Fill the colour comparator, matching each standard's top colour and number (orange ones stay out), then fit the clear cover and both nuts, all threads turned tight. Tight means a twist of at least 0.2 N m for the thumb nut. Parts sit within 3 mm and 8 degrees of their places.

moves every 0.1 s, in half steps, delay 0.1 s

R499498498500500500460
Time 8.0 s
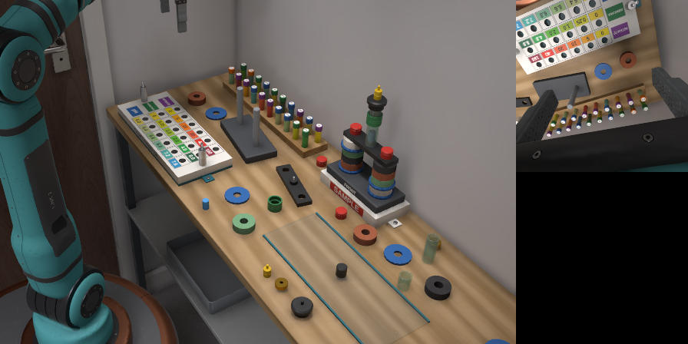C538 R454674620500600500457500590110

R512504491500488500460
R535518481500468500460
R564534470500448500460
R590550457500438500460
R606560451500434500481
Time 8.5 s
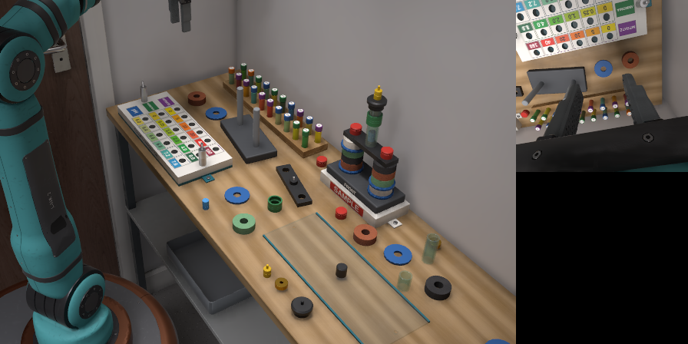C538 R460677618500600500442500581037

R613564446500432498500
R615566445500432498500
R617566445500432498500
R617566445500432498500
R617566445500432500500
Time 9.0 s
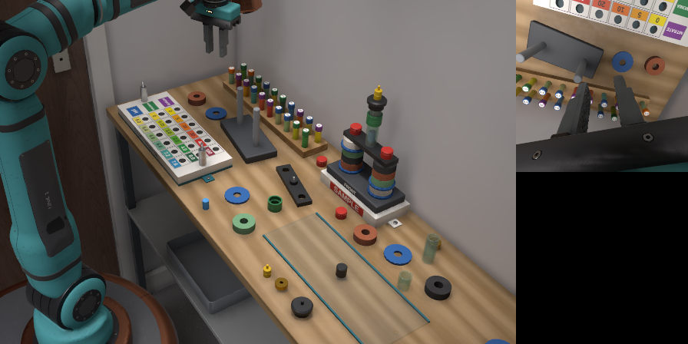C538 R483690608500600500412500547028

R617566445500432500500
R617566445500432498500
R617566447500432498500
R617566447500432498500
R617566445500432498500
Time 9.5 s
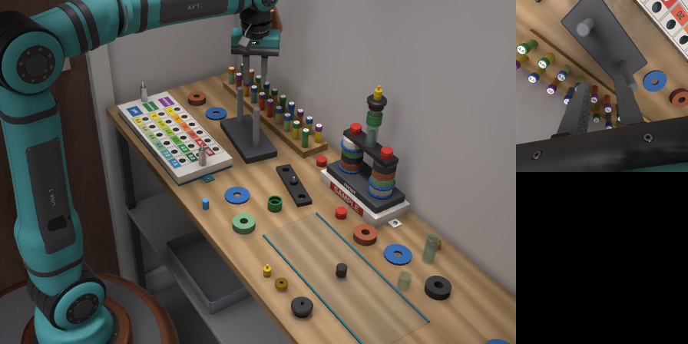C538 R506704597500600500400500502028

R617568445499432498500
R615568445499432498500
R613570446498432500500
R594568456500446500500
R564562470500466500500
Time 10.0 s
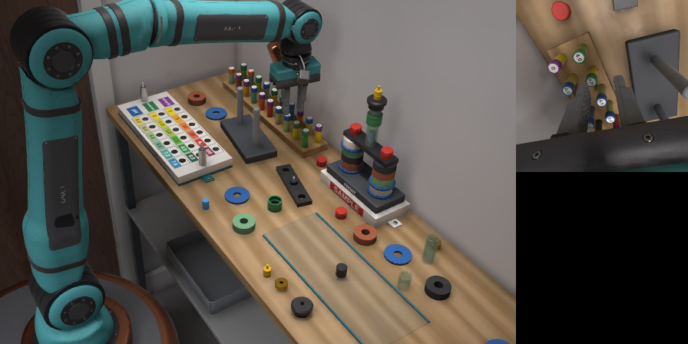C538 R529718587500600500410500457028

R535546483
R512526493
hold
hold
hold
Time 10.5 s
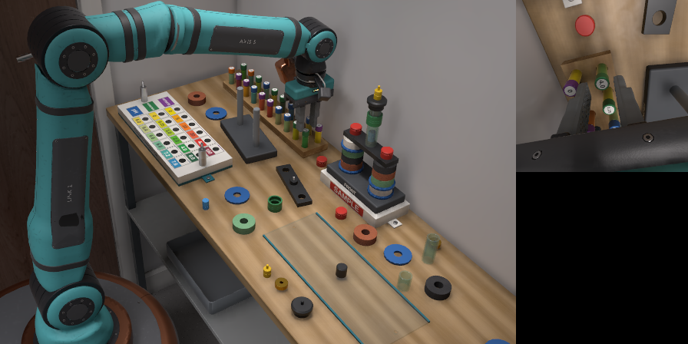C538 R535725584500600500415500448028

hold
hold
hold
R498494500
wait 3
R499502498
R499520498
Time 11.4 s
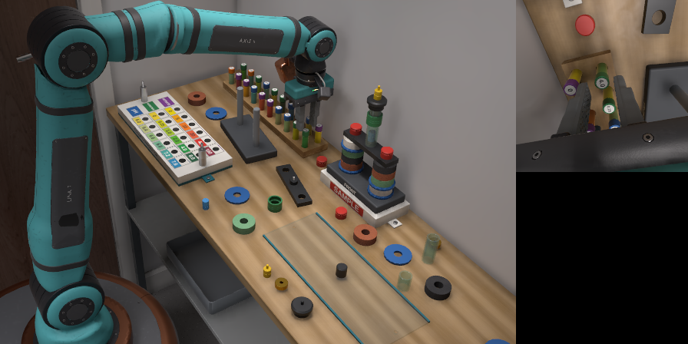C538 R535725584500600500415500448028

R497538497
R498538500
R498524500500500500485
hold
R498498500
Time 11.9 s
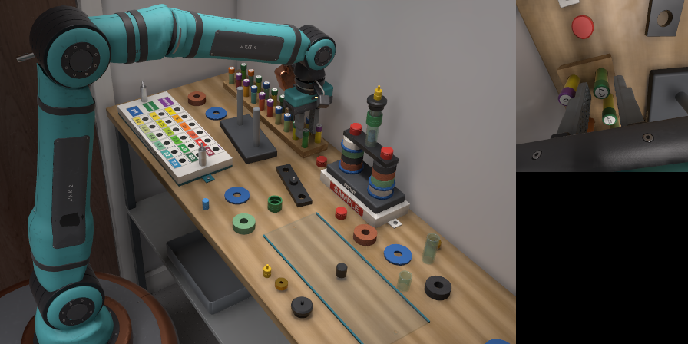C538 R535731584500600500415500448021

hold
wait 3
R499472498
R493448496
R468432480
R437436463
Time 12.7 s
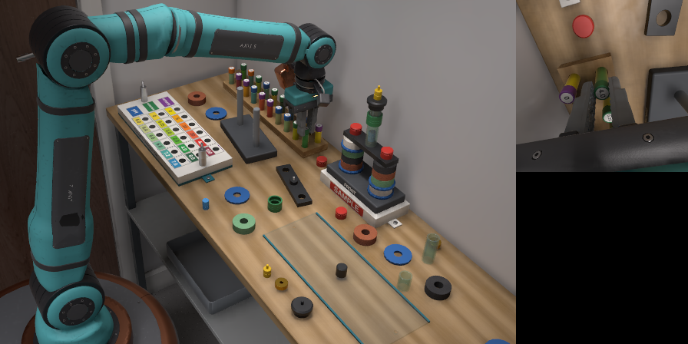C538 R535728584500600500415500448017

R406454445
R388472435
R377486437
R372494442
R366496457
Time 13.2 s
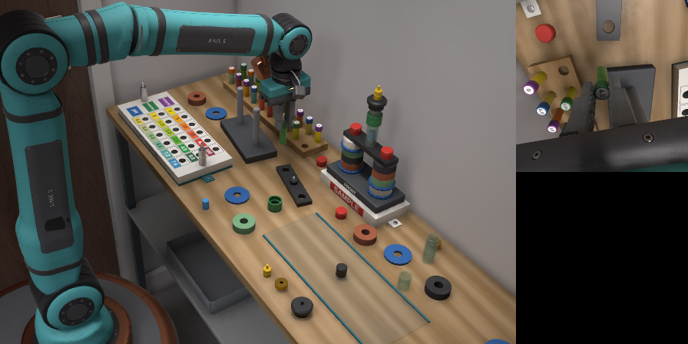C538 R519719575500600500415500448017

R361498472500500500500
R360498494
R360498513
R362500530
R365500543
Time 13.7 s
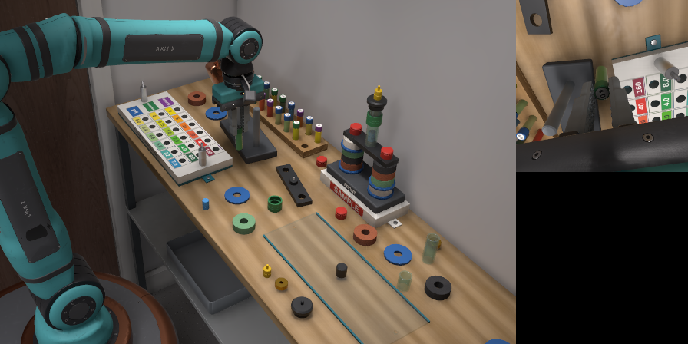C538 R492719570501600500415501448017

R372504548
R382510547
R414518535
R446524520
R475520511
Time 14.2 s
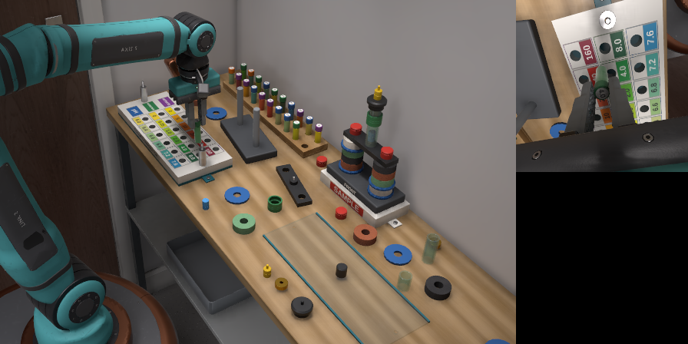C538 R468721579501600500415501447017

hold
hold
hold
hold
R498502500
R498508500
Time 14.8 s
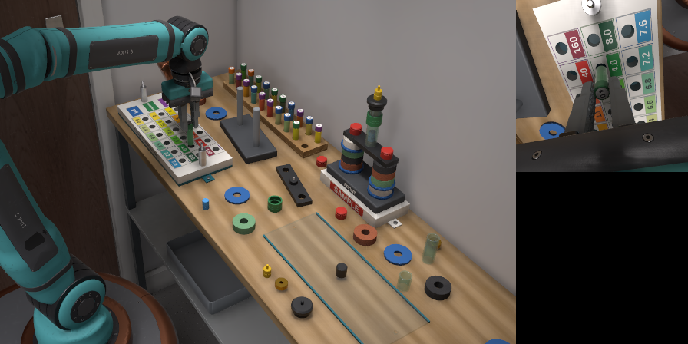C538 R465724580500600500415500448017

R498520500
R500530498
R500532498
R499528498
R498518500
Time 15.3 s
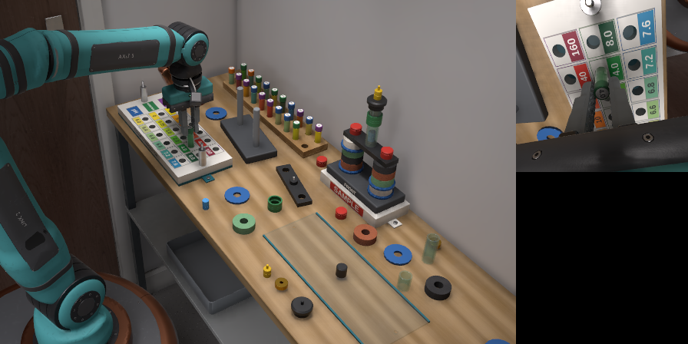C538 R465728580500600500415500448017

hold
hold
hold
R498500500500500500511
hold
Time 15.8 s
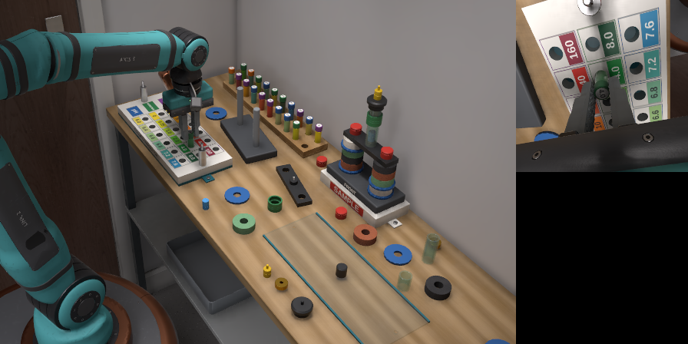C538 R465730580500600500415500448017

hold
hold
R500492498
R502470499
R512444503
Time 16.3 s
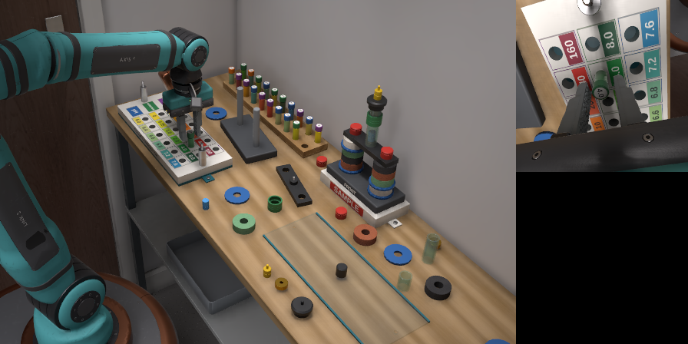C538 R465730580500600500415500448028

R546436515499496498500
R583442530497492497500
R620464542495488497500
R637480548493488496500
R643492549493488494500
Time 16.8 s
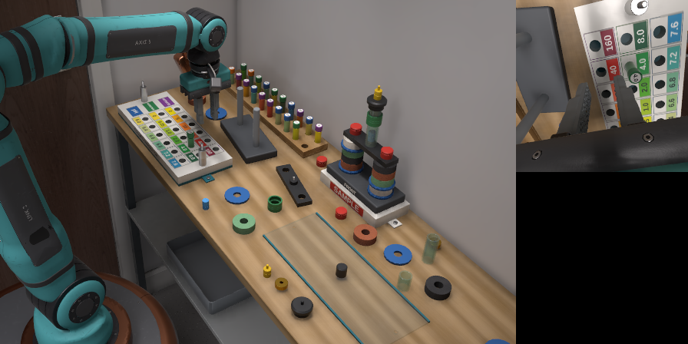C538 R478720585501600498417500444028

R644496550493488494500
R644498550494488492500
R646500550494488492500
R644504550494486492500
R639508547494486492500
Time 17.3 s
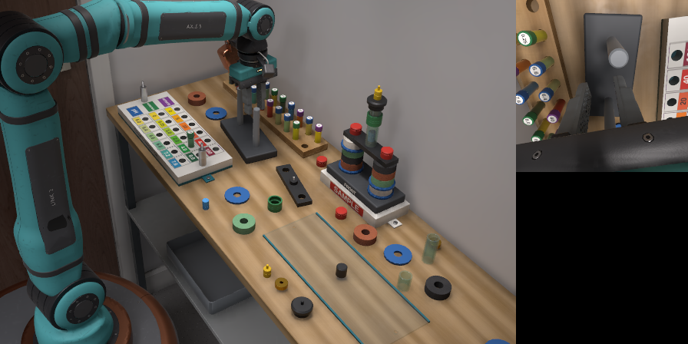C538 R507720595505600494422500437028

R608522537494486492500
R573532523493488494500
R537528511495492495500
hold
hold
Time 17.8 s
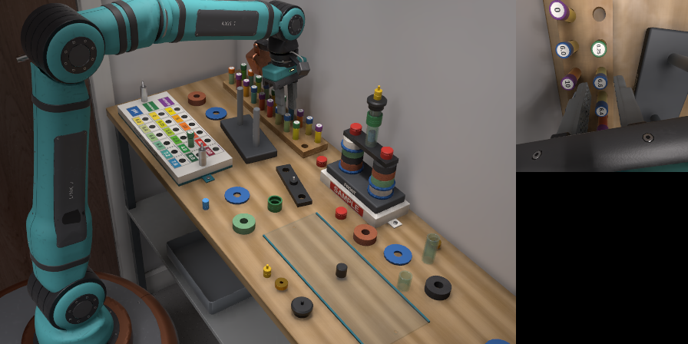C538 R524725601509599490427500431028

hold
hold
R500520498
R500538498
R500540498
R499526498500500500485
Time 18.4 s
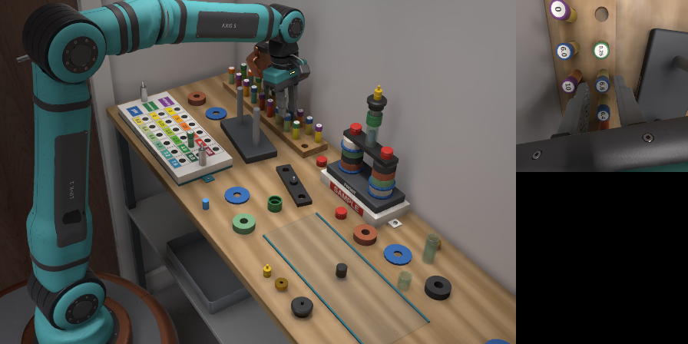C538 R525727601510599490428500431028

R499508498
R499498498
hold
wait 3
R498472500
R496444499
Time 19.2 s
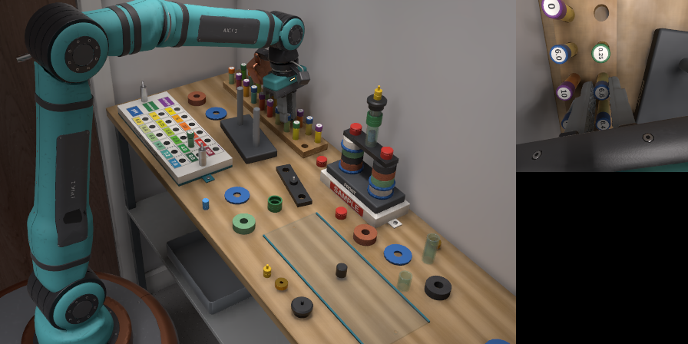C538 R525731601510599490428500431017

R488408497
R477386495
R448386492
R419402487
R389432484
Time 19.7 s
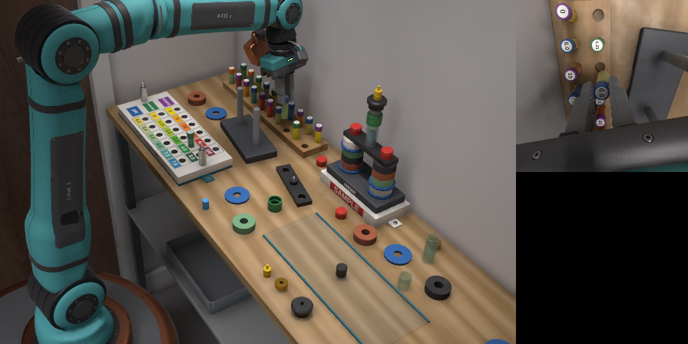C538 R522715601510599490428500431017

R371460482
R363482481
R359492482
R359496482
R357498481
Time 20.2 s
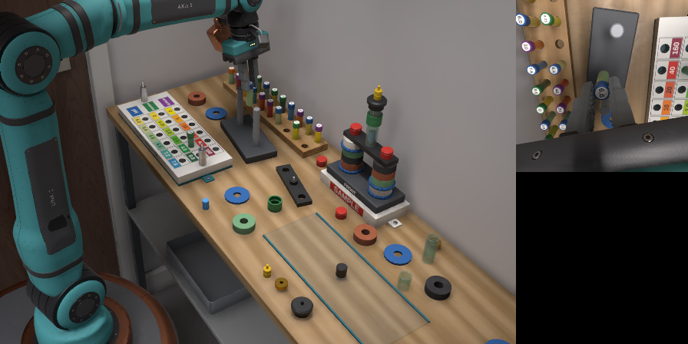C538 R498706598510599490428500431017

R357498479
R357498479
R357500481
R359504482
R362518482
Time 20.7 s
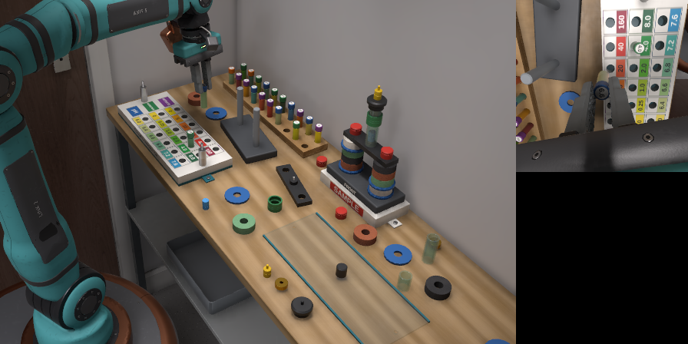C538 R470706594510599490428500431017

R371536482
R394566486
R425586489
R456584494
R478566497
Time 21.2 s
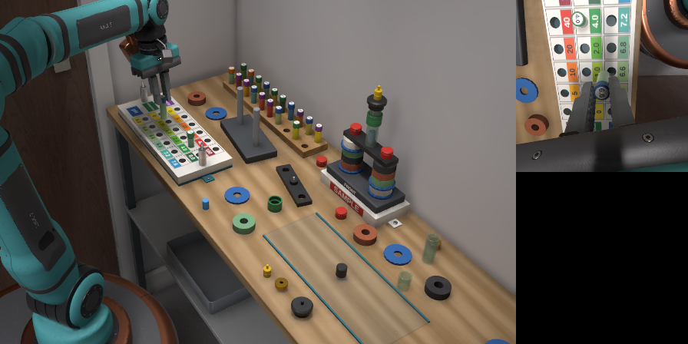C538 R447715592510599490428500431017

R490538498
hold
hold
hold
hold
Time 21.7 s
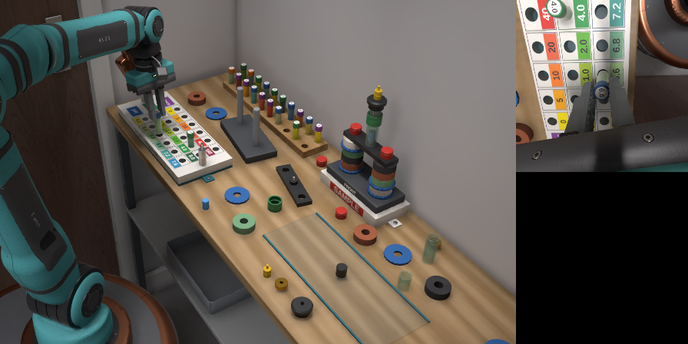C538 R444724591510599490428500431017

R500502500
R500506502
R500520502
R500530500
R500534500
R499528498
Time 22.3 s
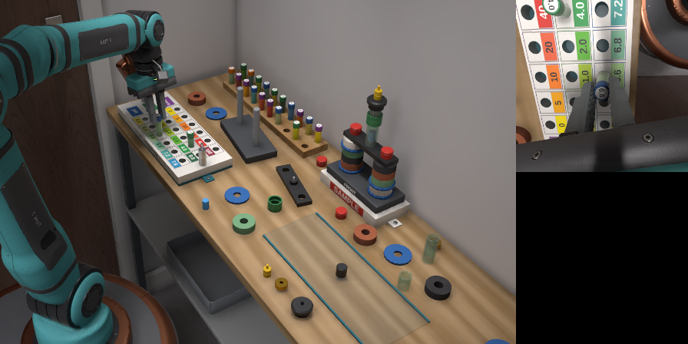C538 R444727592510599490428500431017

R499518498
hold
hold
hold
R498500500500500500511
hold
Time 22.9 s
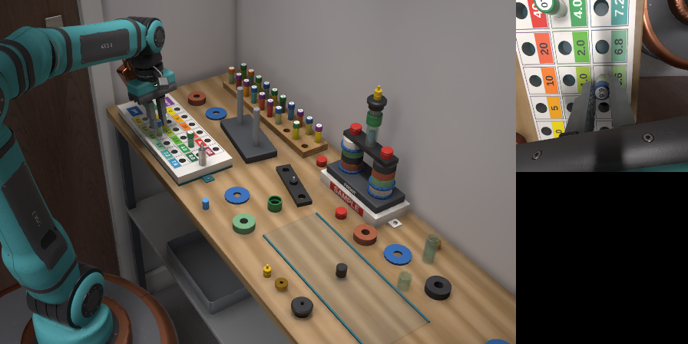C538 R444730591510599490428500431017

hold
hold
R502484499
R505458497
R528444492
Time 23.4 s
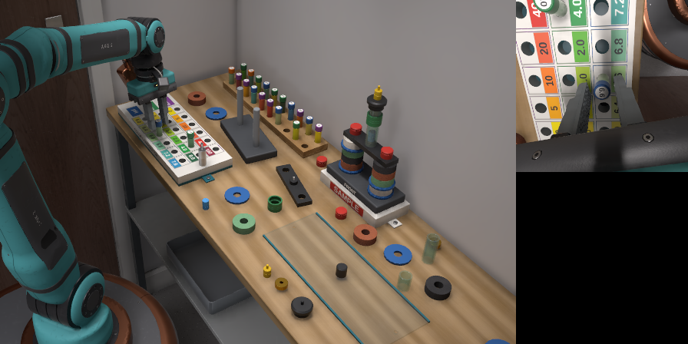C538 R444730592510599490428500431028

R565446484
R603462479
R627480476
R635490476
R638496481
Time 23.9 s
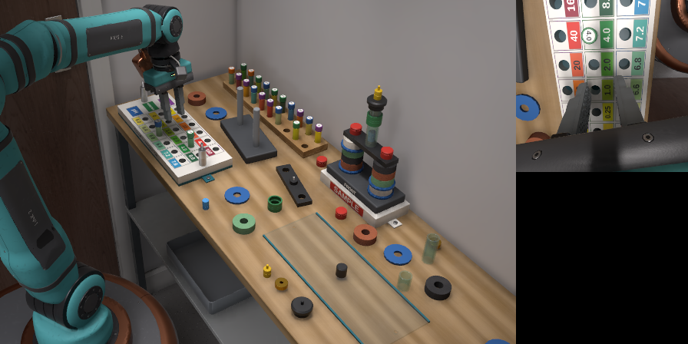C538 R458722589509599490428500431028

R642498492
R642498506
R640500524
R635500539
R629500556
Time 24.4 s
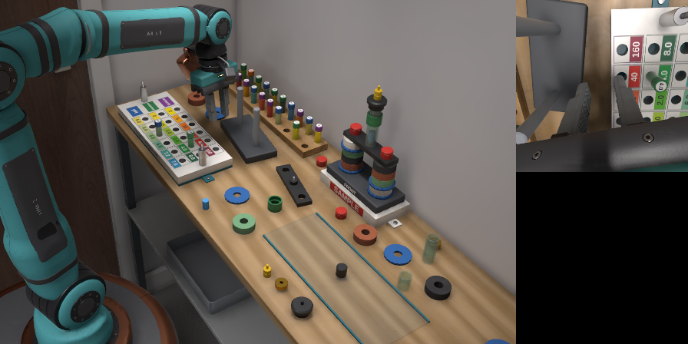C538 R485721589509599490428499431028

R622498569
R617500579
R614502582
R600510574
R575518556
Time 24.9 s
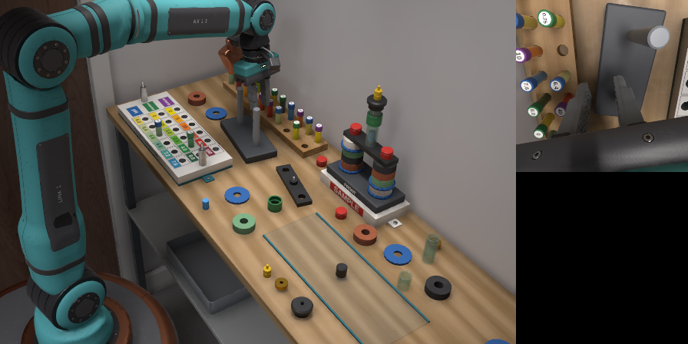C538 R509722602509599490428499431028

R546520533
R521514515
hold
hold
hold
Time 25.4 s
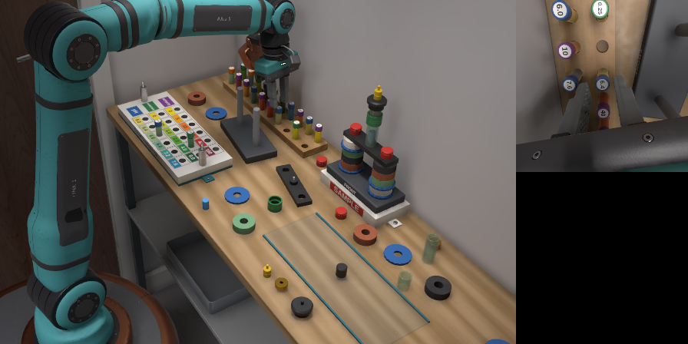C538 R520725610509599490428500431028

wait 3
R499498496
hold
hold
R499518498
R499536498
R499538498
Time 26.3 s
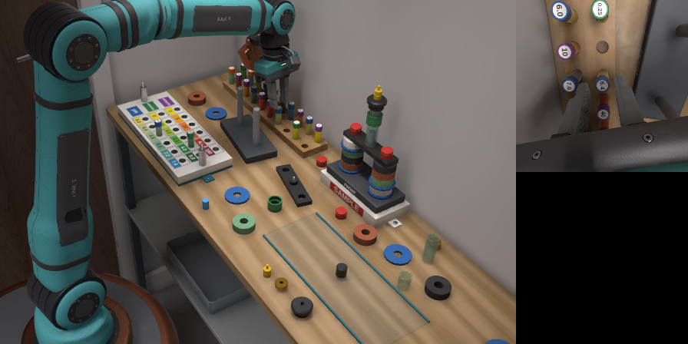C538 R520725610510599490428500431028

R500524498500500500485
hold
hold
hold
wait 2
R499472498
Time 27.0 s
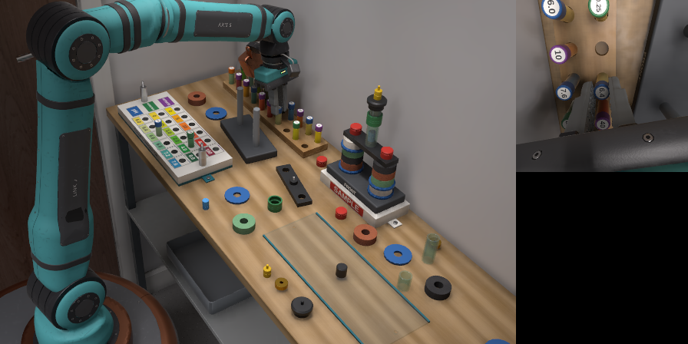C538 R520730610509599490428500431017

R499444498
R490404491
R477382484
R448384467
R421400453
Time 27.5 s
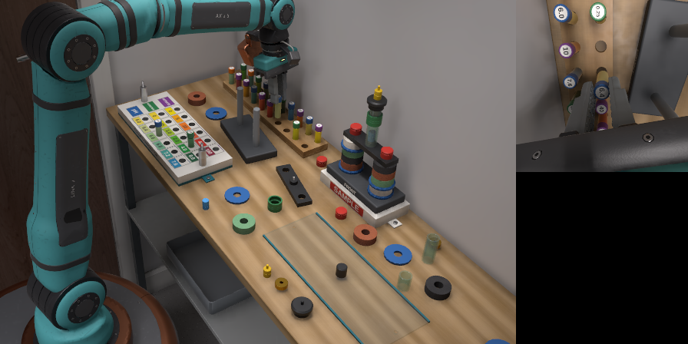C538 R519719609509599490428500431017

R395434439
R380462431
R370484433
R365494438
R359498451
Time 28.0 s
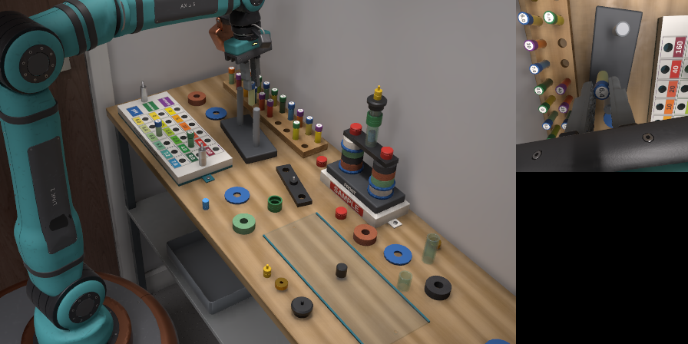C538 R499706598510599490428500431017

R356498467
R352498484
R352498501502500500500
R352498517
R354502528
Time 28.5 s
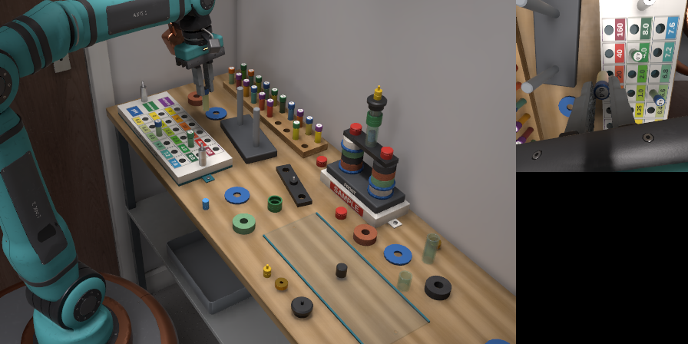C538 R471706592510599490428500431017

R358516535
R366536537
R392566532
R420586525
R454584514
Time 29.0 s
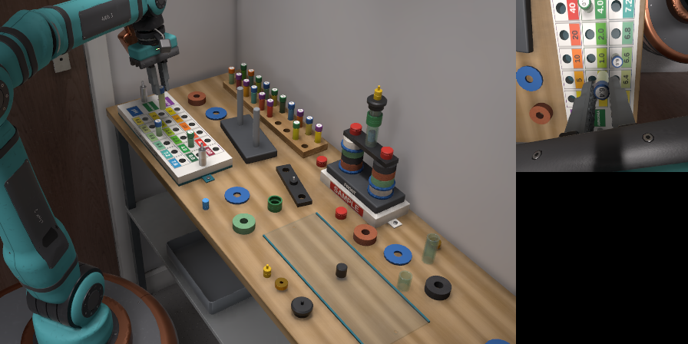C538 R445711598511599490428501431017

R476568507
R489540502
hold
hold
hold
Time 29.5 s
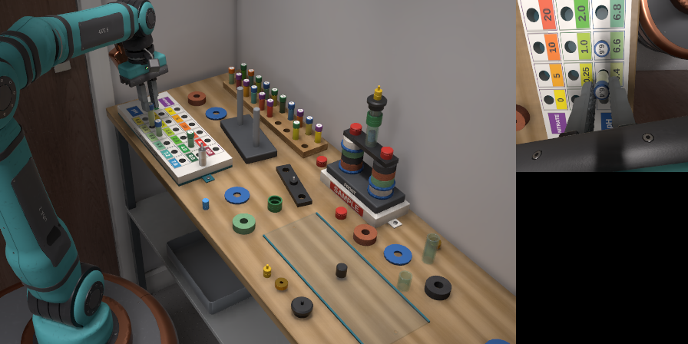C538 R439723600510599490428500431017

hold
R498502500
R498506500
R498518500
R498530500
R499534498
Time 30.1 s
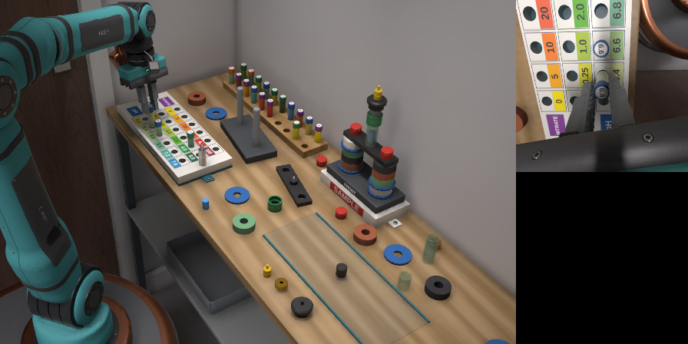C538 R439725600510599490428500431017

R500530498
R499518498
hold
hold
hold
R499498498
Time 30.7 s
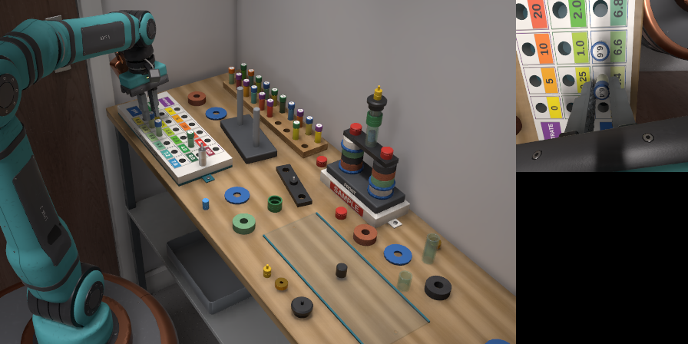C538 R439730600510599490428501431017

hold
hold
hold
R500498500500500500511
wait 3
R500488498
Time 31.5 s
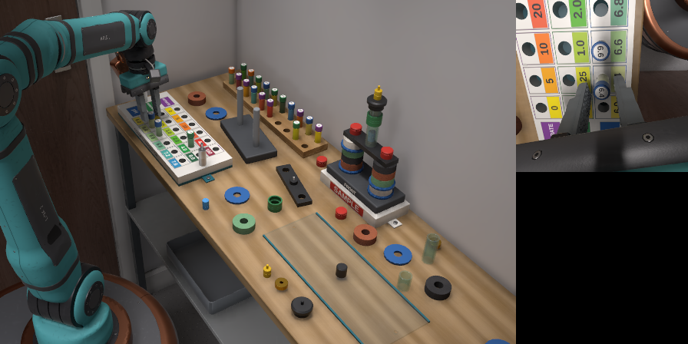C538 R439730600510599490428500431028

R502466500
R518448512
R549448536
R583460560
R606478576
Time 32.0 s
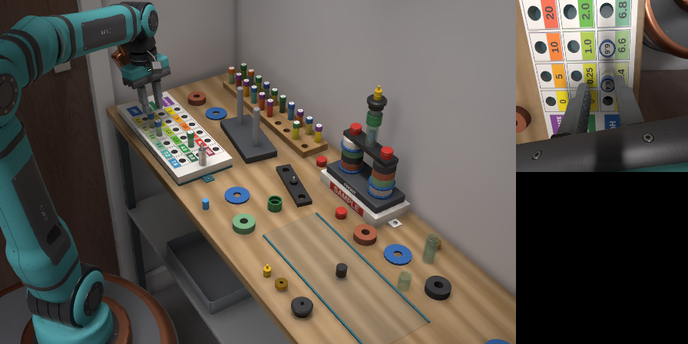C538 R441724602510599491428501431028

R614490582
R616496582
R618498585
R618498585
R618498585
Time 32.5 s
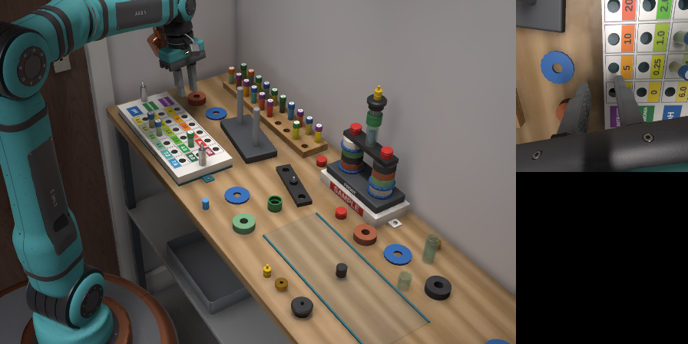C538 R463721618509599490428500431028

R618498583
R618498583
R620500583
R610506577
R585516559
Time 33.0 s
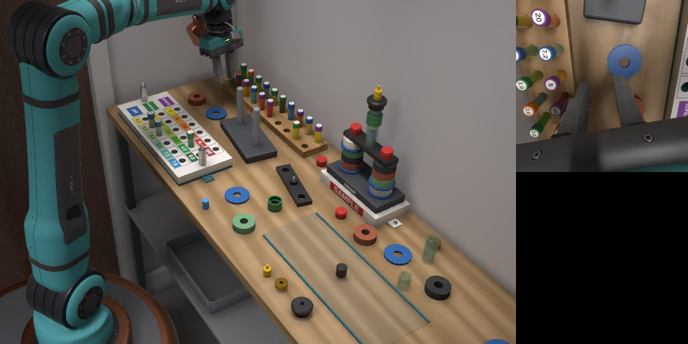C538 R487721635509599490428500431028

R555522537
hold
hold
hold
R500498498
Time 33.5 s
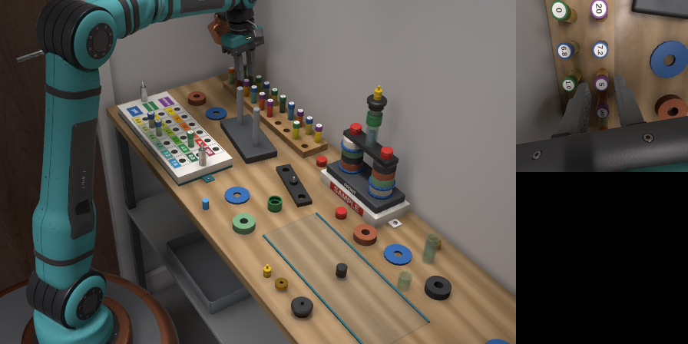C538 R498725643510599490428500431028

hold
R500500498
R500516498
R500536498
R500538498
R499528498500500500485
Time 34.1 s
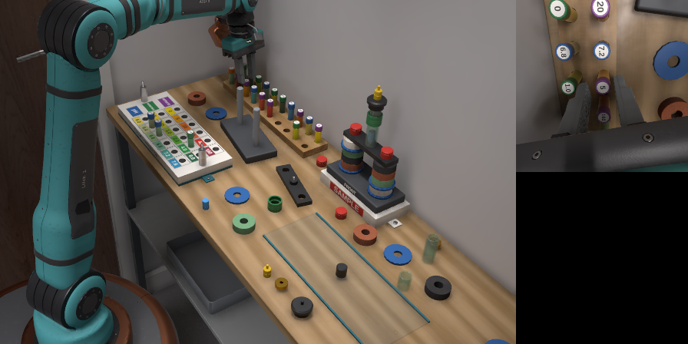C538 R498728644510599490428500431028

R499508498
hold
hold
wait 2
R499472498
R495450495
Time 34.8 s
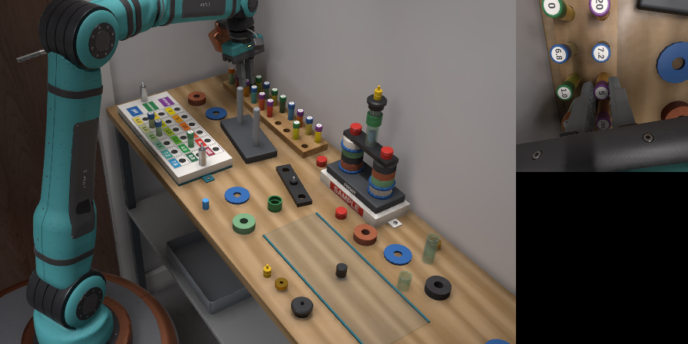C538 R498731644510599490428500431017

R474432478
R448434457
R420452436
R403470424
R396486418
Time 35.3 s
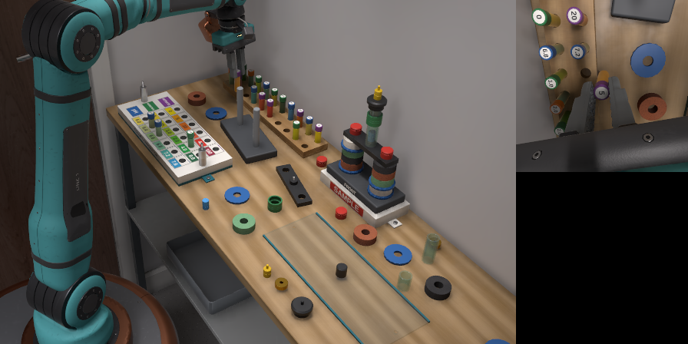C538 R490720637510599490428501431017

R392494415
R392498415
R392500415
R396504418
R405510425
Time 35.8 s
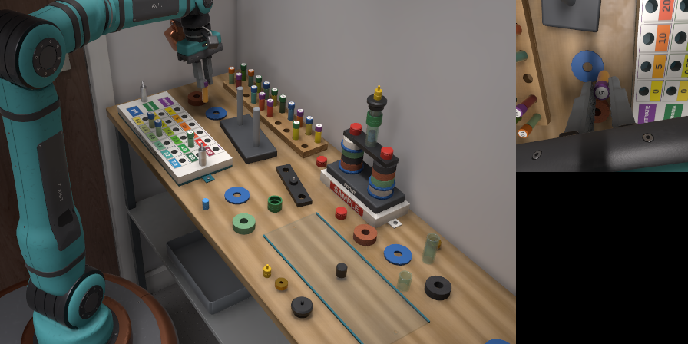C538 R469720621510599490428501431017

R431518443
R459524466
R481520483
hold
hold
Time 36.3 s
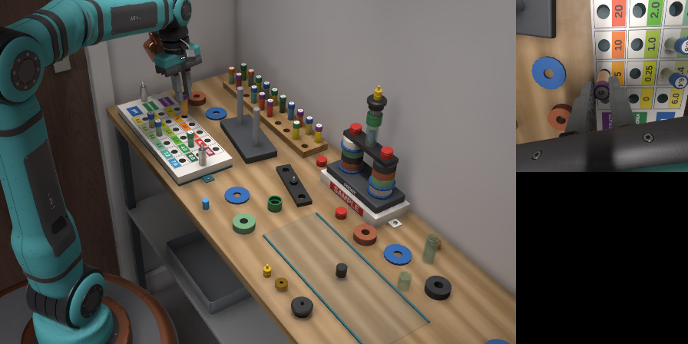C538 R458724613510599490428500431017

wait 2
R500500500
R500504500
R500518500
R500530500
R499534498
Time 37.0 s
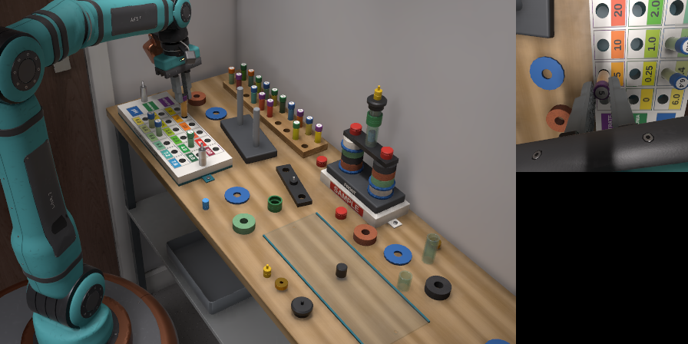C538 R458725613510599490428500431017

R499530498
R499518498
hold
hold
hold
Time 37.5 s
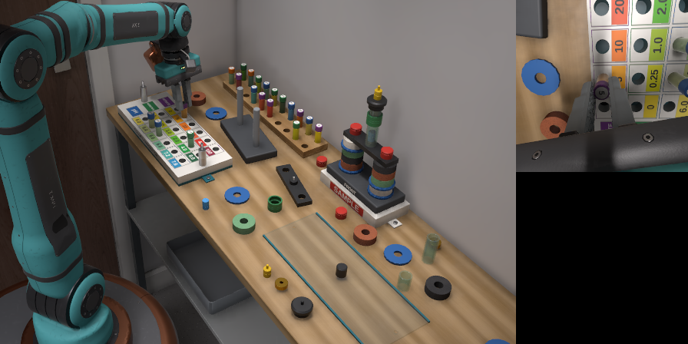C538 R458730613510599490428500431017

R500498498500500500511
hold
hold
R499498498
R500482498
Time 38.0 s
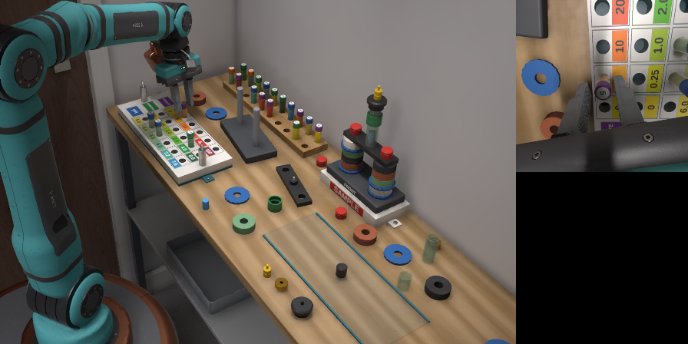C538 R458730613510599490428500431028

R502456500
R524436512
R559434528
R596450545
R622472557
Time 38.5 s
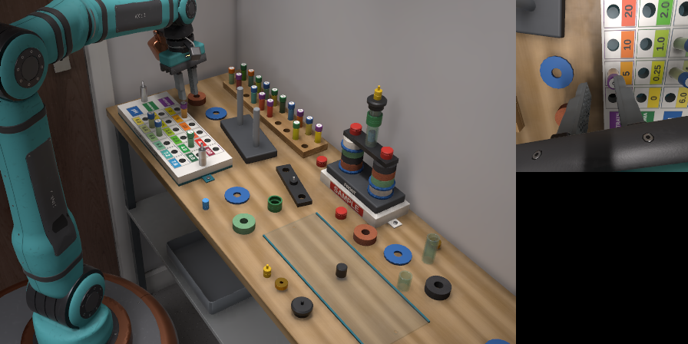C538 R463722615510599490428500431028

R633486564
R637494565
R639500565
R637506565
R618516556
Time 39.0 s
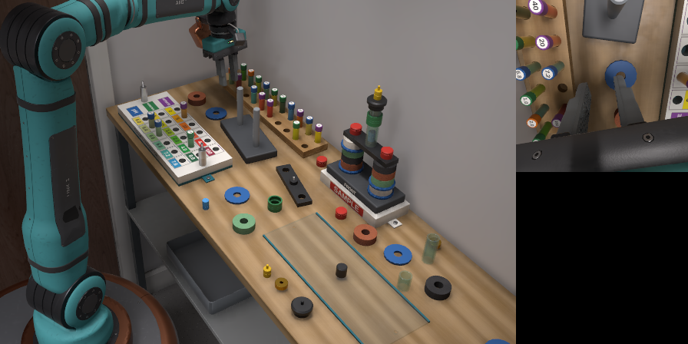C538 R489720628509599490428500431028

R585530540
R548532521
R521522507
hold
hold
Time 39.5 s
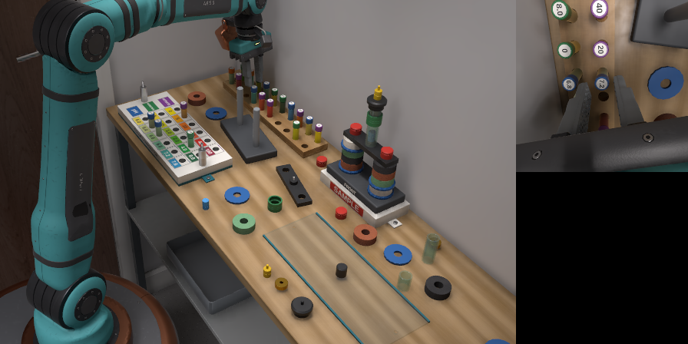C538 R503725635509599490428500431028

hold
R499520498
R499538498
R499540498
R500526498500500500485
hold
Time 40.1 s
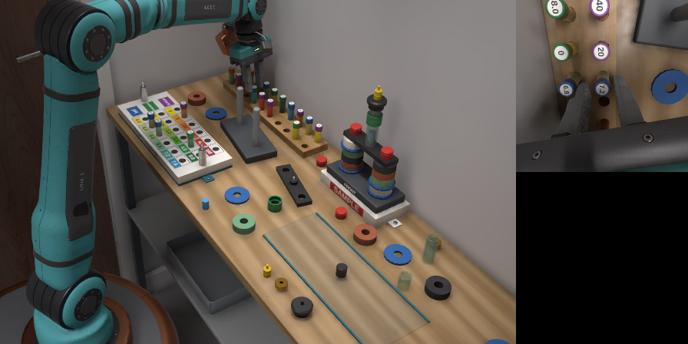C538 R504730635510599490428500431028

R499498498
hold
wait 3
R501470496
R493446494
R464430477
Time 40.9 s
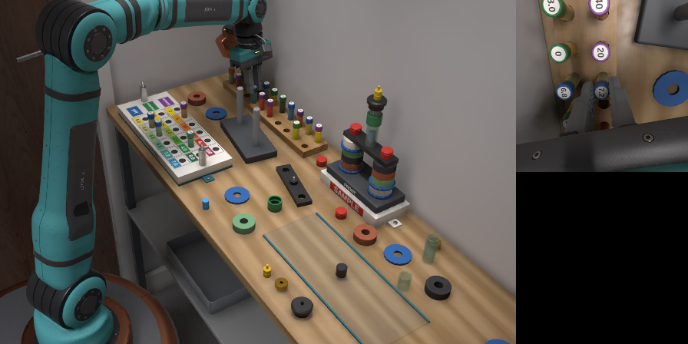C538 R504730635510599490428500431017

R427434461
R393454440
R374472432
R371488421
R374496415
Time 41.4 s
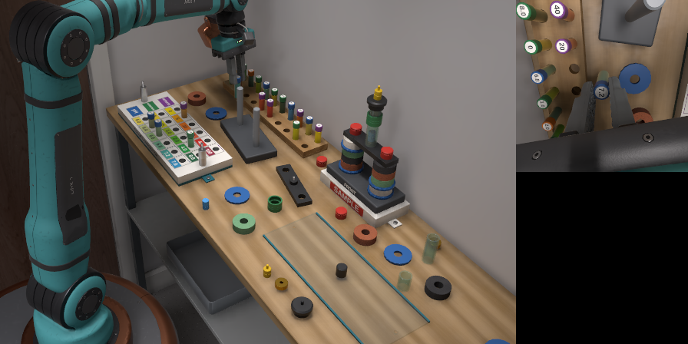C538 R490720628510599490428500431017

R383498401
R394498389
R410498376
R424498365
R440498359
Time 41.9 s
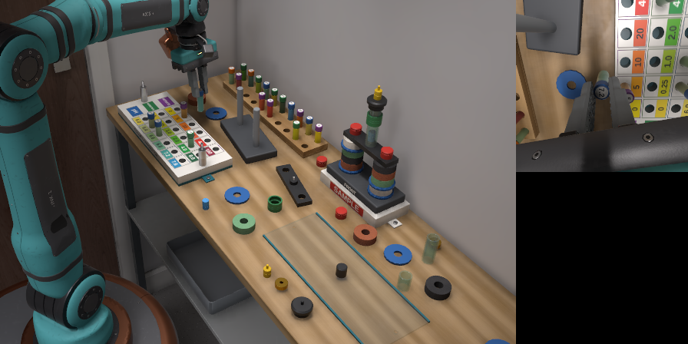C538 R467719609510599490428501431017

R452498353
R459502357
R463510366
R474518401
R483526439
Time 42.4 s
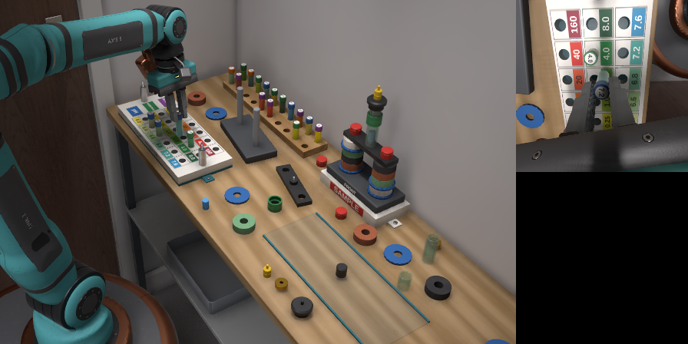C538 R458720581510599490428500431017

hold
hold
R499502498
hold
hold
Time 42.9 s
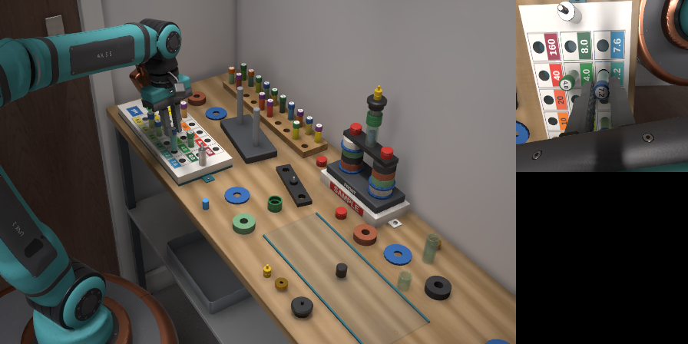C538 R456724574510599490428500431017

hold
R498502500
R498508500
R498520500
R498530500
R498534500
R498528500
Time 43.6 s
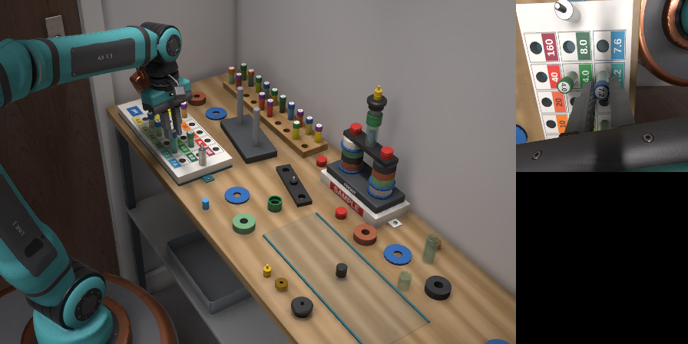C538 R456726574510599490428500431017

R498518500
hold
hold
hold
R498500500500500500511
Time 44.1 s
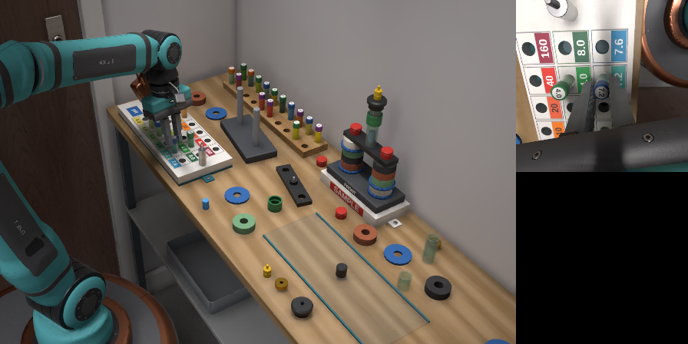C538 R456730574510599490428500431017

hold
hold
hold
R498492500
R500470500
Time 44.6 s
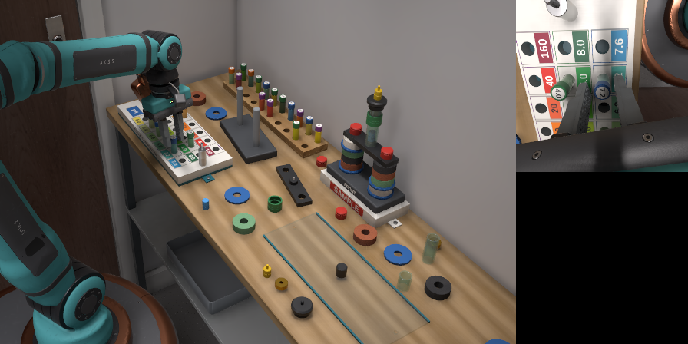C538 R456730574510599490428500431028

R502440500
R512406501
R530384505
R558386514
R589404523
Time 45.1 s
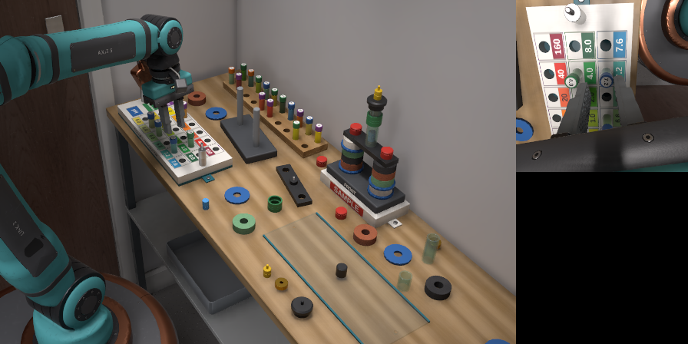C538 R457719574510599490428500431028

R616438529
R634466533
R642486533
R644496533
R644498533
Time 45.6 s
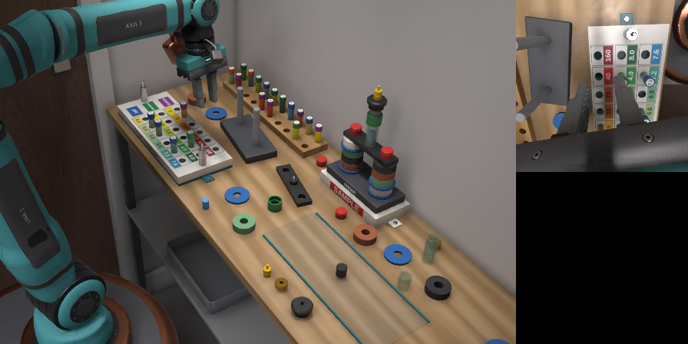C538 R479706580509599490428500431028

R644500535
R646500536
R644502535
R642514533
R634532531
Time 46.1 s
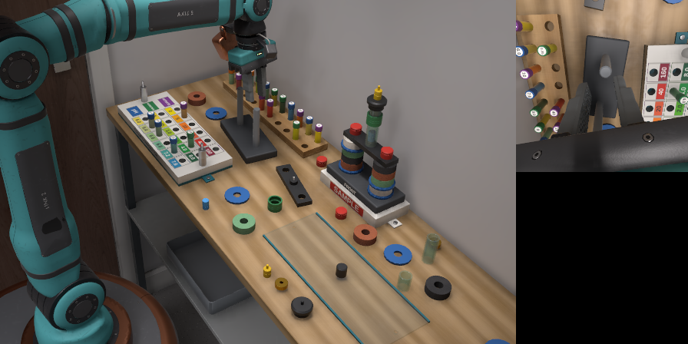C538 R507706587509599490428499431028

R613564526
R586592520
R553594512
R527580506
R510548500
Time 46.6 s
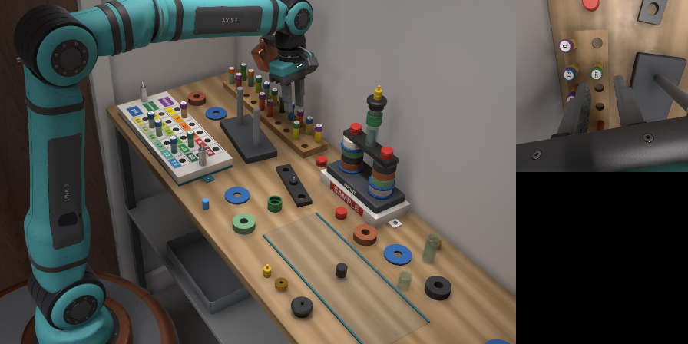C538 R529719593509599490428499431028

R502524499
hold
hold
hold
hold
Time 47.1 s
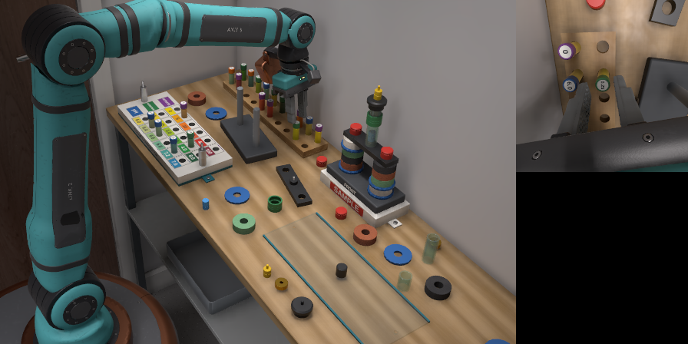C538 R530725593510599490428500431028

R499520498
R499538498
R499540498
R498526500500500500485
hold
R496498499
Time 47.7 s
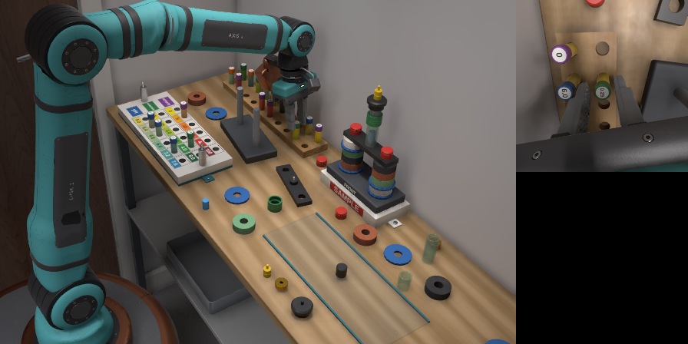C538 R530731593509599490428500431028

hold
hold
hold
hold
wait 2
R500470498
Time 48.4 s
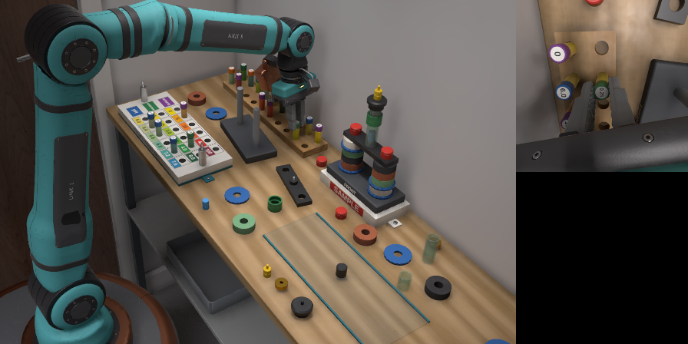C538 R530731593509599490428500431017

R498442500
R492404506
R481384518
R459398544
R436424571
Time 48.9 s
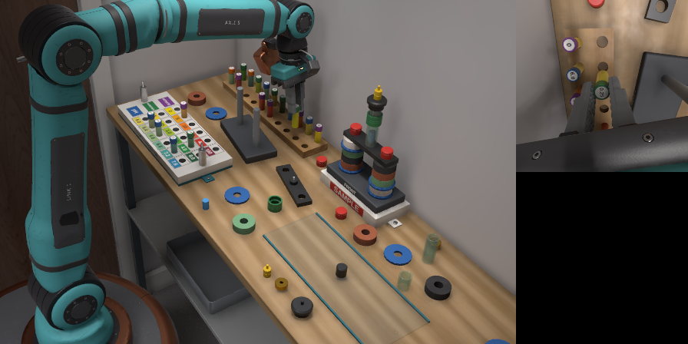C538 R529717594510599490428500431017

R416458596
R408480606
R401492608
R394498603
R384498592
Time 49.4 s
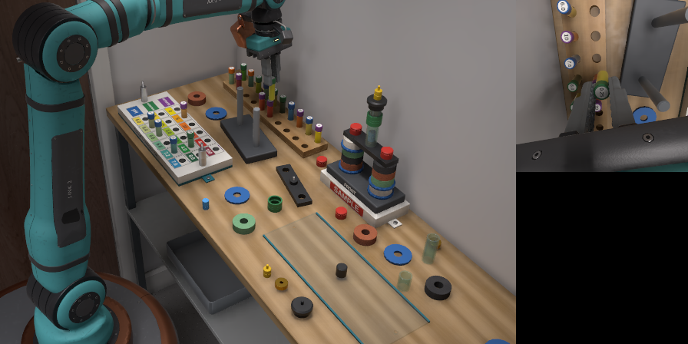C538 R513710613510599489428500431017

R374498573
R364498546
R356498518
R355498487
R357498463
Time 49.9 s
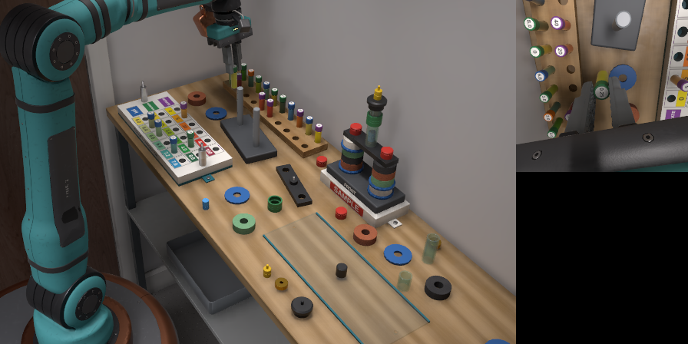C538 R487710625510599489428500431017

R362498441
R366498430
R370502425
R376512424
R398542437
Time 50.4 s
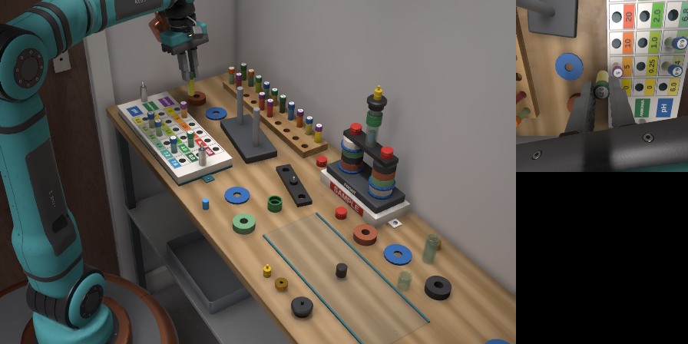C538 R461710614510599490428500431017

R425570452
R457578472
R478564487
R491538494
hold
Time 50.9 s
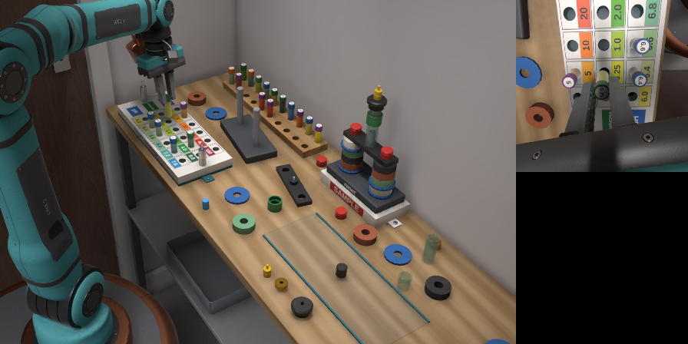C538 R449722607510599490428500431017

hold
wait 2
R499500498
R499506498
R499518498
R499530498
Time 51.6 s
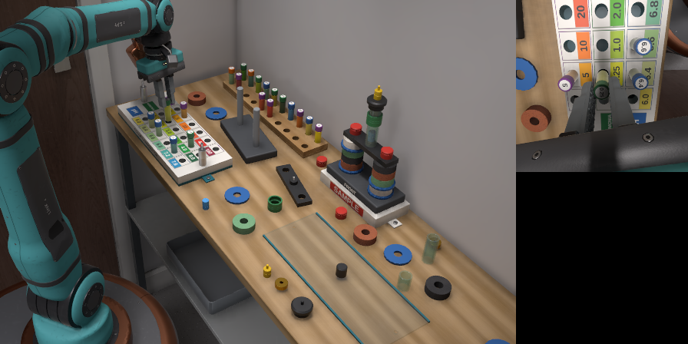C538 R448724606510599490428500431017

R498534500
R499530498
R499518498
hold
hold
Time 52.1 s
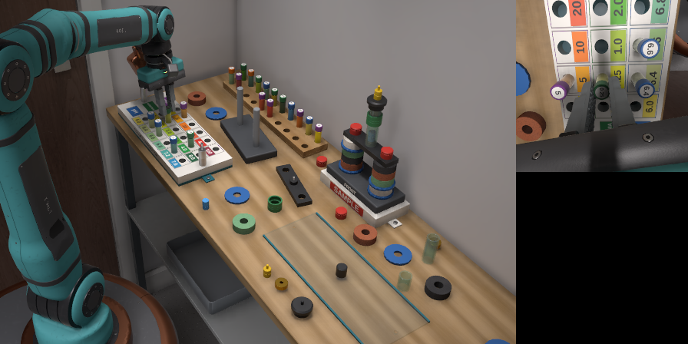C538 R448730606510599490428500431017

hold
R499498498500500500511
hold
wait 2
R500494500
R500472500
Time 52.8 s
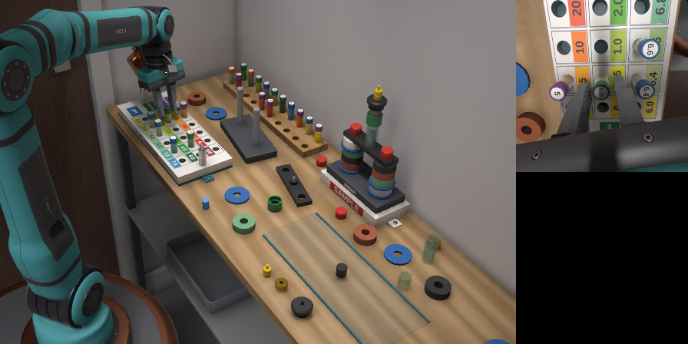C538 R448730606510599490428500431028

R508450502
R535436510
R565438519
R598456531
R615476537
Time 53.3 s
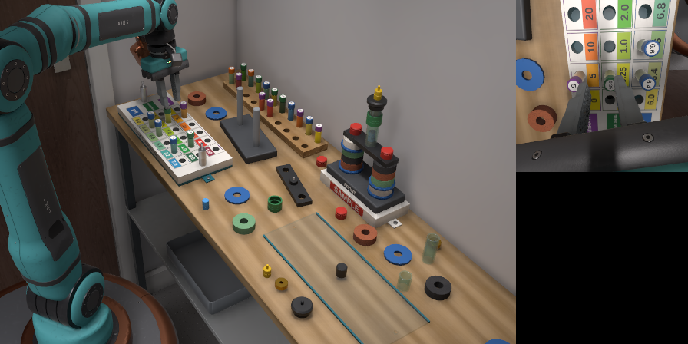C538 R452722608509599490428500431028

R622490539
R626496540
R626498540
R626498540
R626498540
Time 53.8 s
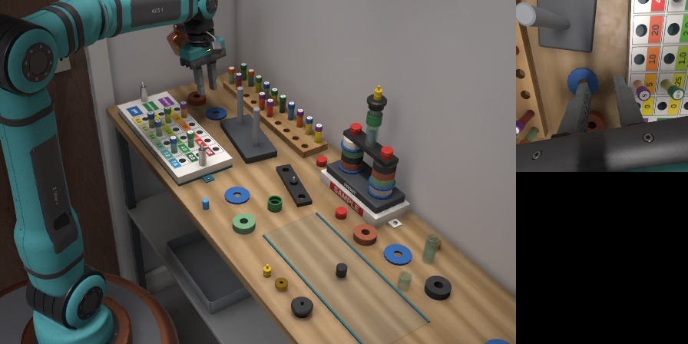C538 R476719616509599490428499431028

R626498540
R627504538
R621512536
R592524528
R559532518
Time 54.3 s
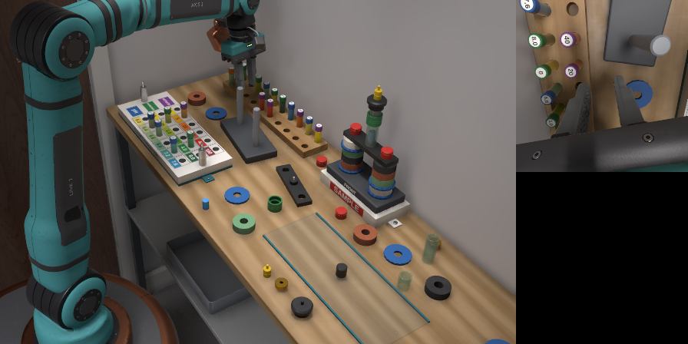C538 R501720624509599489427499431028

R529526507
hold
hold
hold
hold
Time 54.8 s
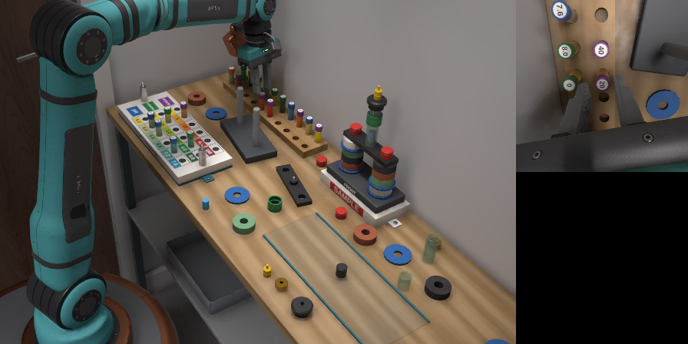C538 R509725627509599490428500431028

R499520498
R499538498
R499540498
R499526498502500500485
hold
hold
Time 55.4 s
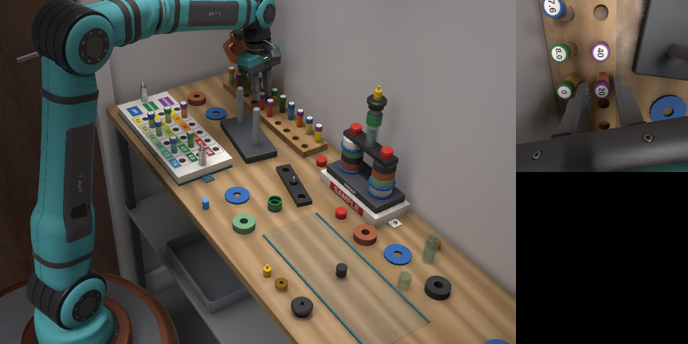C538 R509730627509599490428500431027

hold
R500498498
hold
hold
R499470498
R493446496
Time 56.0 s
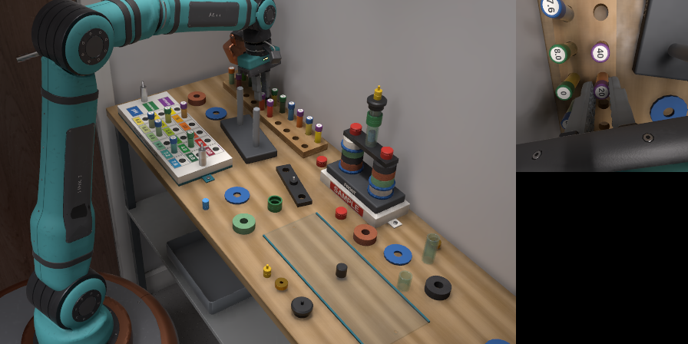C538 R509731627509599490428500431017

R458430494
R418434491
R382454487
R364472477
R362488456500500500500
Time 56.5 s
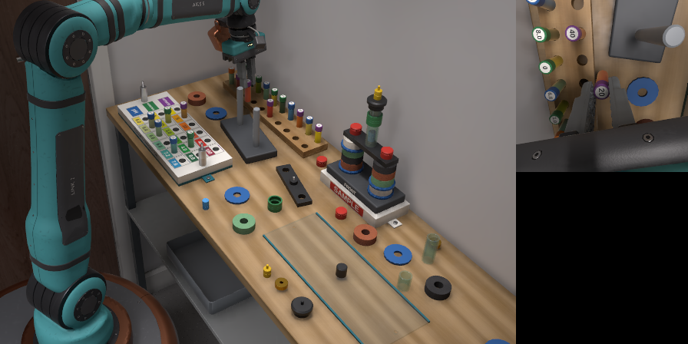C538 R497720626510599490428500431017

R372494431
R394498401
R417498380
R438504369
R454510372
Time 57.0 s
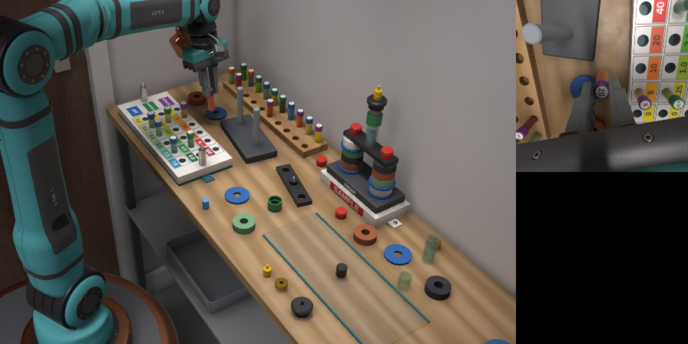C538 R475719610510599490428501431017

R469520404
R481524440
R492520473
R496512489
hold
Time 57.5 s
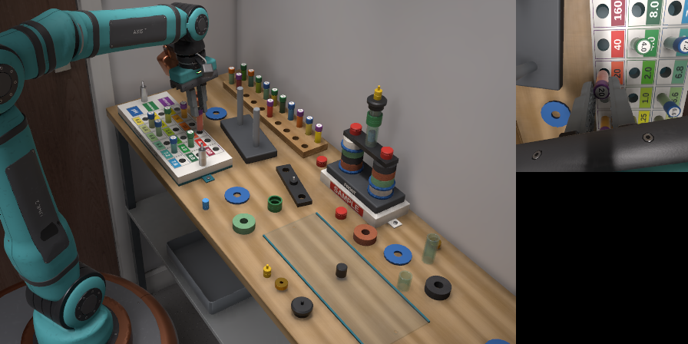C538 R470723595510599490428500431017

hold
hold
R498500500
R496506501
R496518501
R498530500
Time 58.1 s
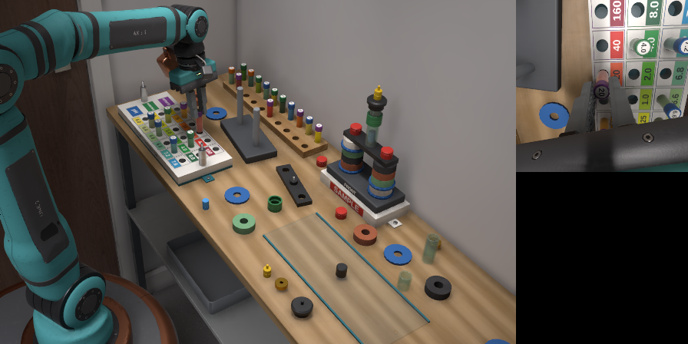C538 R469724595510599490428500431017

R499532498
R499530498
hold
hold
hold
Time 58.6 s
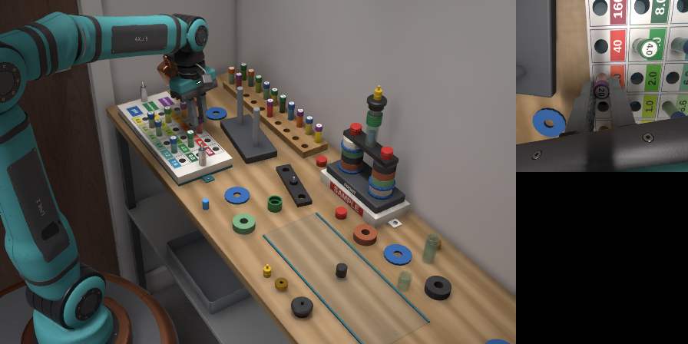C538 R469730595510599490428500431017

hold
R499500498500500500511
hold
hold
hold
R500484500
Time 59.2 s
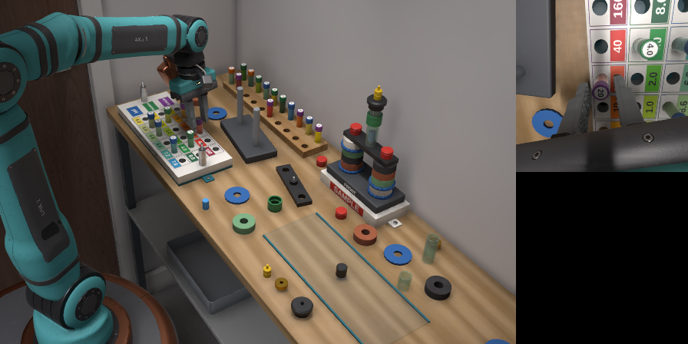C538 R469730595510599490428500431028

R501460502
R513444524
R530444556
R548462587
R563480609
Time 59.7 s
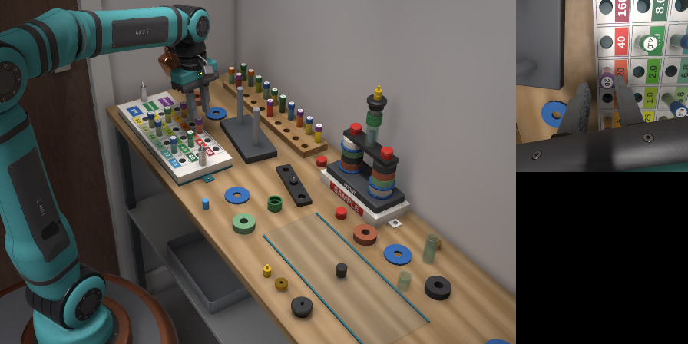C538 R471724598510599490428500431028

R576492606
R591496595
R607498568
R622498541
R632498516
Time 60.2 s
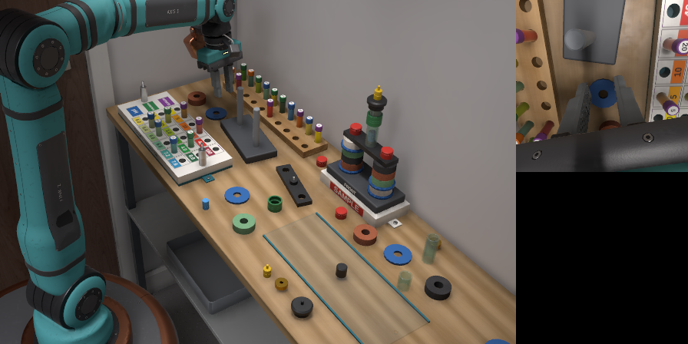C538 R486722617509599490428500431028

R636500497
R620508489
R591518486
R556520490
R526514494
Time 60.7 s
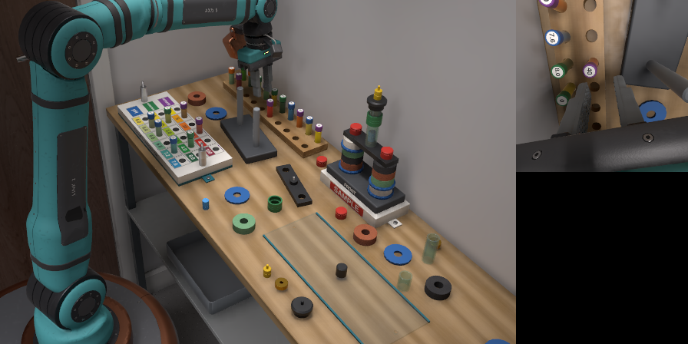C538 R511723619509599490428500431028

hold
hold
hold
hold
R500518498
R501536496
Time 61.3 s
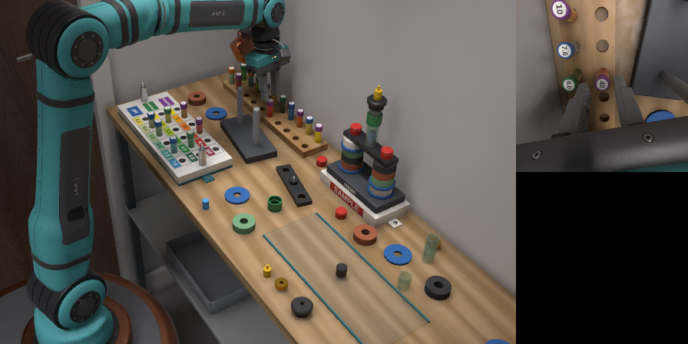C538 R514725618510599490428500431028

R501540496
R499526496500500500485
R499508498
R499498498
hold
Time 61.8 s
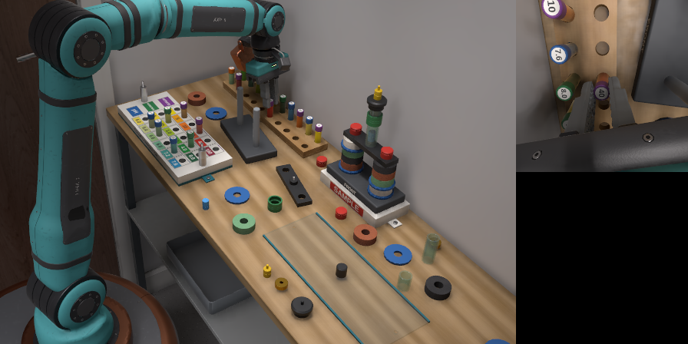C538 R514731618510599490428500431017

hold
R499496498
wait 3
R499472498
R499444496
R496408489
R495386478
R487386452
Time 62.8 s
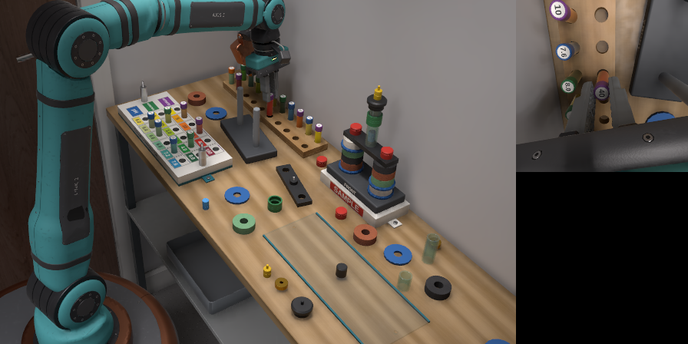C538 R514724618510599490428500431017

R477400423
R465430393
R454460379
R435482380
R414494392
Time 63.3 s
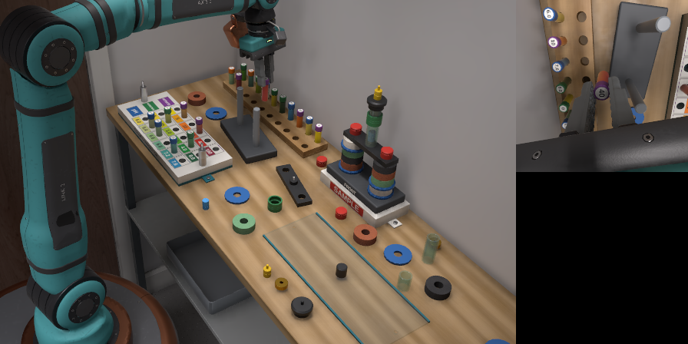C538 R510707603510599490428500431017

R392498417
R376502441
R371516464
R373536479
R398566487
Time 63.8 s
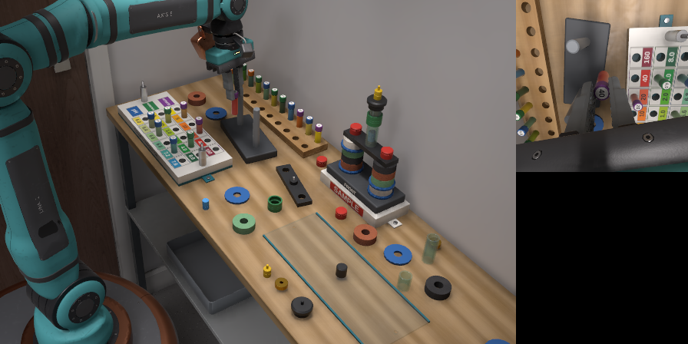C538 R489707587510599490428500431017

R428586492
R458584494
R480564497
R490536498
R496516499
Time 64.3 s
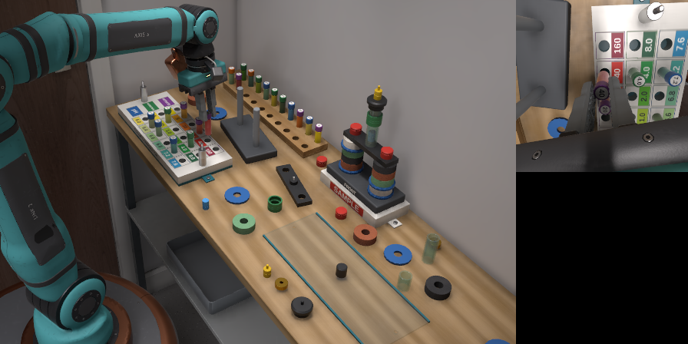C538 R475721586510599490428500431017

hold
hold
hold
R500502500
R500506500
R500518500
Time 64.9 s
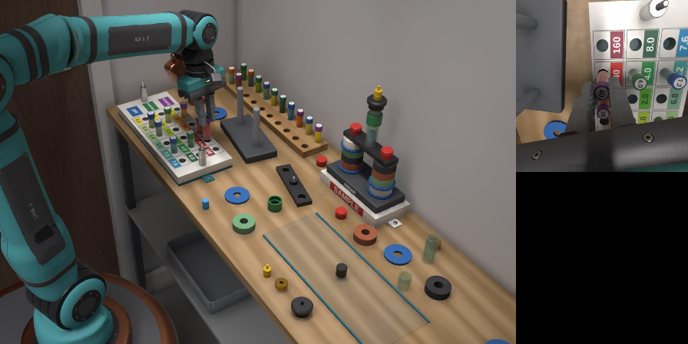C538 R475724586510599490428500431017

R500530498
R499532498
R499530498
hold
hold
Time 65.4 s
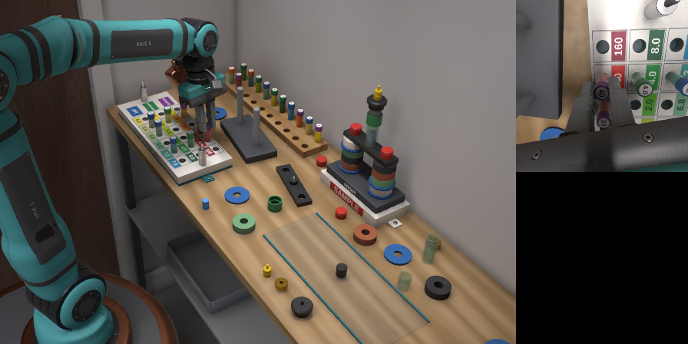C538 R475729586510599490428500431017

hold
hold
R498498500500500500511
hold
hold
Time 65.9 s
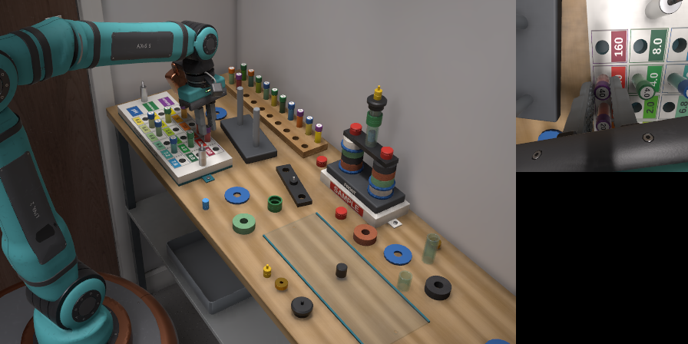C538 R475730586510599490428500431028

hold
R500494498
R502472499
R510446502500498500500
R542434514497490495500
R580440527492480490500
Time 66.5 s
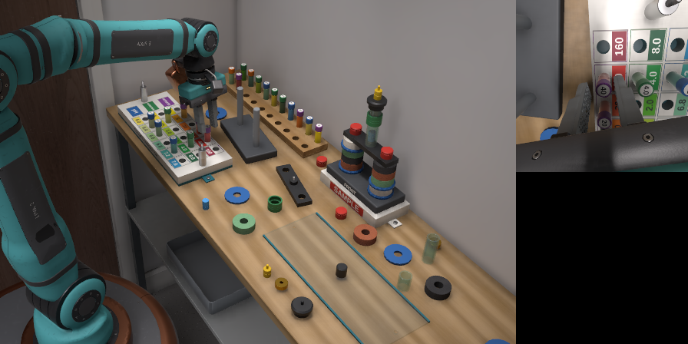C538 R476727586509599490428500431028

R615460537487472487500
R633478545485468484500
R641488547488466483500
R643494548488466481500
R645496548488466481500
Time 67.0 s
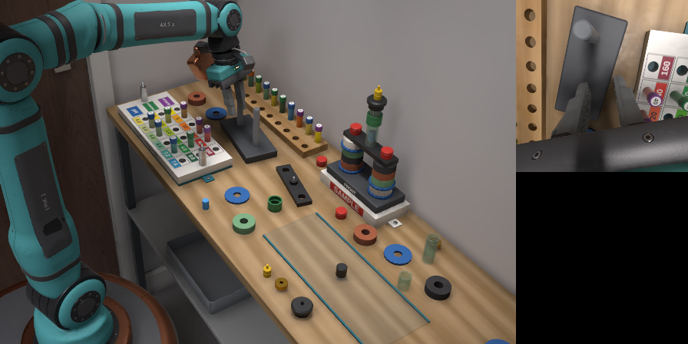C538 R496719593519597485441500420028

R644496550490466479500
R644502550490466479500
R637508548493466478500
R608520537493464478500
R574530525495466478500
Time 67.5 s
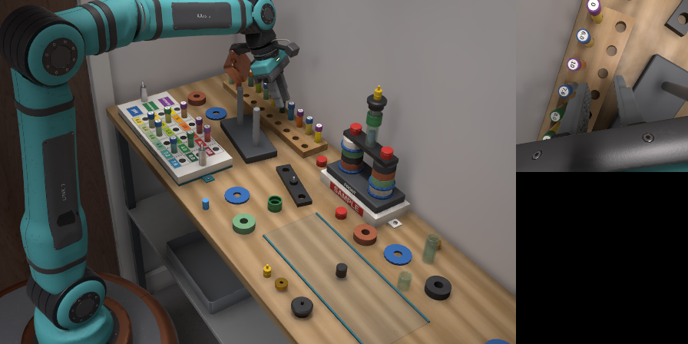C538 R524720603534593485461500408028

R536526512495476485500
R513514505498486489500
hold
hold
hold
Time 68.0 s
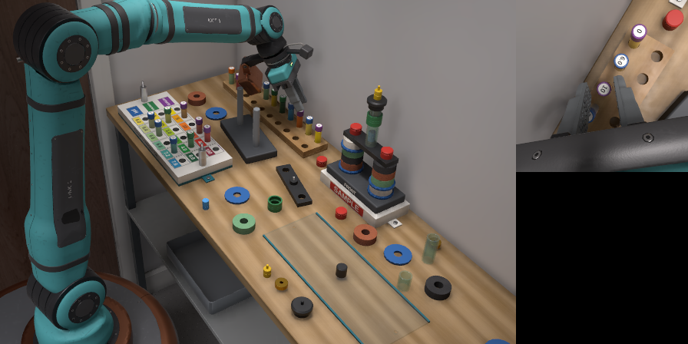C538 R534724607545588488475500403028

R499498498500500500500
R499510498
R501534496
R501544496
R500536498
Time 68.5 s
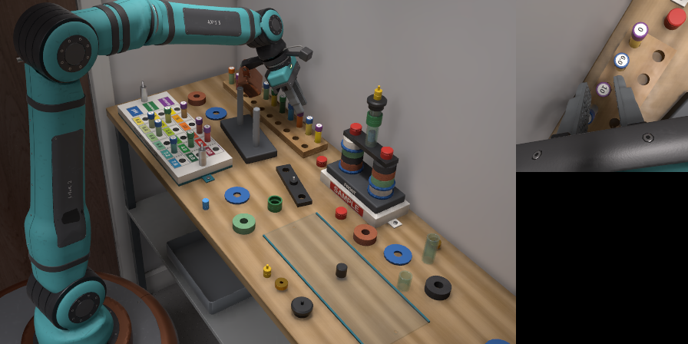C538 R534727607546588488475500403028

R499518498500500500485
hold
R499498498
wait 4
R499474498
R498446500500502500500
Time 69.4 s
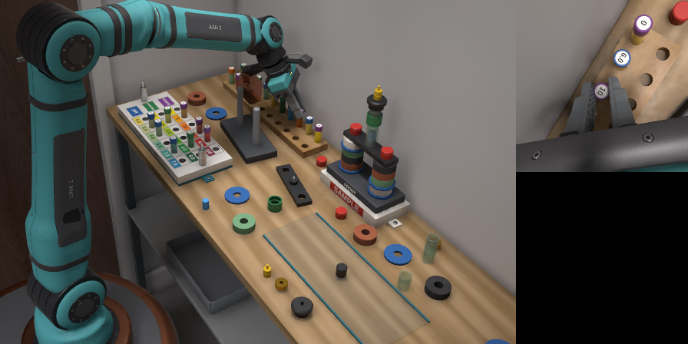C538 R534730606546588488475500403017

R487412503500508500500
R471394510500514500500
R441408523500518500500
R412436535500520500500
R389466546500522500500
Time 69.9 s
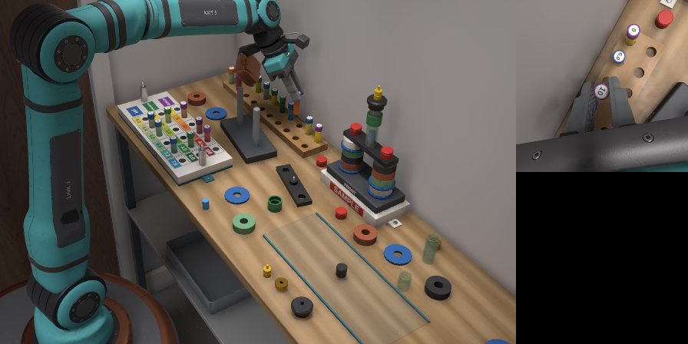C538 R531716608545588486470500405017

R376486549500522500500
R369494542500522500500
R364498528502522500500
R362498509502522500500
R361498490501522502500
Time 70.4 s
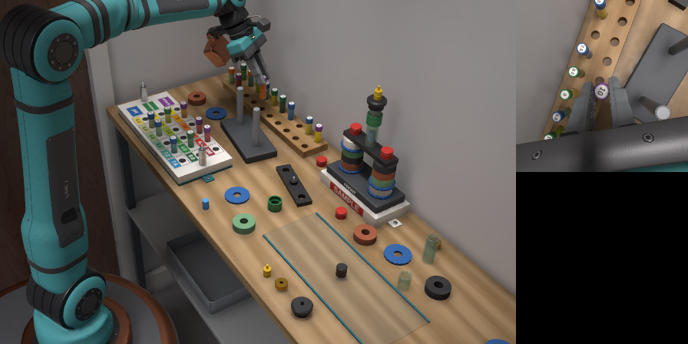C538 R507712617543588479456500410017

R363498470500522502500
R365498454500524502500
R370500441500524502500
R376506434500524502500
R391530438500522502500
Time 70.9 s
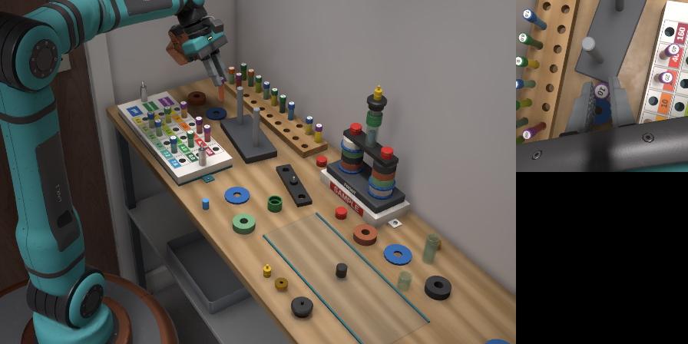C538 R481712612539588473443500418017

R413552449500522502500
R444560467
R472554481
R488532491
R495516495502502500500
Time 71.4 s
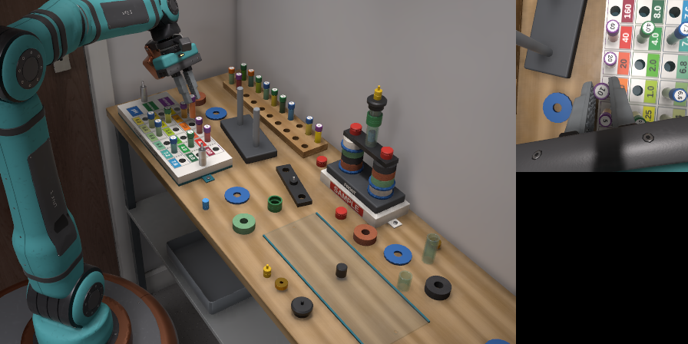C538 R465720604535588468433500426017

hold
hold
hold
R500502498
R500508498
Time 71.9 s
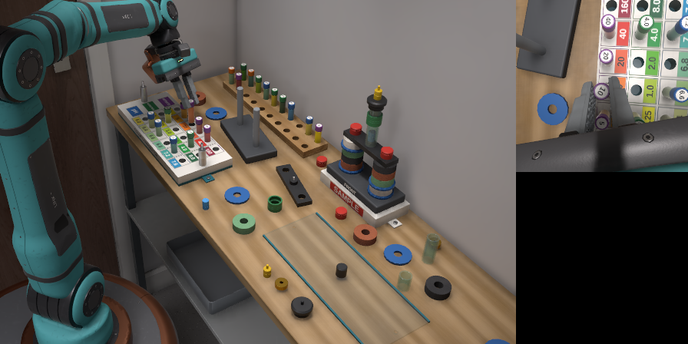C538 R464723603534588469433500426017

R500516498
R500518498
hold
R499506498
hold
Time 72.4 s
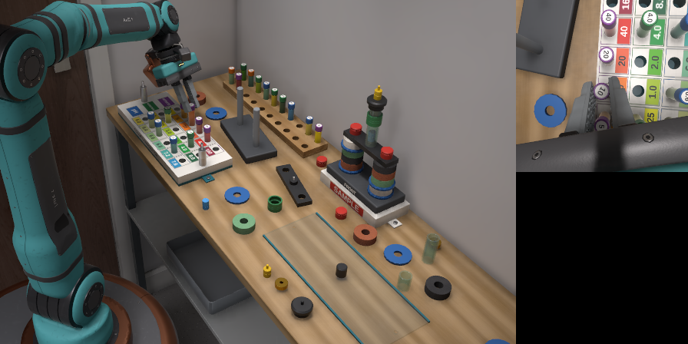C538 R465726603535588469433500426017

hold
hold
R499508498
R499516498
R500522498
R500520498
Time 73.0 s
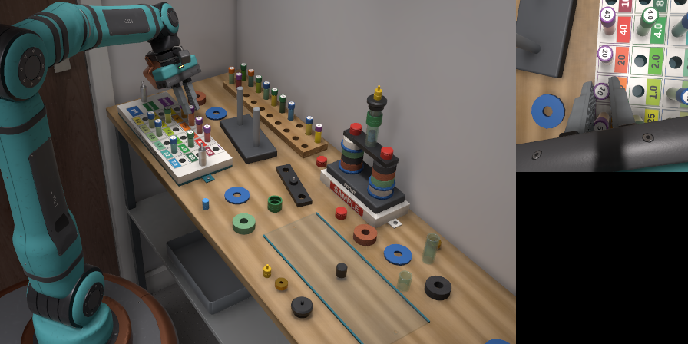C538 R464728603534588468433500426017

R500514498
hold
hold
R499500498
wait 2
R499500498500500500511
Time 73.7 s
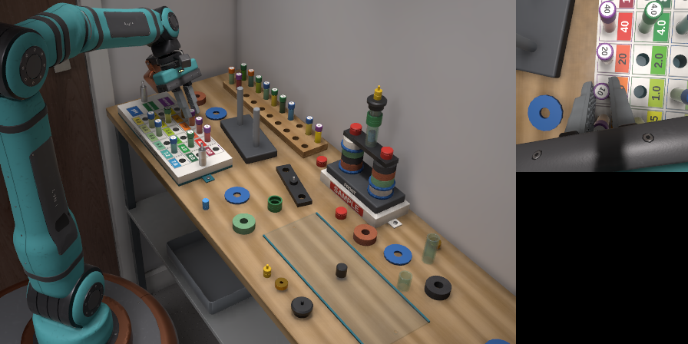C538 R465730603535588468433500426017

hold
hold
hold
R499484498
R500458500
R510438517500494500500
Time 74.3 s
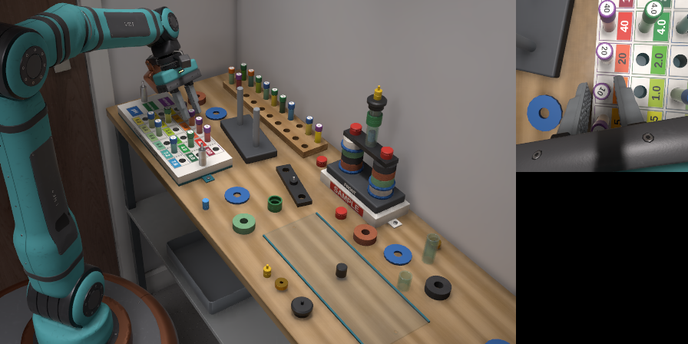C538 R464730603535588468433500426028

R529430544502482500500
R548442575501472502500
R565464599501466502500
R578482608501464502500
R589494605501464502500
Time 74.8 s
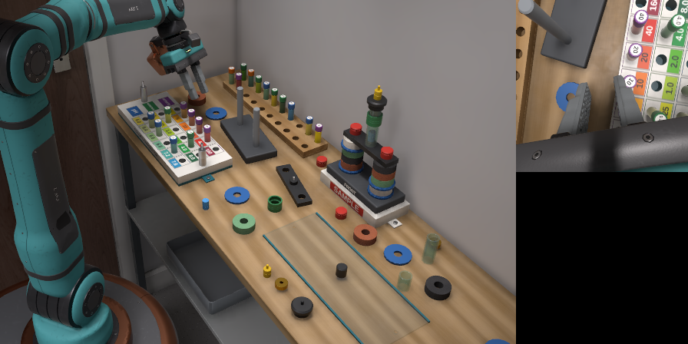C538 R470719613537589473442500419028

R602496591503464503500
R614496574503464503500
R626496552503464503500
R633498529501464502500
R637500509502464500500
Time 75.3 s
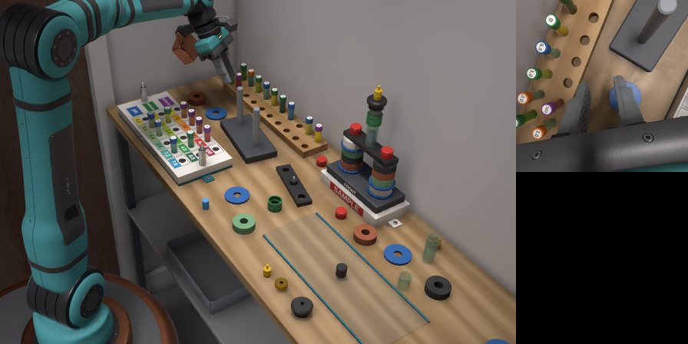C538 R491719631540590484463499407028

R638506499502464500500
R618516495502462500500
R585528495501462502500
R548530495501470502500
R520520494502480500500
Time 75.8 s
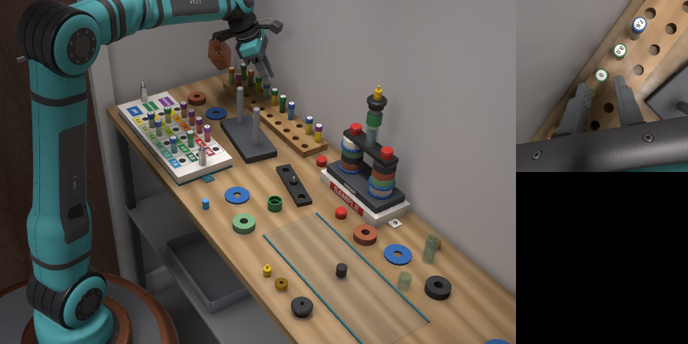C538 R515721632541591495488500401028

R507510497
hold
hold
hold
R499520496
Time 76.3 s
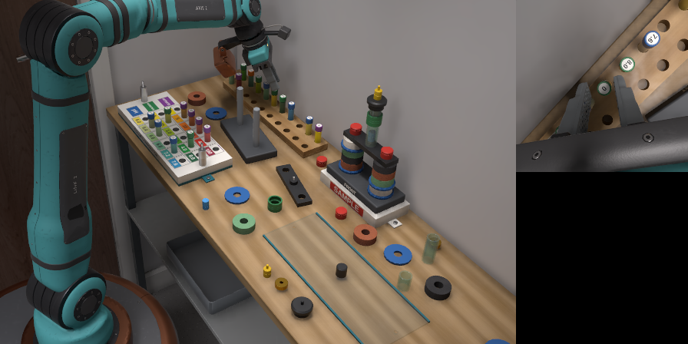C538 R518724632541591499496500400028

R499540496
R499544498
R499530498500500500485
R499510498
R499498498
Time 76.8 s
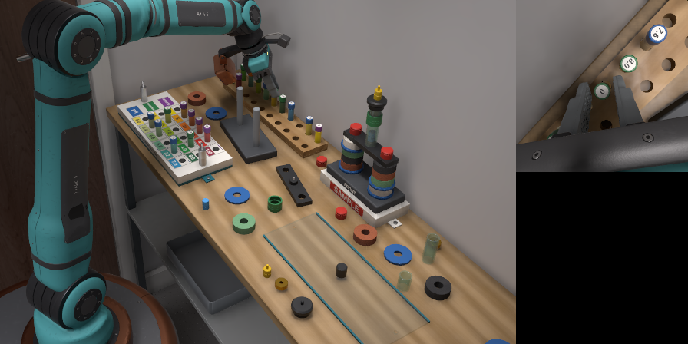C538 R518730632541591499496500400017

hold
hold
R499472498
R492446498
R460428505
R423432513
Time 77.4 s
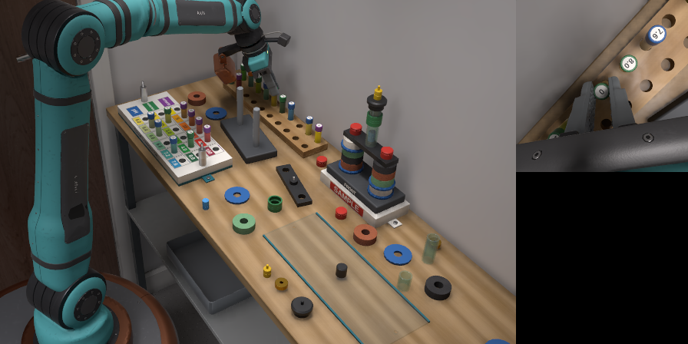C538 R518728632541591499496500400017

R386452521
R365470526
R355486522
R351494515
R351496498
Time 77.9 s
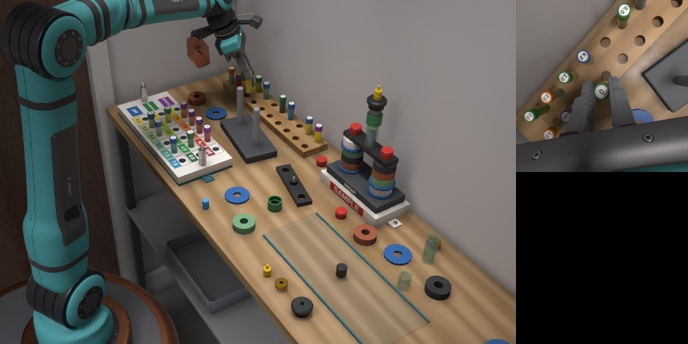C538 R498719636541591498496500400017

R350498482
R355498462
R359498445
R365500428
R372500415
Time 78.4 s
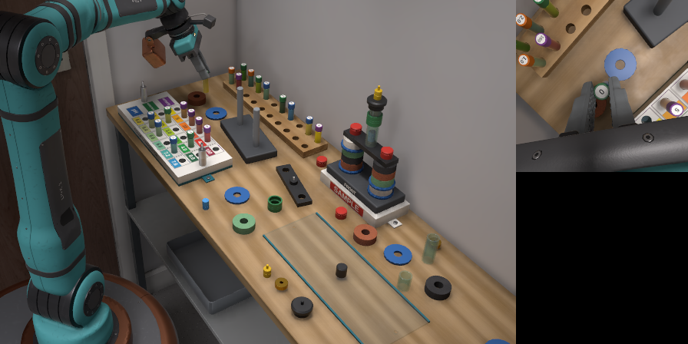C538 R469719633541591499496500400017

R381504411
R392508415
R420516436
R450522460
R476520480
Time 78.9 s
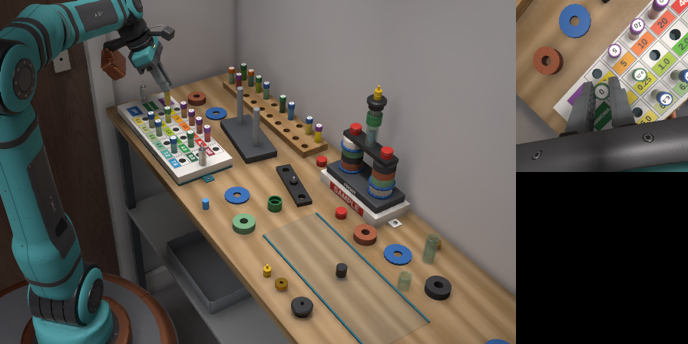C538 R446720618541591499496501400017

hold
hold
hold
hold
R500504498
R500512500
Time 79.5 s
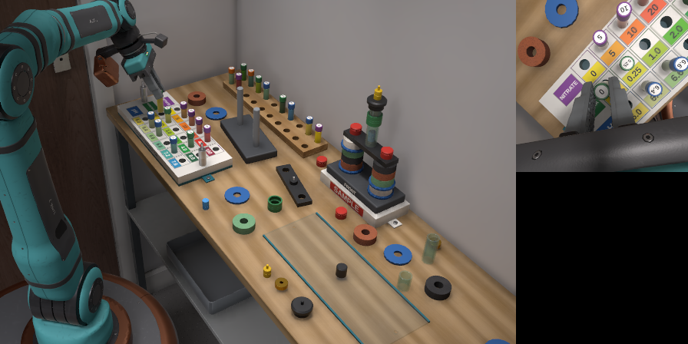C538 R443723615541591499496500400017

R500526500
R500534500
R499536498
R499530498
hold
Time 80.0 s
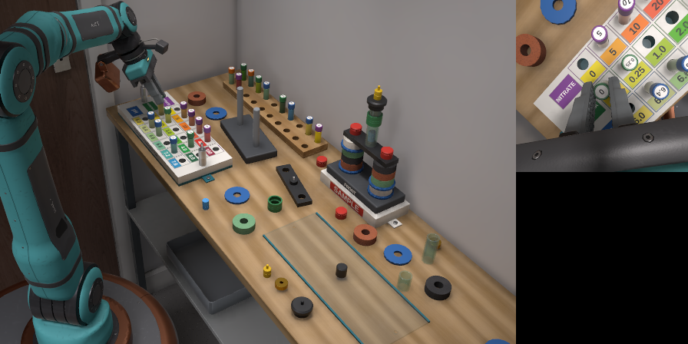C538 R444728616541591499496500400017

hold
hold
R499500498500500500511
hold
hold
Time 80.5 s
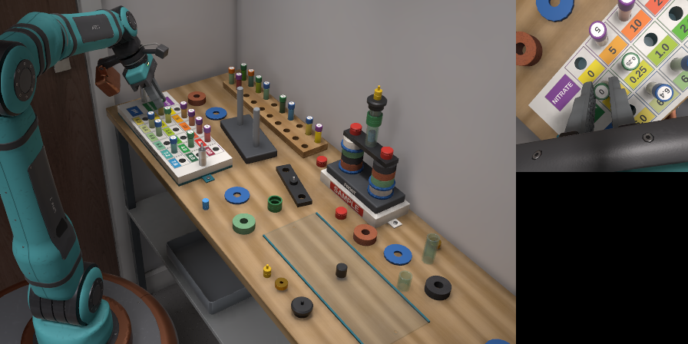C538 R444730616541591499496500400022

hold
R500494498
R502472499
R510448502
R541440520
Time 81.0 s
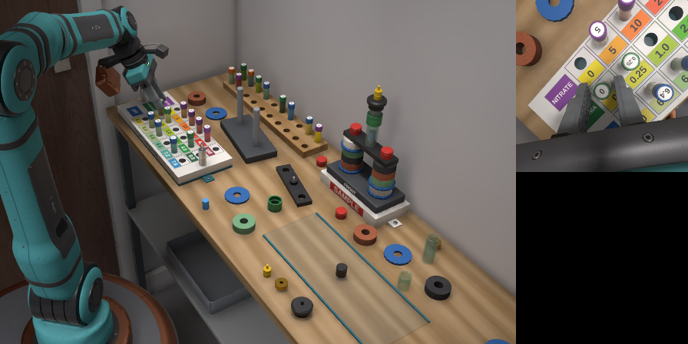C538 R444729616541591498496500400028

R575448538
R607468553
R621484563
R627492564
R629496565
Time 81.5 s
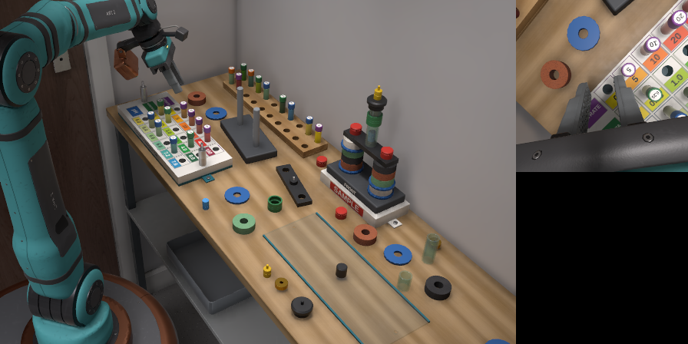C538 R458721623540592498496500400028

R629498565
R629498565
R629498565
R629498565
R629500565
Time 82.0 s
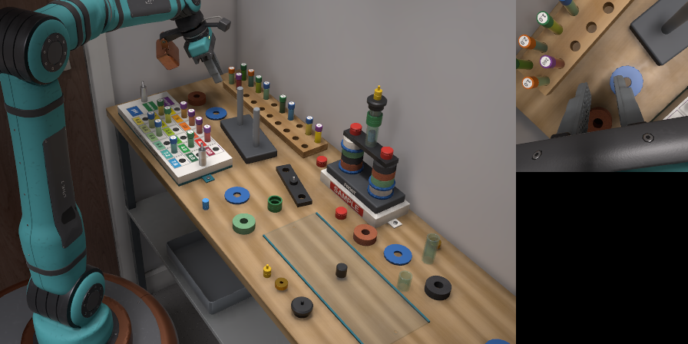C538 R483721636540592498496500400028

R623502563
R599512552
R570520535
R537518517
R517510506
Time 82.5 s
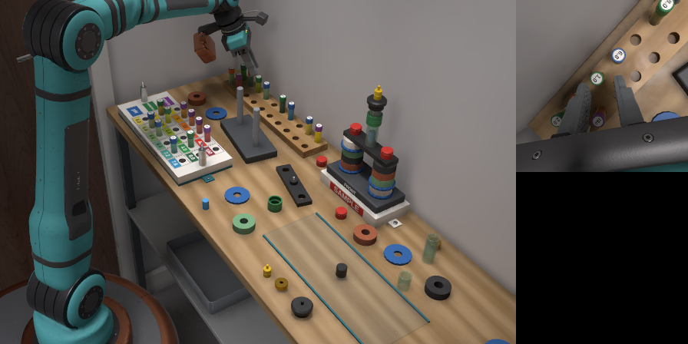C538 R505723648540592498496500400028

hold
hold
hold
R499520498
R499540498
R499544498
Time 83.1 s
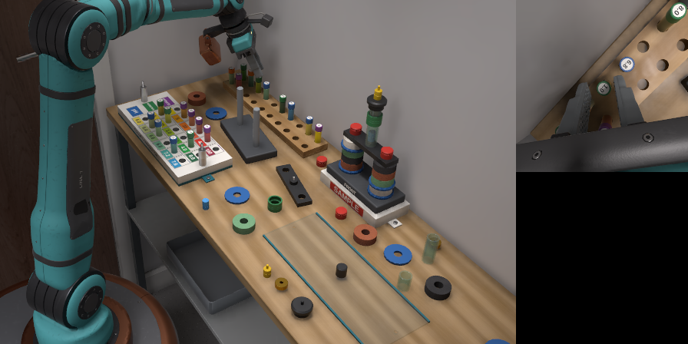C538 R507725649541591498496500400028

R500528498500500500485
hold
hold
R499498498
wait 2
R499474498
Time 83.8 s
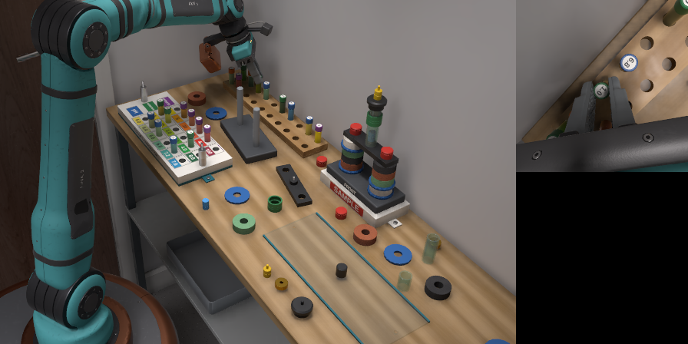C538 R507730649541591498496500400017

R499446496
R491412488
R479392477
R455396455
R433416433
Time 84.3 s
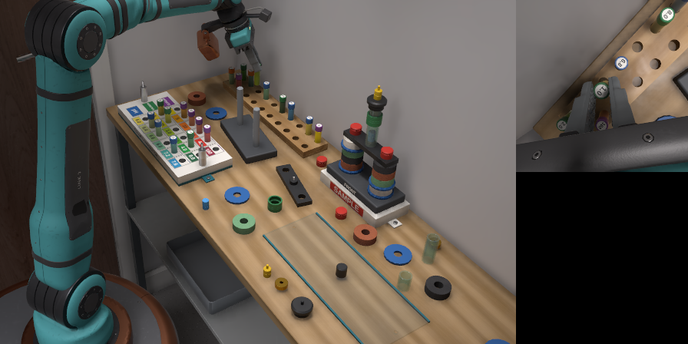C538 R506718647541591499496500400017

R415446415
R405472404
R399488403
R400496401
R398496400
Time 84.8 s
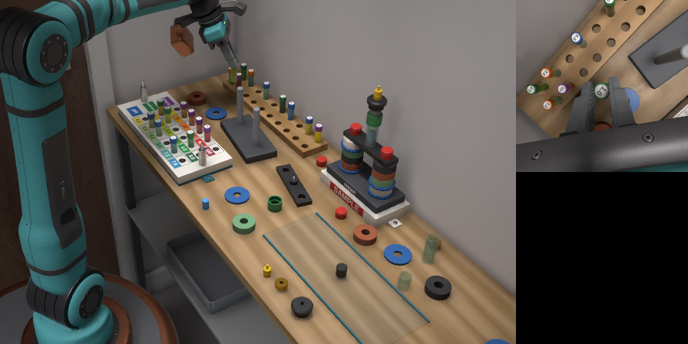C538 R489709631541591499496500400017

R398498398
R398498400
R400500399
R400506401
R403520404
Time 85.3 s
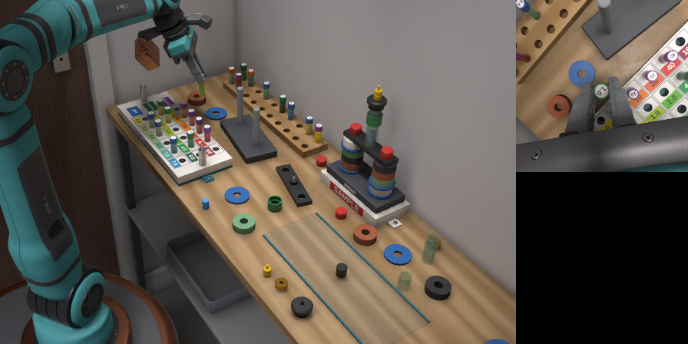C538 R469709612541591499496500400017

R417544417
R435566436
R460570460
R478558479
R492536492
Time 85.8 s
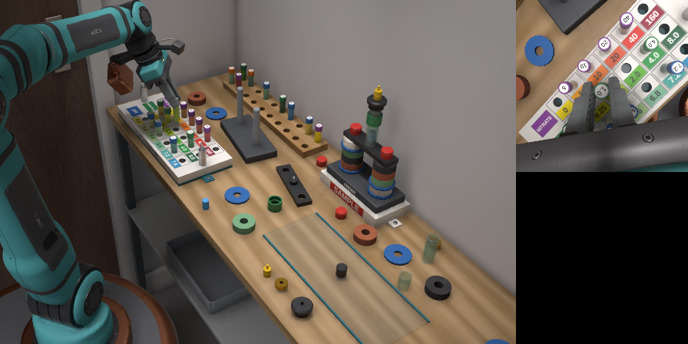C538 R455719598541591498496500400017

hold
hold
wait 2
R498504500
R498510500
R498524500
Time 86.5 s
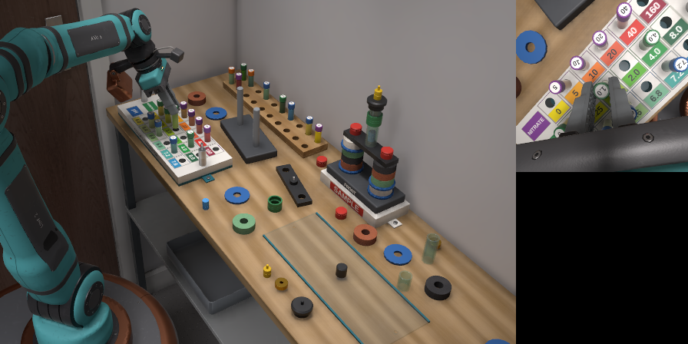C538 R455723598541591498496500400017

R498532500
R498534500
R498530500
hold
hold
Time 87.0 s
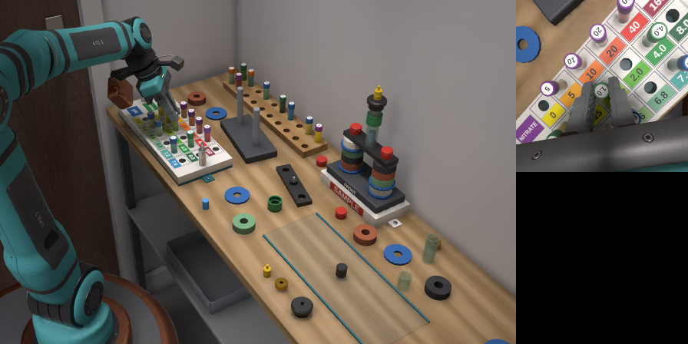C538 R455729598541591498496500400017

hold
R499500498
hold
hold
R500500498500500500511
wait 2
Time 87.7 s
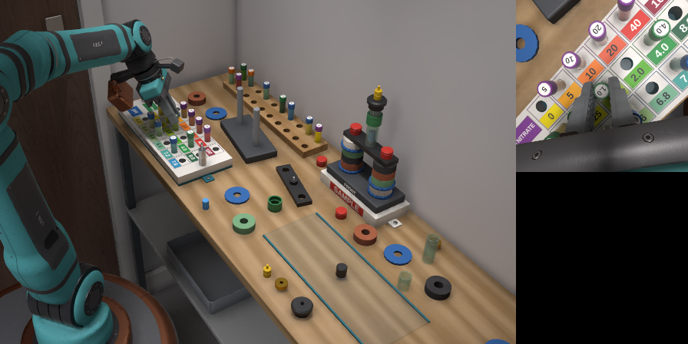C538 R455730598541591499496500400017

hold
R500484500
R501458502
R521442515
R551442538
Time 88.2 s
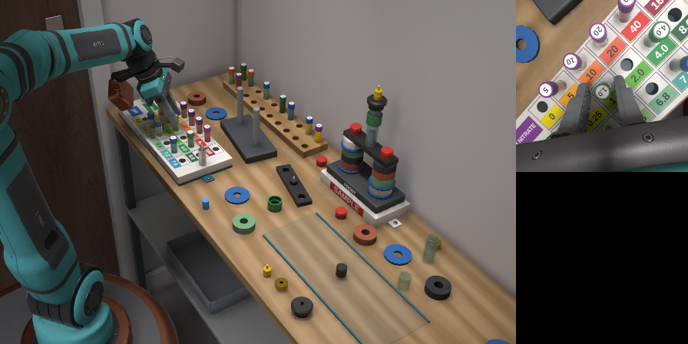C538 R455728598541591498496500400028

R583460560
R603478577
R613490582
R616496584
R616498584
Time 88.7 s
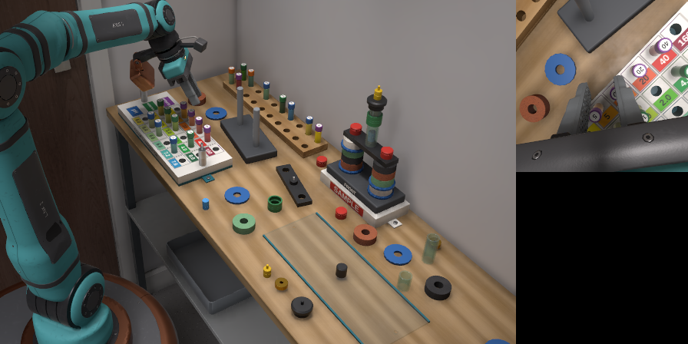C538 R470721609540592498496500400028

R616498584
R616498584
R616496584
R616498584
R616500582
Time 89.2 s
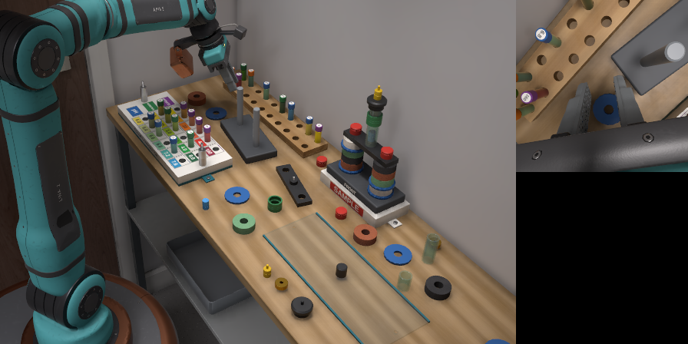C538 R493721626540592498496500400028

R602508573
R578518553
R548520534
R523514516
hold
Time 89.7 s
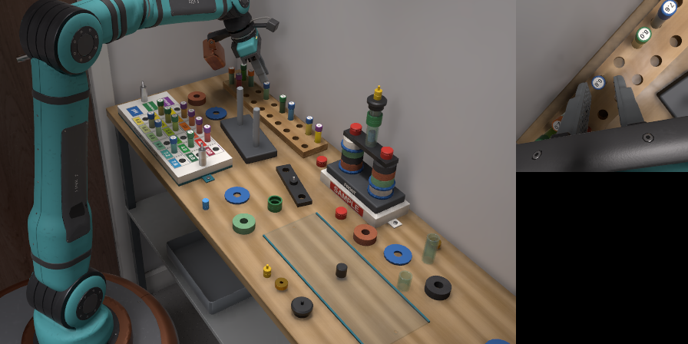C538 R511723640540591498496500400028

hold
hold
R499520496
R499540496
R501544496
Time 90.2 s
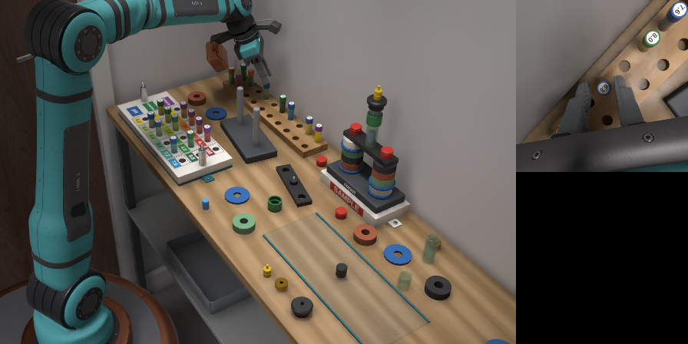C538 R513726641541591498496500400028

R500528498500500500485
hold
R499498498
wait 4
R499472498
R497446495
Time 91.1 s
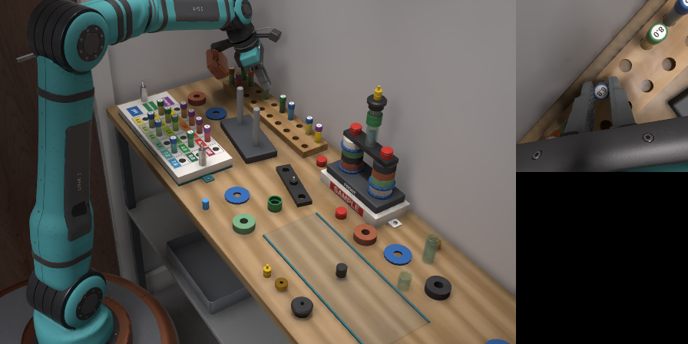C538 R513730641541591498496500400017

R491410488
R479392477
R455398455
R431416435
R412448418
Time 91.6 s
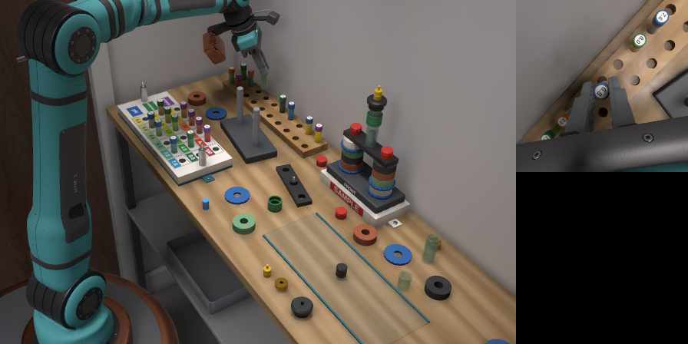C538 R510716638541591498496500400017

R402470408
R397488404
R397494402
R395498402
R395498402
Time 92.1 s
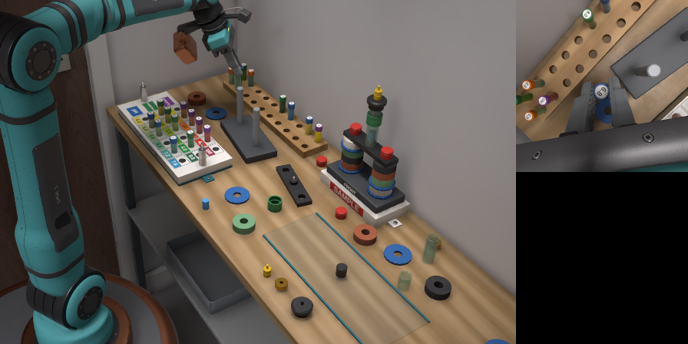C538 R492709621541591499496500400017

R395498402
R395498402
R397498402
R397500402
R397508404
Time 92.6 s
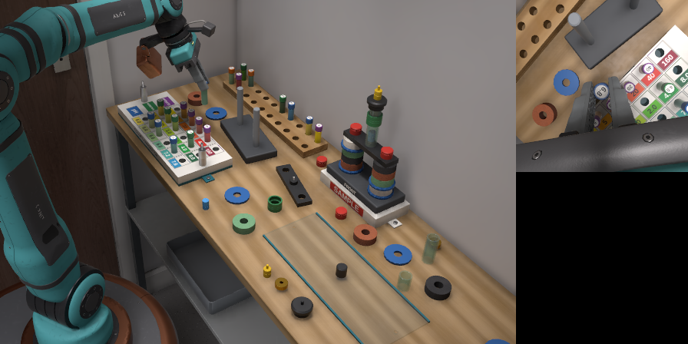C538 R471709602541591499496500400017

R400520407
R414546420
R434566438
R458570459
R478558479
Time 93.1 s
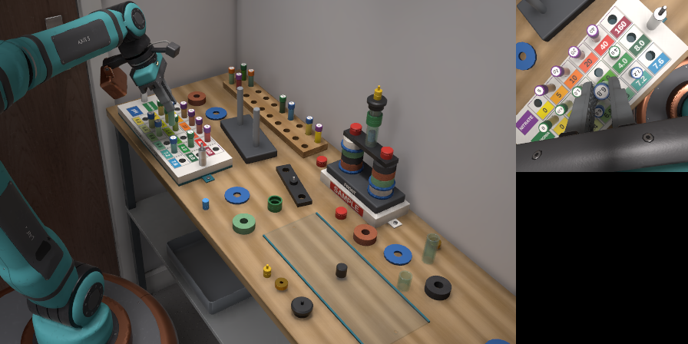C538 R453715585541591499496500400017

R490534491
hold
hold
hold
hold
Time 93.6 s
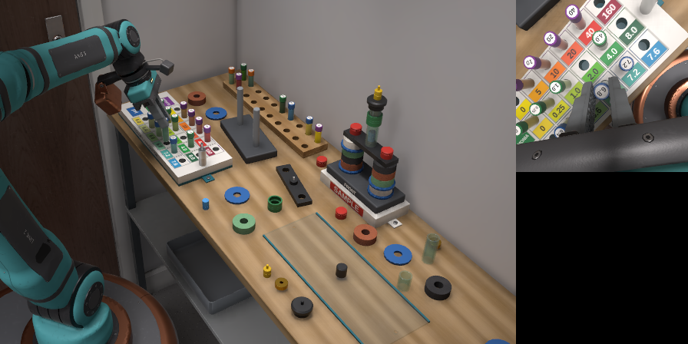C538 R451723582541591498496500400017

hold
hold
R500498502
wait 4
R498506500
R498514500
R498526500
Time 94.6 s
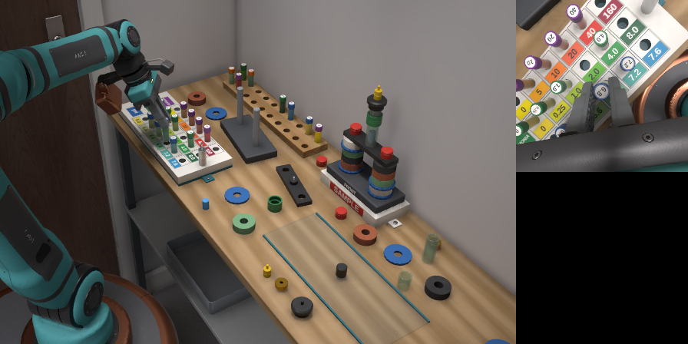C538 R451723583541591498496500400017

R498534500
R498536500
R498530500
R498518500
hold
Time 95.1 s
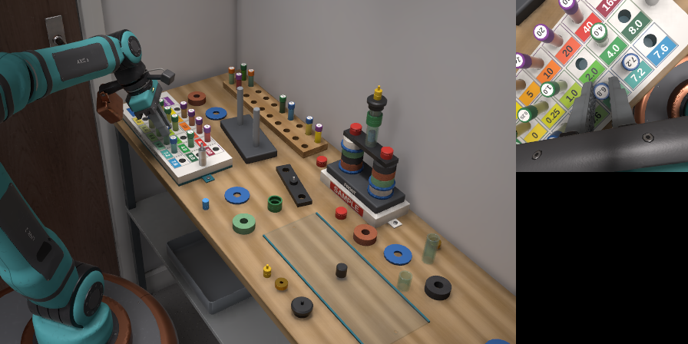C538 R451729583541591498496500400017

hold
hold
R498500500500500500511
hold
hold
hold
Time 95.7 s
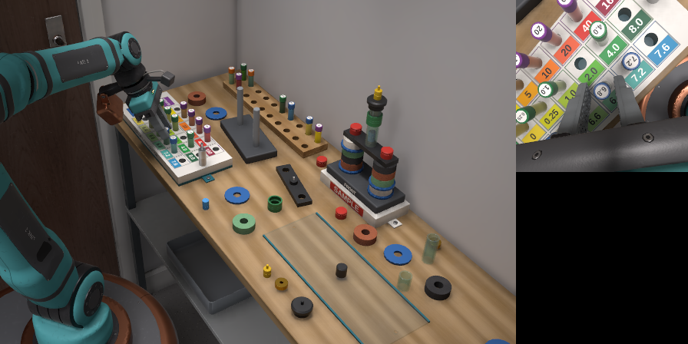C538 R451730583541591499496500400028

R498482500
R500456500
R508422510
R520396527
R541394553
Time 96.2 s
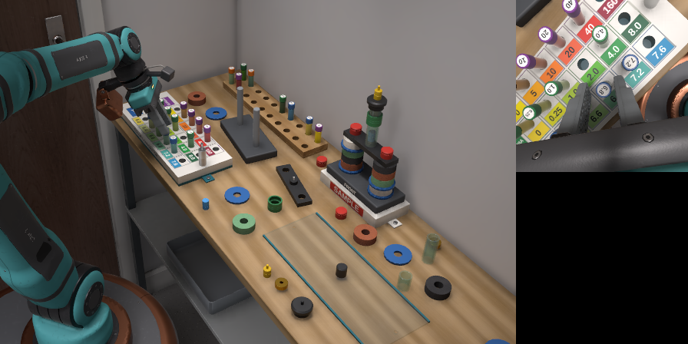C538 R451725583541591499496500400028

R562416580
R581446601
R593474614
R600490616
R609496607
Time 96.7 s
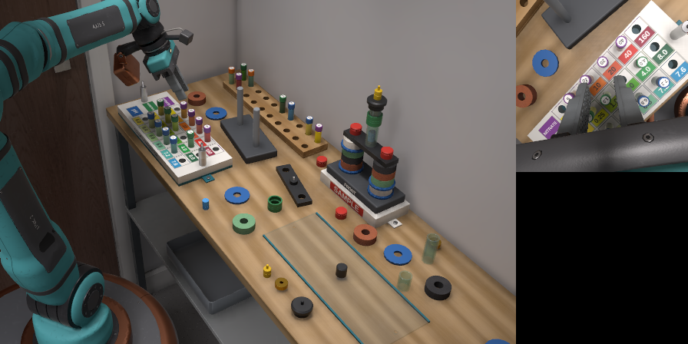C538 R463710598540591498496500400028

R620498595
R629498581
R639498565
R645498548
R649500532
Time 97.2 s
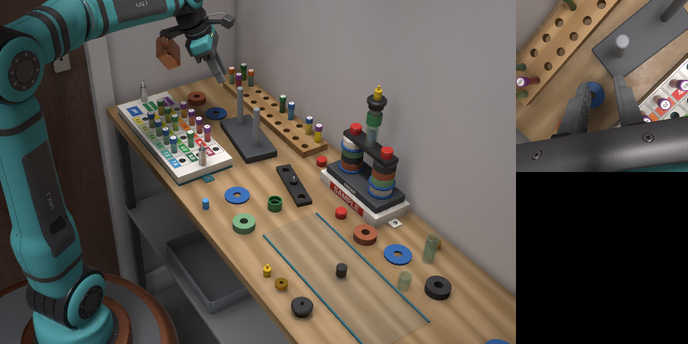C538 R486710617540592498496500400028

R651504523
R644524515
R631552512
R601572507
R563576504
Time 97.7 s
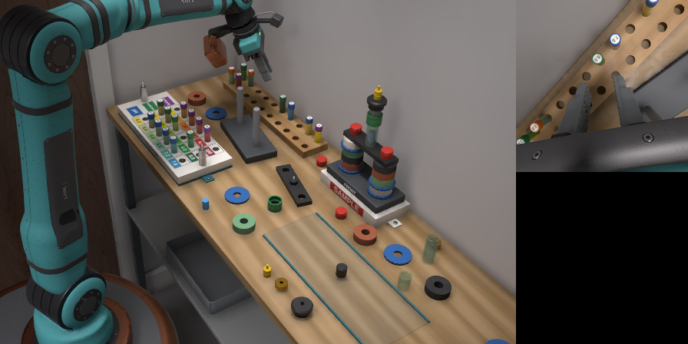C538 R515713623540592498496500400028

R531560501
R509534498
hold
hold
hold
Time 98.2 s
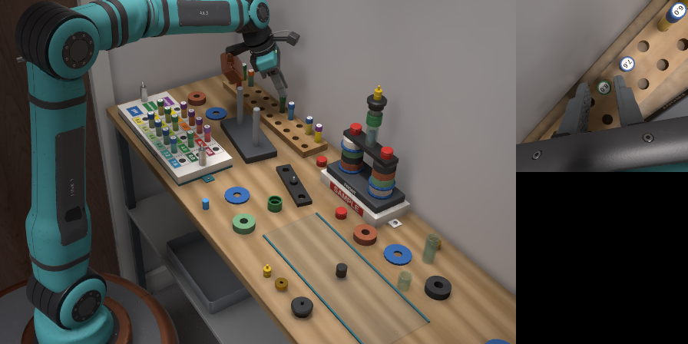C538 R523724624541591498496500400028

hold
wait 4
R501520496
R501540496
R501542496
R499528496500500500485
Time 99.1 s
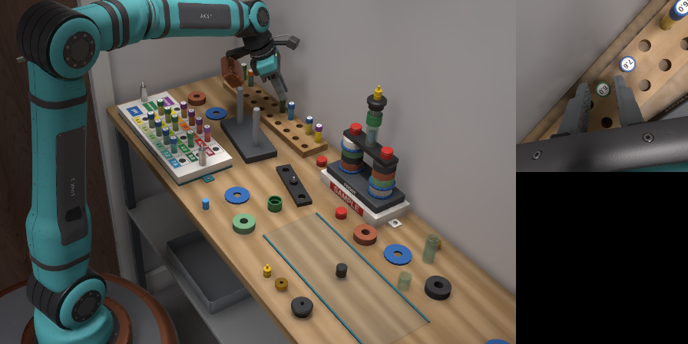C538 R524728624541591498496500400028

hold
R499498498
R499496498
hold
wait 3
R499472498
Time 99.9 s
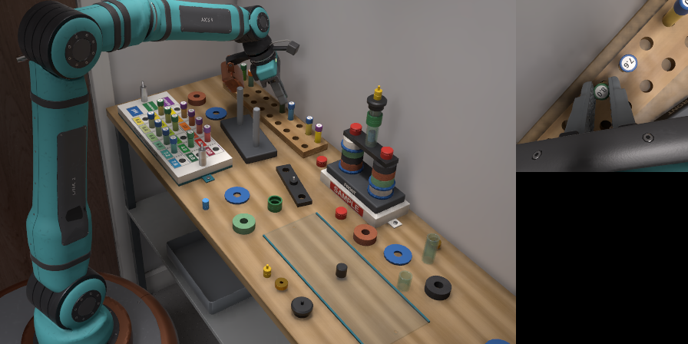C538 R523730624541591498496500400017

R497442497
R482406498
R462388495
R427398495
R395420494
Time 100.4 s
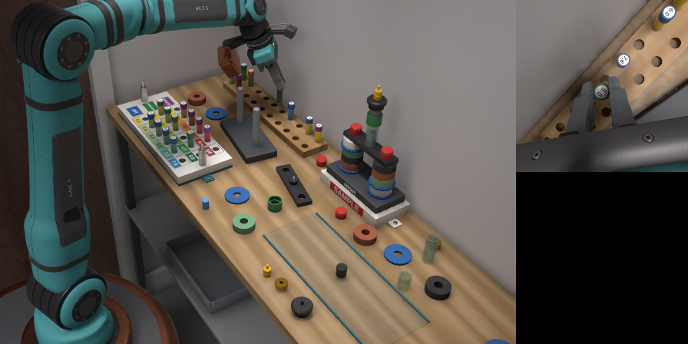C538 R520717623541591498496500400017

R368452494
R356474491
R352490482
R355496470
R362498448
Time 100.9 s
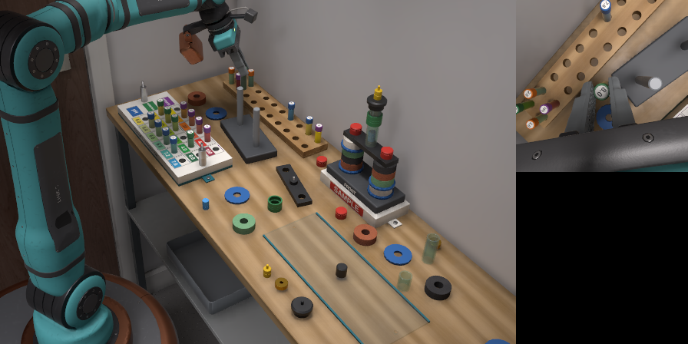C538 R495709622542591498496500400017

R376500422
R404500393
R429500373
R457498359
R475500352
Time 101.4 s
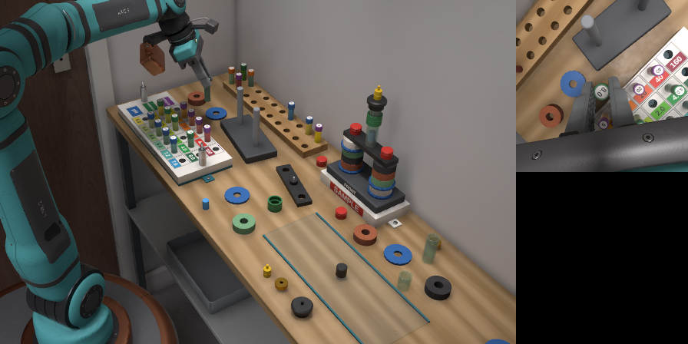C538 R474709605541591499496500400017

R488506349
R493518353
R495544372
R495566398
R496572436
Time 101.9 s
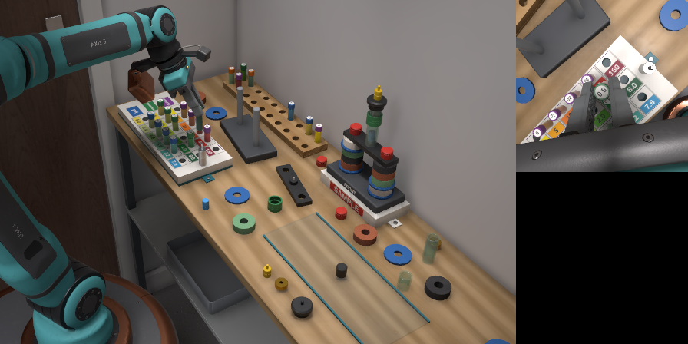C538 R472713577541591499496501400017

R497560467
R499536487
hold
hold
hold
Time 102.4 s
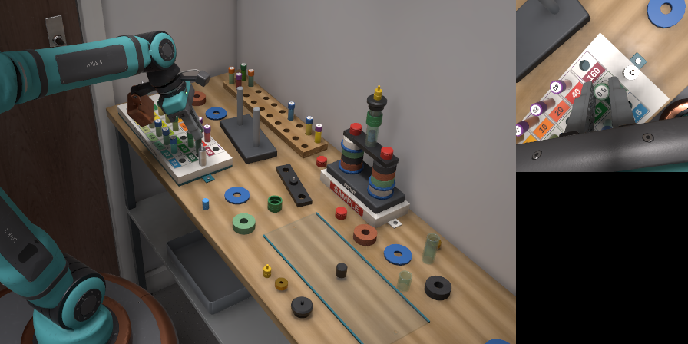C538 R472723571541591498496500400017

hold
hold
hold
R498498501
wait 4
R498506500
R500514498
R500526498
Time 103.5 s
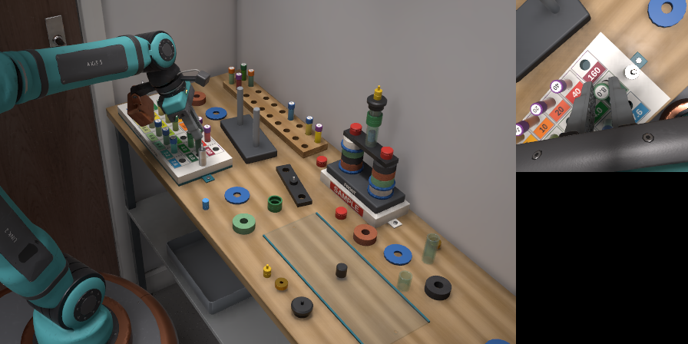C538 R472723571541591498496500400017

R500534498
R498534500
R498530500
hold
R498510500
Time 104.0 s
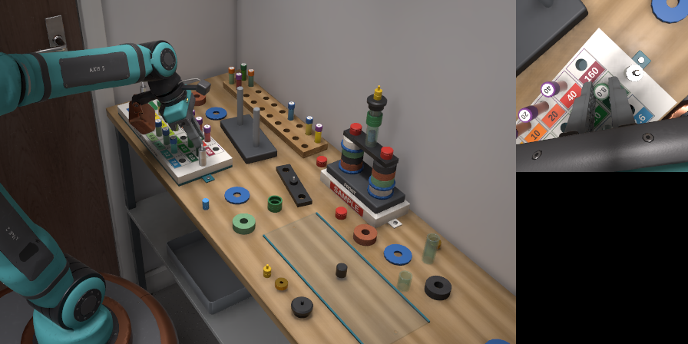C538 R472729571541591498496500400017

hold
hold
R498498500
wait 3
R498498500500500500511
hold
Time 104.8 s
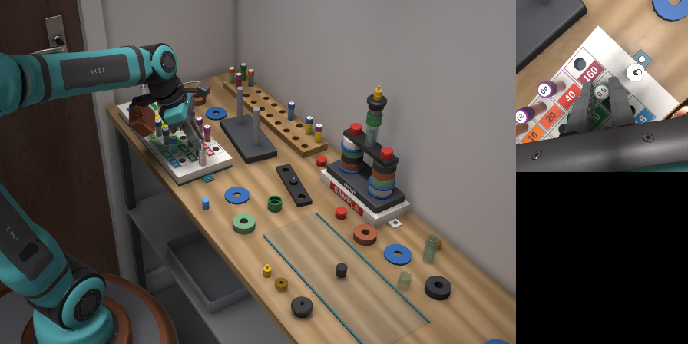C538 R472730571541591498496500400020

R498496500
R498476500
R500450500
R510414502500502500500
R521388505
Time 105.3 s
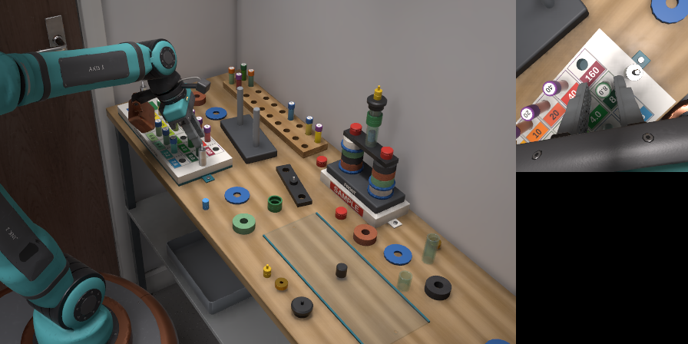C538 R472726571541591498496500400028

R551384512500502498500
R580396519501502496500
R607428527501504496500
R626456531499504496500
R638480534
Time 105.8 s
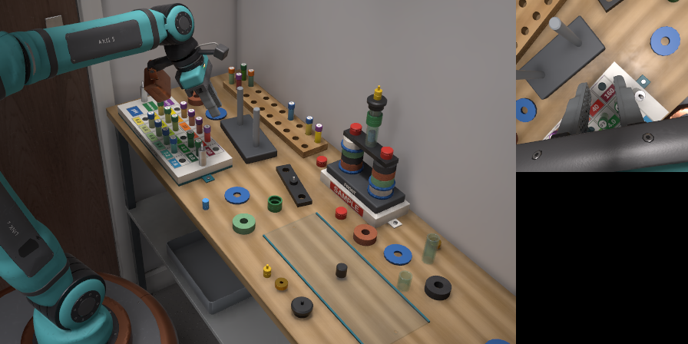C538 R485707574542591498495501400028

R642492535499502496500
R644496535499502496500
R644498535499504496500
R644498535499504496500
R642500535
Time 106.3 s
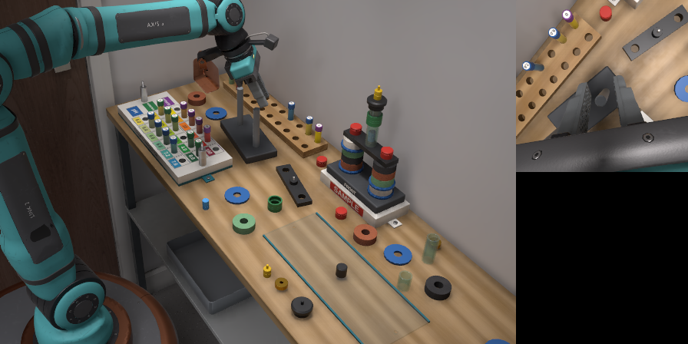C538 R513705582543590497492500400028

R640510534501502494500
R634528531501502494500
R615560527
R592588521499504496500
R558596514
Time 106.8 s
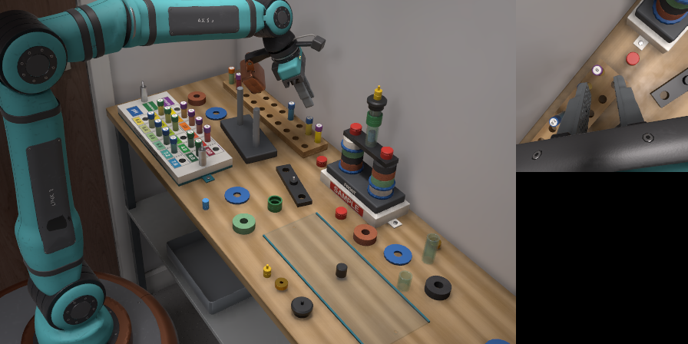C538 R539711588545589496491500400028

R531584507499504496500
R512554501
R502528499
hold
hold
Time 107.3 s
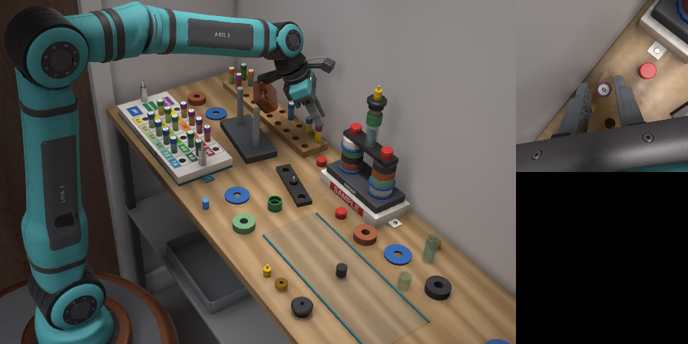C538 R545724590546588495489500401028

hold
hold
R498522500
R498542500
R498544500
R498528500500500498485
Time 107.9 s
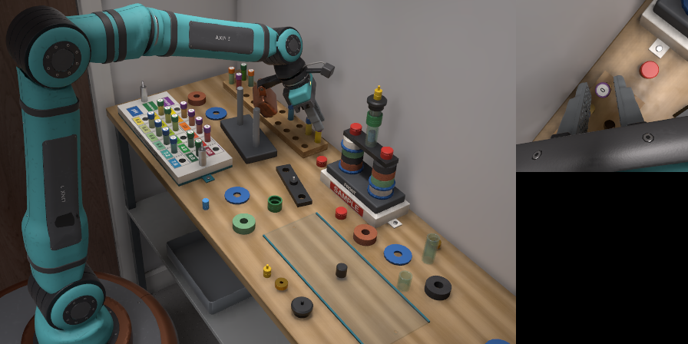C538 R545728590546588494489500401028

hold
R497500497
R499498498
hold
hold
hold
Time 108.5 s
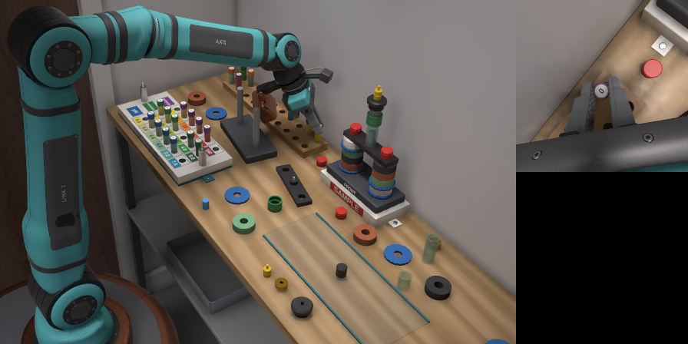C538 R545730590547588495489500401017

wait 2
R498470500
R496440499
R488402499500498500500
R472380498500496500500
R441382499
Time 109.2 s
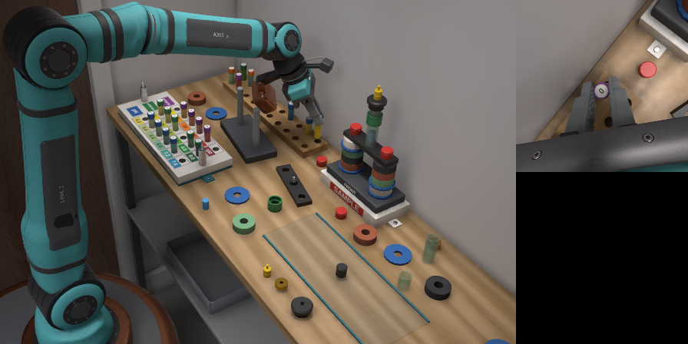C538 R544721590547588495489500401017

R408400497500494500500
R377434498
R359462498500494500500
R350484500
R347494504501494502500
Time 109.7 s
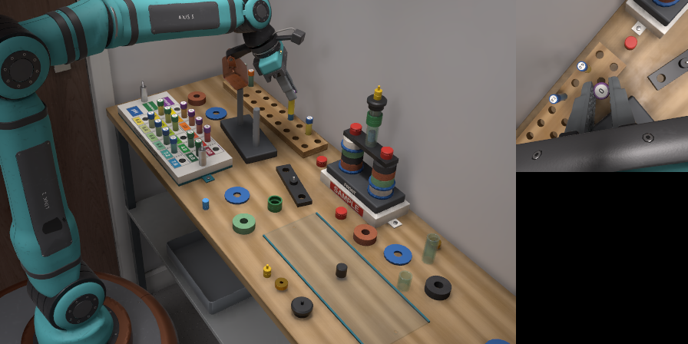C538 R524706590548588496493500400017

R347498512
R349500522501494502500
R352500537
R355500551500494500500
R360498564
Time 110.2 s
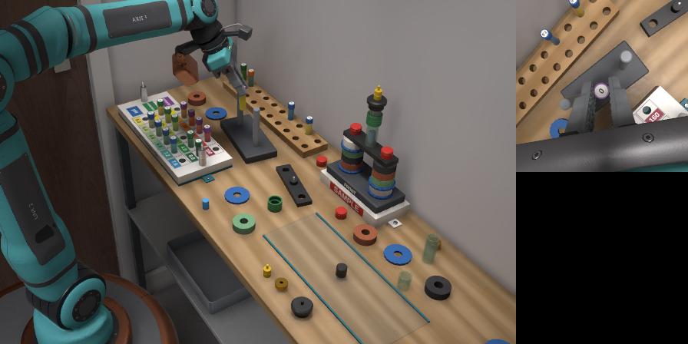C538 R495706594547588498496500400017

R366498574500494502500
R372500583501494502500
R376502590501494502500
R380516593500494502500
R387534591500494502500
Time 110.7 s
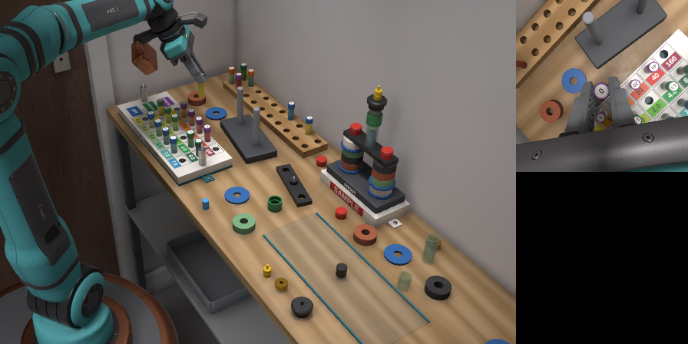C538 R469706609547588500499500400017

R407564575500494500500
R432586556
R459586534502496500500
R480568516
R491540504
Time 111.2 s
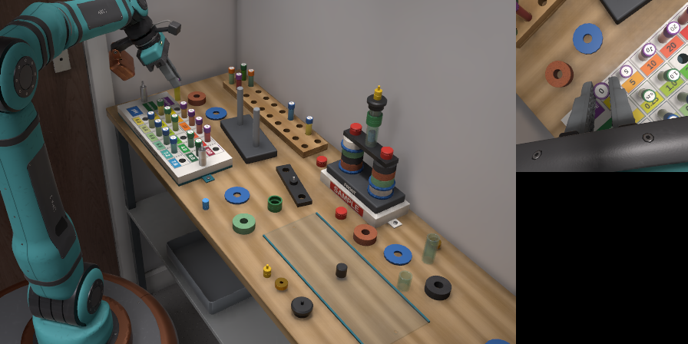C538 R454719622548588501502500400017

hold
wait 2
R500498498
R500498498
hold
hold
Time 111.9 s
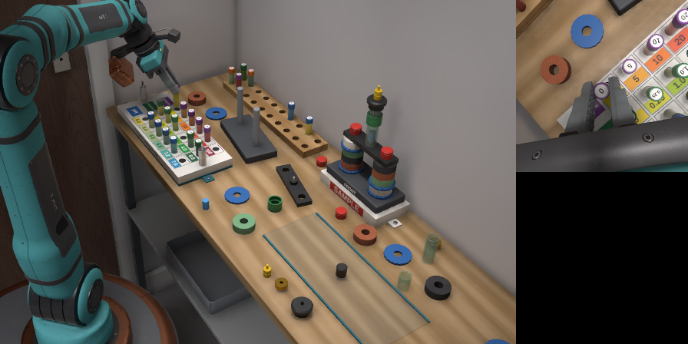C538 R453723622547588502503500400017

hold
R501498496
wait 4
R499502498
R499508498
R499514498
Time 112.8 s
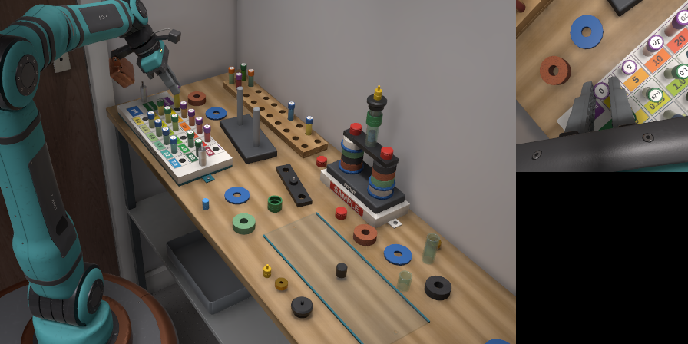C538 R454723622547588502503500400017

R499518498
hold
hold
hold
hold
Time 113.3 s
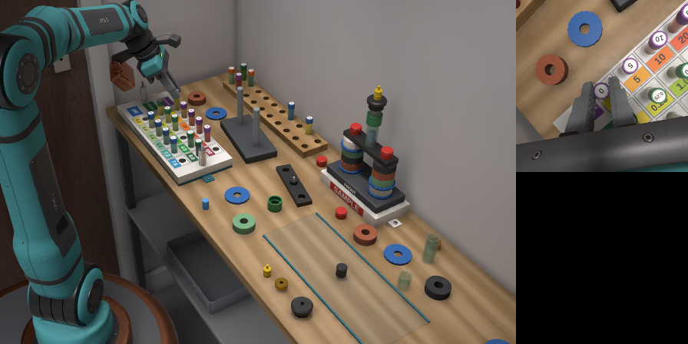C538 R453726622547588502503500400017

R499508498
R499516498
R499522498
R499520498
R499514498
hold
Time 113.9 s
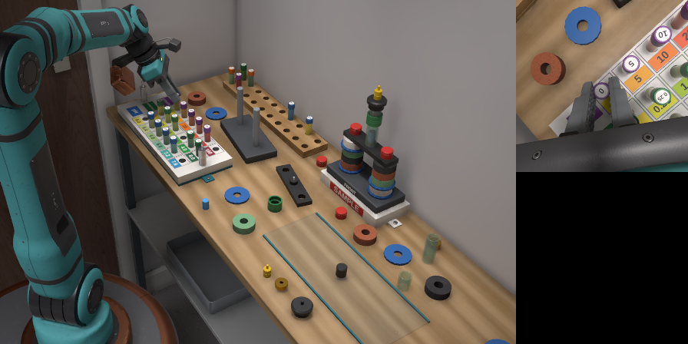C538 R453729622547588502503500400017

hold
hold
R500498498500500500511
hold
hold
R499498498
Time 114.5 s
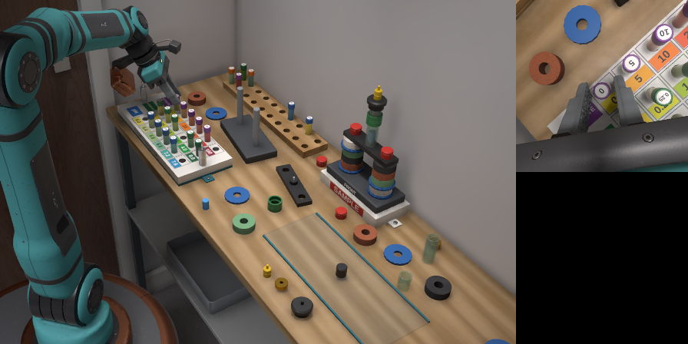C538 R453730622547588502503500400028

R500484498
R502456500
R523440516499500504500
R555442539500498510500
R586460563498496516500
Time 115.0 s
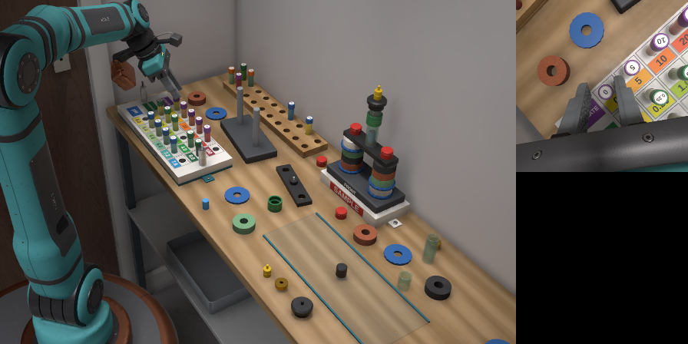C538 R455724623546589502503500400028

R607480580500494518500
R614490586500494518500
R617496589500496518500
R617498587500496518500
R617502587500496518500
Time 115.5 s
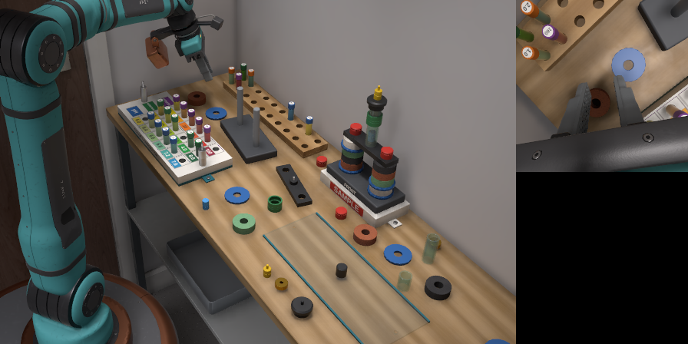C538 R476721639534594502506500400028

R604510575500494518500
R577520557500494518500
R547522536500494516500
hold
hold
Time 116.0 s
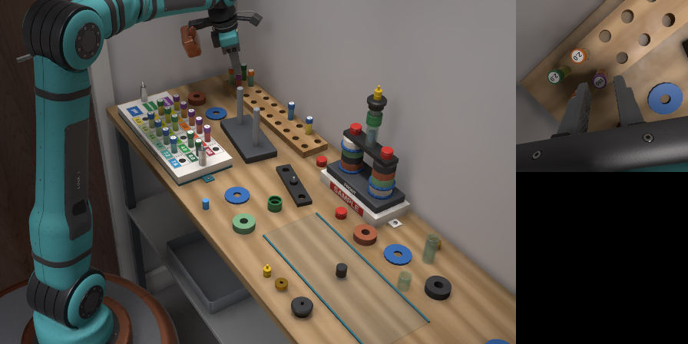C538 R493724652522598502510500400028

R502500500500500500500
R500498498
hold
R499500498
R499520498
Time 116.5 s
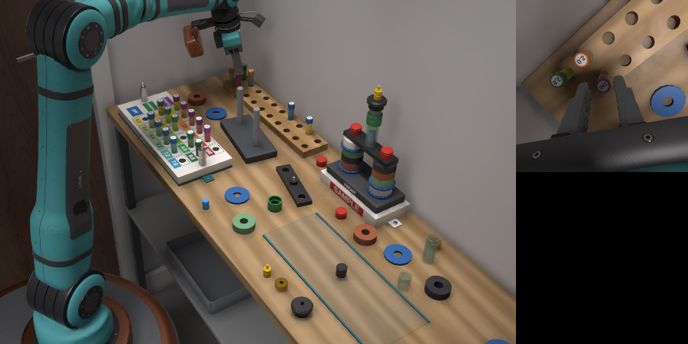C538 R493725652521598502510500401028

R499538498
R500540498
R500526498500500500485
R499508496
R499498496
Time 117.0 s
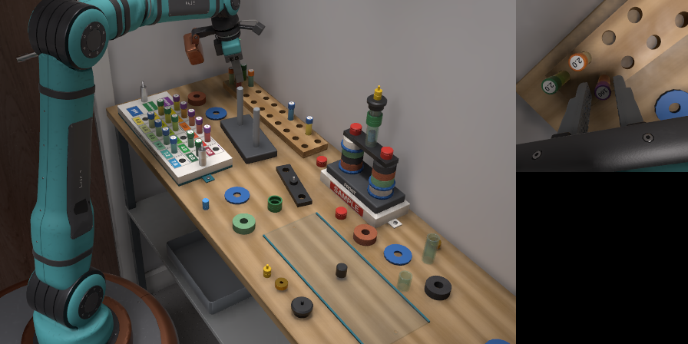C538 R493731652521598502510500400018

hold
hold
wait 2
R499472498
R499444498
R494408492
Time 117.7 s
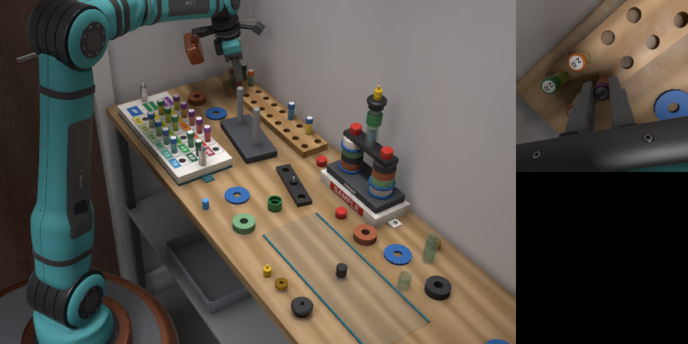C538 R493729652521598502510500400017

R488388481
R471396456
R453416429
R436448405
R429474391
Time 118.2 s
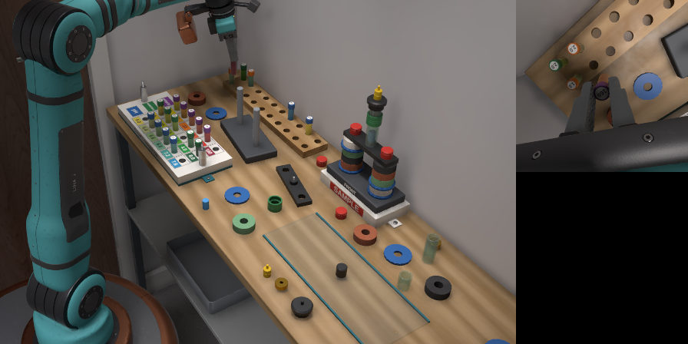C538 R489711645521598502510500400017

R429490381
R434496376
R444498370
R457498365
R476498363
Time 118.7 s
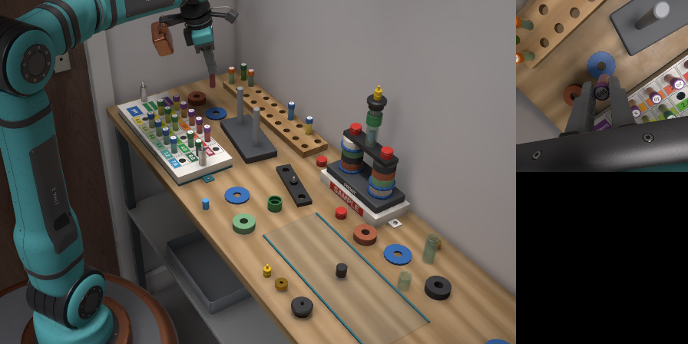C538 R476709622521598502510500401017

R493498361
R510498361
R522498361
R530502363
R532514370
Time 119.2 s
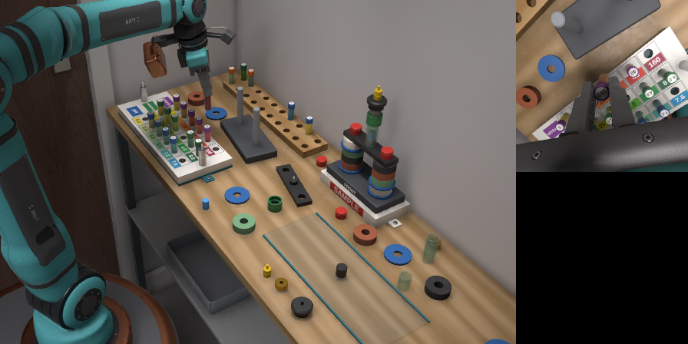C538 R476709595521598503510501401017

R529542394
R520568423
R512574456
R505562479
R502536492
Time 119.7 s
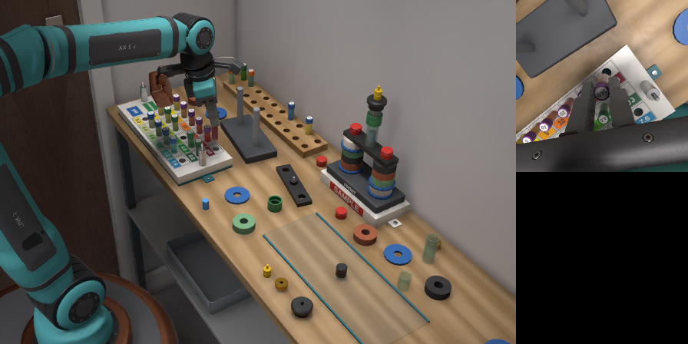C538 R481720578521598502510500401017

hold
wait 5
R496498499
hold
hold
R498504500
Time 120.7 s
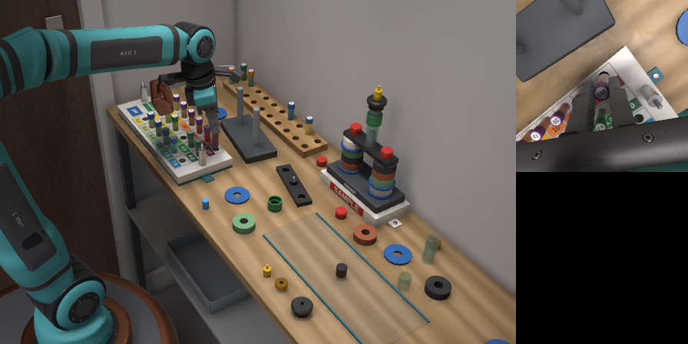C538 R481723577521598502510500400017

R500512500
R500524500
R500532500
R498534500
R498530500
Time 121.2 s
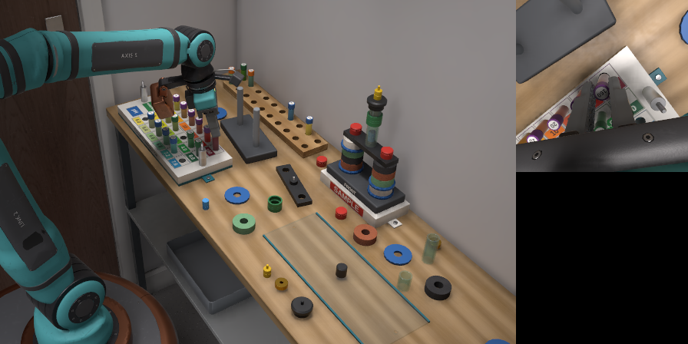C538 R481726577521598502510500400017

R498520500
hold
hold
hold
R498498500500500500511
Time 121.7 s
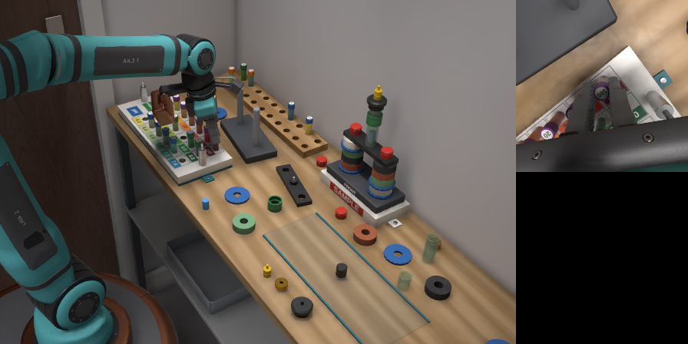C538 R481730578521598502510500400017

hold
hold
hold
R499494498
R499472498
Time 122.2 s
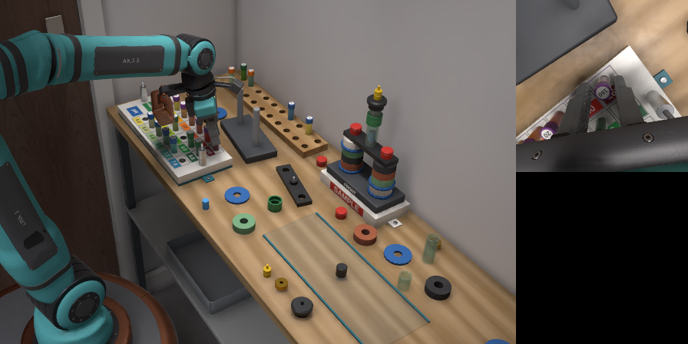C538 R481730578521598502510500401028

R502444499
R512408503501500496500
R527388508502498492500
R553386518500498490500
R578402528501496488500
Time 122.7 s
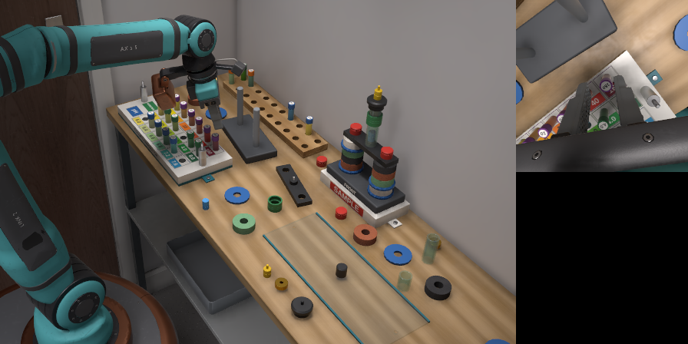C538 R483717578523597503511500401028

R604432538501498488500
R622460543501496486500
R631480545501498486500
R635490548501496486500
R635496548503498486500
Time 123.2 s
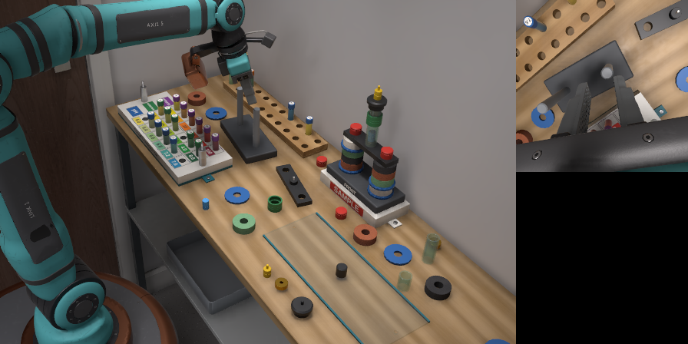C538 R505706586530595504513500401028

R635500548503496486500
R631514545504496484500
R625534543502496484500
R604566537502498484500
R580590529501498486500
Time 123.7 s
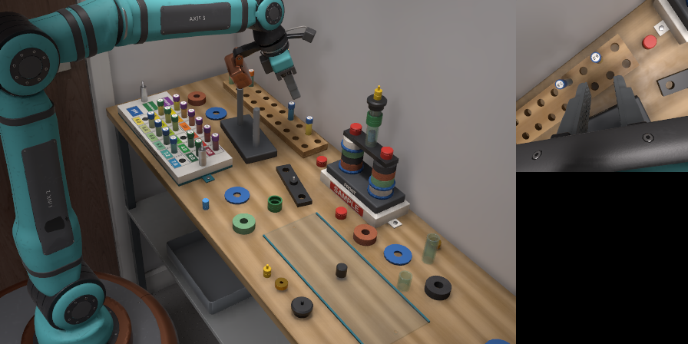C538 R531708595538592506515500401028

R550592516503498486500
R525576508503496486500
R508548502
hold
hold
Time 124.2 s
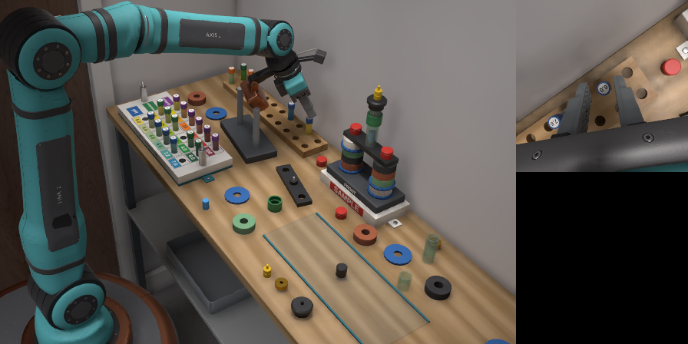C538 R539723598546589508517500401028

hold
hold
hold
R500522498
R500544498
R500546498
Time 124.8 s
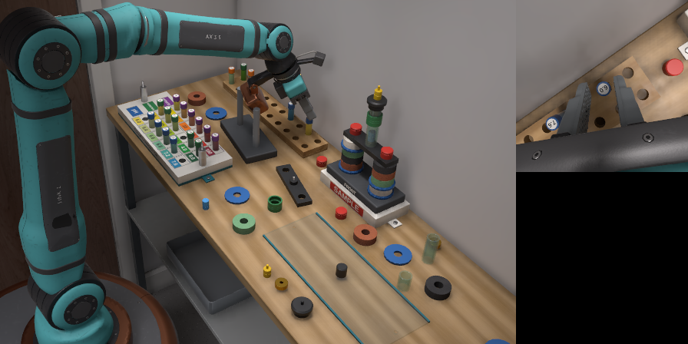C538 R539725598546588508517500401028

R500530500500500500485
hold
R498500500
hold
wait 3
R499472498
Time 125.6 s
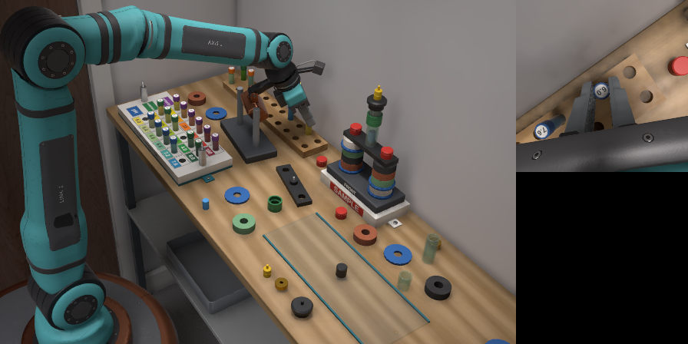C538 R539730599546588508517500401017

R496444499500498500500
R484408496500488500500
R466390494500474500500
R435398487500464500500
R404416482502460499500
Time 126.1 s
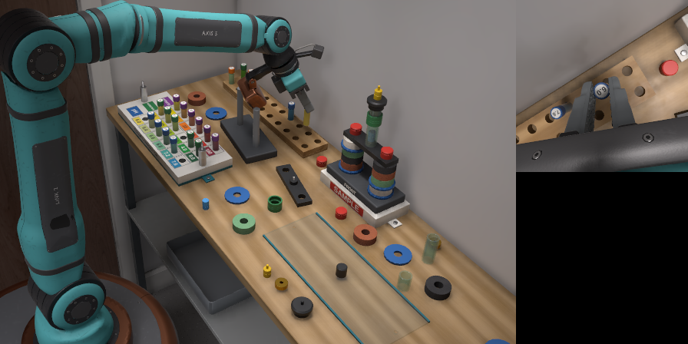C538 R537718598545589511524500403017

R378448476502458499500
R364472475502460500500
R360490474500470500500
R358496473
R357498479
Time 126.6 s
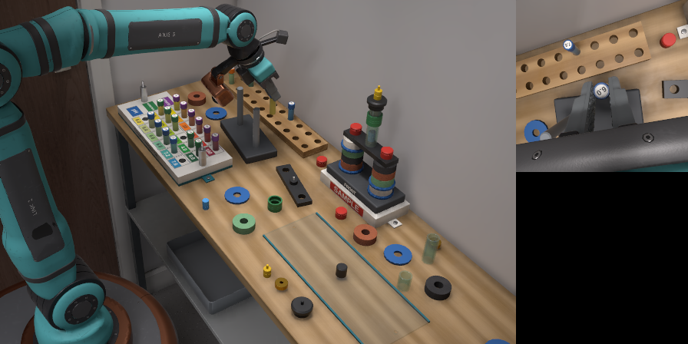C538 R513709594542588523548500412017

R356498483500498502500
R356498493
R355498503
R357498514
R359500523
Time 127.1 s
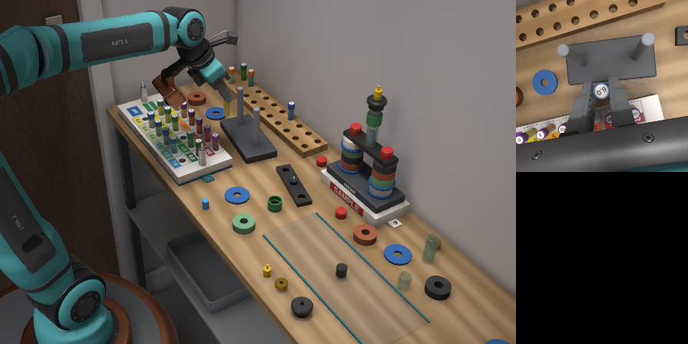C538 R485709592541588523549500413017

R361498533
R363500542
R363498550
R366500555
R368506558
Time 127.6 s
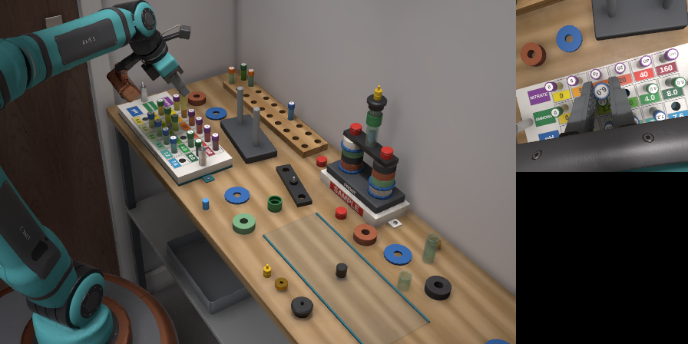C538 R458709599541588523549499413017

R372518557
R388544548
R411568539
R443572524
R470560514
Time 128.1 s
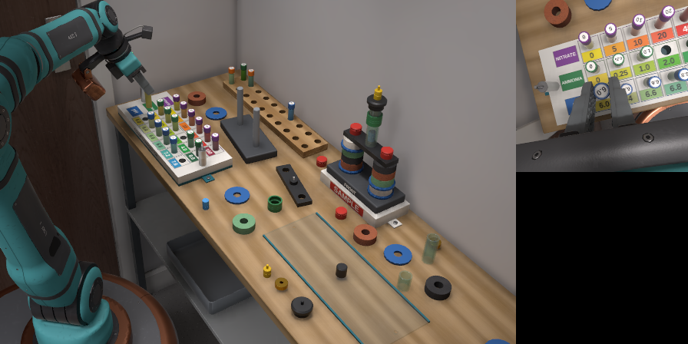C538 R436716609541588523549500413017

R488536506
hold
hold
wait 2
R498504500
R498510500
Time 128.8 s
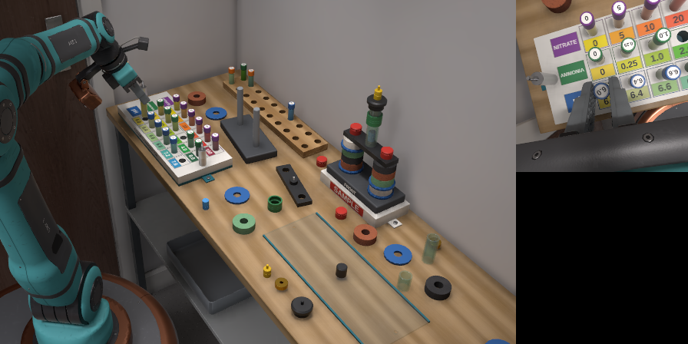C538 R434723610541588523549500413017

R498516500
R498518500
hold
R499506498
hold
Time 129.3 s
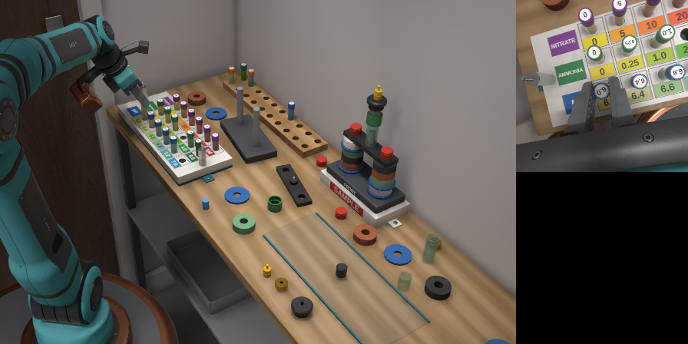C538 R434725610541588523549500413017

hold
hold
R498508500
R498516500
R498522500
R498520500
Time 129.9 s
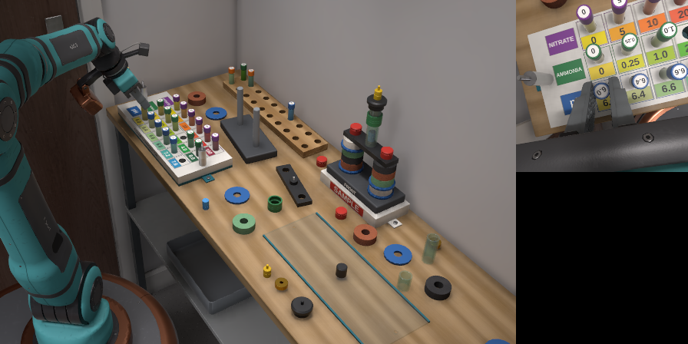C538 R434727610541588523549500413017

R499514498
hold
hold
hold
R498500500500500500511
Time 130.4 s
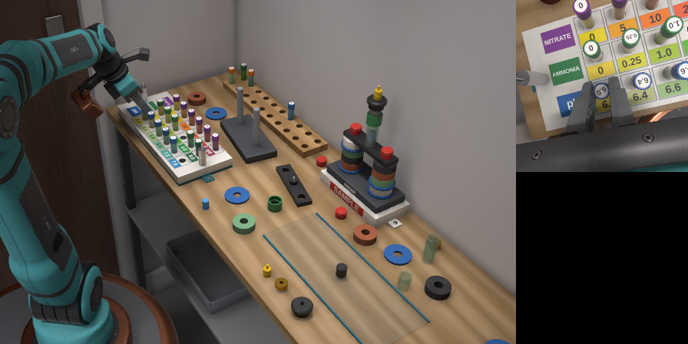C538 R434730610541588523549500413017

hold
hold
hold
R500484500
R503458503
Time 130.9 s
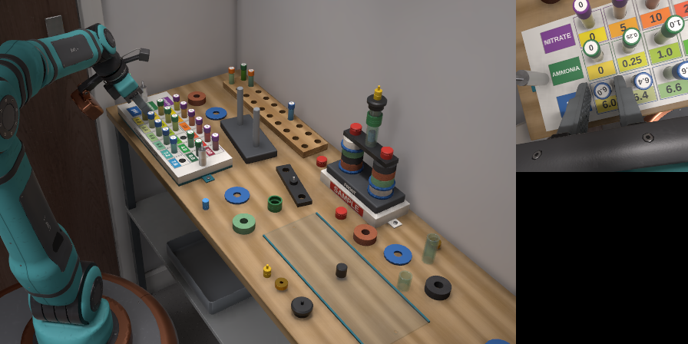C538 R434730610541588523549500413028

R521442517500502500500
R549442544500504500500
R578458569500506500500
R599476589500508500500
R605488594500510498500
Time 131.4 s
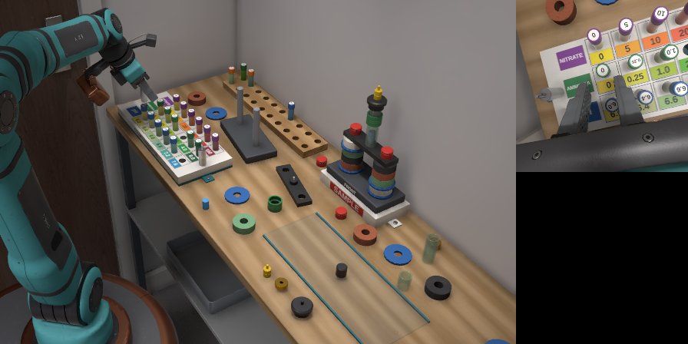C538 R440722615541588523548500412028

R607494595500510498500
R607496595500510498500
R607498595500510498500
R609498595500510498500
R609498595500510498500
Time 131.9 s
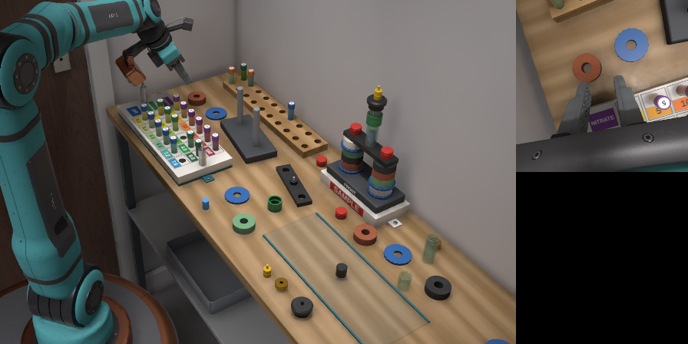C538 R461721634542589520542500409028

R609498595500510498500
R607498595502510499500
R607500595502510499500
R607502595502508499500
R596510582500508498500
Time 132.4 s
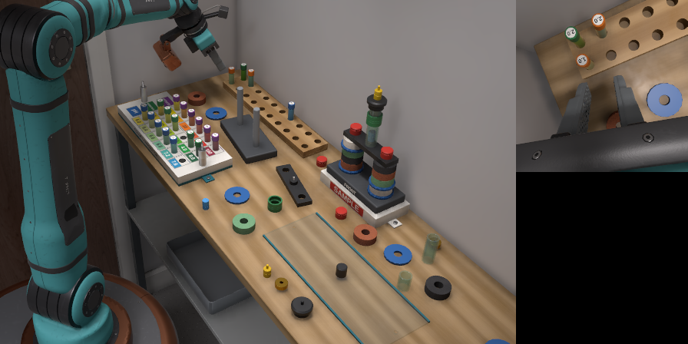C538 R482721654543589517536500407028

R574518562500508498500
R547518538500508498500
R523510518
hold
R502498500
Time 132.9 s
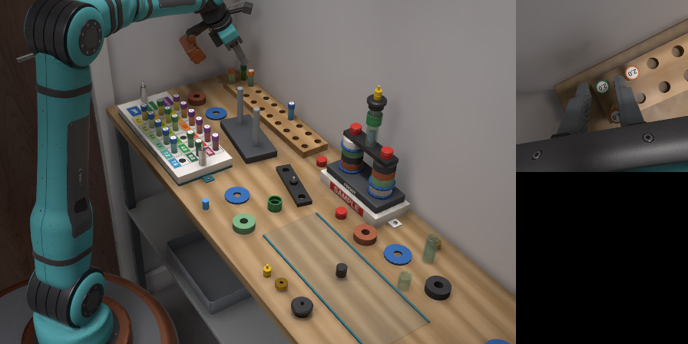C538 R496724666545588514531500405028

hold
hold
R499522498
R499542498
R499544498
R500528498500500500485
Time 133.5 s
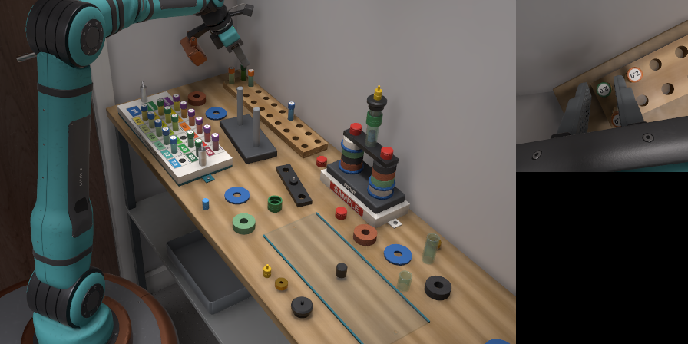C538 R497727666545588514531500405028

hold
R499498498
R499496498
hold
hold
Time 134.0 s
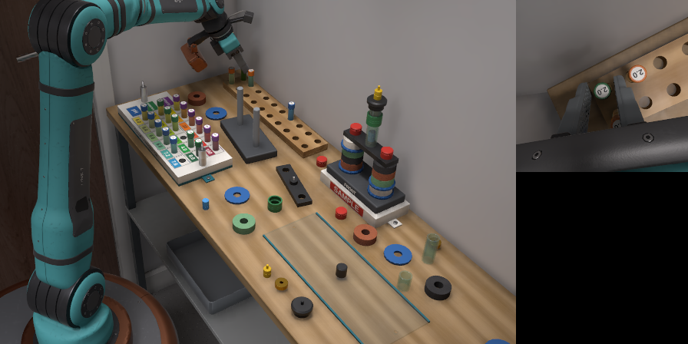C538 R497731666545588514531500405028

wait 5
R499496496
hold
hold
R501472496
R499444496
R495410487
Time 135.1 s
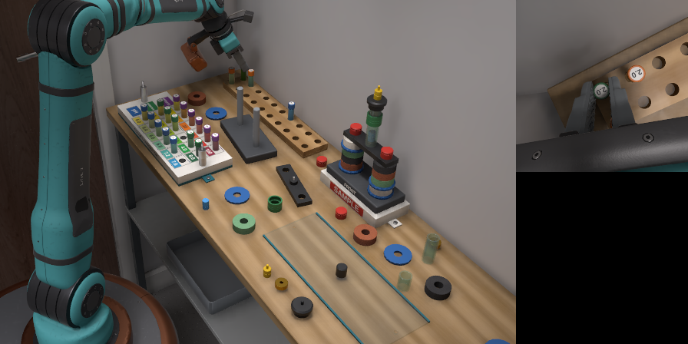C538 R497729666545588514530500405017

R486390470
R472398442
R459416412
R448448389
R442470378
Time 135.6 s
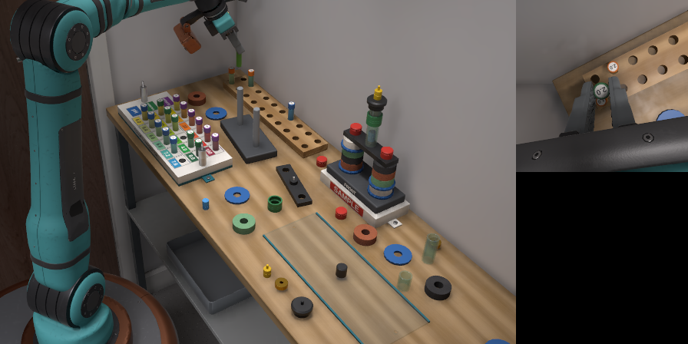C538 R493711657545588515531500405017

R439486373
R440494371
R440498371
R440498371
R438498371
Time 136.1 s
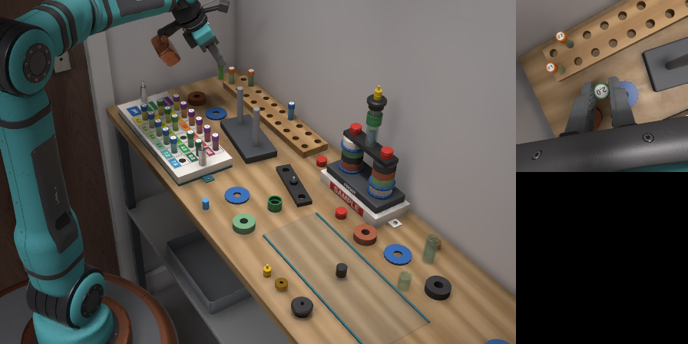C538 R481709633545588515531500405017

R438498371
R438498371
R440500371
R440508371
R441520375
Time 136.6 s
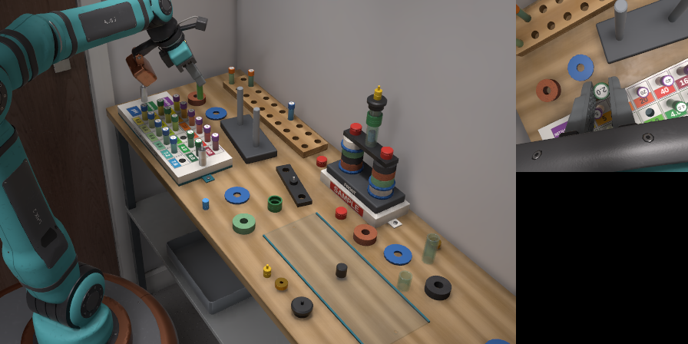C538 R469709608545588515531500405017

R449546394
R460566417
R475570449
R486558472
R494534490
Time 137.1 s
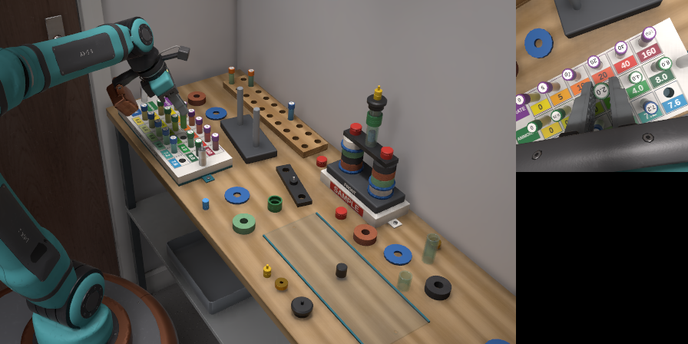C538 R461719590545588515531500405017

hold
hold
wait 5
R498500500
hold
hold
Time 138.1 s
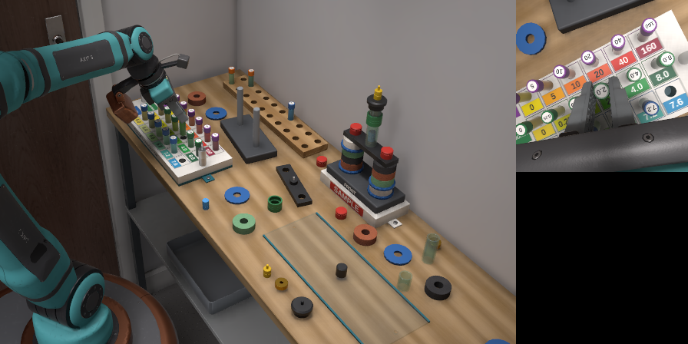C538 R460723589545588514530500405017

R498504501
R498512501
R498518501
R498518500
R499512498
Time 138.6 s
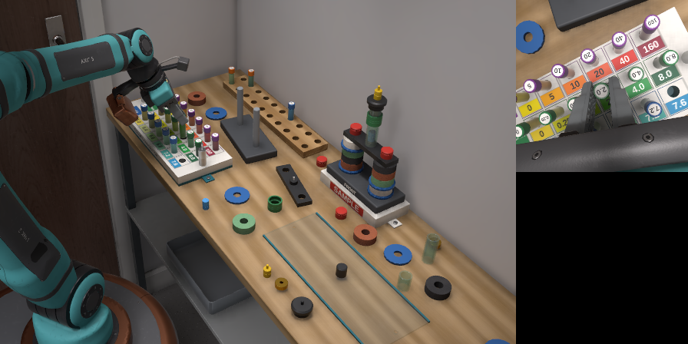C538 R460725589545588514531500405017

hold
hold
hold
R498508500
R498518500
R498524500
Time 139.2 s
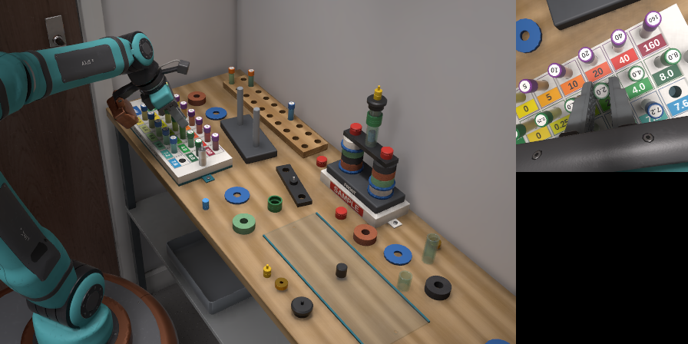C538 R460727589545588514530500405017

R498522500
hold
hold
R498500500
hold
hold
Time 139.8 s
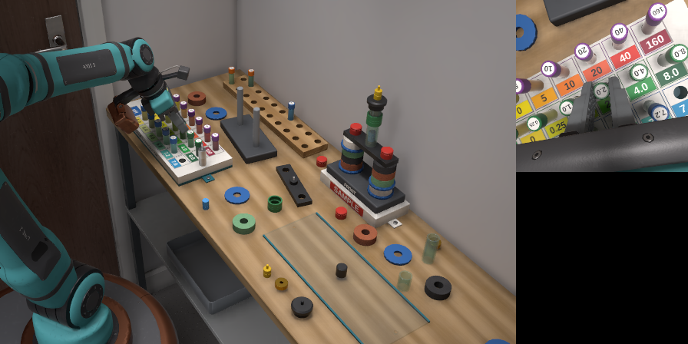C538 R460730589545588514530500405017

R498500500500500502511
hold
hold
hold
R500484500
R500458502
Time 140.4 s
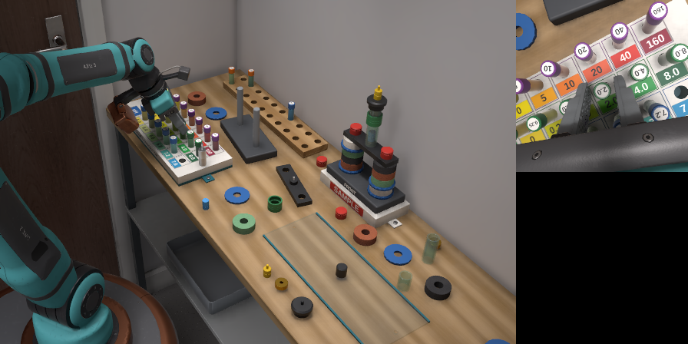C538 R460730589544588514530500405028

R510438521500510502500
R523434551499530504500
R540446583498548508500
R551468608497558512500
R556484620500552510500
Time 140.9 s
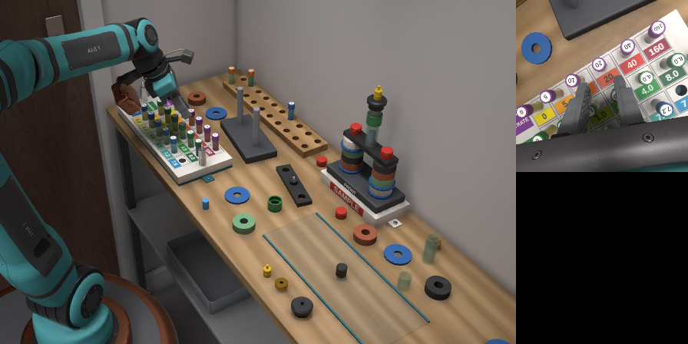C538 R463721595544589509519500402028

R562494623501534506500
R571496619
R586498608500506500500
R602498589
R619498562
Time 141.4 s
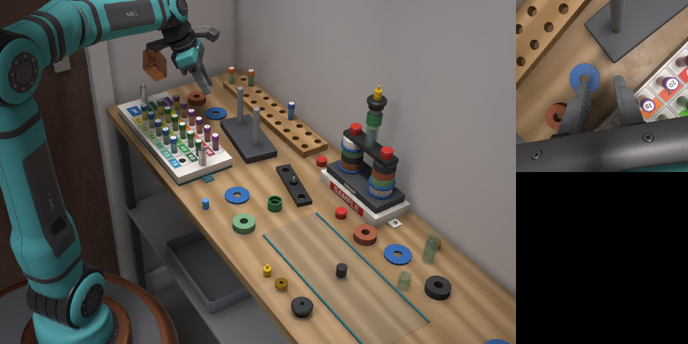C538 R476719619540592498496500400028

R631498530
R636496499
R637496474
R635498457
R633502449
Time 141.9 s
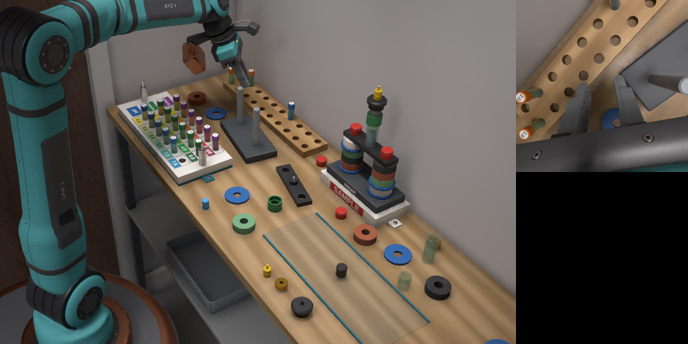C538 R501719626540592498496500400028

R632510444
R616518451
R585528460
R551528475
hold
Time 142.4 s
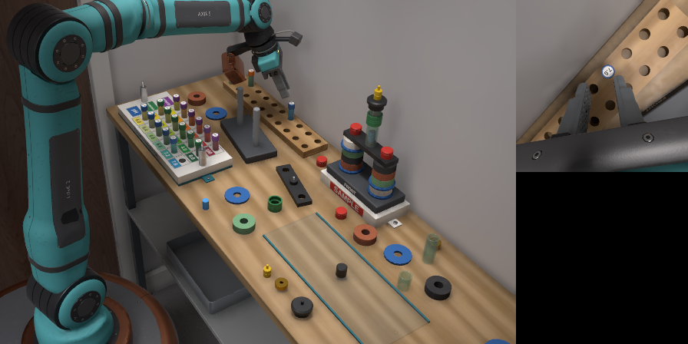C538 R526722617540592498496500400028

hold
R501500496
hold
hold
hold
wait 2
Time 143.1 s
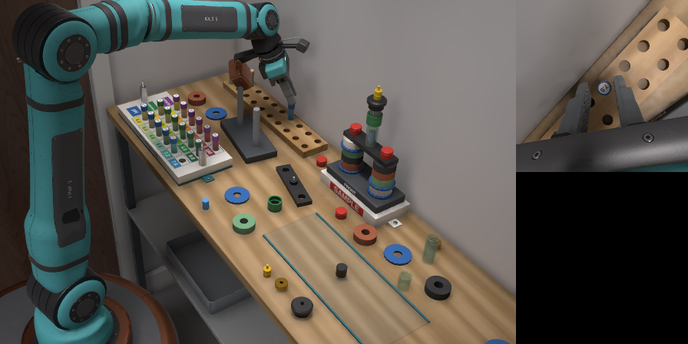C538 R529724615540591498496500400028

R499496496
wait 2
R499520498
R499540498
R499544498
R499528498500500500485
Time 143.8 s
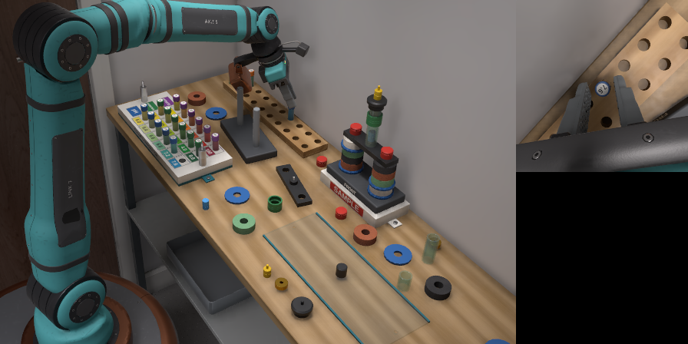C538 R529728615541591498496500400028

R499510498
R499500498
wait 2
R500474498
R499446498
R494408492
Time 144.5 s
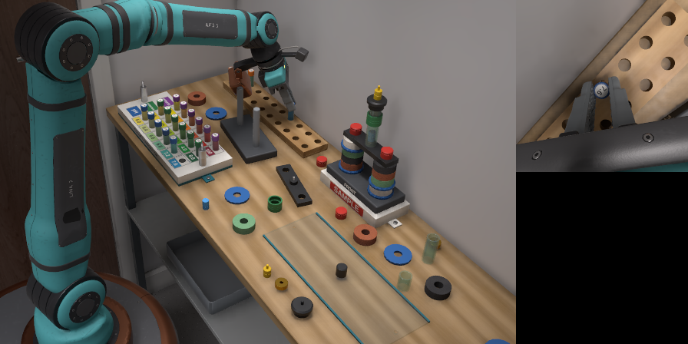C538 R529730615541591498496500400017

R481386483
R457394465
R430418447
R406450429
R392474417
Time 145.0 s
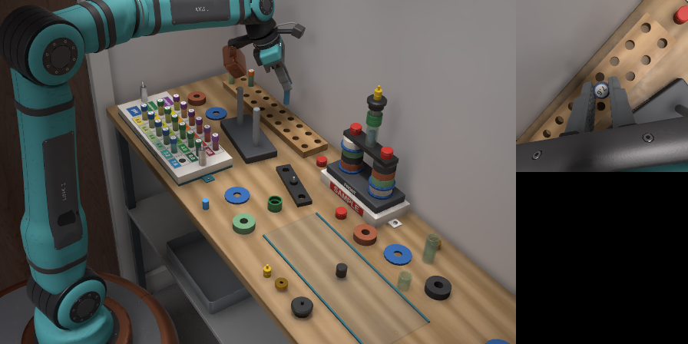C538 R524712611540591498496500400017

R386490414
R385498412
R385500412
R385498412
R385498412
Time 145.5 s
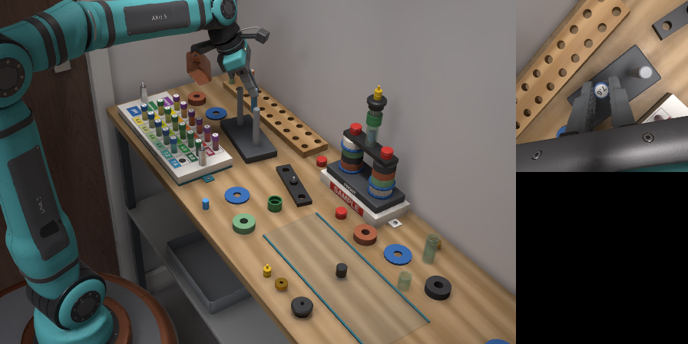C538 R502709595541591498496500400017

R385498414
R385498414
R385500414
R385504414
R388514417
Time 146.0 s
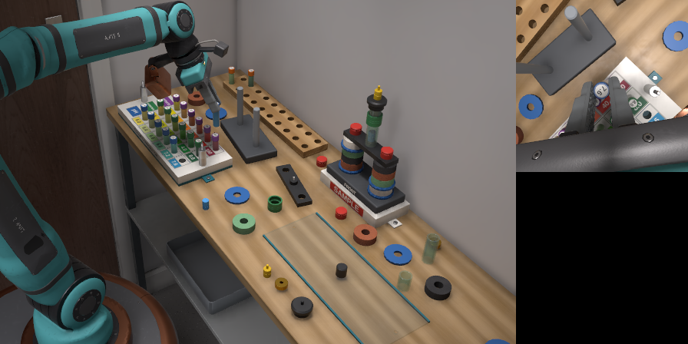C538 R479709578541591498496500400017

R409542432
R434570450
R462576471
R480562487
R491536494
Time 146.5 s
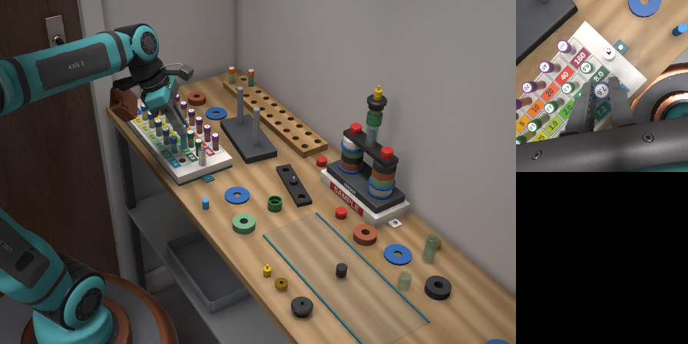C538 R463718565541591498496500400017

R496516499
R498506500
hold
hold
hold
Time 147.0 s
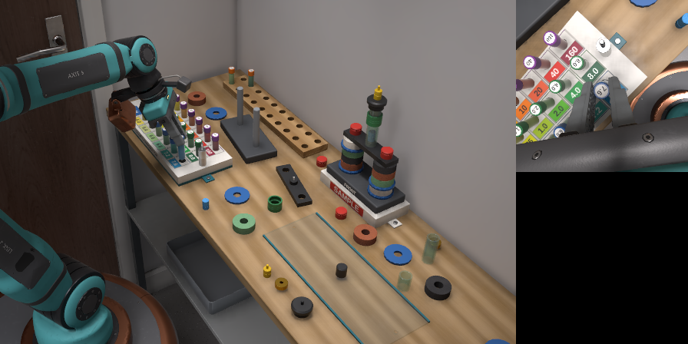C538 R462723565540591498496500400017

hold
hold
R500498502
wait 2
R498506500
R498512500
R498526500
R498534501
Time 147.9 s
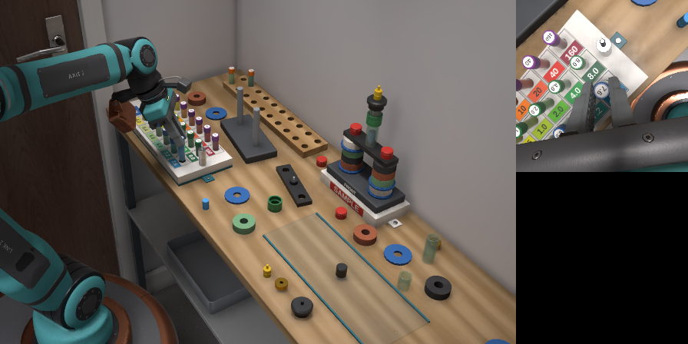C538 R462724565540591498496500400017

R498536501
R498530500
R498518500
hold
hold
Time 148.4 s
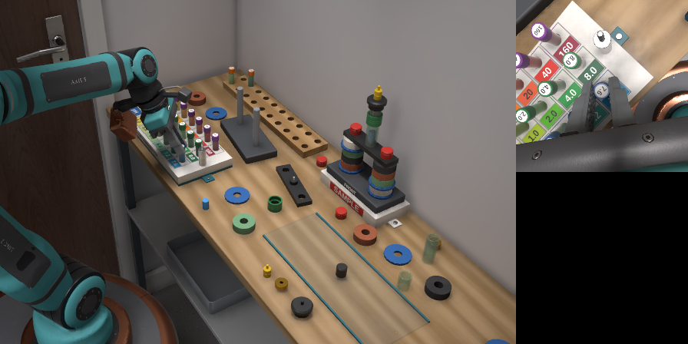C538 R462730565541591498496500400017

R498498500
hold
hold
hold
R500498500500500500511
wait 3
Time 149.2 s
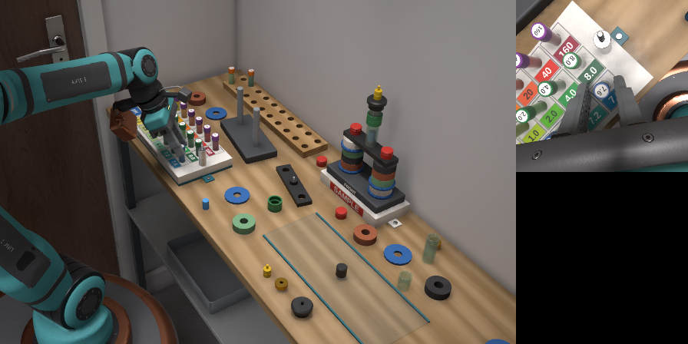C538 R462730565540591498496500400028

hold
R499478498
R502454492
R516442467501506502500
R534444432501516506518
R551460405502524511500
R558478392502528511500
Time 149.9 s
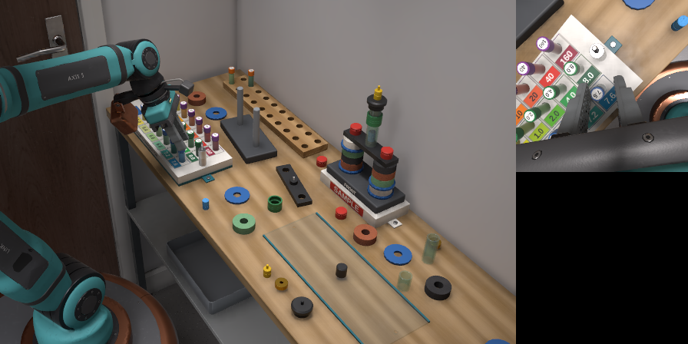C538 R464723561539592498493500400029

R561494387502528511500
R561502387502528511500
R561504389502528511500
R562506391502530511500
R565506390502530511500
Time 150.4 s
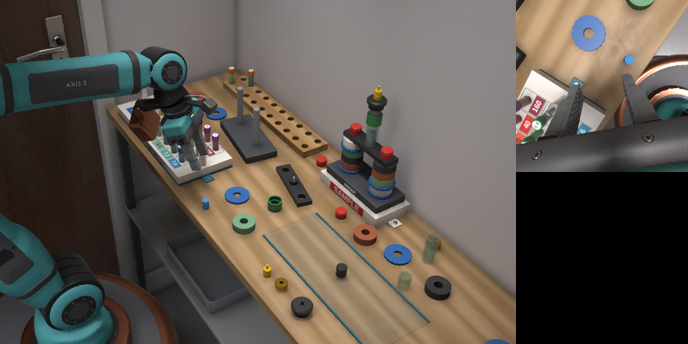C538 R476720540530595493475501403046

R573506390502530511500
R582508387502530511500
R592508388504532511500
R598510389504532511500
R604508395506534512500
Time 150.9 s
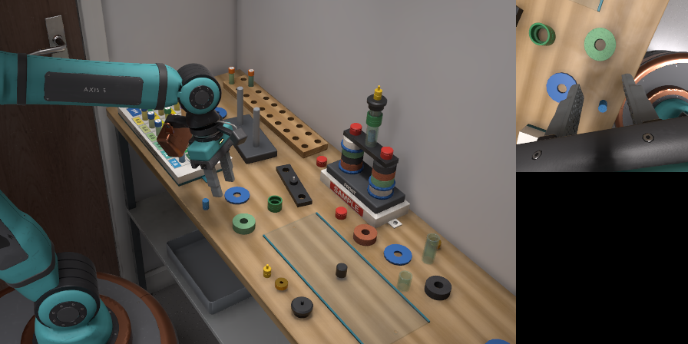C538 R490722519521597490456501410046

R609508400506534512500
R614508407506534512500
R619508413506532510500
R623508420508532510500
R624508424508532508500
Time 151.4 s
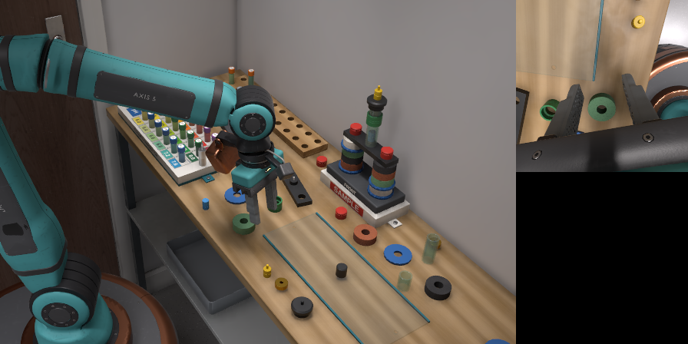C538 R511723500511599492437500422046

R628508427508532508500
R627510429508532508500
R622522434510532509500
R615538438510532509500
R587550454509526506500
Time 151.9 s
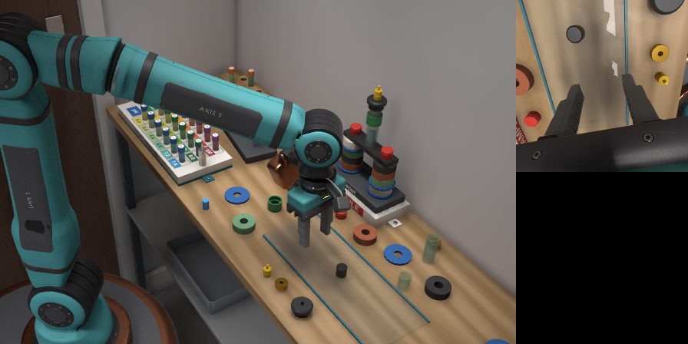C538 R537726485503600497422500437046

R552552471
R521540488
hold
hold
hold
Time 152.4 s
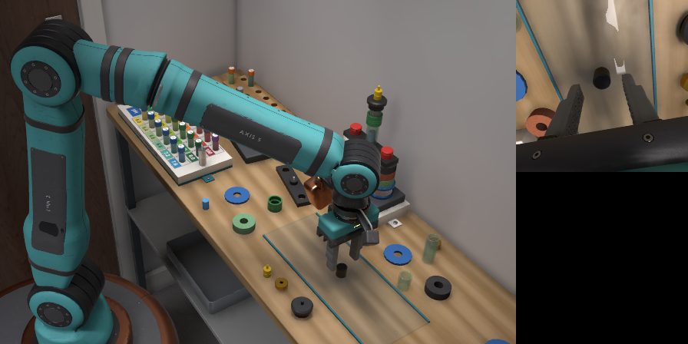C538 R548734479500600501415500447046

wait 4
R496498501
hold
hold
R498496501
hold
hold
R498524501
R496546501
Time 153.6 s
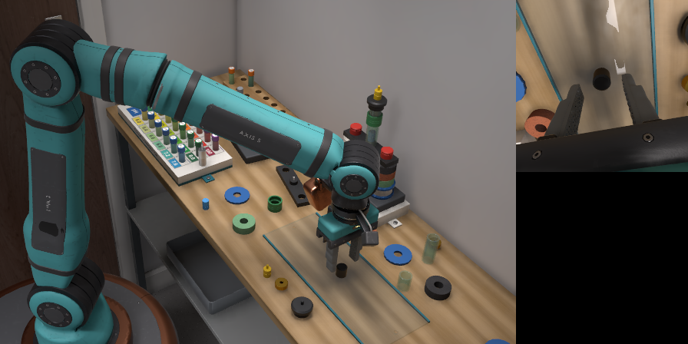C538 R548735479500600500415500447046

R496548501
R498530500498500500466
hold
R498500501
R498496501
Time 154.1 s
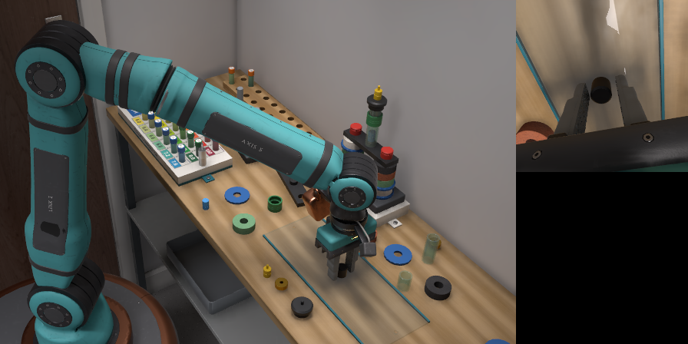C538 R548742479500600500415500447022

hold
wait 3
R494484499
R491470496
R491448496
R489430502
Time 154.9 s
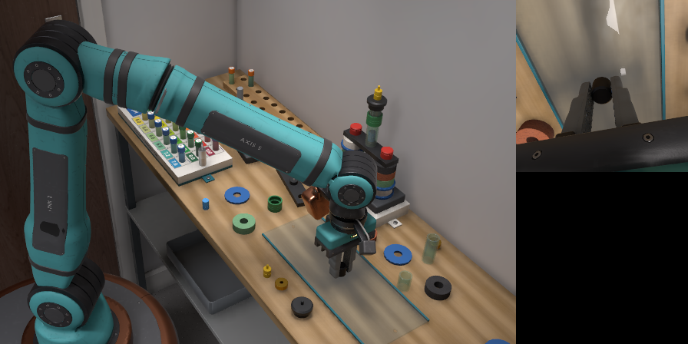C538 R547740479500600500415500447022

R479408522
R461398546
R437410576
R420434598
R408460612
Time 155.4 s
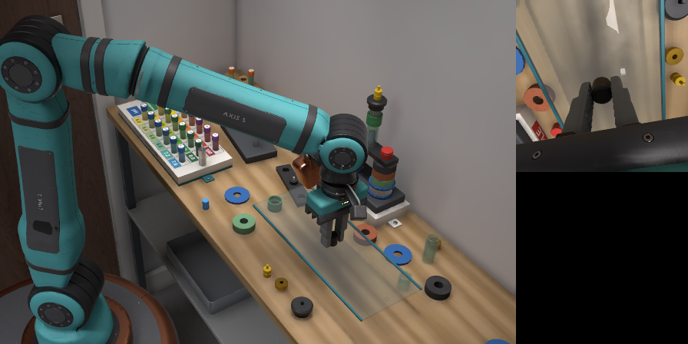C538 R541723486500600499415500447022

R403476619502500500500
R400484621
R398488622
R398490622
R400488623
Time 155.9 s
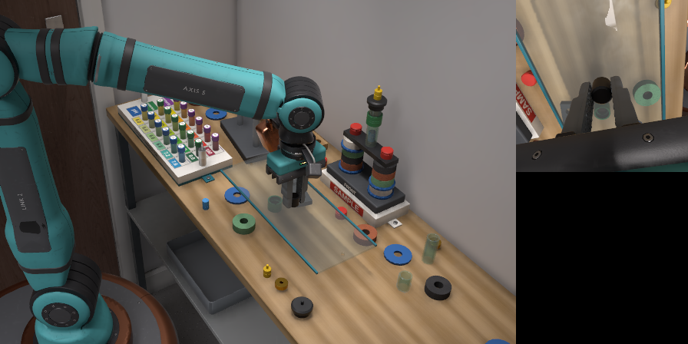C538 R522719509500600499415500447022

R400488623
R400488623
R398488620
R398490620
R400488621
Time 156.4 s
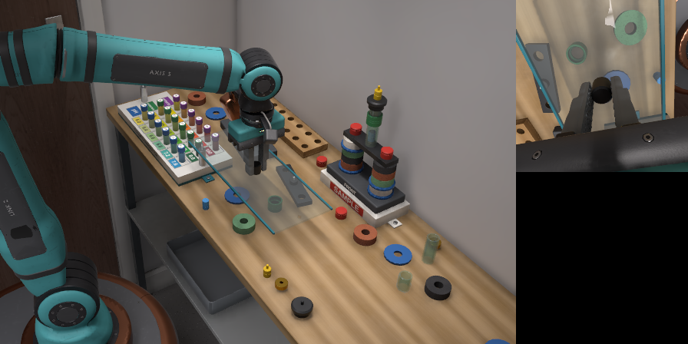C538 R503718533500600499415500447022

R400490623
R400488623
R400490623
R400488621
R400488621
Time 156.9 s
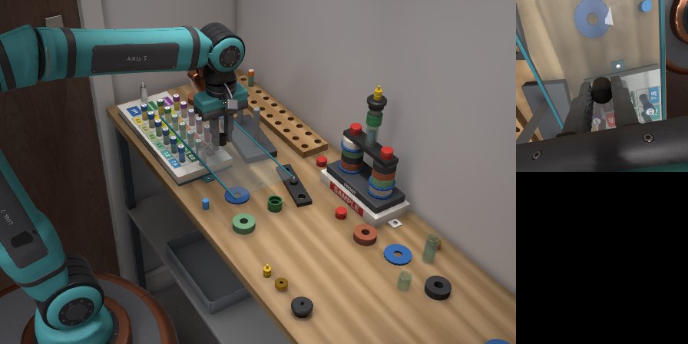C538 R484716557500600499415500447022

R398488620
R400488623
R400490623
R400492621
R406498614
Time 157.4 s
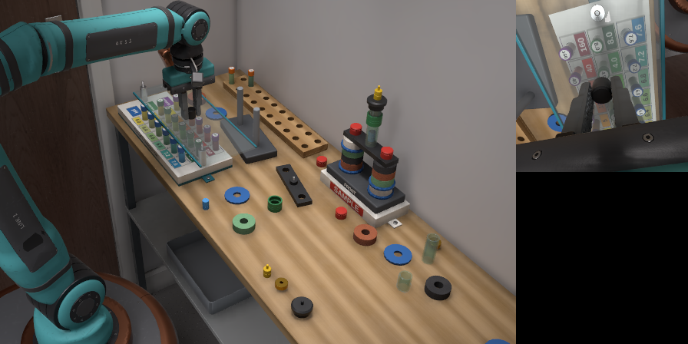C538 R464714581501600499415500447022

R415506601
R440514572
R466520541
R486516515
hold
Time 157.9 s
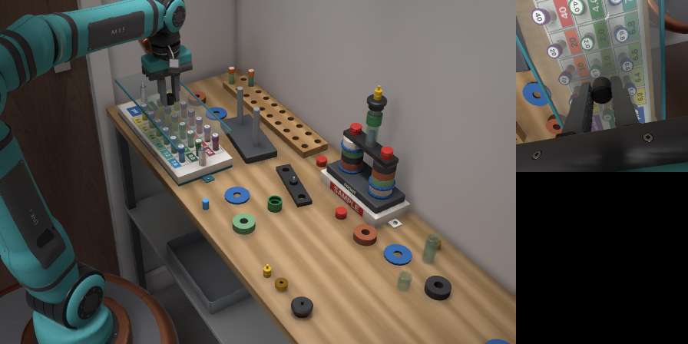C538 R451716597500600500415500447022

hold
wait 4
R499498498
R501498496
hold
hold
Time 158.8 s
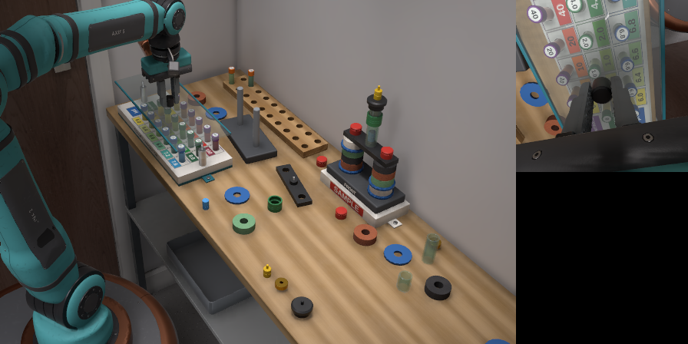C538 R451718597500600500415500447022

hold
hold
R499500498
R497504497
R497510497
R499516498
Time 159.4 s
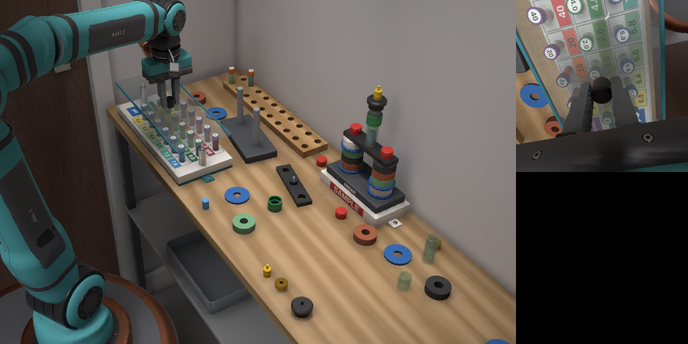C538 R451718597500600500415500447022

R498520500
R498522500
R498518500
R499514498
R499508498
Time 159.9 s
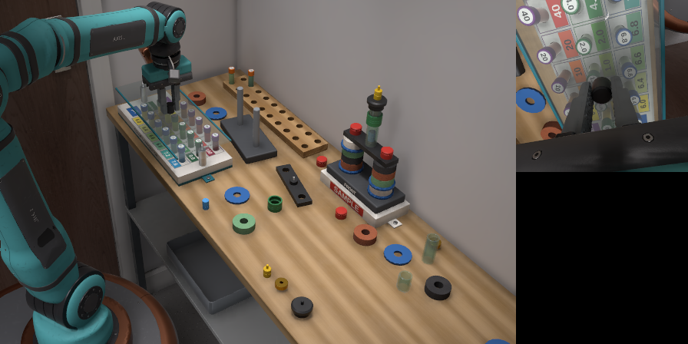C538 R451723597500600500415500447022

hold
hold
hold
R500500498500500500513
hold
hold
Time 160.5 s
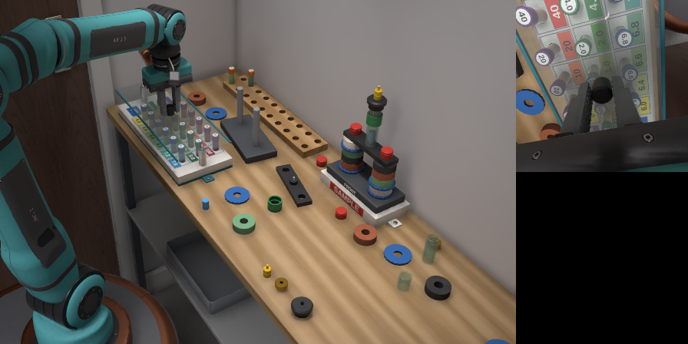C538 R451724597500600500415500447034

R498498500
R499482498500500500507
R499456496
R512442474
R531446435
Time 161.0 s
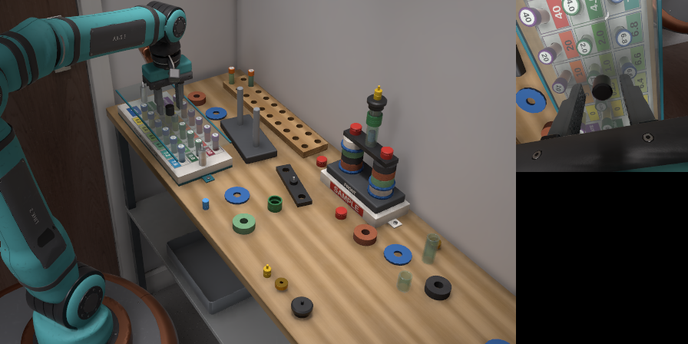C538 R451721596500600500415500447042

R552466401500498500500
R563488377
R568504368
R568512366500498498500
R568516364
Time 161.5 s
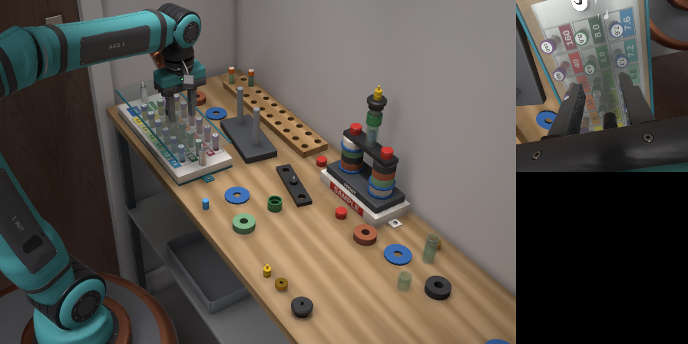C538 R462716577499600500416500446042

R570516364499498498500
R570518364
R570518364
R570516364498498500500
R570516364
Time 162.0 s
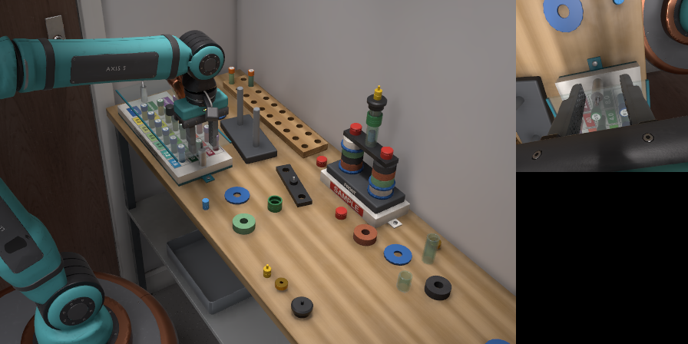C538 R476720551500600501416500445042

R570518364498498500500
R570518364499498498500
R569518362
R569516362497498497500
R571516362
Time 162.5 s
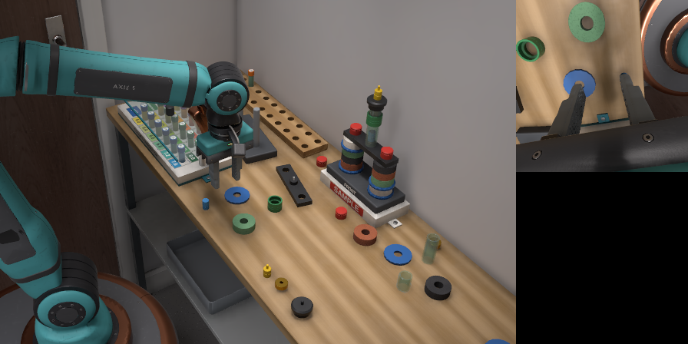C538 R490723524500600501417501444042

R570518364496498499500
R570518364498498500500
R570518364498498500500
R571518362498498500500
R571518362
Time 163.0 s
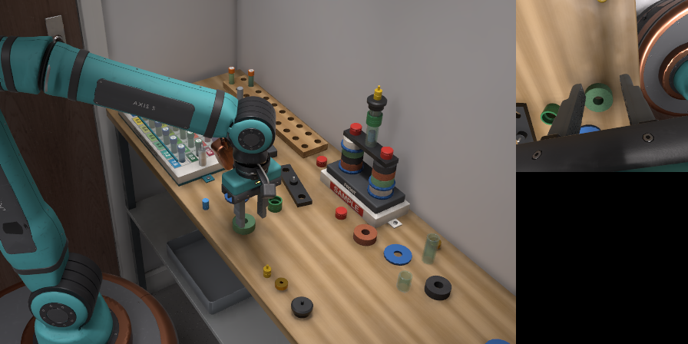C538 R504727498500600501418500443042

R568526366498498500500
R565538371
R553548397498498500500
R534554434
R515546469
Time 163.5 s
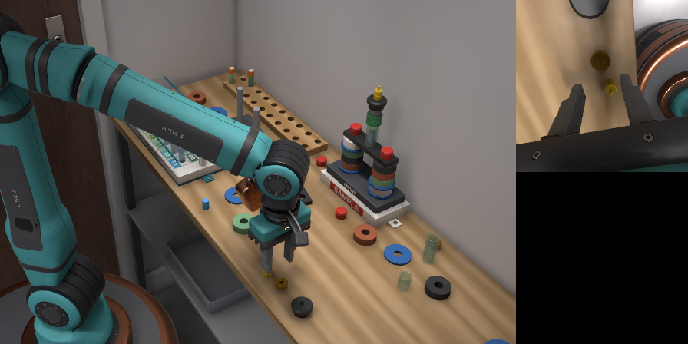C538 R517733474500600501418500442042

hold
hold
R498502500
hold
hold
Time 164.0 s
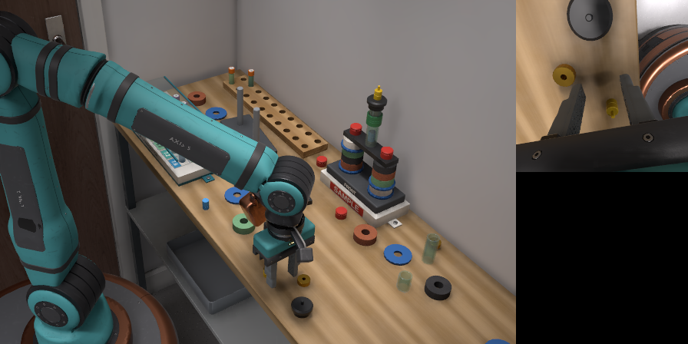C538 R518738472500600500419500442042

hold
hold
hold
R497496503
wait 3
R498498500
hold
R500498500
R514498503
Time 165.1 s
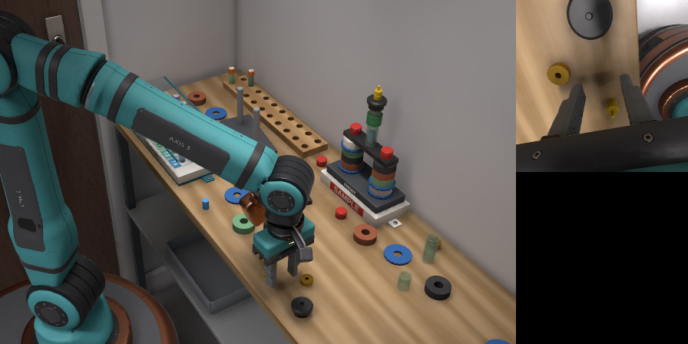C538 R518738472500600500419500442042

R529498507
R551498512
R562498514
R558498515
R545498510
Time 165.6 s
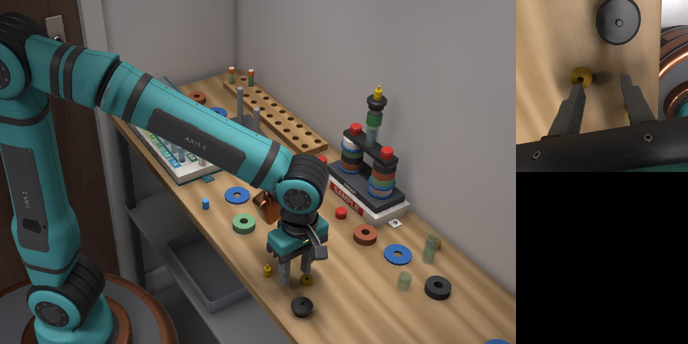C538 R526738474500600500419500442042

R525498506
hold
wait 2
R498498501
hold
R498508501
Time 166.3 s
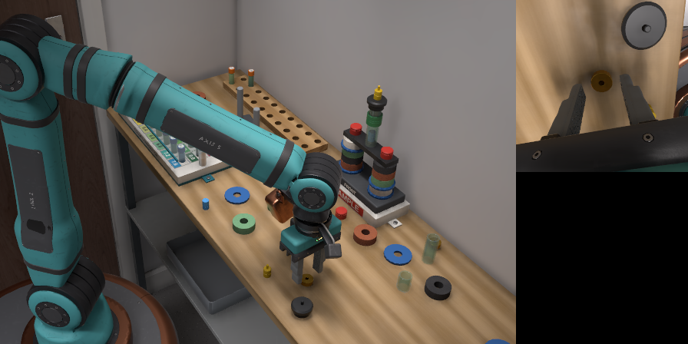C538 R530738475500600500419500442042

R498528501
R498536501
R498530501
R498514501498500500474
R498502501
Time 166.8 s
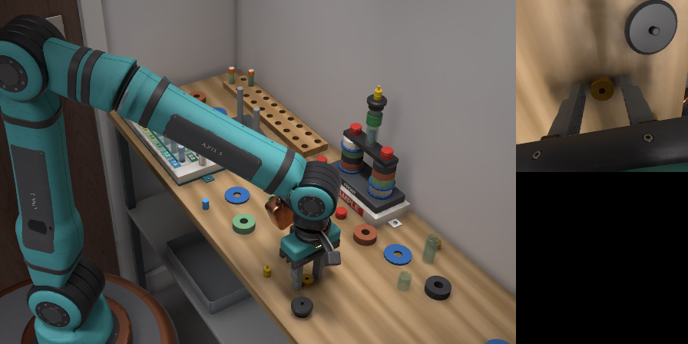C538 R530743475500600500419500442039

hold
hold
R498496500
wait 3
R498470501
R494444507500496498500
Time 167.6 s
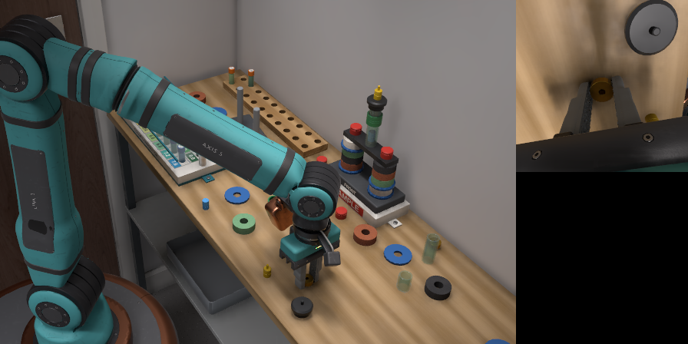C538 R530744475500600500419500442024

R476426533500482498500
R456428566500468500500
R434442598500456500500
R424454614500450500500
R418464623502446500500
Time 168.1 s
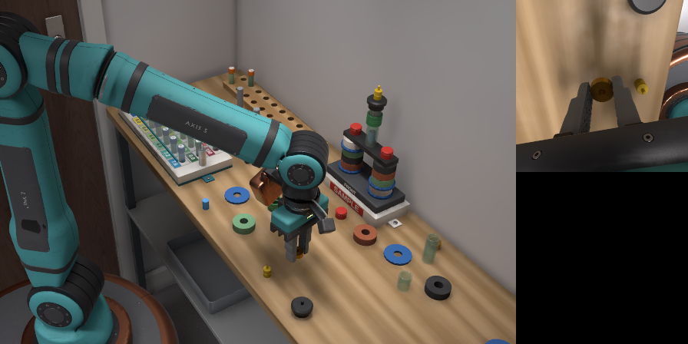C538 R524732485500600499430500429024

R416470624502446500500
R413474626502446500500
R413474626502446500500
R413474626502446500500
R415474626501446502500
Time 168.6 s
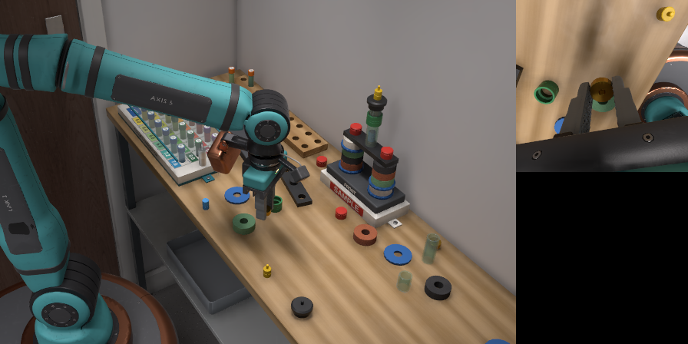C538 R508726509501600499460500408024

R415474626502446500500
R415474628501446502500
R415474628502446500500
R415474626502446500500
R415474626502446500500
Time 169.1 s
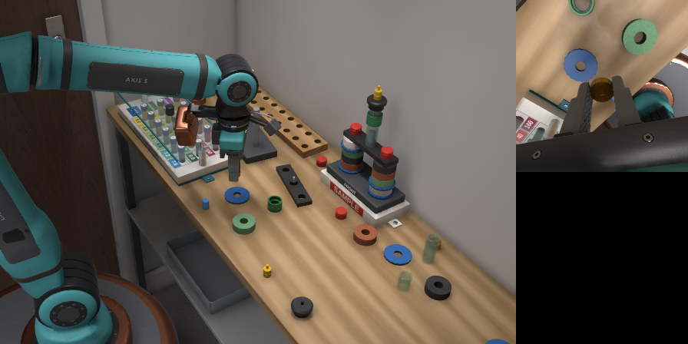C538 R492721534500600499495499400024

R416476624502446500500
R419480621501446502500
R425488612501448502500
R444502581501462502500
R466514550
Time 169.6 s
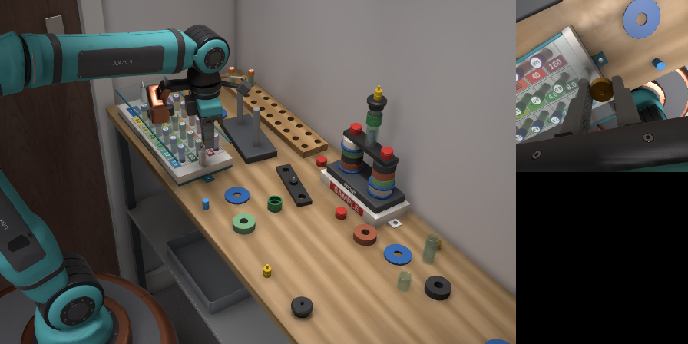C538 R476717558500600499531499405024

R485516521
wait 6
R499498498
hold
hold
R499502498
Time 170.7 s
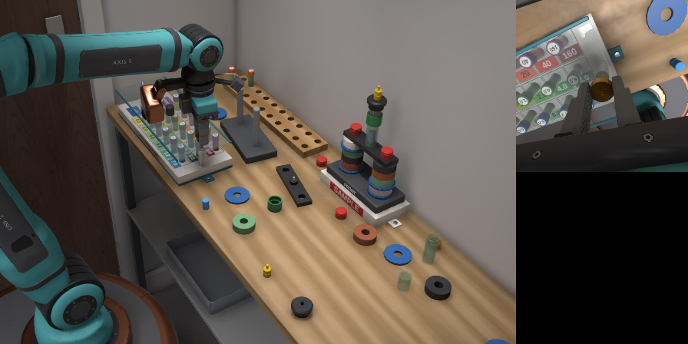C538 R473720562500600500537500407024

R499506498
R499510498
R499512498
hold
R498504500
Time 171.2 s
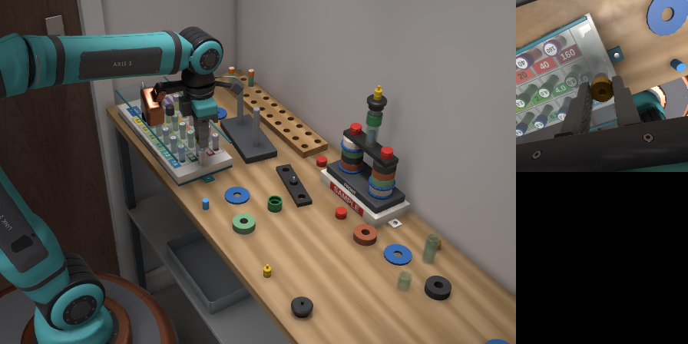C538 R473721561500600500537500407024

hold
hold
hold
R498502500500544500500
R498508500500590500500
R500510500500628500500
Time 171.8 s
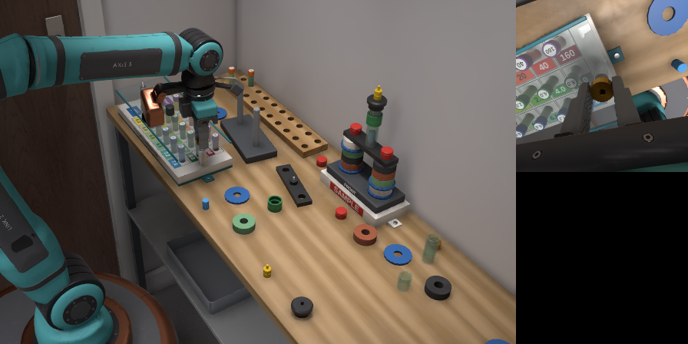C538 R473722561500600500533500406024

R500508500500642500500
R498504500500646500500
R499500498500648500500
R499502498500650500500
R499502498500650500500
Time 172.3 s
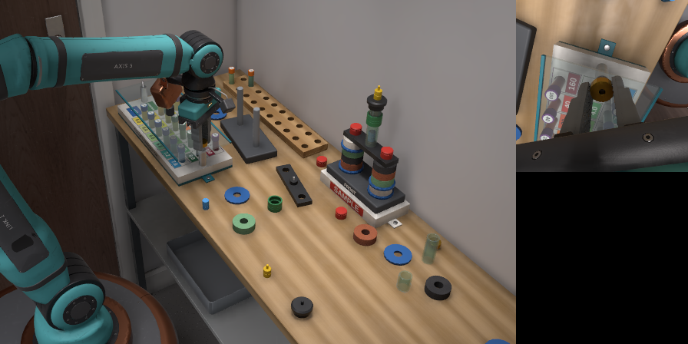C538 R473723562500600500445500417024

R499500498500650498500
R499500498500648498500
R499500498500648498500
R499500498500648500500
R499500498500650500500
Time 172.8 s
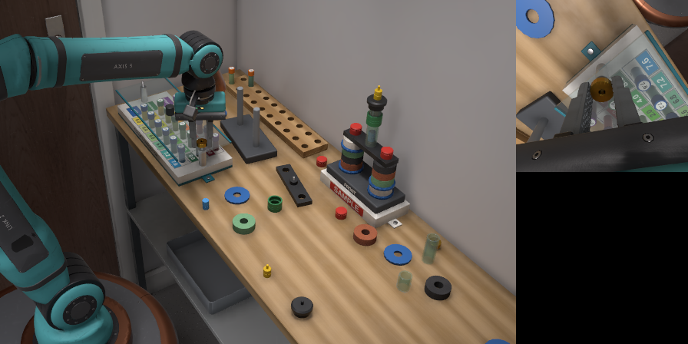C538 R473723562500600500400500504024

R499500498500650500500
R499500498500650500500
R499500498500650500500
R499500498500650500500
R499500498500648500500
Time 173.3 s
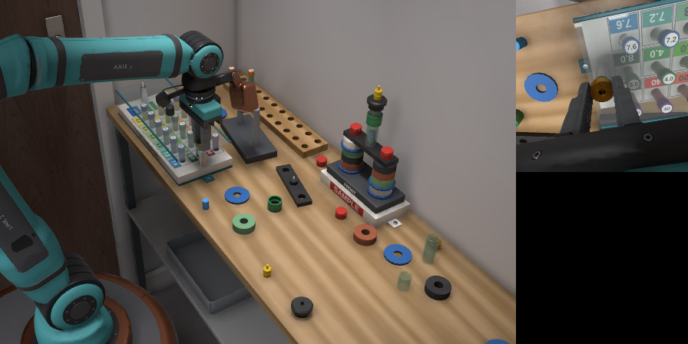C538 R473724562500600500451499587024

R499500498500648500500
R499500498500648500500
R499500498500650500500
R499500498500650502500
R499500498500650502500
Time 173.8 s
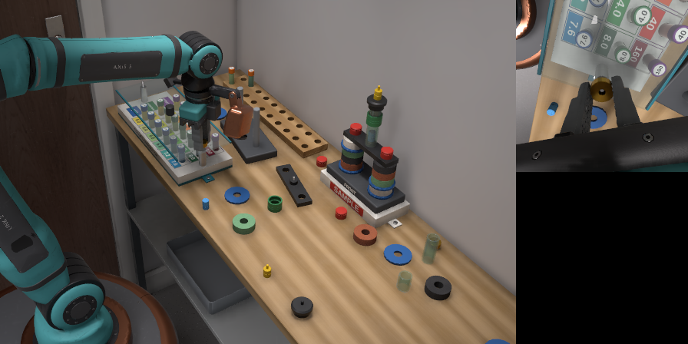C538 R473724562500600501549499587024

R499500498500650502500
R499500498500648502500
R499500498500648502500
R499500498500648502500
R499500498500636502511
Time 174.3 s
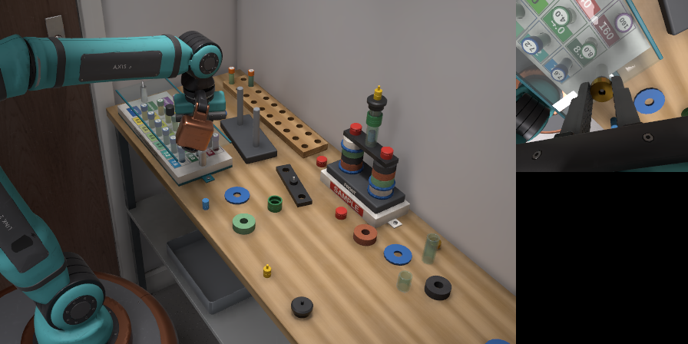C538 R473724562501600500600499504024

R499500498500560502500
R499498498500472500500
R499498498500398500500
R499498498500364500500
R499498498500352500500
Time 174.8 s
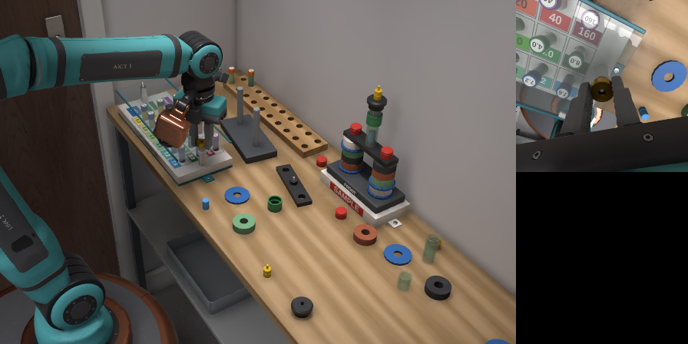C538 R473724562500600500596500474024

R498498500500350500500
R498498500500350500500
R498498500500350500500
R498498500500350498500
R498498500500352498500
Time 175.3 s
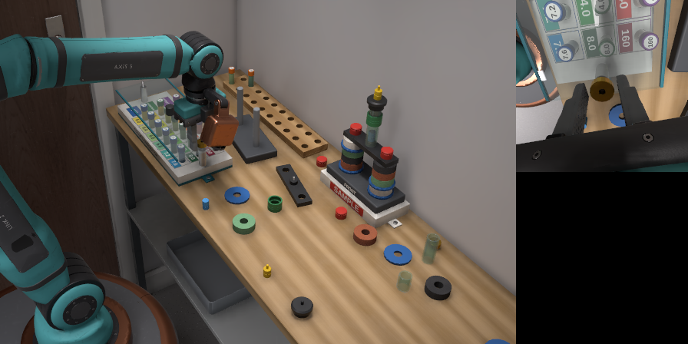C538 R473724562500600500573500568035

R499498498500352498500
R499498498500352500500
R499498498500350500500
R498498500500350500500
R498498500500350498500
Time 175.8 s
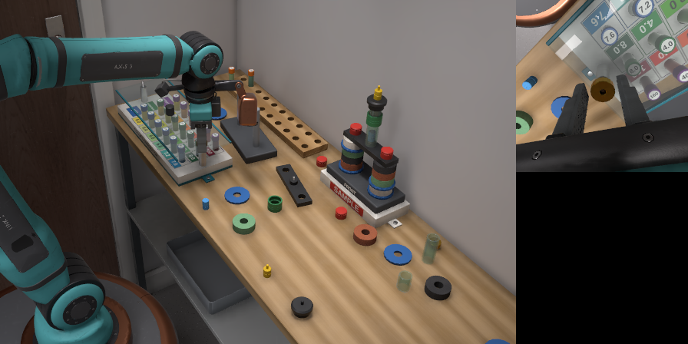C538 R473724561500600500480500598035

R498498500500352498500
R498498500500352500500
R498498500500352500500
R500498500500352500500
R500498498500350500500
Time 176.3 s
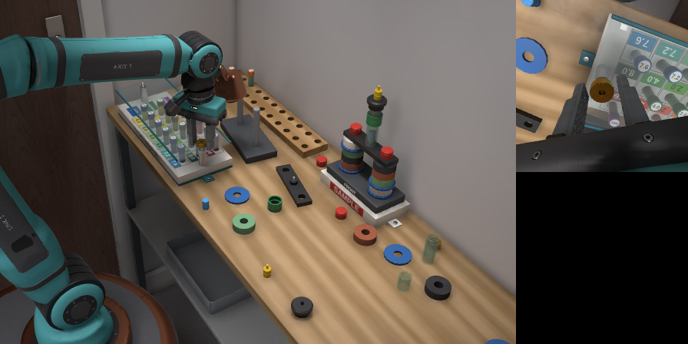C538 R473724562500600500406500534035

R499498498500350500500
R499498498500350500500
R498498500500352500500
R498498500500352500500
R500498500500352500500
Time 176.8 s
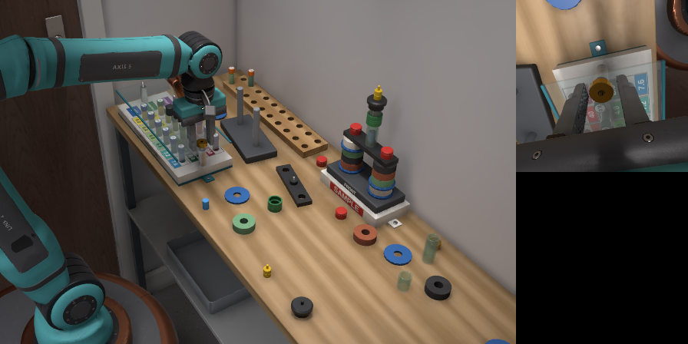C538 R473724561501600500422501438035

R500498500500352500500
R500498500498350500500
R498498500498358500500
R498498500498396500500
R498498500500440500500
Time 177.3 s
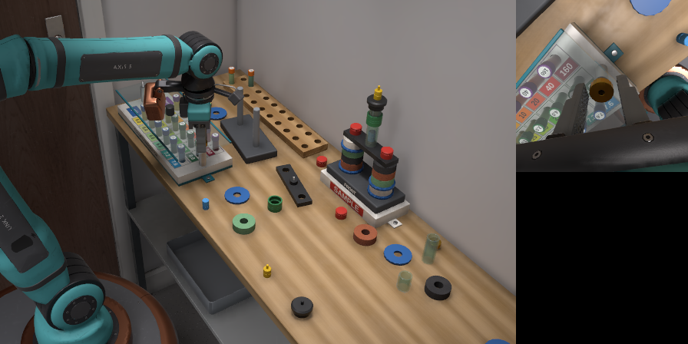C538 R474724562500600500512500401035

hold
hold
hold
hold
R499498498500546500481
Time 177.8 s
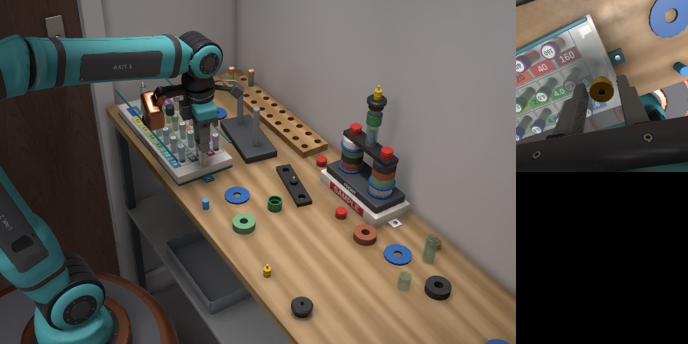C538 R473724562500600500537500407035

R499498498500592500500
R499498498500630500500
R499498498500644500500
R499498498500648500500
R499498498500650500500
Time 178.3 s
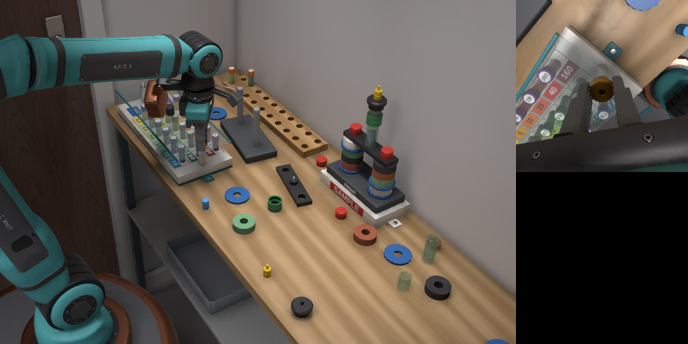C538 R473724562500600500482500402025

R499498498500650500500
R499498498502650500500
R499498498502650500500
R499498498502650500500
R499498498500650500500
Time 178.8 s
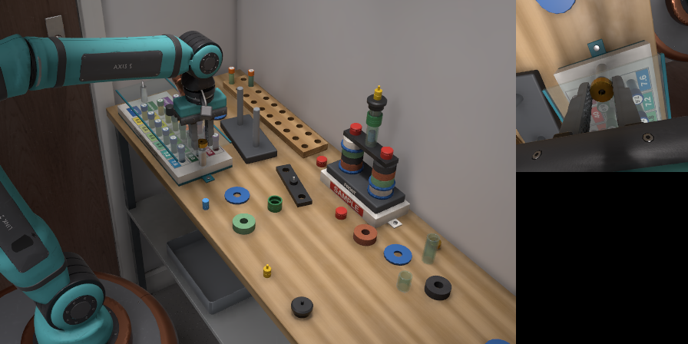C538 R473724562500600500407500464025

R499500498500650500500
R499498498500650500500
R499498498500650500500
R499498498500650500500
R499498498500650500500
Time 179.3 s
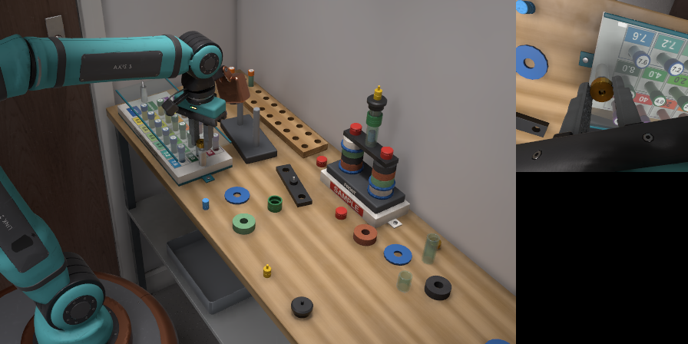C538 R473724562500600500421500561025

R499500498500650500500
R499500498500650500500
R499498498500650500500
R499498498500650500500
R499498498500650500500
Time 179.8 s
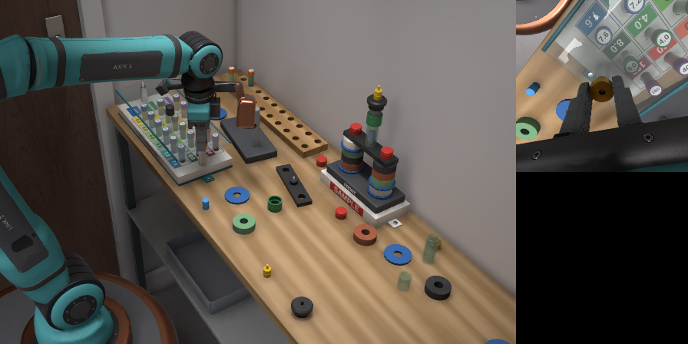C538 R473724562500600500510500599025

R499498498500650500500
R499498498500650500500
R499498498500650500500
R499498498500650500500
R499498498502650500500
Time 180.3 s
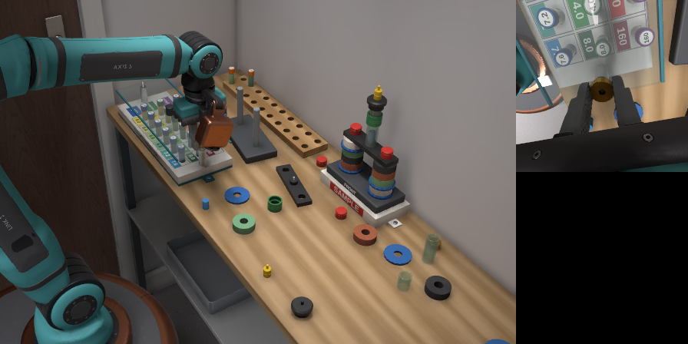C538 R473724562500600500590500543025

R499498498502650500500
R499498498500634500510
R499498498500558502500
R499498498500470502500
R498500500500398500500
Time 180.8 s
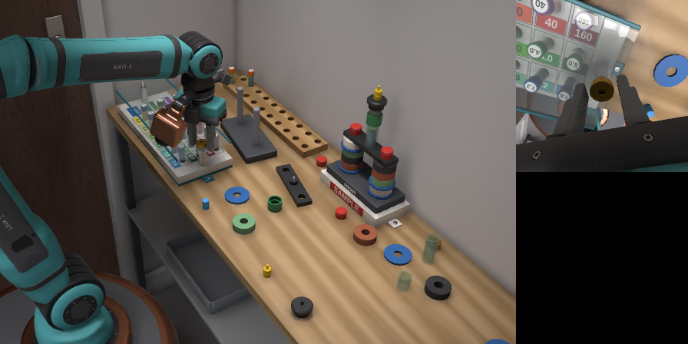C538 R473724561500600500589500455035

R498500500500366500500
R498498500500354500500
R498498500500352500500
R498498500500350498500
R499498498500352498500
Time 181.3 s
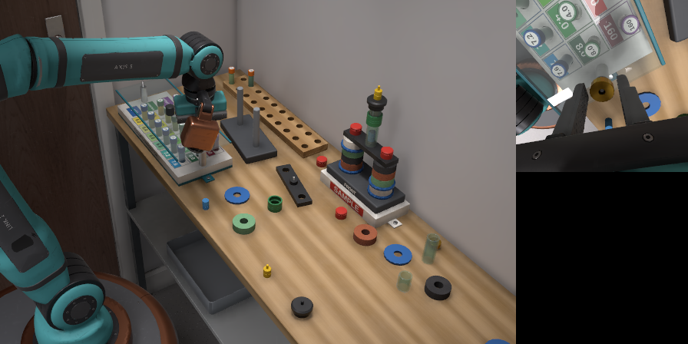C538 R473724562499600500594501533035

R499498498500352498500
R499498498500352500500
R498498500500350500500
R498498500500350500500
R498498500500350498500
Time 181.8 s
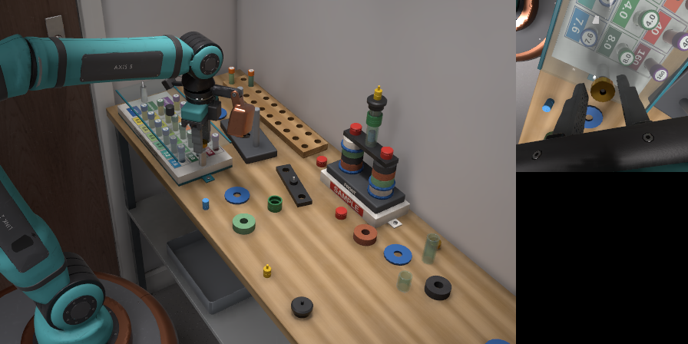C538 R473724561500600500521500598035

R498498500500352498500
R498498500500352500500
R500498500500352500500
R500498500500350500500
R499498498502350500500
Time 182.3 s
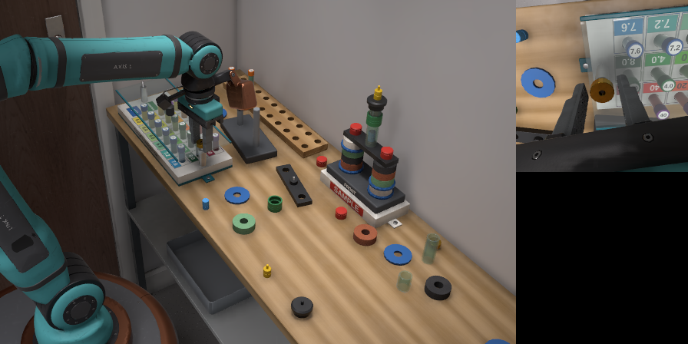C538 R473724562500600499428501569035

R499498498502350500500
R499498498500352500500
R500498500500352500500
R498498500500352500500
R498498500500350500500
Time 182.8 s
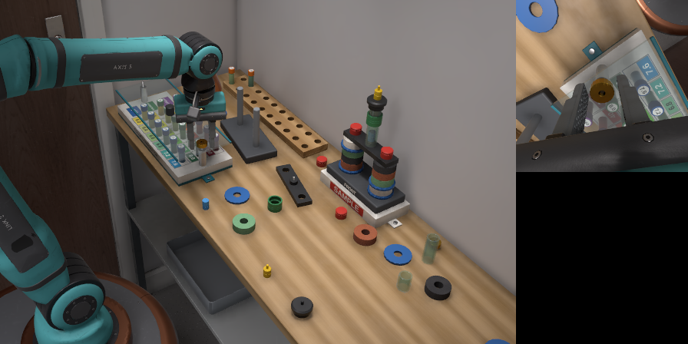C538 R473724561500600500403500474035

R498498500500350500500
R498498500500350500500
R500498500500352500500
R500498500500352500500
R499498498498358500500
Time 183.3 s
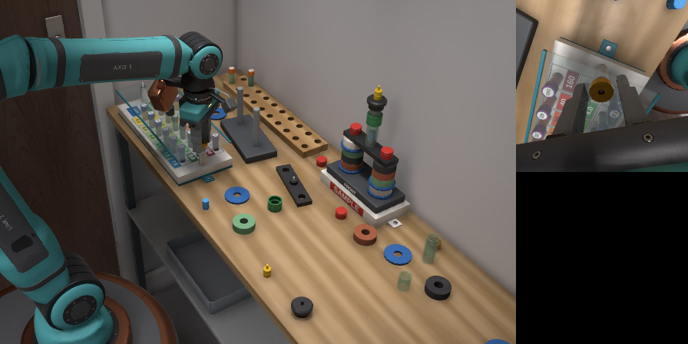C538 R473724562500600500472500404035

R499498498498396500500
R498498500498440500500
R498498500
hold
hold
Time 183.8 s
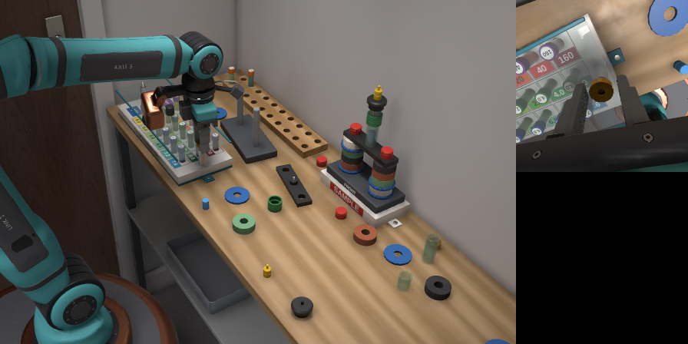C538 R473724562500600500536500407035

hold
R498498500500546500480
R498498500500592500500
R498498500500630500500
R500498498502644500500
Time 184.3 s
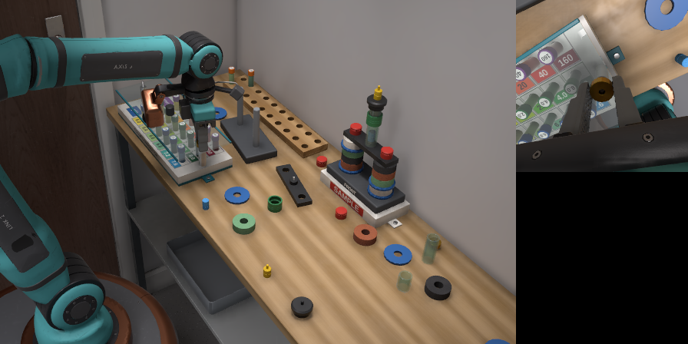C538 R473724562500600499520500402025

R500498498502646500500
R499498498500648500500
R499498498500648500500
R499498498500650498500
R499498498500650500500
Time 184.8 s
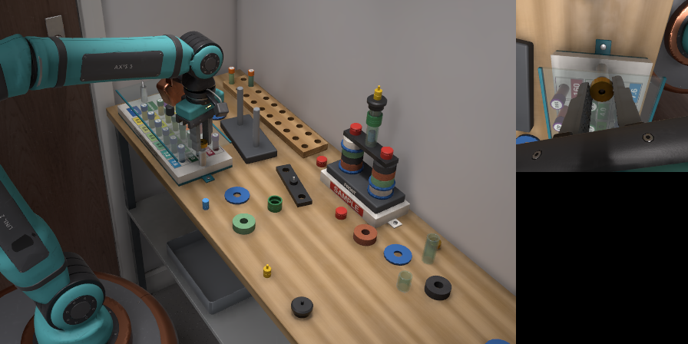C538 R473724562500600500429500430025

R499498498500650500500
R499498498500650500500
R499498498500648500500
R499498498500648500500
R499498498500648500500
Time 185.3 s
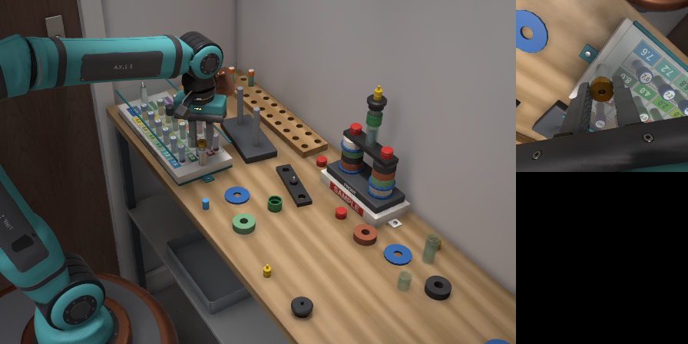C538 R473724562500600500403500525025

R499498498500650500500
R499498498500650500500
R499498498500650500500
R499498498500650500500
R499498498500650500500
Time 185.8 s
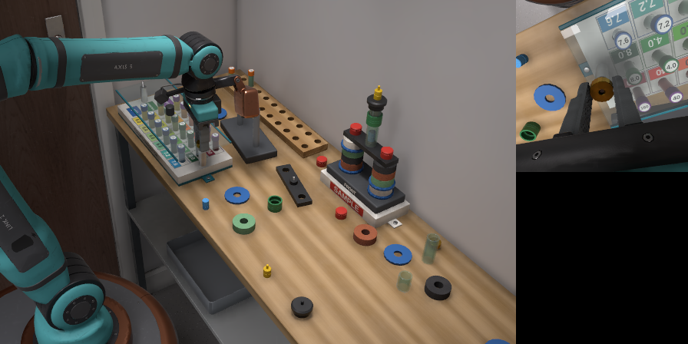C538 R474724562500600500470500595025

R499498498500648500500
R499498498500648500500
R499498498500648500500
R499498498502650500500
R499498498502650500500
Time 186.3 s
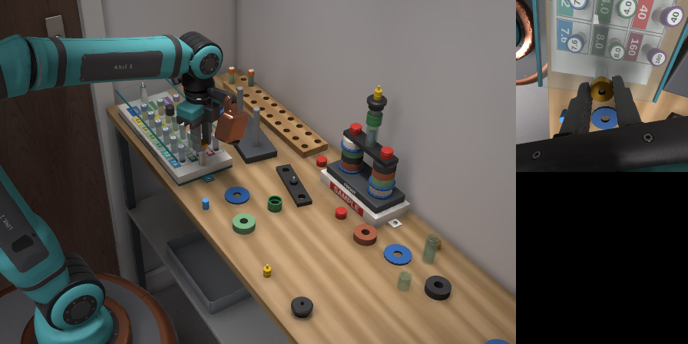C538 R473724562500600500566500575025

R499498498502650500500
R499498498500648500500
R499498498500648500500
R498498500500634502510
R498498500500560502509
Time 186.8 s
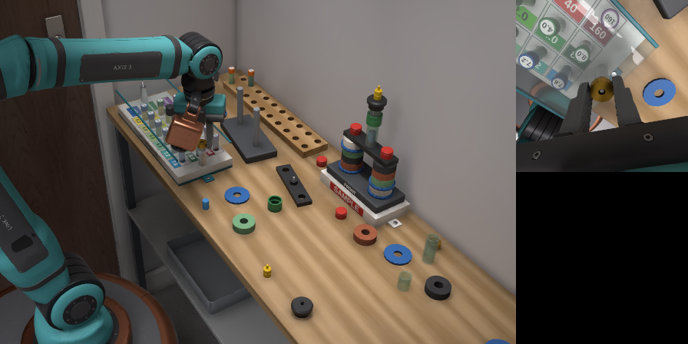C538 R473724562500600500599500483025

R499498498500472500500
R499498498500398500500
R499498498500364500500
R498498500500354500500
R500498500500352500500
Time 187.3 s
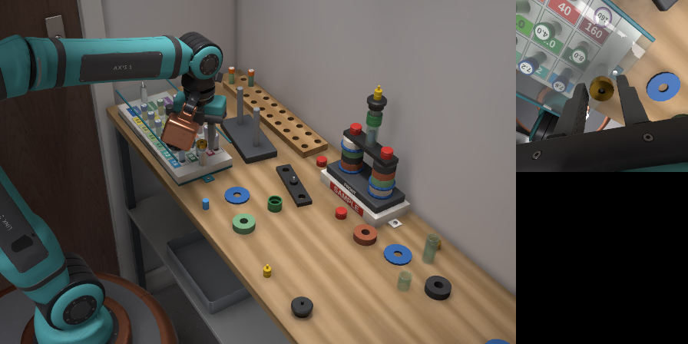C538 R473724561500600500600500494034

R498498500500352498500
R498498500500350498500
R498498500500350498500
R498498500500350498500
R498498500500352500500
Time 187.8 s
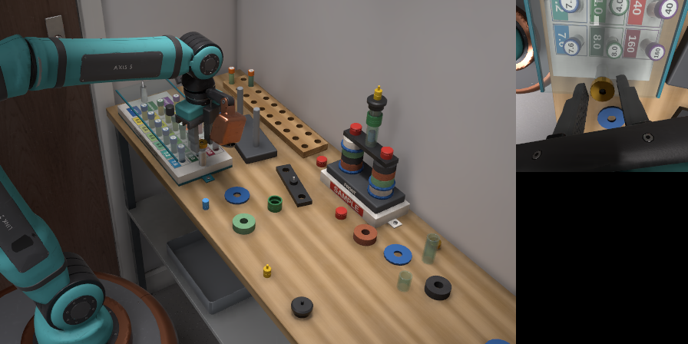C538 R473724561500600500558500582034

R498498500500352500500
R498498500500352500500
R499498498500350498500
R499498498500350498500
R499498498500350500500
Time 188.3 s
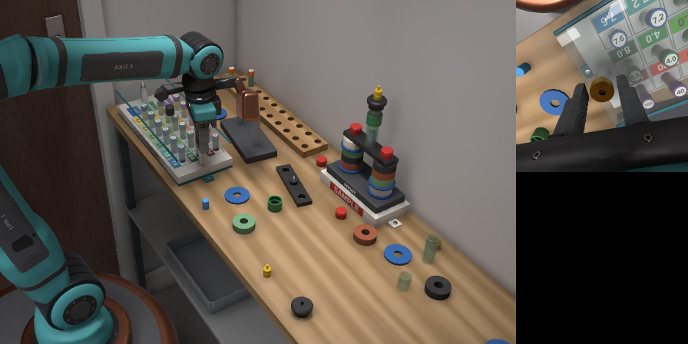C538 R473724562500600500461500592034

R500498500500352500500
R500498500500352500500
R498498500500352500500
R498498500500350500500
R498498500500350500500
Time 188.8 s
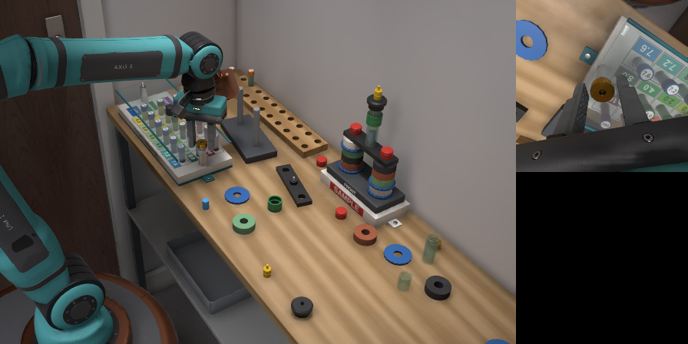C538 R473724562500600500401500515034

R498498500500350500500
R499498498500352500500
R499498498500352500500
R500498500500352500500
R500498500500350500500
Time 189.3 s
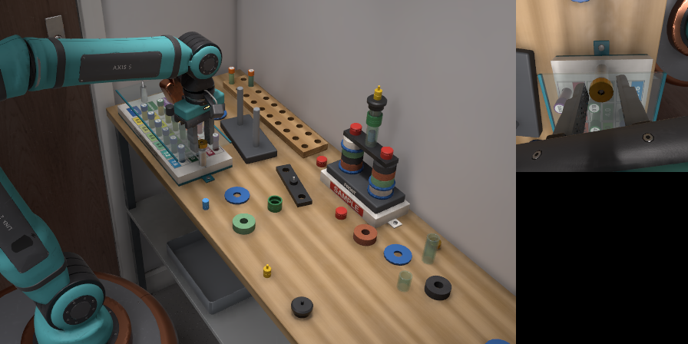C538 R473724561501600500436500423034

R500498500498350500500
R498498500498358500500
R498498500498396500500
hold
hold
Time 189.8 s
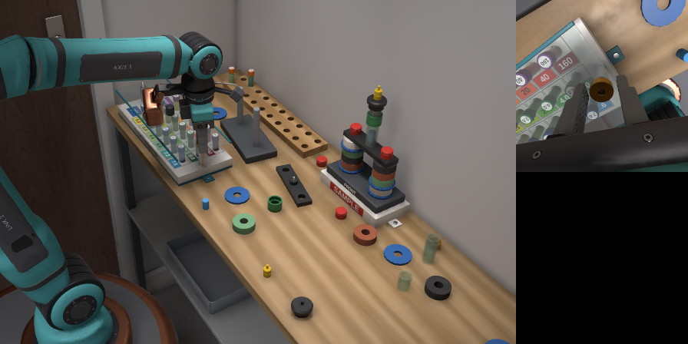C538 R473724562500600500527500404034

hold
R499500498500498500500
hold
hold
R498498500
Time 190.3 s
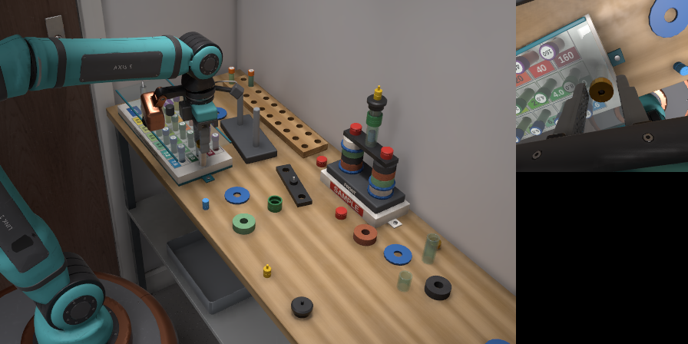C538 R473724561500600500537500407034

R498498500500526500481
R498498500500568500500
R498498500500610500500
R499498498500636500500
R499498498500646500500
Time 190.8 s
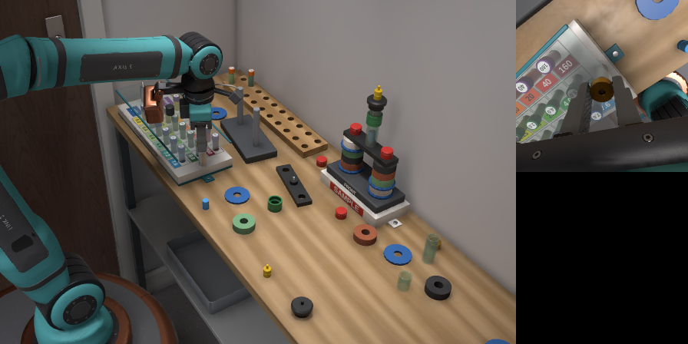C538 R473724562500600500501500400025

R499498498500648500500
R499498498502650500500
R499498498502650500500
R499498498500650500500
R499498498500650500500
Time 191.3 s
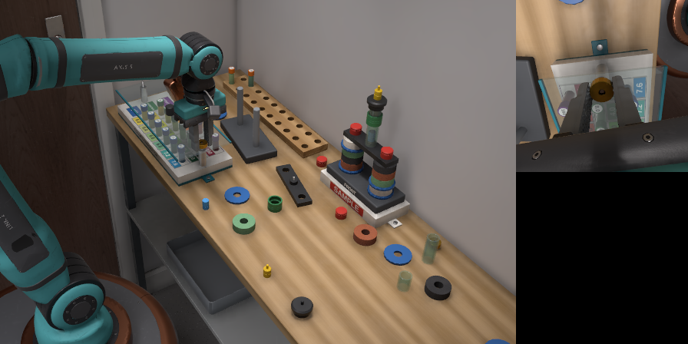C538 R473724562500600500416500446025

R499498498500650500500
R499498498500650500500
R499498498500650500500
R499498498500650500500
R499498498500650500500
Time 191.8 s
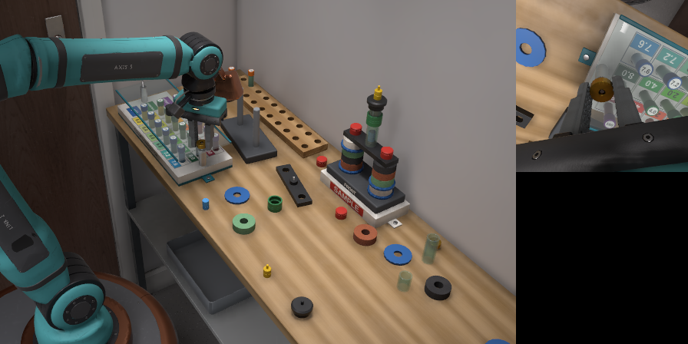C538 R473724562500600500410500543025

R499498498500650500500
R499498498500650500500
R499498498500650500500
R499498498500650500500
R499498498500648500500
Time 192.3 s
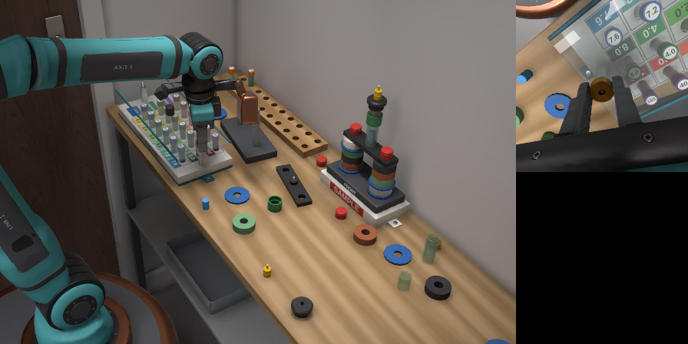C538 R474724562500600500490500600025

R499498498500648500500
R499498498500648500500
R499498498500650500500
R499498498500650500500
R499498498502650500500
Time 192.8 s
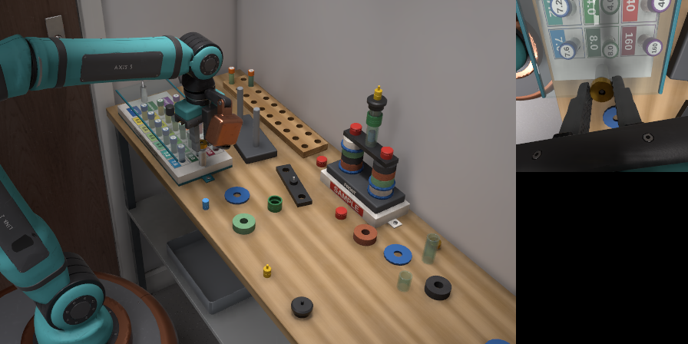C538 R473724562500600500580500560025

R498498500502648500500
R498498500500648500500
R499498498500648500500
R499498498500600500510
R499498498500514500509
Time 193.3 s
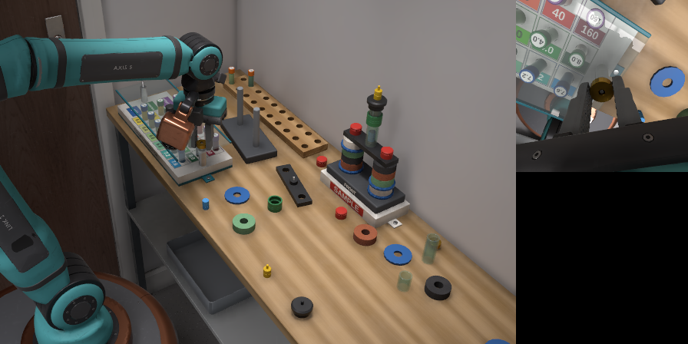C538 R473725562500600500593500464026

R498498500500430500500
R498498500500378500500
R498498500500358500500
R498498500500354500500
R498498500500352500500
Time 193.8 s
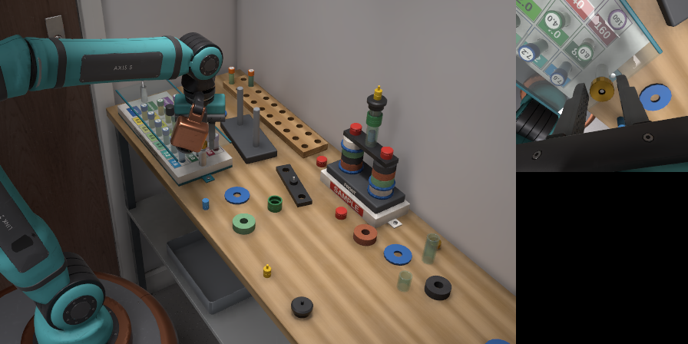C538 R473724561500600500599500514034

R500498500500352500500
R498498500500350498500
R498498500500350498500
R499498498500350498500
R499498498500352498500
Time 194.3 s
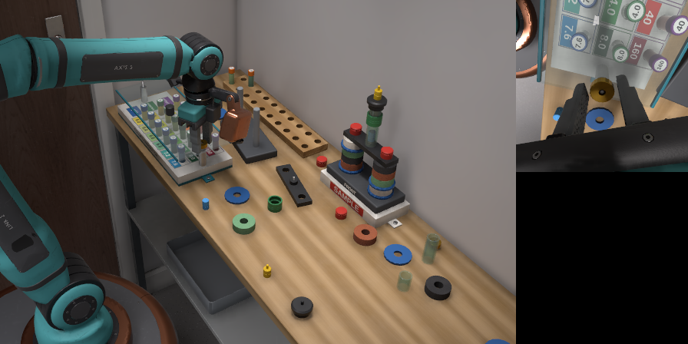C538 R473724562500600500540500592034

R499498498500352500500
R498498500500352500500
R498498500500350500500
R498498500500350500500
R498498500500350500500
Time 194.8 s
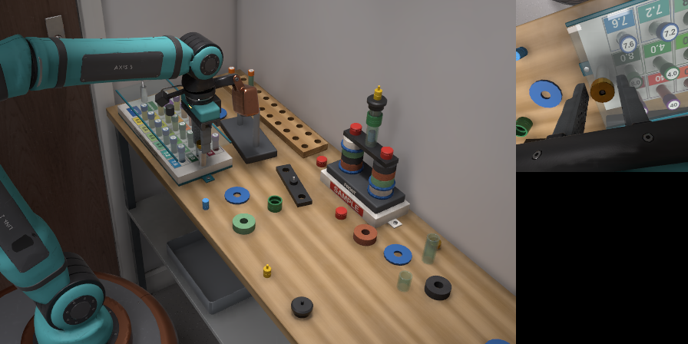C538 R473725562500600500443500582034

R498498500500352500500
R500498500502352500500
R500498498502352500500
R499498498500350500500
R499498498500350500500
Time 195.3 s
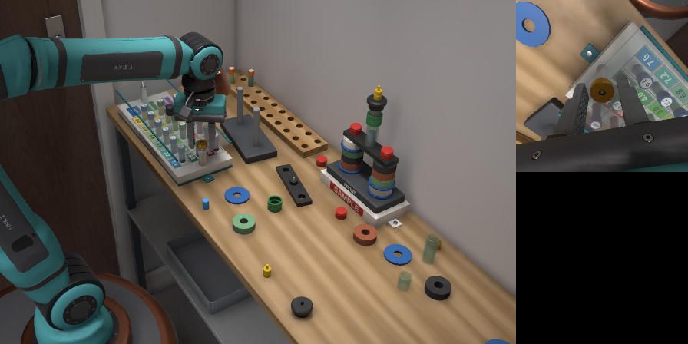C538 R473724562500600500400500494034

R498498500500350500500
R500498500500352500500
R500498500500376500500
R498498500500420500500
R498498500500460500500
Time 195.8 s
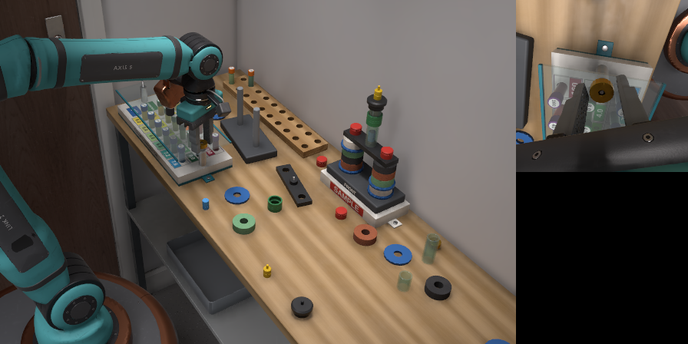C538 R473724561500600500448500415034

hold
hold
hold
hold
R498498500500542500481
R498498500500584500500
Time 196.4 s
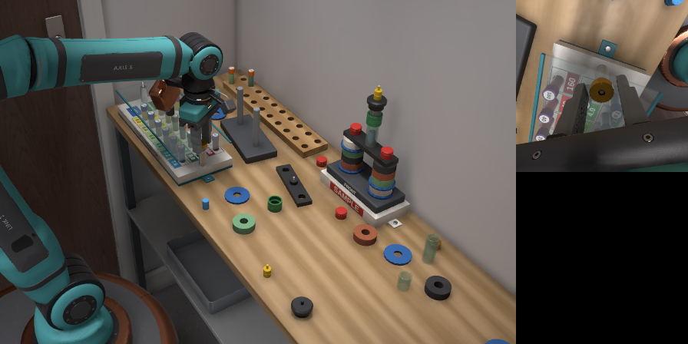C538 R473724562500600500458500409034

R498498500500618500500
R499498498500630500500
R499498498500634500500
R499498498500634500500
R499498498500636500500
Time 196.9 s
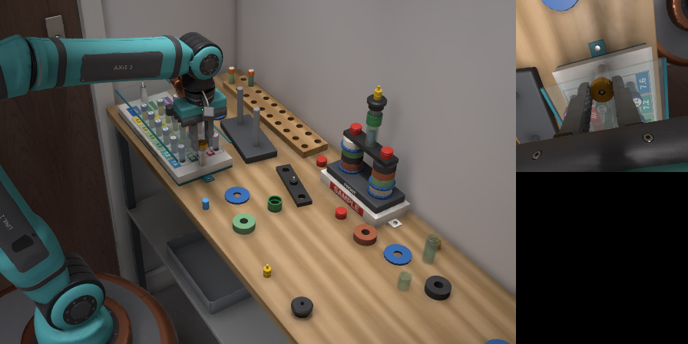C538 R473724562500600500409500458025

R499498498500634500500
R499498498500636500500
R499498498500636500500
R499498498500636500500
R499498498500634500500
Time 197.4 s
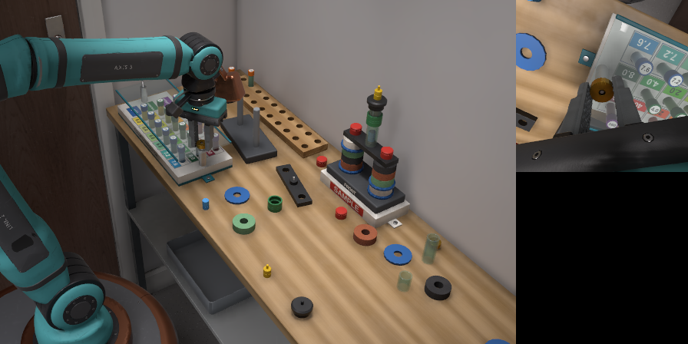C538 R473725562500600500412500547025

R499498498500634500500
R499498498500634500500
R499498498500636500500
R499498498500636500500
R499498498500636500500
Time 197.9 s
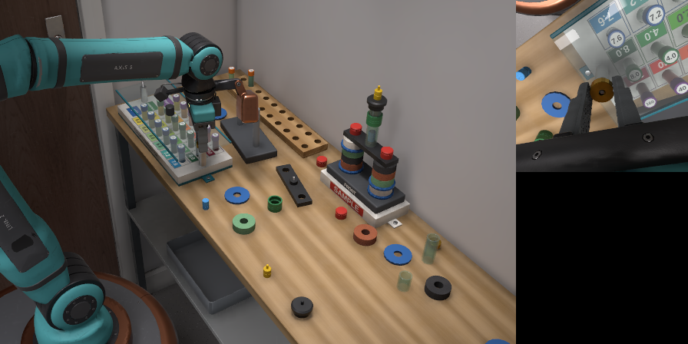C538 R473725562500600500484500599025

R499498498500630500500
R499498498500608500500
R499498498500580500500
R499498498500558500500
R499498498500548500500
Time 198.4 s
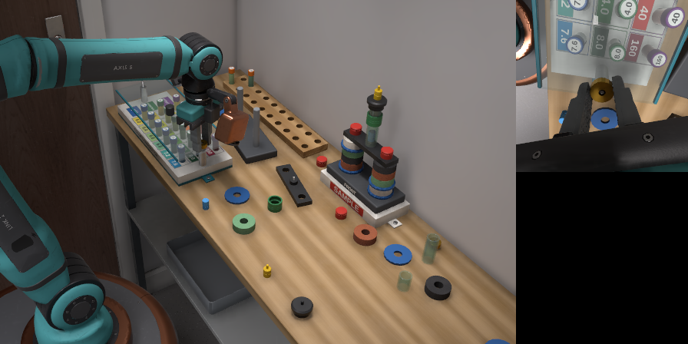C538 R473725562500600500561500579025

R499498498500546500500
R499498498500544500500
R499498498500544500500
R499498498500542500500
R499498498500544500500
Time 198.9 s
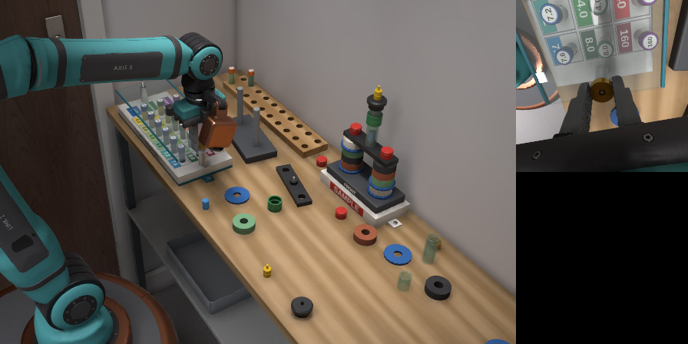C538 R473725562500600500583500555025

R499498498500544500500
R499498498500544500500
R498498500500544500500
R498498500500542500500
R498498500500544500500
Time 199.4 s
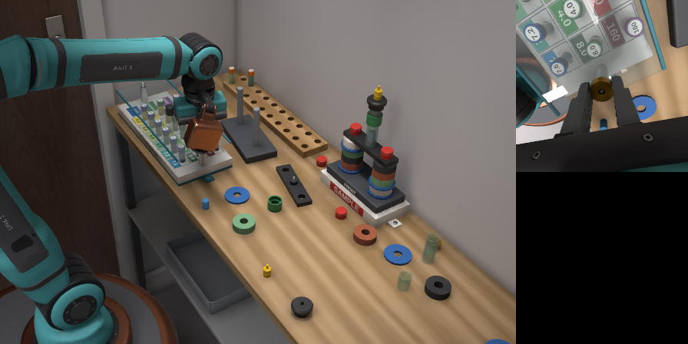C538 R473725561500600500596500528024

R498498500500544500500
R498498500500544500500
R498498500500490500500
hold
hold
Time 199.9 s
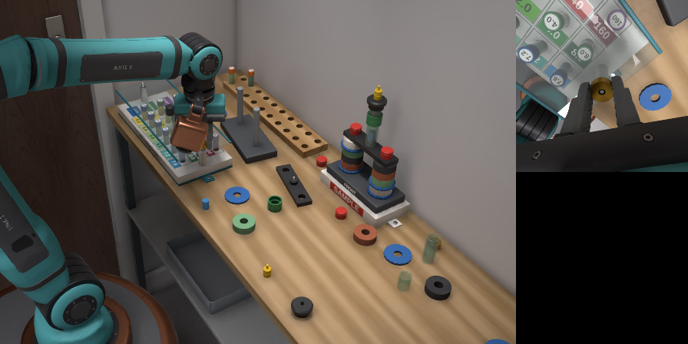C538 R473725562500600500600500504024

hold
hold
R498498500500510500500
R498498500500524500500
R498498500500538500500
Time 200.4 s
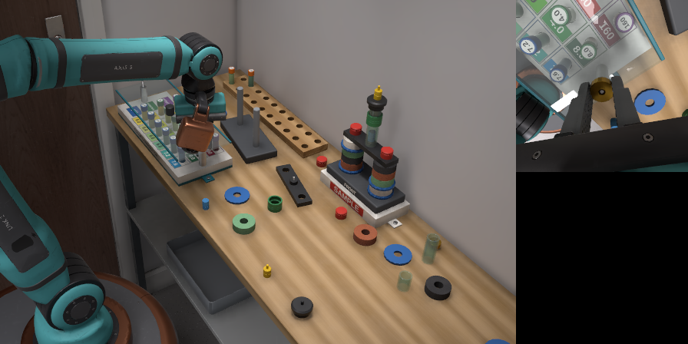C538 R473725562500600500599500514024

R498498500500544500500
R498498500500546500500
R498498500500544500500
R499498498502532500500
hold
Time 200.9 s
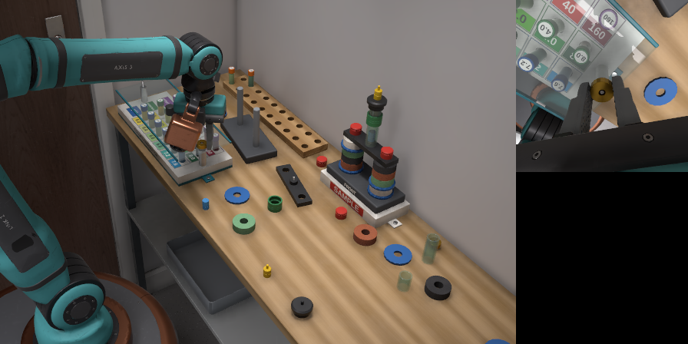C538 R473725562500600500599500488025

hold
R498498500500504500500
hold
hold
hold
R498498500500502500510
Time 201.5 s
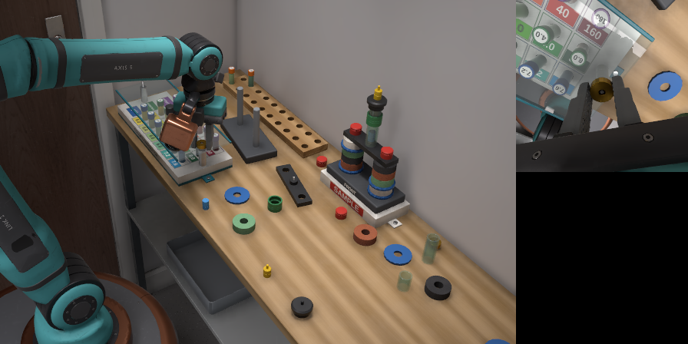C538 R473725562500600500598500480025

hold
hold
hold
R501484496
R503458495
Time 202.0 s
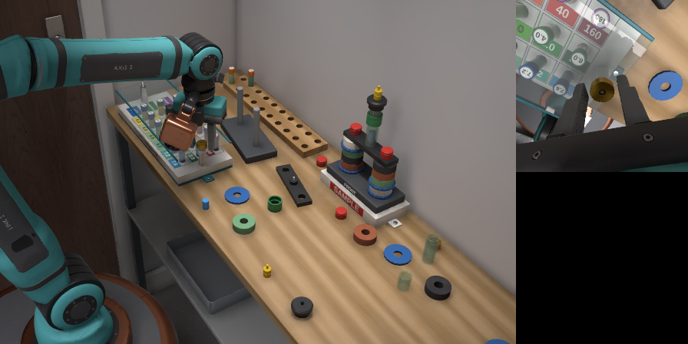C538 R473725562500600500598500480035

R506448493
R503458495
hold
hold
hold
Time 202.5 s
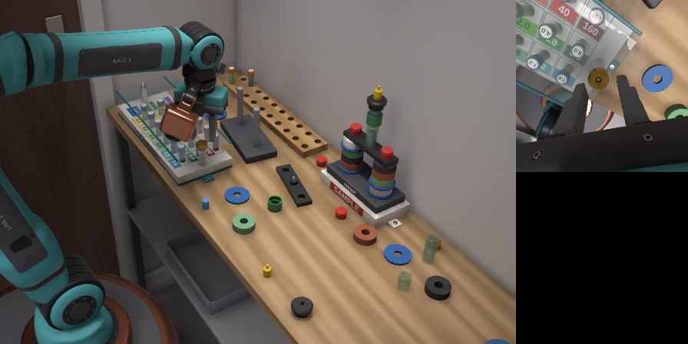C538 R474718561500600500598500480035

hold
R530490468502500499540
R563484439504500499540
R592484413507500497540
R602492405509500498540
R605498399509500496532
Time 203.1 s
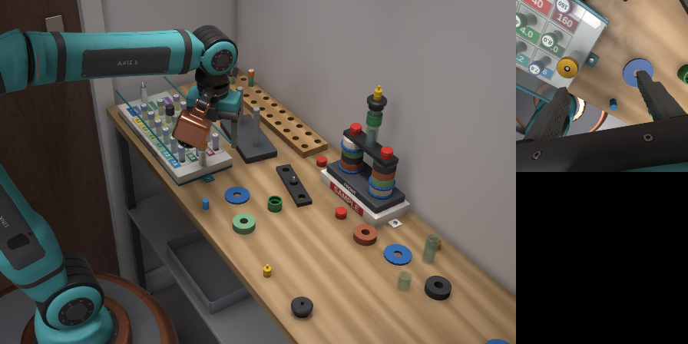C538 R484716552500600503598500480087

R605502399509500496500
R609504400507498496500
R611504403507498497500
R614504405507498497500
R617504410509498498500
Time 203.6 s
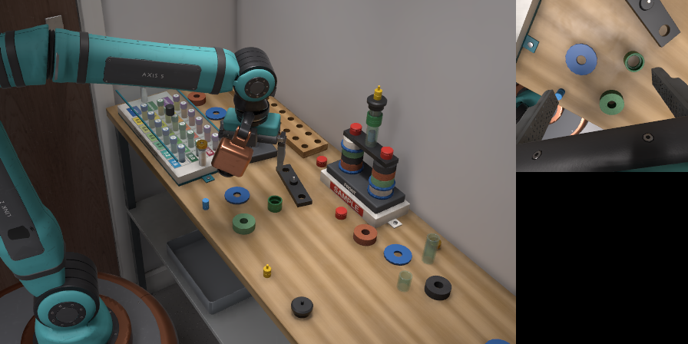C538 R505717533501600510598500481110

R622504417509498496500
R627506423509498496500
R629506429507498496500
R634504437507498497500
R634504443509498498500
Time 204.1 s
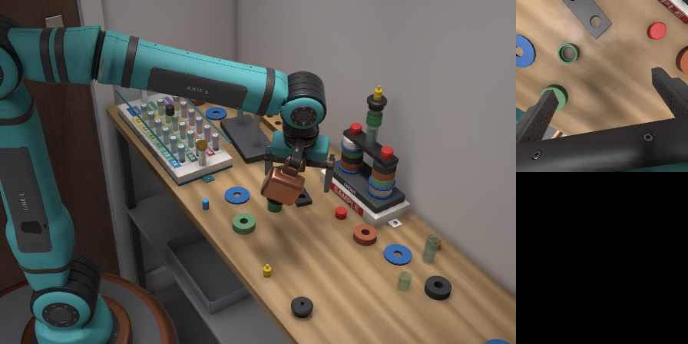C538 R530718518503599516598500483110

R637504450509498498500
R638504456509498496500
R641504461509498496500
R642504465509498496500
R641506467509498498500
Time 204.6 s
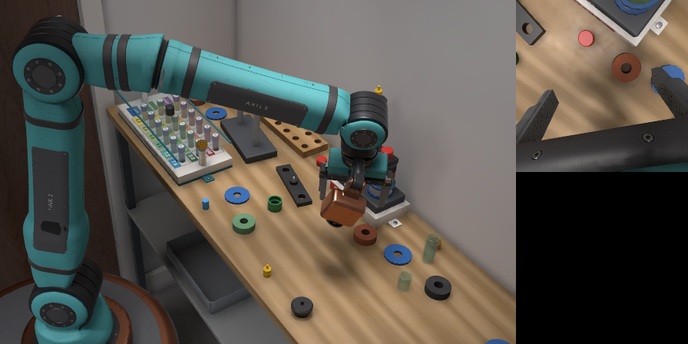C538 R557719509503597522599500484110

R641512469509498498500
R634522470509498498500
R615548473509498496500
R591570480509500496500
R556574490507500497500
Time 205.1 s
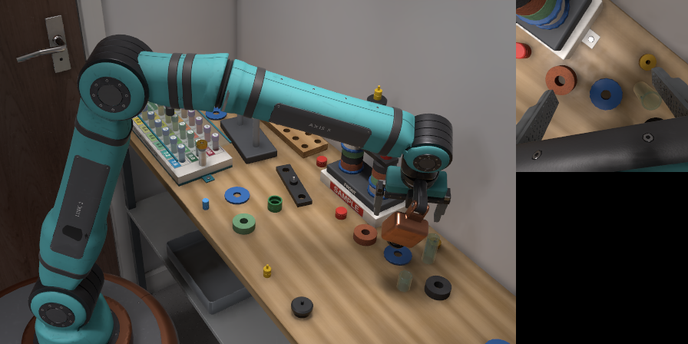C538 R584724502504596528599500486110

R528562496
R506538499
hold
R498504500
hold
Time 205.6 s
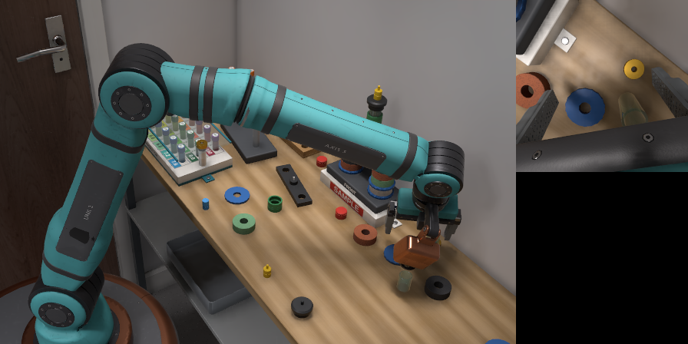C538 R589734501504595531599500486110

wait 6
R500500508
R503506515
R504512519
R504514519
R503516513
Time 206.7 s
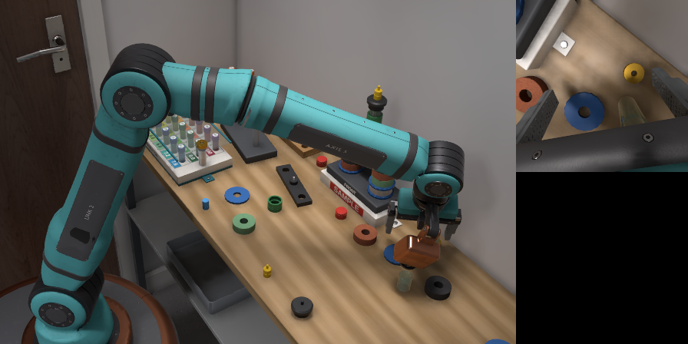C538 R590736503504595530599500486110

R500516508
R499518504
R497518503
R498516501
R498512501
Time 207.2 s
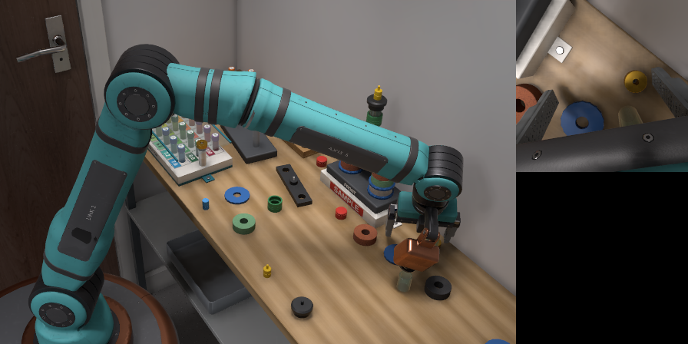C538 R590739505504595530599500486110

R498506501
R498502501
hold
R498498500500500500460
R498498500500500500460
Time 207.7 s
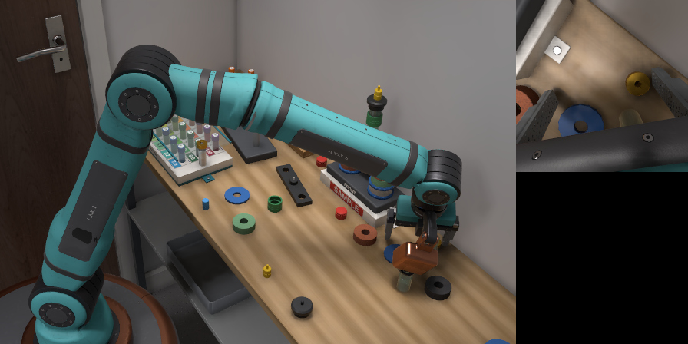C538 R590742505504595530599500486110

R498496500500500500460
R498496501500500500460
R498496501500500500460
R498498501500500500475
hold
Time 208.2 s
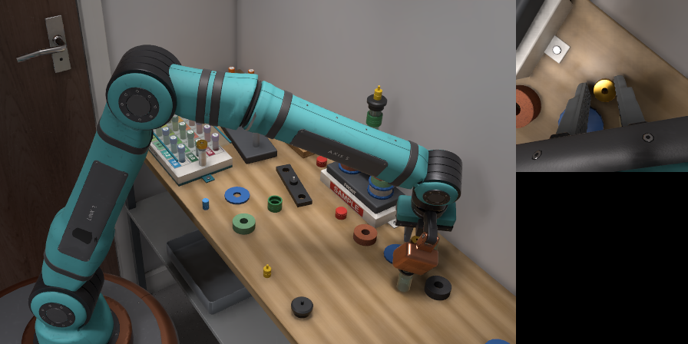C538 R590742505504595531599500486024

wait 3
R498470501
R493442503500498498500
R466416513500486498500
R431408523500470500500
R395426537500458500500
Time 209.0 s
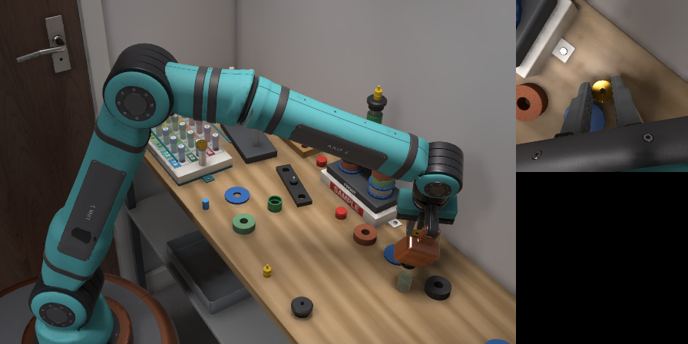C538 R589735505504595531599500487024

R370446546500454500500
R357468551500452500500
R350478552500452500500
R350484554500452502500
R348486553500452502500
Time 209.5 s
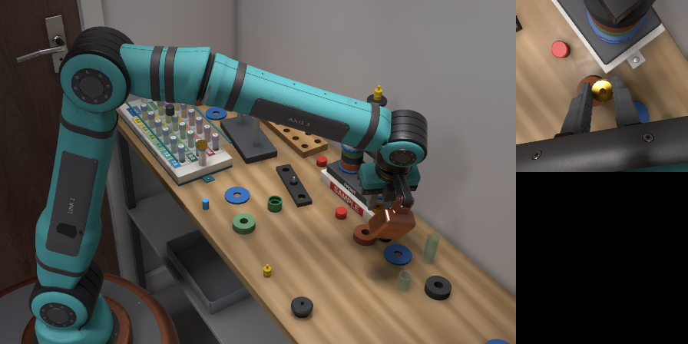C538 R566725513495595530599499517024

R348486553500452502500
R348484553500452500500
R350484554500452500500
R351484558500452500500
R354484563500450502500
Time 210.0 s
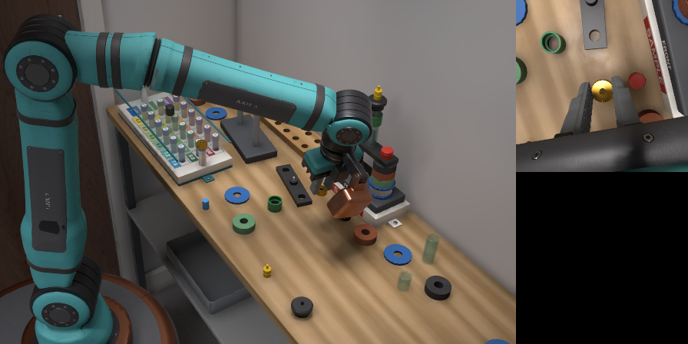C538 R536723524486595527588500548024

R355484567500450502500
R359486570500452502500
R362486575500452500500
R365484579502452500500
R369484585502452500500
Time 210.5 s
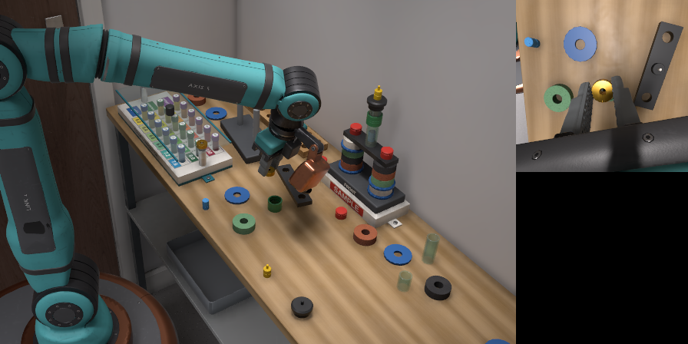C538 R508720537477595520567500574024

R372484590502452500500
R377484595500452500500
R380484600500452502500
R385484605501452502500
R390484610501452502500
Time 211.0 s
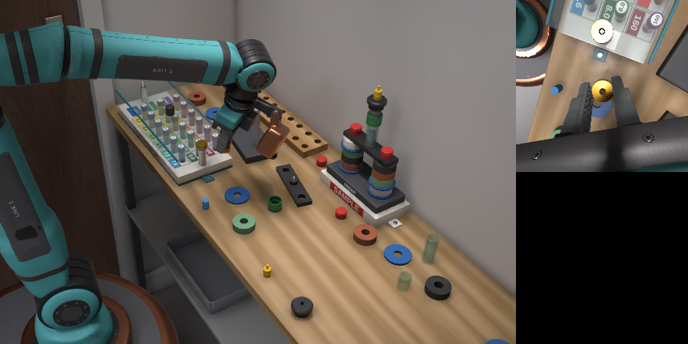C538 R484718554472595511539500592024

R396484613502452500500
R401484619502452500500
R404484621502454500500
R409484625501454502500
R411484627501454502500
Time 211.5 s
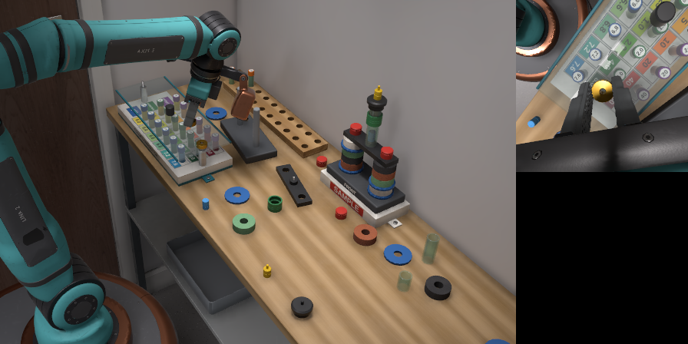C538 R463715576470595501507501600024

R415484628501452502500
R414486630502452500500
R416484630502452500500
R416486630502452500500
R416486630500452502500
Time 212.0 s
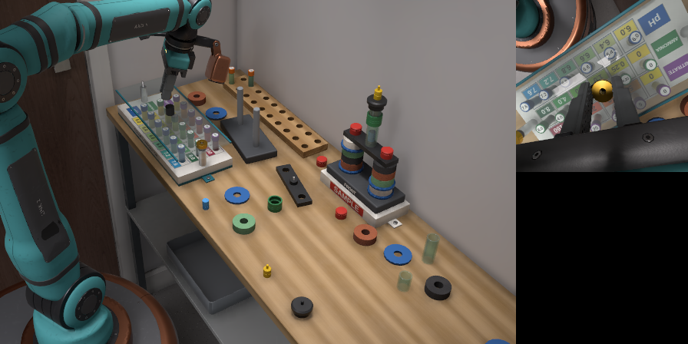C538 R447712601471595491474501597024

R417492629500452502500
R423506622501454502500
R432524607502456500500
R452534573502468500500
R474536541
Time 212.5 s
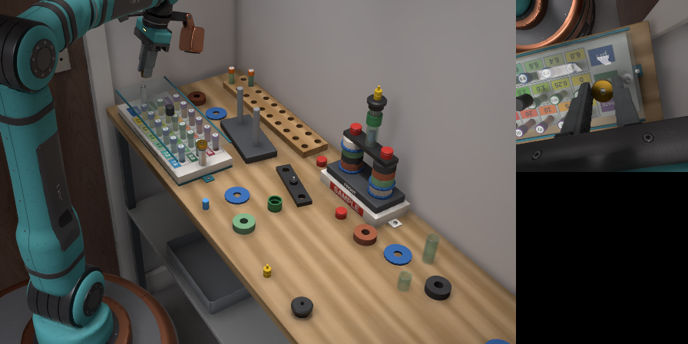C538 R431712625475595482444501583024

R490524516
hold
hold
hold
hold
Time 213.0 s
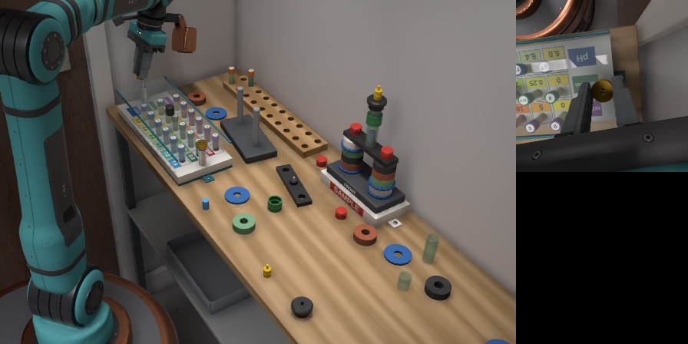C538 R428717631476595481438500578024

hold
hold
R501498496
hold
hold
R501498496
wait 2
R500502498
R500506498
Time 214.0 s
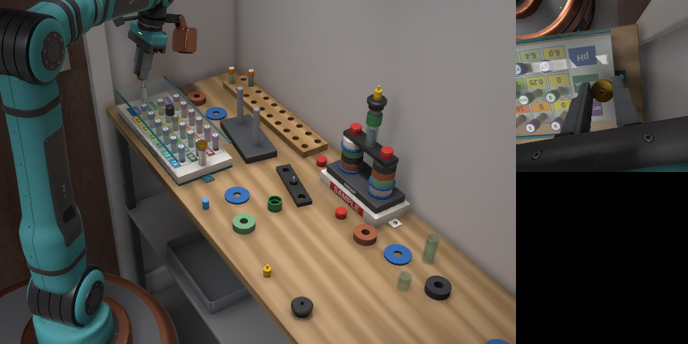C538 R428718631476595481438500578024

R500512498
R500512498
R499508498
hold
hold
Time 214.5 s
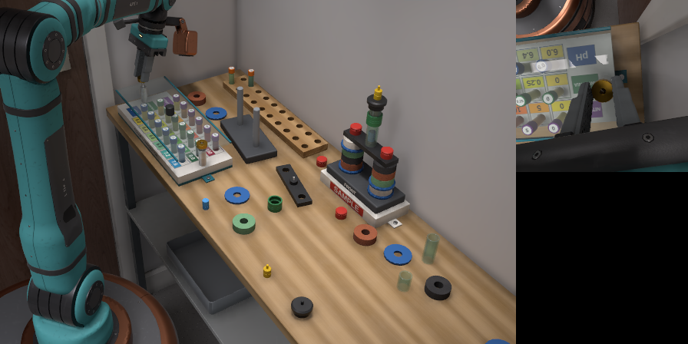C538 R429720631476595481438500578024

hold
R500504498
R500510498
hold
R499504498500500500514
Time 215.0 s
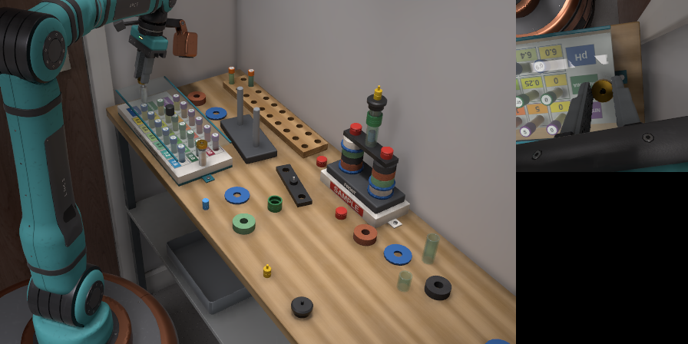C538 R428721631476595481438500578024

hold
hold
hold
R500498498
R502502499
R504506501
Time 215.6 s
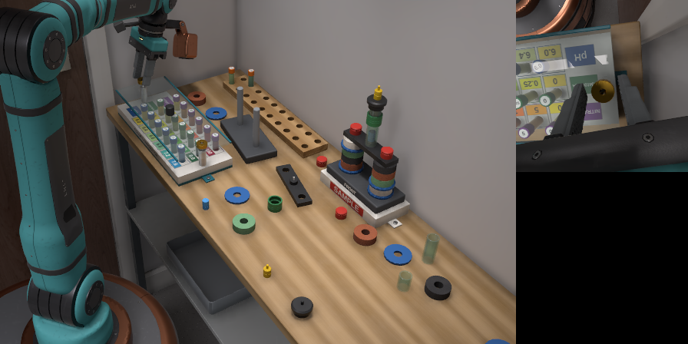C538 R429722631476595481438500578038

hold
hold
hold
hold
R498498500500542500478
R498496500502586500500
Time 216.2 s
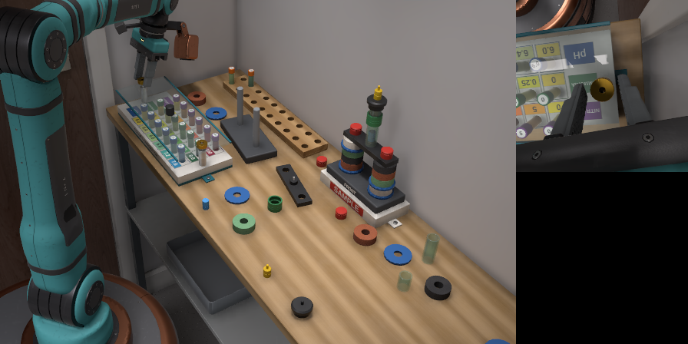C538 R429723631476595481438501578038

R500496500502622500500
R500496500501636502500
R500496500500640502500
R500496498500642502500
R500496498500642500500
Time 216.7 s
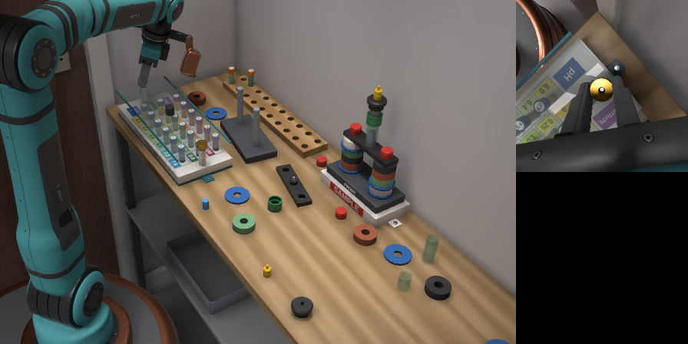C538 R429723631469595502505499600024

R500496498498640501500
R500496498498634501500
R500496498500630502500
R500496498500624502500
R500496498500618502500
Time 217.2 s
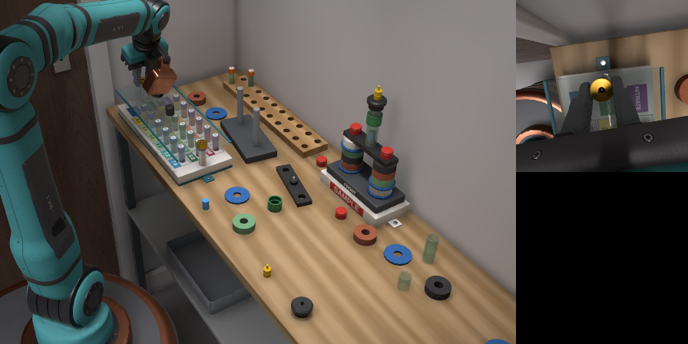C538 R429723632484595526584499554024

R500496498500594502511
R499496498500532502500
R499496498500466502500
R497496497500416502500
R497498497500390500500
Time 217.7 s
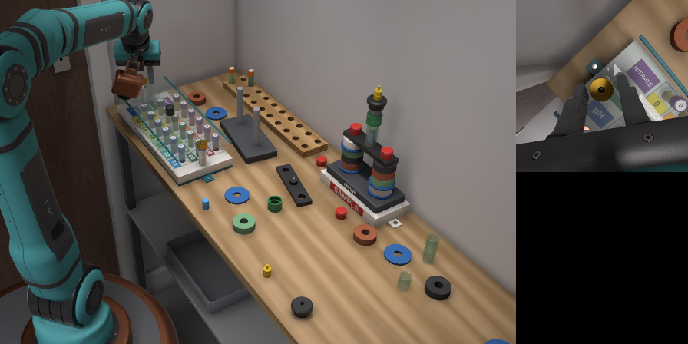C538 R429723632497595530600500509035

R497498497502380500500
R497498497502372500500
R499498498502364500500
R499498498500358500500
R499496496500354500500
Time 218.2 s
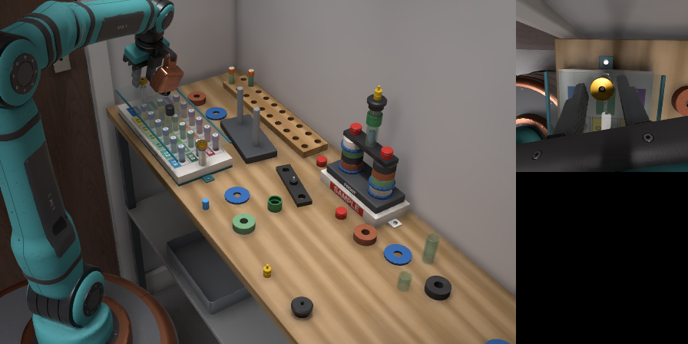C538 R429723632476595519562500578035

R497496495500352500500
R497498495500352500500
R499498496500352502500
R501498496500366502481
R501498496500442502500
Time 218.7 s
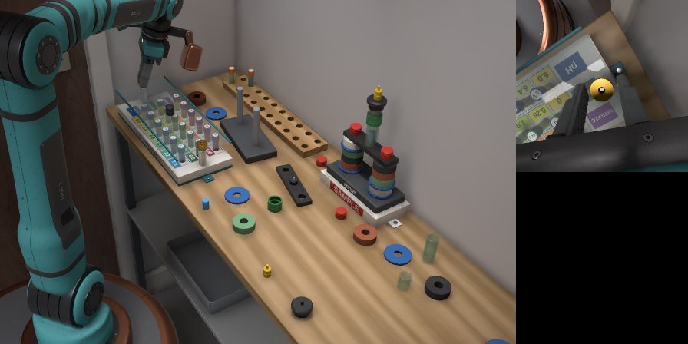C538 R429723631471595490467500594035

R499498498500530500500
R499498498500602500500
R498498500500636500500
R500498500500646500500
R500498498500650500500
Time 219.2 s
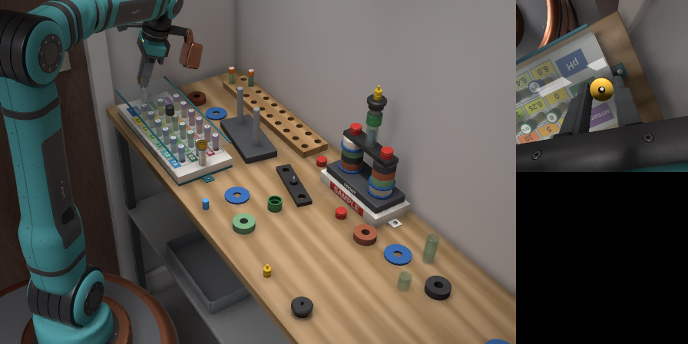C538 R429723631470595493476500597025

R500498498500648500500
R500496498500646502500
R500496498500638502500
R500496498500632502500
R500496498500626502500
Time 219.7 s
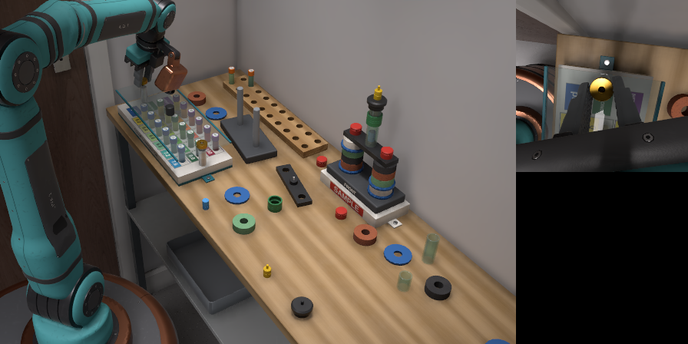C538 R429723632478595522569499573025

R500496498500620502500
R500496498501610502510
R499496498501556502509
R499496498501490502500
R497498497500430502500
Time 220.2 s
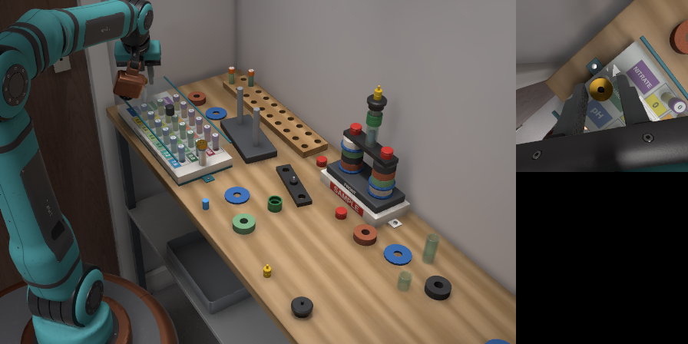C538 R430723632499595531600499504034

R499498498500398500500
R498498500500382500500
R496498499500372500500
R497496497500366500500
R497498497500362500500
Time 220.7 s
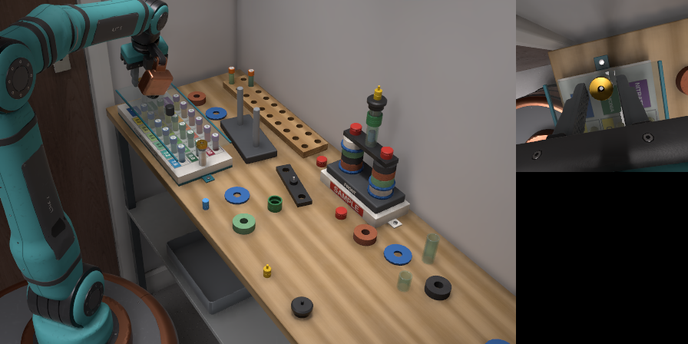C538 R429723632482595524579500561034

R499496496502360500500
R499498496500358502500
R499498496500358502500
R499498496500358502500
R499498496500366500500
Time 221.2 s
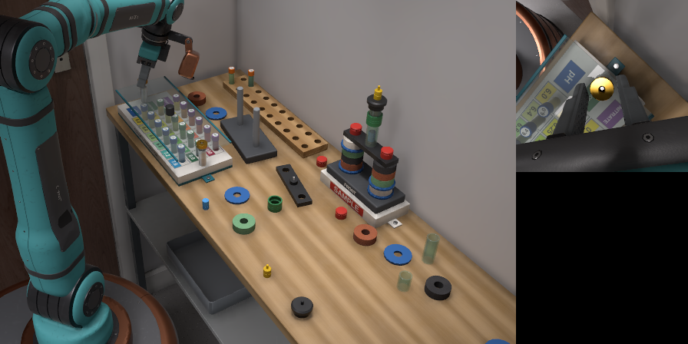C538 R429723631470595498496500600034

R499498496500402500500
R499496498500444500500
hold
hold
hold
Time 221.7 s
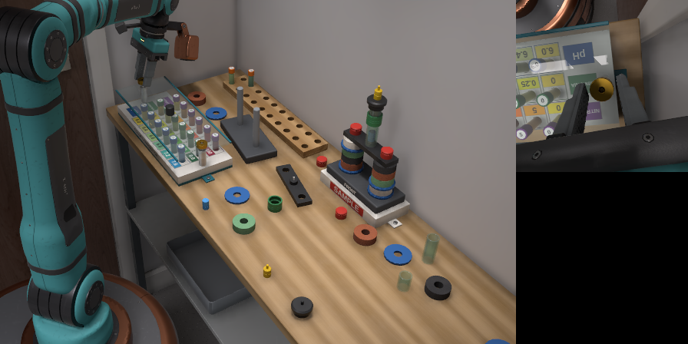C538 R429723631476595481438500579034

hold
R499498498500542500481
R499498498500586500500
R499498498502622500500
R499498498500636500500
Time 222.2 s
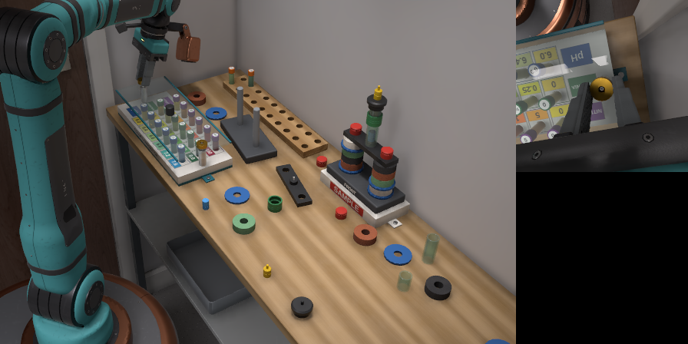C538 R429723631473595485452500587024

R498498500500640500500
R500498500500642500500
R500498500500642502500
R500498498500640502500
R500496498500636502500
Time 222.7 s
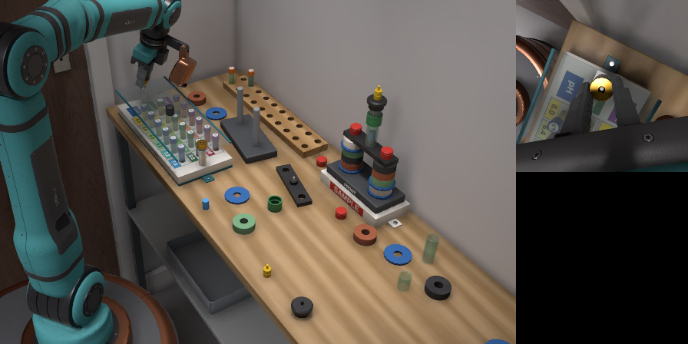C538 R429723632473595514543499590024

R500496498500630502500
R500496498500624502500
R500496498500618502500
R499496498501594502511
R499496498501532502500
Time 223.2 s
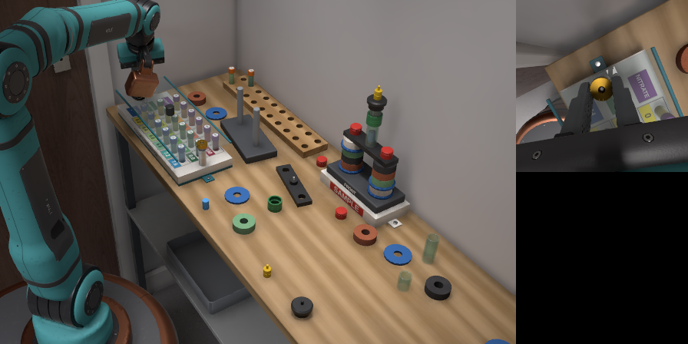C538 R429723632494595530597499523024

R497496497500466502500
R497498497500416500500
R496498499500392500500
R499498498500380500500
R499498498500372500500
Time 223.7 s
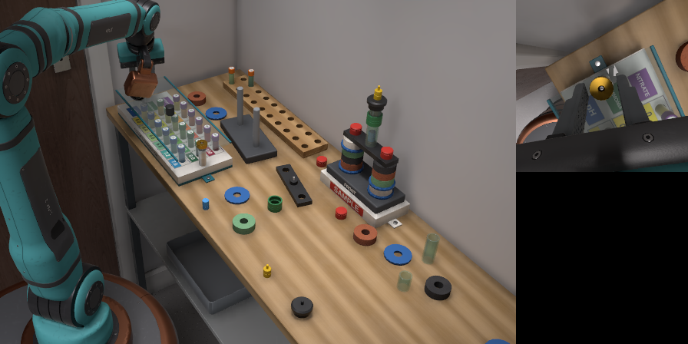C538 R429723632489595529593500537035

R499498498500364500500
R497498497500358500500
R497498497500354502500
R497496495500352502500
R499498496500352502500
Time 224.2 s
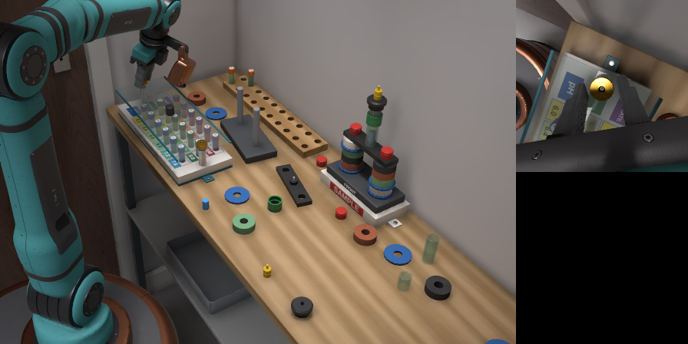C538 R429723631471595508527500596035

R499498496500352500500
R501498496500366500481
R499498498500442500500
R500496498500530502500
R499498498502602500500
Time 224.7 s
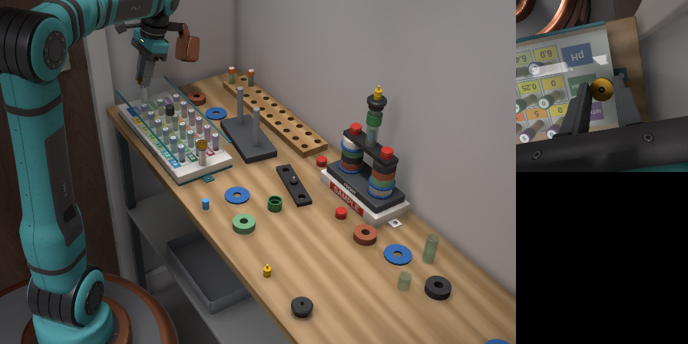C538 R429723631476595481440501580025

R500498500502634500500
R500498500500646500500
R500496500500650502500
R500496498500648502500
R500496498500646502500
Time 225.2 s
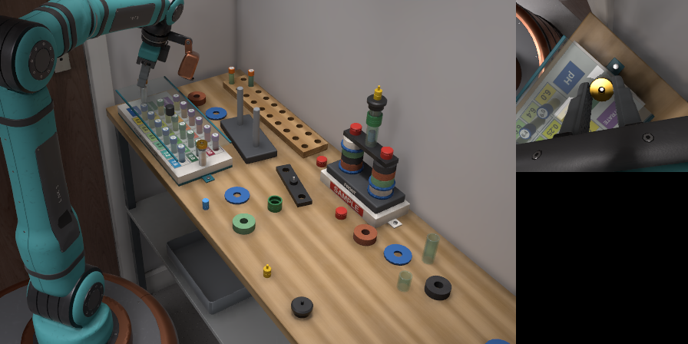C538 R429723631470595506517499599025

R500496498500638502500
R500496498500632502500
R500496498500624502500
R500496498500618502500
R500496498500610502510
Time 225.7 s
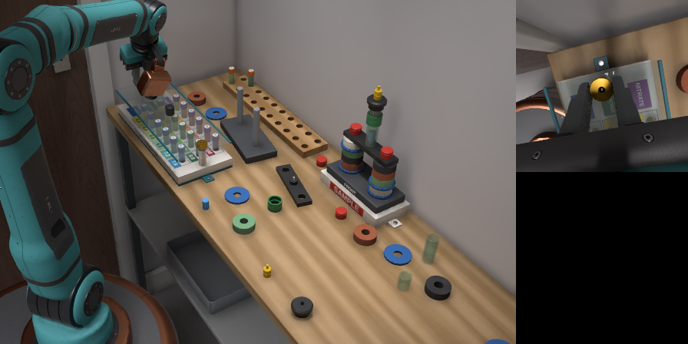C538 R429723632487595528590499544025

R499496498500558502509
R499496498500490502500
R497498497500430502500
R499498498500396500500
R499498498502382500500
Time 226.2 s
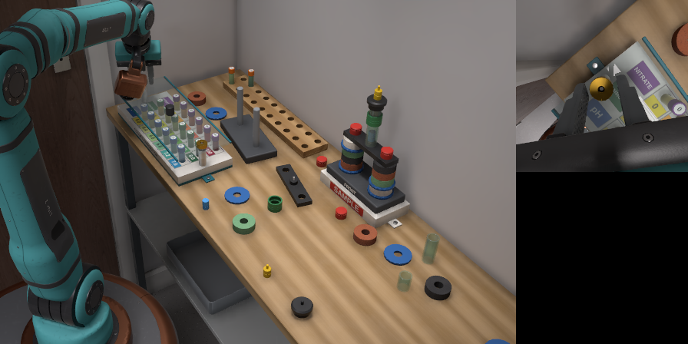C538 R429723632495595530599500517034

R497498497502372500500
R497496497502366500500
R497498497500362500500
R499496498500360500500
R499498496500358500500
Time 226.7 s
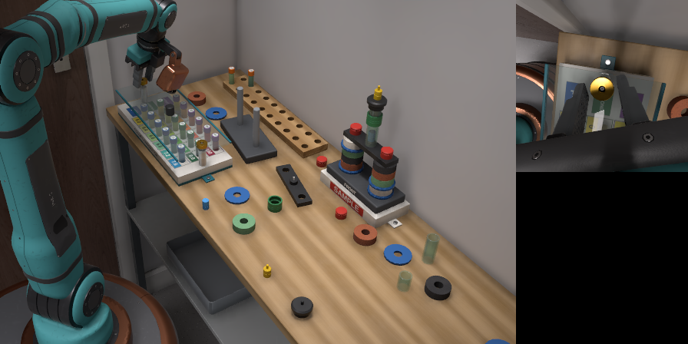C538 R429723631474595516551500586034

R499498496500358500500
R499498496500358502500
R499498496500366502500
R499498498500402502500
R499496498500444500500
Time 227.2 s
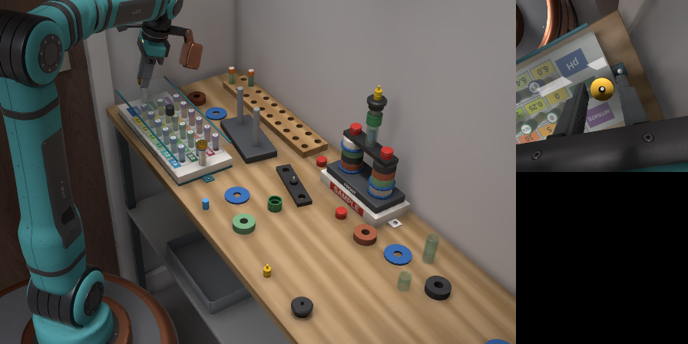C538 R429723631472595487459500591034

R501496496500478500500
hold
hold
R499498498
R499498498500524500481
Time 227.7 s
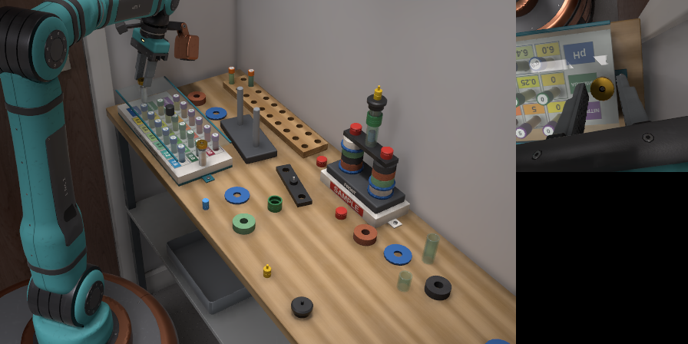C538 R429723631476595481438500578034

R499498498500564500500
R498498500500604500500
R499498498500628500500
R498498500500638500500
R500498500500640500500
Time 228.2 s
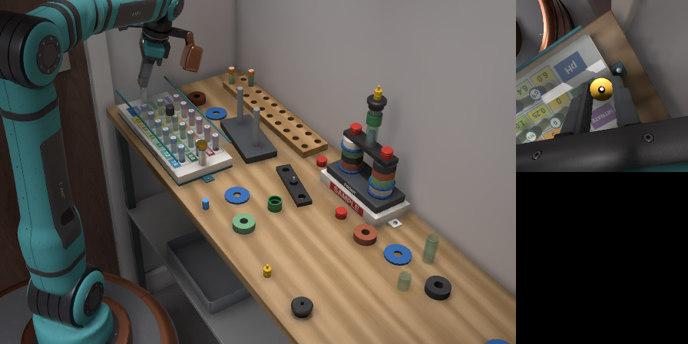C538 R429723631469595496486500599024

R500498500500642500500
R500498498500642500500
R500498498500638502500
R500496498500632502500
R500496498500626502500
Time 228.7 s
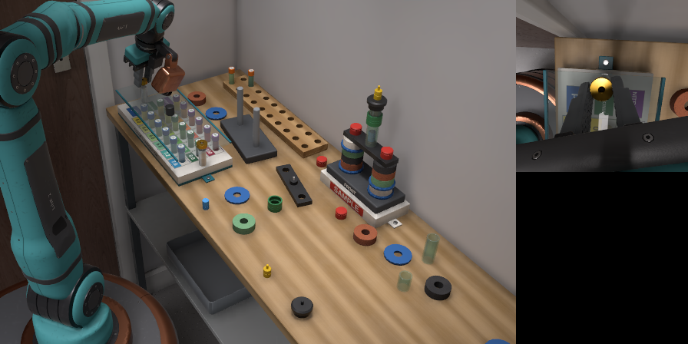C538 R429723632480595523573499568024

R500496498500620502500
R500496498500614502511
R499496498500564502500
R497498497500498502500
R497498497500438500500
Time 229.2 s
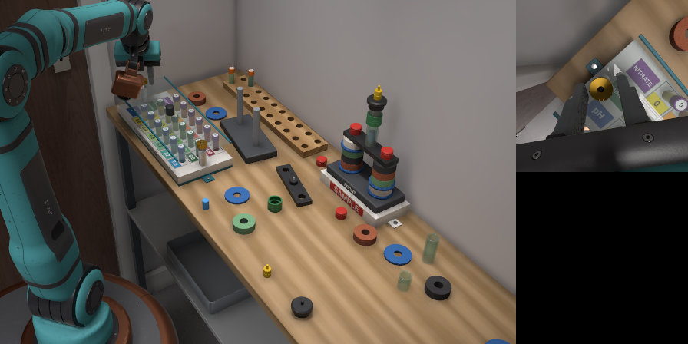C538 R430723632499595531600500504035

R499498498500402500500
R498498500500386500500
R496498499500374500500
R499496498502368500500
R497498497502360500500
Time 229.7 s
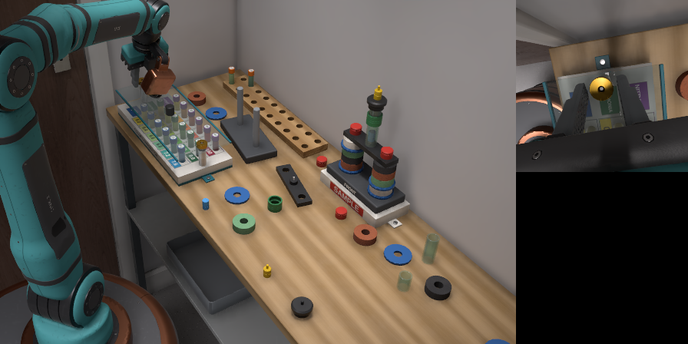C538 R429723632480595523576500566035

R499496496501356502500
R497498495500352502500
R499498496500352500500
R499498496500352500500
R499498496500352500500
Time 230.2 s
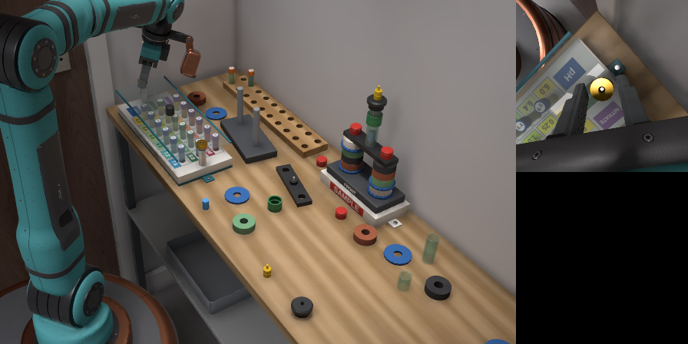C538 R429723631470595496487500599035

R499498496500400500481
R499496498500486502500
R499498498500570500500
R498498500500622500500
R500498500500642500500
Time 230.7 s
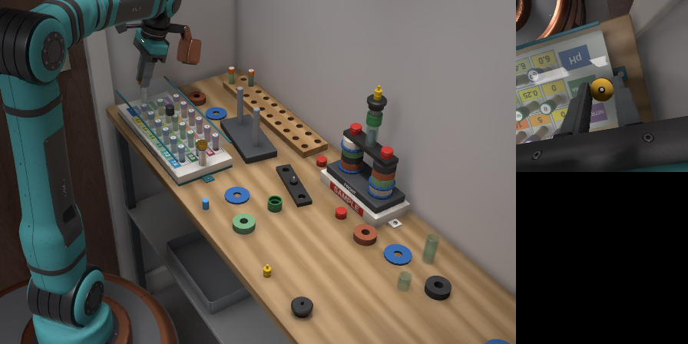C538 R429723631472595487458500591025

R500498500500650500500
R500496498500650502500
R500496498500648502500
R500496498500642502500
R500496498500634502500
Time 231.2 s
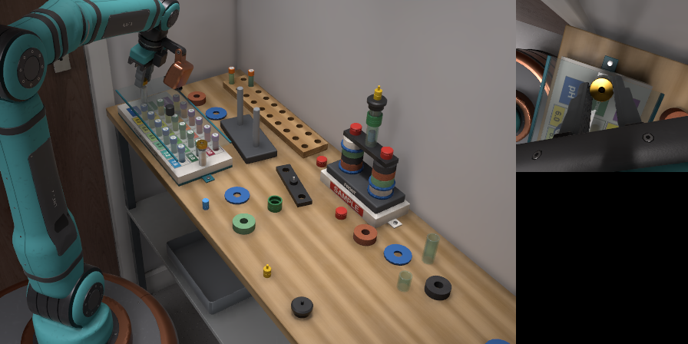C538 R429723632475595517554499584025

R500496498500628502500
R500496498500622502500
R500496498500618502500
R500496498501588502510
R499496498501524502509
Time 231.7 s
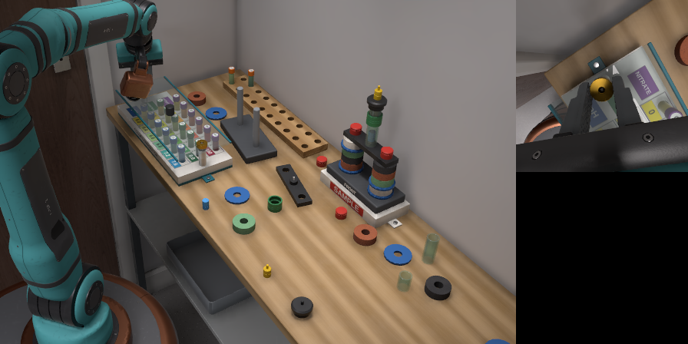C538 R429723632497595530599499514025

R497496497501458502500
R497498497500410502500
R499498498500388500500
R499498498500378500500
R499496498500370500500
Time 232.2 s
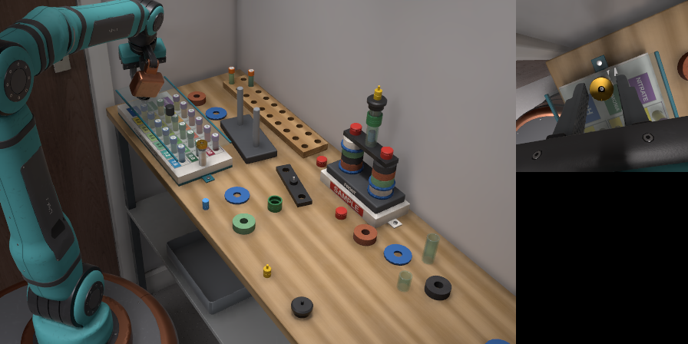C538 R429723632486595527588500547034

R497496497500364500500
R497498497500360500500
R497498497502358500500
R499498496502358500500
R499498496500358502500
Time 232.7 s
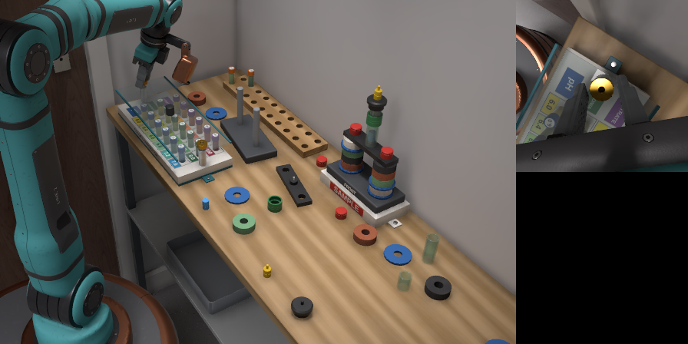C538 R429723631470595505515500599034

R499498496500358502500
R501498496500382502500
R499498496500424500500
R501496496500464500500
hold
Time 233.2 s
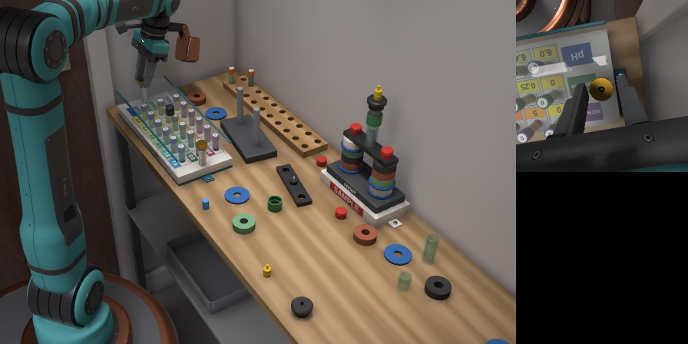C538 R429723631475595481440500580034

hold
hold
R499498498500542500481
R498498500500586500500
R499498498500622500500
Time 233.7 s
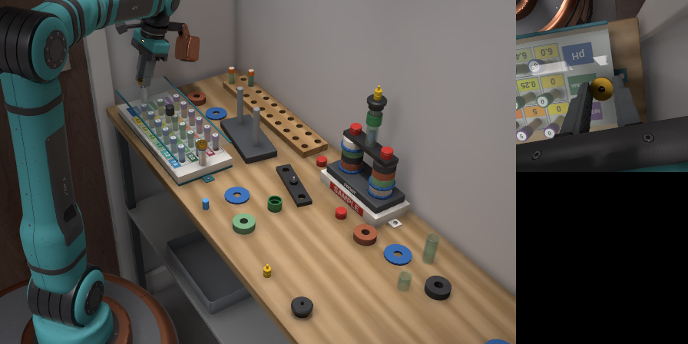C538 R429723631474595483445500584024

R498498500500636500500
R498498500500642500500
R500498500500642500500
R500498500500642500500
R500498498500640502500
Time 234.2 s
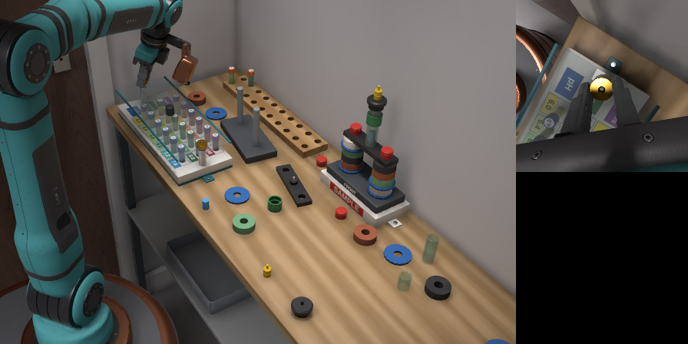C538 R429723631471595511533500594024

R500498498500636502500
R500496498500630502500
R500496498500624502500
R500496498501618502500
R500496498502596500511
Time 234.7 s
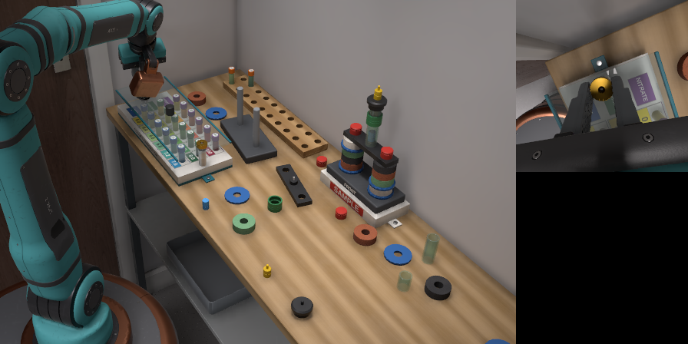C538 R429723632491595529595500532024

R499496498502532500500
R499496498500466500500
R497498497500416500500
R496498499500392502500
R496498499500380502500
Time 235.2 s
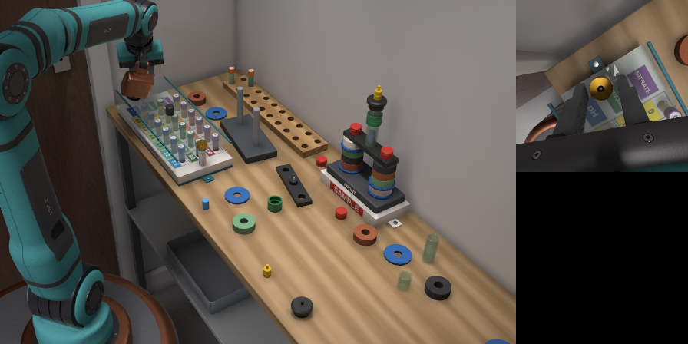C538 R430723632492595529596500529035

R496498499500372500500
R497498497502364500500
R499498496502358500500
R499496496502354500500
R499496496500352500500
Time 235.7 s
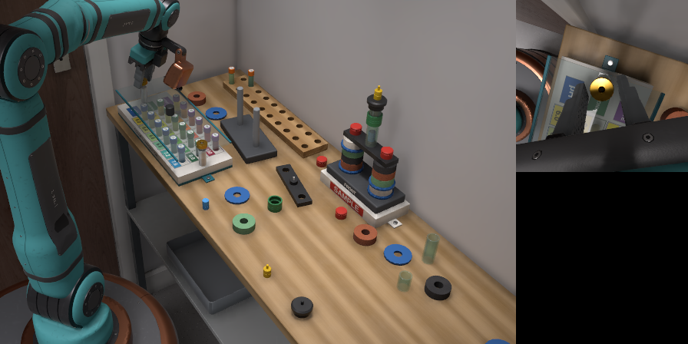C538 R429723631472595511537500593035

R497498495500352500500
R499498496500352500500
R499498496500366502481
R499498496500442502500
R500498498500530502500
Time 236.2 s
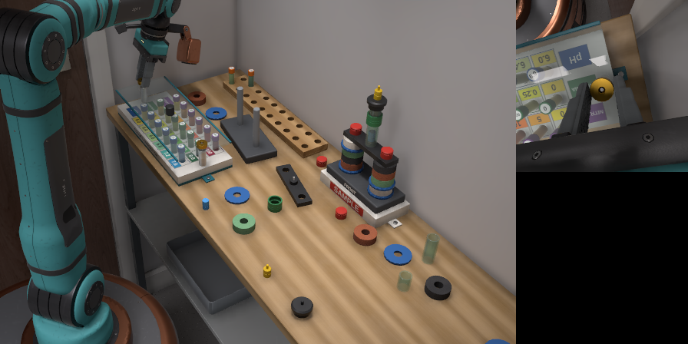C538 R429723631475595483443500582025

R498498500500602500500
R500498500500636500500
R500498500500648500500
R500498500500650500500
R500498498500648500500
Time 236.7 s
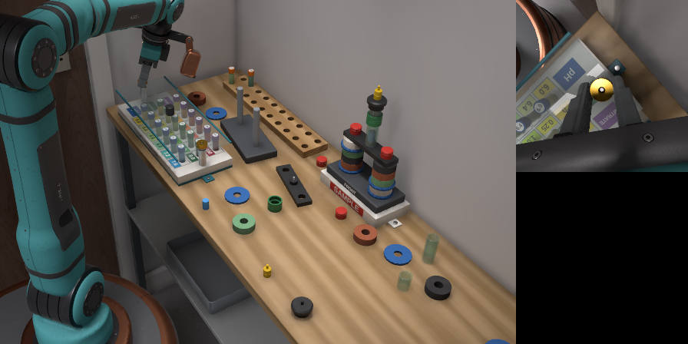C538 R429723631469595502507500600025

R500498498500644500500
R500496498500638502500
R500496498500632502500
R500496498500626502500
R500496498501620502500
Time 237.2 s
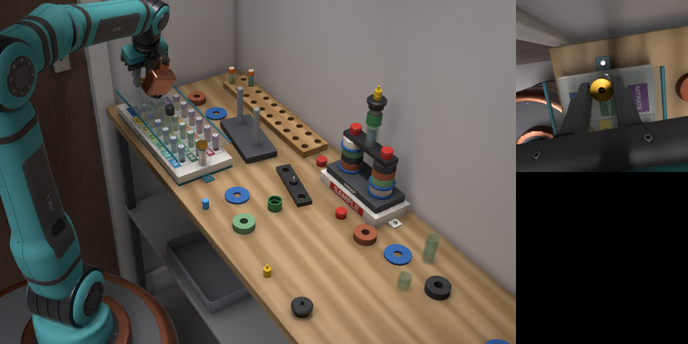C538 R429724632484595526585500552025

R501496496501612502510
R500496498502558500509
R499496496500490500500
R499496496500430500500
R499496496500398500500
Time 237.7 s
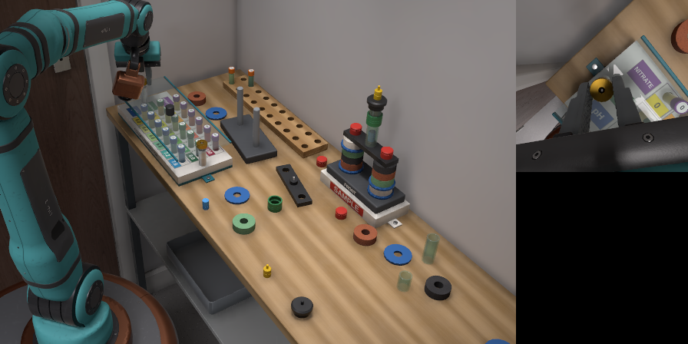C538 R429724632497595530599500511026

R499496498500382500500
R496498499500374500500
R496496499500366502500
R497498497500362502500
R499498496501360502500
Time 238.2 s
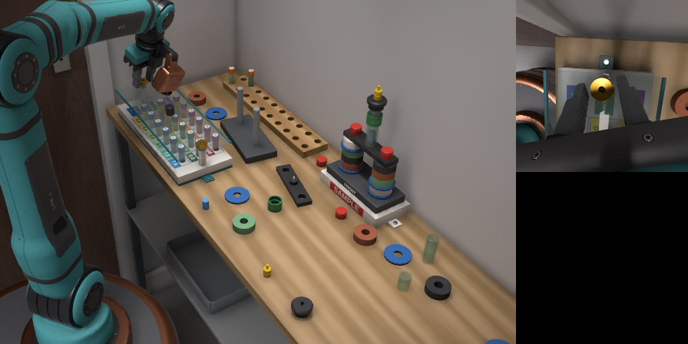C538 R429723632476595518559500580034

R499498496502358500500
R499498496502358500500
R499496496500358500500
R499498496500366500500
R499498496500402502500
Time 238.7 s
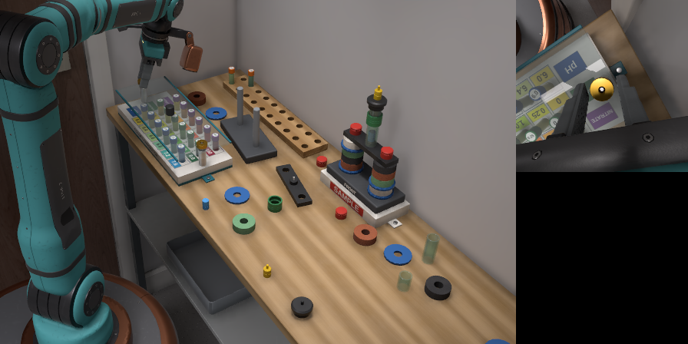C538 R429723631471595490467500595034

R499498498500444502500
hold
hold
hold
hold
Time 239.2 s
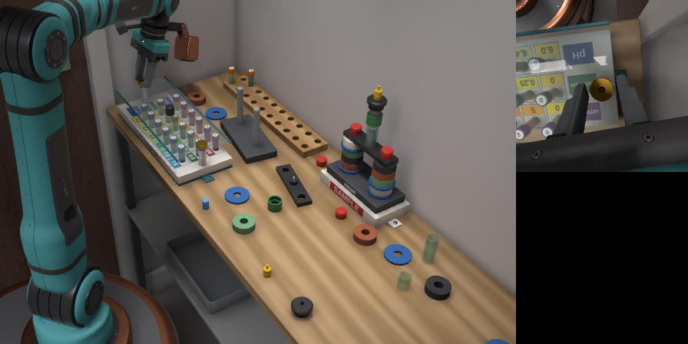C538 R429723631475595481438500578034

R499496498500542498481
R499496498500586498500
R499496498500622500500
R499496498500636500500
R500496500500640500500
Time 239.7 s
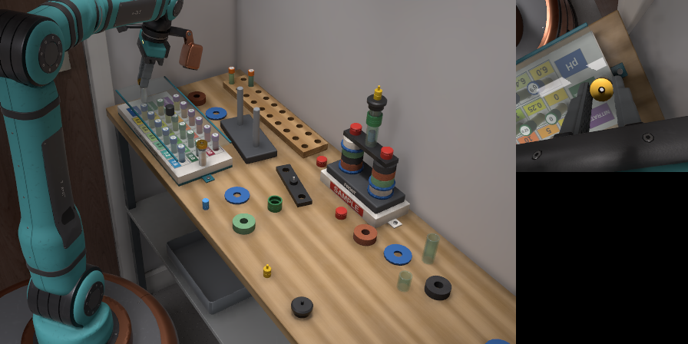C538 R429724631470595493477500597025

R500496498500642500500
R500496498500642502500
R500496498500640502500
R500496498500636502500
R500496498500630502500
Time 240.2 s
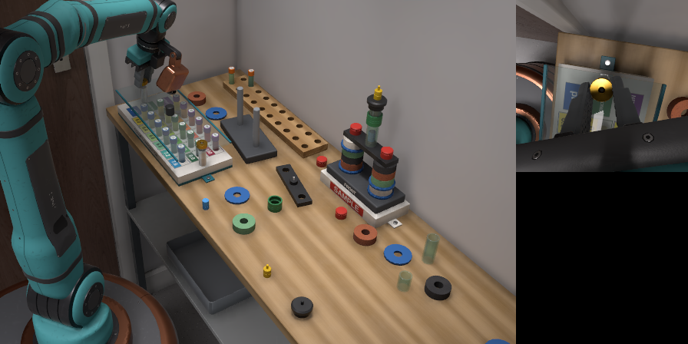C538 R429724632477595521566499575024

R500496498500624502500
R500496498500618502500
R500496498501596502511
R499496498501532502500
R499496498500468500500
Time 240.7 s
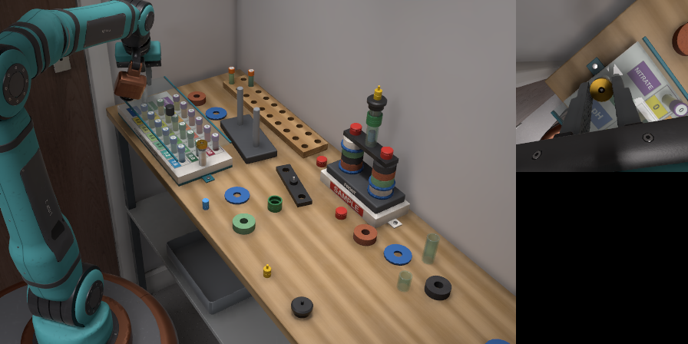C538 R430724632499595531600500505034

R497496497500416500500
R497498497500392500500
R497498497500380500500
R497498497500372500500
R499496498500364500500
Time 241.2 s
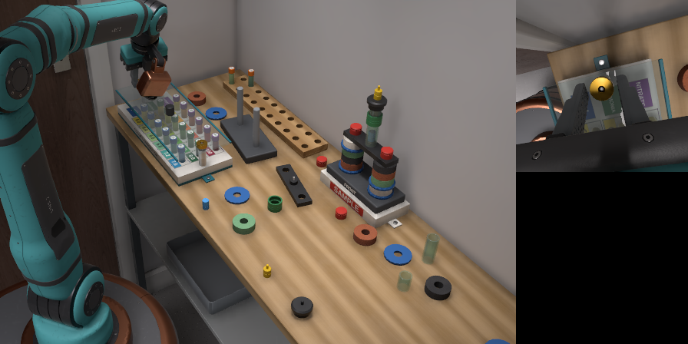C538 R429724632482595525581500558035

R499498498500358500500
R499496498501354502500
R497498495501352502500
R499498496500352502500
R499498496500352500500
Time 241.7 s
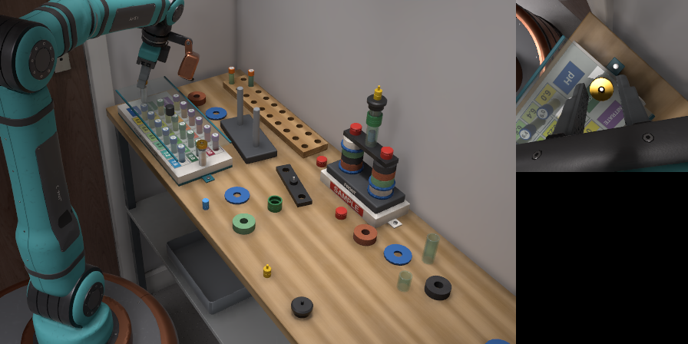C538 R429723631469595499497500600035

R501498496500366500481
R499498496500442500500
R499496498500530500500
R499496498502602500500
R498496500502634500500
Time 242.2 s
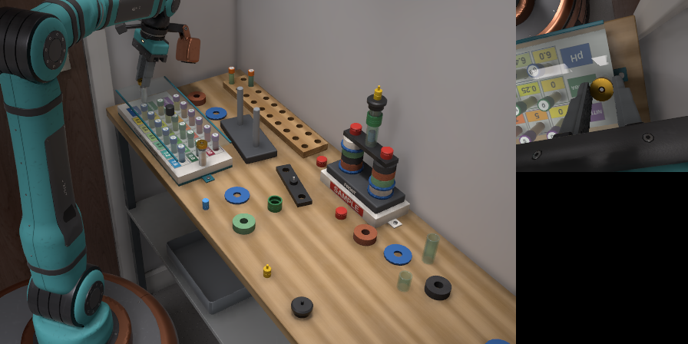C538 R429724631473595485451500587025

R500496500500646500500
R500496498500648502500
R500496498500648502500
R500496498500646502500
R500496498500640502500
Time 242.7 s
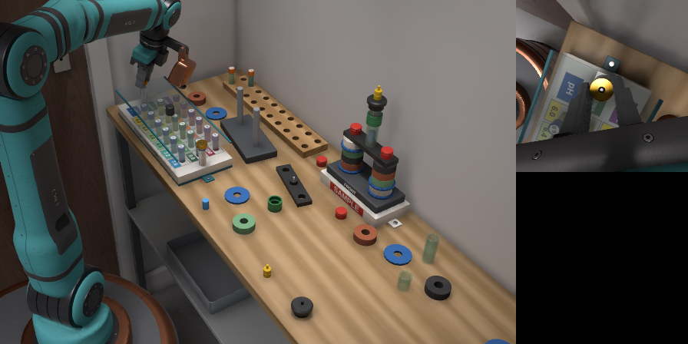C538 R429724632473595514545499589025

R500496498500634502500
R500496498500626502500
R500496498500620502500
R500496498501610502510
R499496498502556500509
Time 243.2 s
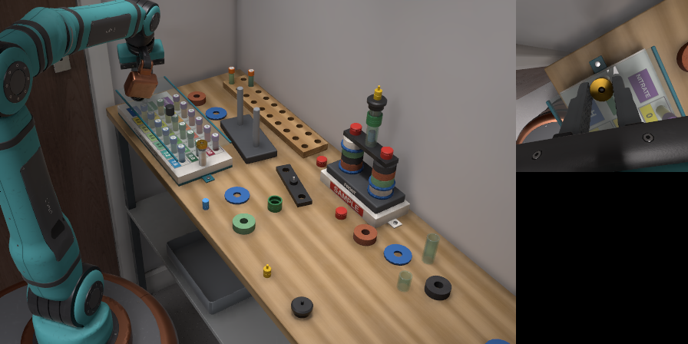C538 R429724632494595529598500522025

R499496498502490500500
R497496497500430500500
R499498498500398500500
R499498498500382500500
R497498497500372500500
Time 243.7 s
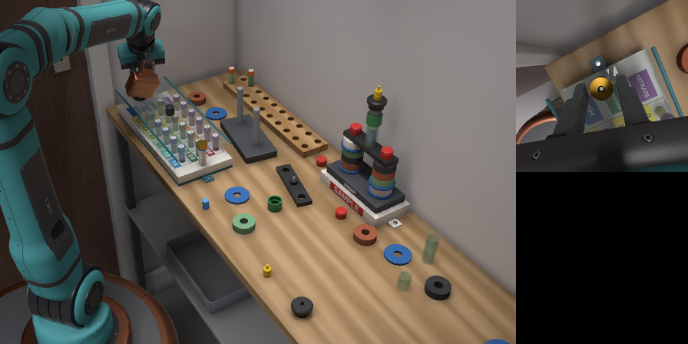C538 R429724632488595528592500539034

R497496497502366500500
R497498497500362502500
R499498498500360502500
R499498498500358500500
R499498496500358500500
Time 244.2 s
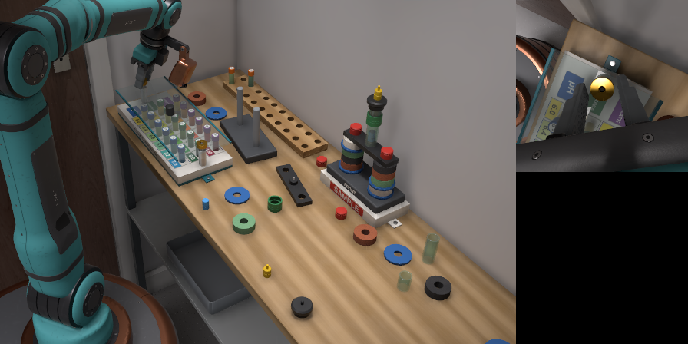C538 R429724631470595507525500597034

R499496496502358500500
R499498496500366502500
R501498496500402502500
hold
R501498496500478500500
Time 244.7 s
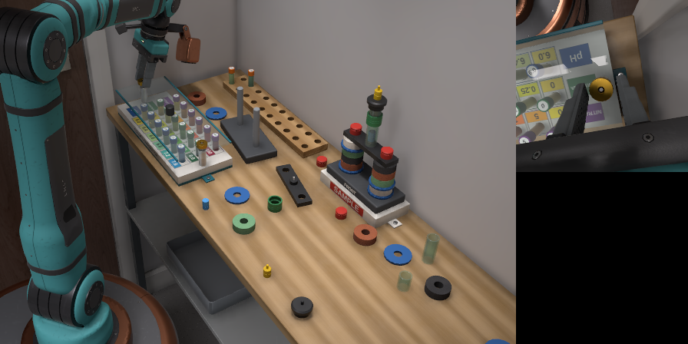C538 R429724631475595482442500582034

R499496498
hold
hold
R499498498500544500481
R499498498500586500500
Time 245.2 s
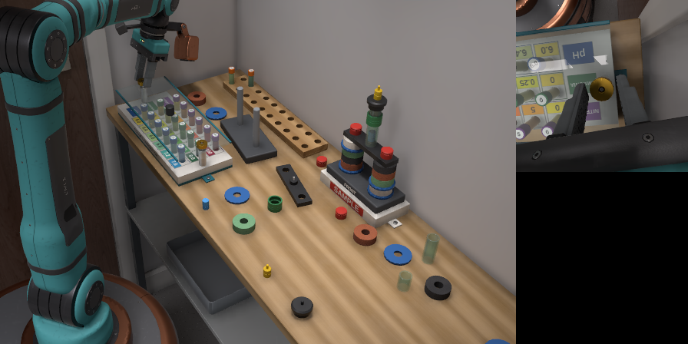C538 R429724631476595481438500578034

R499498498500622500500
R499496498500636500500
R498496500500640500500
R498496500500642500500
R500496500500642500500
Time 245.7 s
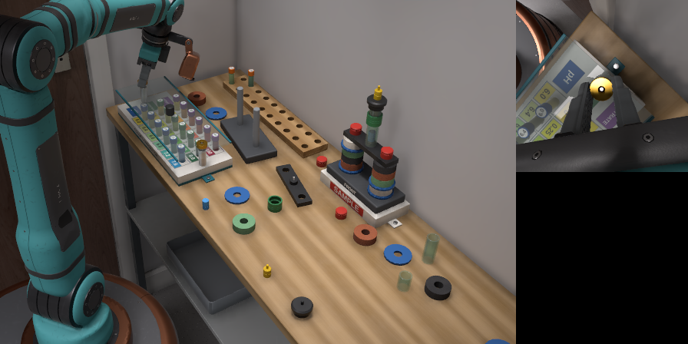C538 R429724631470595504514500599024

R500496500500642502500
R500496500501636502500
R500496498501630502500
R500496498501624502500
R500496498501618502500
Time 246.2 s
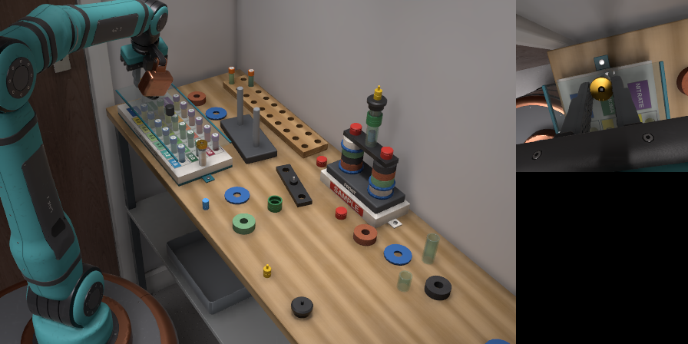C538 R429724632486595527588500547024

R499496498502594500511
R498496500502532500500
R499496498502466500500
R499498498500416500500
R497498497500392500500
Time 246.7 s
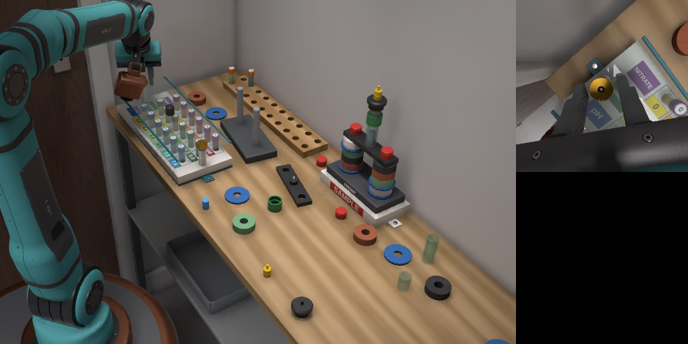C538 R429724632496595530599500516035

R496498499500380500500
R496498499500372502500
R497496497500364500500
R499498498500358500500
R499496496502354500500
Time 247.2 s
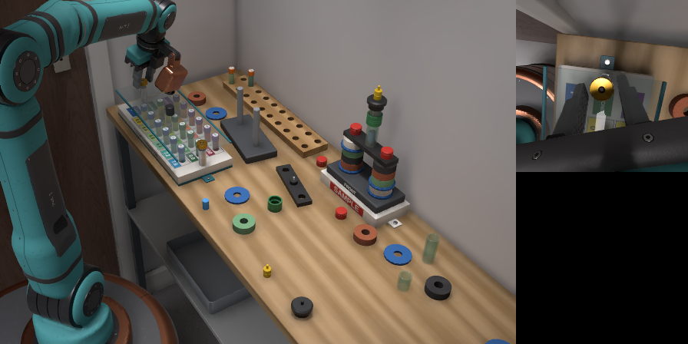C538 R429724632475595516554500584035

R499498496500352502500
R499498496500352502500
R499498496500352500500
R499498496500366500481
R499496496500442500500
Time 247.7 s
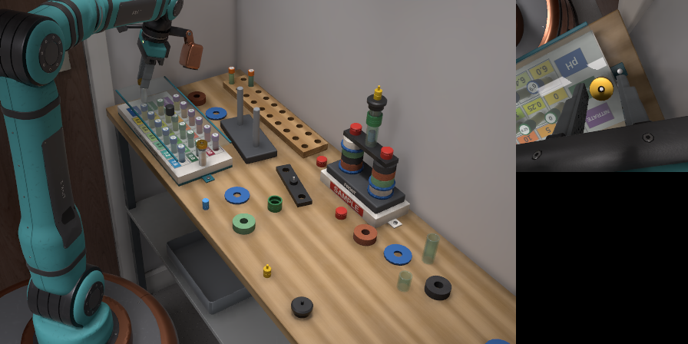C538 R429724631472595487458500591034

R499498498500530502500
R499498498502602500500
R498498500502636500500
R500498500500648500500
R500496500500650502500
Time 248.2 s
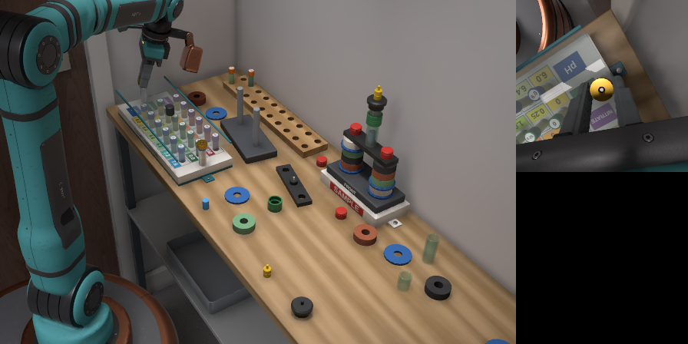C538 R429724631470595496486499599025

R500496498500648502500
R500496498500644502500
R500496498500638502500
R500496498500632502500
R500496498500626502500
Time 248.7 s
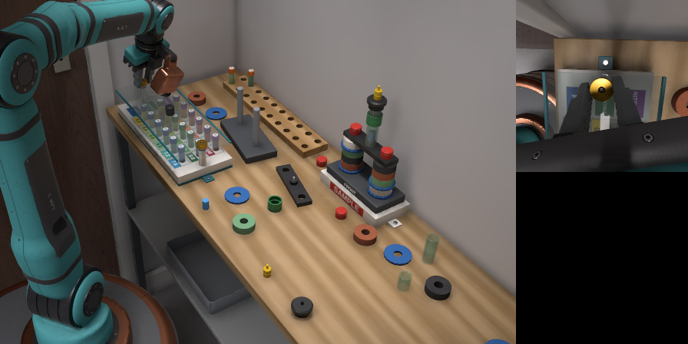C538 R429724632480595523575500566025

R500496498501620502500
R500496498501610502510
R499496498502558500509
R499496498500490500500
R497496497500430500500
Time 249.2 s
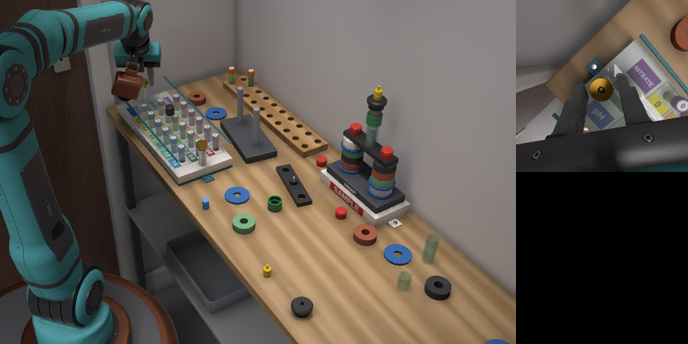C538 R429724632499595531600500504034

R499498498500398500500
R499498498500382502500
R497498497500374500500
R497496497502366500500
R497498497502362500500
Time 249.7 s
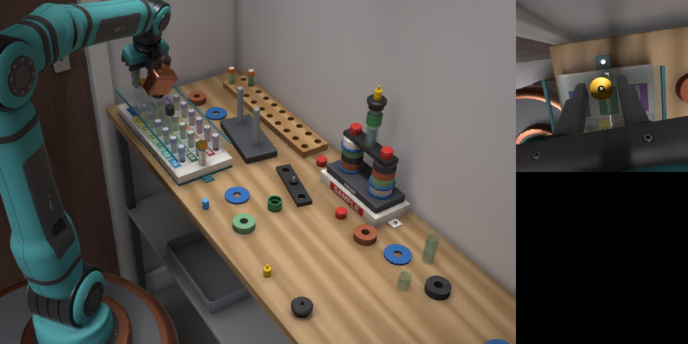C538 R429724632479595522573500568034

R499498498501358502500
R499498498500358502500
R499498496500358500500
R499496496500358500500
R499496494500366500500
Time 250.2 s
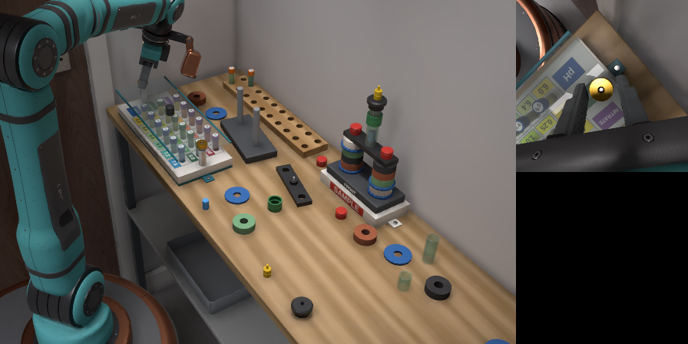C538 R429724631470595496486500599034

R501498496500402500500
hold
R500498498500478500500
hold
hold
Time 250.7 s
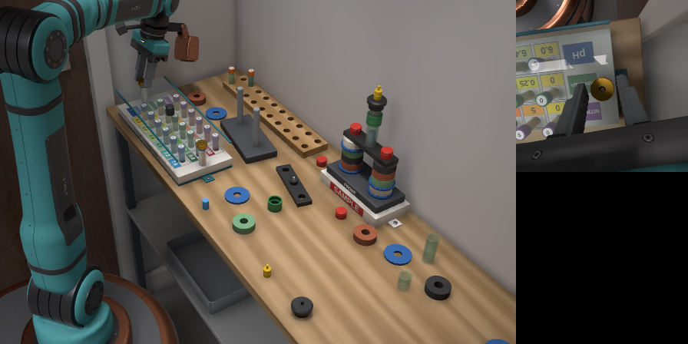C538 R429724631476595481438500578034

R499498498
R499498498500522500481
R499498498500560500500
R499496498500596500500
R499496498500618500500
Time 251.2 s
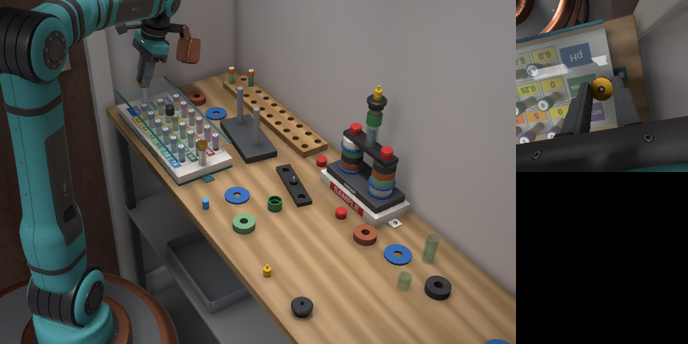C538 R429724631473595485451500587024

R499496498500626500500
R499496498500630500500
R498496500500630502500
R498496500500630502500
R500496500501630502500
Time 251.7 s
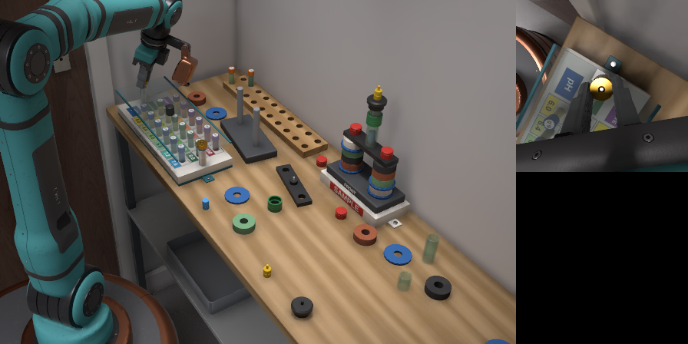C538 R429724631472595510534500594024

R500496498501630502500
R499496498501588502511
R499496498500512500500
R499496498500438500500
R498498500500386500500
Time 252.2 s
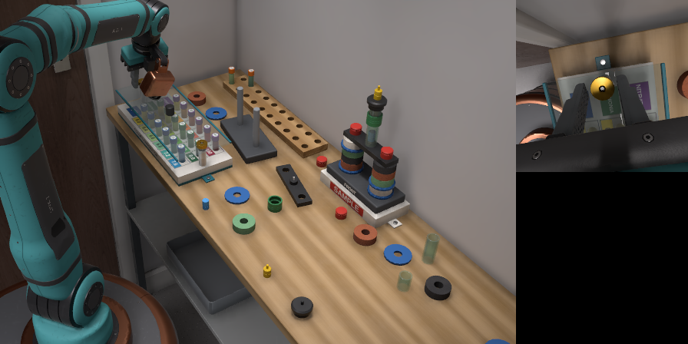C538 R429724631482595525580500560035

R499498498500364500500
R497498497500354502500
R497498495500352500500
R497498495500350500500
R499496496500368500481
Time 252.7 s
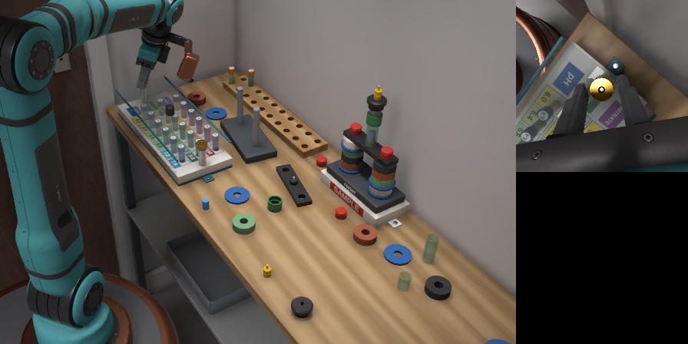C538 R429724631470595500500500600035

R501496496500422502500
R500498498500478502500
R499498498500520502500
R499498498502538500500
R499498498500544500500
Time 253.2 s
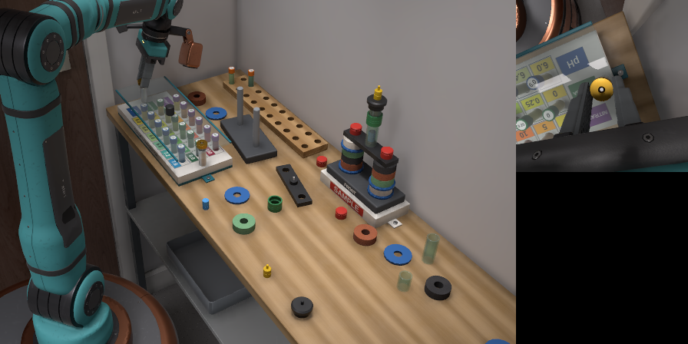C538 R429724631471595488463500593025

R499498498500544500500
R499498498500492500500
hold
hold
hold
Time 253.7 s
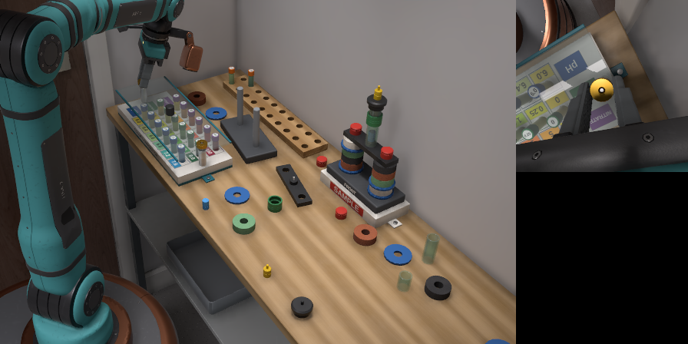C538 R429724631470595490470500595025

hold
R500496498500512500500
R500496498500526498500
R500496498502538499500
R500496498500542498500
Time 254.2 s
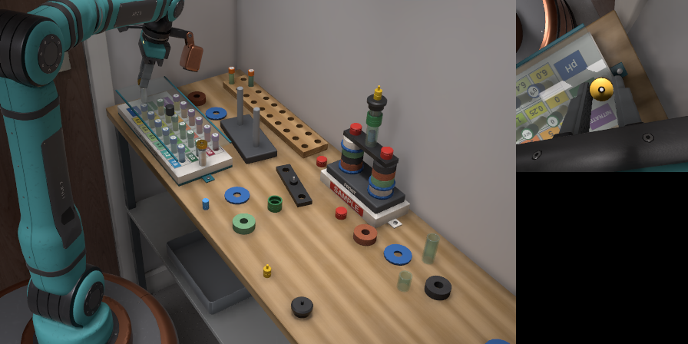C538 R429724631470595492475500597025

R499496498500544500500
R500496498500542500500
R500496498500530500500
R500496498500518500500
hold
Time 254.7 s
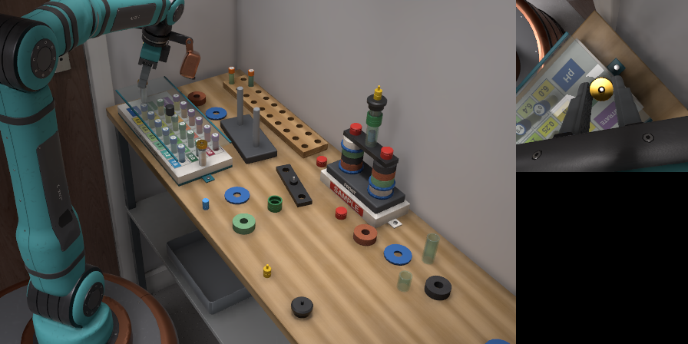C538 R429724631469595500501500600025

hold
hold
hold
R499496498500516500500
R499496498500532500500
R499496498502546500500
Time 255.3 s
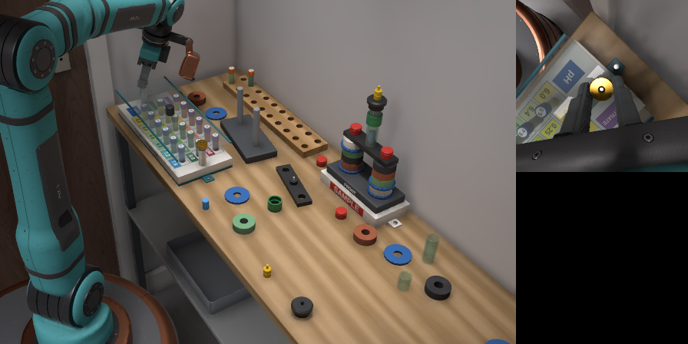C538 R429724631469595502506500600025

R499496498502550500500
R500496498500552500500
R500496498500550500500
R500496498500538500500
hold
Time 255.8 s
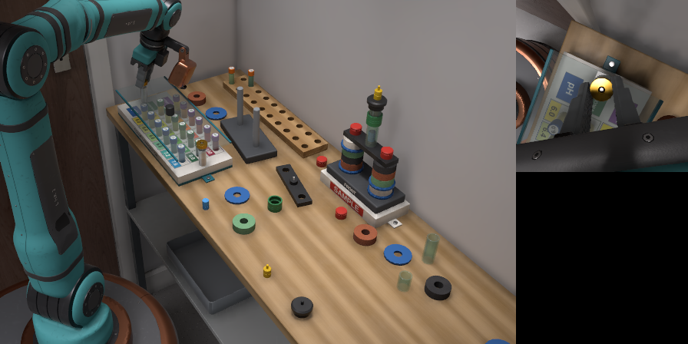C538 R429724632472595512538499592024

hold
hold
hold
R499496498500516500500
R499496498500528500500
R499496498500528500500
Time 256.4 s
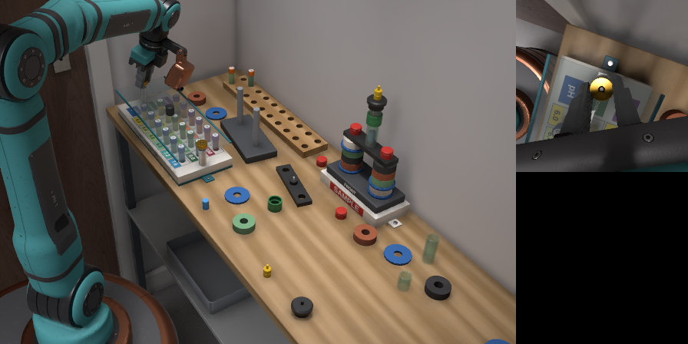C538 R429724632473595514545500590024

hold
hold
hold
hold
hold
hold
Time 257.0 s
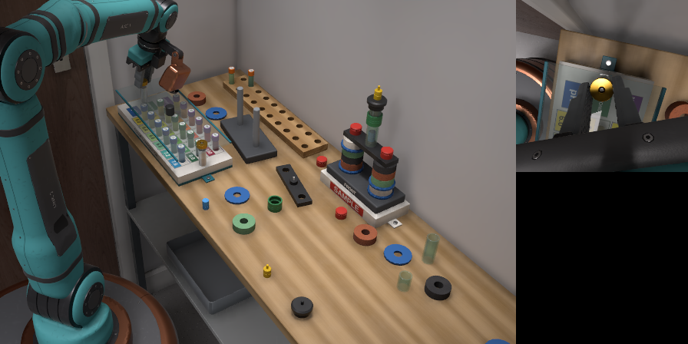C538 R429724632474595517555500584025

hold
hold
hold
R499496496500500500510
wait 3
R501484494500502500507
R507462489
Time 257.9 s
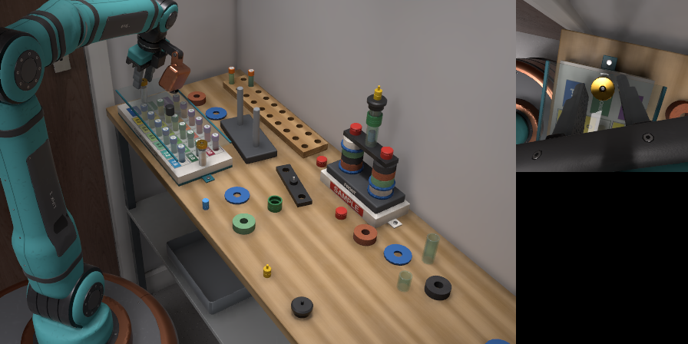C538 R429724631474595517555500584035

R508452485
R505460487
hold
hold
hold
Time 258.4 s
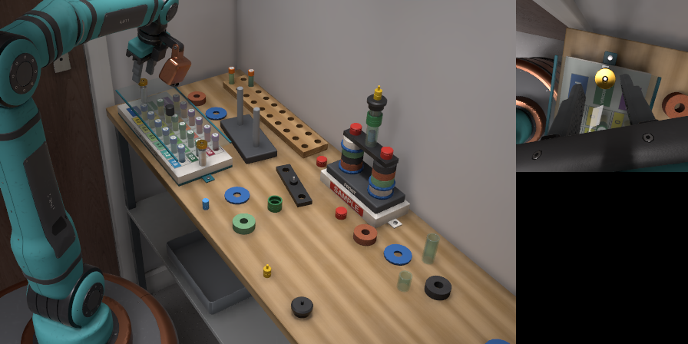C538 R430717630475595517555500583042

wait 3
R500500500
hold
hold
R499498498
hold
hold
R524492458499502496500
R550490419496506493500
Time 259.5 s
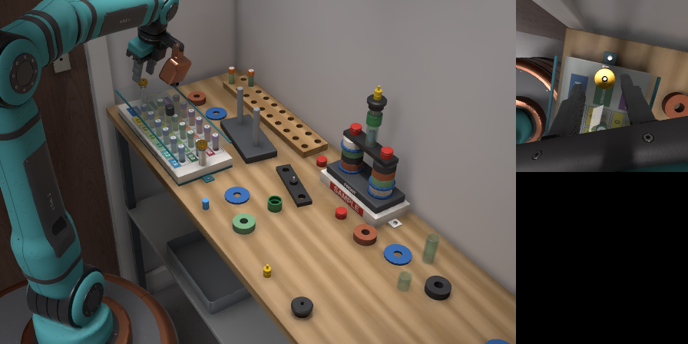C538 R430718630474595517555500583042

R572488383492510490500
R579492371491512488500
R582498367489512485500
R583500365489510485500
R583498365489510485500
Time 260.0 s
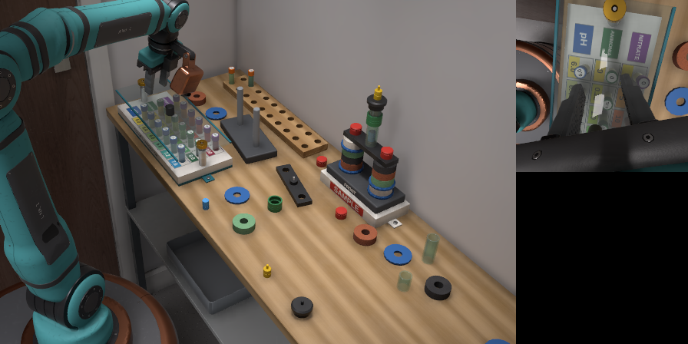C538 R442716611481597514560500580042

R585498366489510487500
R585500366489512487500
R582500367489512487500
R582500367487510487500
R580504369487510485500
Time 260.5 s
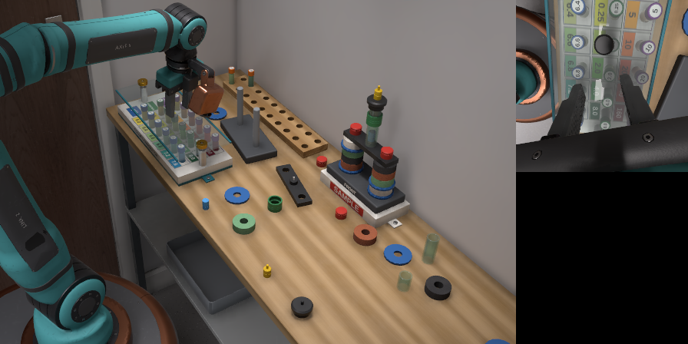C538 R459717585490599509566500575042

R573520381487510487500
R560534401487510487500
R540542435490508489500
R521540464
R507526487
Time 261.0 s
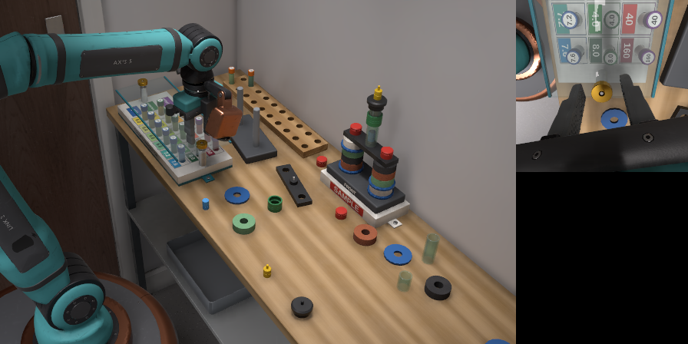C538 R473721563498600502571500571042

R501514494
hold
hold
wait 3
R498498501
hold
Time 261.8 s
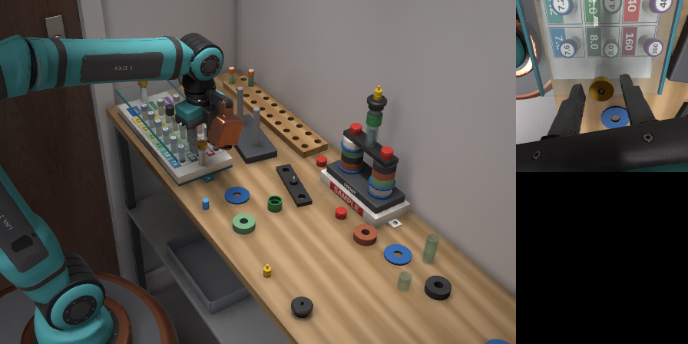C538 R474725561500600501571500570042

hold
hold
hold
R498498500500500500470
R498498500500502500500
R498498500500510500500
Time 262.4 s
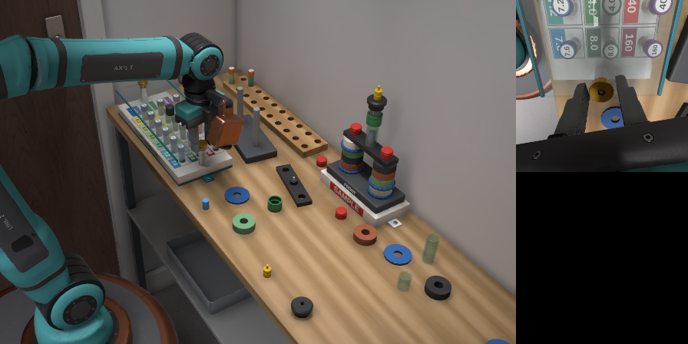C538 R473725562500600500571500570024

R498498500500520500500
R498498500500530500500
R498498500500534500500
R498498500500526500500
hold
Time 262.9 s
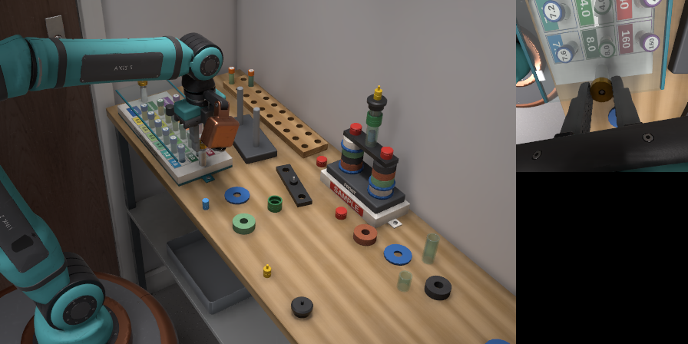C538 R473725562500600500580500559024

hold
hold
hold
R500498500500504500511
hold
hold
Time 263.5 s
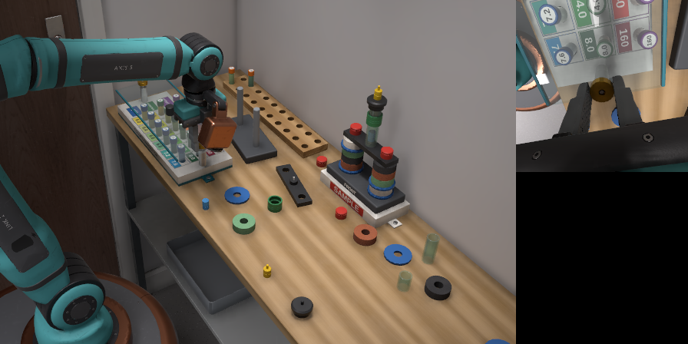C538 R473725562500600500583500556035

R498498500
R496492499500500500507
R495472505
R488452518500498500500
R468448550503490503500
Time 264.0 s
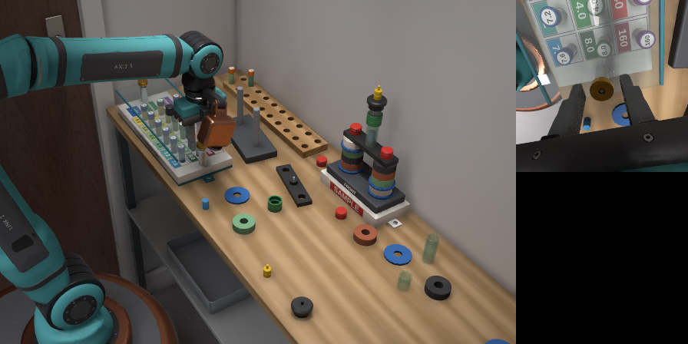C538 R473723562500600500583500555042

R443460585507478506500
R426476614510470509500
R419488627512466511500
R416494632514466511500
R414498632513466513500
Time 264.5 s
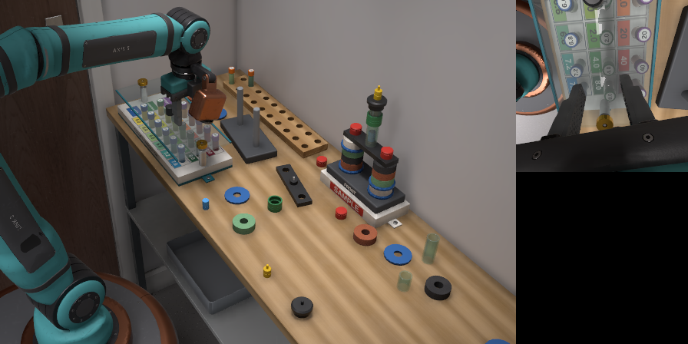C538 R462716580495600504574500568042

R412498632513466513500
R412498632513464515500
R412498632511464515500
R412498630511464515500
R414498630511466515500
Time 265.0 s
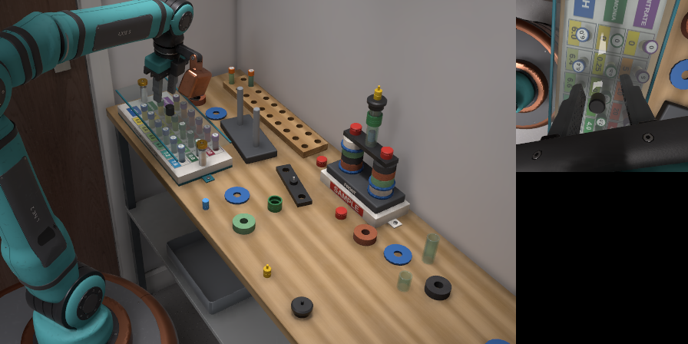C538 R446716606485598509556501583042

R415502628510466517500
R422516613509466516500
R435532594509466516500
R455540559506476512500
R476538531504486507500
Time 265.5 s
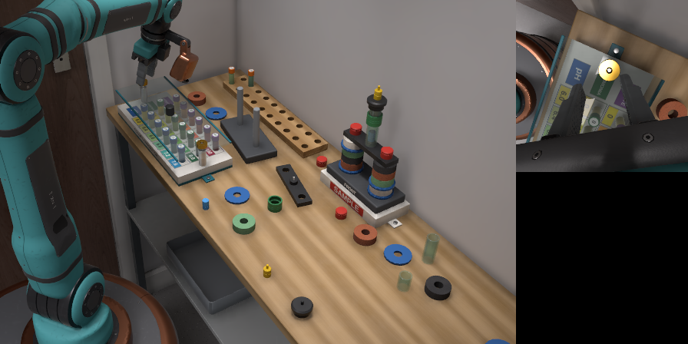C538 R431719629473596510535501594042

R491526510
hold
hold
R499500498
hold
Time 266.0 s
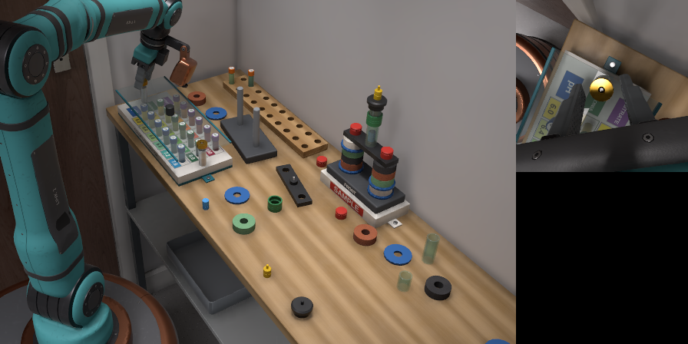C538 R429724632471595510531500595042

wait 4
R499496496
hold
hold
R500498498500500500470
R500498498
hold
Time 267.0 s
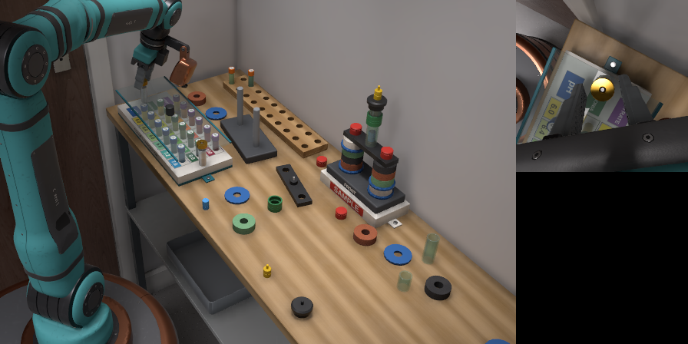C538 R429724631471595510531500595028

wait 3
R499498496500504500500
R501498496500512500500
R501498496500522500500
R501498496500528500500
R499498496500526500500
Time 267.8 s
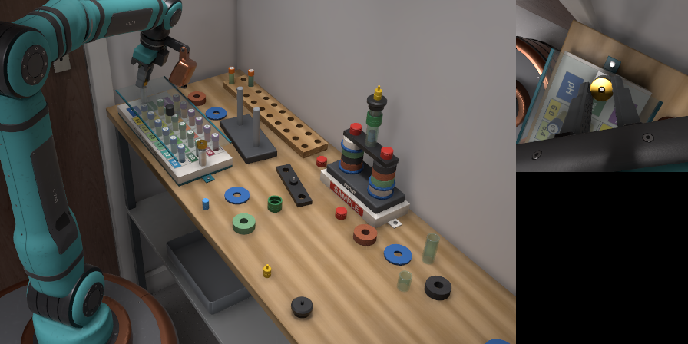C538 R429724632471595511535500594024

hold
hold
hold
hold
R499498498500500500500
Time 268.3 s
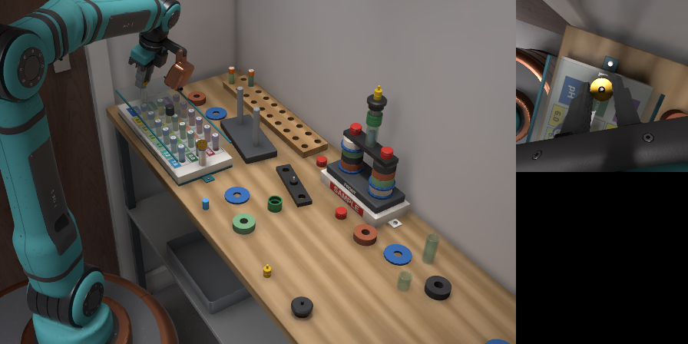C538 R429724632472595514544499590024

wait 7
R499498498500500500511
hold
hold
R500478498500502500500
R501450496498504500500
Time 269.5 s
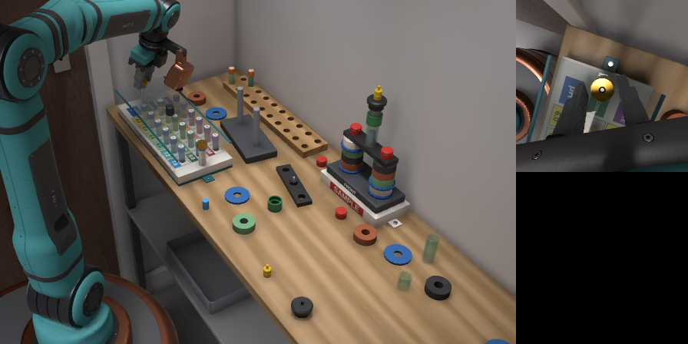C538 R429724631472595514544500590035

R498412491
R496382483500502500540
R494370474500500500540
R491374467500500500540
R492406472500500500531
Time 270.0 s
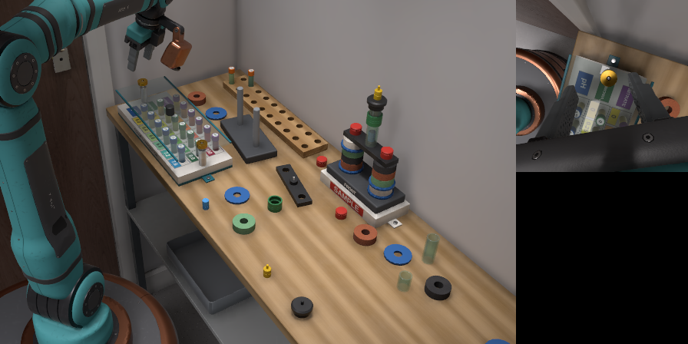C538 R429705629473595514546500589070

R494442480
hold
hold
hold
hold
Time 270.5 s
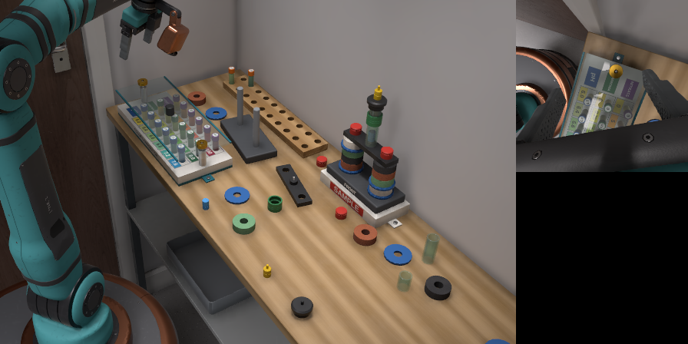C538 R428696626473595514546500589090

hold
hold
hold
hold
hold
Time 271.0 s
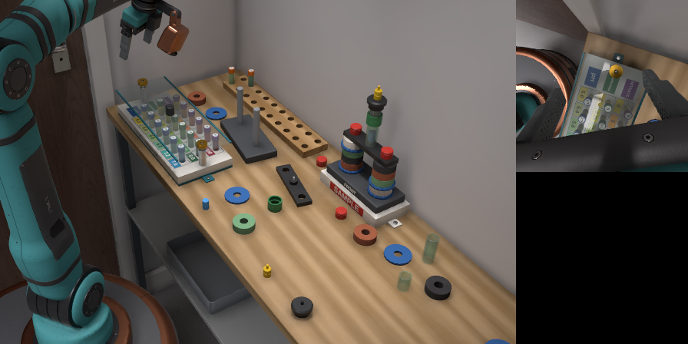C538 R428696626473595514546500589090

hold
hold
hold
hold
hold
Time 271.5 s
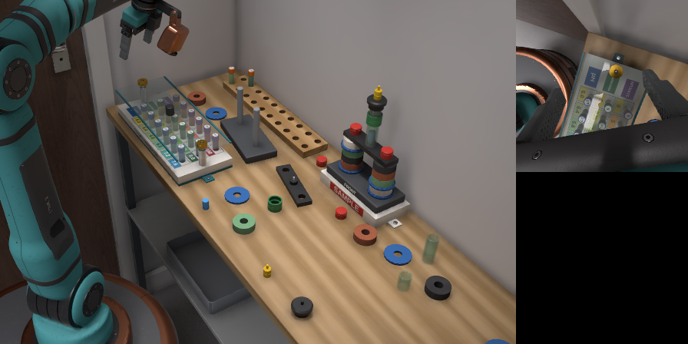C538 R428696626473595514546500589090

done
